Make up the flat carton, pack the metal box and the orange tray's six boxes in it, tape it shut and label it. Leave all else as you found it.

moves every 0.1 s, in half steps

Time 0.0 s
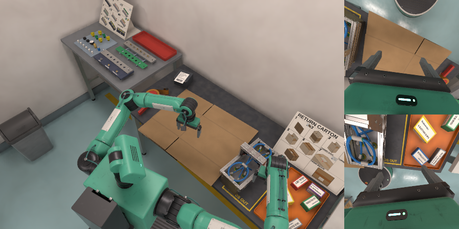C551 R600817383499600500587501451110e570755295 L508800458500600500413500549110e426771494

R497498500 L497498500
R497496500 L497496500
R496490498e503494503 L497492500e502494499
R497482497e501486502 L497484497e503486500
R497476497e503480503 L496476498e503478500
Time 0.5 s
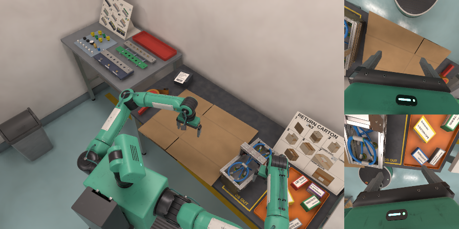C551 R600815383499600500587501451110e570754295 L508798458500600500413500549110e426769494

R497470500e503474503 L497470500e503472500
R497462500e503468503 L497462500e503466500
R497456500e503462503 L497456500e504462499
R496450498e503460503 L496452498e503458497
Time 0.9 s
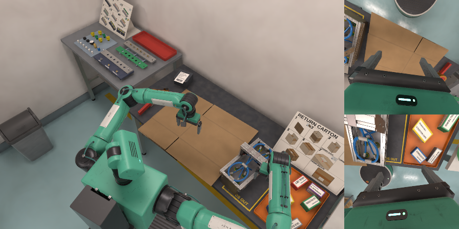C551 R600808383499600500587501451110e570746295 L508790458500600500413500549110e426761494

R496450498e503460503 L496450498e503456497
R497452500e503460503 L497454500e503458497
R499456498e503462503 L499458498e504462499
R499460498e503464503 L497460500e503464500
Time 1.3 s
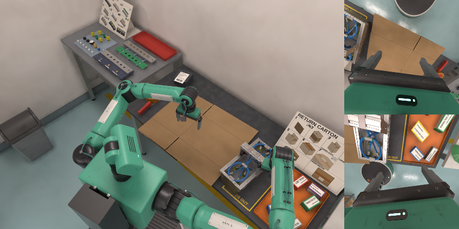C551 R600797383499600500587501451110e570737295 L508780458500600500413500549110e427752494

R497460500e503462503 L496458498e502462499
R496460498e503464503 L496460498e502462499
R496458498e503464503 L497460500e502462499
R496458498e503464503 L497460500e503464500
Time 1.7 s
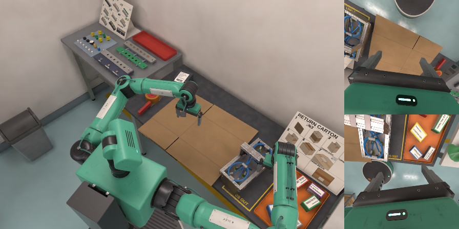C551 R600789383499600500587501451110e570728295 L508772458500600500413500549110e427743494

R497460500e503464503 L496462498e503464500
R497462500e503466503 L496462498e503464500
R496462498e503466503 L497462500e503464500
R496460498e503464503 L497460500e504464499
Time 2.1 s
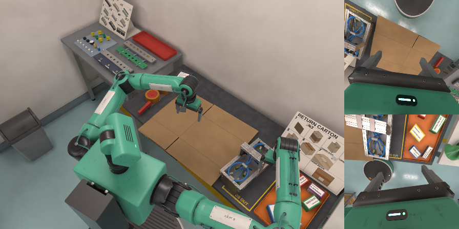C551 R600780383499600500587501451110e570720295 L508763458500600500413500549110e426735494

R497460500e503464503 L496460498e504464499
R497460500e503464503 L496460498e503464500
R496460498e503464503 L497462500e503464500
R496460498e503464503 L497462500e503462500
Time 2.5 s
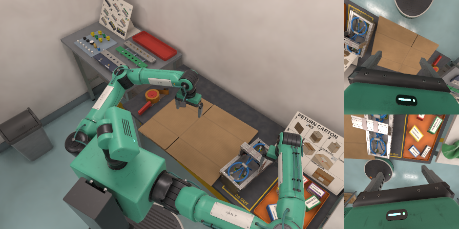C551 R600772383499600500587501451110e570711295 L508755458500600500413500549110e427726494

R497460497e503464503 L496462498e503462500
R497456497e503462503 L496456498e504462499
R497456500e504462505 L497456500e504462499
R497458500e504462505 L497458500e503460497
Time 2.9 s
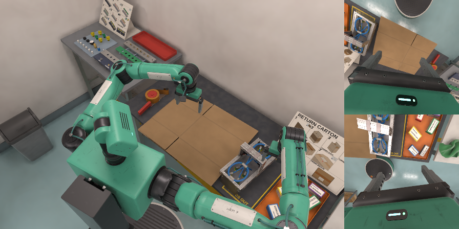C551 R600763383499600500587501451110e570702295 L508746458500600500413500549110e427717494

R496460498e503464503 L497460500e502462499
R496460498e503466503 L496462498e503464500
R496460498e504466505 L496462498e503464500
R497462500e504464505 L496462498e503464500
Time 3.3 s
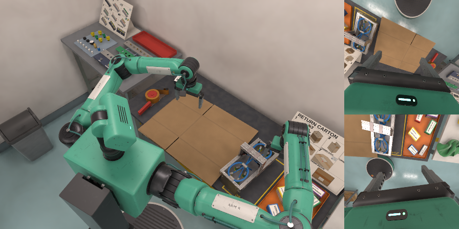C551 R600755383499600500587501451110e570694295 L508737458500600500413500549110e426709494

R497458500e504462505 L497458500e504462499
R496458498e503462503 L497460500e504462499
R496458498e503462503 L496458498e503462500
R496458498e503462503 L496458498e502462499
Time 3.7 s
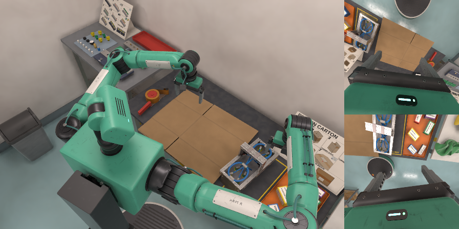C551 R600746383499600500587501451110e570685295 L508729458500600500413500549110e427700494

R496458498e503464503 L496460498e502462499
R496460498e504466505 L496462498e503464500
R496460498e505464503 L497460500e504464499
R496462498e505462503 L497462500e503462500
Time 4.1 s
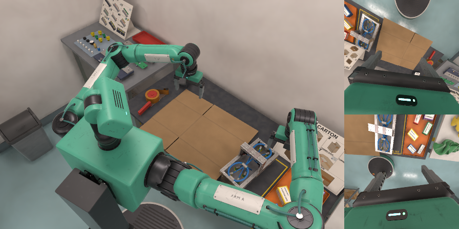C551 R600737383499600500587501451110e570677295 L508720458500600500413500549110e427692494

R497466500e505464503 L496468498e501464502
R496474498e504474505 L496476498e503474500
R496482498e503484503 L497482500e503486500
L497490500
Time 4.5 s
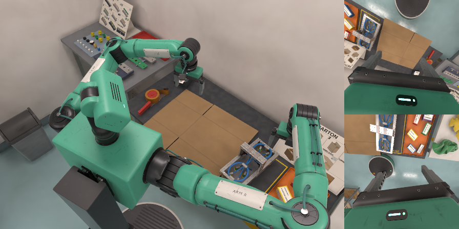C551 R600732383499600500587501451110e570670295 L508715458500600500413500549110e426685495

hold
hold
hold
hold
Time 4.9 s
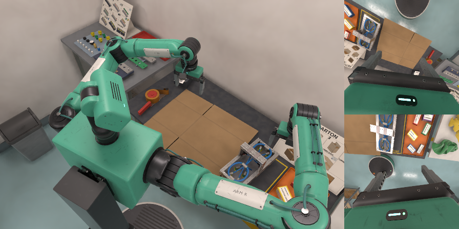C551 R600732383499600500587501451110e570670295 L508715458500600500413500549110e427685494

B500503497
R496496498 B499513486
B498527472
B497540460
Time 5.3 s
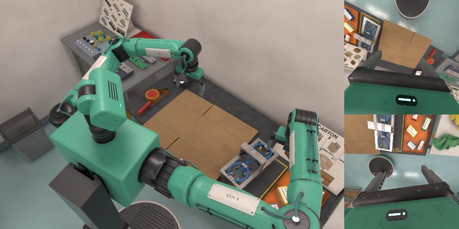C551 R595733376498600500584501445110e561670291 L508715456499600500416499554110e427685497

B497549451
B498556443
B498560439
B498559440
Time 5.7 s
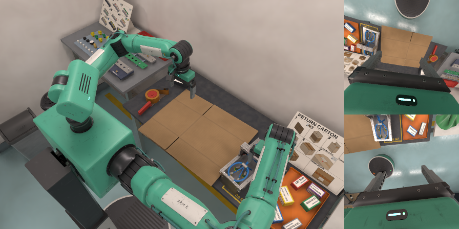C551 R571731359499600500573501432110e527670281 L500714453500600500427500568110e429685507

B498553445
B498545453
B498535464
B498522477
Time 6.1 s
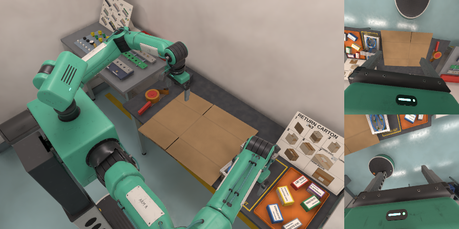C551 R554731349499600500563501423110e496670278 L495714452500600500436500577110e433685515

hold
hold
hold
hold
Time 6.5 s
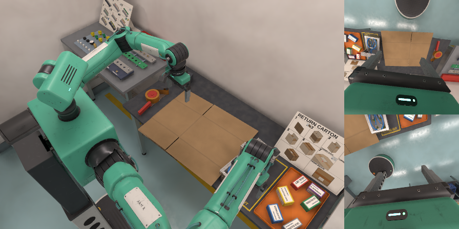C551 R554732348499600500563501422110e493670277 L496715451500600501437499578110e433685515

hold
hold
hold
L497498500
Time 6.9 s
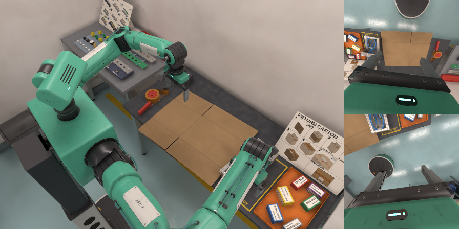C551 R553731349499600500563500422110e493670277 L495714452500600500437500577110e433685516

hold
hold
Le500492497
Le490462498
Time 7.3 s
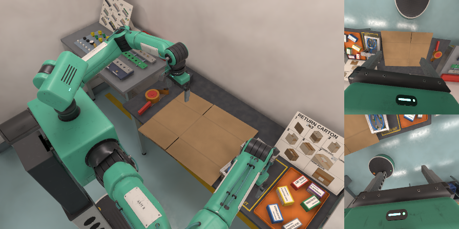C551 R554732348499600500563501422110e493670277 L496715451500600500437500578110e433684516

Le479438499
Le477426493
L496498501e476422486
Le476424481
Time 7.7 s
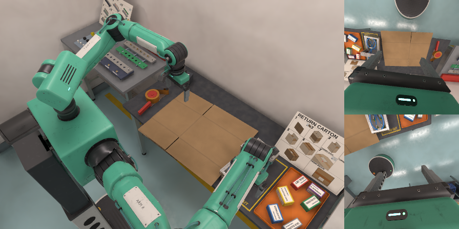C551 R553732348499600500563501422110e493670277 L495715451500600501437499578110e427669514

Le477428475
Le478428469
Le479432465
R499524506501492494480 L489522499489488499470e478462489
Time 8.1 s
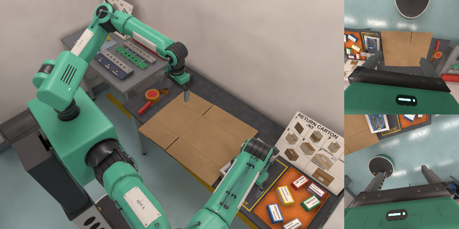C551 R554732349500600500563500423110e493670277 L495715451500600499436501577110e422652508

R507578515502478480500 L477574488465466498500e477526545
R513616535504468471500 L468608480446448500500e476574581
R517624556508462468500 L463610471440442505500e474592586
R518618570510460468500 L463592461439442511500e475596574
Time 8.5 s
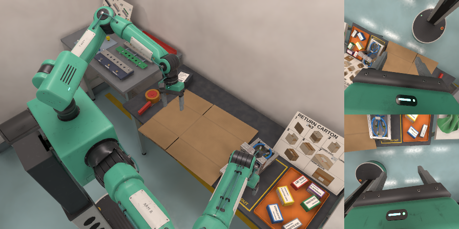C551 R557757358519598507580488441090e497680276 L489737446506592462412523542080e416663522

R517608581513460469500 L464576452440442518500e477596563
R516600593514462470500 L468562448441442522500e476592553
R514592600516464472500 L475550453443442526500
R510588608514464473500 L481544461444442530500
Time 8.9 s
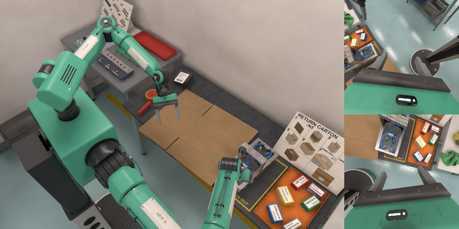C551 R561780378535590525590476463090e505711279 L484751436515570431401513491080e410682533

R507582616513464474500e511684555 L488538469444442533500
R502578620513466474500e506650565 L497534477445442534500
R496574619511466476500 L503532485447444533500
R489574620508466475500 L507536489450444533500
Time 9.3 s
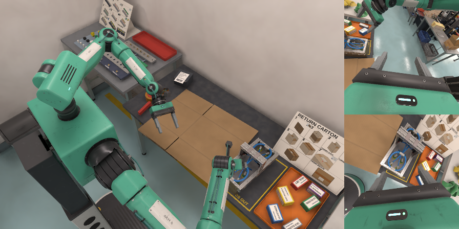C551 R562797404541581542591461485090e507745292 L484759431535545417416476452080e405701540

R484572619505466475500 L513540497449442536500
R478572619504466476500 L517544505451442538500
R474572620504464476500 L520550515452442536500
R467570617503462475500 L519560523454442535500
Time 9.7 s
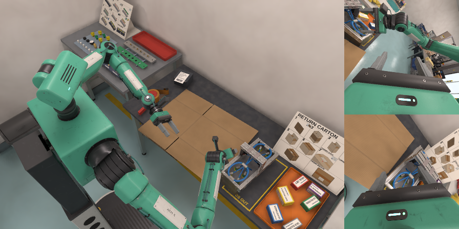C551 R557814431541572556584446508090e506765309 L489770433560528425455435439080e399723541

R460568615500462474500 L517572530455440537500
R454568615496462473500 L515578534457440535500
R450568616494460471500 L512590540458436534500
R447566613496456470500 L504600546460434533500
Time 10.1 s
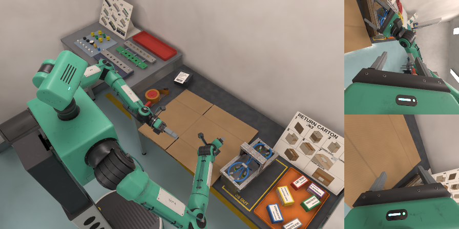C551 R547829457537565566564431533090e504777328 L493789441583527451504410456080e388749536

R445566610495454468500 L495610548462432529500
R453570588493464472500 L487618547465430526500
R474578541496482485500 L475624549469428522500
R492584506 L461626547473424517500e421612394
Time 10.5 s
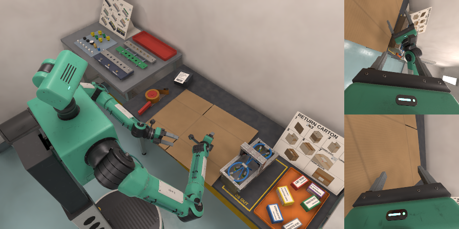C551 R540846472532562572544423547090e503782345 L489817453592537491537407493080e370777520

R499578496 L449624542478420511500e425602380
R499564496 L440614534484420503500e434592365
R500550497 L428600523492418491500e444580352
R499530498 L435578512502432483500e468556372
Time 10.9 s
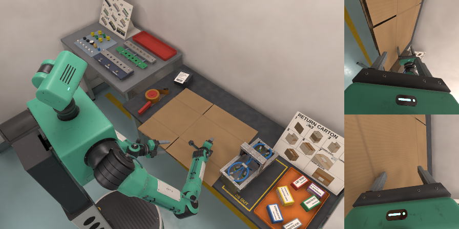C551 R540858471532562572544423546089e498786350 L474841459583538540530408525080e355797492

R499516498 L468556502514464479500e497530420
R499514498498500501500 L498544501521490478500
R499514498 L508540501522500479500
L504540499520500481500
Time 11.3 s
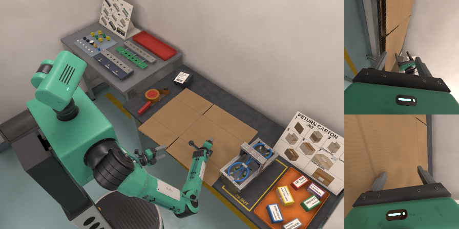C551 R540858471532562572544423547088e499786351 L473852460584518552513402513080e357802479

L503540497520500481500
L502530496516500485500
L502512499508500494500
L500502500502500499500
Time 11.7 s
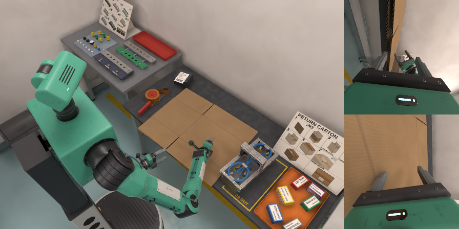C551 R540858471532562572544423547088e499785351 L473857459585505553504400504080e363803474

L498500501
hold
L503502503494500508500
L509504511480500519500
L514506514467500529500
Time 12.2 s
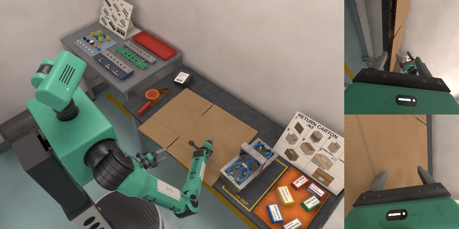C551 R540858471532562572544423547088e499786351 L474858460584515552510401511080e361803475

L515508516465500533500e486492527
L514508514465502533500
L515506516465500533500
L512504508470500527500
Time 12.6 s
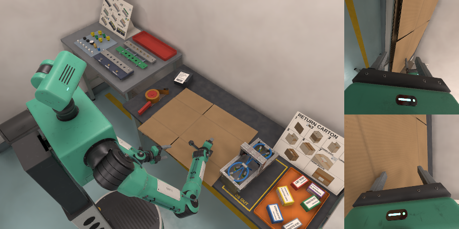C551 R540858471532562572544423547088e499785351 L478860464576548544534413536080e359801481

L507500502485502513500
hold
hold
L497500500
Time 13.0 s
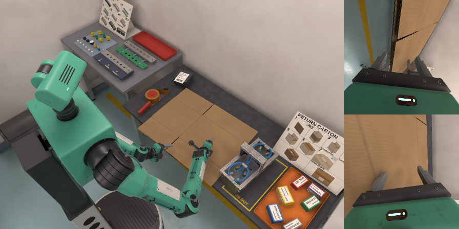C551 R540858471532562572544423547088e499785351 L479860464573555540539418542080e360801483

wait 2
L498500501
hold
L497500500
hold
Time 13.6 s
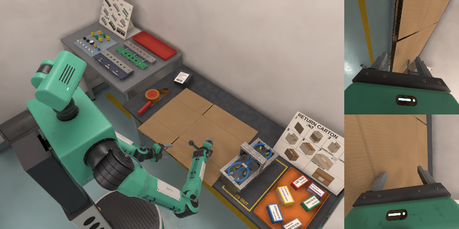C551 R540858471532562572544423547088e499785351 L478860464573555540539418542080e359801483

hold
L509500508
L518502516
L524502519
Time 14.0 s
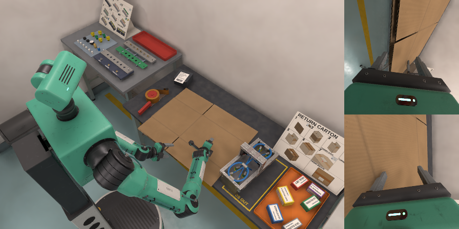C551 R540858471532562572544423547088e499785351 L481860466573555540539418542080e361800483

L524500517
L519494513
L515486509502500499500
L520480512506500492500
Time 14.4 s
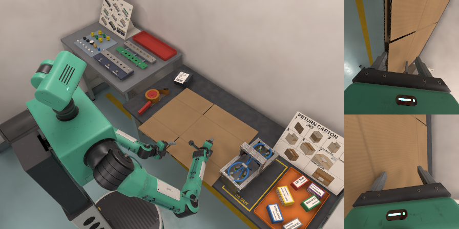C551 R540858472532562572544423547088e499786351 L484859468573555540539418541081e364800484

L526480513513500487460
L535486515513500487500
L541496516508500491500e536500497
L542502517505498493500e540498498
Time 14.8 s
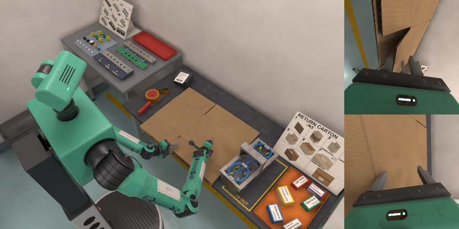C551 R540858472532561572543422546088e498786351 L491858471576548543534413535041e368800483

L540502514503498495500
L526498510502500496500
hold
hold
hold
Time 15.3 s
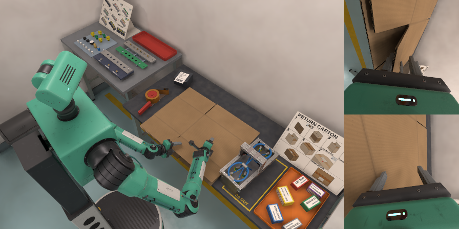C551 R540858472532561572543422546088e498786351 L495858472577546544532412534041e372800482

L501498502500500500460
hold
hold
hold
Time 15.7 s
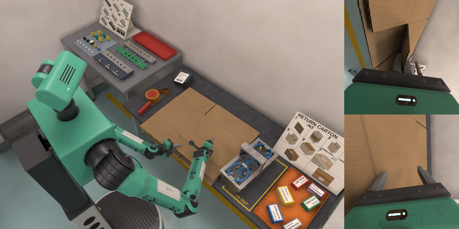C551 R540858472532561572543422546088e498786351 L496857473578545544532411533004e373800482

hold
hold
R475462479
R453416461498500501460 L497504500
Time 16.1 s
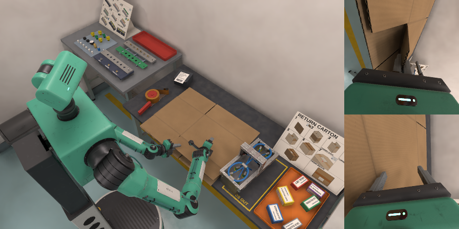C551 R538855470532562572543423547090e498786347 L496858473578544544532411532003e373800482

R431414448505500496460 L482502491
R407440439511500491460 L467502478
R391470436515500487464 L460504476
R388490436516500485500 L461504478
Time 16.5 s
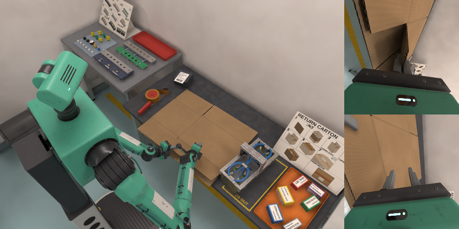C551 R520842458535555576539418541030e486790327 L491858469578543545531411533003e368801481

R387500435516498485500 L463504476
R387502435519498485500 L467504478
R386504433519500485500 L477504485
R384504434517500483500 L489502493494498505500
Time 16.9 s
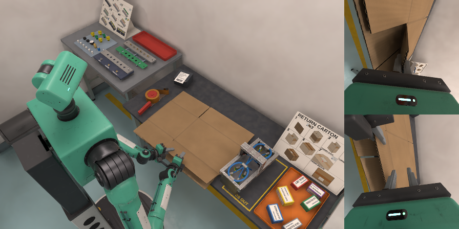C551 R495843444539541582529409531030e451796311 L485858465578543545531410532003e364802480

R386514443519500482500 L498498501487498513500
R394536452520500481500e246480550 L502494506480500519500
R417566480521502478500e296486604 L505492509476500522500
R445588511524504475500 L505494509476500522500
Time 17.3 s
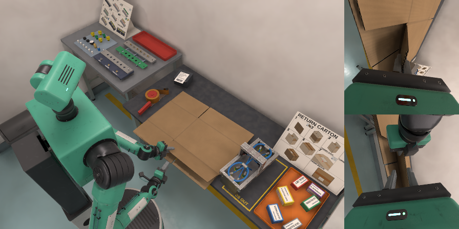C551 R473851435544522587515403517030e403794321 L485855466574554540539417541003e365800483

R468594537525502477500 L504494507478500521500
R481590552525502480500e536536620 L504496507478500521500e517486530
R499564568515502487500e572536586 L503500503484500515500e516488523
R516536585e573528570
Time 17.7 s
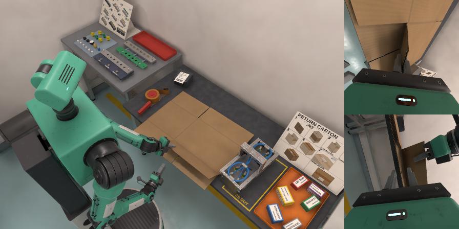C551 R469869446547500588500400500030e405800348 L487853468567566534547427549003e367798488

R525514591e562520558
R529504583e558516548
R531500570e554512541
R532500562500500500470e550508542
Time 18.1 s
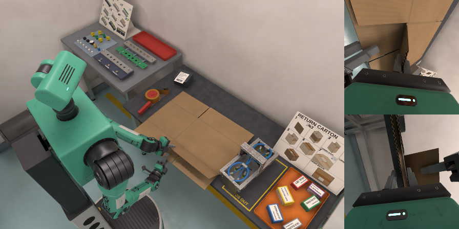C551 R475871465547500588500400500030e419804360 L487853468568565534547426549003e367799488

R522500539e532504530
Re510500510
hold
R499500498
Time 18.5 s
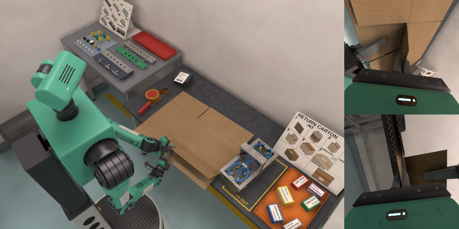C551 R478870470548500588500400500003e423804364 L487853468568565534546426549003e367799488

hold
hold
hold
R501500494 L486454496506500492500
R504500492 L475400495524500478500
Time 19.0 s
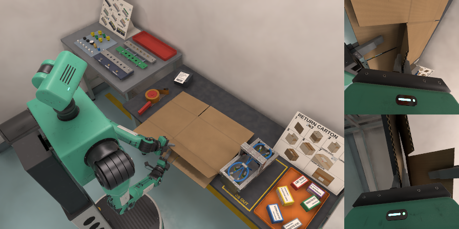C551 R478870470547499588500400499003e422804364 L485846467571559538542421544003e365799488

R513498484 L464372503530498470500
R519498479 L455370514533500468500e446486526
R523498481 L443382534533500468500e439476542
R524498485 L435396553534500469500e428470551
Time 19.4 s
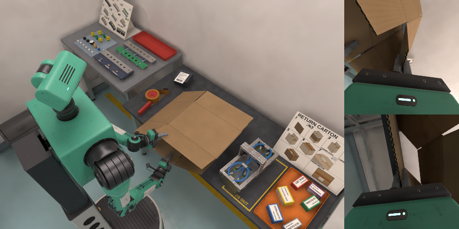C551 R481870467547500588500400500003e424805361 L475820472582529549520405522003e353797492

R527498488 L426410568531500472500e422460559
R527496488 L424422578525500477500e419448566
R522486489498502501500 L426430583516502485500e420438570
R515474490497502503500 L433432586508502494500e424428572
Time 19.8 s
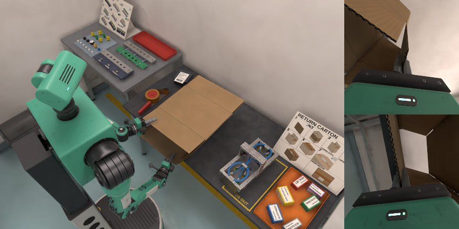C551 R486869466547502588501400502003e425805359 L460804489585509552506401508003e336786506

R506458492495504507500 L441428586503502500500e434416574
R498442494495504509500 L453424588503502503500e443408572
R495432497493504511500 L461422588499502506500e449402567
R495424494492504512500 L467422586498502507500e454394564
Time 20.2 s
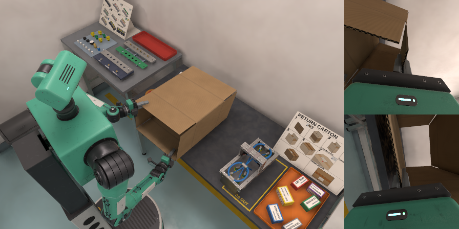C551 R485856466549512586508401510003e418804350 L450788509586515549510401512003e323766522

R501416489492504512500 L474424588496504508500
R509408482490506513500 L481426590493504511500
R525400474489506514500 L490432586491504515500
R543396465488504517500 L497440582491502518500
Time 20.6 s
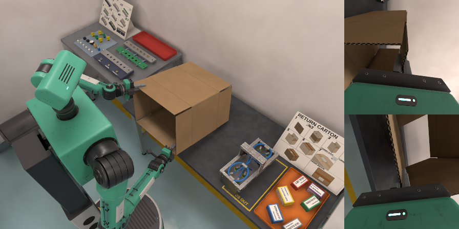C551 R488836461549528583520404521003e417802338 L447773530585527545520404521003e315740533

R555396463488504517500 L507454575491502518500
R565394465488506517500e570504472 L513464570491504518500
R567396474489506514500 L515474563490504519500
R566394483487508516500 L514478558488502520500
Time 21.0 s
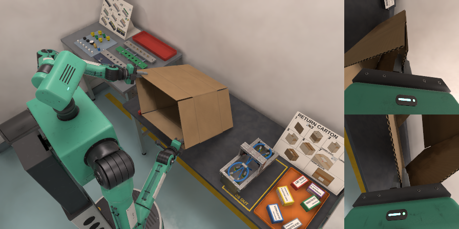C551 R501815455543546578534412533003e436803328 L450766545581544539532411532003e314727537

R565394488485508517500 L520480550488504520500
R563392492485510517500e583504564 L526476548486504521500
R552388501482512520500e580504595 L536462548483506524500
R536388507481512524500e580498618 L540446550483506527500
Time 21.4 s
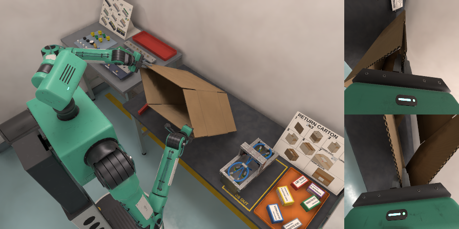C551 R511791455536564568547424546004e458803340 L457759556574562528547424545004e322724541

R509394508482514525500e568490625 L550430552486506527500
R484404508485514525500e550482627 L560420549487508526500
R462414513485516525500e534478630 L571420540487510526500
R450420518485516523500e522470632 L580426528489512524500
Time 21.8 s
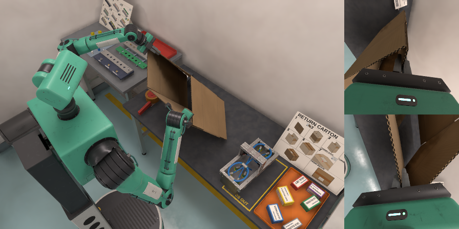C551 R505772458526580554564444552003e471800367 L472742566561578514562441552003e344722548

R451432525488512517500e535464600 L575446516491510520500
R456448528493510513500e615438530 L565468507491508518500
R461456524494508512500e670408490 L560480500493508516500
R462458523493510516500e663386504 L571486492492512519500
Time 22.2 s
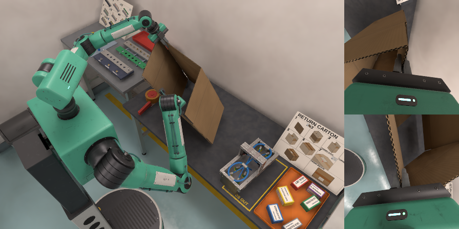C551 R495762463518587545572457554003e493786377 L486735569551586504571455554003e368717549

R452452542488514523500e632368545 L592500489487514526500
R452448555483514527500e589374572 L605520484483514530500
R466456556483514527500e548404569 L604544472483514530500
R484472547488512523500e527438545 L587560468487512529500
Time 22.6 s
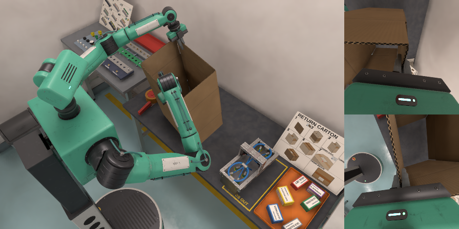C551 R486754474502595530583482552003e513762390 L509741566532594487583479552003e401711541

R500492528494508518500e518464516 L559562475492508522500
R511506514497506513500e516480497 L539560484495504517500
R512508508499504508500e514486491 L527554488497504513500
R508502506e508490494 L512534490499502508500
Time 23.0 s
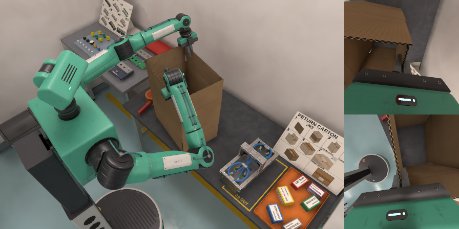C551 R488755477493596526586492550003e516756391 L518752564521596482586491550003e424709527

hold
hold
hold
R498496501502502499537e507492499 L493510495501502502537
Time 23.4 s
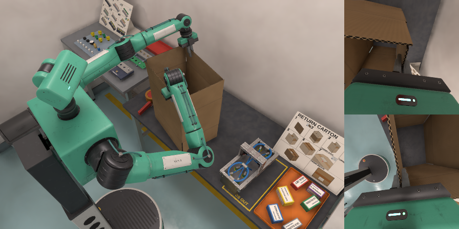C551 R488755477494596526586492550003e516756391 L518752564521596481586491550003e426708525

R500496500e513484497 L495508494
R502494499e515480496 L495506494
R499484498e516472497 L492492494
R497448497e531436503 L483454501500500500500
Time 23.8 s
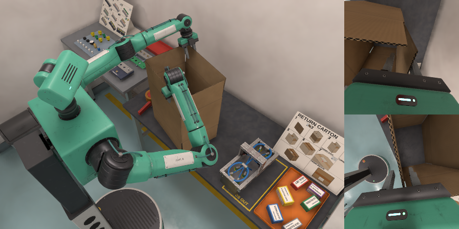C551 R488753477494596527586492550040e519751390 L517752564520596482587492549040e426708525

R502412496499500498480e548392505 L472418507498496501540
R522406489497502490500e552368494 L461416496489482506540
R549414484496504480500e549358475 L449432482478464511540
R572428477494504474500e541356461 L442450470467448514530
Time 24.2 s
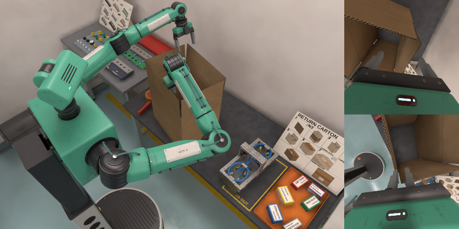C551 R496733475505597524586483548020e530724388 L509735563520595474575502566109e420702530

R585438475492504468500e530362455 L437462461461438519500
R589442474492506465500e516372456 L436468457457434520500
R585444475492506468500e506384459 L438468455455432521500
R550464482495504481500e499430477 L436466457455432521500
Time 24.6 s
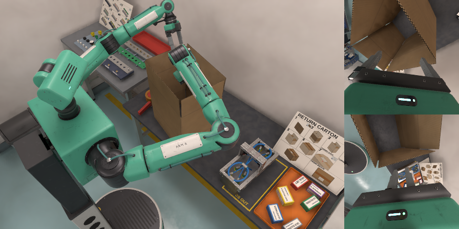C551 R515722470529594518582466546020e535695378 L495727555524586456532536588110e404709540

R516486492e499480493 L439466457455432521500
Re500500500 L442466460455432521500
L447468463458436519500e420530522
L467482475473462512500e452518511
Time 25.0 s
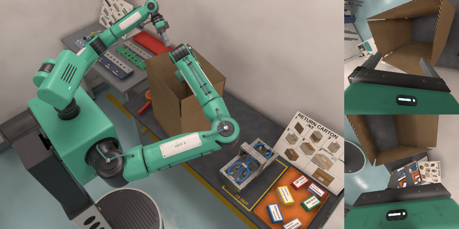C551 R516721470530594517582465546020e534691377 L483720547537575446485563576110e384716547

L488494489488488504500e491504502
hold
hold
L499498496
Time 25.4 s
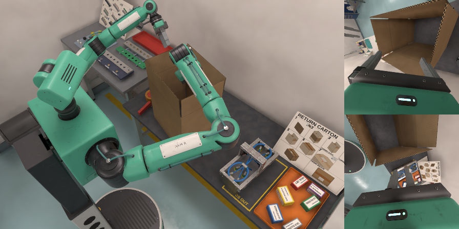C551 R516721470530594517582466546020e534691377 L484720547538574444482565574110e382717547

hold
R493496495
R493496495
hold
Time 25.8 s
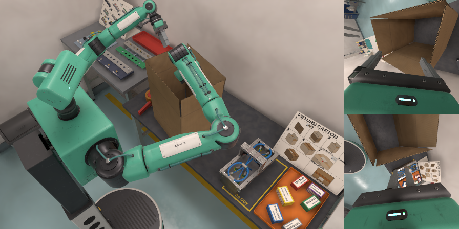C551 R515721470530594517582465546020e534691377 L483720547538574444482565574110e382717547

hold
hold
B500503499
L499498496 B501509497
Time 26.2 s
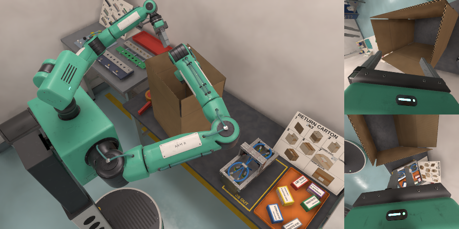C551 R515721470530594517582465546020e534691377 L483720547537574444483565574110e382717548

B501516495
B502524492
B502531489
B503538487
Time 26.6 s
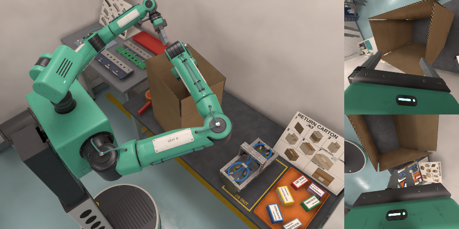C551 R511721476530594516583465544020e528691382 L481720554536574443485565575110e380717556

B504545486
B504550483
B505555481
B505559480
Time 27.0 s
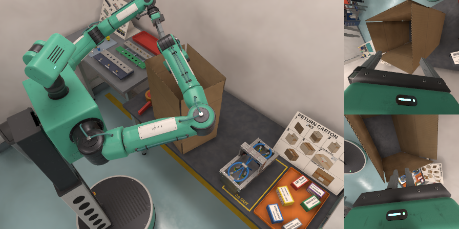C551 R502721489531594515585465539020e515691393 L477720568533574441489565575110e376717574

B505562479
B506565478
B506567478
B506568477
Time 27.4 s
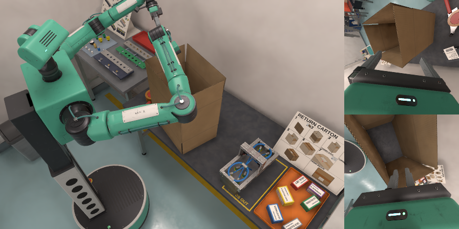C551 R492721505532594513588465533020e499691408 L473720586529574439494565576110e373717599

B506568477
B506566478
B506564479
B506561479
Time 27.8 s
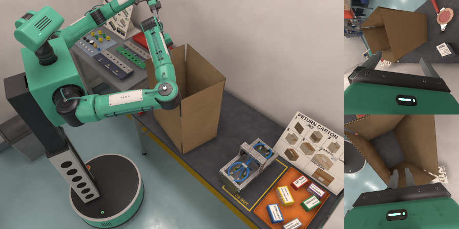C551 R484721523533594510590465527020e484691425 L470720605525574437499565576110e371717624

B505557480
B504553482
B504548484
B504542486
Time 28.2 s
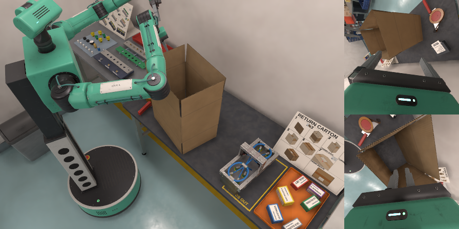C551 R478721536534594508591465522020e473691439 L469720619521574436503565576110e372717644

B503535488
B502528491
B501521493
B501514495
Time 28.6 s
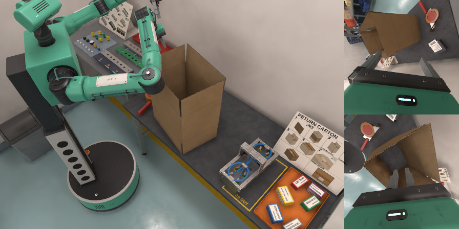C551 R476721543534594507592465520020e467691447 L468720626519574435505565576110e372717655

hold
hold
hold
hold
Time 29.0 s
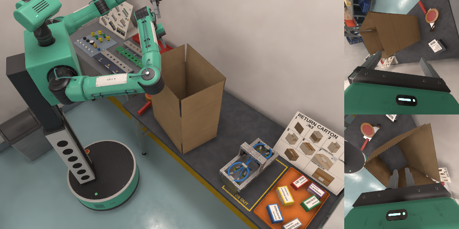C551 R476721543534594508592465520020e467691448 L469720625519574436505565576110e372717657

hold
R496498501
hold
hold
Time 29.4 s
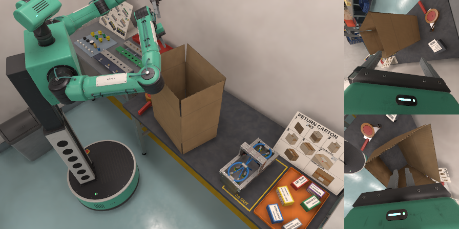C551 R476721543534594507592465520020e467691449 L468720626519574435505565576110e372717657

hold
R537504454500494500500 L508510462482478520500
R577510414500490500500 L517522432468458539500
R593512396502490499500 L524526419463452546500
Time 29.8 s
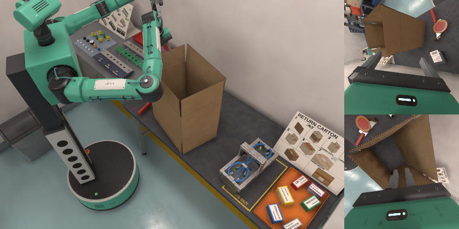C551 R487723532533594509591465524020e466694439 L471724617520567428477575563110e373720656

R591512397502488499500 L525524417461450547500
R588510402500488500500e479514417 L522526423460450546500
R586510406500488500500 L521526428461450544500e498538491
R585508408499488498500 L521526431460450546500e496534493
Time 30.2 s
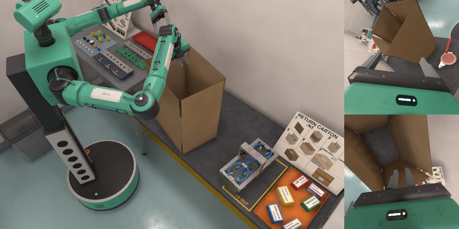C551 R507726510532594513588466533020e461698419 L477730600528551419433571522110e373729654

R587510404499490498500 L525526433460450546500e500534490
R588512402500490500500 L534530441461452544500e504534486
R591512403502488499500 L545534451461456544500e513530481
R589510404500488497500 L557540466462464542500
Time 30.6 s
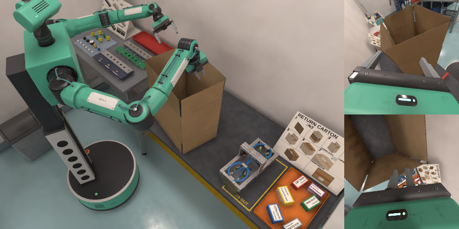C551 R528729488531594516585465540020e456701408 L486737588541538417413543477110e373736651

R588514408499490498500 L569548480461472537500
R577534427499492498500 L578550491459476536500
R566560451500492497500 L577548499464478535500
R544582482 L545528502478486521500
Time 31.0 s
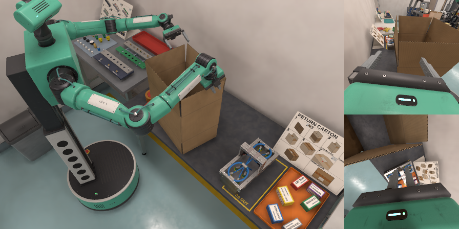C551 R545739474530594518582465546020e455705406 L503748586546527415411509454110e383743641

R523590509 L515508496
R490556544e512520524 L511498473
R463518572e516502529 L522498448
R456502579 L531500436
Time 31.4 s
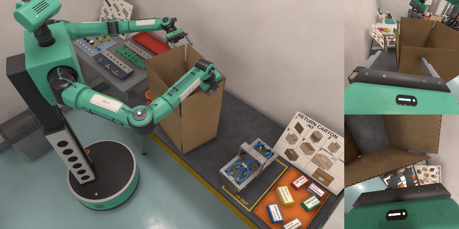C551 R542750484531593518581464546020e457709409 L508749578547526416412508453110e388744636

R458508575 L532504435e544494456
R464524563 L531512436502500496500
R465546546 L522524441504502492500
R470564527500500503500 L508544452509504485500
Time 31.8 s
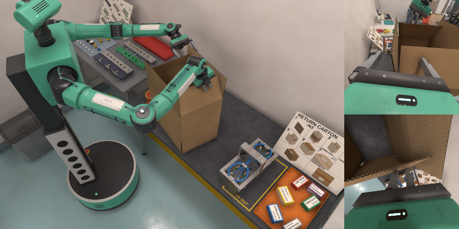C551 R535756496531593518581464546020e459712413 L514752565546525415411513455110e395744627

R479578509498500504500 L495562468514504479500
R487582503497500505500 L489570480515506475500
R488578502 L489570486517508473500
R489572499498500504500 L488566492517508473500
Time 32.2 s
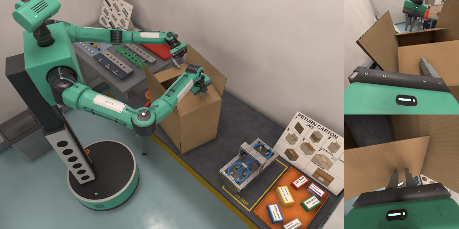C551 R531771498528594517582467546020e459718414 L512764560547524415414532461109e395752622

R492564496 L485562497520508474500
R499544496 L487548500516506482500
hold
hold
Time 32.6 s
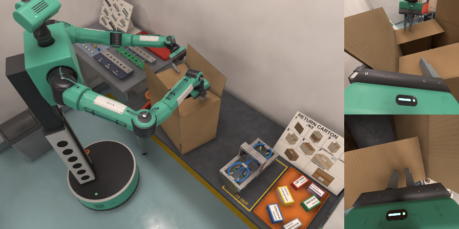C551 R531777497527595516583468546020e458721414 L511769559548525416416542465109e393756621

R500504497
R500498497
R502466490498500501500e503480500
R500432482e501464492
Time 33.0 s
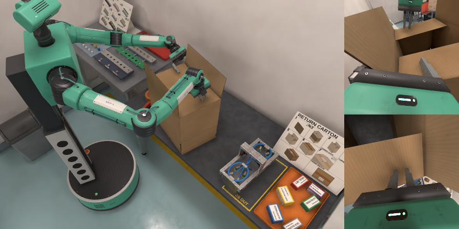C551 R531772496527595516583469546020e458719414 L512769559548526416416542465109e393756621

R488426463495500507500
R468442454491500515500
R445466452488500520500
R426488454485500525500
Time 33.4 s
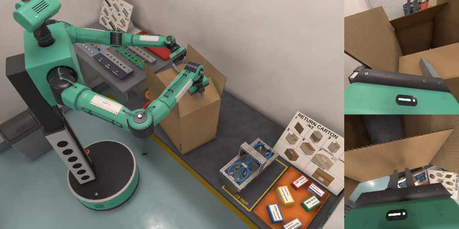C551 R522762486516598509586482548020e456713408 L511769559547526416416542466109e393755621

R420504462484500528500
R426516473486500524500
R445536493490500516500
R466556512495500509500e504518512
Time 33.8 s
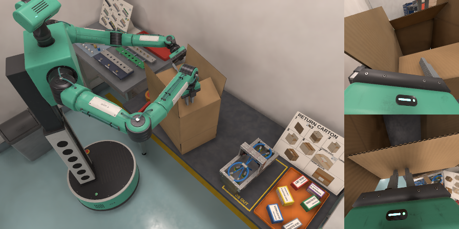C551 R509768482501600501587499549020e454714405 L511769559547526416416542466109e393755621

R483564517e504518512
R490562510 L494512505504504492500
R495538504 L489502499514508473500e497504503
R497514503 L484494493526514453491
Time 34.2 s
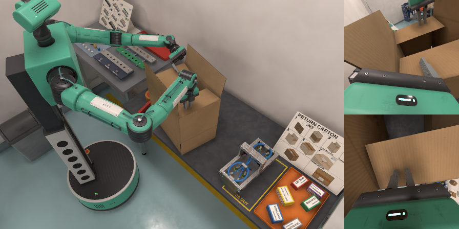C551 R507778483500600500587500549020e455717406 L510767558547526416420553472109e393755622

L478496489531518443500
L473498486532520441471
L469504487534522441500
L466506487533522439490
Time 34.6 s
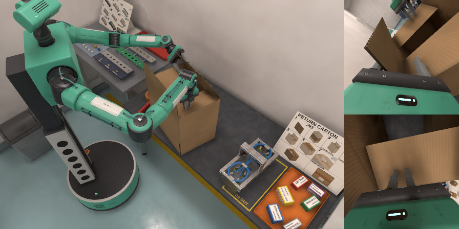C551 R507778484500600500587501549020e455717406 L506766555548526416447585496069e389758623

L463514486532520441490e478524502
L465522485533520442477
L468528490533520445500
L473532496529518450500
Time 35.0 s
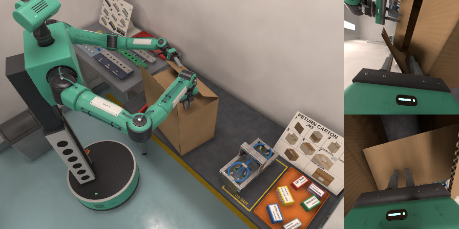C551 R507778484500600500587500549020e455717406 L500769553549525416487597521045e384764624

L482526500519514469500
L488518502510506490500
hold
hold
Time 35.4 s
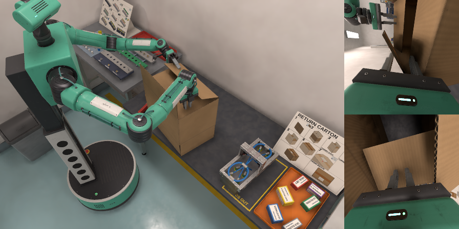C551 R507778484500600500587500549020e455717406 L499770552549525416496596527044e383765623

R497446497500498497500
R493390495502494496540
R488366494503492495540
R480368501503494497540
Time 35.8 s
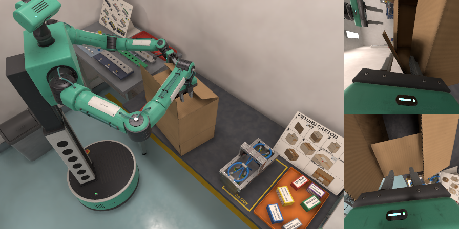C551 R505756482503600502585497553054e454711403 L499770552548525416496596527044e383765623

R463372512502496499540e503452503 Le499502498
R444386523500498500540e505450509
R422414528498500501527e504466507
R407444532
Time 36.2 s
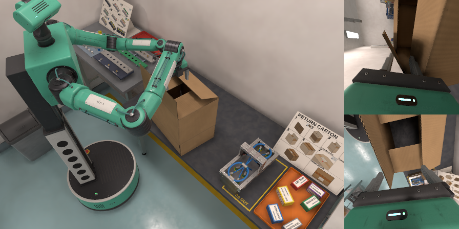C551 R492734487503600502584496554109e454702403 L499770552548525416496596527044e383765624

R399478531 L493514504
R400510530
R428548523500500503500
R464576519498500504500
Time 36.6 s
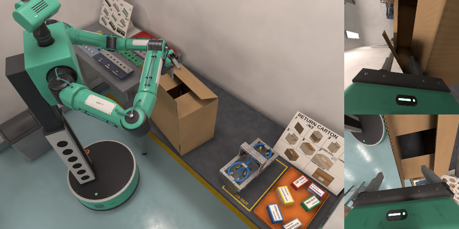C551 R474739492502600502584497554109e453703402 L499770552548525416496596527044e383765623

R503570523497500505500
R534544532498500504500e521510535
R552520538
R557504541
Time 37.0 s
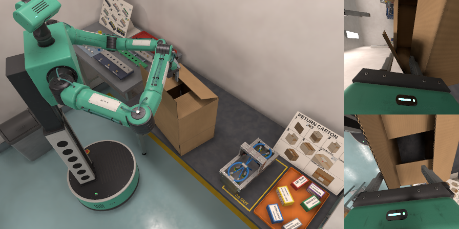C551 R483748499500600500584500554109e457706409 L499770552548525416496596527044e383765624

R558504540
R558512540500500500490
R557526538
R552538535500500497475
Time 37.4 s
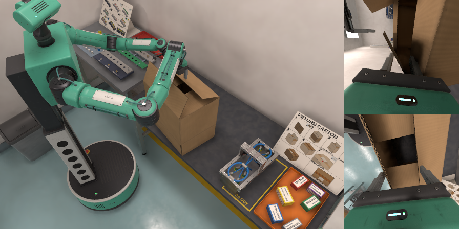C551 R495752507498600499584502554090e462708420 L499770553549525416496596527044e383765624

R540552530
R529556523 L492510499503504500516
R514540511 L492496499
R504516505 L490484503
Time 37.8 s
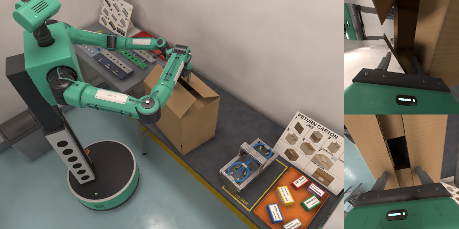C551 R500760511499600500584501554082e463712426 L499768552548527416496596528059e384764624

L479480528
L466478556
L459482570e461492544
L458482568e460490543
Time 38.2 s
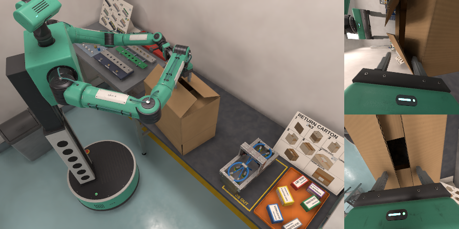C551 R501760511500600500584500554082e463712426 L493764563548526416496596528060e378763631

L459480567500500500500e462492539
R496510498500500500474 L462480557503504497510e468490534
R496532498 L462488523523518481500
R496556498500500500476e498522501 L466496487545532466500
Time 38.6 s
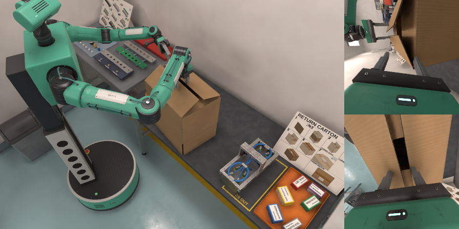C551 R501764511500600500584500554052e463713425 L484760571543532416509591540070e371760639

R495564497e498522501 L468500467552538460500
R497562497e497524500 L469500468554540459500
R497542497 L469502471556540457500
L469500471556540457500
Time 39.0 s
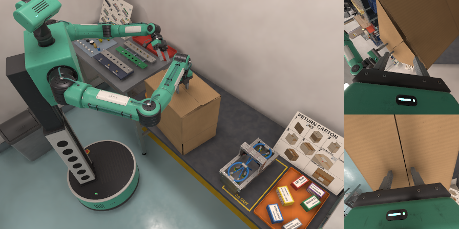C551 R501773511500600500584500554052e463717425 L478761564533555423550559563070e375753641

R496508498 L472500472555540460500
L477500472554538459500
L486500473554538459500e528458500
L493500469551536461500
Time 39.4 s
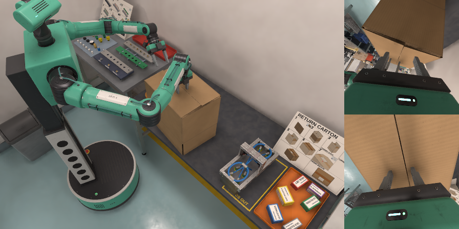C551 R501773511500600500584500554051e463717425 L474761558533574441580510559070e381745642

L511502444532522476500
L529506415
L545510406
L550514415500500500500
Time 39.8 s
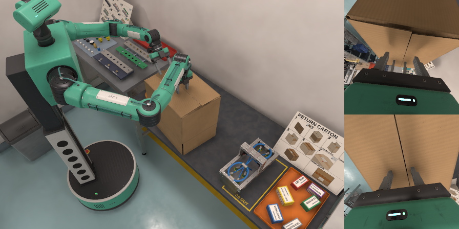C551 R501773511500600500584500554052e463717425 L482763540534577446584500554070e393743632

L534528441
L517540468
L509546485
L504544492e498518488
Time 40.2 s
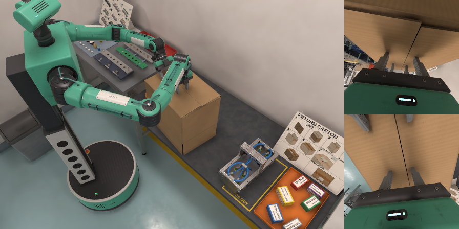C551 R501774511500600500584500554052e463717425 L486771533535577446584500554070e397746623

L499528496e499508496
L499524498
hold
hold
hold
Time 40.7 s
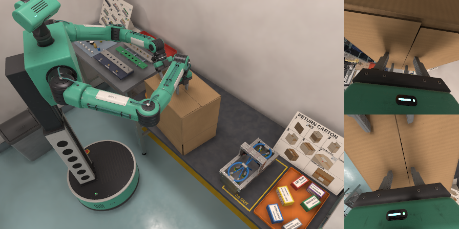C551 R500774511500600500584500554052e463717425 L486771533535576445584500554070e397746623

hold
R503500500
R506500501
hold
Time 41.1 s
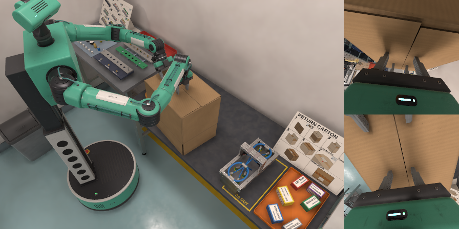C551 R501774511500600500584500554052e463717426 L486771533535576445584500554070e397746623

hold
R499492498 L499522498
R495454497 L499520498
R486420489502504499508 L499518498
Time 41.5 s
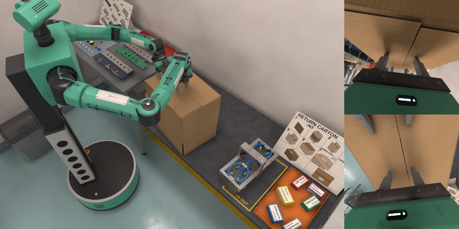C551 R500767511500600500584500554054e463716425 L486771533535576445584500554070e397746623

R451434465506516498500
R416470442510530497500e464492405
R401492426512536496500e451498393
R395502425513536497500e442504395
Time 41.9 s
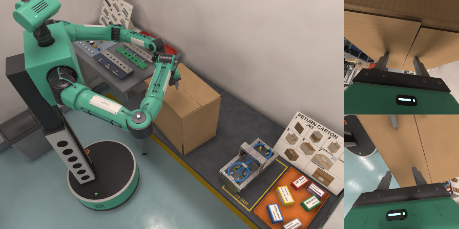C551 R482761498505600507594493533060e456713407 L486771533535576445584500554070e397746623

R393510438515538496500e438508401
R387518453515540496500e441506422
R384526491514538499500
R386534528514534501500
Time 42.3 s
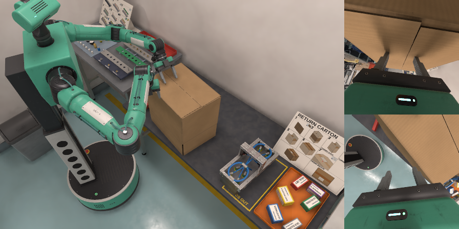C551 R458765491512598516599488504060e444714390 L486771533535576446584500554070e397746623

R397540561513530503500
R409542582513528503500
R414542591513526503500
R414542594511524501500e554560611
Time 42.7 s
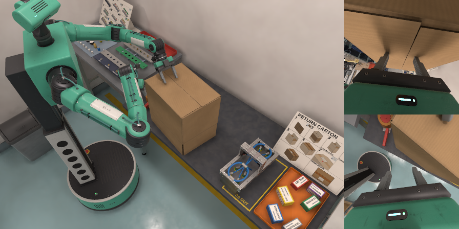C551 R437774509515596522598489482060e452724404 L486771533535576445584500554070e398746623

R415542592513524500500e544564624
R418544590514526501500e528572629
R427552588514526501500
R441564589513526500500
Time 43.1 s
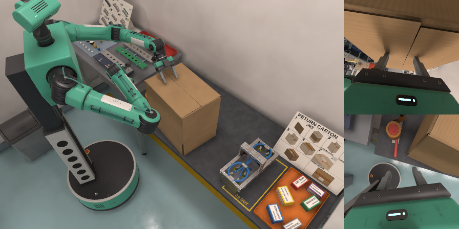C551 R421786529520594528592492462060e459740432 L486771533535576445584500554070e398746623

R467582583511522501500
R494596575510516502500
R522606562508512501500e473552524
R540610552507510502500e478540511
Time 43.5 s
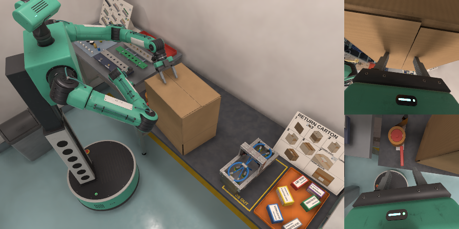C551 R421807546523592531587496450060e454756447 L486771533535576445584500554070e398746623

R549610548507510502500e476540509
R549610548506510501500e475540513
R551610546507510499500e474538519
R547602542507510499500e474536521
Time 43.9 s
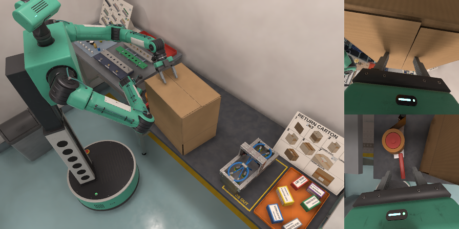C551 R431832557525591534582499443060e448765451 L486771533535576445584500554070e397746623

R532562523
R514520504
hold
hold
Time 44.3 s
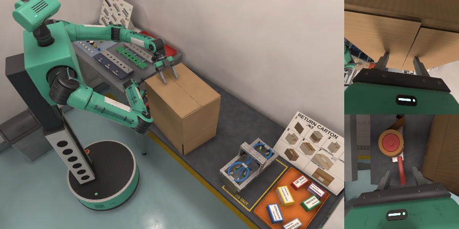C551 R433837559525591534581499442060e446768453 L486771533535576445584500554070e397746623

hold
hold
hold
R503500497501500502500
hold
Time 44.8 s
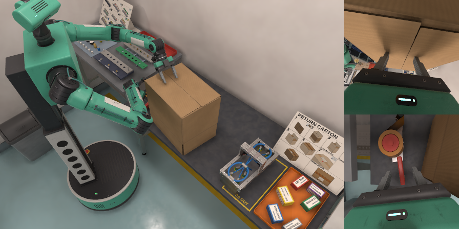C551 R434837559525591535581500442060e446768452 L486771533535576445584500554070e398746623

hold
hold
R504540507500502500500
R507580518500504500500
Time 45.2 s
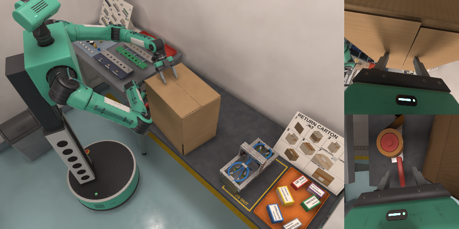C551 R434843560525591534581500441060e445770453 L486771533535576445584500554070e397746623

R508594519500504500500e471534534
R509590521500504500500e472528536
R511574520e475524533
R511558517e480518529
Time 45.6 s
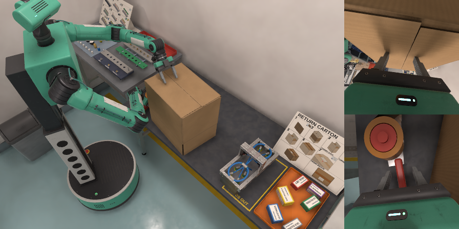C551 R436861565525591534580500439060e439776460 L486771533535576445584500554070e398746623

R514550517
R513544515
R506526508
R501508502
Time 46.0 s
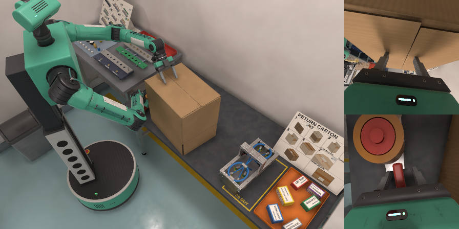C551 R438869568525591534580500439060e435779465 L486771533535576445584500554070e398746623

R502500499
R502498499500500500460
R502498499500500500460
R499498498500500500460
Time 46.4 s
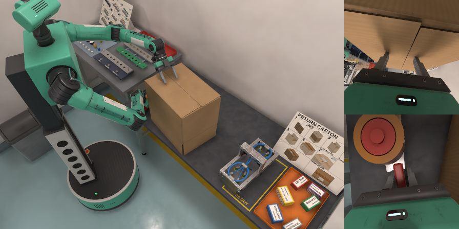C551 R439869568525591534580500440023e435779465 L486771533535576445584500554070e398746623

R499500498500500500470
hold
hold
hold
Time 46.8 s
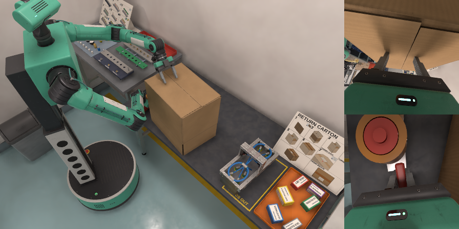C551 R438869568525591534580500440022e435779465 L486771533535576445584500554070e398746623

hold
R502494499
R502470499
R500448500
R498458501
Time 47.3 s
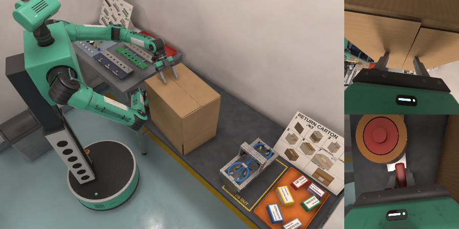C551 R439864567525591533580500439022e437778464 L486771533535576445584500554070e398746623

R500480500
Re504496502
hold
R498496501503500497500
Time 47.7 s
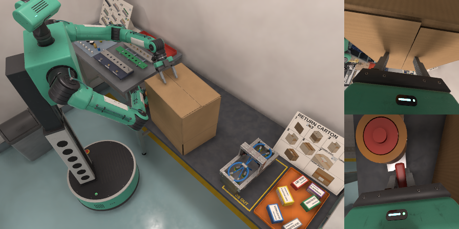C551 R439862568525591533580500439022e438777464 L486771533535576445584500554070e397746623

hold
R499496498504500499500
hold
hold
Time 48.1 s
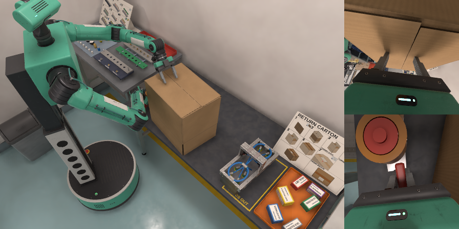C551 R439862568526591534580500439022e438777463 L486771533535576445584500554070e397746623

hold
hold
hold
R498498501
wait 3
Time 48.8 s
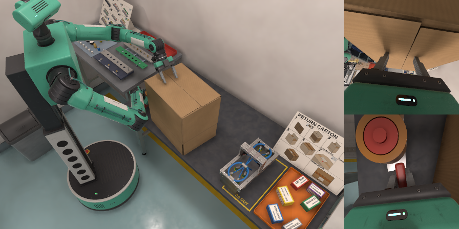C551 R438862568526591534580500439022e438777464 L486771533535576445584500554070e397746623

R474450480500476490500
R448402462498452481500e550452457
R439388454496446480500e557438459
R438392452496446480500e552436465
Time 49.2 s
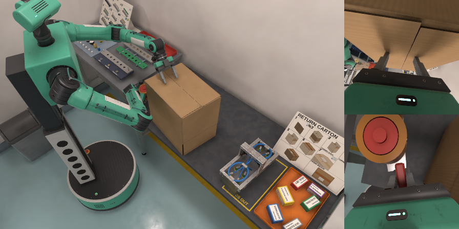C551 R430845561525589539593490464022e446768456 L486771533535576445584500554070e397746623

R446394443496440480500
R463400429495438475500
R490416412497440464500
R517436401499444452500e529422415
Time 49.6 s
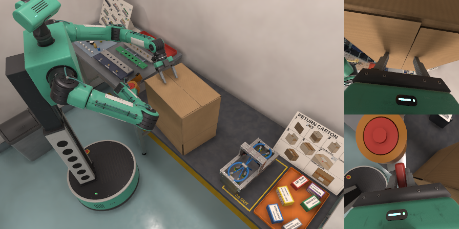C551 R422824546523585547594469510022e456752444 L486771533535576445584500554070e398746623

R542456393501448448500e515422395
R557470389502450449500
R561474388504452451500
R561474385500456456500e454436349
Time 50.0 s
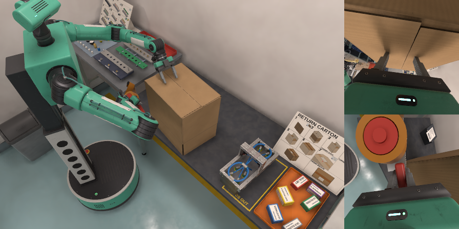C551 R433817522534573559564436542022e456735417 L486771533535576445584500554070e397746623

R563478384487474475500e443438361
R562480383475494495500e440438386
R562478383471504506500e439436403
R560478384469504510500e435444414
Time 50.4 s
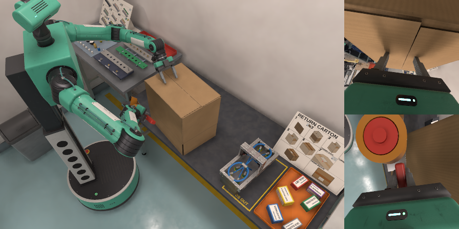C551 R447813496534579551552439560022e443721390 L486771533535576445584500554070e397746623

R562478383468504508500e433456428
R563474384469504507500e438458440
R567468389469504507500e450460458
R573460397465502505500e463468471
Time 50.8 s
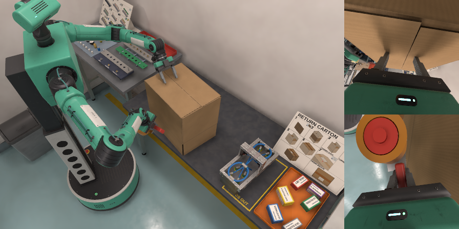C551 R461807470530591529554458573022e429711375 L486771533535576445584500554070e398746623

R580448409461484496500e471482480
R588438421457464489500e483488488
R594428431455456485500e497486497
R595422443456456484500e506486508
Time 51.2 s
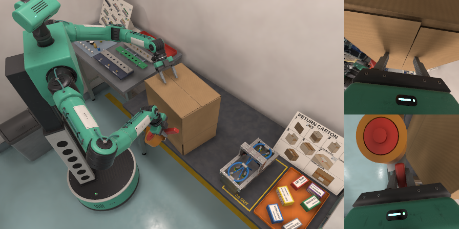C551 R480795452534594506532483593022e424707371 L486771533535576446584500554070e397746623

R598418449456456484500
R600416455456454484500
R603414468455452483500
R604414482458452480500
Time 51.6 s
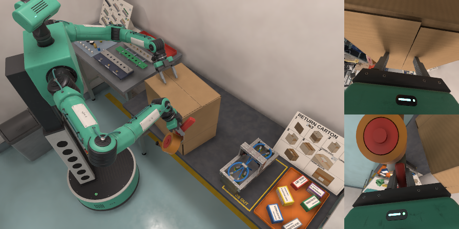C551 R503777441547587490495514599022e426703373 L486771533535576446584500554070e397746623

R599420507490460475500
R589428530521466472500
R584430545536468471500
R581430558538468471500e510492510
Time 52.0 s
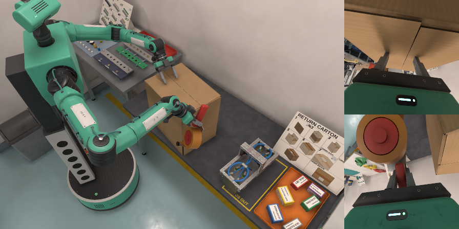C551 R524762446566574512470511595022e425703372 L486771533535576446584500554070e397746623

R578434568537468472500
R575434570534468472500
R565442563531470475500
R554448559529474479500
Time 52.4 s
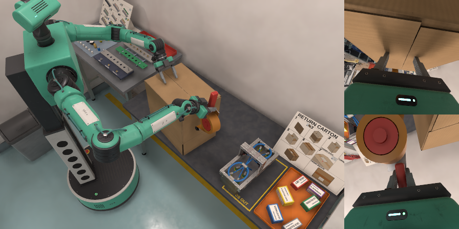C551 R540749460572552547448495585022e430701376 L486771533535576445584500554070e397746623

R532462552521482485500
R501482546509494492500
R480498545
R471504544
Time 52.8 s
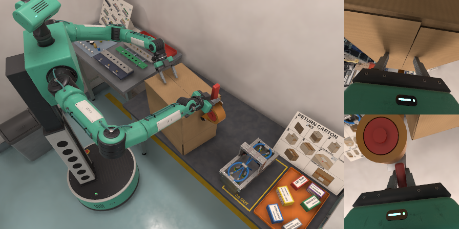C551 R542745470571542556442491581022e434702379 L486771533535576446584500554070e397746623

R477504535
hold
R490500513
R492498512
hold
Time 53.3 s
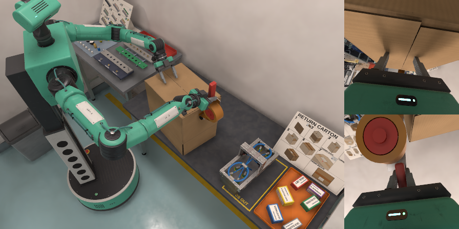C551 R540746473573542554442495581022e434704379 L486771533535576446584500554070e397746623

R493490511
R493478511
R493466511
R493460511
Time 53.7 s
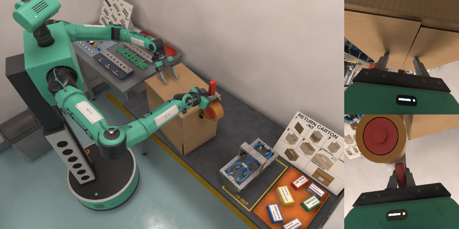C551 R540742473572542554442494581022e434702379 L486771533535576446584500554070e397746623

R493458511
R493458511
R492456512504498502500
R490454516502498499500
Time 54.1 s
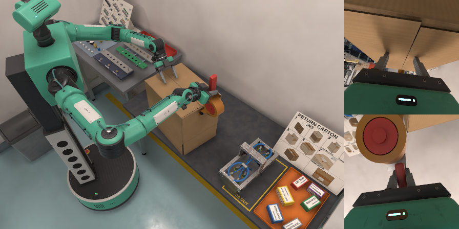C551 R540733473573542554442495581022e433700379 L486771533535576446584500554070e397746623

R486458521497498497500
R482462528492498494500
R475472536491498492500
R472486541488500492500
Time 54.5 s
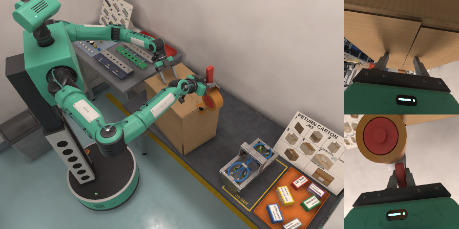C551 R537726478575542551442505581022e433698379 L486771533535576445584500554070e397746623

R467496545487500490500
R464500550488498492500
R460506556489498493500
R457512564492498496500
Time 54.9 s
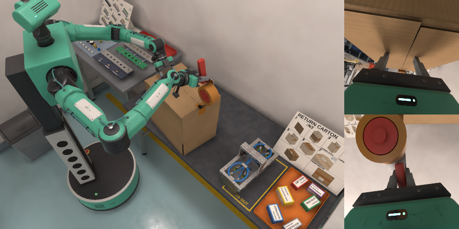C551 R530724487579540546443521580022e437698382 L486771533535576446584500554070e397746623

R455516565489500496500e533490537
R457518564487500493500
R457520564488500494500
R457520564488500494500
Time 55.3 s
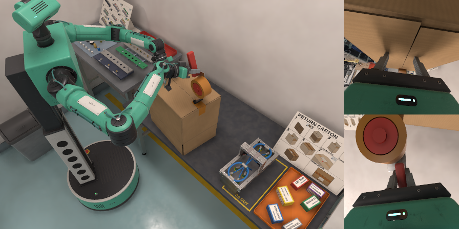C551 R520725501582539542445534577022e444696390 L486771533535576445584500554070e398746623

R457520564488500494500
R457518564491500495500
R455518562491498495500
R455518562491500495500
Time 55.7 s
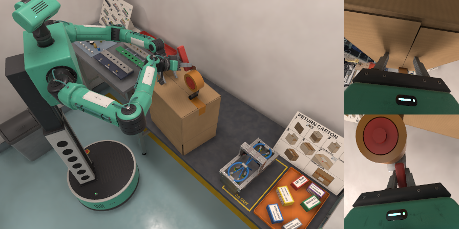C551 R510727514585536538448546572022e452695401 L486771533535576445584500554070e398746623

R465514549493500498500
R483512524
R497508505
R499508498503500503500
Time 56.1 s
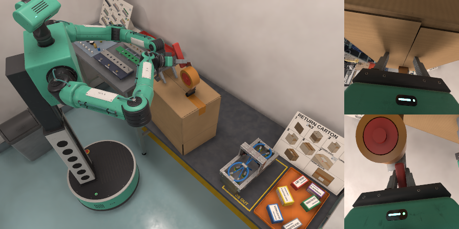C551 R506727520586535536450551570022e455694408 L486771533535576445584500554070e398746623

hold
hold
L505490535501494502500
R498510504500500503500 L513462572501490502480
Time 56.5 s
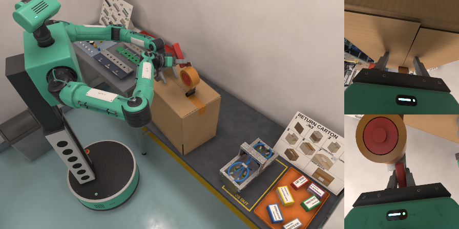C551 R506727520586535536450550570022e456694408 L487771535535577446584500555070e397746624

R480514526496500501500 L517436597500490500500
R461516553493500498500 L515434604
R451516566493500495500 L519436611500498500500
R452518565493500495500e530494584 L520436613e487456534
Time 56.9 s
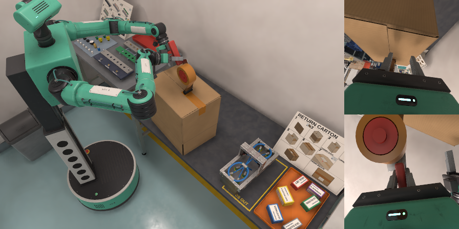C551 R500729529588534534452557567022e460693419 L491757558538577448581500559050e393738634

R452518562493500498500 L520436610
R451518560493500498500 L522432603503500500520
R453518559493500498500 L520434579509500505500
R454516561493500498500 L515436553519500513500
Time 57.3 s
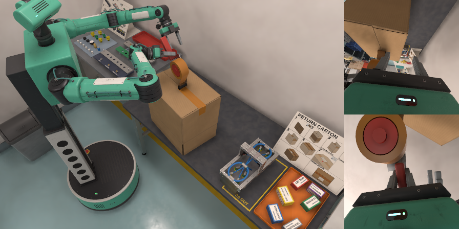C551 R490731543590531531456565562022e465691438 L496743580536579450581500559070e393728638

R456520559492500496500 L512440524525500518500
R454524558491500495500 L509444505529500520500
R454526558489500493500 L510444497531500522500
R454526558491500495500 L508446494529500520500
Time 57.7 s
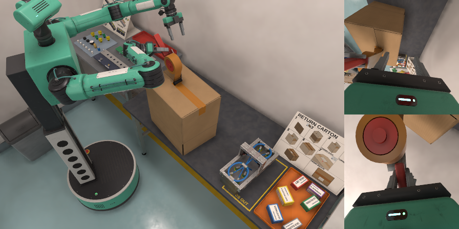C551 R481734556592528528461574554022e466691459 L499730584523592467581500558070e403710630

R454528558491500495500 L503466495519498510500
R453528559491500495500
R452528562492500496500 L497498503501500502500
R452526562492500496500
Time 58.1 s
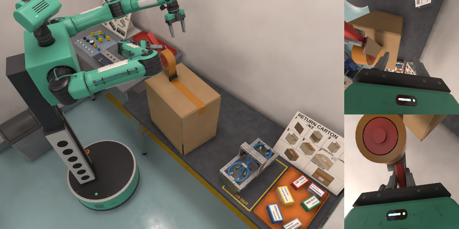C551 R471739568594523525467583546022e464693480 L500726583518595475581500559070e406704625

R454526558491500495500
R456526557492500494500
R458526553492500494500
R463528546491500495500 L497502490
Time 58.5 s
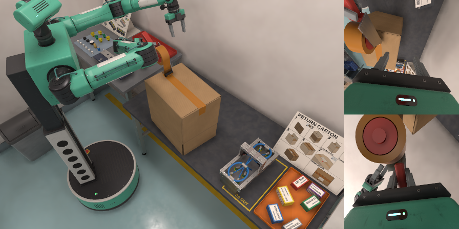C551 R462743581596518523475589537022e457695498 L500726583518595475581500559070e406704625

R469532535489500493500 L495520450505500503500
R476532527489500493500 L494538407511500507500e530506452
R481534521489500493500 L495544386515500509500e535504438
R481534518489502493500 L495544386515500509500e537506428
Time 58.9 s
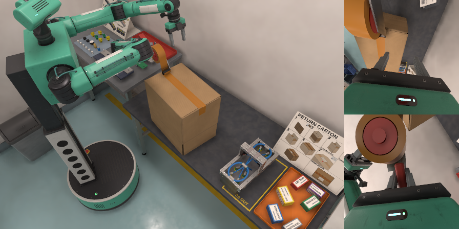C551 R457750589597512521483595526022e451698510 L499733567514597481581500559070e411705617

R481534521489500493500 L493548390513500510500e535508423
R479532525491500495500 L492550395512500508500
R474526531492500496500 L491558404509500505500
R468518537497500500500 L490568415507500505500
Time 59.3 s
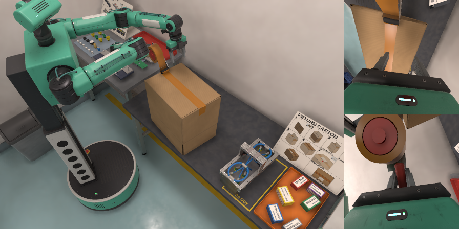C551 R453756594598507520491599514022e444702519 L498745544507599490581500559070e417708600

R468514539501500502500 L490576431
R471514534 L489580442
R484518518 L490582449e503542469
R495522504 L490582454e502538470
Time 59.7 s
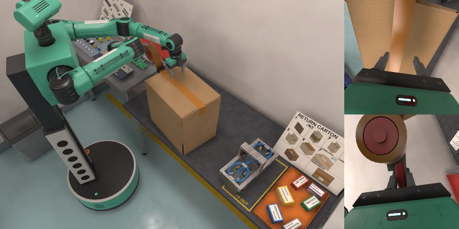C551 R447760602598508520489598516022e439707525 L496763531506599492581500559070e419717592

R499512496 L494568471e499532480
R498502494496500498500 L497550487e498516491
R504496489 L496526498
R512496480
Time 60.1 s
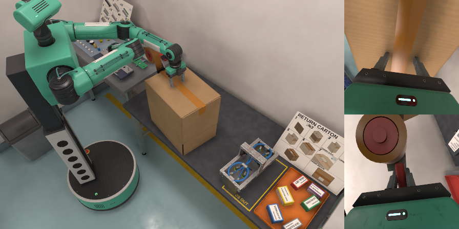C551 R448762601598508520489598515022e439708525 L496773527507599491581500559070e419720589

R520498474500500500500
R518500475
R516500479
hold
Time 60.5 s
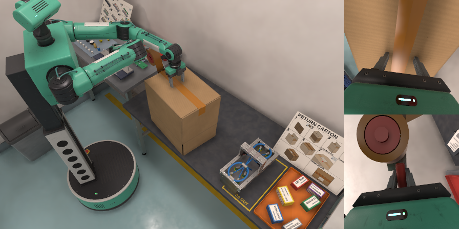C551 R450762597597510521487597518023e442708521 L495773526507599491581500559070e419721589

hold
hold
R510516490
R510538487493502495500e500536497
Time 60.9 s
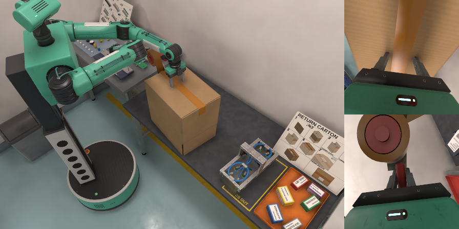C551 R450764597597510521487597518023e442709521 L495773526507599491581500559070e419721589

R510548487e506558488
R510544487495502497500e506558485 L499506506
R508526488 L502462512
R510504490 L505412525
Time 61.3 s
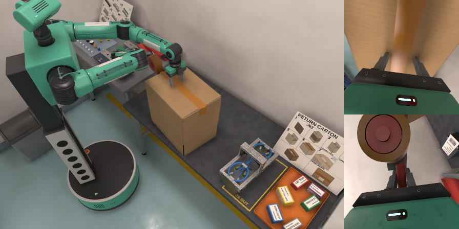C551 R452773596598510519486597518023e443720519 L496770528506599491581500559070e419719590

R506474488508500504500 L509388542
R508456475523500515500 L509392565
R514448470526500520500 L510402579
R520448471525500518500e523488471 L508410586499500498480e489450540
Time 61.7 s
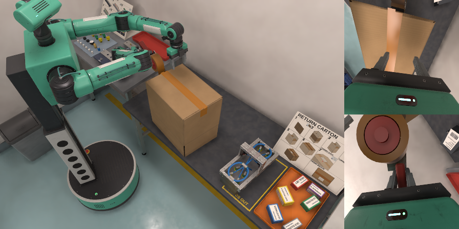C551 R454766592596517522476592532022e450716511 L499747541507599491581500559070e419708597

R520450471525500515500e540482442 L498426592491500495500e477468573
R518450472527498517500 L487436601481500487500
R515456477523500515500 L474452607476500483500
R510464481517500512500 L464466607475500482500
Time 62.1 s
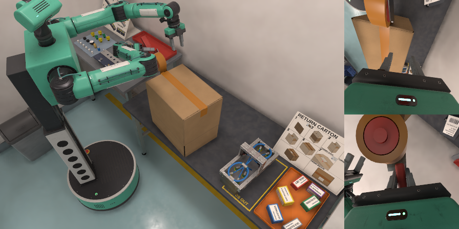C551 R459756586593526526464579549022e457713499 L497733563515597480581500559050e410705618

R506474485512500508500 L460468610475500482500
R504484486508500504500 L461468607475500482500e426526596
R504490489505500503500 L462470606473500483500
R506490488505500503500 L462470606473500483500
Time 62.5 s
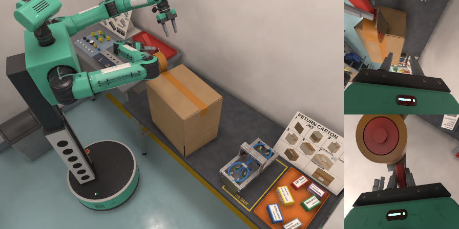C551 R460752584591529529459572556022e460712493 L489726588529588461581500559050e392712642

R506490488505500503500 L464468607475500482500
R506488488504500502500 L466468597476500483500
R504488486504502502500 L477480557485500491500
R504488486505500503500 L493492513
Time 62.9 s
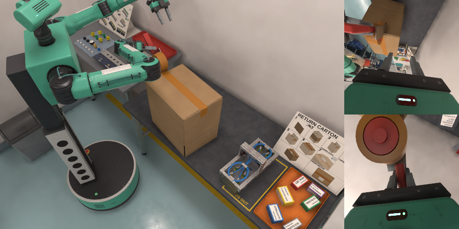C551 R462751582590531530457568559022e461712489 L482721609538577448581500559050e378718653

R507490484507500505500
R507490484505500503500 L501498492
R504490489505500503500
R502488490507500502500
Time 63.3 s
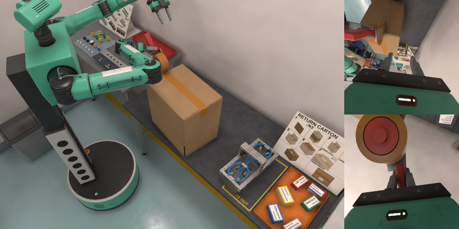C551 R463749580589534531454563563022e463712485 L483721609538577448581500559050e378718653

R502488490507500502500 L496498498
R498488494
R476494527492500494500
R449496565481500487500
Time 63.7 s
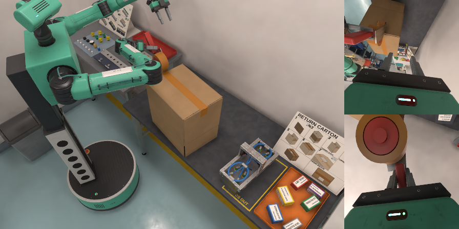C551 R462748581589533532454562563022e462712487 L483721609538577448581500559050e378718653

R435498584477500485500
R435496582479500484500
R458496547487500490500
R486496509
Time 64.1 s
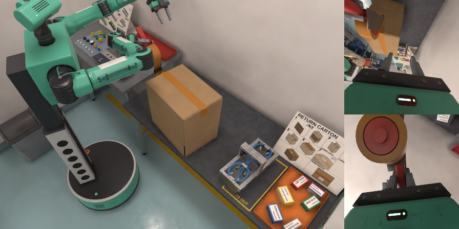C551 R450748598592529527461575554022e452711508 L482721610538577448581500559050e378718653

hold
hold
hold
hold
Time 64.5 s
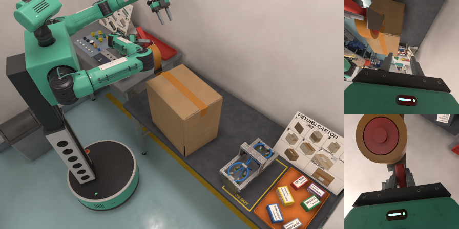C551 R451748597592529527460574554022e452711507 L483721608538577448581500559050e379718652

R493496501
R493496498 L493496498
R496496495
hold
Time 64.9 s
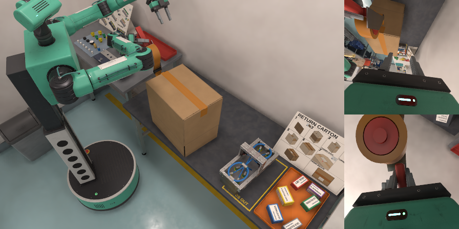C551 R450748598592529527460574554022e452711508 L482720609538577448581500559050e378718653

hold
R497496497
R496500498503502500500
R486522499525516515500
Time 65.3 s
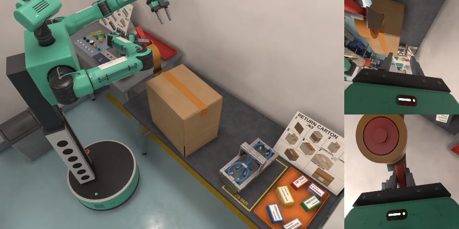C551 R450748597592529527460573555022e452711508 L482720609538577448581500559050e378718653

R476546499550530529500
R471558503559536534500
R470558504560536536500
R468556502560536536500 L497496497
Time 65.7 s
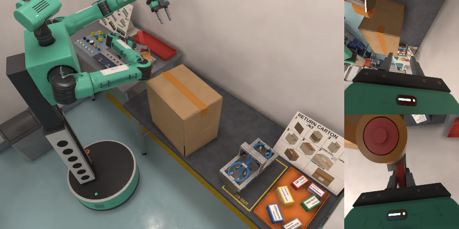C551 R444760599588544520465531588022e447732510 L482720609538577448581500559050e378718653

R470556501560536536500
R468558502560536539500
R470558501560536539500
R471558503560536539500
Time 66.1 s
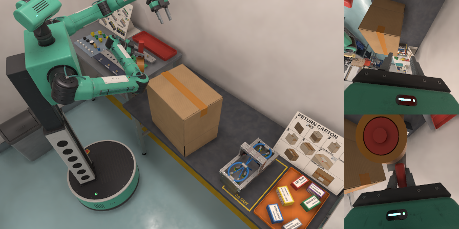C551 R438774600577560521491478597022e439753507 L482720609538577448581500559050e378717653

R474554500559536537500
R479554496559536537500
R481556492560538539500
R483568483554544538500
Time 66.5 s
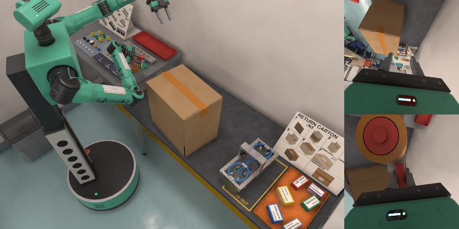C551 R433787600566569530530440574022e429772499 L482720609538577448581500559050e378717653

R486582473547550539500
R494594458539556541500
R501598448534558542500
R508602440535560543500
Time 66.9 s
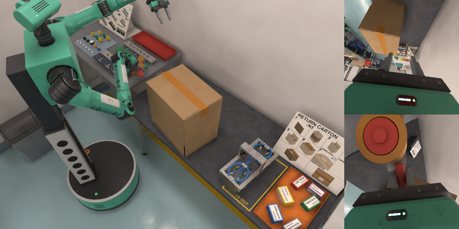C551 R432808593555579527572438531022e414788488 L482720609538577448581500559050e378717653

R512602436535560543500
R514602435534560542500
R511600437534560542500
R511598437535560543500 L497498497
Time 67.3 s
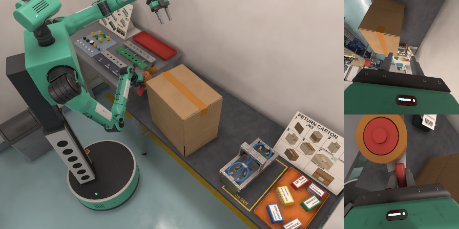C551 R435832579540588526591465478021e398800474 L482720609538577448581500559050e378718653

R512596441534558542500
R509596451527548533500
R506592467521534522500
R503588485513518513500
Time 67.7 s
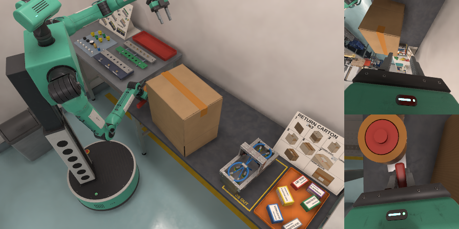C551 R438854568527591531580496441022e386804465 L482720609538577448581500559050e378718653

R499580496
R498558501
R498534501
R496516498
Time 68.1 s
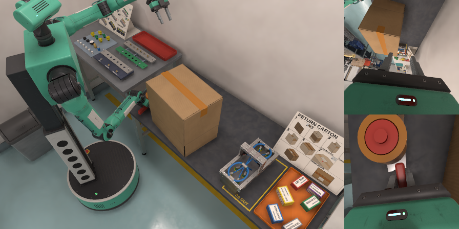C551 R438868568528590534579499438021e384804466 L482720609538577448581500559050e378718653

hold
R497504497
hold
hold
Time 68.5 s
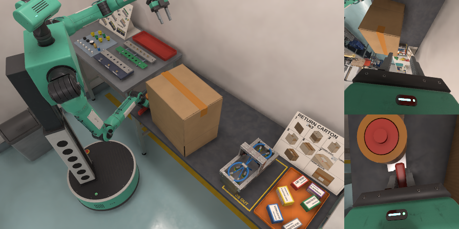C551 R438868568527590535579500438022e384804465 L482720609538577448581500559050e378718653

hold
L501498494
L501498492
L501496492
hold
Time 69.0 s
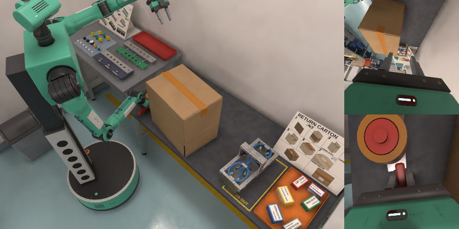C551 R438868568527590535579500438022e384804465 L482720608538577448581500559050e379718652

hold
R497504497493498501533 L464544488482508510510e476536509
R496500495496498501500 L430590480462514520500e451574516
R490472488497498503500 L412604481451512525500e436592516
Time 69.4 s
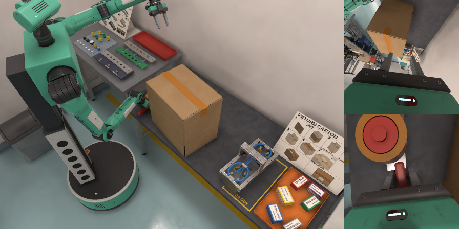C551 R438869568527590534579500439050e384804465 L475730606529571436583514554050e373725654

R482438478 L405594482446506526500e426590514
R479426474 L401584486442500530500e414588511
R474430465501496502505 L397578491438494532500e403586507
R445450439510488518500 L402572503434484533500e387578504
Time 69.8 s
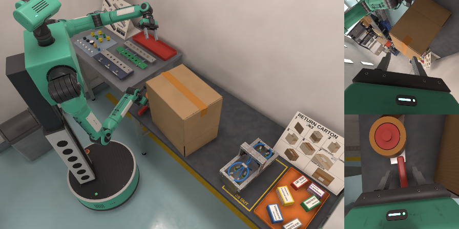C551 R433855562525590535580501440060e381805458 L455750604517543411576552539060e354744658

R417466411521478535500 L406568515431476536500
R402464396527472540500 L412564528435466537500
R400454396529470538500 L424558536444462536500
R402444399528470537500 L453534525466476522500
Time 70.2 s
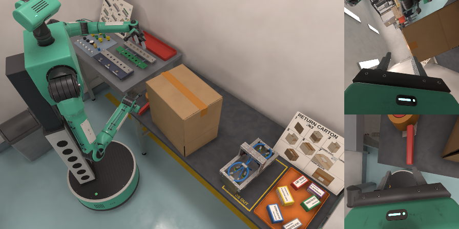C551 R413846541493585552585533458060e376802429 L436764611534504406550584522060e324755658

R406436401528470537500 L485512507
R415428399530470537500 L503502497498500501500
R424422397533472537500
R434412394534476539500
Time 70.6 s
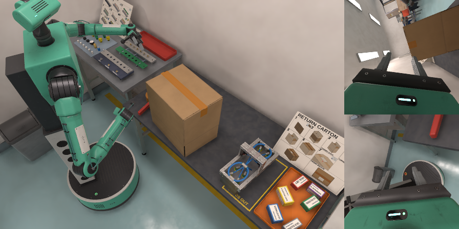C551 R395830519460565564578561486060e376790400 L435766612537500407546587519060e321756657

R450406394534480539500e495426399
R478402394534488539500e490426412
R509400394536496541500e488426425
R550410403535508536500
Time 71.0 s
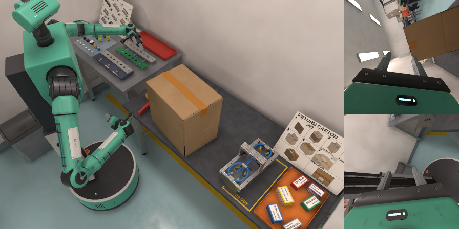C551 R390809496440533573557581511060e373773380 L434766612537500407547586519060e321756657

R583422412531518529500
R606432421526524523500
R616444431523528515500
R625450434520532509500
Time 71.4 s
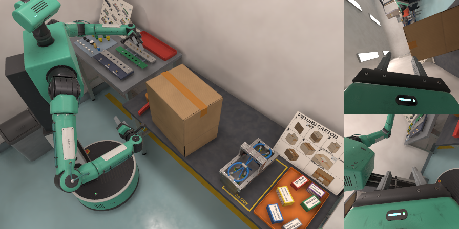C551 R412795479450508586546587519060e371764373 L434766612537500407547586519060e321756657

R618456440515532506500
R575474462510522502500
hold
R503498497
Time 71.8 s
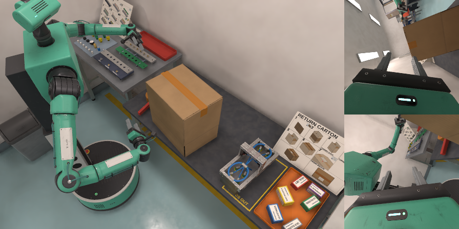C551 R428789470464500593547587518060e371765373 L434766612537501407547586519060e321756657

R500498500
L497498500
hold
R500500497
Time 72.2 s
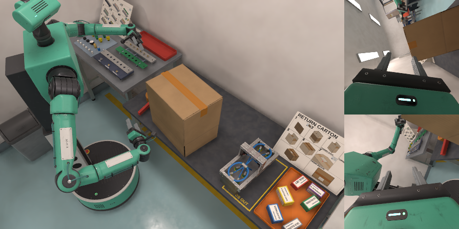C551 R428789470464500593547587518060e371765373 L434766612537500407547586519060e321756657

R500500497 L498498501
hold
R500498500
hold
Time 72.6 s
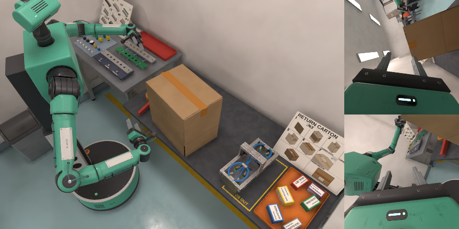C551 R429789470464500593547587518060e371765373 L434766612537500407547587519060e321756657

hold
B500499501
B502492503
B505482507
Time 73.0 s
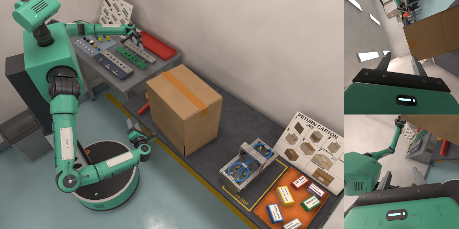C551 R429789470464500593547587518060e373765372 L434766612537500407547586519060e322756656

B507472512
L504498489 B510464516
R501502492 B512455519
B514448522
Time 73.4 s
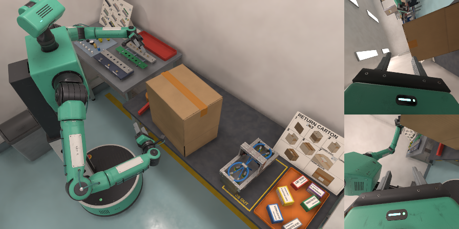C551 R441789461459500591546587520060e388765362 L439766603541500409546586521060e325756643

B515443524
B517439526
B518437527
B518437527
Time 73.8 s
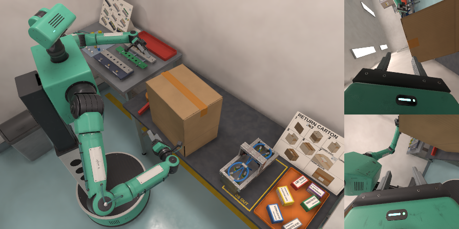C551 R461789448452500588544587524060e416765345 L448766590548500413544586525060e330756620

B517438527
B516441526
B515445524
B513451521
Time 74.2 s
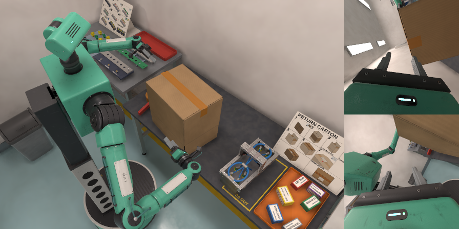C551 R482789437445500584542587527060e446765331 L458766577555501417542586528060e338756598

B511458518
B509467514
B506477510
B503487506
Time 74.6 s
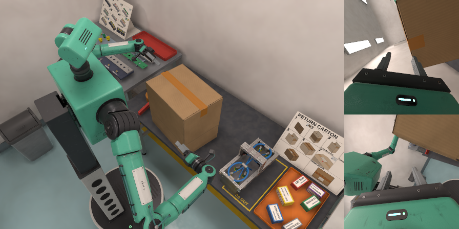C551 R495789431442500581540587529060e463765324 L464766570559501419540587530060e343756586

hold
R494496502
hold
hold
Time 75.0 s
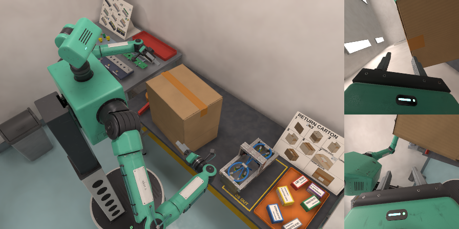C551 R495789432441500581541587529060e464765324 L464766571559500420540586530060e343756585

hold
hold
hold
hold
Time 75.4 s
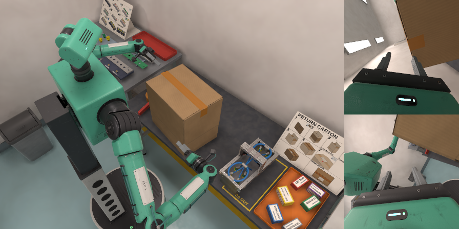C551 R495789431441500581540587529060e464765324 L464766570559501419540586530060e343756585

hold
hold
R530522524 L501536494e511538478
R560548549 L502576490e521572457
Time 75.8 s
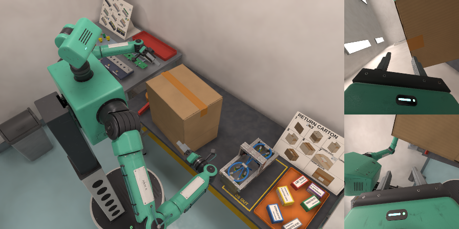C551 R498791434441500581540587529060e467767326 L464769570559501419540586530060e344759583

R574556559 L506592492e524566460
R571554558 L505588493e523544471
R571554558 L502588490e524534475
R568554558 L500588490e528532477
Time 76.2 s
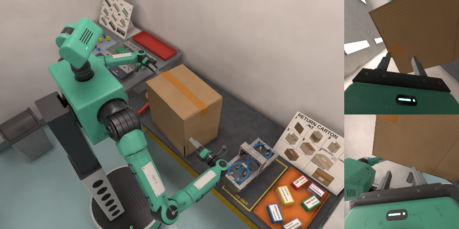C551 R514804447441499581540587530060e479779344 L466790568559500419540587530060e349771576

R563552562 L501588489500500500500e531532478
R560548567 L506586488e536532478
R549542573 L510582481e539532476
R538536578 L515576475e542530476
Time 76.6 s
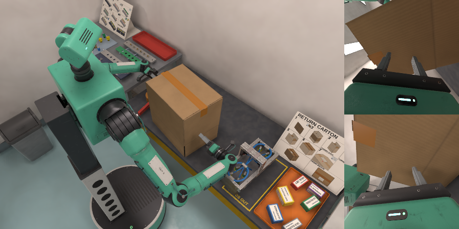C551 R528815462441499580540587530060e489786365 L467809565559500419540587529060e356778570

R524528576 L524562463500500500500e542528476
R514522571 L530546455e538524477
R500512551 L527522460
R487502531 L519506469
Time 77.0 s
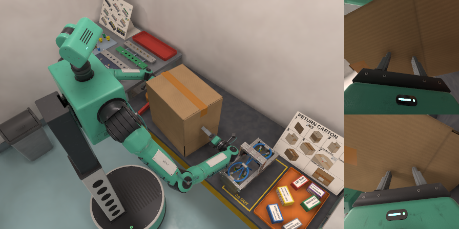C551 R531820477441500580540587530060e494788380 L473820557559500419540587529060e363783565

R486498511 L506500482
L499498493
hold
hold
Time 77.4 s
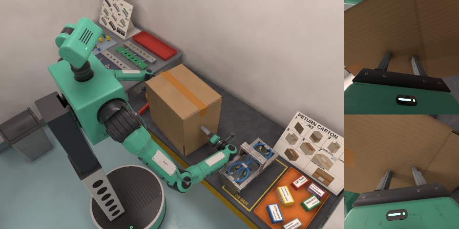C551 R530821479441501581541587529060e493788380 L474820556559500419540587529060e363784565

R494470505492500512500 L505470493493500511500
R492444506483500524500 L505446491485500523500
R489444506480498529500 L507444489479500528500
R488458504480500532500 L507458489477500532500
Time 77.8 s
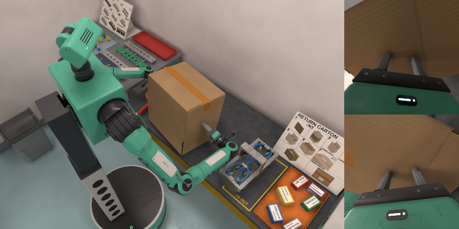C551 R531813479442501581528594519060e494787376 L474813556559500419528594520060e360781568

R491464505478500536500 L508464491475502536500e502480522
R492470506473500540500 L509472492472502541500e506478523
R492480506468500547500 L511482491468502549500
R491492505466500553500 L511494491465502555500e512496506
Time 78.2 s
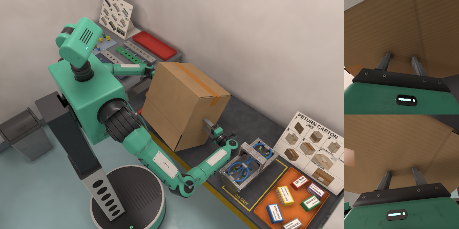C551 R531808479443501582497600496060e496784372 L475807556558499418497600497060e360777572

R491498505461500560500 L511502491461502560500e517504499
R491500505458500565500 L510506490458502565500e518500500
R494496505456502572500 L510502490454504571500e518500500
R494492505454504576500e517484496 L510498490451504576500e518500500
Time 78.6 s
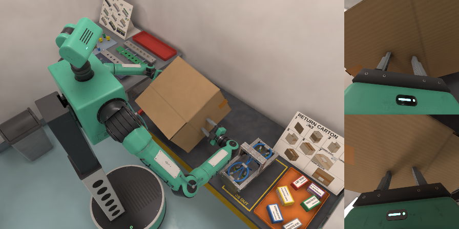C551 R531809478443502582452580465060e499781370 L477808557557499418452581466060e362777572

R494494505452504578500e519484495 L511500488450504577500e520502499
R495496507451504579500e517486499 L511500488450504577500e523500499
R495500507452504578500e516488500 L510502490451506576500e524504498
R495502507452506578500e511492501 L510504490451508576500
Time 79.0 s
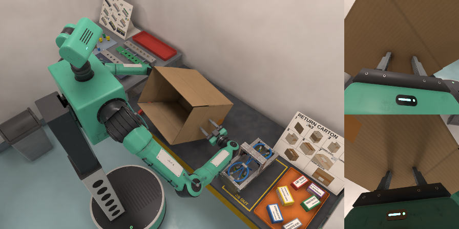C551 R532809477443501582420523445060e503776367 L479809557557500418420523444060e364777572

R495506507453504572500e498504507 L510508490453506572500e529504497
R495508507455504568500 L508506488455506568500e528506493
R494508505459504564500e496506508 L508506488458506563500e527502496
R495506507464504558500e494510508 L510502490462506554500e528506493
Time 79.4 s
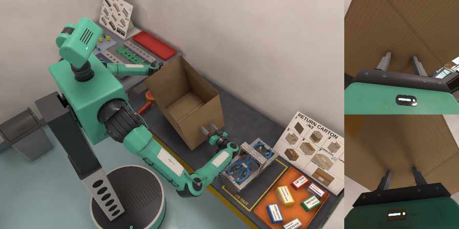C551 R532811477445500583423461449060e503776368 L480812557556501417424461448060e368777572

R494514508468504549500e498508510 L508510488465504549500e528510490
R492522506471502544500e495512517 L507518489469504544500
R492532506475502539500e489520524 L507528489473504537500
R492540506477502535500e492518528 L508536491477502532500e539514481
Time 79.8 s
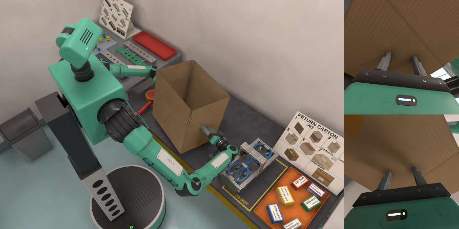C551 R533816477446500584443427463060e502778370 L481817557554501416443427462060e372778571

R492546506480500529500 L507542489479502528500e540522470
R491552505482500525500 L505546491482500528500e540520473
R494532508488500517500 L505528491488500517500e529510484
hold
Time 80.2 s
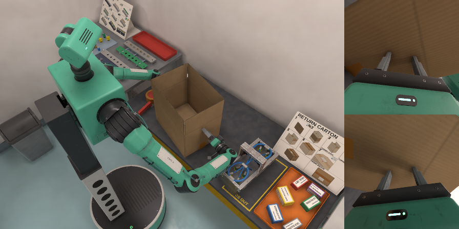C551 R533825477447499585457414472059e502780375 L482825557554500416457414472059e378780567

hold
R489504506
hold
R493502504 L499500493
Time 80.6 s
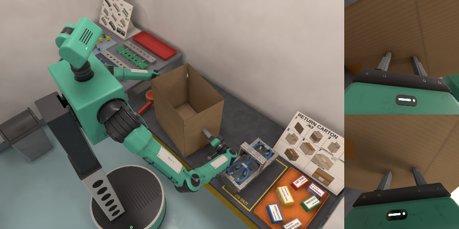C551 R533825477447500585458414473060e502780375 L482825557554501416458414472059e378781567

R501500489 L483494517
R511496473 L464482542502502499540
R521490462e502496490 L445452556511502488540
R521482462499496496540e502496493 L434422549522502477540
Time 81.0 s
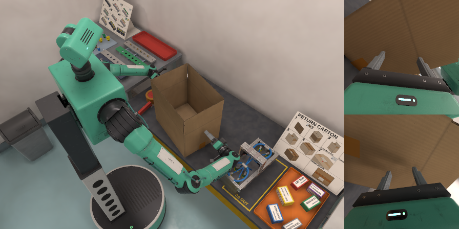C551 R536824471446500584458414473060e502780373 L474818566553503415452418468103e372778571

R523442474499482470540e528470490 L430404544530502470500
R524400488499466442540e557436484 L432398537533504468500
R518390488497456430520 L432396537535504467500
R508396481496454429500 L432396537533504468500
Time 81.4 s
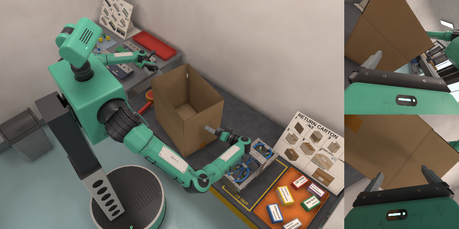C551 R541805468432528568434437460110e511768368 L459796575553512416435443450110e351767580

R496406473494452430500 L432396537533504468500
R487416462496450431500 L432394537533504468500e429434524
R478428454495450434500 L432394537533504468500e434430520
R471436449494448435500 L435396537533504468500e439430514
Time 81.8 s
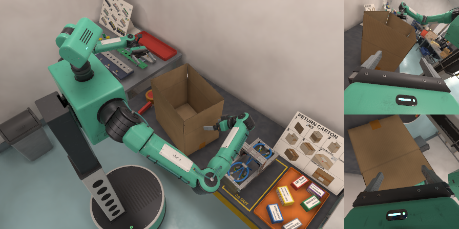C551 R538787459437566540430472434110e519752361 L444773584555521419423475441110e334752585

R463446445492446437500 L435396537533504468500e441428510
R455456441492442439500 L440404534530504470500e449430508
R444462437494440443500 L461440519518504480500
R434468435494438445500
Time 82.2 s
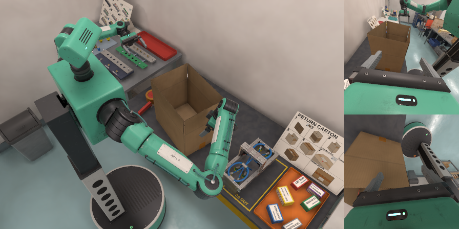C551 R527778446463592513458496409110e520740352 L434756590557526422419501441110e322737586

R424476435494434448500
R423480444496436457500 L502500499
R448488465495460475500
R480496488
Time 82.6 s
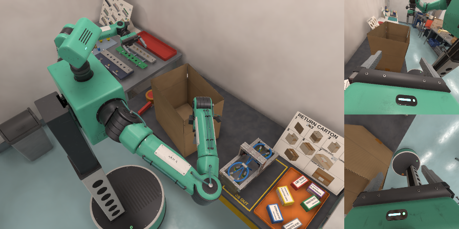C551 R514774437487599501494500400110e518732344 L434757590557526422419500441110e322737586

hold
R502500499501500502500
hold
hold
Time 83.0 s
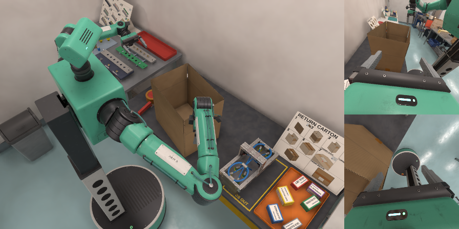C551 R514775437486599501494500400110e518732344 L435757590557526422419500441110e322737586

hold
hold
R499496498 L499494498
R499482498e503482503 L499480498e503486500
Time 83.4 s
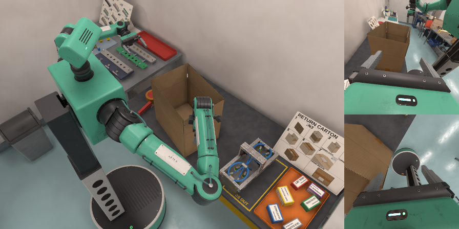C551 R514774437486599501494500400110e518732344 L435756590557526422419500441110e322737586

R499464498e503466503 L499462498e503468500
R497452497e503458503 L497452497e503460500
R497450497e503460503 L497450497e503460500
R499454498e503460503 L497452497e503460500
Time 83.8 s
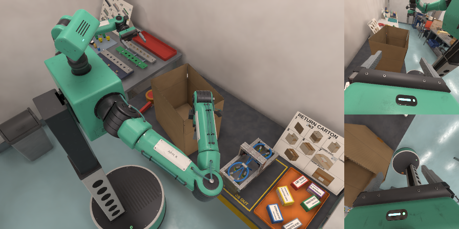C551 R514763437486599501494500400110e518723344 L434745590557526422419500441110e322728586

R499466498e500464503 L499464498e504466499
R499482498e498474501 L499482498e504478499
hold
hold
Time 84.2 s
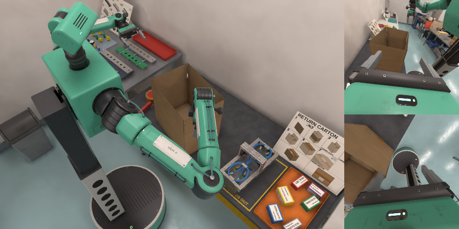C551 R514760437486599501494500400110e518717344 L434742590557526422419500441110e322722586

hold
hold
hold
B500498501
B499494503
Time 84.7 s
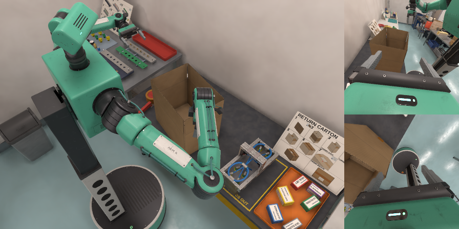C551 R514760437486599501494500400110e518718344 L434742590557526422419500441110e322723586

B498488505
B497482508
L502494490 B495477511
B494472513
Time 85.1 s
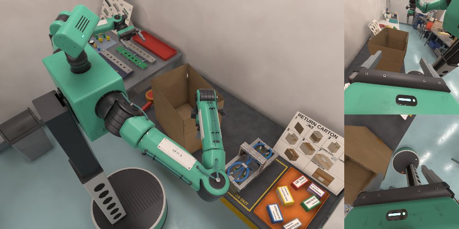C551 R518760433486599501496500400110e524717340 L434742585559525423421500439110e322722577

B494466515
R499498496 B494461518
B493457520
B492453522
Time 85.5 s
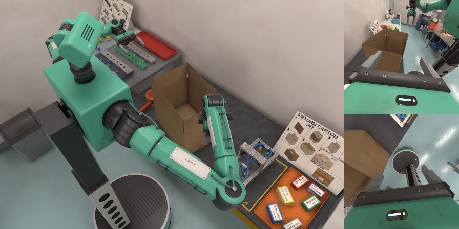C551 R525760425486599500502500400110e537717332 L434742572563525427424500435110e323723559

B491449524
B490445526
B490441527
B490437528
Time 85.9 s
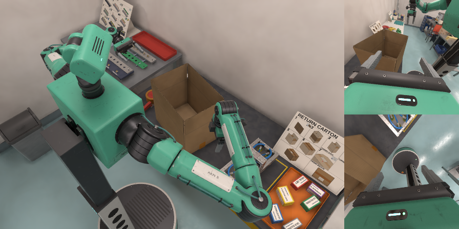C551 R537760414486599499510500400110e556717322 L435742553569525432430500429110e325723531

B489435530
B489433531
B489431532
B488430533
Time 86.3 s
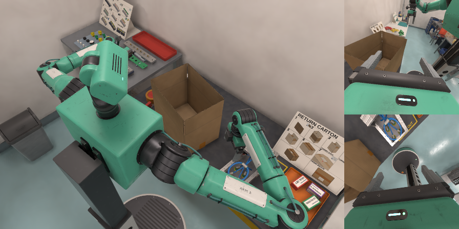C551 R554760401486599497519500402110e581717312 L438742530575525439437500422110e331723498

B488430533
B489429533
B489429533
B488429532
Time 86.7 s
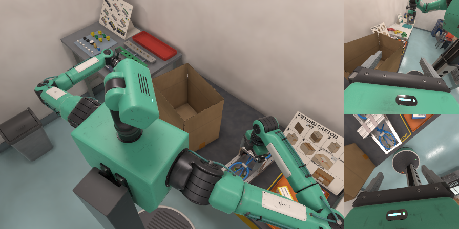C551 R572760390487599496529500404110e609717304 L444742506581526447445500416110e341723463

B488430532
B489431532
B489433531
B489435530
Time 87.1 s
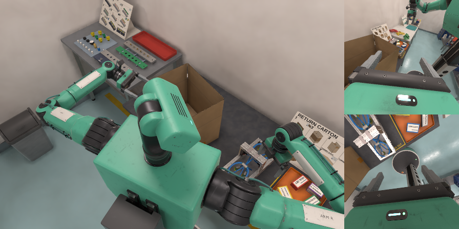C551 R591760381487599495538500408110e636717299 L452742484586526455454500411110e353723431

B490438529
B490441527
B491445525
B491448524
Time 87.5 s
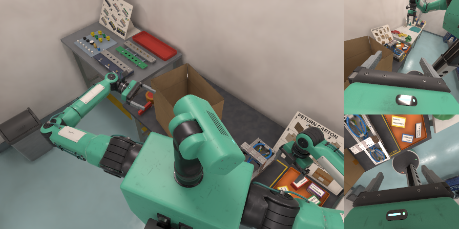C551 R608760375488599494546500411110e659717297 L461742465589526463461500408110e367723405

B492452523
B492457520
B493461518
B494466516
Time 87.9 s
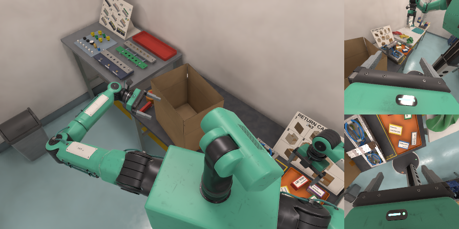C551 R621760371488599493551500414110e677717297 L469742452591526468467500406110e378723385

B495471513
B496476511
B497482509
B498488506
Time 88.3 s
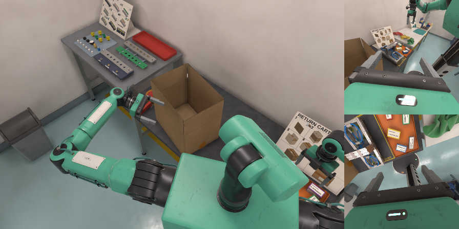C551 R629760369488599493555500416110e687717297 L473742445592526472471500404110e385723375

B498494503
hold
hold
hold
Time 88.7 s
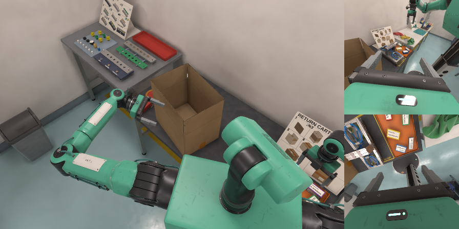C551 R629760369488599493555500416110e688717297 L473742444593526472471500404110e386723373

hold
hold
R496550493505482496469
R491600489509464492500
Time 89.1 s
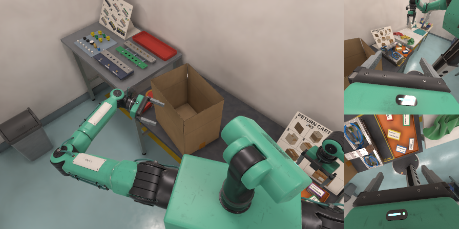C551 R629764369490599493560501420106e688719297 L473742444593526472471500404110e386723373

R487616487509460492500
R487614490511460491500
R488616489511458491500
R488616489511458491500
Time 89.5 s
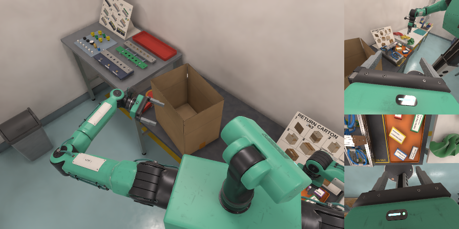C551 R626791367497600499582501442079e685727295 L473742444593526472471500404110e386723373

R487614490511460491500
R487614490512460493500
R487614490513458497500e483534495
R487614490513460497500e483532498
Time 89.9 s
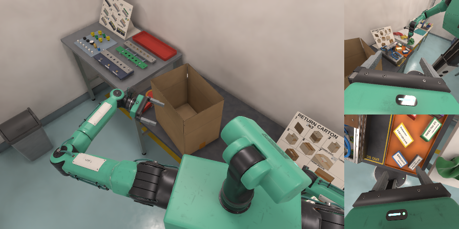C551 R623817365501600507596501471079e681736293 L473742444593526472471500404110e386723373

R485614491513460497500
R485614491514460499500
R485614491514460499500
R485606491513462497500
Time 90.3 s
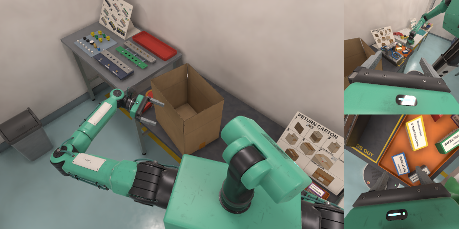C551 R619843363499599517600501502079e676745293 L473742444593526472471500404110e386723373

R492562494507476499500
R500518497
R502500499
hold
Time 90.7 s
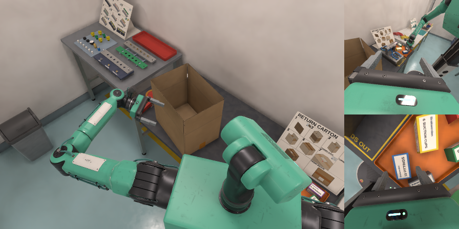C551 R618851363497598520599500513079e674748293 L473742444593526472471500404110e386723373

R500504500502500499494
R504536505
R508566506
R505568503
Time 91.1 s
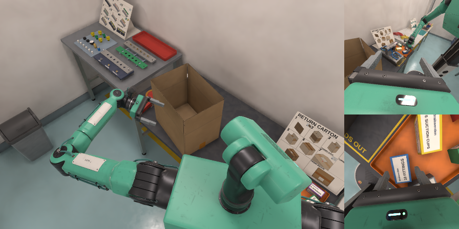C551 R619859364498598521599500513073e671752294 L473742444593526472471500404110e386723373

R502554499
R500528497
hold
hold
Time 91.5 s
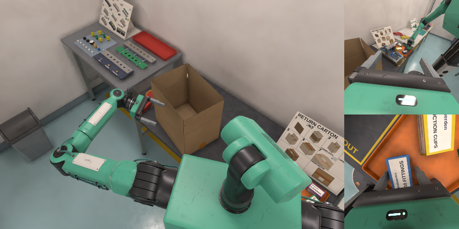C551 R619866364498598521599500513073e668756295 L473742444593526472471500404110e386723373

R502498499500500500476
hold
hold
hold
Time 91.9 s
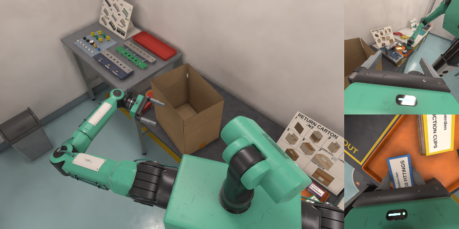C551 R619866364498598520599500513055e668756295 L473742444593526472471500404110e386723373

R499494498
R499470498e515482503
R502440499500500500490
R502426499
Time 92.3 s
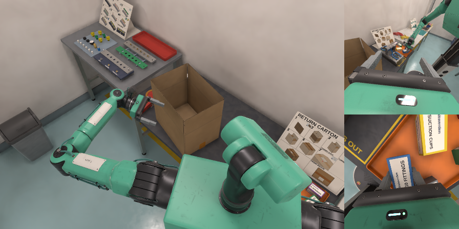C551 R619860364498598521599500513055e671753295 L473742444593526472471500404110e386723373

R500432497
R499458498
hold
hold
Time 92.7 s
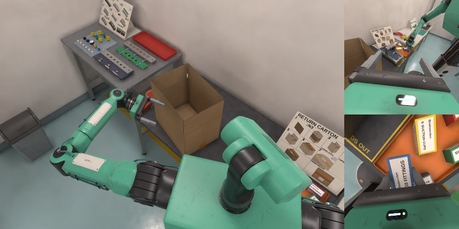C551 R619851364498598520599500513054e674748294 L473742444593526472471500404110e386723373

hold
R537498542501498502500
R572498586501496502500
R586496603500496500500
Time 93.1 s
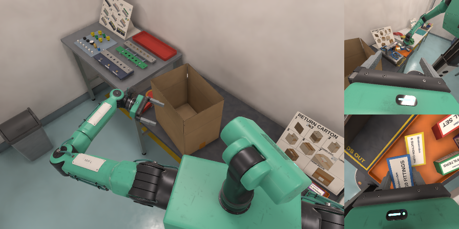C551 R629851376496598520599501515054e675747298 L473742444593526472471500404110e386723373

R580500595500496500500
R552514561
R522526524502498499518e490510526
R504520502
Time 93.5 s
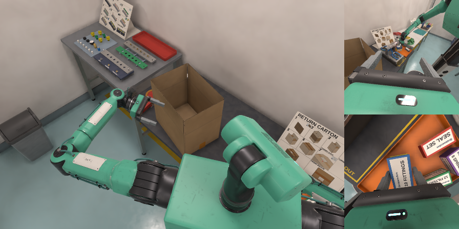C551 R638855388496598520599501517071e674748307 L473742444593526472471500404110e386722373

R500504497
hold
R502502499
R502520499
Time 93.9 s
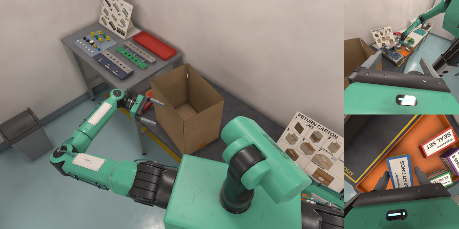C551 R638856388496598521599500517072e673748307 L473742444593526472471500404110e386723373

R500536497
R497542497
R497540497500500500476
R500524497
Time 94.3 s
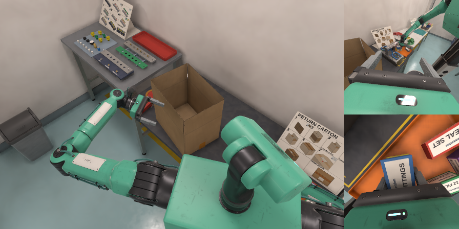C551 R638865388496598520599500517055e670753309 L473742444593526472471500404110e386722373

hold
hold
R503496497
R503466497
R502430499500500500490
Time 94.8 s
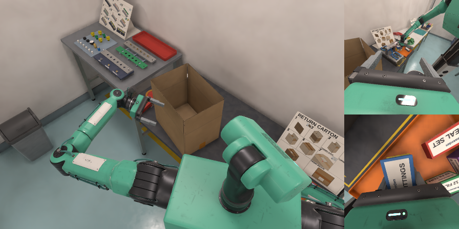C551 R638862388496598520599500517055e670752308 L473742444593526472471500404110e386723373

R497412500500502500500
R498406501500506500500
R498394507500518500500e528456493
R496382514501528502500e527456496
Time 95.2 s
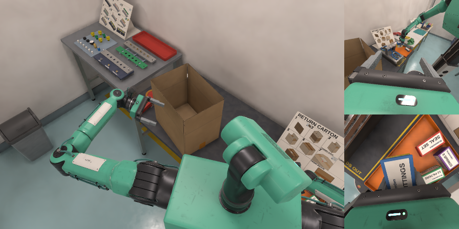C551 R638841389498598521599500510055e677742305 L473742444593526472471500404110e386722373

R494378515501534502500
R494374515500536500500
R494374518500536500500
R494374518500536500500
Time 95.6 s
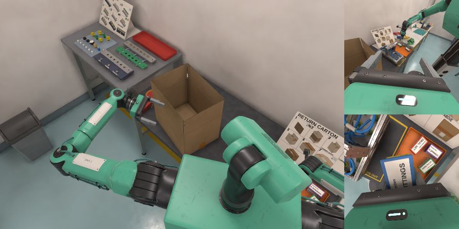C551 R637814393504598521599500484055e681735304 L473742444593526472471500404110e386723373

R493374516500534500500
R494374515500536500500e509472526
R495376517501536502500e507472533
R495376517501534502500e503476539
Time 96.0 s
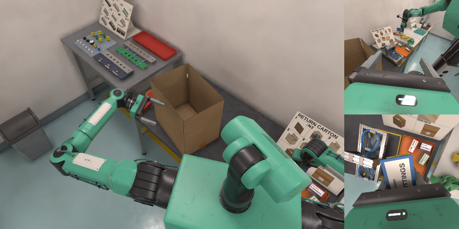C551 R636787396509598519591500458055e684728309 L473742444593526472471500404110e386722373

R494374515498536501500
R494374515498536501500
R493374516500536500500
R494384515500532500500e495468561
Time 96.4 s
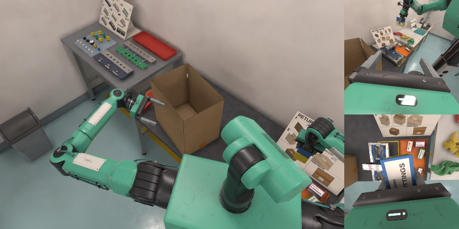C551 R635760400513598516576500435055e683724319 L473742444593526472471500404110e386723373

R496426508500520500500e499470540
R498474501
hold
hold
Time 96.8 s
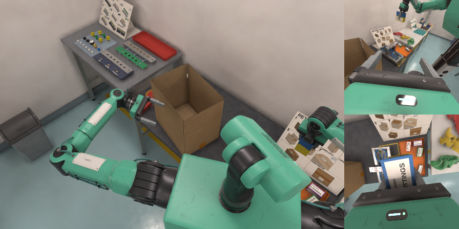C551 R634751401515598514570500429055e683720324 L473742444593526472471500404110e386722373

hold
hold
B500501500
B502504499
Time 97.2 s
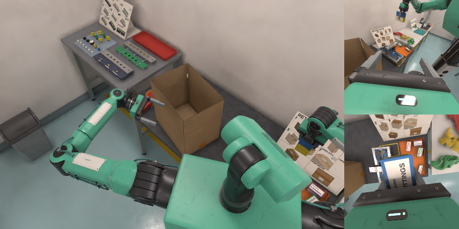C551 R634751402515598514570500429055e683720324 L473742444593526472471500404110e386722373

B504509499
B506514498
B508519497
B510524496
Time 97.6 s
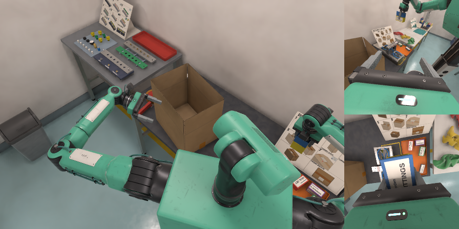C551 R629751406515598514570500428055e678720327 L469742449592526471470500404110e382723378

B512528496
B514532495
B516537494
B518540493
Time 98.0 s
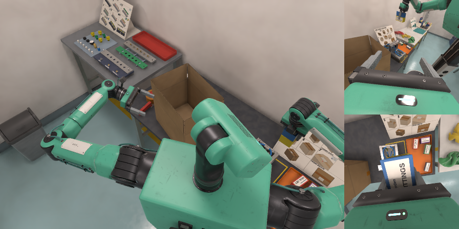C551 R618751414515598514568500427055e667720334 L459742461592526470469500405110e371722390

B520544493
B521548493
B522551492
B524554492
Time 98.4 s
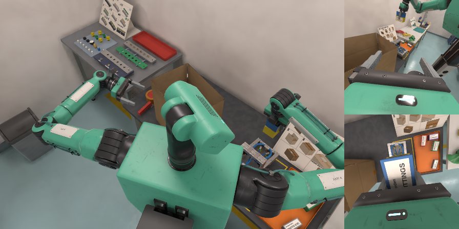C551 R603751428515598514567500425055e651720346 L444742478591526468467500406110e356722409

B525557491
B526559491
B527561491
B528563490
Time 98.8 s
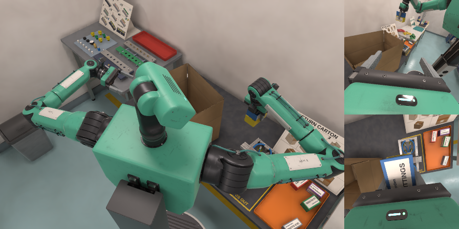C551 R585751445516598513565500424055e630720361 L428742500590526465464500407110e337722433

B528564490
B528565490
B529566489
B530567489
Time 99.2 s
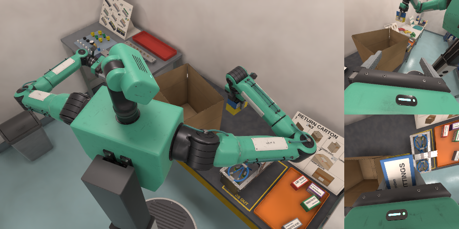C551 R565751464516598513562500422055e608720379 L410742523589526462461500408110e318722459

B529567490
B529567490
B529565490
B529565490
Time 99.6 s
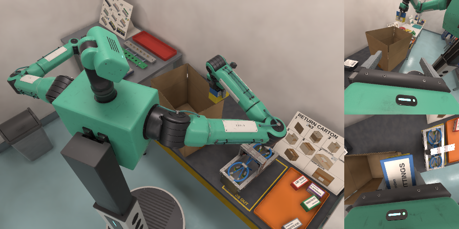C551 R546751484517598512560500420055e586720397 L392742548588525459458500409110e299722487

B528564490
B527562490
B526559491
B526557491
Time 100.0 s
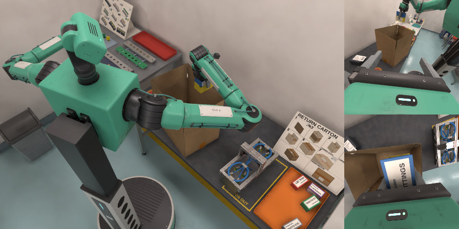C551 R529751503517598512557500418055e567720415 L377742572586525457455500411110e282722513

B525555491
B522552492
B521549492
B520546493
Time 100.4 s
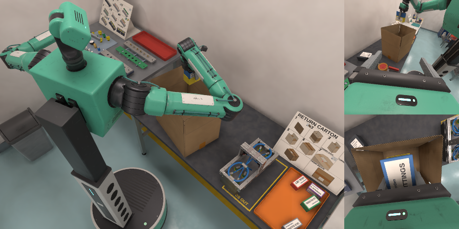C551 R515751519517598511555500416055e550720430 L366742592585525454453500412110e268722536

B518542494
B516538494
B515534494
B513529495
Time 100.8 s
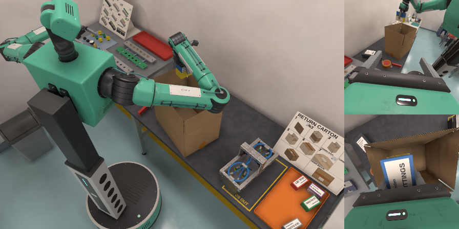C551 R505751530518598511553500415055e538720442 L357742606585525453451500413110e258722554

B511525496
B509521497
B507516498
B505511499
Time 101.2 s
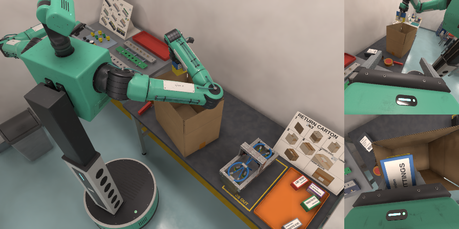C551 R501751537518598511553500415055e532720449 L353742614584525452451500413110e253722563

B503506499
hold
hold
hold
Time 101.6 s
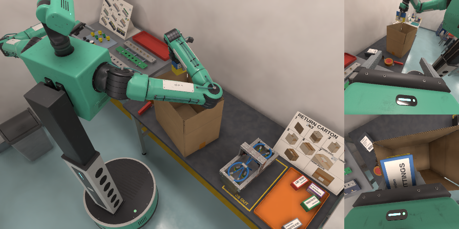C551 R501751537517598511553500415055e531720450 L353742614584526452451500413110e252722565

hold
hold
Re503494500
Re509470498
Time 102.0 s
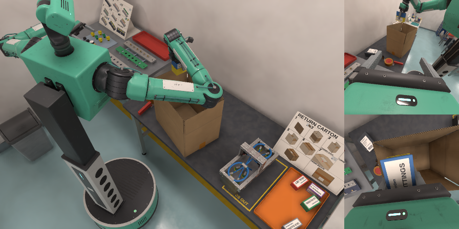C551 R500751537518598511553500415055e531720450 L353742614584526452451500413110e252722565

Re513452497
Re513446497
Re510448500
Re510446497
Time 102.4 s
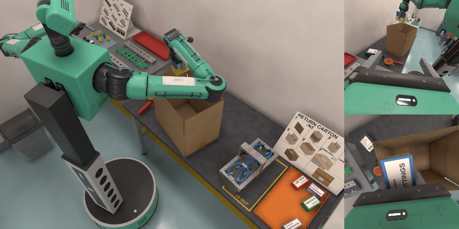C551 R500751537518598511553500415055e534708449 L353742614584526452451500413110e252722565

Re507450499
Re506454501
Re504454502
Re502452506
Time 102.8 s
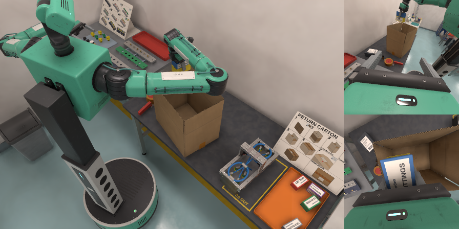C551 R500751537518598511553500415055e535698449 L353742614584526452451500413110e252722565

Re502450506
Re499452506 Le504506502
R497496497e498450510
Re496452511
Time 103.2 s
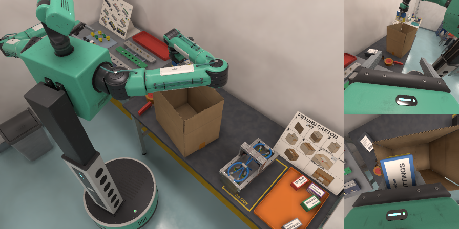C551 R500751537518598511552500415055e535687449 L353742614584526452451500413110e252722564

R499496498e496452508
Re496468508
hold
hold
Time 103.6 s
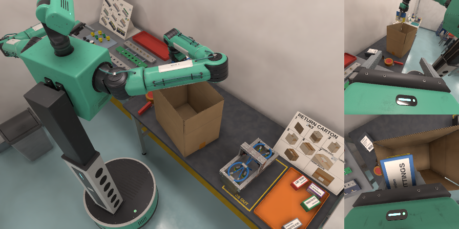C551 R500751537518598511553500415055e535680450 L353742614584526452451500413110e252722564

R513538507
R525580518
R528594521501500502500e500534526
R526596520e498530530
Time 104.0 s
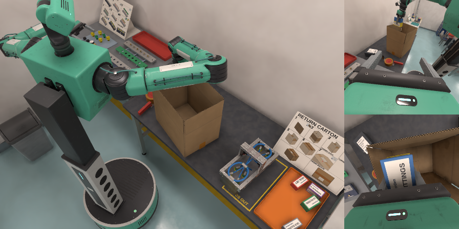C551 R505768541517598510552500415055e535685454 L353742614584526452451500413110e252723565

R522598518
R516602513
R509608511
R506610511e490548544
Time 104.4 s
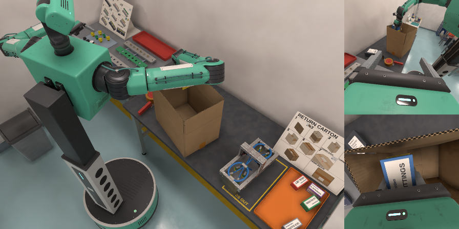C551 R508791545517598510552500415055e534695461 L353742614584526452451500413110e252722564

R503614510e487552547
R502612509e484556544
R501610507e482558541
R501612507e477564542
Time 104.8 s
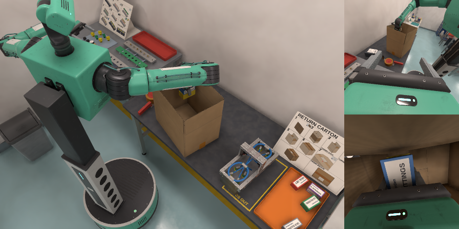C551 R509817547517598510552500415055e531706470 L353742614584526452451500413110e252722564

R502612509e473566543
R502610509e469568541
R504604507e466568538
R504600505e464568535
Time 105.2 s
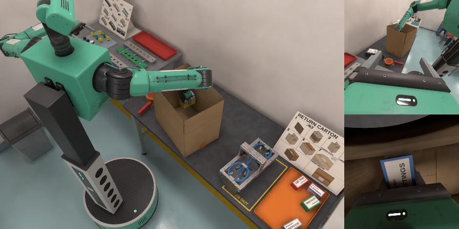C551 R510841550517598510552500415055e524721479 L353742614584526452451500413110e252722564

R504592502e464562529
R506584501e463560525
R508572501e464552522
R511556504e466542522
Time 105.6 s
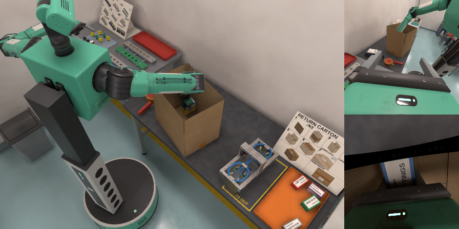C551 R511859551517598511552500415055e517733484 L353742614584526452451500413110e252722564

R512538506
R511526504500500500515
R507512502502500499510
R502502499
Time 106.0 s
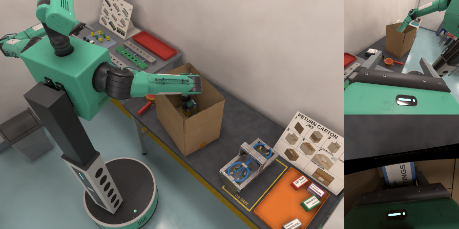C551 R513864552517598511552501415065e513738486 L353742614584526452451500413110e252722564

hold
R500492497
R496460495
R495426494
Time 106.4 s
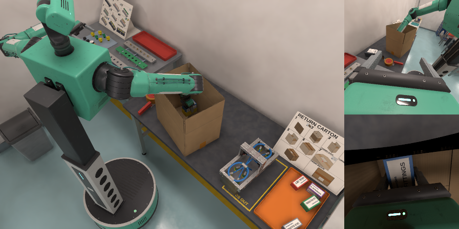C551 R513859552518598511552501415065e515736485 L353742614584525452451500413110e252722564

R495410494e540438483
R492406491e537436482
R493394488e538434474
R493384485e537430467
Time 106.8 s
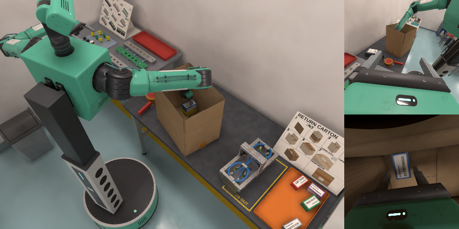C551 R512836550518598512552501415065e524721479 L353742614584525452451500413110e252723564

R492378484e534430462
R492378484e528432464
R493378482e524436463
R493380482e519438464
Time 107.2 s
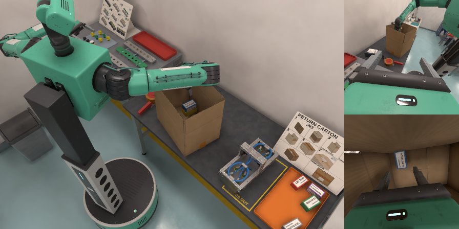C551 R510809547518598512552501415065e531706470 L353742614584525452451500413110e252723564

R492378484e517440460
R490380482498500501540e512444464
R486384470497502503540e512450454
R478392454497504505535e511456447
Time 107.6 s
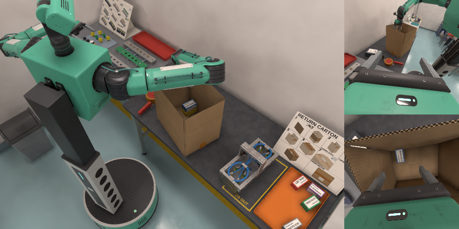C551 R507784542517598511552501414105e534693459 L353742614584525452451500413110e252722564

R466410430491508515500e508464434 Le504502505
R455428407488514523500e505478427
R449442397486516527500e503484418
R447448394486516527500
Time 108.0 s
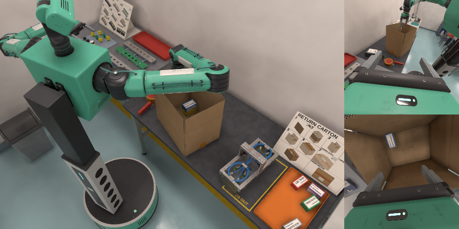C551 R497768522501600502543502410110e535688442 L353742614584526452451500413110e252722565

R447450394487516526500
R450452401487514526500
R468470438491510518500
R488490476
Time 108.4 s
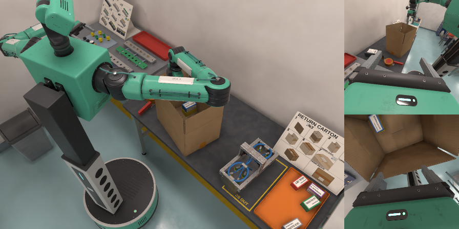C551 R489760506487599496534501406110e534688425 L353742614584526452451500413110e252722565

hold
hold
hold
B499498500
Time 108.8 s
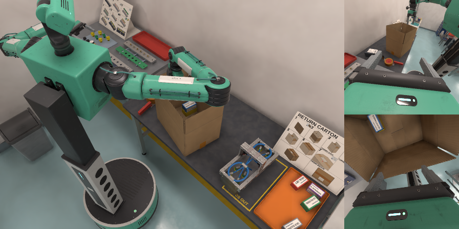C551 R489760506486599496534500406110e534688424 L353742614584526452451500413110e252722565

R499498496 B497493501
B495488502
B493484503
B491479503
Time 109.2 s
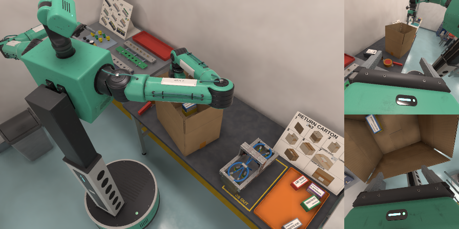C551 R492760502487599495535500406110e537688421 L355742609584525453451500413110e255722560

B489474504
B487469505
B486465505
B484462506
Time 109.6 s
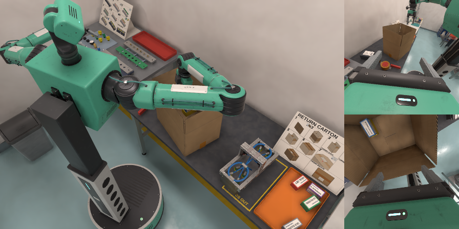C551 R501760491487599495536500407110e546688412 L363742597585525454452500412110e262722547

B482458507
B480454507
B479450507
B478447508
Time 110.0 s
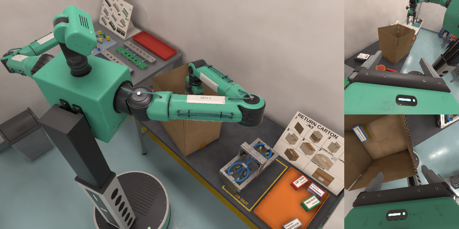C551 R514760476487599495538500408110e561688398 L374742578586525456454500411110e274722527

B477444509
B476442509
B475440509
B474437509
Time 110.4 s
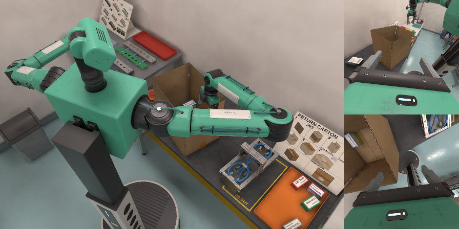C551 R532760458487599495541500409110e579688382 L388742556587526458457500410110e289722502

B473435510
B472434510
B472434510
B472433510
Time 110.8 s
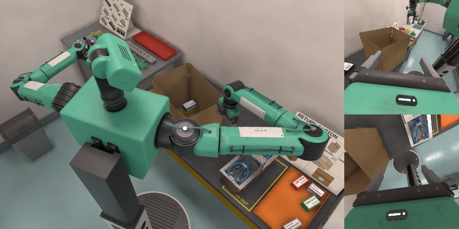C551 R551760437487599494544501410110e601688363 L405742531589526461460500408110e307722475

B472433511
B472433510
B473434510
B473434510
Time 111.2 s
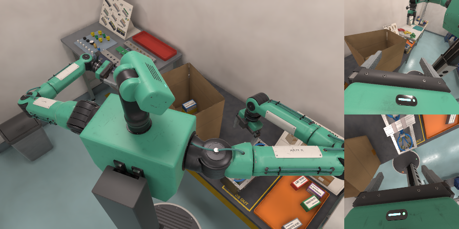C551 R572760418487599494547501412110e624688345 L422742507590526464463500407110e327722448

B473434510
B473436510
B474439510
B475441509
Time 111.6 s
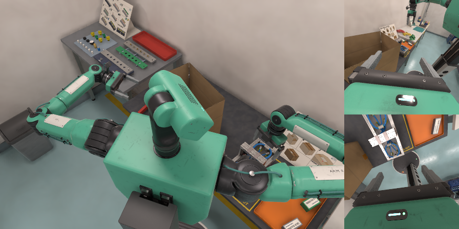C551 R592760400487599493549501413110e647688329 L440742484591526467466500406110e346722422

B476442508
B477445508
B479449508
B480453508
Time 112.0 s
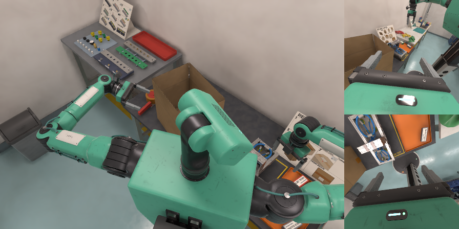C551 R610760385487599493551501414110e666688315 L456742466592526469468500405110e364722401

B481456507
B483460506
B485463505
B487468505
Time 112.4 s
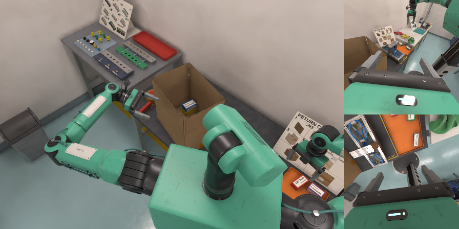C551 R622760375488599493553501415110e681688305 L467742452592526471470500405110e377722385

B488472505
B490477504
B492481503
B494486502
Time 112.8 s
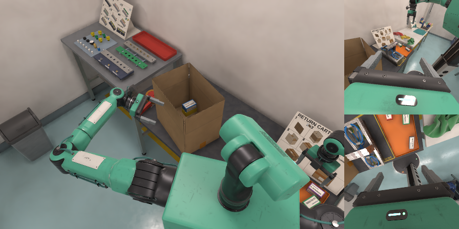C551 R630760369488599493554501416110e690688300 L473742445592526472471500404110e385722375

B496491501
hold
hold
hold
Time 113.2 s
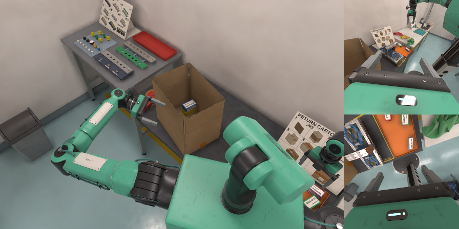C551 R631760368488599493554501416110e692688298 L474742444592526472471500404110e387722374

hold
hold
hold
hold
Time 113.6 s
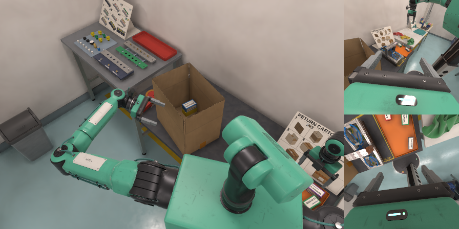C551 R631760368488599493554501416110e692688298 L474742444592526472471500404110e387722373

hold
hold
R517544517502500496460
R535588536505500491460
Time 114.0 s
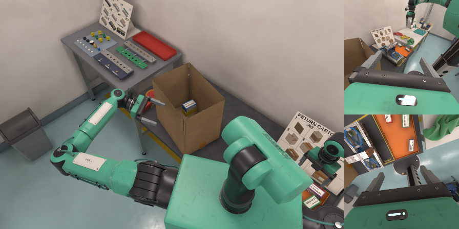C551 R633767371490599494554500416093e692689300 L474742444593526472471500404110e387722374

R543604543507500489460
R544604544507502489479e497520547
R544602541507502489500
R543602543507500489500
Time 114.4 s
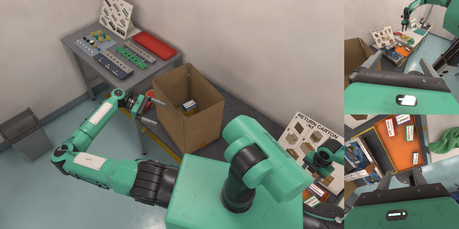C551 R643790381498600498553499415061e691694310 L474742444592526472471500404110e387722374

R541602541508500491500
R543604543508502491500e486534555
R543602543508502488500
R542602546508500488500
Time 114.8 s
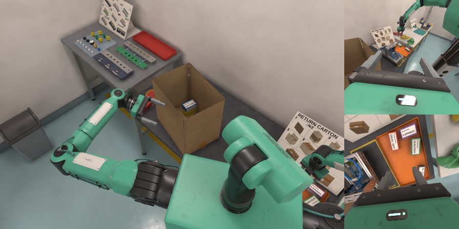C551 R652813391505600502553499415061e688702322 L474742444592526472471500404110e386722373

R543602543507500489500
R543602543508500491500e470552555
R541600544508500491500e464556558
R541602544507502489500e457564555
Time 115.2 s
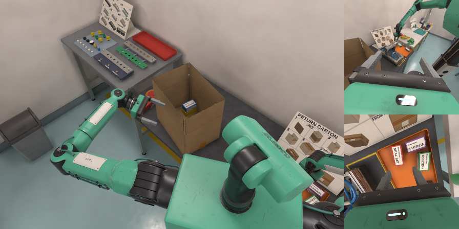C551 R661836401512599507552499415061e681714334 L474742444592526472471500404110e386722373

R543602543508502488500e452570552
R540594540508500491500e450568546
R525556524505500493500
R508516506
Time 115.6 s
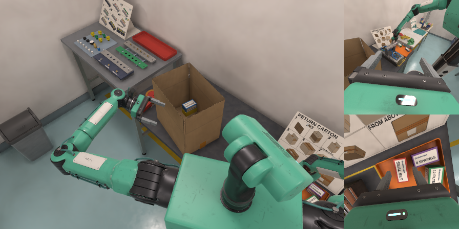C551 R668853408518598510552499414061e672727343 L474742444592526472471500404110e386722373

hold
hold
hold
hold
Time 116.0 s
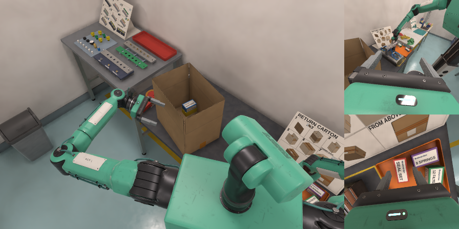C551 R668852408518598511552500415061e672727343 L474742444592526472471500404110e386722373

R501536502500500500494
R503570503
R503570500
R502552499
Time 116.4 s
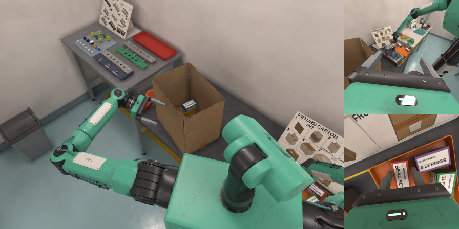C551 R668865409518598510552499414055e666736346 L474742444592526472471500404110e386722373

R500528497
hold
hold
R500498497501500502484
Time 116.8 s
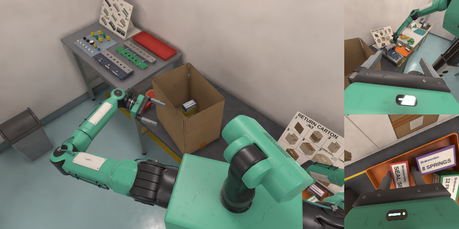C551 R668868409518598511552500415055e663739346 L474742444592526472471500404110e386722373

hold
hold
hold
R500494497e499494508
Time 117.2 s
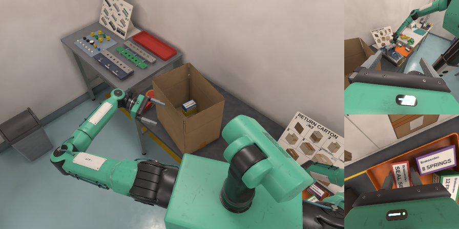C551 R668868408517598511552500415044e664739346 L474742444592526472471500404110e386722373

R500472497500500500493
R500444500
R499432498
R500436497
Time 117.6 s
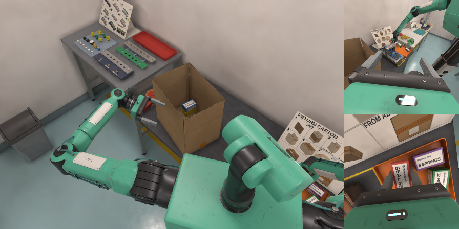C551 R668856409518598511552500415043e670731344 L474742444592526472471500404110e386722373

R500462497
hold
hold
hold
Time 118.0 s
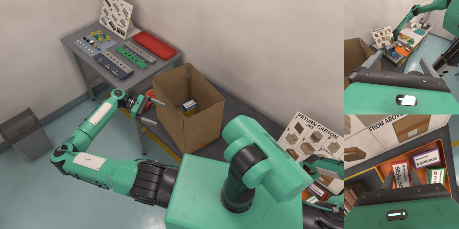C551 R668853409517598511552500415043e672728343 L474742444592526472471500404110e386722373

R508498491500468500500e506490498
R517498483500436500500e514484489
R520498481500426500500e514484486
R519498479502424499500e515486483
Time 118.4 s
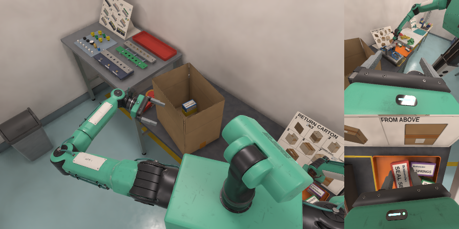C551 R671853406511598517584500446043e674725341 L474742444592526472471500404110e386722373

R519498479500426500500
R519498479500426500500e515504467
R516496482500426500500e512512464
R518498478500426500500e509512470
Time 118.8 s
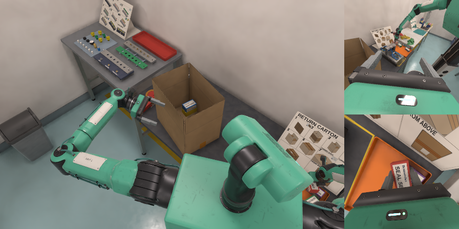C551 R675853402500598520600500500043e678725334 L474742444592526472471500404110e386722373

R519498479500426500500
R518498478502426499500
R518500478502424499500
R515504480500428500500
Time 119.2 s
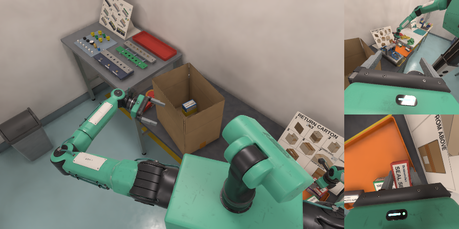C551 R679854397488598518584500554043e679728327 L474742444592526472471500404110e386722373

R510516487500454500500
R505526493502482499520
R502520496
hold
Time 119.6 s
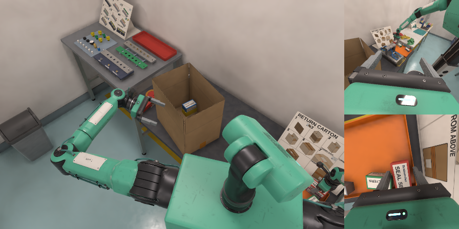C551 R681858396486598516576500565063e677734326 L474742444592526472471500404110e387722373

R500498497499500498500
R500500497
R499522498
R499542498500500500476e472536520
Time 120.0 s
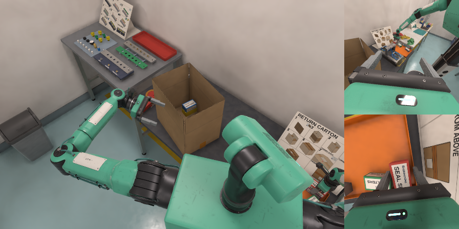C551 R680861396486598515576500565063e676735327 L474742444592526472471500404110e386722373

R497534497e478528518
hold
R500502497500500500491
R500498497
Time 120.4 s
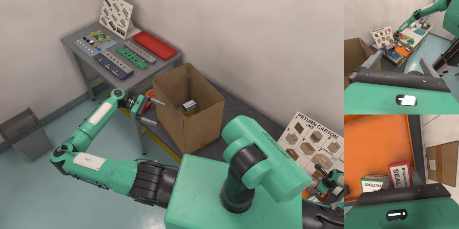C551 R680864396486598515576500565044e673738329 L474742444593526472471500404110e386722373

R500468497
R502430499
R497406500500504500500
R487398497500512500500e541420477
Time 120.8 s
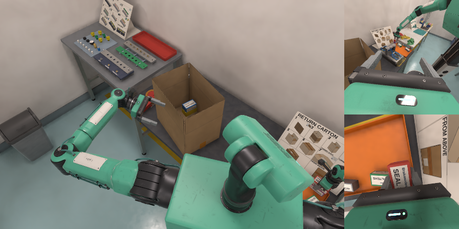C551 R680849396487598516578500563044e680728325 L474742444592526472471500404110e386722373

R472390497501528502500e538412474
R458380499501544502500
R452378498498554501500
R451376496498556501500
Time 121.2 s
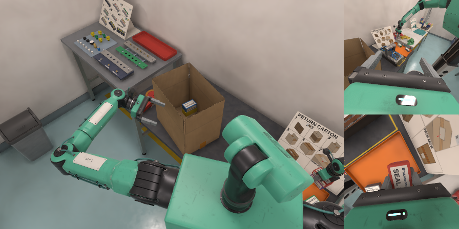C551 R671823396493598519594500533044e688709317 L474742444592526472471500404110e386722373

R451376496501556502500
R451376496501554502500e512456464
R451376496498554501500e508458478
R451378496498556501500
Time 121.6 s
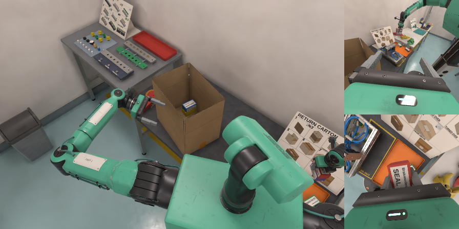C551 R661796395502598521600500492044e691699308 L474742444592526472471500404110e386722373

R449378498500556500500
R451376496500554500500
R452376495501554502500e499468514
R449376495500556503500
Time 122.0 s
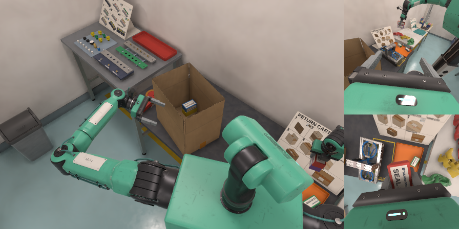C551 R650769395510598519588500452044e691692307 L474742444592526472471500404110e387722374

R449376495498556501500
R452382495500552500500
R471424496500532500500
R489470496498512501500
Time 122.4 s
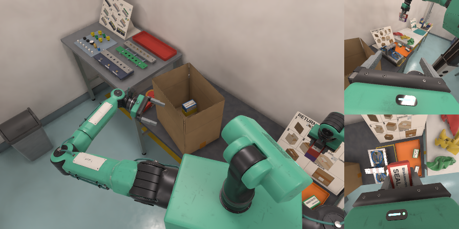C551 R642750394515598515569500428044e691687312 L474742444593525472471500404110e387722374

hold
hold
hold
hold
hold
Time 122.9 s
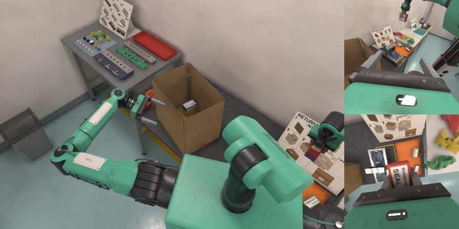C551 R642750394515598514569500428044e690686312 L474742444592526472471500404110e386722373

hold
hold
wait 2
R499496496 B501502500
B502504499
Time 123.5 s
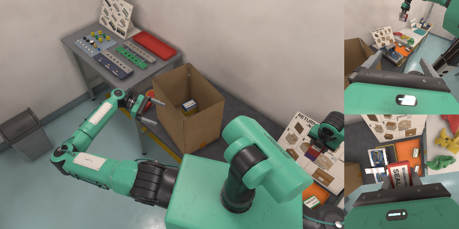C551 R642750394515598514569500428044e690686313 L474742444592526472471500404110e386722374

B502505499
B502505499
B503507499
B504508499
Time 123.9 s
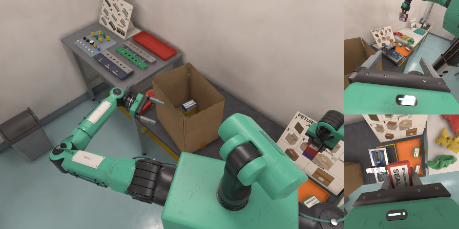C551 R640749396515598514569500427044e688686314 L472742446592526472471500404110e384722376

B504508499
B504509499
B504509498
B504509498
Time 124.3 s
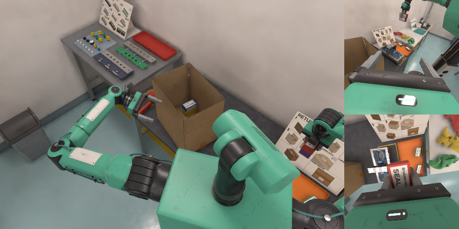C551 R637749398515598514568500427044e685686316 L470742449592526471470500405110e382722379

R500498497 B504509499
B504509499
B503508499
B503507499
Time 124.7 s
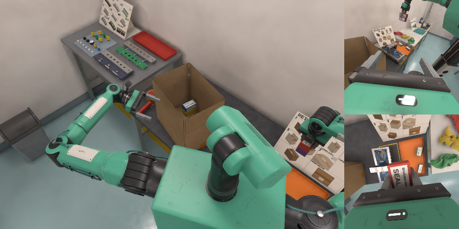C551 R634750401515598514568500427044e682686318 L467742452592526471470500405110e379722383

B503506499
B502505499
B501504499
B501503499
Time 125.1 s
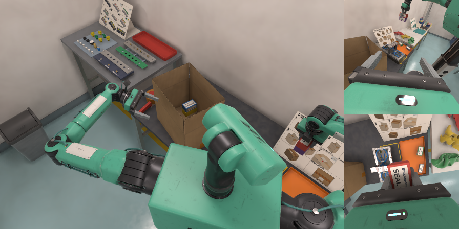C551 R633750402515598514568500427044e680686319 L465742454592526471470500405110e377722385

hold
hold
B501501500
B502503500
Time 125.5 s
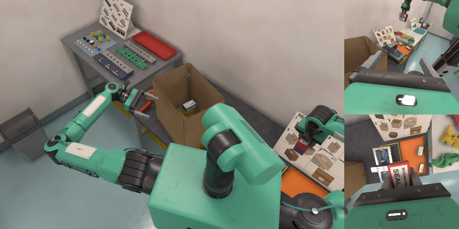C551 R632749402515598514568500427044e680686320 L465742454592526470469500405110e377722385

B502505499
B502506499
B503507499
B504508499
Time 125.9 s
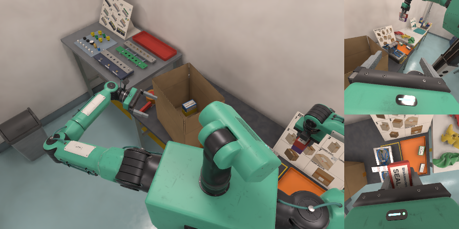C551 R630750404515598514568500426044e678686321 L463742456592526470469500405110e375722387

B504508499
B504509499
B504509498
B504509498
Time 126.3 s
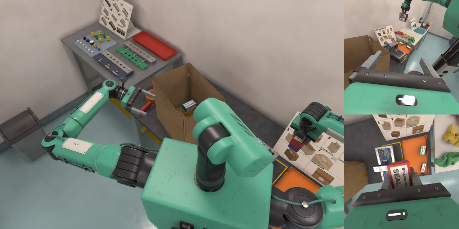C551 R628750406515598514567500426044e674686323 L461742460592526470469500405110e372722391

B504509499
B504509499
B503508499
B503507499
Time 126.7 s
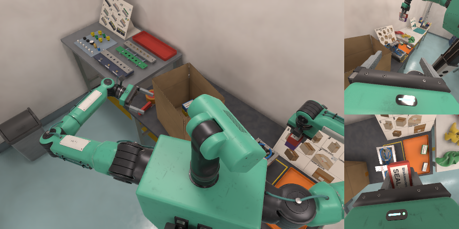C551 R625750409515598514567500426044e671686325 L458742463592526469468500405110e369722394

B503505499
B502504499
B501503499
B501502500
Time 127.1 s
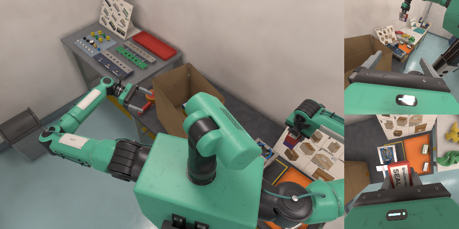C551 R624750410515598514567500426044e670686326 L457742464592526469468500405110e368722396

hold
B500501500
B501503499
B502504499
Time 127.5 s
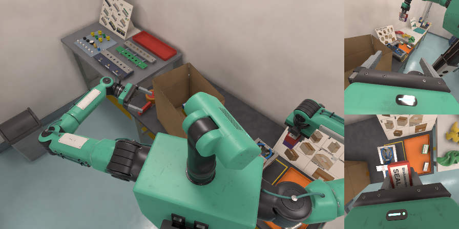C551 R623750410515598514567500426044e669686327 L457742464592526469468500405110e367722397

B502505499
B503506499
B503508499
B503508499
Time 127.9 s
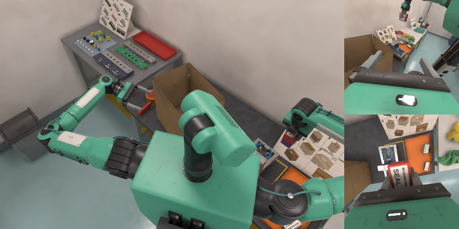C551 R621750412515598514567500425044e667686328 L455742467592526469468500405110e365722399

B504509499
B504509499
B504509498
B504509498
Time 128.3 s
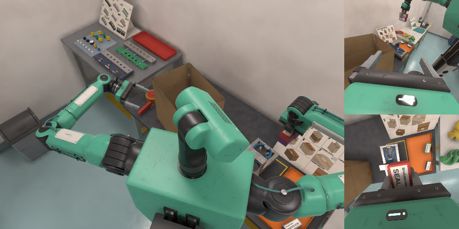C551 R618749414515598514566500425044e664686331 L452742470591526469467500405110e362722403

B504509499
B504508499
B504507499
B503506499
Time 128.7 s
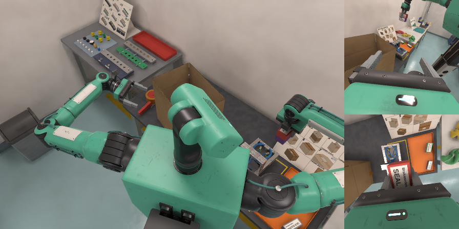C551 R616749417515598514566500425044e661686333 L450742473591526468467500406110e360722406

B502505499
B501504499
B501503499
hold
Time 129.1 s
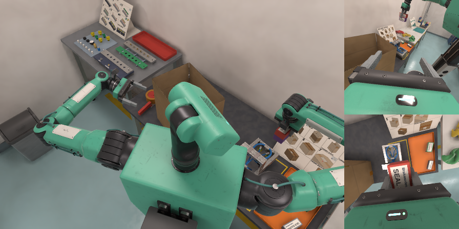C551 R615749417515598514566500425044e660686333 L449742474591526468467500406110e359722408

B501501500
B501502500
B501503500
B502504499
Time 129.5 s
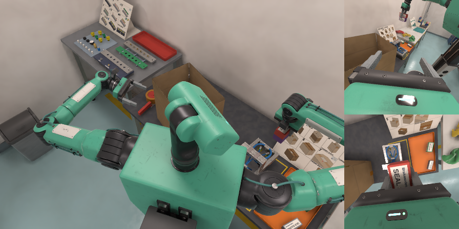C551 R614750418515598514566500425044e659686334 L449742475591526468467500406110e358722408

B503506499
B503507499
B503508499
B504509499
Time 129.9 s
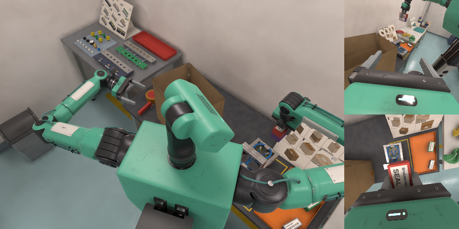C551 R612750420515598513565500424044e657686336 L447742477591526468466500406110e356722411

B504509499
B504509498
B504509498
B504509499
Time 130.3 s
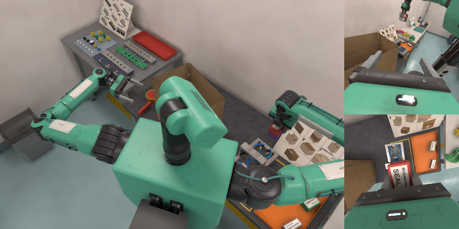C551 R609750422516598513565500424044e653686338 L444742481591526467466500406110e353722415

B503508499
B503507499
B503506499
B503506499
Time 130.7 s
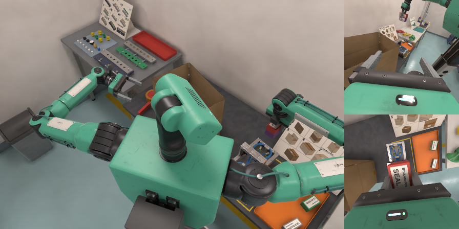C551 R607749424516598513565500424044e651686340 L442742483591526467466500406110e351722417

B502504499
B501502500
hold
B500501500
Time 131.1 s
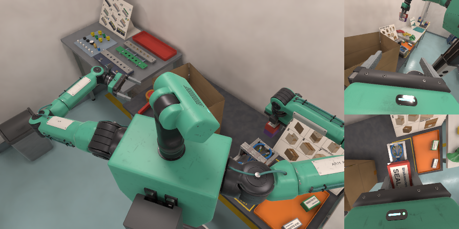C551 R606750426516598513565500424044e650686341 L441742484591526467466500406110e350722419

B501502499
B502504499
B502505499
B502506499
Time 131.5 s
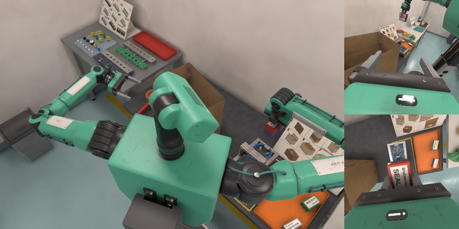C551 R605750426516598513565500424044e649686342 L441742485591526467465500406110e349722420

B503507499
B504508499
B504508499
B504509499
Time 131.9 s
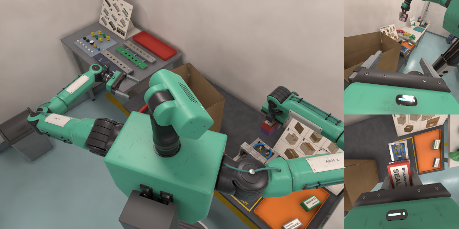C551 R603749428516598513564500423044e646686344 L438742488591526466465500406110e347722423

B504509498
B504509498
B504509499
B504508499
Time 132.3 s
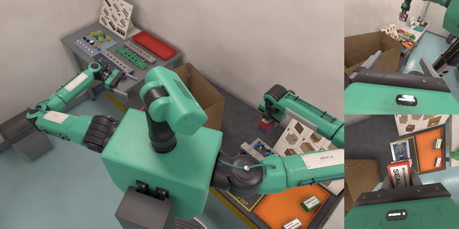C551 R600750431516598513564500423044e643686346 L436742491590526466465500406110e344722427

B503507499
B503507499
B502506499
B502505499
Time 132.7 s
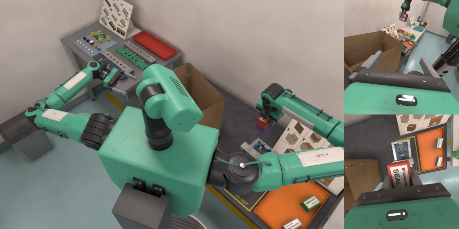C551 R598750433516598513564500423044e641686348 L434742494590526466464500407110e342722429

hold
B501502500
hold
B501501499
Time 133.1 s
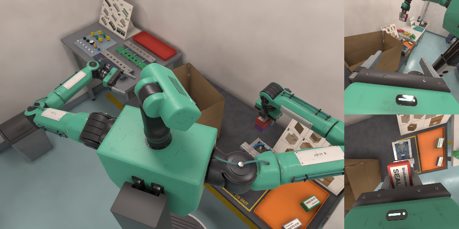C551 R597749433516598513564500423044e640686348 L433742495590526465464500407110e341722430

B501502499
B501504500
B502505500
B503507499
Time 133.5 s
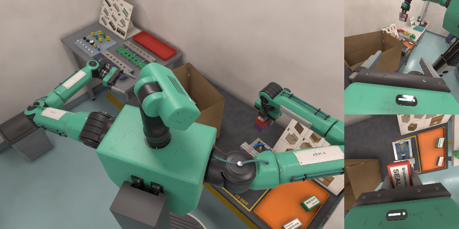C551 R596750434516598513564500423044e639686349 L432742496590526465464500407110e340722432

B503508498
B504508498
B504508499
B504509499
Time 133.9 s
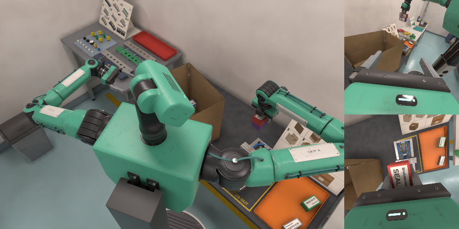C551 R594750437516598513563500423044e636686351 L430742499590526465464500407110e338722435

B504509499
B504509498
B504509498
B504508499
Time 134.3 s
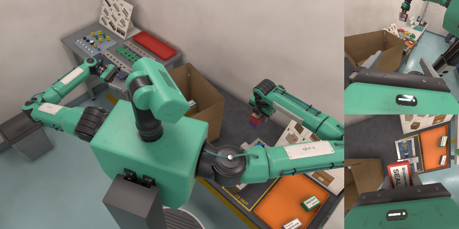C551 R591749439516598513563500422044e633686353 L428742502590526464463500407110e335722439

B503507499
B502506499
B502506499
B502504500
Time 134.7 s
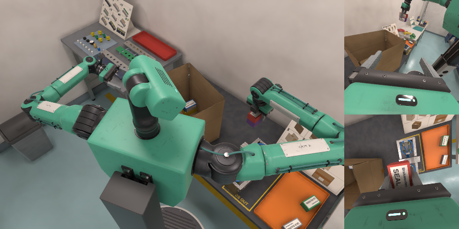C551 R589750441516598513563500422044e631686355 L426742504590526464463500407110e333722441

B501502500
hold
B501501499
B501502499
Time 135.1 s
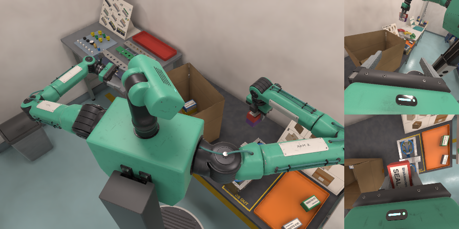C551 R589749441516598513563500422044e630686356 L426742505590526464463500407110e332722442

B501504500
B502505500
B503506499
B503507499
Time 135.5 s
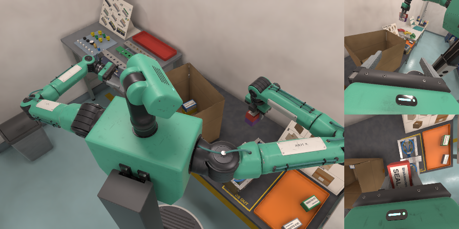C551 R587749443516598513562500422044e629686357 L424742507590526464463500407110e331722444

B504508499
B504508498
B504509498
B504509499
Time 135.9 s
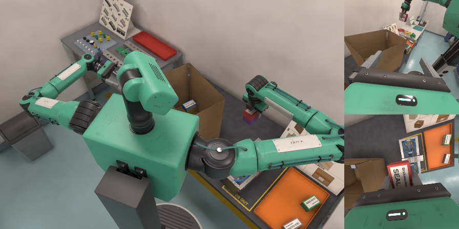C551 R585750445516598513562500422044e626686359 L422742510590526464462500407110e329722448

B504509499
B504509499
B504508498
B503507498
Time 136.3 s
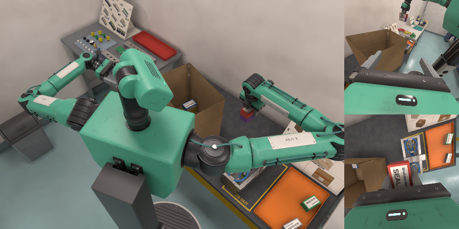C551 R582749448516598513562500421044e623686362 L420742513589526463462500408110e326722451

B502506499
B502505500
B502504500
B501503499
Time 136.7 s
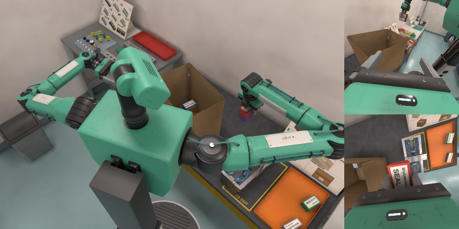C551 R581749449516598513562500421044e621686363 L418742515589526463462500408110e324722453

hold
B501501500
B501502500
B501503500
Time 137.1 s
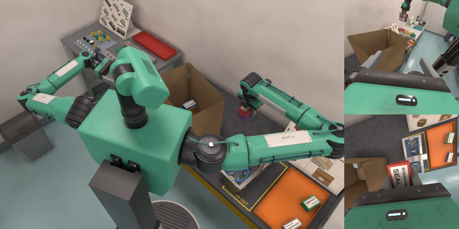C551 R580750450516598513561500421044e621686363 L418742515589526463462500408110e324722454

B502505499
B503506499
B503507499
B504508499
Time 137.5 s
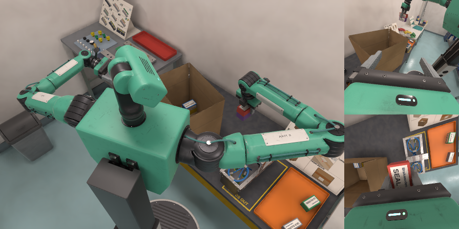C551 R579750451516598513561500421044e619686365 L417742518589526463461500408110e322722456

B504509498
B504509498
B504509499
B504509499
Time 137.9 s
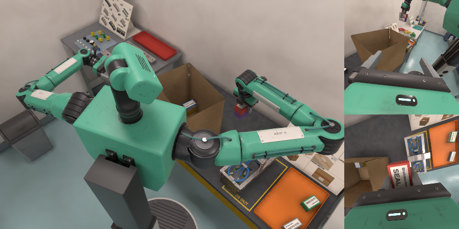C551 R576750454516598513561500421044e616686367 L414742521589526462461500408110e320722460

B504509499
B503508499
B503507499
B503506499
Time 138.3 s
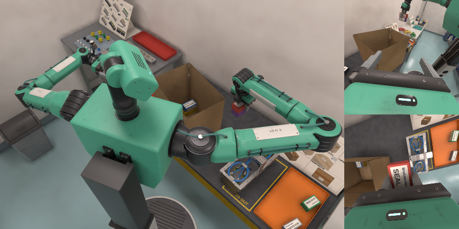C551 R573749456516598512561500420044e613686370 L412742524589526462461500408110e317722463

B502505499
B502504499
hold
hold
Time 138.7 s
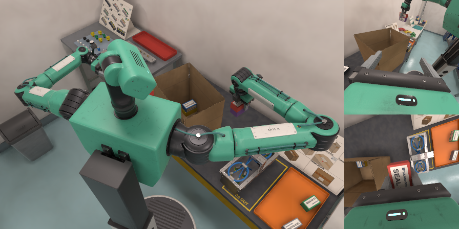C551 R572749458516598512560500420044e612686371 L411742526589526462460500408110e316722465

hold
B500501500
B501502500
B501502499
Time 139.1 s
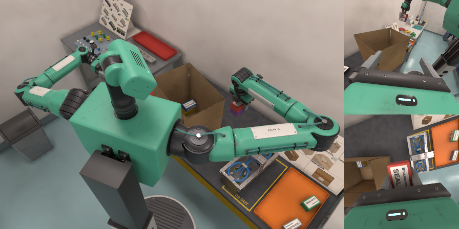C551 R572749457516598513560500420044e611686371 L411742525589526462460500408110e316722465

B501503499
B501504500
B502504500
B502504499
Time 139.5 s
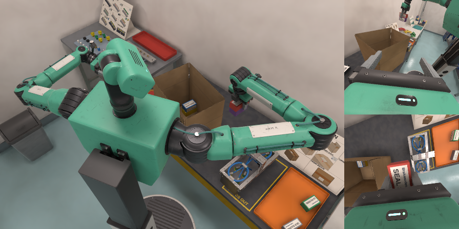C551 R571750459516598512560500420044e610686372 L410742527589526462460500408110e315722467

B502505499
B502506499
B503506499
B503506499
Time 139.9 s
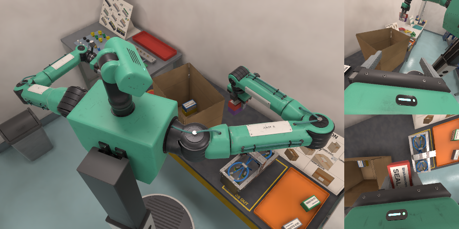C551 R570749460516598512560500420044e608686373 L409742529589526461460500408110e314722469

B503507499
B504508499
B504508499
B504509499
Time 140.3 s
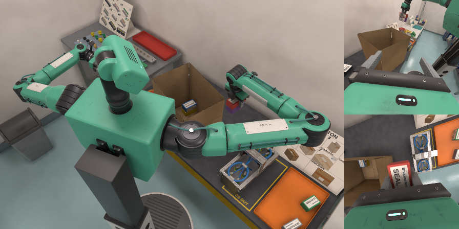C551 R568750463516598512560500420044e606686376 L407742532588526461460500408110e312722472

B504510498
B504510498
B504510498
B505510498
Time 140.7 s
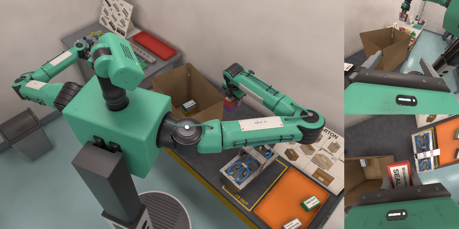C551 R565749465516598512559500420044e603686378 L404742536588526461459500409110e309722476

B505511498
B505512499
B505512499
B506512498
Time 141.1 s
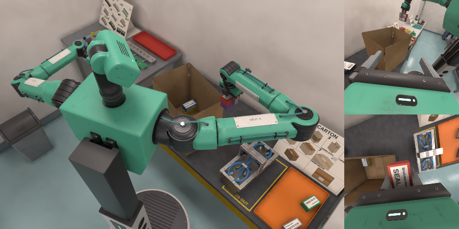C551 R561750469516598512559500419044e599686381 L401742540588526460459500409110e305722481

B506513498
B506513498
B506513498
B506514498
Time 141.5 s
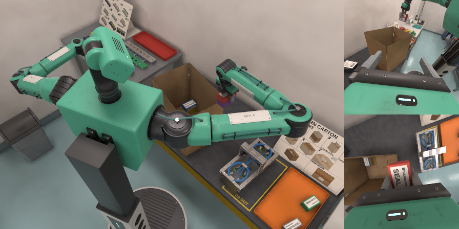C551 R558750473517598512558500419044e595686385 L398742545588526460458500409110e302722487

B506514497
B506514497
B506514498
B507515498
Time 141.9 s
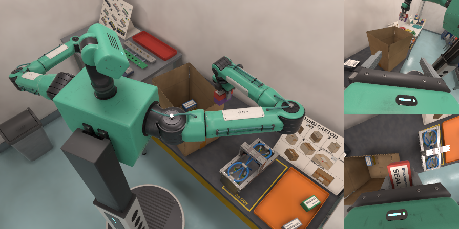C551 R554749477517598512558500418044e590686389 L395742550588526459458500409110e298722493

B507515498
B507515498
B507515497
B507516497
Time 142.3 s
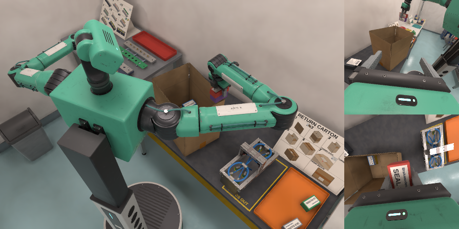C551 R550750482517598512557500418044e585686394 L391742556587526458457500410110e294722500

B507516498
B507516498
B507516497
B507516497
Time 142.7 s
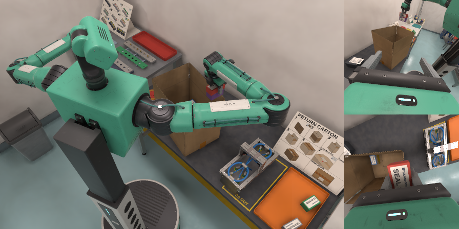C551 R545749487517598512557500418044e580686398 L387742562587526458456500410110e290722506

B507516498
B507516498
B507516497
B507516497
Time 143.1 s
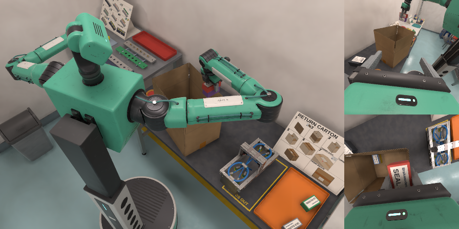C551 R541749492517598512556500417044e575686403 L383742568587526457455500410110e285722513

B507516498
B507516498
B507516497
B507515497
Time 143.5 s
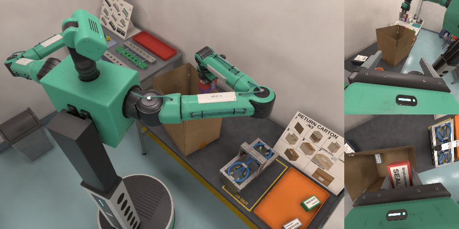C551 R536749497517598511555500417044e570686407 L380742575586526456455500411110e281722520

B507515498
B507516498
B507516497
B506515497
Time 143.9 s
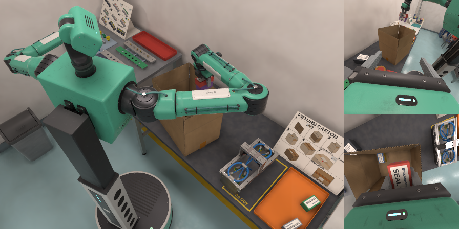C551 R532750501517598511555500416044e565686412 L376742581586526456454500411110e277722527

B506514498
B507514498
B507514498
B506514498
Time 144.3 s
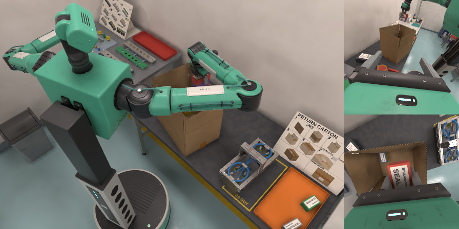C551 R528749506517598511554500416044e561686416 L373742586586526455453500411110e274722534

B506514498
B506514498
B506513498
B506513498
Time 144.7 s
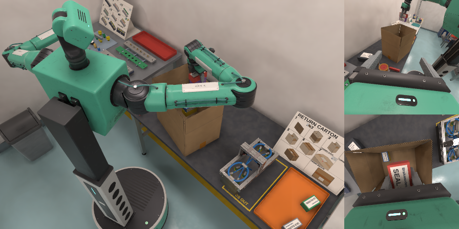C551 R525749510517598511554500416044e557686421 L369742592585526454453500412110e270722539

B505513498
B505512498
B505511498
B505511498
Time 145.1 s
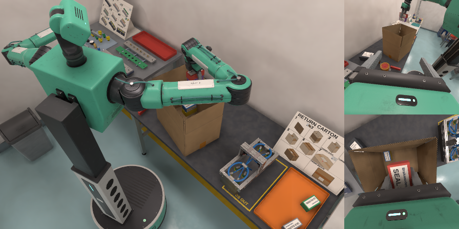C551 R521749514517598511553500415044e553686424 L367742596585526454452500412110e267722545

B505511498
B505510498
B504510498
B504510499
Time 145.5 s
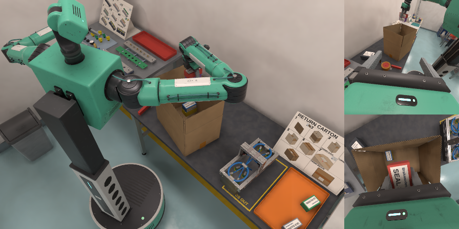C551 R519750518517598511553500415044e550686427 L365742601585526453452500412110e265722550

B504509499
B504508499
B503508499
B503507499
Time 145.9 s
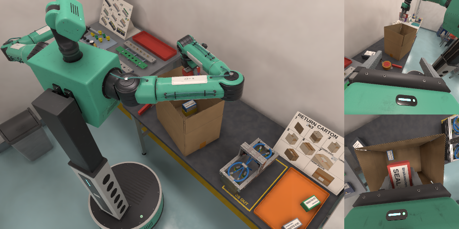C551 R517750520517598511552500415044e547686430 L363742604585526453452500413110e262722553

B503507498
B503506499
B503506499
B502505499
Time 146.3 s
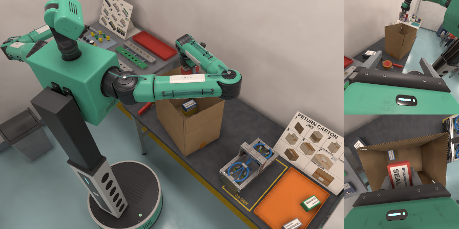C551 R515749522518598511552500415044e545686432 L361742607584526453451500413110e261722556

B502505499
B502504500
B502503500
B501503499
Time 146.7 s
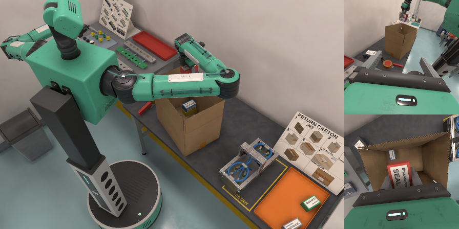C551 R514749524518598511552500414044e544686433 L360742608584526453451500413110e260722558

hold
B501501500
hold
B500501500
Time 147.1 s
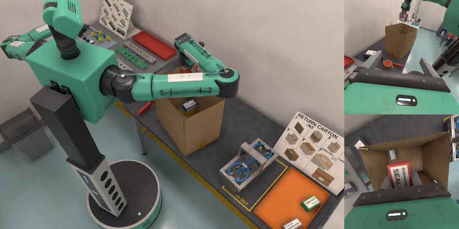C551 R514749524518598511552500414044e543686434 L360742609584526453451500413110e260722559

hold
hold
hold
hold
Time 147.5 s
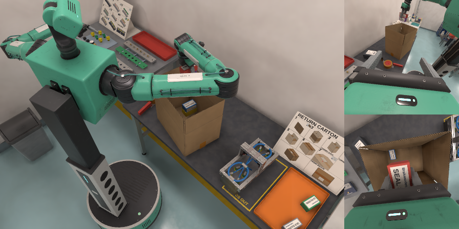C551 R513749524518598511552500414044e543686434 L360742609584526453451500413110e259722559

hold
R509540505
R517582515
R522598518
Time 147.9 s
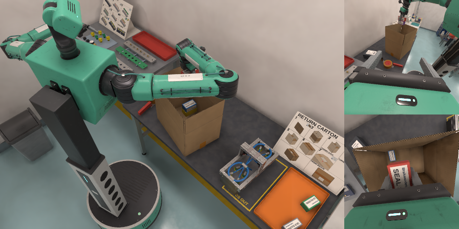C551 R516761527517598510552500414044e543690436 L360742609584526453451500413110e259722559

R522600518502502499500e500532528
R519602513e498532533
R516604510e498532530
R515608509
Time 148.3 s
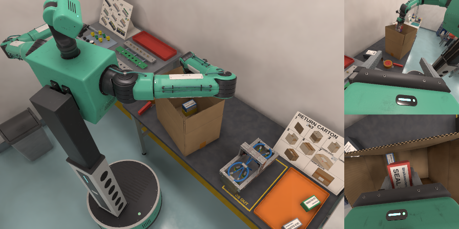C551 R520785530518598510551500414044e543697442 L360742609584526453451500413110e259722559

R513610507
R513612507
R515612506e490544539
R514612504
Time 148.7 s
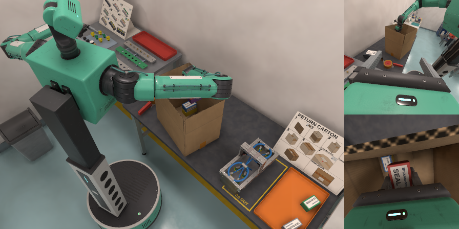C551 R523810532518598510551500414044e542707449 L360742609584526453451500413110e259722559

R512612506
R512612506
R513612507e476558543
R512604506e474554544
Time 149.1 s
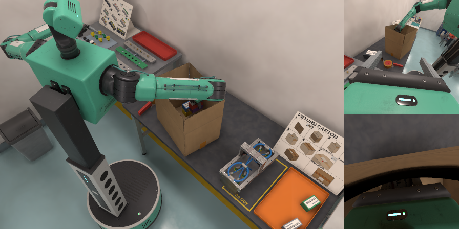C551 R526835534518598510551500414044e537720458 L360742609584526453451500413110e259722559

R510598502e472556538
R507594502e468558534
R507586502e465556533
R510572502e468548531
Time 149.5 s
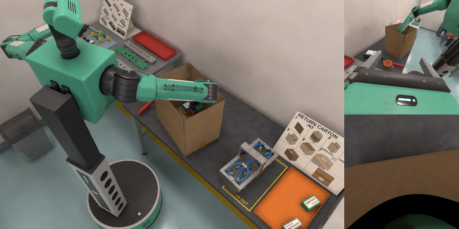C551 R528856534518598510551500414044e531732465 L360742609584526453451500413110e259722559

R512556506
R513538507
R512526506500500500514
R510512502500500500511
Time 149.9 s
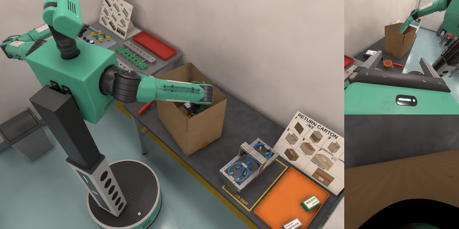C551 R530864536518598511551500414058e526738469 L360742609584526453451500413110e259722559

hold
hold
R499492496
R496458495
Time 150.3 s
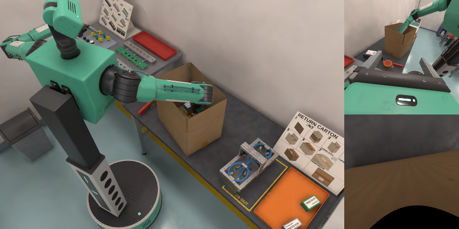C551 R530863536518598510551500414055e526738470 L360742609584526453451500413110e259722559

R493420495e535446479
R492402494
R490396490
R487384490e534438462
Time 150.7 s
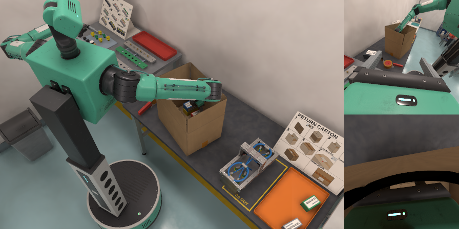C551 R528841535518598511551500414055e534726462 L360742609584526453451500413110e259722559

R483376488e532428461
R481372487e527434463
R480370485e523436458
R479370486e518440462
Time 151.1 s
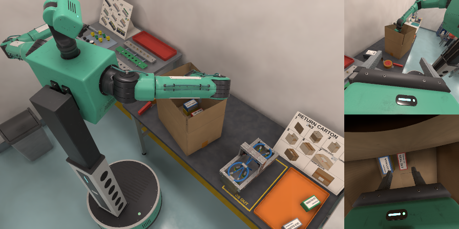C551 R524812532518598511551500414055e541711452 L360742609584526453451500413110e259722559

R479370486e514444463
R480372485e511446463
R476374481498500501540e508450465
R464382462496504508540e504460458
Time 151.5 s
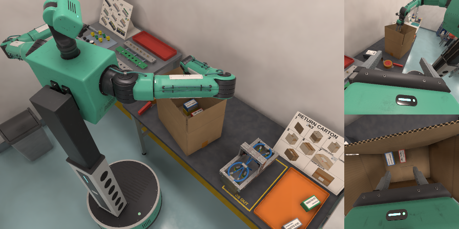C551 R519785529517598511551500414074e543699443 L360742609584526453451500413110e259722559

R450394442491510518540e502466452
R437412423487514526525e500470446
R427430407486516530500
R423436403484516531500
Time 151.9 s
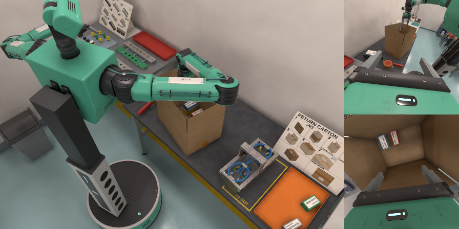C551 R505766511499600501541501409110e543692429 L360742609584526453451500413110e260722559

R427442407484516531500
R455464441489510522500
R485488479
hold
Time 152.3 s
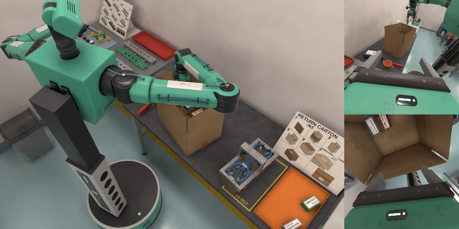C551 R497760501487599496535501406110e542691419 L360742609584526453451500413110e260722559

R500500500
hold
hold
R498498494
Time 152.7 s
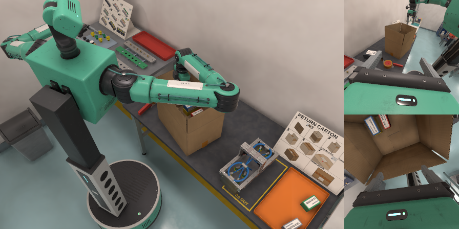C551 R497760502487599495535500406110e542691419 L360742609584526453451500413110e260722559

hold
hold
hold
R500498497 B500499500
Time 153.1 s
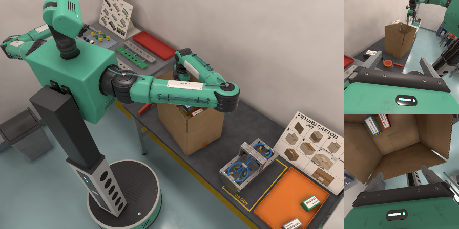C551 R497760502487599495535500406110e542691419 L360742609584526453451500413110e260722559

B498496501
B495491502
B493485502
R504500492 B492480503
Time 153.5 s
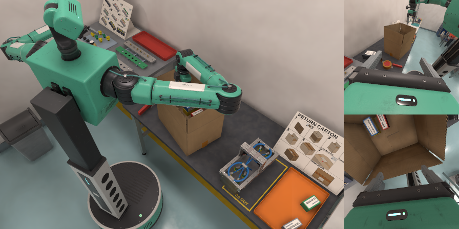C551 R499760498487599495536500407110e544691416 L362742605585525453451500413110e261722555

B489476504
B487472505
B485467505
B483463506
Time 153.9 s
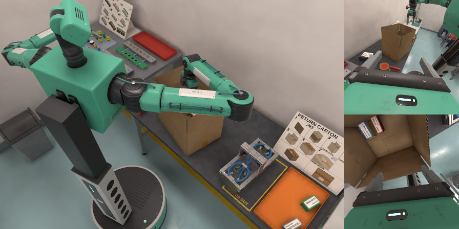C551 R508760488487599495537500407110e553691408 L369742593585525454453500412110e268722542

B481459507
B480455508
B478451508
B477448508
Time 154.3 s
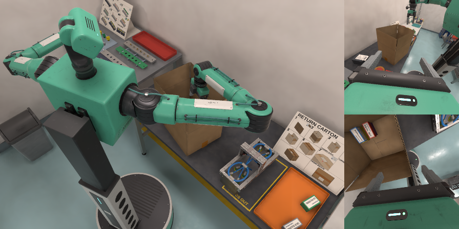C551 R520760473487599495540500408110e567691394 L379742574586525456455500411110e279722522

B475445509
B474442510
B473440510
B472438510
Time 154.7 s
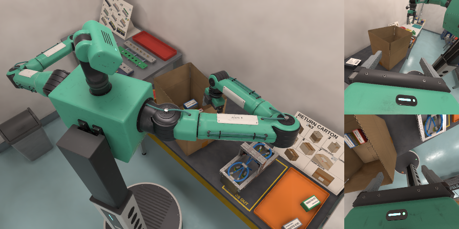C551 R537760454487599494542500409110e585691378 L392742551588525459458500409110e294722497

B472437510
B471435510
B471435511
B470433511
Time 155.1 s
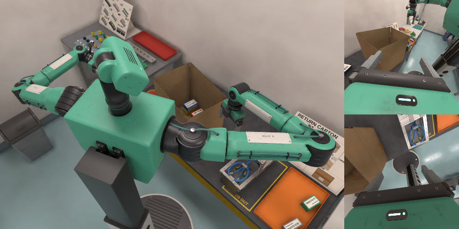C551 R556760434487599494545500411110e606691359 L408742526589526462461500408110e312722469

B470434511
B470434511
B471434511
B471434511
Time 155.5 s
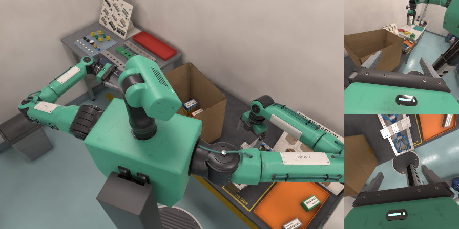C551 R576760414488599494548500412110e629691341 L425742501590526465464500407110e331722441

B472436510
B473439510
B473441510
B474443509
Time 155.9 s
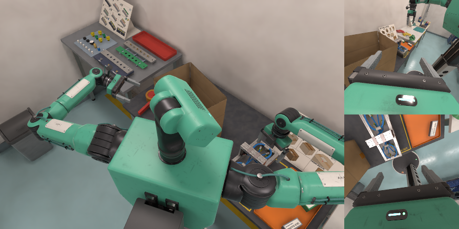C551 R595760396488599493551500414110e651691325 L442742479591526468467500406110e349722415

B475445509
B477449509
B479452508
B480455507
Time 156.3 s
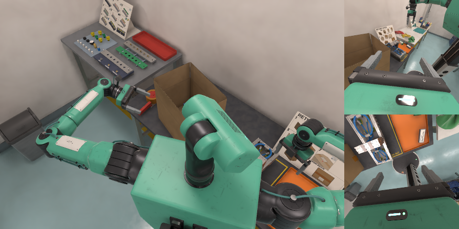C551 R612760382488599493553500415110e669691312 L456742460592526470469500405110e366722394

B481459507
B483464506
B485468505
B488472504
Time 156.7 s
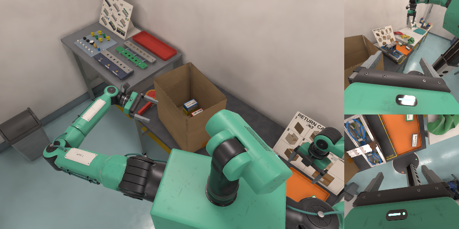C551 R623760372488599493555500416110e683691303 L466742448592526472471500404110e377722379

B490477504
B491481503
B493486502
B496491502
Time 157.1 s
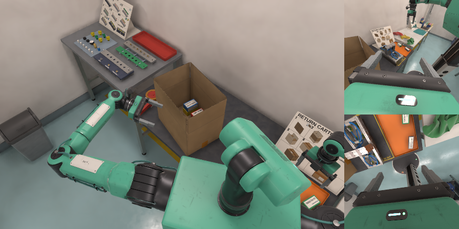C551 R629760368488599493555500417110e690691298 L472742442593526473472500404110e384722371

hold
hold
hold
hold
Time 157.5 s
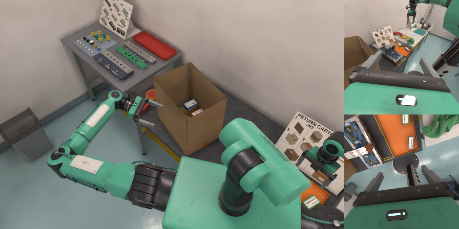C551 R628760368488599492556500417110e691691298 L471742442593525473472500404110e385722370

hold
hold
hold
hold
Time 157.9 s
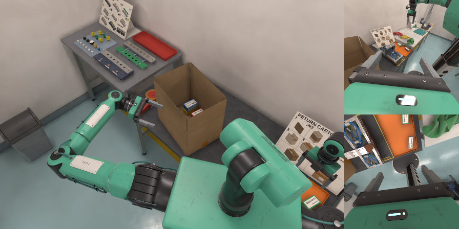C551 R629760368488599493555500417110e691691298 L471742441593526473472500404110e384722370

hold
R504550486503502495460
R508602475505504491460
R512620470507506489460
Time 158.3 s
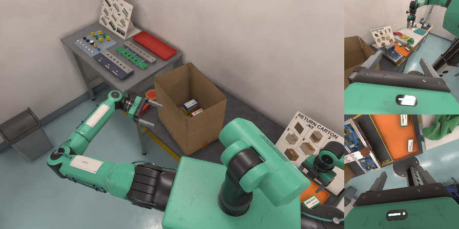C551 R630775365493600495554500416078e690694297 L471742442593526473472500404110e384722370

R512618470508506488475
R510618471508506488500e499528511
R510618471507504489500e496530521
R511616473507504489500
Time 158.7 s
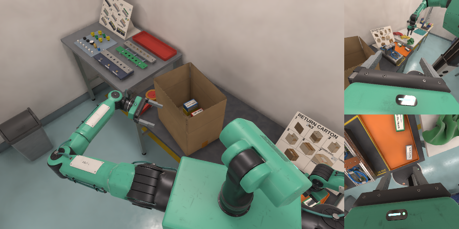C551 R632801359501600500550500414064e690701299 L471742442593526473472500404110e384722370

R510616471507506489500
R510614471508506488500
R512616470508506488500e486556530
R510616471507506489500e481560534
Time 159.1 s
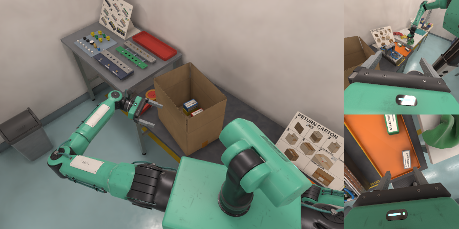C551 R634828352510599505546500411064e688713305 L471742442593526473472500404110e384722370

R511616473507504489500e477566532
R511616473507504489500e473572527
R510608471507506489500e471570521
R506564482505504493500e480544511
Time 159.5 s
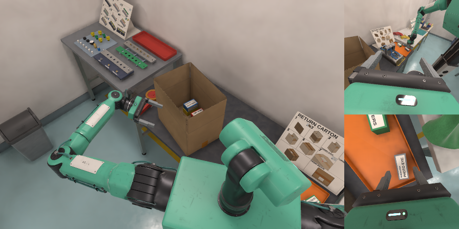C551 R636852347518598509543500410064e682728311 L471742442593526473472500404110e384722370

R502518493
hold
hold
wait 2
R500498500
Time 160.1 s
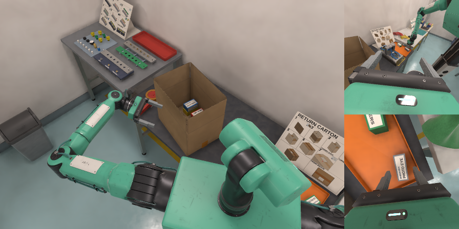C551 R637853347518598509543500410064e681730311 L471742442593526473472500404110e384722370

R501500502
R501500502
hold
hold
hold
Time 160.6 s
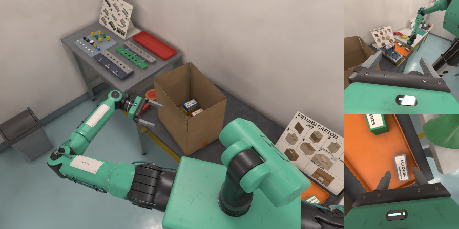C551 R637853347518598509543500410064e681730311 L471742442593526473472500404110e384722370

R500534500500500500494
R500566503
R501566502
R502552499e478532521
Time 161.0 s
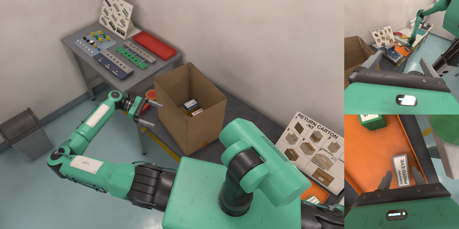C551 R637864348518598509543500410058e677737314 L471742442593526473472500404110e384722370

R500528497
R500506500
hold
R500498497500500500476
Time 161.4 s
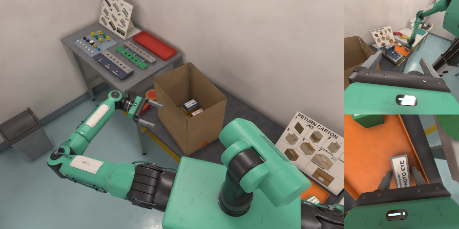C551 R637867348518598509543500410058e676739315 L471742442593526473472500404110e384722370

hold
hold
R500500500
R500494500
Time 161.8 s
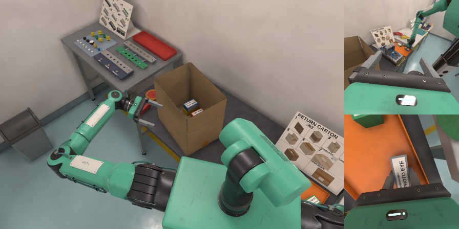C551 R637867348518598509543500410039e676739315 L471742442593526473472500404110e384722370

R500472500500500500492
R500446497
R500434497
R500438497500500500504e521462488
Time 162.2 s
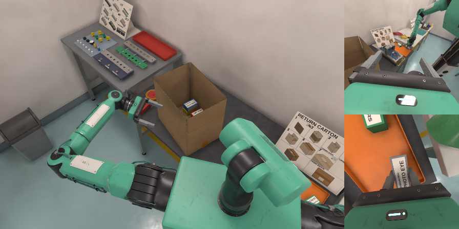C551 R637856348518598509543500410039e679733312 L471742442593526473472500404110e384722370

R502462499
hold
R499500498
hold
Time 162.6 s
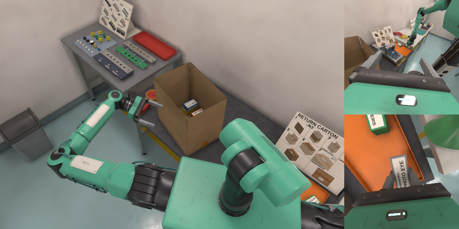C551 R637853348519598509543500410039e681730312 L471742442593526473472500404110e384722370

hold
hold
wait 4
R542498533
R583498569500498500500e506474521
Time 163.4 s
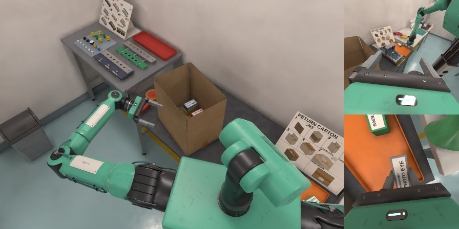C551 R640853351519598509543500410039e681729312 L471742442593526473472500404110e384722370

R599498587e504472530
R598498585502498499500e501478533
R597498584502496499500e498482535
R592500578e493490539
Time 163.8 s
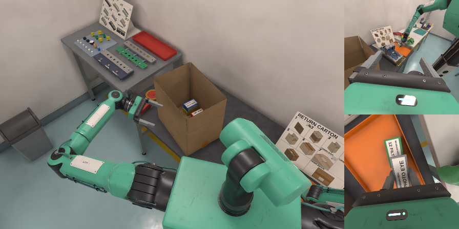C551 R662853370518598509545500411039e682724319 L471742442593526473472500404110e384722370

R558512548
R522526518502500499529
R506520501
R500506497
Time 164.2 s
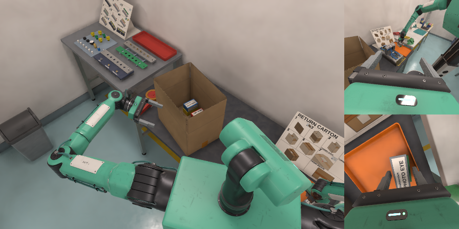C551 R670858377519598509545500411068e680726323 L471742442593526473472500404110e384722370

hold
R497504497
R499526498
R500544497500500500476
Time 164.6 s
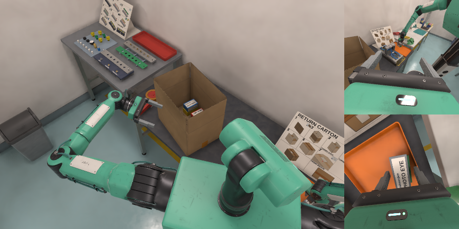C551 R670860377519598510545500411068e679728324 L471742442593526473472500404110e384722370

R500532497
hold
hold
R499500498
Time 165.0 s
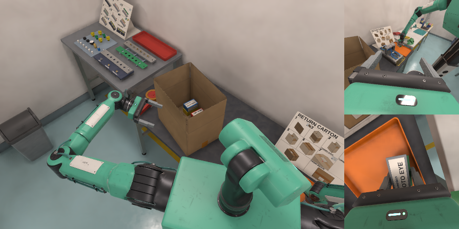C551 R670864377519598509545500411050e677730325 L471742442593526473472500404110e384722370

R499470498500500500492e510476497
R499434498e524452485
R498412501e529442476
R490406503501498502500e528442472
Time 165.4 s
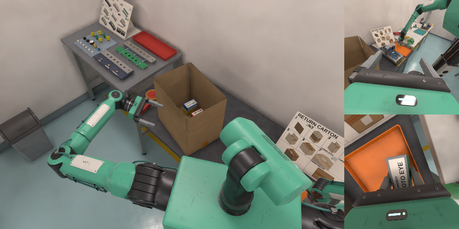C551 R670852377519598509545500411049e681722322 L471742442593526473472500404110e384722370

R479396515500494500500e524444478
R469386525500492500500e519446485
R463382530500492500500e515446487
R460382530500492500500e511454491
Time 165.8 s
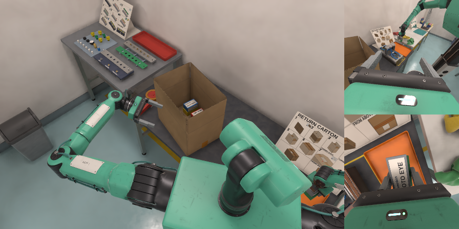C551 R664828382518598511550500413049e686710317 L471742442593526473472500404110e384722370

R460384530500492500500e509456492
R462384529500492500500e506460498
R461382532500490500500e504460502
R463384530500490500500e502460506
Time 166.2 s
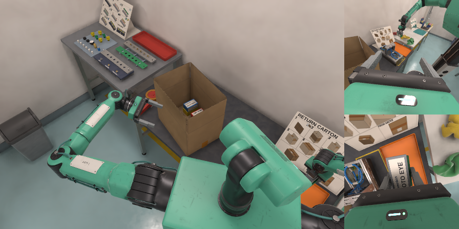C551 R655803389517598512556500417049e688700315 L471742442593526473472500404110e384722370

R461384532500492500500e500460513
R460384530500492500500e498462517
R460384530500490500500e496464521
R460382530500490500500e495464522
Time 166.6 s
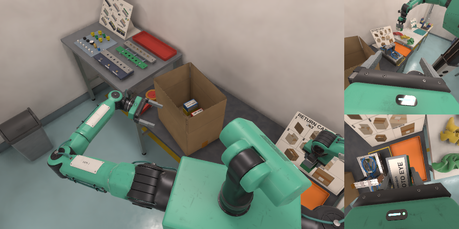C551 R647778396517598513561500421049e688692317 L471742442593526473472500404110e384722370

R461382532500492500500e491460530
R460384530500492500500e489458534
R460384530500492500500e486458537
R464390529500492500500e487458534
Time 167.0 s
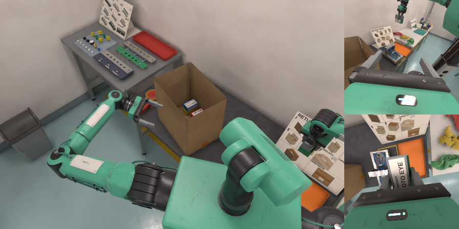C551 R638752403516598514566500425049e686682323 L471742442593526473472500404110e384722370

R479432515500494500500
hold
hold
hold
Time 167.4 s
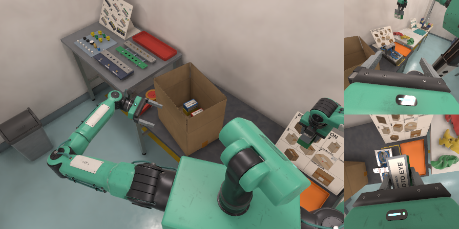C551 R635744405515598514568500427049e685679325 L471742442593526473472500404110e384722370

hold
hold
B501501500
B502504499
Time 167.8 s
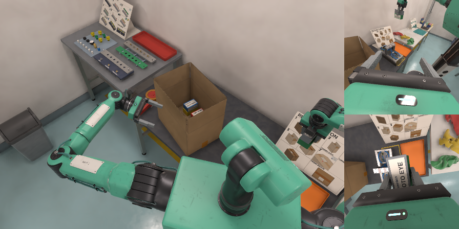C551 R635744406515598514568500427049e685679325 L471742442593526473472500404110e384722370

B504509498
B506514498
R496496501 B509519498
B511524497
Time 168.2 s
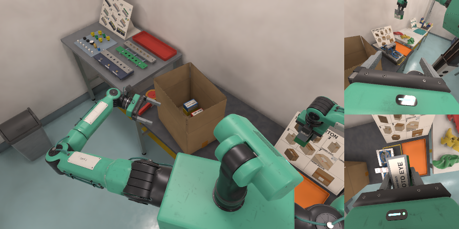C551 R632744409515598514568500427049e680679328 L468742446593526472471500404110e380722376

B513528495
B515532495
B517537494
B518541494
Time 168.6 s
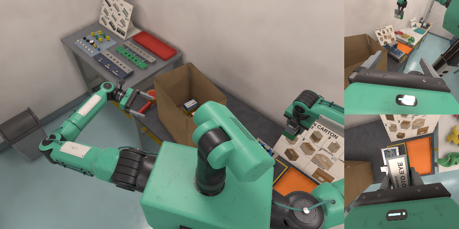C551 R621744418515598514567500425049e669679336 L458742457592526471470500405110e369722388

B520544493
B522548493
B524551492
B525554492
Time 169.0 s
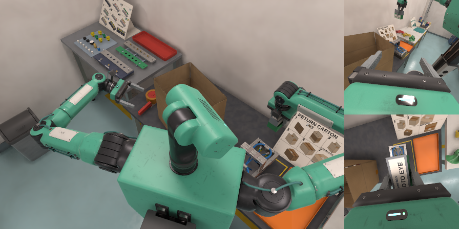C551 R606744431516598514565500424049e653679348 L444742474591526469468500405110e354722407

B527557491
B528559491
B529561491
B529563490
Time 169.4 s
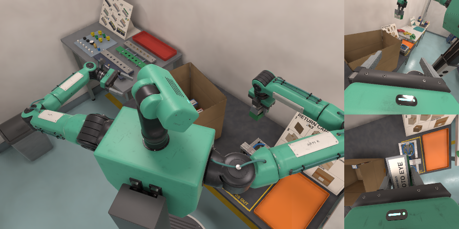C551 R589744448516598513563500422049e633679364 L428742496591526466465500406110e336722431

B529564490
B530565490
B531566490
B531566490
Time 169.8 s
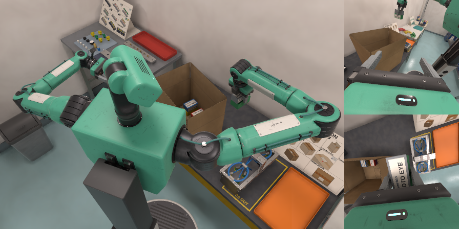C551 R569744467517598513560500420049e611679382 L410742520589526463462500407110e316722458

B531566490
B531566490
B530564490
B529564490
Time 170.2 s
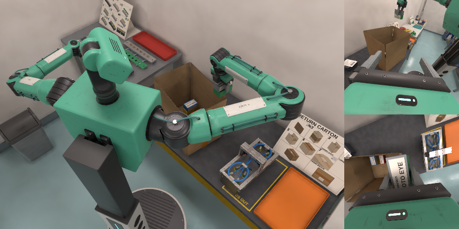C551 R551744487517598512558500418049e589679401 L393742545588525460459500409110e297722486

B529563490
B528561491
B527558491
B526555491
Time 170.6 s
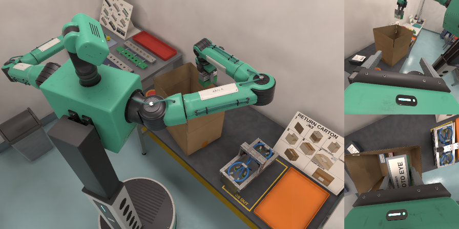C551 R534744506518598511555500417049e570679418 L378742569587525458457500410110e281722512

B525553492
B523550493
B521546493
B519542493
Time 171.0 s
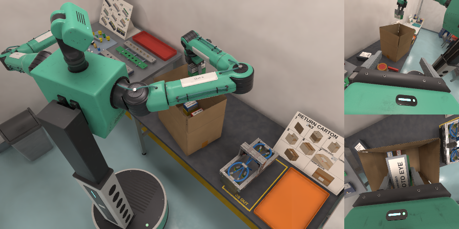C551 R520744522518598511553500415049e555679433 L366742589586525456454500411110e267722534

B518539494
B516535495
B514531495
B512526496
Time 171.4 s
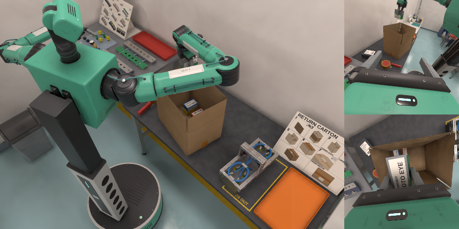C551 R511744534518598511552500415049e544679444 L358742603585525454453500412110e258722550

B510521497
B508517497
B506512498
B503507499
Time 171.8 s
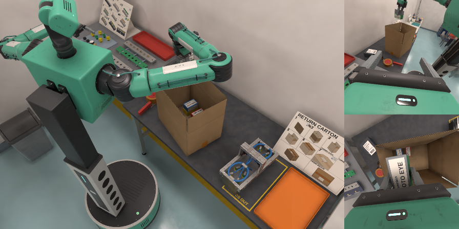C551 R507744540518598511551500414049e539679450 L354742610585525454452500412110e254721558

hold
hold
hold
hold
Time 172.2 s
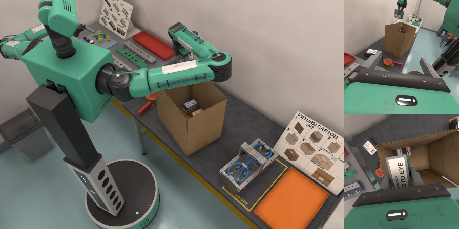C551 R507744539518598511551500414049e538679450 L354742610585526454452500412110e254721559

hold
hold
hold
R499496496
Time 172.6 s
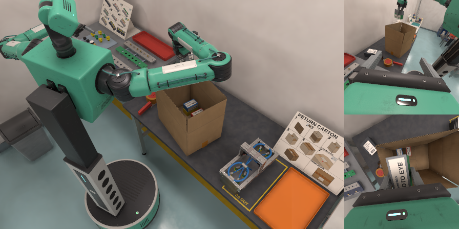C551 R506744540518598511551500414049e538679450 L354742610585526454452500412110e254722559

hold
hold
R504544502
R509592508
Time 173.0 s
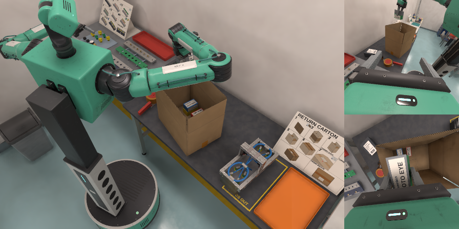C551 R507748540518598511551500414049e538681451 L354742610585526454452500412110e254722559

R510610510e501540523
R509608511e499540527
R508610509e497540534
R506610511
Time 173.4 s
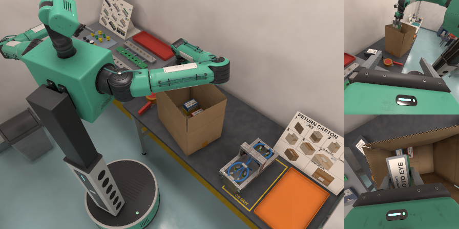C551 R509773543518598510551500414049e538690457 L354742610585526454452500412110e254722559

R506614513
R504620515
R505620516e484556547
R505620516e481554546
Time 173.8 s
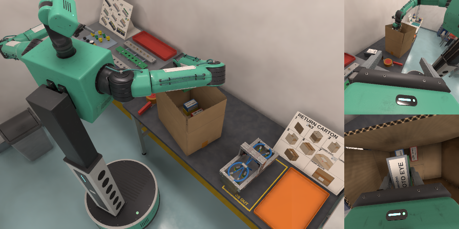C551 R510800547518598510551500414049e535702466 L354742610585526454452500412110e254722559

R506614513e477560545
R505612509e474562541
R504606505e474560534
R505594503e474556529
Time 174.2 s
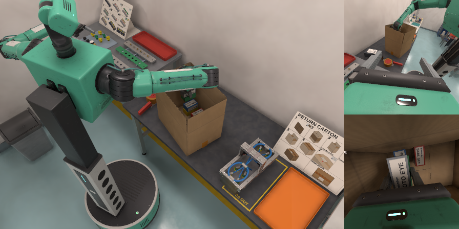C551 R511825550518598510551500414049e530715474 L354742610585526454452500412110e254721559

R508580504e475550526
R511566504e476542525
R512546506
R512530506500500500514
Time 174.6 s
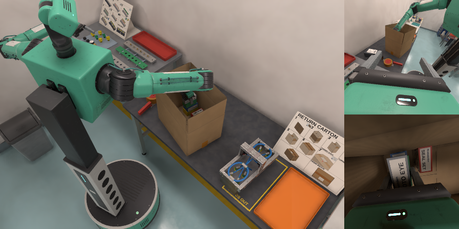C551 R514841551518598511551500414049e526724478 L354742610585526454452500412110e254721559

R508512504500500500510
hold
hold
R501492494
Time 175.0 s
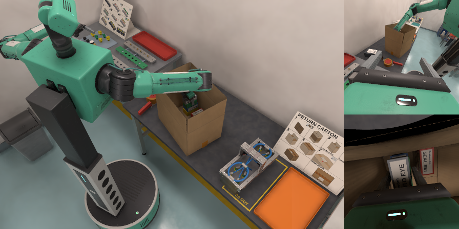C551 R515842552518598510551500414059e525725479 L354742610585526454452500412110e254721559

R498458494
R495422494e525454483
R494402492e528442480
R491398489e525444474
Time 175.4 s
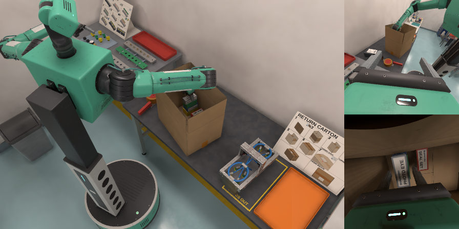C551 R514828551518598511551500414059e530717475 L354742610585526454452500412110e254722559

R490386485e526440466
R488378479e525436461
R488374476e523436458
R488374473500500500540e518438459
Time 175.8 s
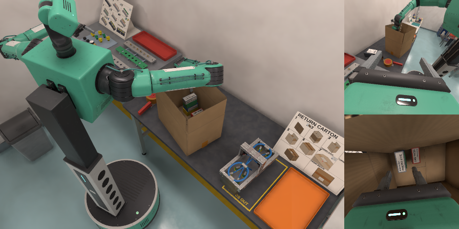C551 R511802547518598511551500414059e535703466 L354742610585526454452500412110e254721559

R485376466500500500540e516444453
R479382455497502503540e514448450
R467402428493506513527e512460436
R456422405488512523500e511474421
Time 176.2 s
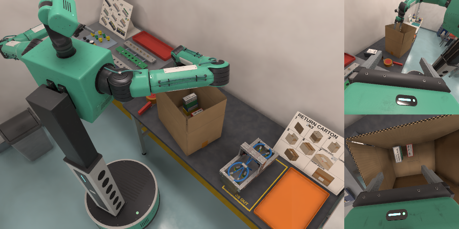C551 R506777537514599509550501413110e539691453 L354742610585525454452500412110e254722559

R451438390486514527500e506484415 Le504502505
R448446385484514528500e502488411
R446450384484514528500e497492404
R450452391486512527500
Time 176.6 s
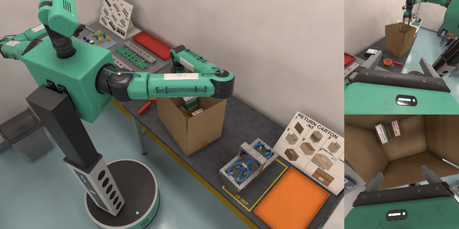C551 R495764513495600499540501408110e539689432 L354742610585526454452500412110e254721559

R468472433491508518500
R487490475
hold
hold
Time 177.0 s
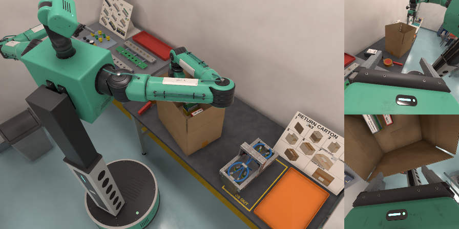C551 R491760504487599496536500407110e538689424 L354742610585526454452500412110e254721559

hold
hold
R499498493
hold
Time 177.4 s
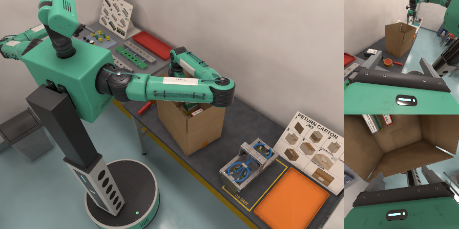C551 R491760504487599495536500407110e538689424 L354742610585526454452500412110e254721559

hold
hold
B500498499
B498490497
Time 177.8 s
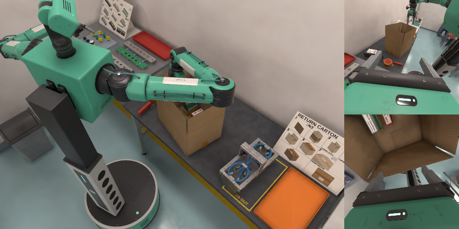C551 R491760504487599495536500407110e538689423 L354742610585526454452500412110e254721559

B495480494
B493469490
B492460486
B490452484
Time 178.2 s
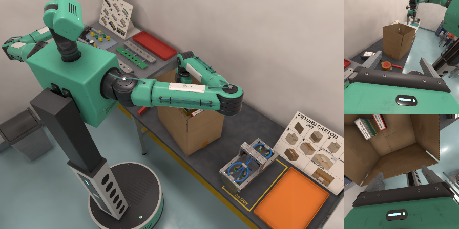C551 R502760492487599495534500406110e547689409 L368742602583525451449500414110e267721554

B488446482
B487440480
B486438479
B485436479
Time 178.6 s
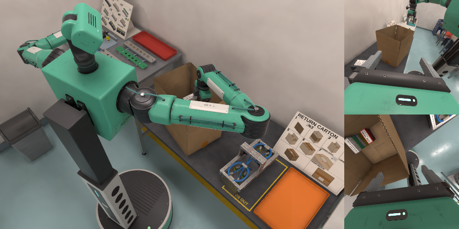C551 R524760467487599496528500404110e563689382 L397742585580525446444500417110e293721542

B486437479
B487440479
B487443481
B489450483
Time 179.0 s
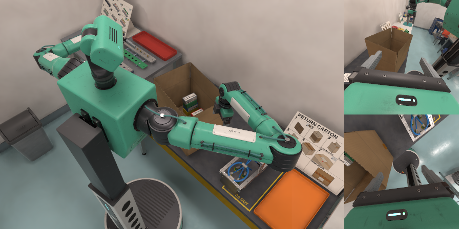C551 R546760438486599497522500402110e579689352 L426742564577526441439500421110e319721529

B491457485
B492465488
B494475492
B497486495
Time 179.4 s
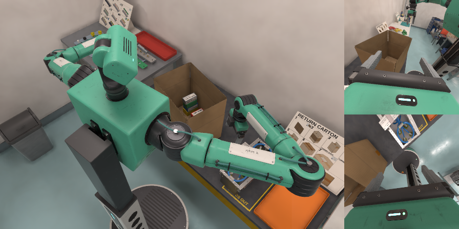C551 R557760421486599498518501402110e587689334 L443742551574526438436500423110e334721520

hold
hold
hold
hold
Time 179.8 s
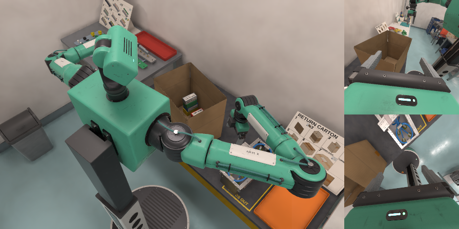C551 R557760421486599498518500402110e588689333 L443742551574525438436500423110e335721520

hold
hold
hold
hold
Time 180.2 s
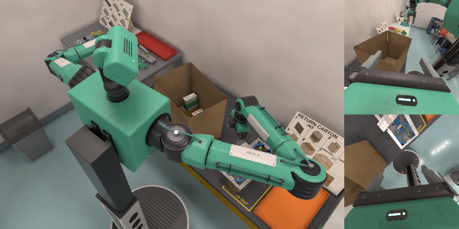C551 R558760420486599498518500402110e588689332 L443742550574526438436500423110e335721520

hold
R517508502499468498465
R537520504500434497500
R543524506500424497500
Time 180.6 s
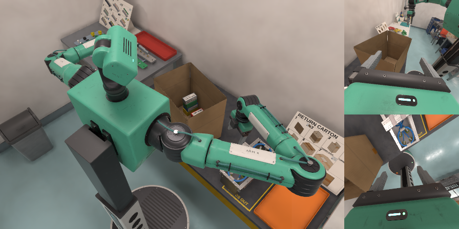C551 R561762421488599494542500409076e589689335 L443742551574526438436500423110e335721520

R545524507500424497500
R542524507500422497500e507498531
R540526508499422496500e510496531
R540528511499422496500e510504528
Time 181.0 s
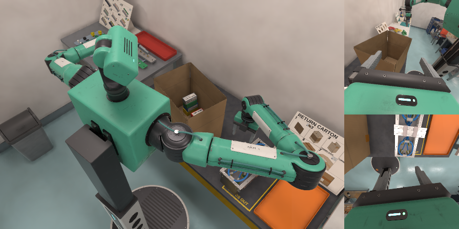C551 R571768424495599489585499448075e590689340 L443742551574526438436500423110e335721520

R540536511500424497500e507506528
R541550513497424497500
R545562517493424498500
R546576522492424499500
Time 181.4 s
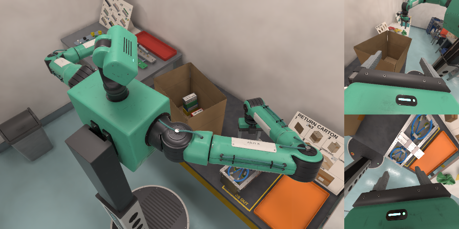C551 R581779427503599486600498505075e592692348 L443742551574526438436500423110e335721520

R543584524492424499500e509524562
R540588524492424499500e508522566
R538582521493428498500
R523550512496454498500
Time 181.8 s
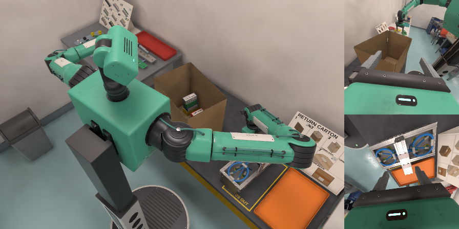C551 R590799433512598483581500558075e594697361 L443742551574526438436500423110e335721520

R505516503
R499500498
hold
hold
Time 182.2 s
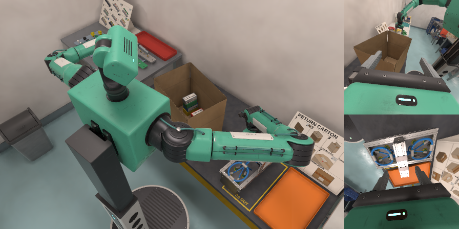C551 R591801433513598484577500563075e594698363 L443742551574526438436500423110e335721520

hold
R500498500
R500498500
hold
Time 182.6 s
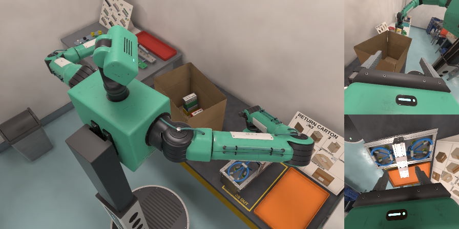C551 R591801434513598484577500563075e594698363 L443742551574526438436500423110e335721520

hold
R509544495500500500491
R515586493
R515592490
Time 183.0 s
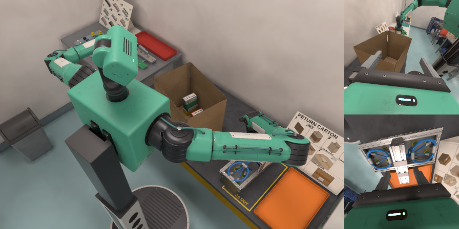C551 R593813433513598483577500563066e594703366 L443742551574526438436500423110e335721520

R514578489e495534522
R510568487e495530522
R506558488e494532518
R504534492e496520511
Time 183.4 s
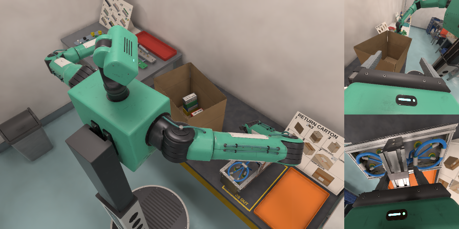C551 R595828431513598483577501563066e592711370 L443742551574526438436500423110e335721520

Re499504508
R499498498
R499498498500500500460
R500498497500500500460
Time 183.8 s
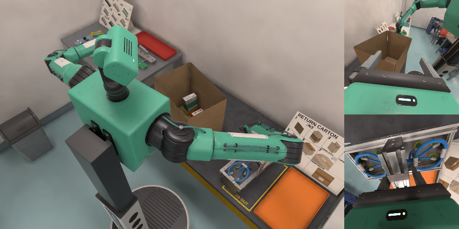C551 R595828431513598484577500563047e592711370 L443742551574526438436500423110e335721520

R500498497500500500460
R502498499502500499460
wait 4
R502492499
R502484499
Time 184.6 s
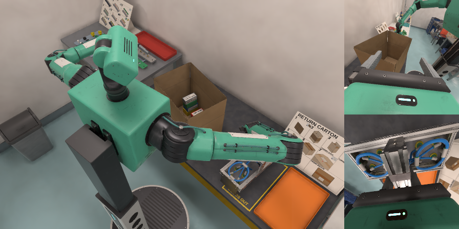C551 R595828430513598483577501563040e592711370 L443742551574526438436500423110e335721520

R500474500
R498460501
R496452501
R496444501
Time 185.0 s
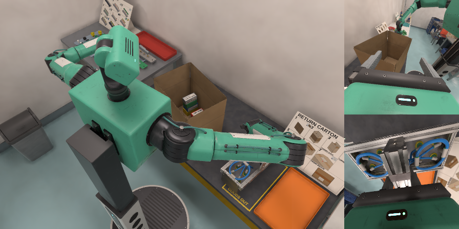C551 R596822430513598484577500563040e593708368 L444742551574526438436500423110e335721520

R496458501500500500500
R498478501
hold
hold
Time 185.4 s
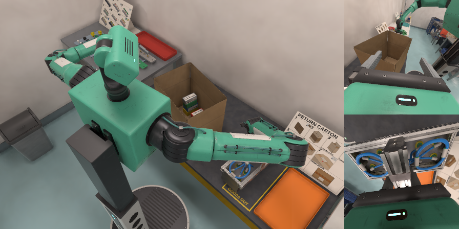C551 R596819431513598484577500563040e593707366 L444742551574526438436500423110e335721520

R497480500
R496470498
R497458500
R497450500
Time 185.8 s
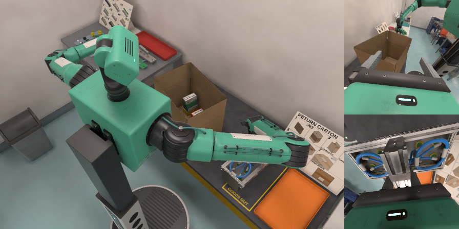C551 R596814431513598484577501563040e593705365 L443742551574526438436500423110e335721520

R497440503
R497432500e502472490
R497418500e502466483
R496408498e501464479
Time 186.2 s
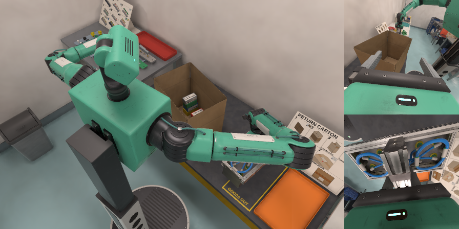C551 R596800431513598483577501563040e594699360 L444742551574526438436500423110e335721520

R496398501e500462474
R493392504502502499500e499460477
R489386506502510499500e499464483
R486384509502516499500e497462484
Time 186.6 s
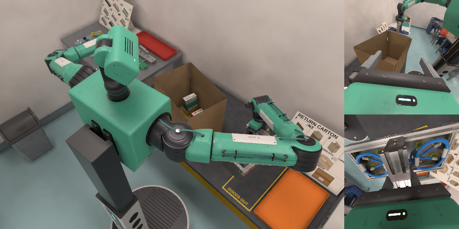C551 R594778431511598482581501559040e593691354 L443742551574526438436500423110e335721520

R486384511503518497500e498462494
R483382514503518497500e497462497
R482384512502518499500e498464504
R482382512502518499500e498464507
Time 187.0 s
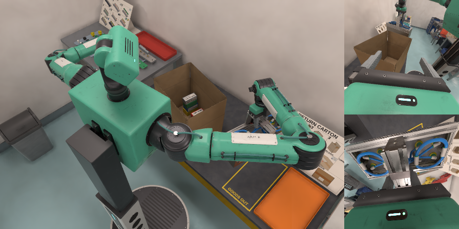C551 R591755434509598481589501546040e593683353 L443742551574526438436500423110e335721520

R480384516502520499500e499464514
R475390520502520499500e498462520
R469398525502518499500e498462530
R463408530503518497500e498462535
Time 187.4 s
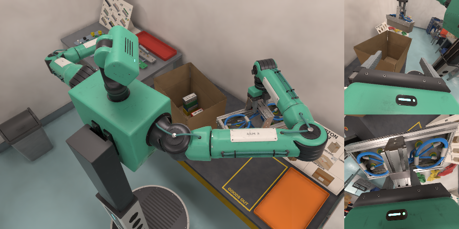C551 R586733439505598480595501531040e592675356 L444742551574526438436500423110e335721520

R459424536503520497500
R456436538500522497500
R450446543500524500500
R444454548500528500500
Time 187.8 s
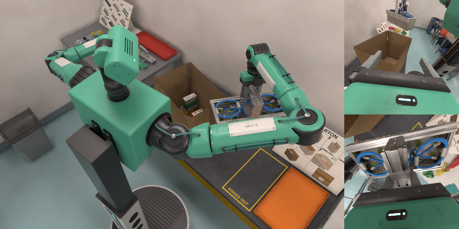C551 R576722448502598479599501511040e592669366 L443742551574526438436500423110e335721520

R434462559502532499500e493474570
R427470565502534499500e488470580
R420478570502534499500e484476585
R419486571500532500500e481482590
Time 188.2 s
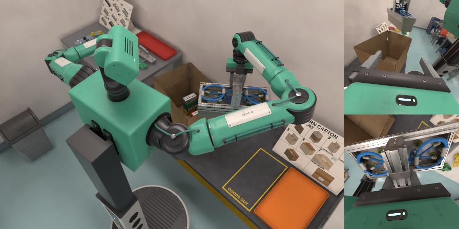C551 R560719463497598480598500482040e590664382 L443742551574526438436500423110e335721520

R419490571500530500500e477484591
R419488571500532500500e471484591
R419488571500534500500e467484589
R419488571501532502500e463486587
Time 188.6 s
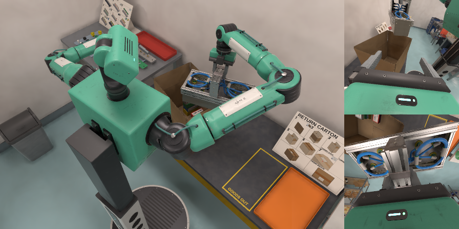C551 R542719480491598481590500456040e584660401 L443742551574526438436500423110e335721520

R419488571503532500500e459490585
R422490572502532499500e455492584
R423490570500532500500e450492582
R426488568501530502500e448494576
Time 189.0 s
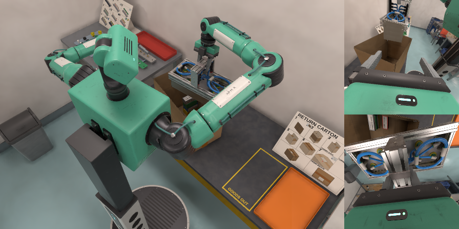C551 R525719497486598484574499433040e574658419 L443742551574526438436500423110e335721520

R431488561501528502500e451496566
R439488555502526499500e451496560
R450488546502522499500e456498551
R458488540501518502500e460500543
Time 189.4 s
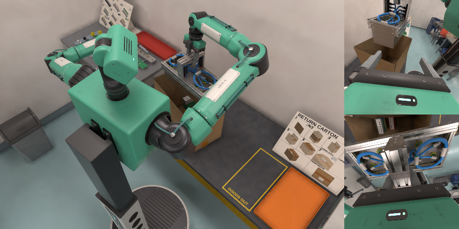C551 R512719509484598487559499419040e565657431 L443742551574526438436500423110e335721520

R466488531501514502500e467500535
R472488523500512500500e470500530
R480488516500510500500e475500523
R486488509501506502500e483502517
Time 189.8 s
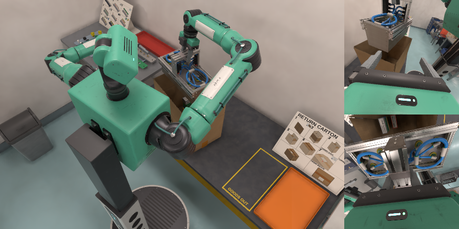C551 R506719515482598489551499414040e559657437 L443742551574526438436500423110e335721520

R494488502e490502510
Re494502508
hold
hold
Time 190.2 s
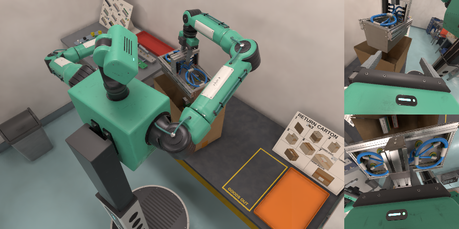C551 R505719516482598489551500414040e558657438 L443742551574526438436500423110e335721520

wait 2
R501486494
R501486492
R501486492
hold
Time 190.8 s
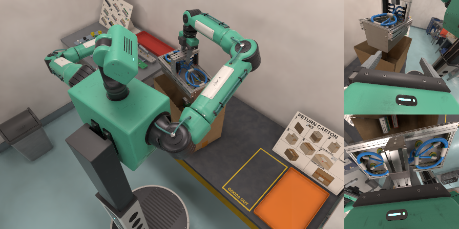C551 R505719515482598489551500414040e559657437 L443742551574526438436500423110e335721520

hold
hold
R499492496
R499498496
R499506493
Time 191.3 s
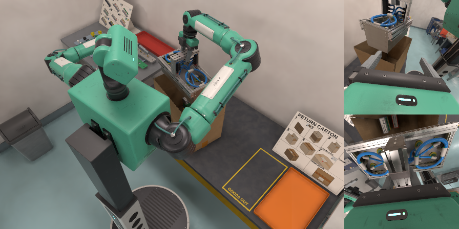C551 R505720515482598489551500414040e559658438 L443742551574526438436500423110e335721520

R499514493e496510508
R499520496e496516511
R499524496e496516511
R499528496e496518511
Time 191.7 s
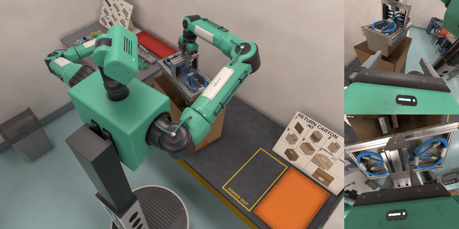C551 R505727515482598490551500414040e559661438 L443742551574526438436500423110e335721520

R501528494e498518510
R499524493e496516511
R499516493e498518510
R499504493e496512508
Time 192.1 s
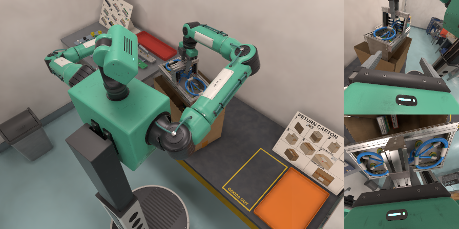C551 R505736515482598489551500414040e560665440 L443742551574526438436500423110e335721520

Re495504507
hold
hold
R499494496
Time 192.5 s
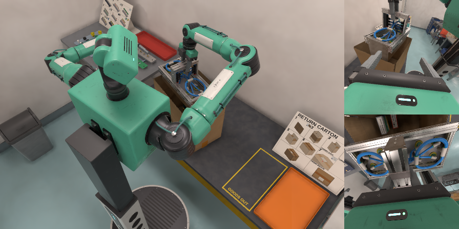C551 R504736515482598489551500414040e560665440 L443742551574526438436500423110e335721520

R498504494
R496514493
R495520491e495512509
R492530491e494520512
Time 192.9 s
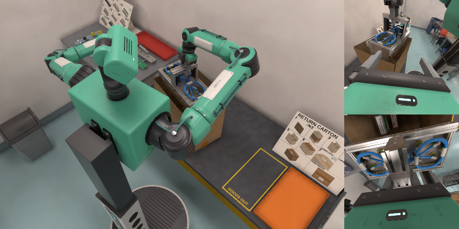C551 R503742514482598490551500414040e560667440 L443742551574526438436500423110e335721520

R491538489e494524512
R488550489e493528513
R484558487e491536518
R483564485e491542518
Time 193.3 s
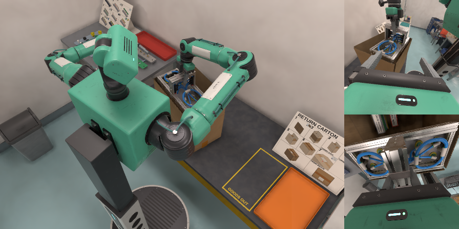C551 R500757513482598490551500414040e559674442 L443742551574526438436500423110e335721520

R482570484e490542516
R483572483e488546517
R483572483e487542516
R490574488e484550518
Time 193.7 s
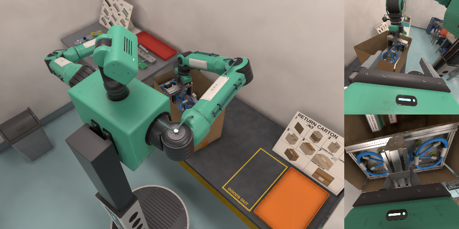C551 R497776511482598490551501414040e558683445 L443742551574526438436500423110e335721520

R495574491e483558517 Le507508502
R496576493e483554514
R496576493e482554512
R496576493e480558511
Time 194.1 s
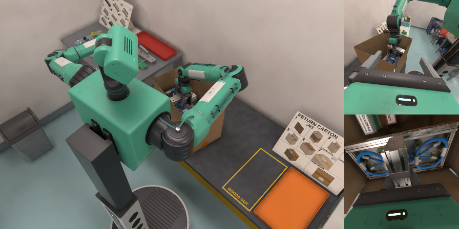C551 R497796510482598490551501414040e555695448 L443742551574526438436500423110e335721520

R496574493e479560509
R498570494e478560508
R498564494e478556505
R498554494e478546505
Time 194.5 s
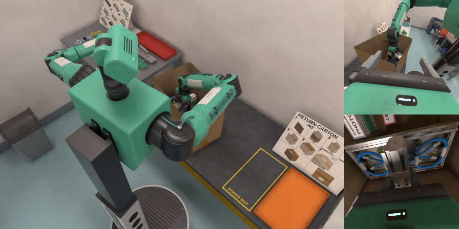C551 R497814510482598490551501414040e551708449 L443742551574526438436500423110e335721520

R498546494e476544509
R498534494e481538505
R499522496e484530503
R502512496e487520503
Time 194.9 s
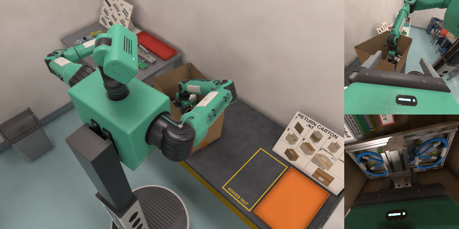C551 R497824510482598489551500414040e548716449 L443742551574526438436500423110e335721520

R503504497e489514506
R504494499e494508505
Re493504504
hold
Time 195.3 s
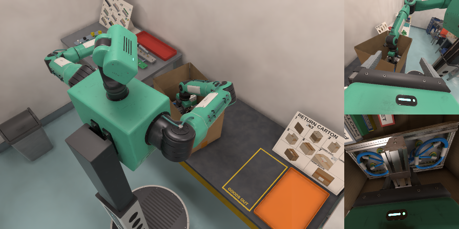C551 R497824510481598489551500414040e547718449 L443742551574526438436500423110e335721520

R500492497
R499502496503500497524
hold
hold
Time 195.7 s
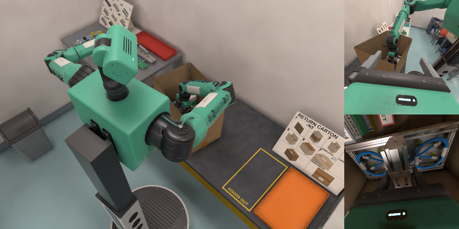C551 R497825510482598489551500414064e547718449 L443742551574526438436500423110e335721520

hold
R503494497
R508466501e507476505
R513434503e517456505
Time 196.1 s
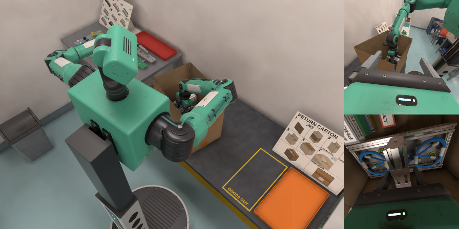C551 R498820511482598490551500414064e548716449 L443742551574526438436500423110e335721520

R513420503e520450502
R508420501e517452502
R492412494e516446500
R473404483e514440499
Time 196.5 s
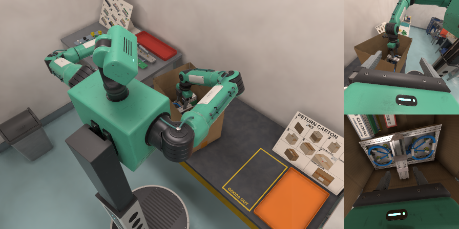C551 R498801511482598490551501414064e553703449 L443742551574526438436500423110e335721520

R463402473e508434501
R456410469
R451432468
R451458468
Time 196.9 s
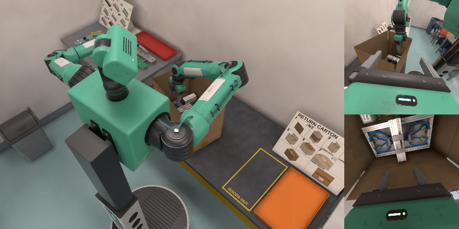C551 R488784505483598490551500414064e555689448 L443742551574526438436500423110e335721520

R451476468
R461484475
R516490507502500496500e495492504
R575496542504500492500e508494494
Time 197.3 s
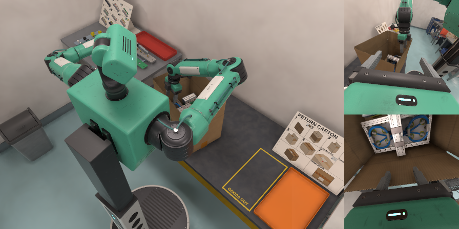C551 R486781504485598491551500414064e553686449 L443742551574525438436500423110e335721520

R604500555505500491500e514500489
R606500558507500489500e512506490
R603496560507500489500e505504496
R602498559507500489500 L507498496
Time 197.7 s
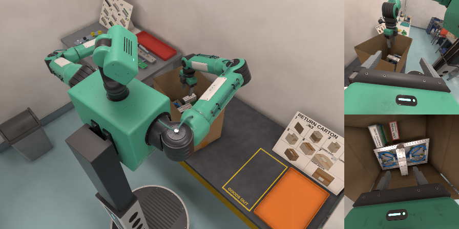C551 R510782518492600495551500414064e556686447 L443742551574526438436500423110e335721520

R600498556507500489500 L554504497502498499500
R601498554507500489500 L605508499502494499500
R594498552505500491500e491518508 L633508502504494499500
R584498545505500493500e483516514 L636508502504494499500
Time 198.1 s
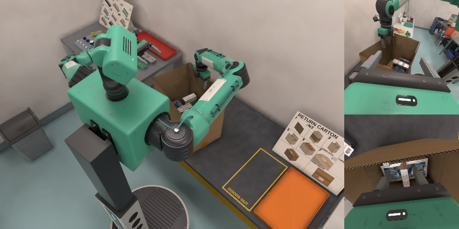C551 R531782531499600499551500414064e556690447 L466744552576526441438502421110e348732524

R565498535 L633508502504492499500
R542490523 L629508500503492497500
R497458497 L629508500503492497500
R460426470502498499460 L631510502504492499500
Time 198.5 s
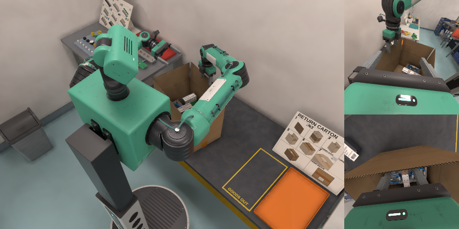C551 R536776534500600500551500414064e555690448 L495747553580525445442504418110e371742530

R465416454502490496460e522428477 L632508501504492499500
R497424446501478494465 L633508502504492499500e618508515
R551450445499462493500 L632508503504492499500e618500509
R595474448500448490500 L632508503503492497500e622498501
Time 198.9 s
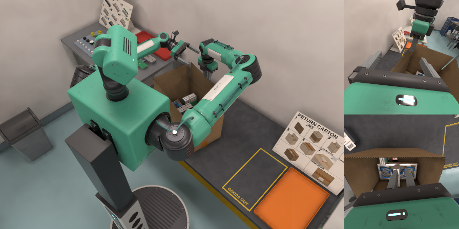C551 R540763523505600501569497428020e563675439 L524749554582526449446506416110e397744533

R615486448498444488500 L635510504503492497500e627494494
R618486448500444487500 L623510503504492499500e620486492
R615486448500444487500 L574504499
R613484449500442487500 L522500498
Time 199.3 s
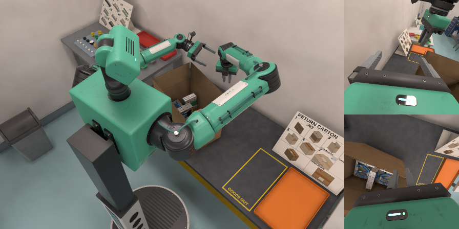C551 R567761512512599505593490464020e575673425 L546751555584526452449508414110e419742532

R612482450500442487500e541498436
R610484451500444487500e535496435
R611486453500444487500e533506437
R614488453500444487500e531512436
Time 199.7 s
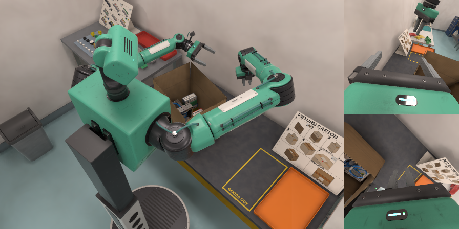C551 R592757502518598512598481507020e584672408 L545751555584526453450508414110e419742532

R617486454500444487500e528516439
R614486450500444487500e525518439
R612484450500442487500e520516442
R610484451501442486500e518522452
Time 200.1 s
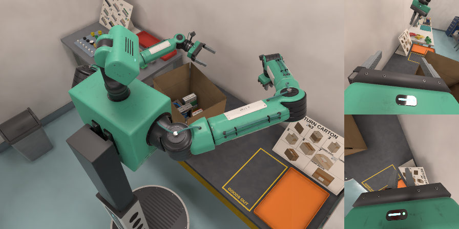C551 R618755491519596521584473547020e590674393 L546751555584526453450508414110e419742532

R610484454501444486500e514528457
R610486454500444487500e509526467
R610486454500442487500
R601486456500446487500
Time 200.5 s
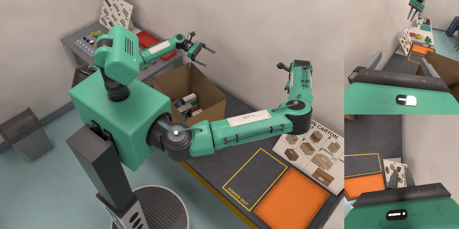C551 R643752482517594529554467577020e593680383 L546751555584526453450508414110e419742532

R560490472501468492500
R515494490
R494496499500498497500
R493496501
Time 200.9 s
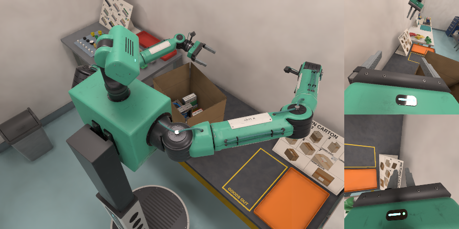C551 R648751479516594531545465582020e593682381 L546751555584526453450508414110e419742532

hold
hold
hold
R496498501
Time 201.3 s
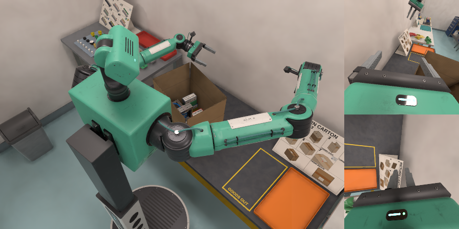C551 R648751479516594531545465582020e593682381 L546751555584526453450508414110e419742532

R494498502
hold
R496496501
hold
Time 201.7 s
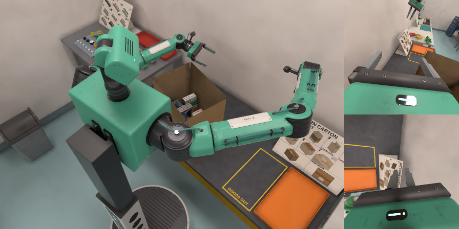C551 R648751480516594531545465582020e593682382 L546751555584526453450508414110e419742532

hold
B500501499
B499506497
B498513494
B497520490
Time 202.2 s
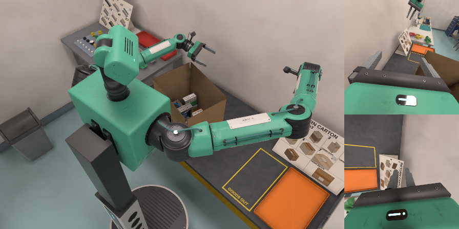C551 R647752479516594531546465582020e591682382 L546751554584526452449508415110e418742533

B497527486
B496533483
B495540480
B494545477
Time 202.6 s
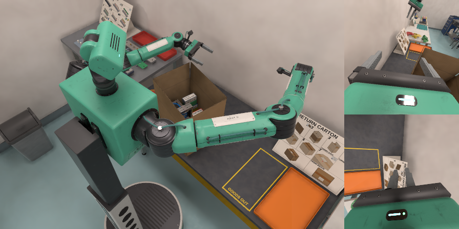C551 R638751476518594530550465579020e578682382 L541751557581526448445508417110e412742542

B494550474
B493556472
B493560470
B493563468
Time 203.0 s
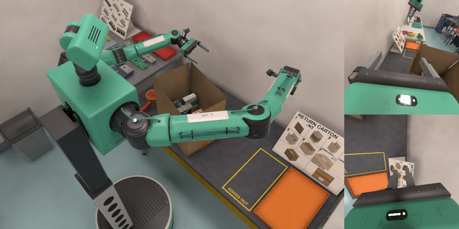C551 R625752472521594528557465574020e556682383 L534751561577526441438508422110e405742557

B493566467
B492569465
B492569465
B492570465
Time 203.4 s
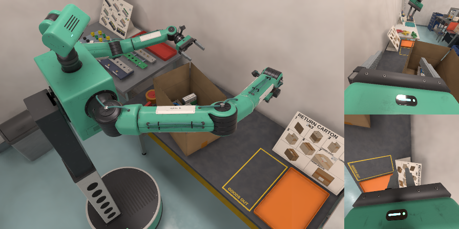C551 R606751469524594526564465568020e529683388 L526751567570526433430508429110e398742576

B492570464
B492569464
B492567466
B493566467
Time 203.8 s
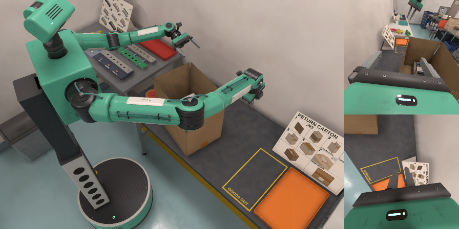C551 R588751467526594523571465561020e502683395 L519751573562526426422508438110e392742597

B493562469
B493559470
B494555472
B494550475
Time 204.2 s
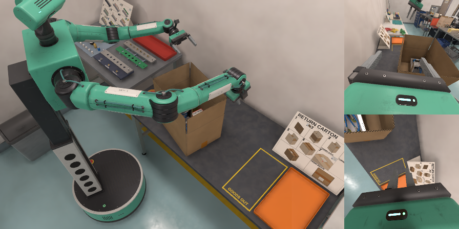C551 R572751468529594520577465554020e480683404 L513751580555526421417508445110e389742615

B494544478
B495539480
B496532483
B497526487
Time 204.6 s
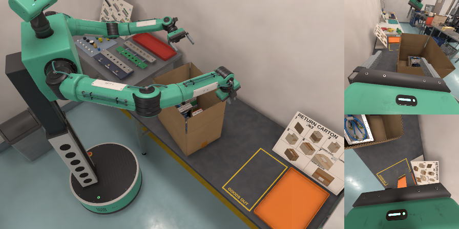C551 R561751469530594519580465549020e465683411 L509751585550526417414508450110e388742627

B497519491
B498512494
hold
hold
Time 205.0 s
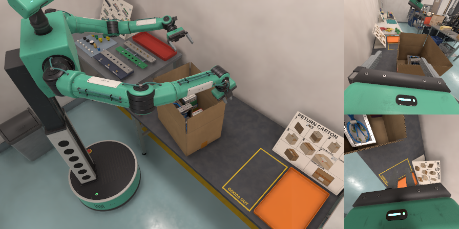C551 R558751470530594518581465547020e461683413 L508751587548526416413508452110e388742631

hold
hold
hold
hold
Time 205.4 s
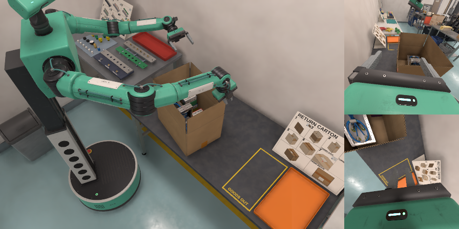C551 R558752469530594518581465547020e461683413 L509751586548526416413508452110e388742631

hold
hold
hold
hold
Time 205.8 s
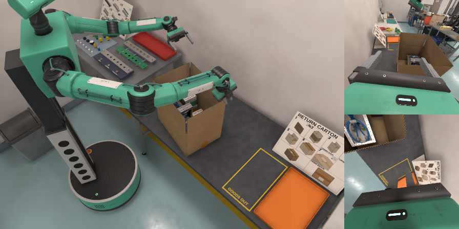C551 R558751469530594518581465547020e461682413 L508751586548526416413508452110e388742631

R496504501e504512512 L496504501e508504494
R496516501e504524512 L496516501e508518494
R496530501e504538512 L496532501e508532494
R497540503e504546512 L497542500e508538494
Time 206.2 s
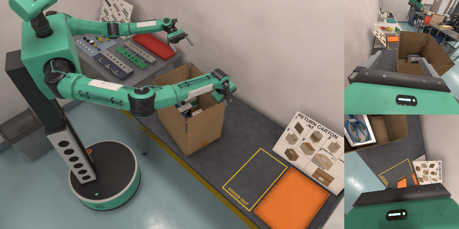C551 R558756469530594518581465547020e461687413 L508755586548526416413508452110e388746631

R498548501e506550511 L498548501e508542491
R497546500e506548511 L497546500e508540491
R496536501e505542509 L497536500e508536494
R496532501e505542509 L496532501e507534496
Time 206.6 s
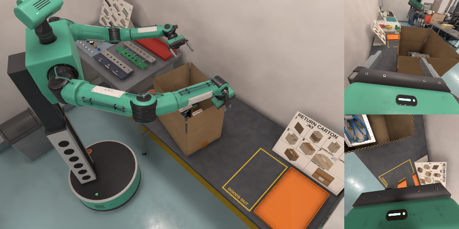C551 R558766469530594518581465547020e461696413 L509766586548526416413508452110e388756630

R496532501e505542509 L496534501e507536496
R496536501e503544510 L496538501e508538494
R496536501e504544512 L497536500e508536494
R497538500e504544512 L497536500e508536494
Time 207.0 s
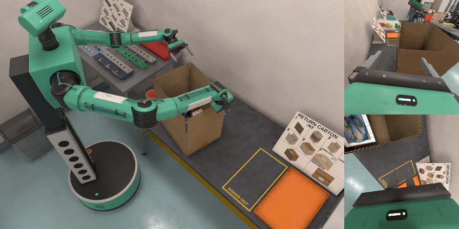C551 R558775469530594518581465547020e461705413 L508774586548526416413508452110e388764631

R497534500e504542512 L497534503e507536496
R496530501e503542510 L496532501e507536496
R496520501e505536509 L496522501e509532498
R496510501 L497510500e507516496
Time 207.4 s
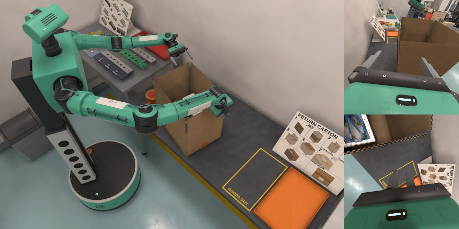C551 R558782469530594518581465547020e461713413 L508781586548526416413508452110e388772631

hold
L496498501
hold
hold
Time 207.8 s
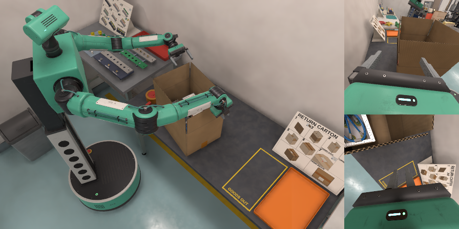C551 R558782469530594518581465547020e461713413 L508782586548526416413508452110e388773631

R480500532 L514500476
R462502562 L528502449
R457504571 L532502441
R457504571e506490523 L530504442
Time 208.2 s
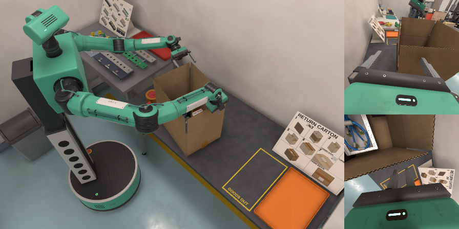C551 R552783480530594518581465547020e461712414 L514782577548526416413508452110e393773625

R456504572500500497500e510488528 L529506443502500499500
R458508568 L525514446502500496500
R463530553500500500500 L518524452504502492500
R470554532500500503500 L509536457507502487500
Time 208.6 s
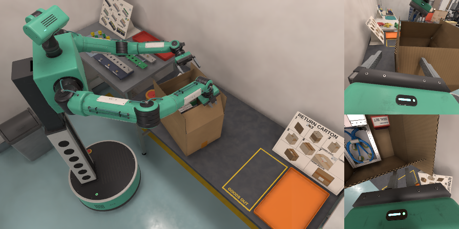C551 R544786494532593518580464547020e463711419 L520785566548526416412511453109e400773617

R477574513499500506500 L501550466510504484500
R483580504497500505500e509532524 L495560475512506480500
R486578499e509530521 L493562482514506476500e497522477
R487570497498500504500e506536513 L489560486515506477500
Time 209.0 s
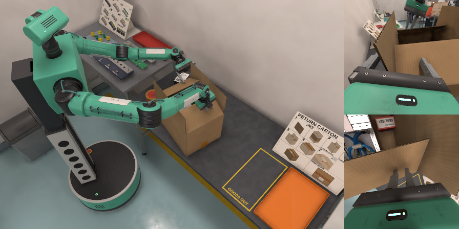C551 R540801496529594517581466547020e464716422 L520796560548525416413527458109e400778611

R489564496e507536515 L485554491517506476500
R491556495497500503500e507528518 L483546495517508476500
R492534494 L486528499511506486500
R492516494
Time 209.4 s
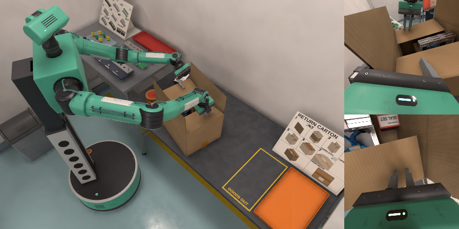C551 R539810496528595516582468547019e465721424 L518803558549525416417542464108e398781609

hold
L491514502
R495500494
R496468488
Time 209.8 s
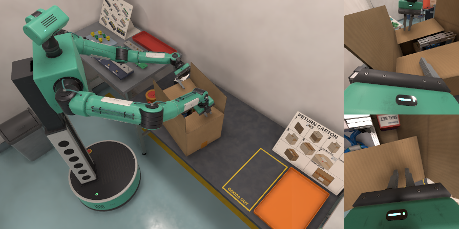C551 R539810496528595516582468548020e465721424 L519803558549526416417542465108e398780609

R495434478498500504500
R487426462494500508500
R469442453491500515500e491470476
R447466451488500520500e490476475
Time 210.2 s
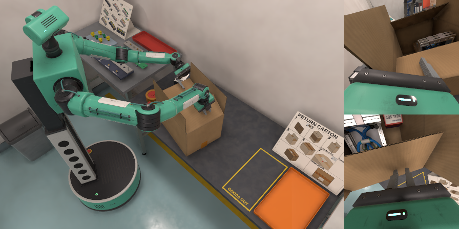C551 R535797489522597513584475549020e462714417 L518803558548526416416542465108e399780609

R425488453485500525500e489482478
R422504461483500527500e493494485
R429514470486500524500e498502494
R446536490491500518500e504510507
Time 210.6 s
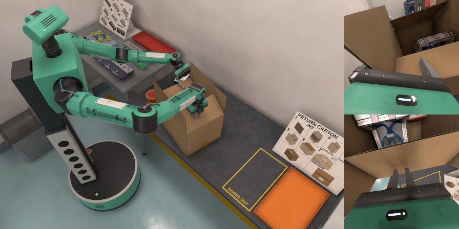C551 R520797480504600502586495550020e460711412 L518803558548526416416542465108e399780609

R465556508e510524518
R481562515e514528527
R488560510498500501500e513530525 L490512503504502492500
R494538505 L485502497514508473500
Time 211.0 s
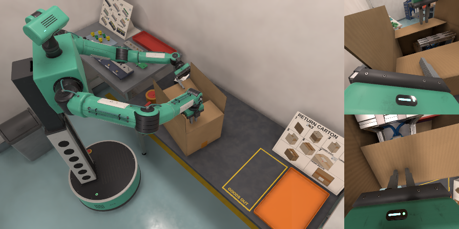C551 R515810482500600500586500550020e462716415 L518803557548526416417543465108e399780609

L480496491526514453491
R497506503 L476496486531516446500
L472498484534520441473
L468504483538524438500
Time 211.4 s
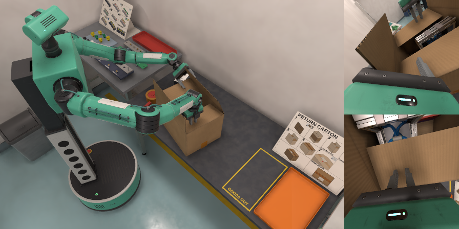C551 R515812482500600499586500550020e462717415 L515800555550526418435574483078e394784611

L465506482536524440490
L463512483533524442490
L462520485533522442490e479520499
L464528491533520445490
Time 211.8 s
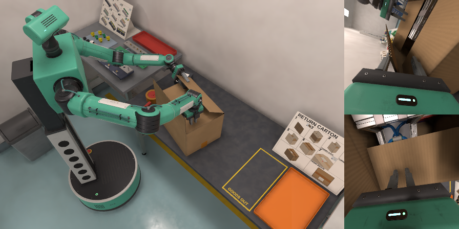C551 R515812482500600500586500550020e462717415 L509801552550525417471595512057e389788611

L468532495529520450490
L477526498519514469490
hold
L490514503503502500503
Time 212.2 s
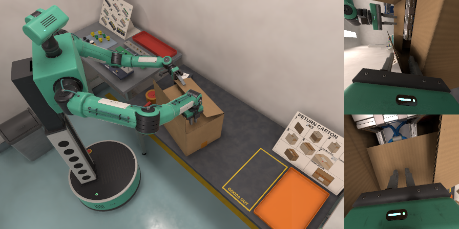C551 R515812482500600500586500550020e462717415 L506803551549525417496596527042e387791611

L491514502501502502500
hold
hold
hold
R497448500
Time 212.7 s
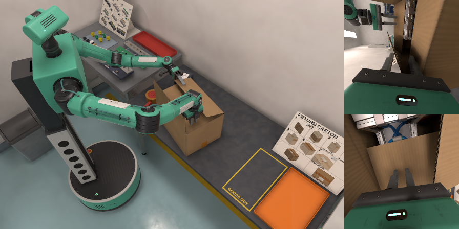C551 R515811482500600500586500550020e462717415 L506803551549525417496596527044e387791611

R497394500
R498370501e489446486
R494372505500500500540e488442492
R480378516500500500540e489448496
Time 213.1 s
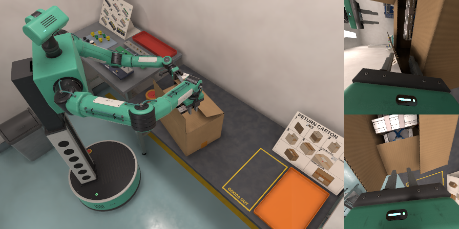C551 R514783482500600500586500550040e459706411 L506803550549525417496596527044e387791611

R463388528500500500540e490456498
R439408537500500500540e491458502
R421436539498500501540
R410470535498500501520
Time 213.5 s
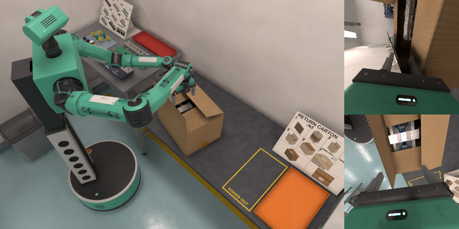C551 R500766490501600500586500550109e456696409 L506803550549525416496596527044e387791611

R407500532
R425534528e504504505
R449560523e511516514
R486568521e519526523
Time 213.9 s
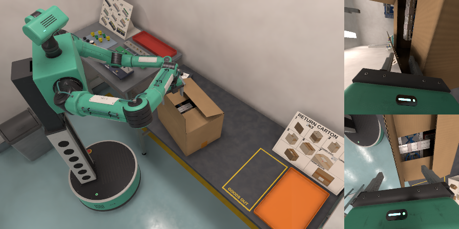C551 R486775495501600499586500550109e456697409 L506803550549525416496596527044e387791611

R519560523e523528535
R541534528e524518545
R553510534e522510549
R558500536e522510552
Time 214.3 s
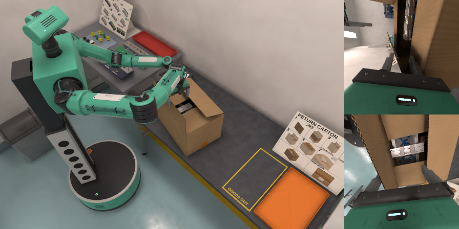C551 R496782501500600499586500550110e460700418 L506803550549525416496596527044e387791611

R558504536502500499490e520512553
R558512536502500499500
R556520534502500499475
R552532532
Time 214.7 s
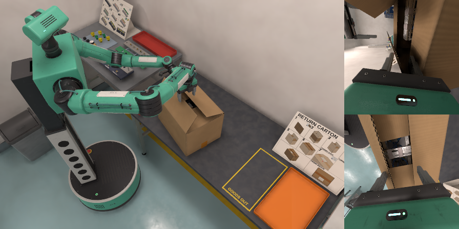C551 R509785508499600500586501550086e464704428 L506803550549525417496596527044e387791611

R544544529500500497478
R528558518e513534541
R512562508e509530526
R500542503e504522512
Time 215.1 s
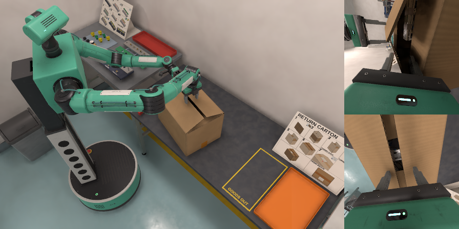C551 R514797512499600500586501550064e467710437 L506803550549525416496596527044e387791611

R496518498
hold
hold
L491496502501500502516
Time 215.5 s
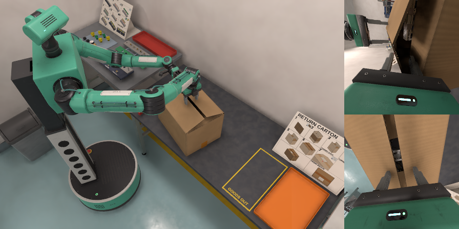C551 R514798512500600500586500550064e467711437 L506803550549526417496596527044e387791611

L488478504
L476476527
L463480556
L459482570
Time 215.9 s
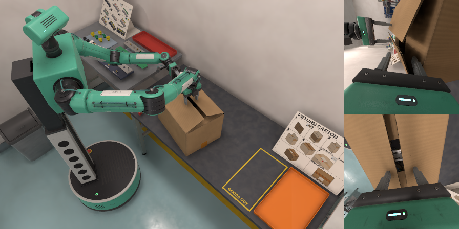C551 R514798512500600500586500550064e467711436 L501798557549526417496596528060e383790616

L459482570e465492546
L461480566e467490545
R497506500500500500488 L462480557503504497510
R497522500 L469488525523520481500
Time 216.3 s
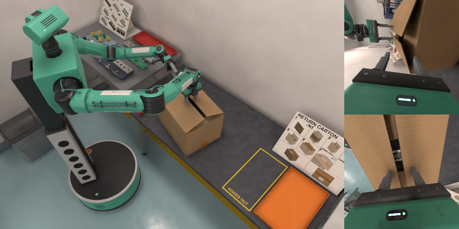C551 R514798512500600500586500550053e467711436 L493794570547528416499595531070e375789627

R499538498 L480496491543534465500
R499550498 L485502476551540458500
R497550497 L485502476553542457500
R497534497 L484500477554542459500
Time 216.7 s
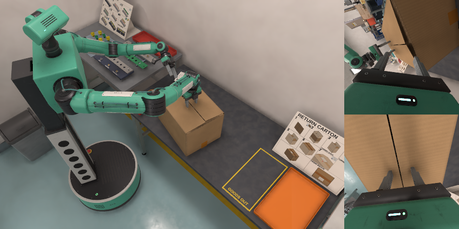C551 R514806512500600500586500550052e468716438 L490794566534548419541570558070e380783629

L485500479556540457500
L488502482554540459500e529462510
L492502481554542459500e530460509
L496500480554540459500
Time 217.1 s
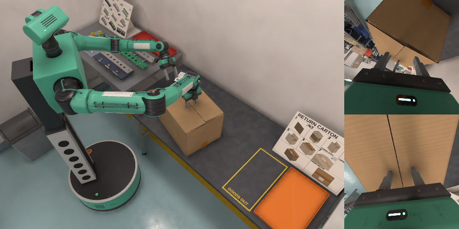C551 R514807512500600500586500550052e468717438 L488795561530569434576524560070e386775631

L503500475548538461500
L516502450531524475500
L529504422515510490500
L541508407
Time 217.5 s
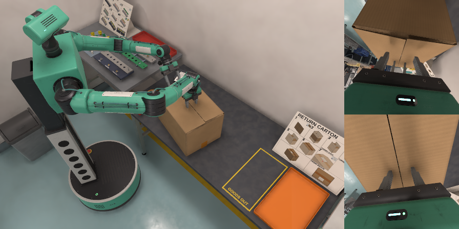C551 R514807512500600500586500550052e468717438 L493796548532577445587500550070e394771626

L547512412
L535526435
L520538461
L510546481499498498500
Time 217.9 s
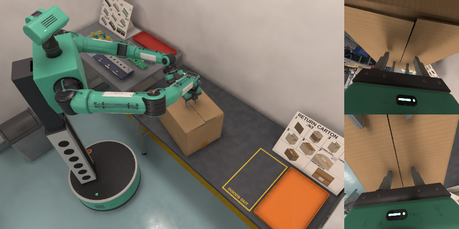C551 R514807512500600500586500551052e468717438 L500802535532577445587500550070e402772613

L504546489
L501528494
hold
R499500498
hold
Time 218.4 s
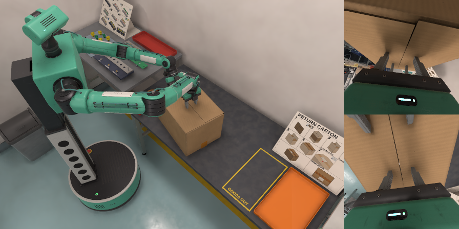C551 R514807512500600500586500551052e468717438 L501805535533576444586500550070e402774611

hold
hold
R502500499
R503500497
hold
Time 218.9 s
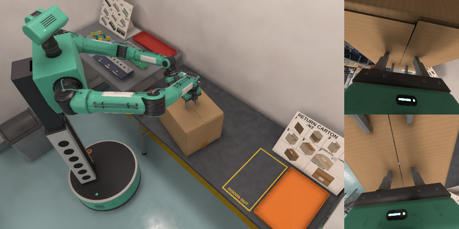C551 R514807512500600500586500550052e468717438 L501805535533576444586500550070e402774611

hold
hold
R495456497e498476494 L499516496
R484418490500504500507e493454475 L499514496
R450430471506514498500e485454440 L499512496
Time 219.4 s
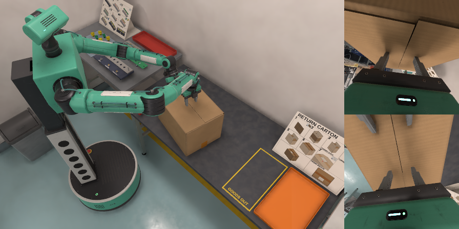C551 R513798511501600500587500549059e467712435 L501805535533576444586500550070e402774611

R414468449510526497500e474464408
R397490437512532496500
R391502436510532497500
R388508442510532497500e460502406
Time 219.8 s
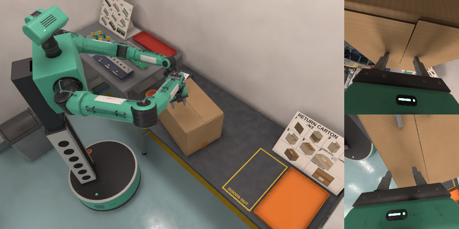C551 R492795499505600507595493529059e459706412 L501805535533577444586500550070e402774611

R387510450513534497500e457502416
R382516472513534497500
R379524498512534498500
R387530533513532500500
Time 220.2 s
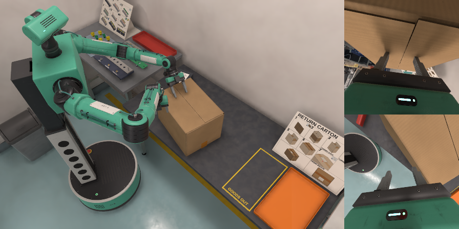C551 R466798493511598514599488503059e452708399 L501805535533577445586500550070e402774611

R396536559513528500500
R403538574511524501500e546536576
R407538579513522503500e547542596
R408540580511522501500
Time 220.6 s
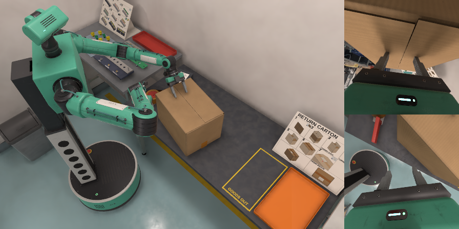C551 R444806508515597521598489482059e461717414 L501805535533577444586500550070e402774611

R410540579511524501500
R410538579511524501500
R414540581513524500500
R430546588514526501500e498594618
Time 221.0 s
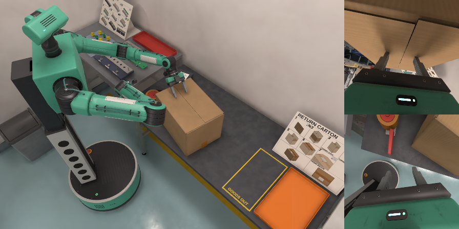C551 R425815526519595526593491464059e467736440 L501805535533577444586500550070e402774611

R452554593514526501500e488586608
R490560596514524501500e480576580
R527566594514522501500e479562553
R558566587511520501500e482546535
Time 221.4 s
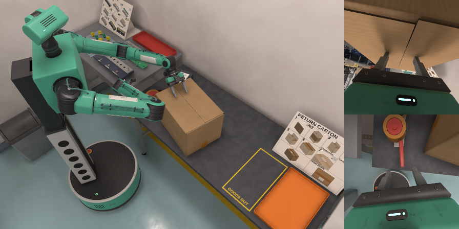C551 R421828547524592531584496446059e464753460 L501805535533576444586500550070e402774611

R568560577511516501500e485536525
R545536543508510501500
R519510510
R506498498
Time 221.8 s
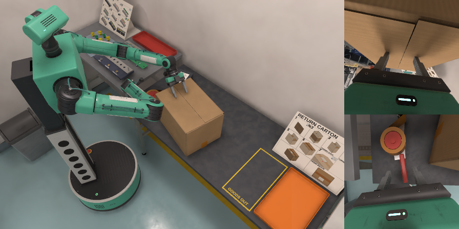C551 R430837558526591533579500439059e461758464 L501805535533576444586500550070e402774611

hold
hold
hold
R502500496
hold
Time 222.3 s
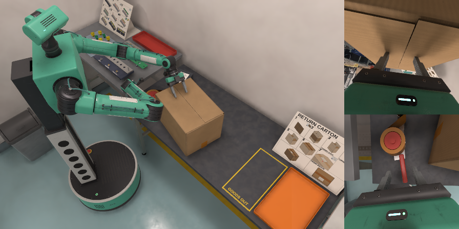C551 R430837558526591534579500439059e461758463 L501805535533576444586500550070e402774611

hold
hold
R509540508
R520580518500502500500e480540516
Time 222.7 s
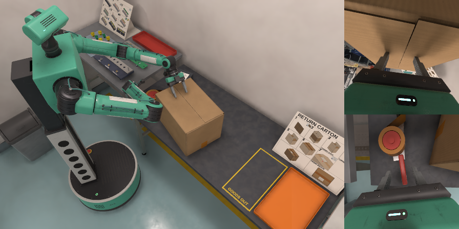C551 R432843559526591533579500439059e461760464 L501805535533576444586500550070e402774611

R522594521e476544522
R524588519500502500500e475542523
R520574518e477538519
R515558516e480530519
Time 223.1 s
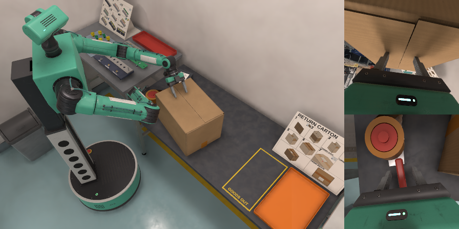C551 R436861564526591533579500438059e455769468 L501805535533576444586500550070e402774611

R514552517e481524521
R514546514e482522520
R509526508
hold
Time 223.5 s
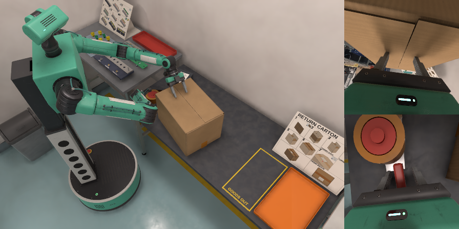C551 R439869567526591533579500438059e452774472 L501805535533576444586500550070e402774611

hold
R499500498500500500460
R499500498500500500460
R499498498500500500460
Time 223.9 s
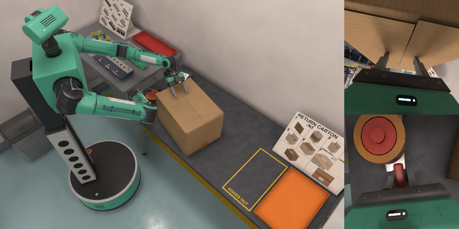C551 R439869567526591533579500438022e452774472 L501805535533576444586500550070e402774611

R500498497500500500471
hold
hold
R502494499
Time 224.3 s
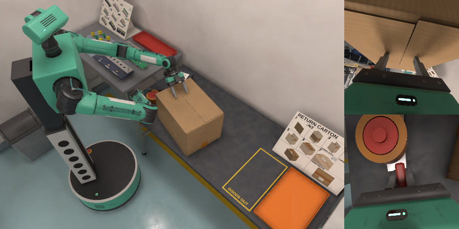C551 R439869567526591533579500438022e452774472 L501805535533576444586500550070e402774611

R502470499
R500446500
R498456501
R499482498
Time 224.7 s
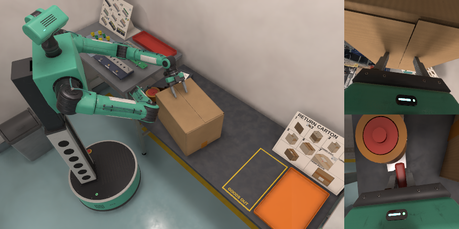C551 R439862567526591532579500438022e454770471 L501805535533576444586500550070e402774611

R499494498
hold
R499496498504500499500
hold
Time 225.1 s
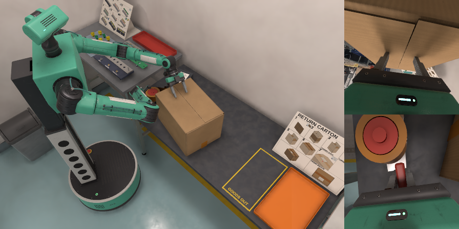C551 R439862567526591533579500438022e454770471 L501805535533576444586500550070e402774611

R492476494501484492500e513476503
R476438483498454481500e531440500
R470414473497432474500e542414489
R473414460496428473500
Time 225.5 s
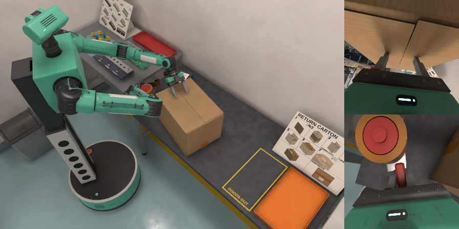C551 R434849563525588540595486472022e460759470 L501805535533576444586500550070e402774611

R487424446492430468500
R505434427493436459500
R524448406496442454500e522442420
R540462390498448450500e507488370
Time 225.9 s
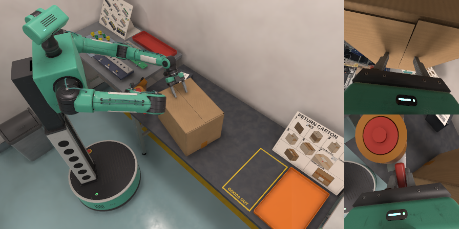C551 R436836545530582548588456520022e467741459 L501805535533576444586500550070e402774611

R550472384500454449500e489520328
R553476382501456450500e466530306
R552476383497462458500e448516307
R552478380488476476500e440490332
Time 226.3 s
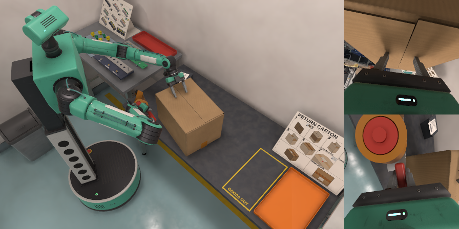C551 R448831519539573557558433546022e461744419 L501805535533577444586500550070e402774611

R551480379480488491500e442464362
R549478380476496502500e446446389
R549478380471502508500e442450400
R549478380470504511500e438456411
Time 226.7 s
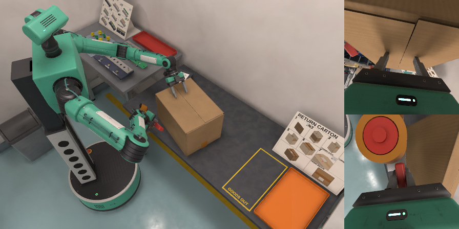C551 R459827492536584541557445562022e448734392 L501805535533577444587500550070e402774611

R551476379470504511500e439458426
R556474382469506510500e445466439
R563472387467498507500e457466457
R572468395462486500500e470476473 Le502498496
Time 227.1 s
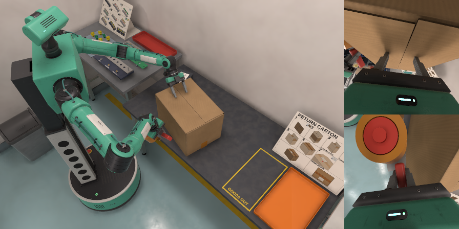C551 R472821466531593519557465575022e435726377 L501805535533577445586500550070e402774611

R585462405455472493500e484482487
R594458416450458489500
R603452424447450486500
R606450431449448485500
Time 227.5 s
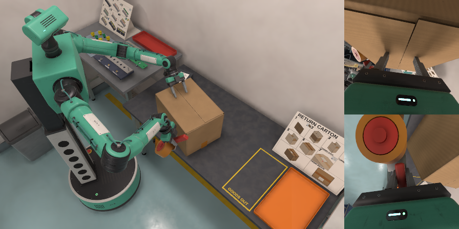C551 R493812447539592495524495597022e433721375 L501805535532577445587500550070e402773611

R608448443449448485500 L497512497
R611442459448448483500e527490524
R607438482468454477500
R600440509504462471500
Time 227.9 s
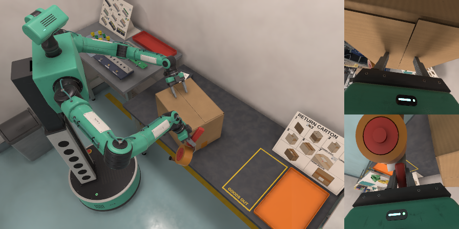C551 R517801440557581489489521597022e435719377 L501805535533577445587500550070e402773612

R594440529527466467500
R588438544533468468500
R585434557534468469500
R583432561534468469500
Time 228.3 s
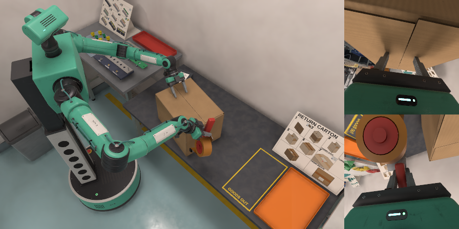C551 R537788449573563525468501595022e433720375 L501805535533577445587500550070e402773612

R578434560532468469500
R571438561530470470500
R545456559524478478500
R509480555
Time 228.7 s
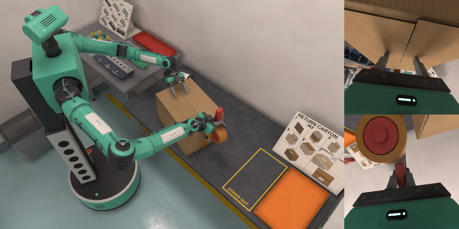C551 R549778461576542549449492586022e437723379 L501805535532577445587500550070e402773612

R482496548
R475502546503500500500
R481504536
hold
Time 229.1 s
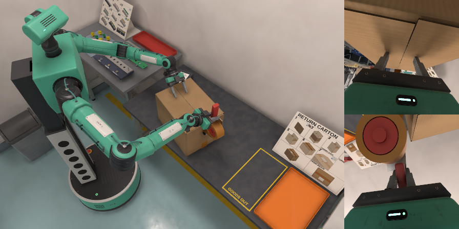C551 R546779468577542548450494586022e438728380 L501805535532577445587500550070e402773612

hold
hold
R494484512
R493470513
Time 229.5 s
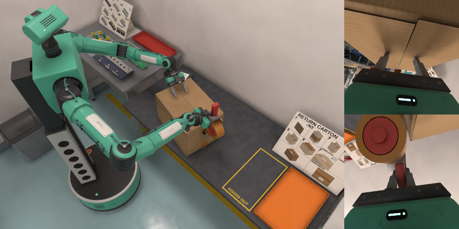C551 R546778468577542548449495586022e438728380 L501805535532577445587500550070e402773612

R493460513
R493458511
R495458509
R494456512
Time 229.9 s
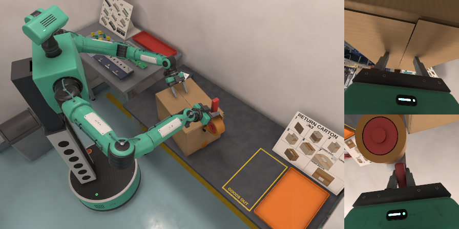C551 R545769469577542548449495586022e438723380 L501805535532577445587500550070e402773612

R493454513504500502500
R490454519499500498500
R485458525495500497500
R483466532491498495500
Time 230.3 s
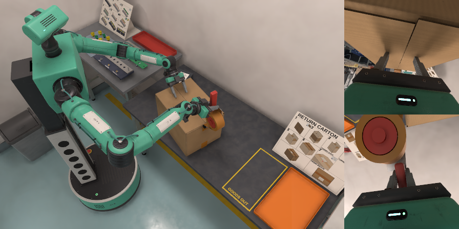C551 R543761472579542545449502586022e438719380 L501805535533577445587500550070e402773612

R477480542489498493500
R474494547488500492500
R471498552488500492500
R469502557491500495500
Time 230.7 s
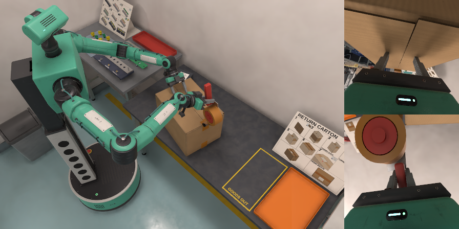C551 R538759481582541539450519585022e441719383 L501805535533577445587500550070e402773612

R462506564492500496500
R459508570492500496500
R457510574493500498500e537498545
R457514574493500498500
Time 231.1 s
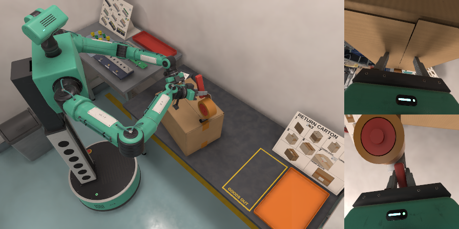C551 R530759495585539535452531582023e447719390 L501805535533576444587500550070e402773611

R460516568492500496500
R462516564490500498500
R461516566489500496500
R460516568489500496500
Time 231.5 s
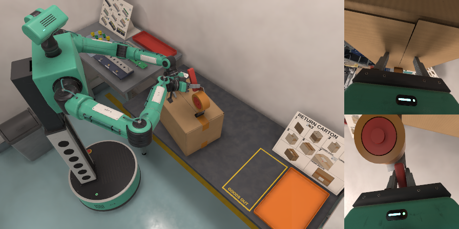C551 R522760509588537531455543578022e455719401 L501805535533576444587500550070e402773611

R460516568489500496500
R464514563489500496500e533494569
R476510540e520494543
R491506515501500502500
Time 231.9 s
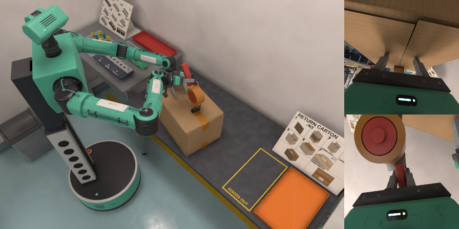C551 R516761520589536528457550575022e461718414 L501805535533576444587500550070e402773611

hold
hold
L501484530
R497506505 L506458567501498502480
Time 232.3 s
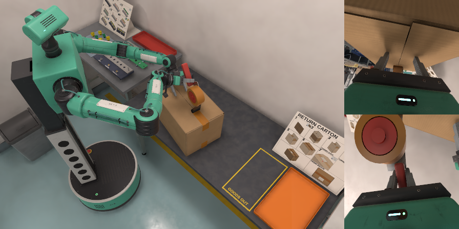C551 R516761519589536528457550575022e461718414 L501803539532577445586500550070e402773613

R482510528497500500500 L515436591
R465514555493498498500 L520434600
R458516568492500496500 L525436606
R457516571492500496500 L529438608
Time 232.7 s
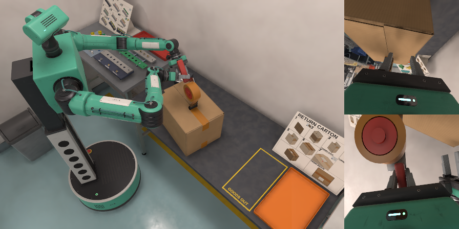C551 R509763530591533525459559570022e465719425 L507789561533577445586500551050e402765621

R458516568493500498500 L528440607
R459516567493500498500 L523438605
R459516567493500498500 L512432604500500500500
R458516565495500497500 L497428601e498448533
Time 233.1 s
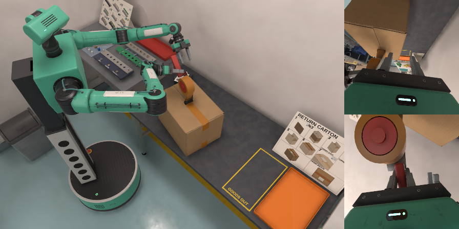C551 R501765545593531522463566565022e469720443 L511775585532577445586500551050e403755627

R458518565492500496500 L477424596
R458520565492500496500 L464420592
R458520565493500498500e495508589 L458418588
R459522564493498498500e490508586 L461426578
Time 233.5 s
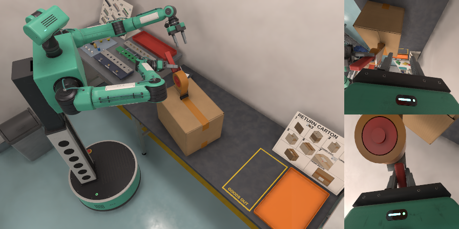C551 R493768559594527519467575558022e468721463 L504758605533577445586500551050e398746637

R461522566493498498500e486520584 L475454546
R461522563493500498500 L492486512
R461522560493500498500 L499502496
R461522560495500497500 L501500494500500500500
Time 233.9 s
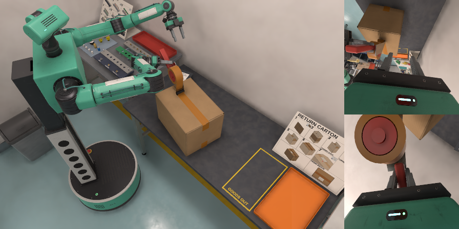C551 R485772573596523516472582550022e465724481 L502754610532577445586500551050e396743640

R459522564495500497500
R458522563493500498500
R463522553494498499500
R470522542496498498500
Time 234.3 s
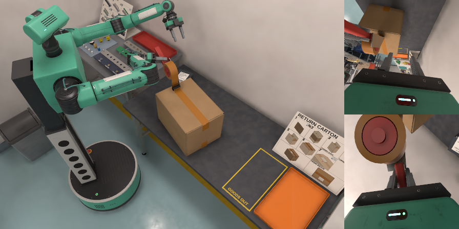C551 R477776586597519514476588541022e458727498 L502754610533577445586500551050e395743640

R477522535496500498500
R480522532496500498500 L499498496
R480516529498500501500
R482510525503500503500
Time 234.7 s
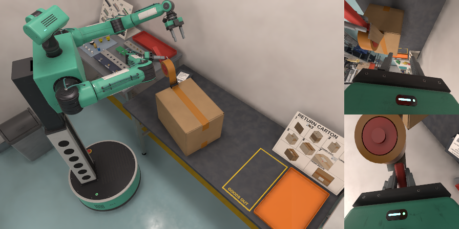C551 R473779593598516513480592535022e452730507 L502754610533577445586500551050e396743640

R482508522504500502500
R484508521504500502500
R480510529
R478512533
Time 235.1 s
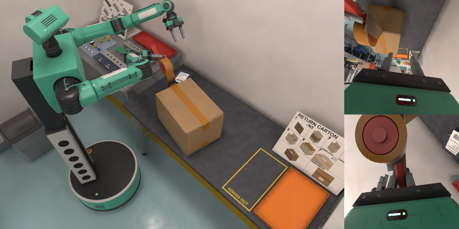C551 R469781599598517513480591536021e448732513 L502754610533577445586500551050e396743640

R485520520504500505500
R496520501
R505512483
R511502473
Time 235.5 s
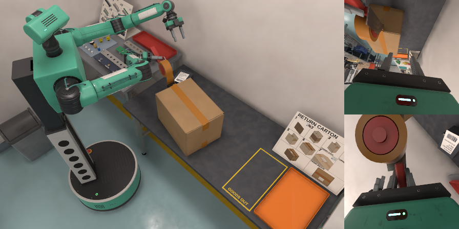C551 R469786599598518513478591536022e446736514 L502754610533577445586500551050e396743640

R514498470499500498500
R514498473
R511498478
hold
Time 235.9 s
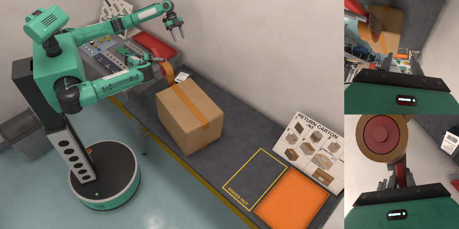C551 R470786597597519515476589539022e450735510 L502754610533577445586500551050e395743640

hold
hold
hold
hold
L498496494
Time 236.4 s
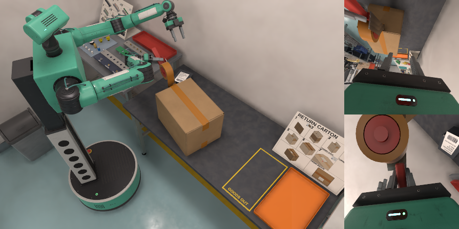C551 R470786596597519515476589539022e450735510 L502754610533577445586500551050e396743640

L498496491
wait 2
L499498496
hold
R507504489
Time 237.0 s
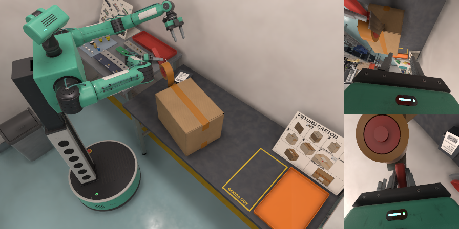C551 R471786596597519515476589539022e450735510 L502754609533577445586500551050e396743640

R506522488492502496500
R506540488493502495500
R506546488493502495500
R510530484499502498500 L499498496
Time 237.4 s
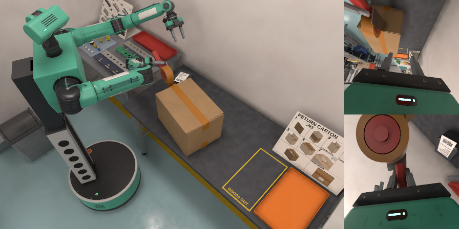C551 R471794596597520515476588540023e449740510 L502754609533577445586500551050e396743640

R517494470509502505500
R521464462517502512500
R521454460519502510500
R517460468516502507500
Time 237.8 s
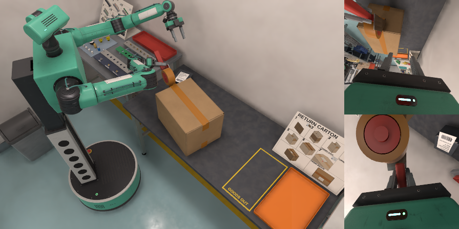C551 R474790590594527519467577554023e455738500 L502754609533577445586500551050e396743640

R512472477508502504500
R507482484503500500500
R507488487502502499500
R509488485503502500500
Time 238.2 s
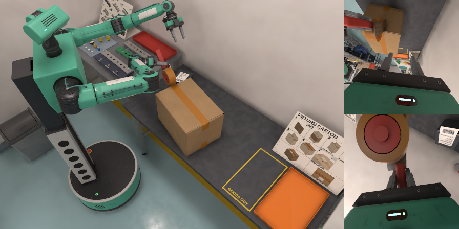C551 R476786587593530521464571560023e458737495 L502754609533577445586500551050e396743640

R509488482503500500500
R510488481503502500500
R512490480503502500500
R512490480500502500500
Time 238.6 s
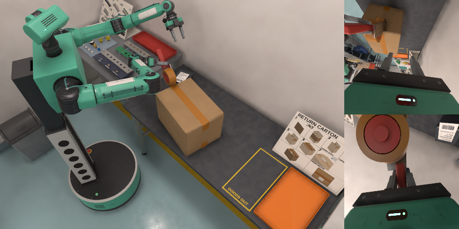C551 R477784585592532523461565565023e460736490 L502754609533577445586500551050e396743640

R514492479500502500500
R514492479500504500500
R515492477500504500500
R514492479500502500500
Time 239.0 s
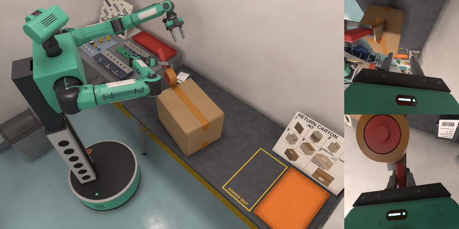C551 R478782583591533525459561568023e462736486 L502754609533577445586500551050e396743640

R510490481501502502500
R499492498496504498500
R475496539484504490500
R452496578477502485500
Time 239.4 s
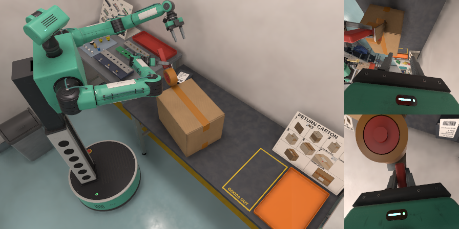C551 R478782585591533523460562567022e461736490 L502754608532577445586500551050e396743640

R439496593475500485500
R447496577480498488500
R471496537489498493500
R494496502
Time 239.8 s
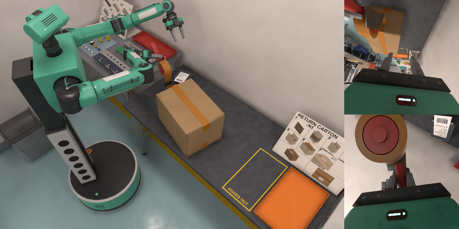C551 R468782601594528519466574558022e451736508 L502754610533576444586500551050e396743640

hold
hold
hold
hold
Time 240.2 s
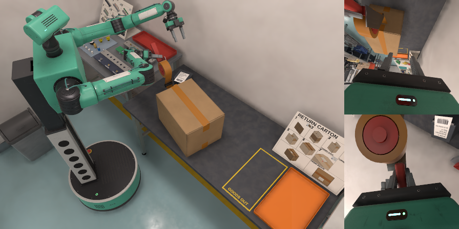C551 R468782601594528520466574558022e451736508 L502754609533577445586500551050e396743640

R494494499 L494498499
R494494499 L493498501
L496496501
hold
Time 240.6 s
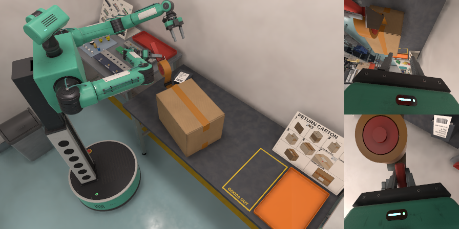C551 R468781601594528519466574558022e450736509 L501754610533577445586500551050e395743641

hold
R480514498526516513500
R464530501553532527500
R458538503561536533500
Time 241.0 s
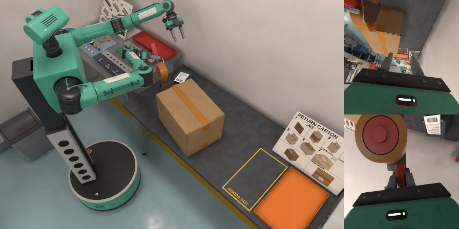C551 R464785602592536514467556576022e448744510 L502754610533577445586500551050e395743641

R460536502562534532500
R459536500562536532500
R460536502562536532500e472564497 L498498494
R460536504562534532500e474560493
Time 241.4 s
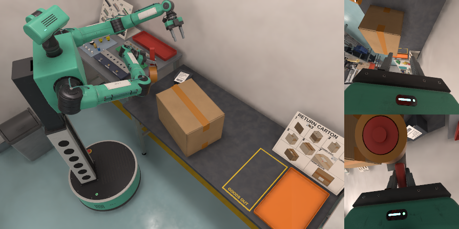C551 R455794603584553512483505599022e442759509 L502754610533577445586500551050e395743641

R460536504562534532500
R462536500561536533500
R466536497561536533500
R469536494562536532500
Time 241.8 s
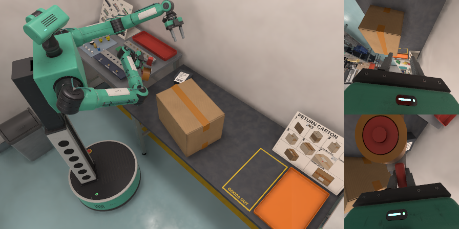C551 R447803604573566519515457589022e435775505 L501754610533577445586500551050e395743641

R471536490561536533500
R472544482555542535500
R475554469548550536500
R477562456542556538500
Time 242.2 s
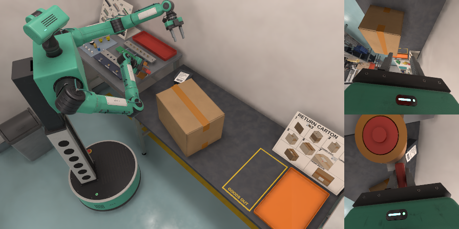C551 R442814601562574526555435553022e426791496 L502754610533577445586500551050e395743641

R481566446536558541500
R487570436535558543500
R493570431537558542500
R494570430537558542500
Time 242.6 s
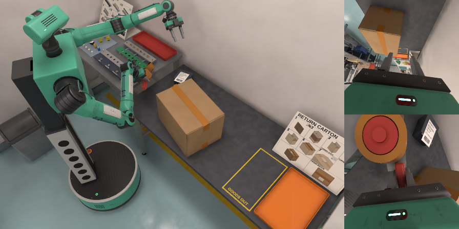C551 R439830588547585523587451503022e412806484 L501754610533577445586500551050e395743641

R494568433537558542500
R494568433536560541500
R494568435534556539500
R494570448528544531500
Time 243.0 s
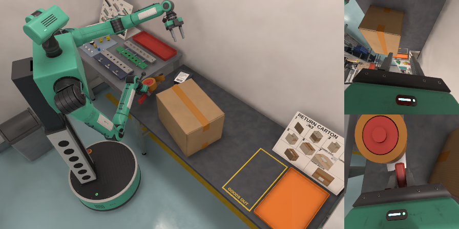C551 R438846573530591529587486453022e395816470 L501754610533577445586500551050e395743640

R497576464521530522500
R498580481512516511500
R499576493
R497560497
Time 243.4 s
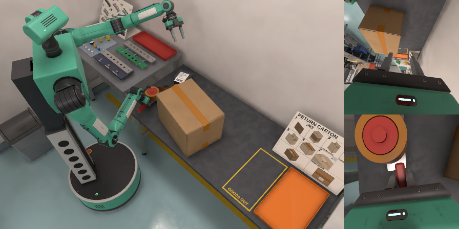C551 R438864569525591533579500439022e388819465 L501754610533577445586500551050e395743640

R496538498
R499514498
hold
hold
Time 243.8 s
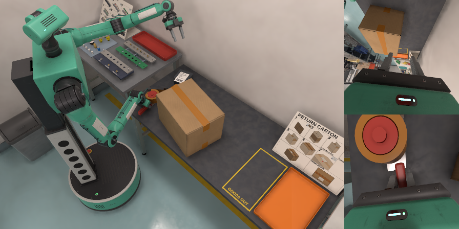C551 R438869569525591534580500440022e387819464 L501754610533577445586500551050e395743640

hold
hold
hold
L501496494
L501496492
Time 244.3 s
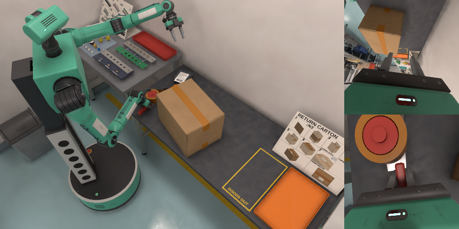C551 R438869569525591534580500440022e387819464 L502754610533577445586500551050e396743640

hold
L499498496
hold
hold
R500502497499500498533
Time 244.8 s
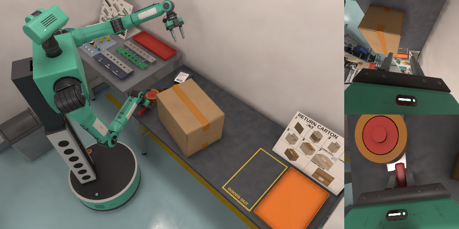C551 R438869569525591534580500440022e387819464 L502754609533577445586500551050e396743640

hold
hold
R499498498502500499500
hold
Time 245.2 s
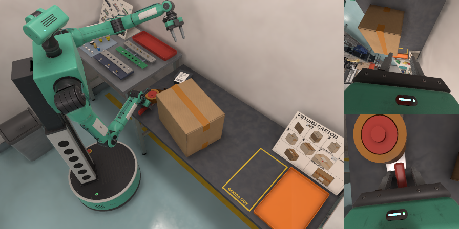C551 R438870569525591533580500440055e387819464 L502754609533577445586500551050e396743640

hold
R494478492
R482438478e501502479
R474404465499498498475e502502470
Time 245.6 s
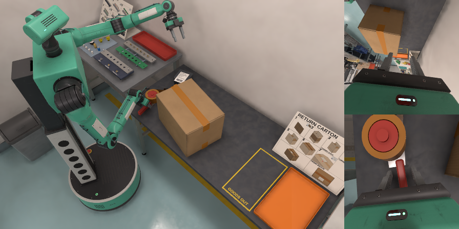C551 R435860566526591533580500440055e387820462 L502754609533577445586500551050e396743640

R470390457497490500500
R469386456493482501500
R469380453487474500500
R477380449486468499500 L491524495509494498486
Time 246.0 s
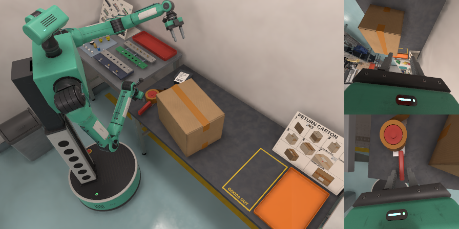C551 R429835556521593531588496453030e390819456 L502755609533577445586499551049e396743640

R487380443484466500500 L473574489526482494500
R508386434484468500500 L457610486541472490500
R534396428488470502500 L450618484545470489500
R560412422491472502500e614452459 L452616482545470489500
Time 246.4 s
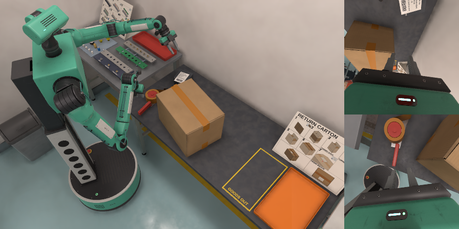C551 R433812541514595527597493476030e404815454 L493778607547586479573476564036e383753647

R581426419493474501500e647424421 L455616483546468490500
R592438417493476501500e648400400 L456616484546468490500
R594442419491476502500e633380391 L452614485546470490500
R594440419491476502500e612364388 L457610489545470489500
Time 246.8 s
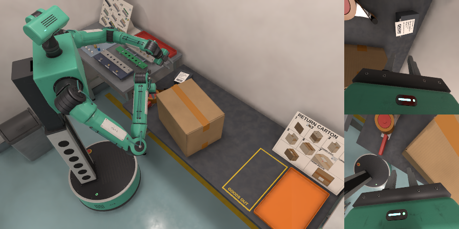C551 R454799523509597523600492495030e435794434 L483805603553582521554448566036e377763646

R592440420494476502500e588358390 L472612492542470489500
R594442419494478502500e559372405 L493616495541474490500
R595446417494478502500e530408429 L518616500536478491500
R595454417494476502500 L534616503531480490500
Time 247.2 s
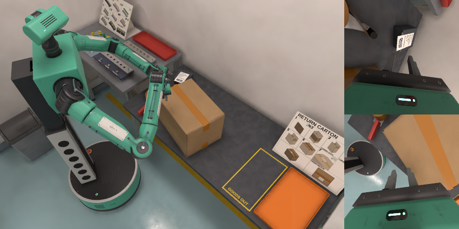C551 R475787505504598520599494513030e448768413 L484831602552567552537427557036e382777633

R596462419494476502500 L539618507529480492500
R598468418496476501500 L531592506525484493500e545534409
R599476416496476501500 L515542503
R598482415494476502500 L503506503
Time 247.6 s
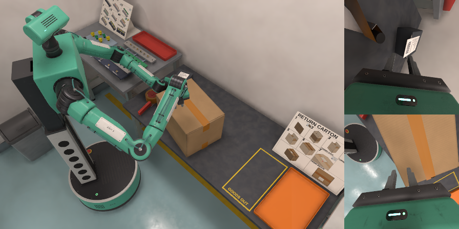C551 R498781487498599517595497532030e449758405 L489847603549557566529418549036e389784617

R598484418494476502500 L497498503500500500500
R599486419496476501500 L497498503
R599488416496476501500
R579490433496480501500
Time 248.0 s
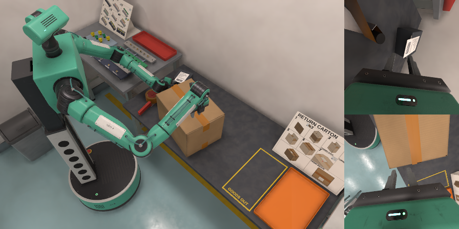C551 R520778468493599514587500548030e452750405 L489847603549557566530418549036e389784617

R536494468
R505498496
R495498504497500497500
hold
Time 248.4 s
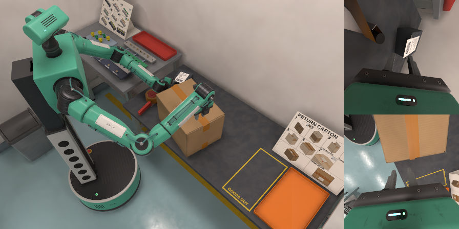C551 R522778466493599512586500551030e453749406 L489847603549557566529418549036e389784617

hold
hold
R500498503 L498500504
L499500506
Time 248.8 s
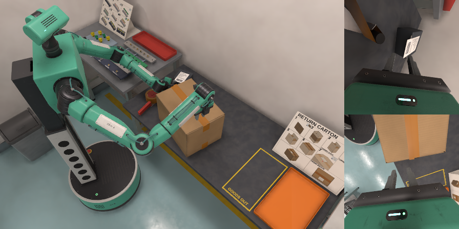C551 R523778466493599512586500551030e453749406 L489847603549557566530418549036e389784617

R497498503
hold
hold
L508506522500498500500
L520512543
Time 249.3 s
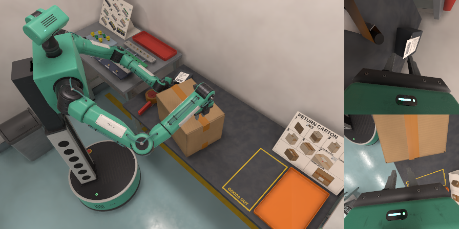C551 R523778466493599512586500551030e453749406 L490848605549557566529418549036e390784617

L524518545
L522520539
L521522535
L518520532499500498464
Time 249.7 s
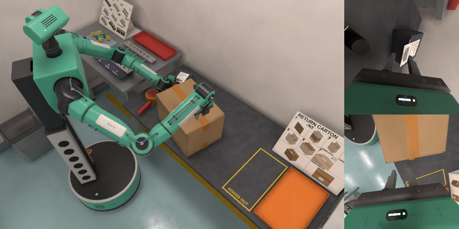C551 R523779466493599512586500551030e453749406 L496853614548557566529418549036e392784615

L510510518
L502496506500500500500
L496502501
L496512501
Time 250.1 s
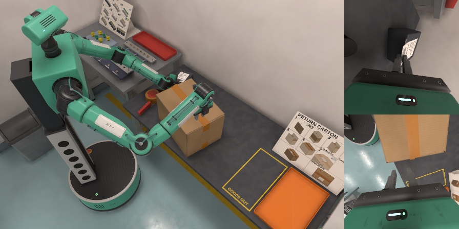C551 R522778465493599512586500551030e453749406 L498851617549555567528417548005e393783614

L496514501
R501498504 L496510501
L494496499
L493482498
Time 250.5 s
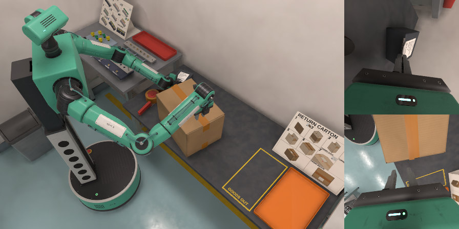C551 R523778466493599512586500551030e454749407 L498849617549554568527416547001e393782615

L489474493
L490460490
L491452495e505480519
L493456498
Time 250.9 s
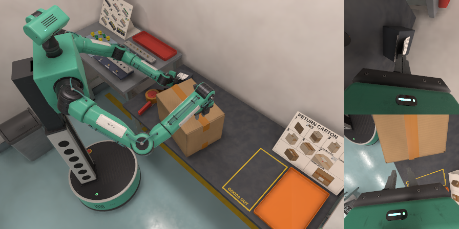C551 R523778466493599512586500551030e453749406 L497842616549557566529418549000e392780620

L498460501
L498464501
L497476500
L496490501
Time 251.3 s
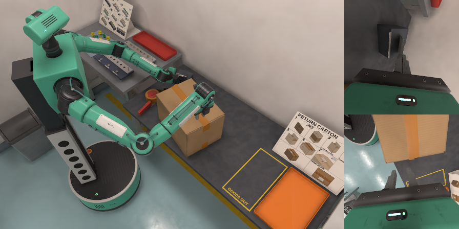C551 R523778466493599512586500551030e454749406 L497835616549557566529418550000e392777623

hold
hold
L495452491496514508500
L492404481493530513500
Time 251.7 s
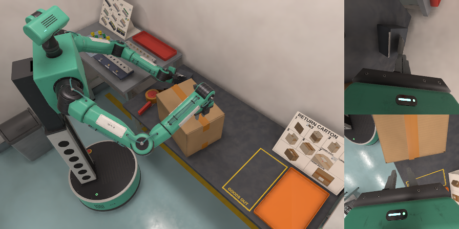C551 R523779466493599512586500551030e453749406 L497831615550559564533419549000e391776626

L488384479493534516500e488438564
L487388477491534518500
L489394465491536518500
R495500504501500502500 L486406452493540516500
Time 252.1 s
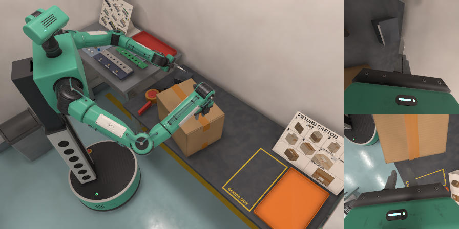C551 R523778466493599512586500551030e453749406 L495806609557569545555428542000e388763638

R479508522509500505500 L486428445492544512500
R462514539519500510500 L486448442492548506500
R454516548523500512500 L485460437493550504500
R457514545523500512500 L483466434493550504500e491476518
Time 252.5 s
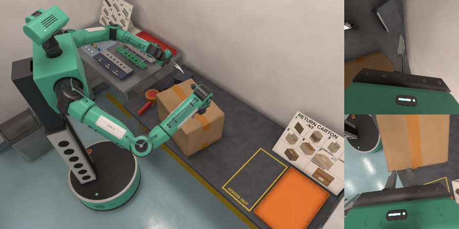C551 R516781473486596524586500551030e452753406 L492794595564574520571433522000e385756644

R474508529515500509500 L482468427493550504500e497474513
R490502510 L481468426493550504500
L481472426494550505500
L481472426493550504500
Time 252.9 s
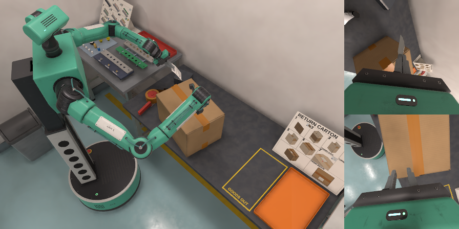C551 R513783477483594530586500551030e451756406 L488787579564577492577436497000e385751647

R497498500 L481472423493550504500
L484476423493550504500
L487480415492550499500
L493484405491548495500
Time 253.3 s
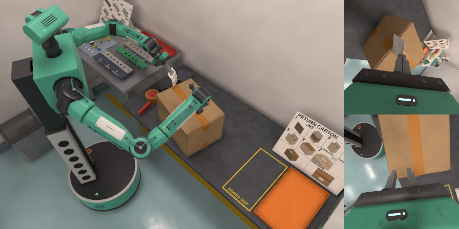C551 R513783477483594530586500551030e451756406 L485782561555576466571436471000e388749645

L502490392488546489500
L510498383487544485500
L512502379486544483500
L515502379486544483500e549526434
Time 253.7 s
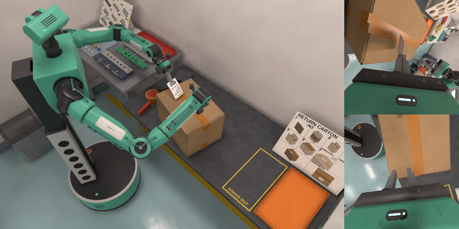C551 R513783477483594530586500551030e451756406 L488782536546567442551426456000e397754634

L516502381486544483500
L514502391489540483500
L505500434493524488500
L498498478496508495500
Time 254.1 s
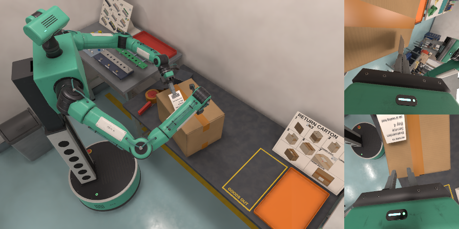C551 R514783476483594530586500551030e451756406 L491783513534558426529418450000e406759620

hold
hold
hold
hold
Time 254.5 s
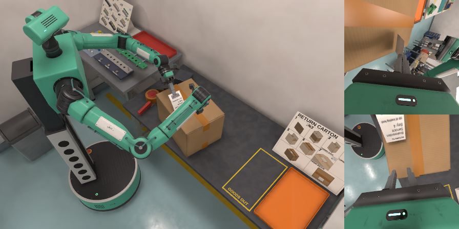C551 R513783477483594530586500551030e451756406 L491782514534557425529418451000e405760620

R499498498
R496498498
hold
hold
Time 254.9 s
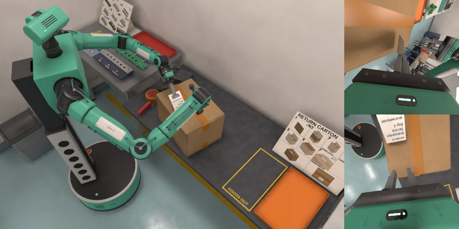C551 R513783476483594530586500551030e451756406 L491783513534557425529418451000e406760620

hold
R486510521 L501516494
R474522541 L504532489
R470528548 L504538492501500502500
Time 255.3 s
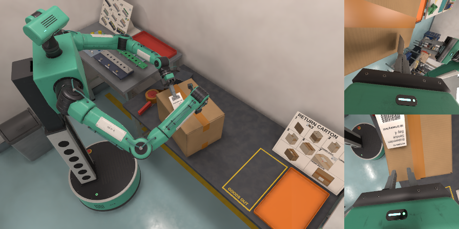C551 R511786481483594530586500551030e450758407 L492786512534557425529418451000e406762618

R471526547 L499538498504500502500
R470528545 L495538504507500502500
R471528544 L492536509508500504500
R476530537 L489534512507500505500e502498499
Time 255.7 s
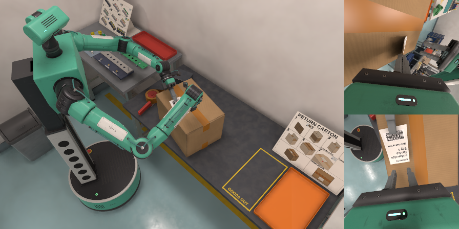C551 R505792491483594530586500551030e450763410 L492795513533561428531421447000e405764616

R478532533 L489532514507500505500e500498500
R480534529 L490532516508500504500
R483534527 L489530514508500504500
R485534520 L492518512
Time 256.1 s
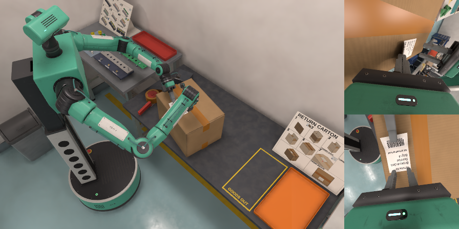C551 R501800497483594530586500551030e449767413 L490802514531566431533425443000e405764617

R488530517
R492530512
R494528508
R495516504 L493506511
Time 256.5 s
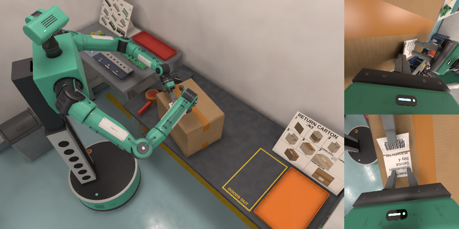C551 R500807499483594530586500551030e448769414 L490803514531565431533424444000e405765617

hold
L493506511
hold
L493506511505500503514
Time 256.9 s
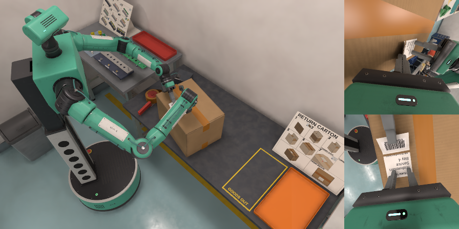C551 R500807499483594530586500551030e448769414 L490803515531565431533424444001e405765617

hold
R495506504
hold
L492500512
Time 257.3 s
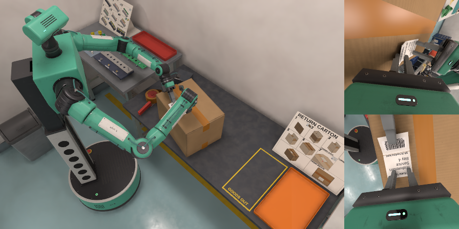C551 R500807499483594529586500551030e448769414 L490803515531566432533425443013e405764617

L480502532
R495506507 L466502556
L460502568
L460502568
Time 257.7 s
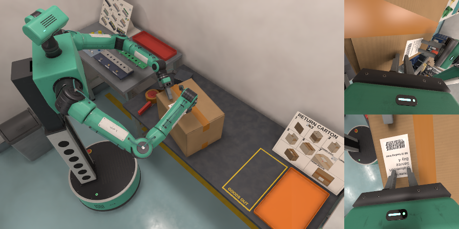C551 R500807499483594529586500551030e448769414 L483803526531566432533425442013e398765626

L467510555
R494506508 L478518539e476504525
R483506524 L486520524e489502512
R471506544500500500500 Le497500505
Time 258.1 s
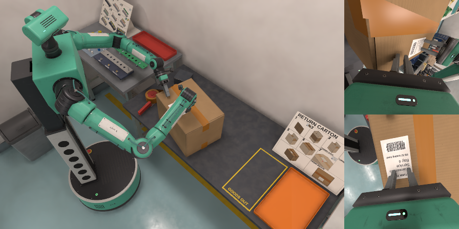C551 R498807501483594529586500551030e448770415 L480804532531565431532425443012e393765632

R467508558e506510526 L493516513
R465508562
R464508560
R466508559
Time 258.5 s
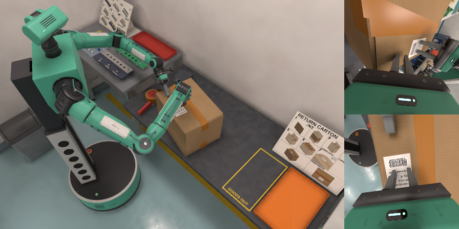C551 R492807513483594528586500551030e450771421 L480804533531566431533425443012e393765632

R465508555
R466510553
R478510539
hold
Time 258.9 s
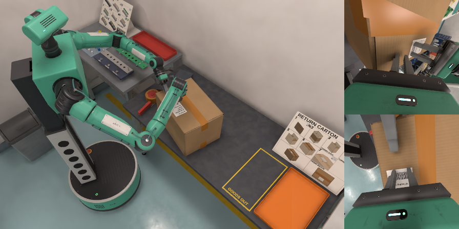C551 R487807520483595528586500551030e451773426 L480804533531566431533425443012e393765632

R494508508
hold
R498504501 L498510504501498502540
R505472491 L495476509501498502540
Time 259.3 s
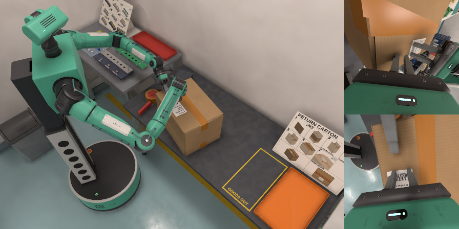C551 R487807521482594529586501551030e450773426 L480802533531565431533425443024e393765632

R514438476502500499540 L488440520503500503540
R523418458502500499540 L468432552503500503540
R527420444500500500540 L450430572500500500527e454464561
R535428433500500500520 L443440582e441464566
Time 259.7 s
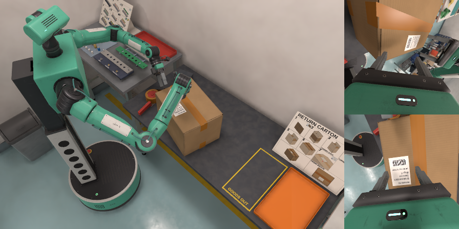C551 R493790511483594529586500551080e453767421 L473789545530567432534426442080e387758642

R539434427 L445448584
R541436427 L447452584
R540436429e509446467 L449454580
R540436429e509438464 L466470551
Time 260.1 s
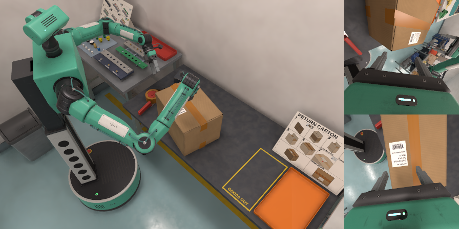C551 R503776494482594530586500551080e454757413 L462779563531567432534426442080e372751655

R537440434e506442469
R523464458e505462483
hold
R497500500
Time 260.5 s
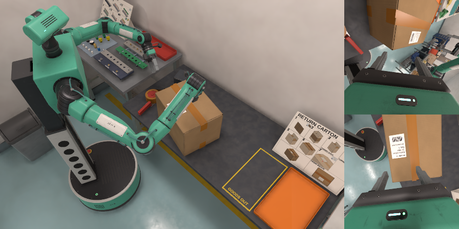C551 R507770487482594530586500551080e454748408 L462779563530567432534426442080e370751656

hold
hold
hold
L496498498
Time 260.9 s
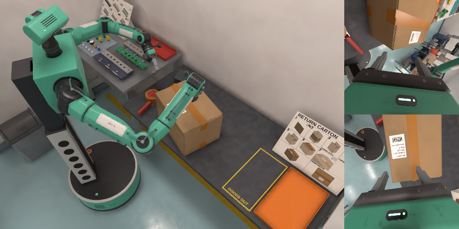C551 R507770487482594529586500551080e454748408 L462778563530567432534426442080e370751656

hold
L496498501
R496498501
hold
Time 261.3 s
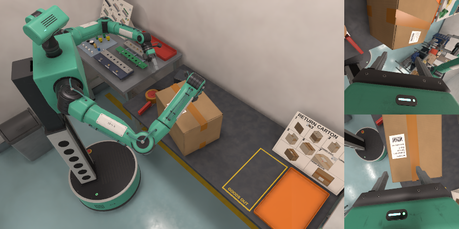C551 R507770487482594529586500551080e454748408 L461778563530567432534426442080e370750656

hold
hold
hold
hold
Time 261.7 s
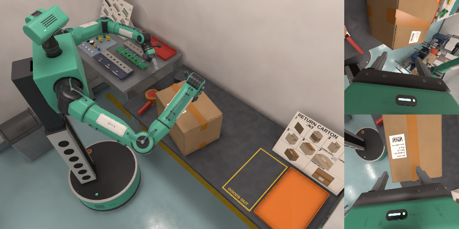C551 R507770487482594529586500551080e454748408 L461778563530567432534426442080e370751656

hold
hold
hold
hold
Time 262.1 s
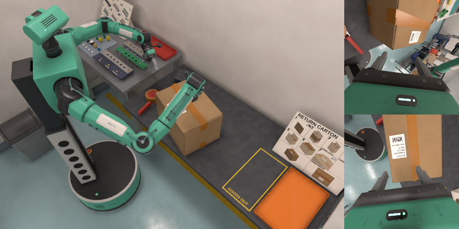C551 R507770487482594529586500551080e454748408 L461778563530567432534426442080e370751656

done
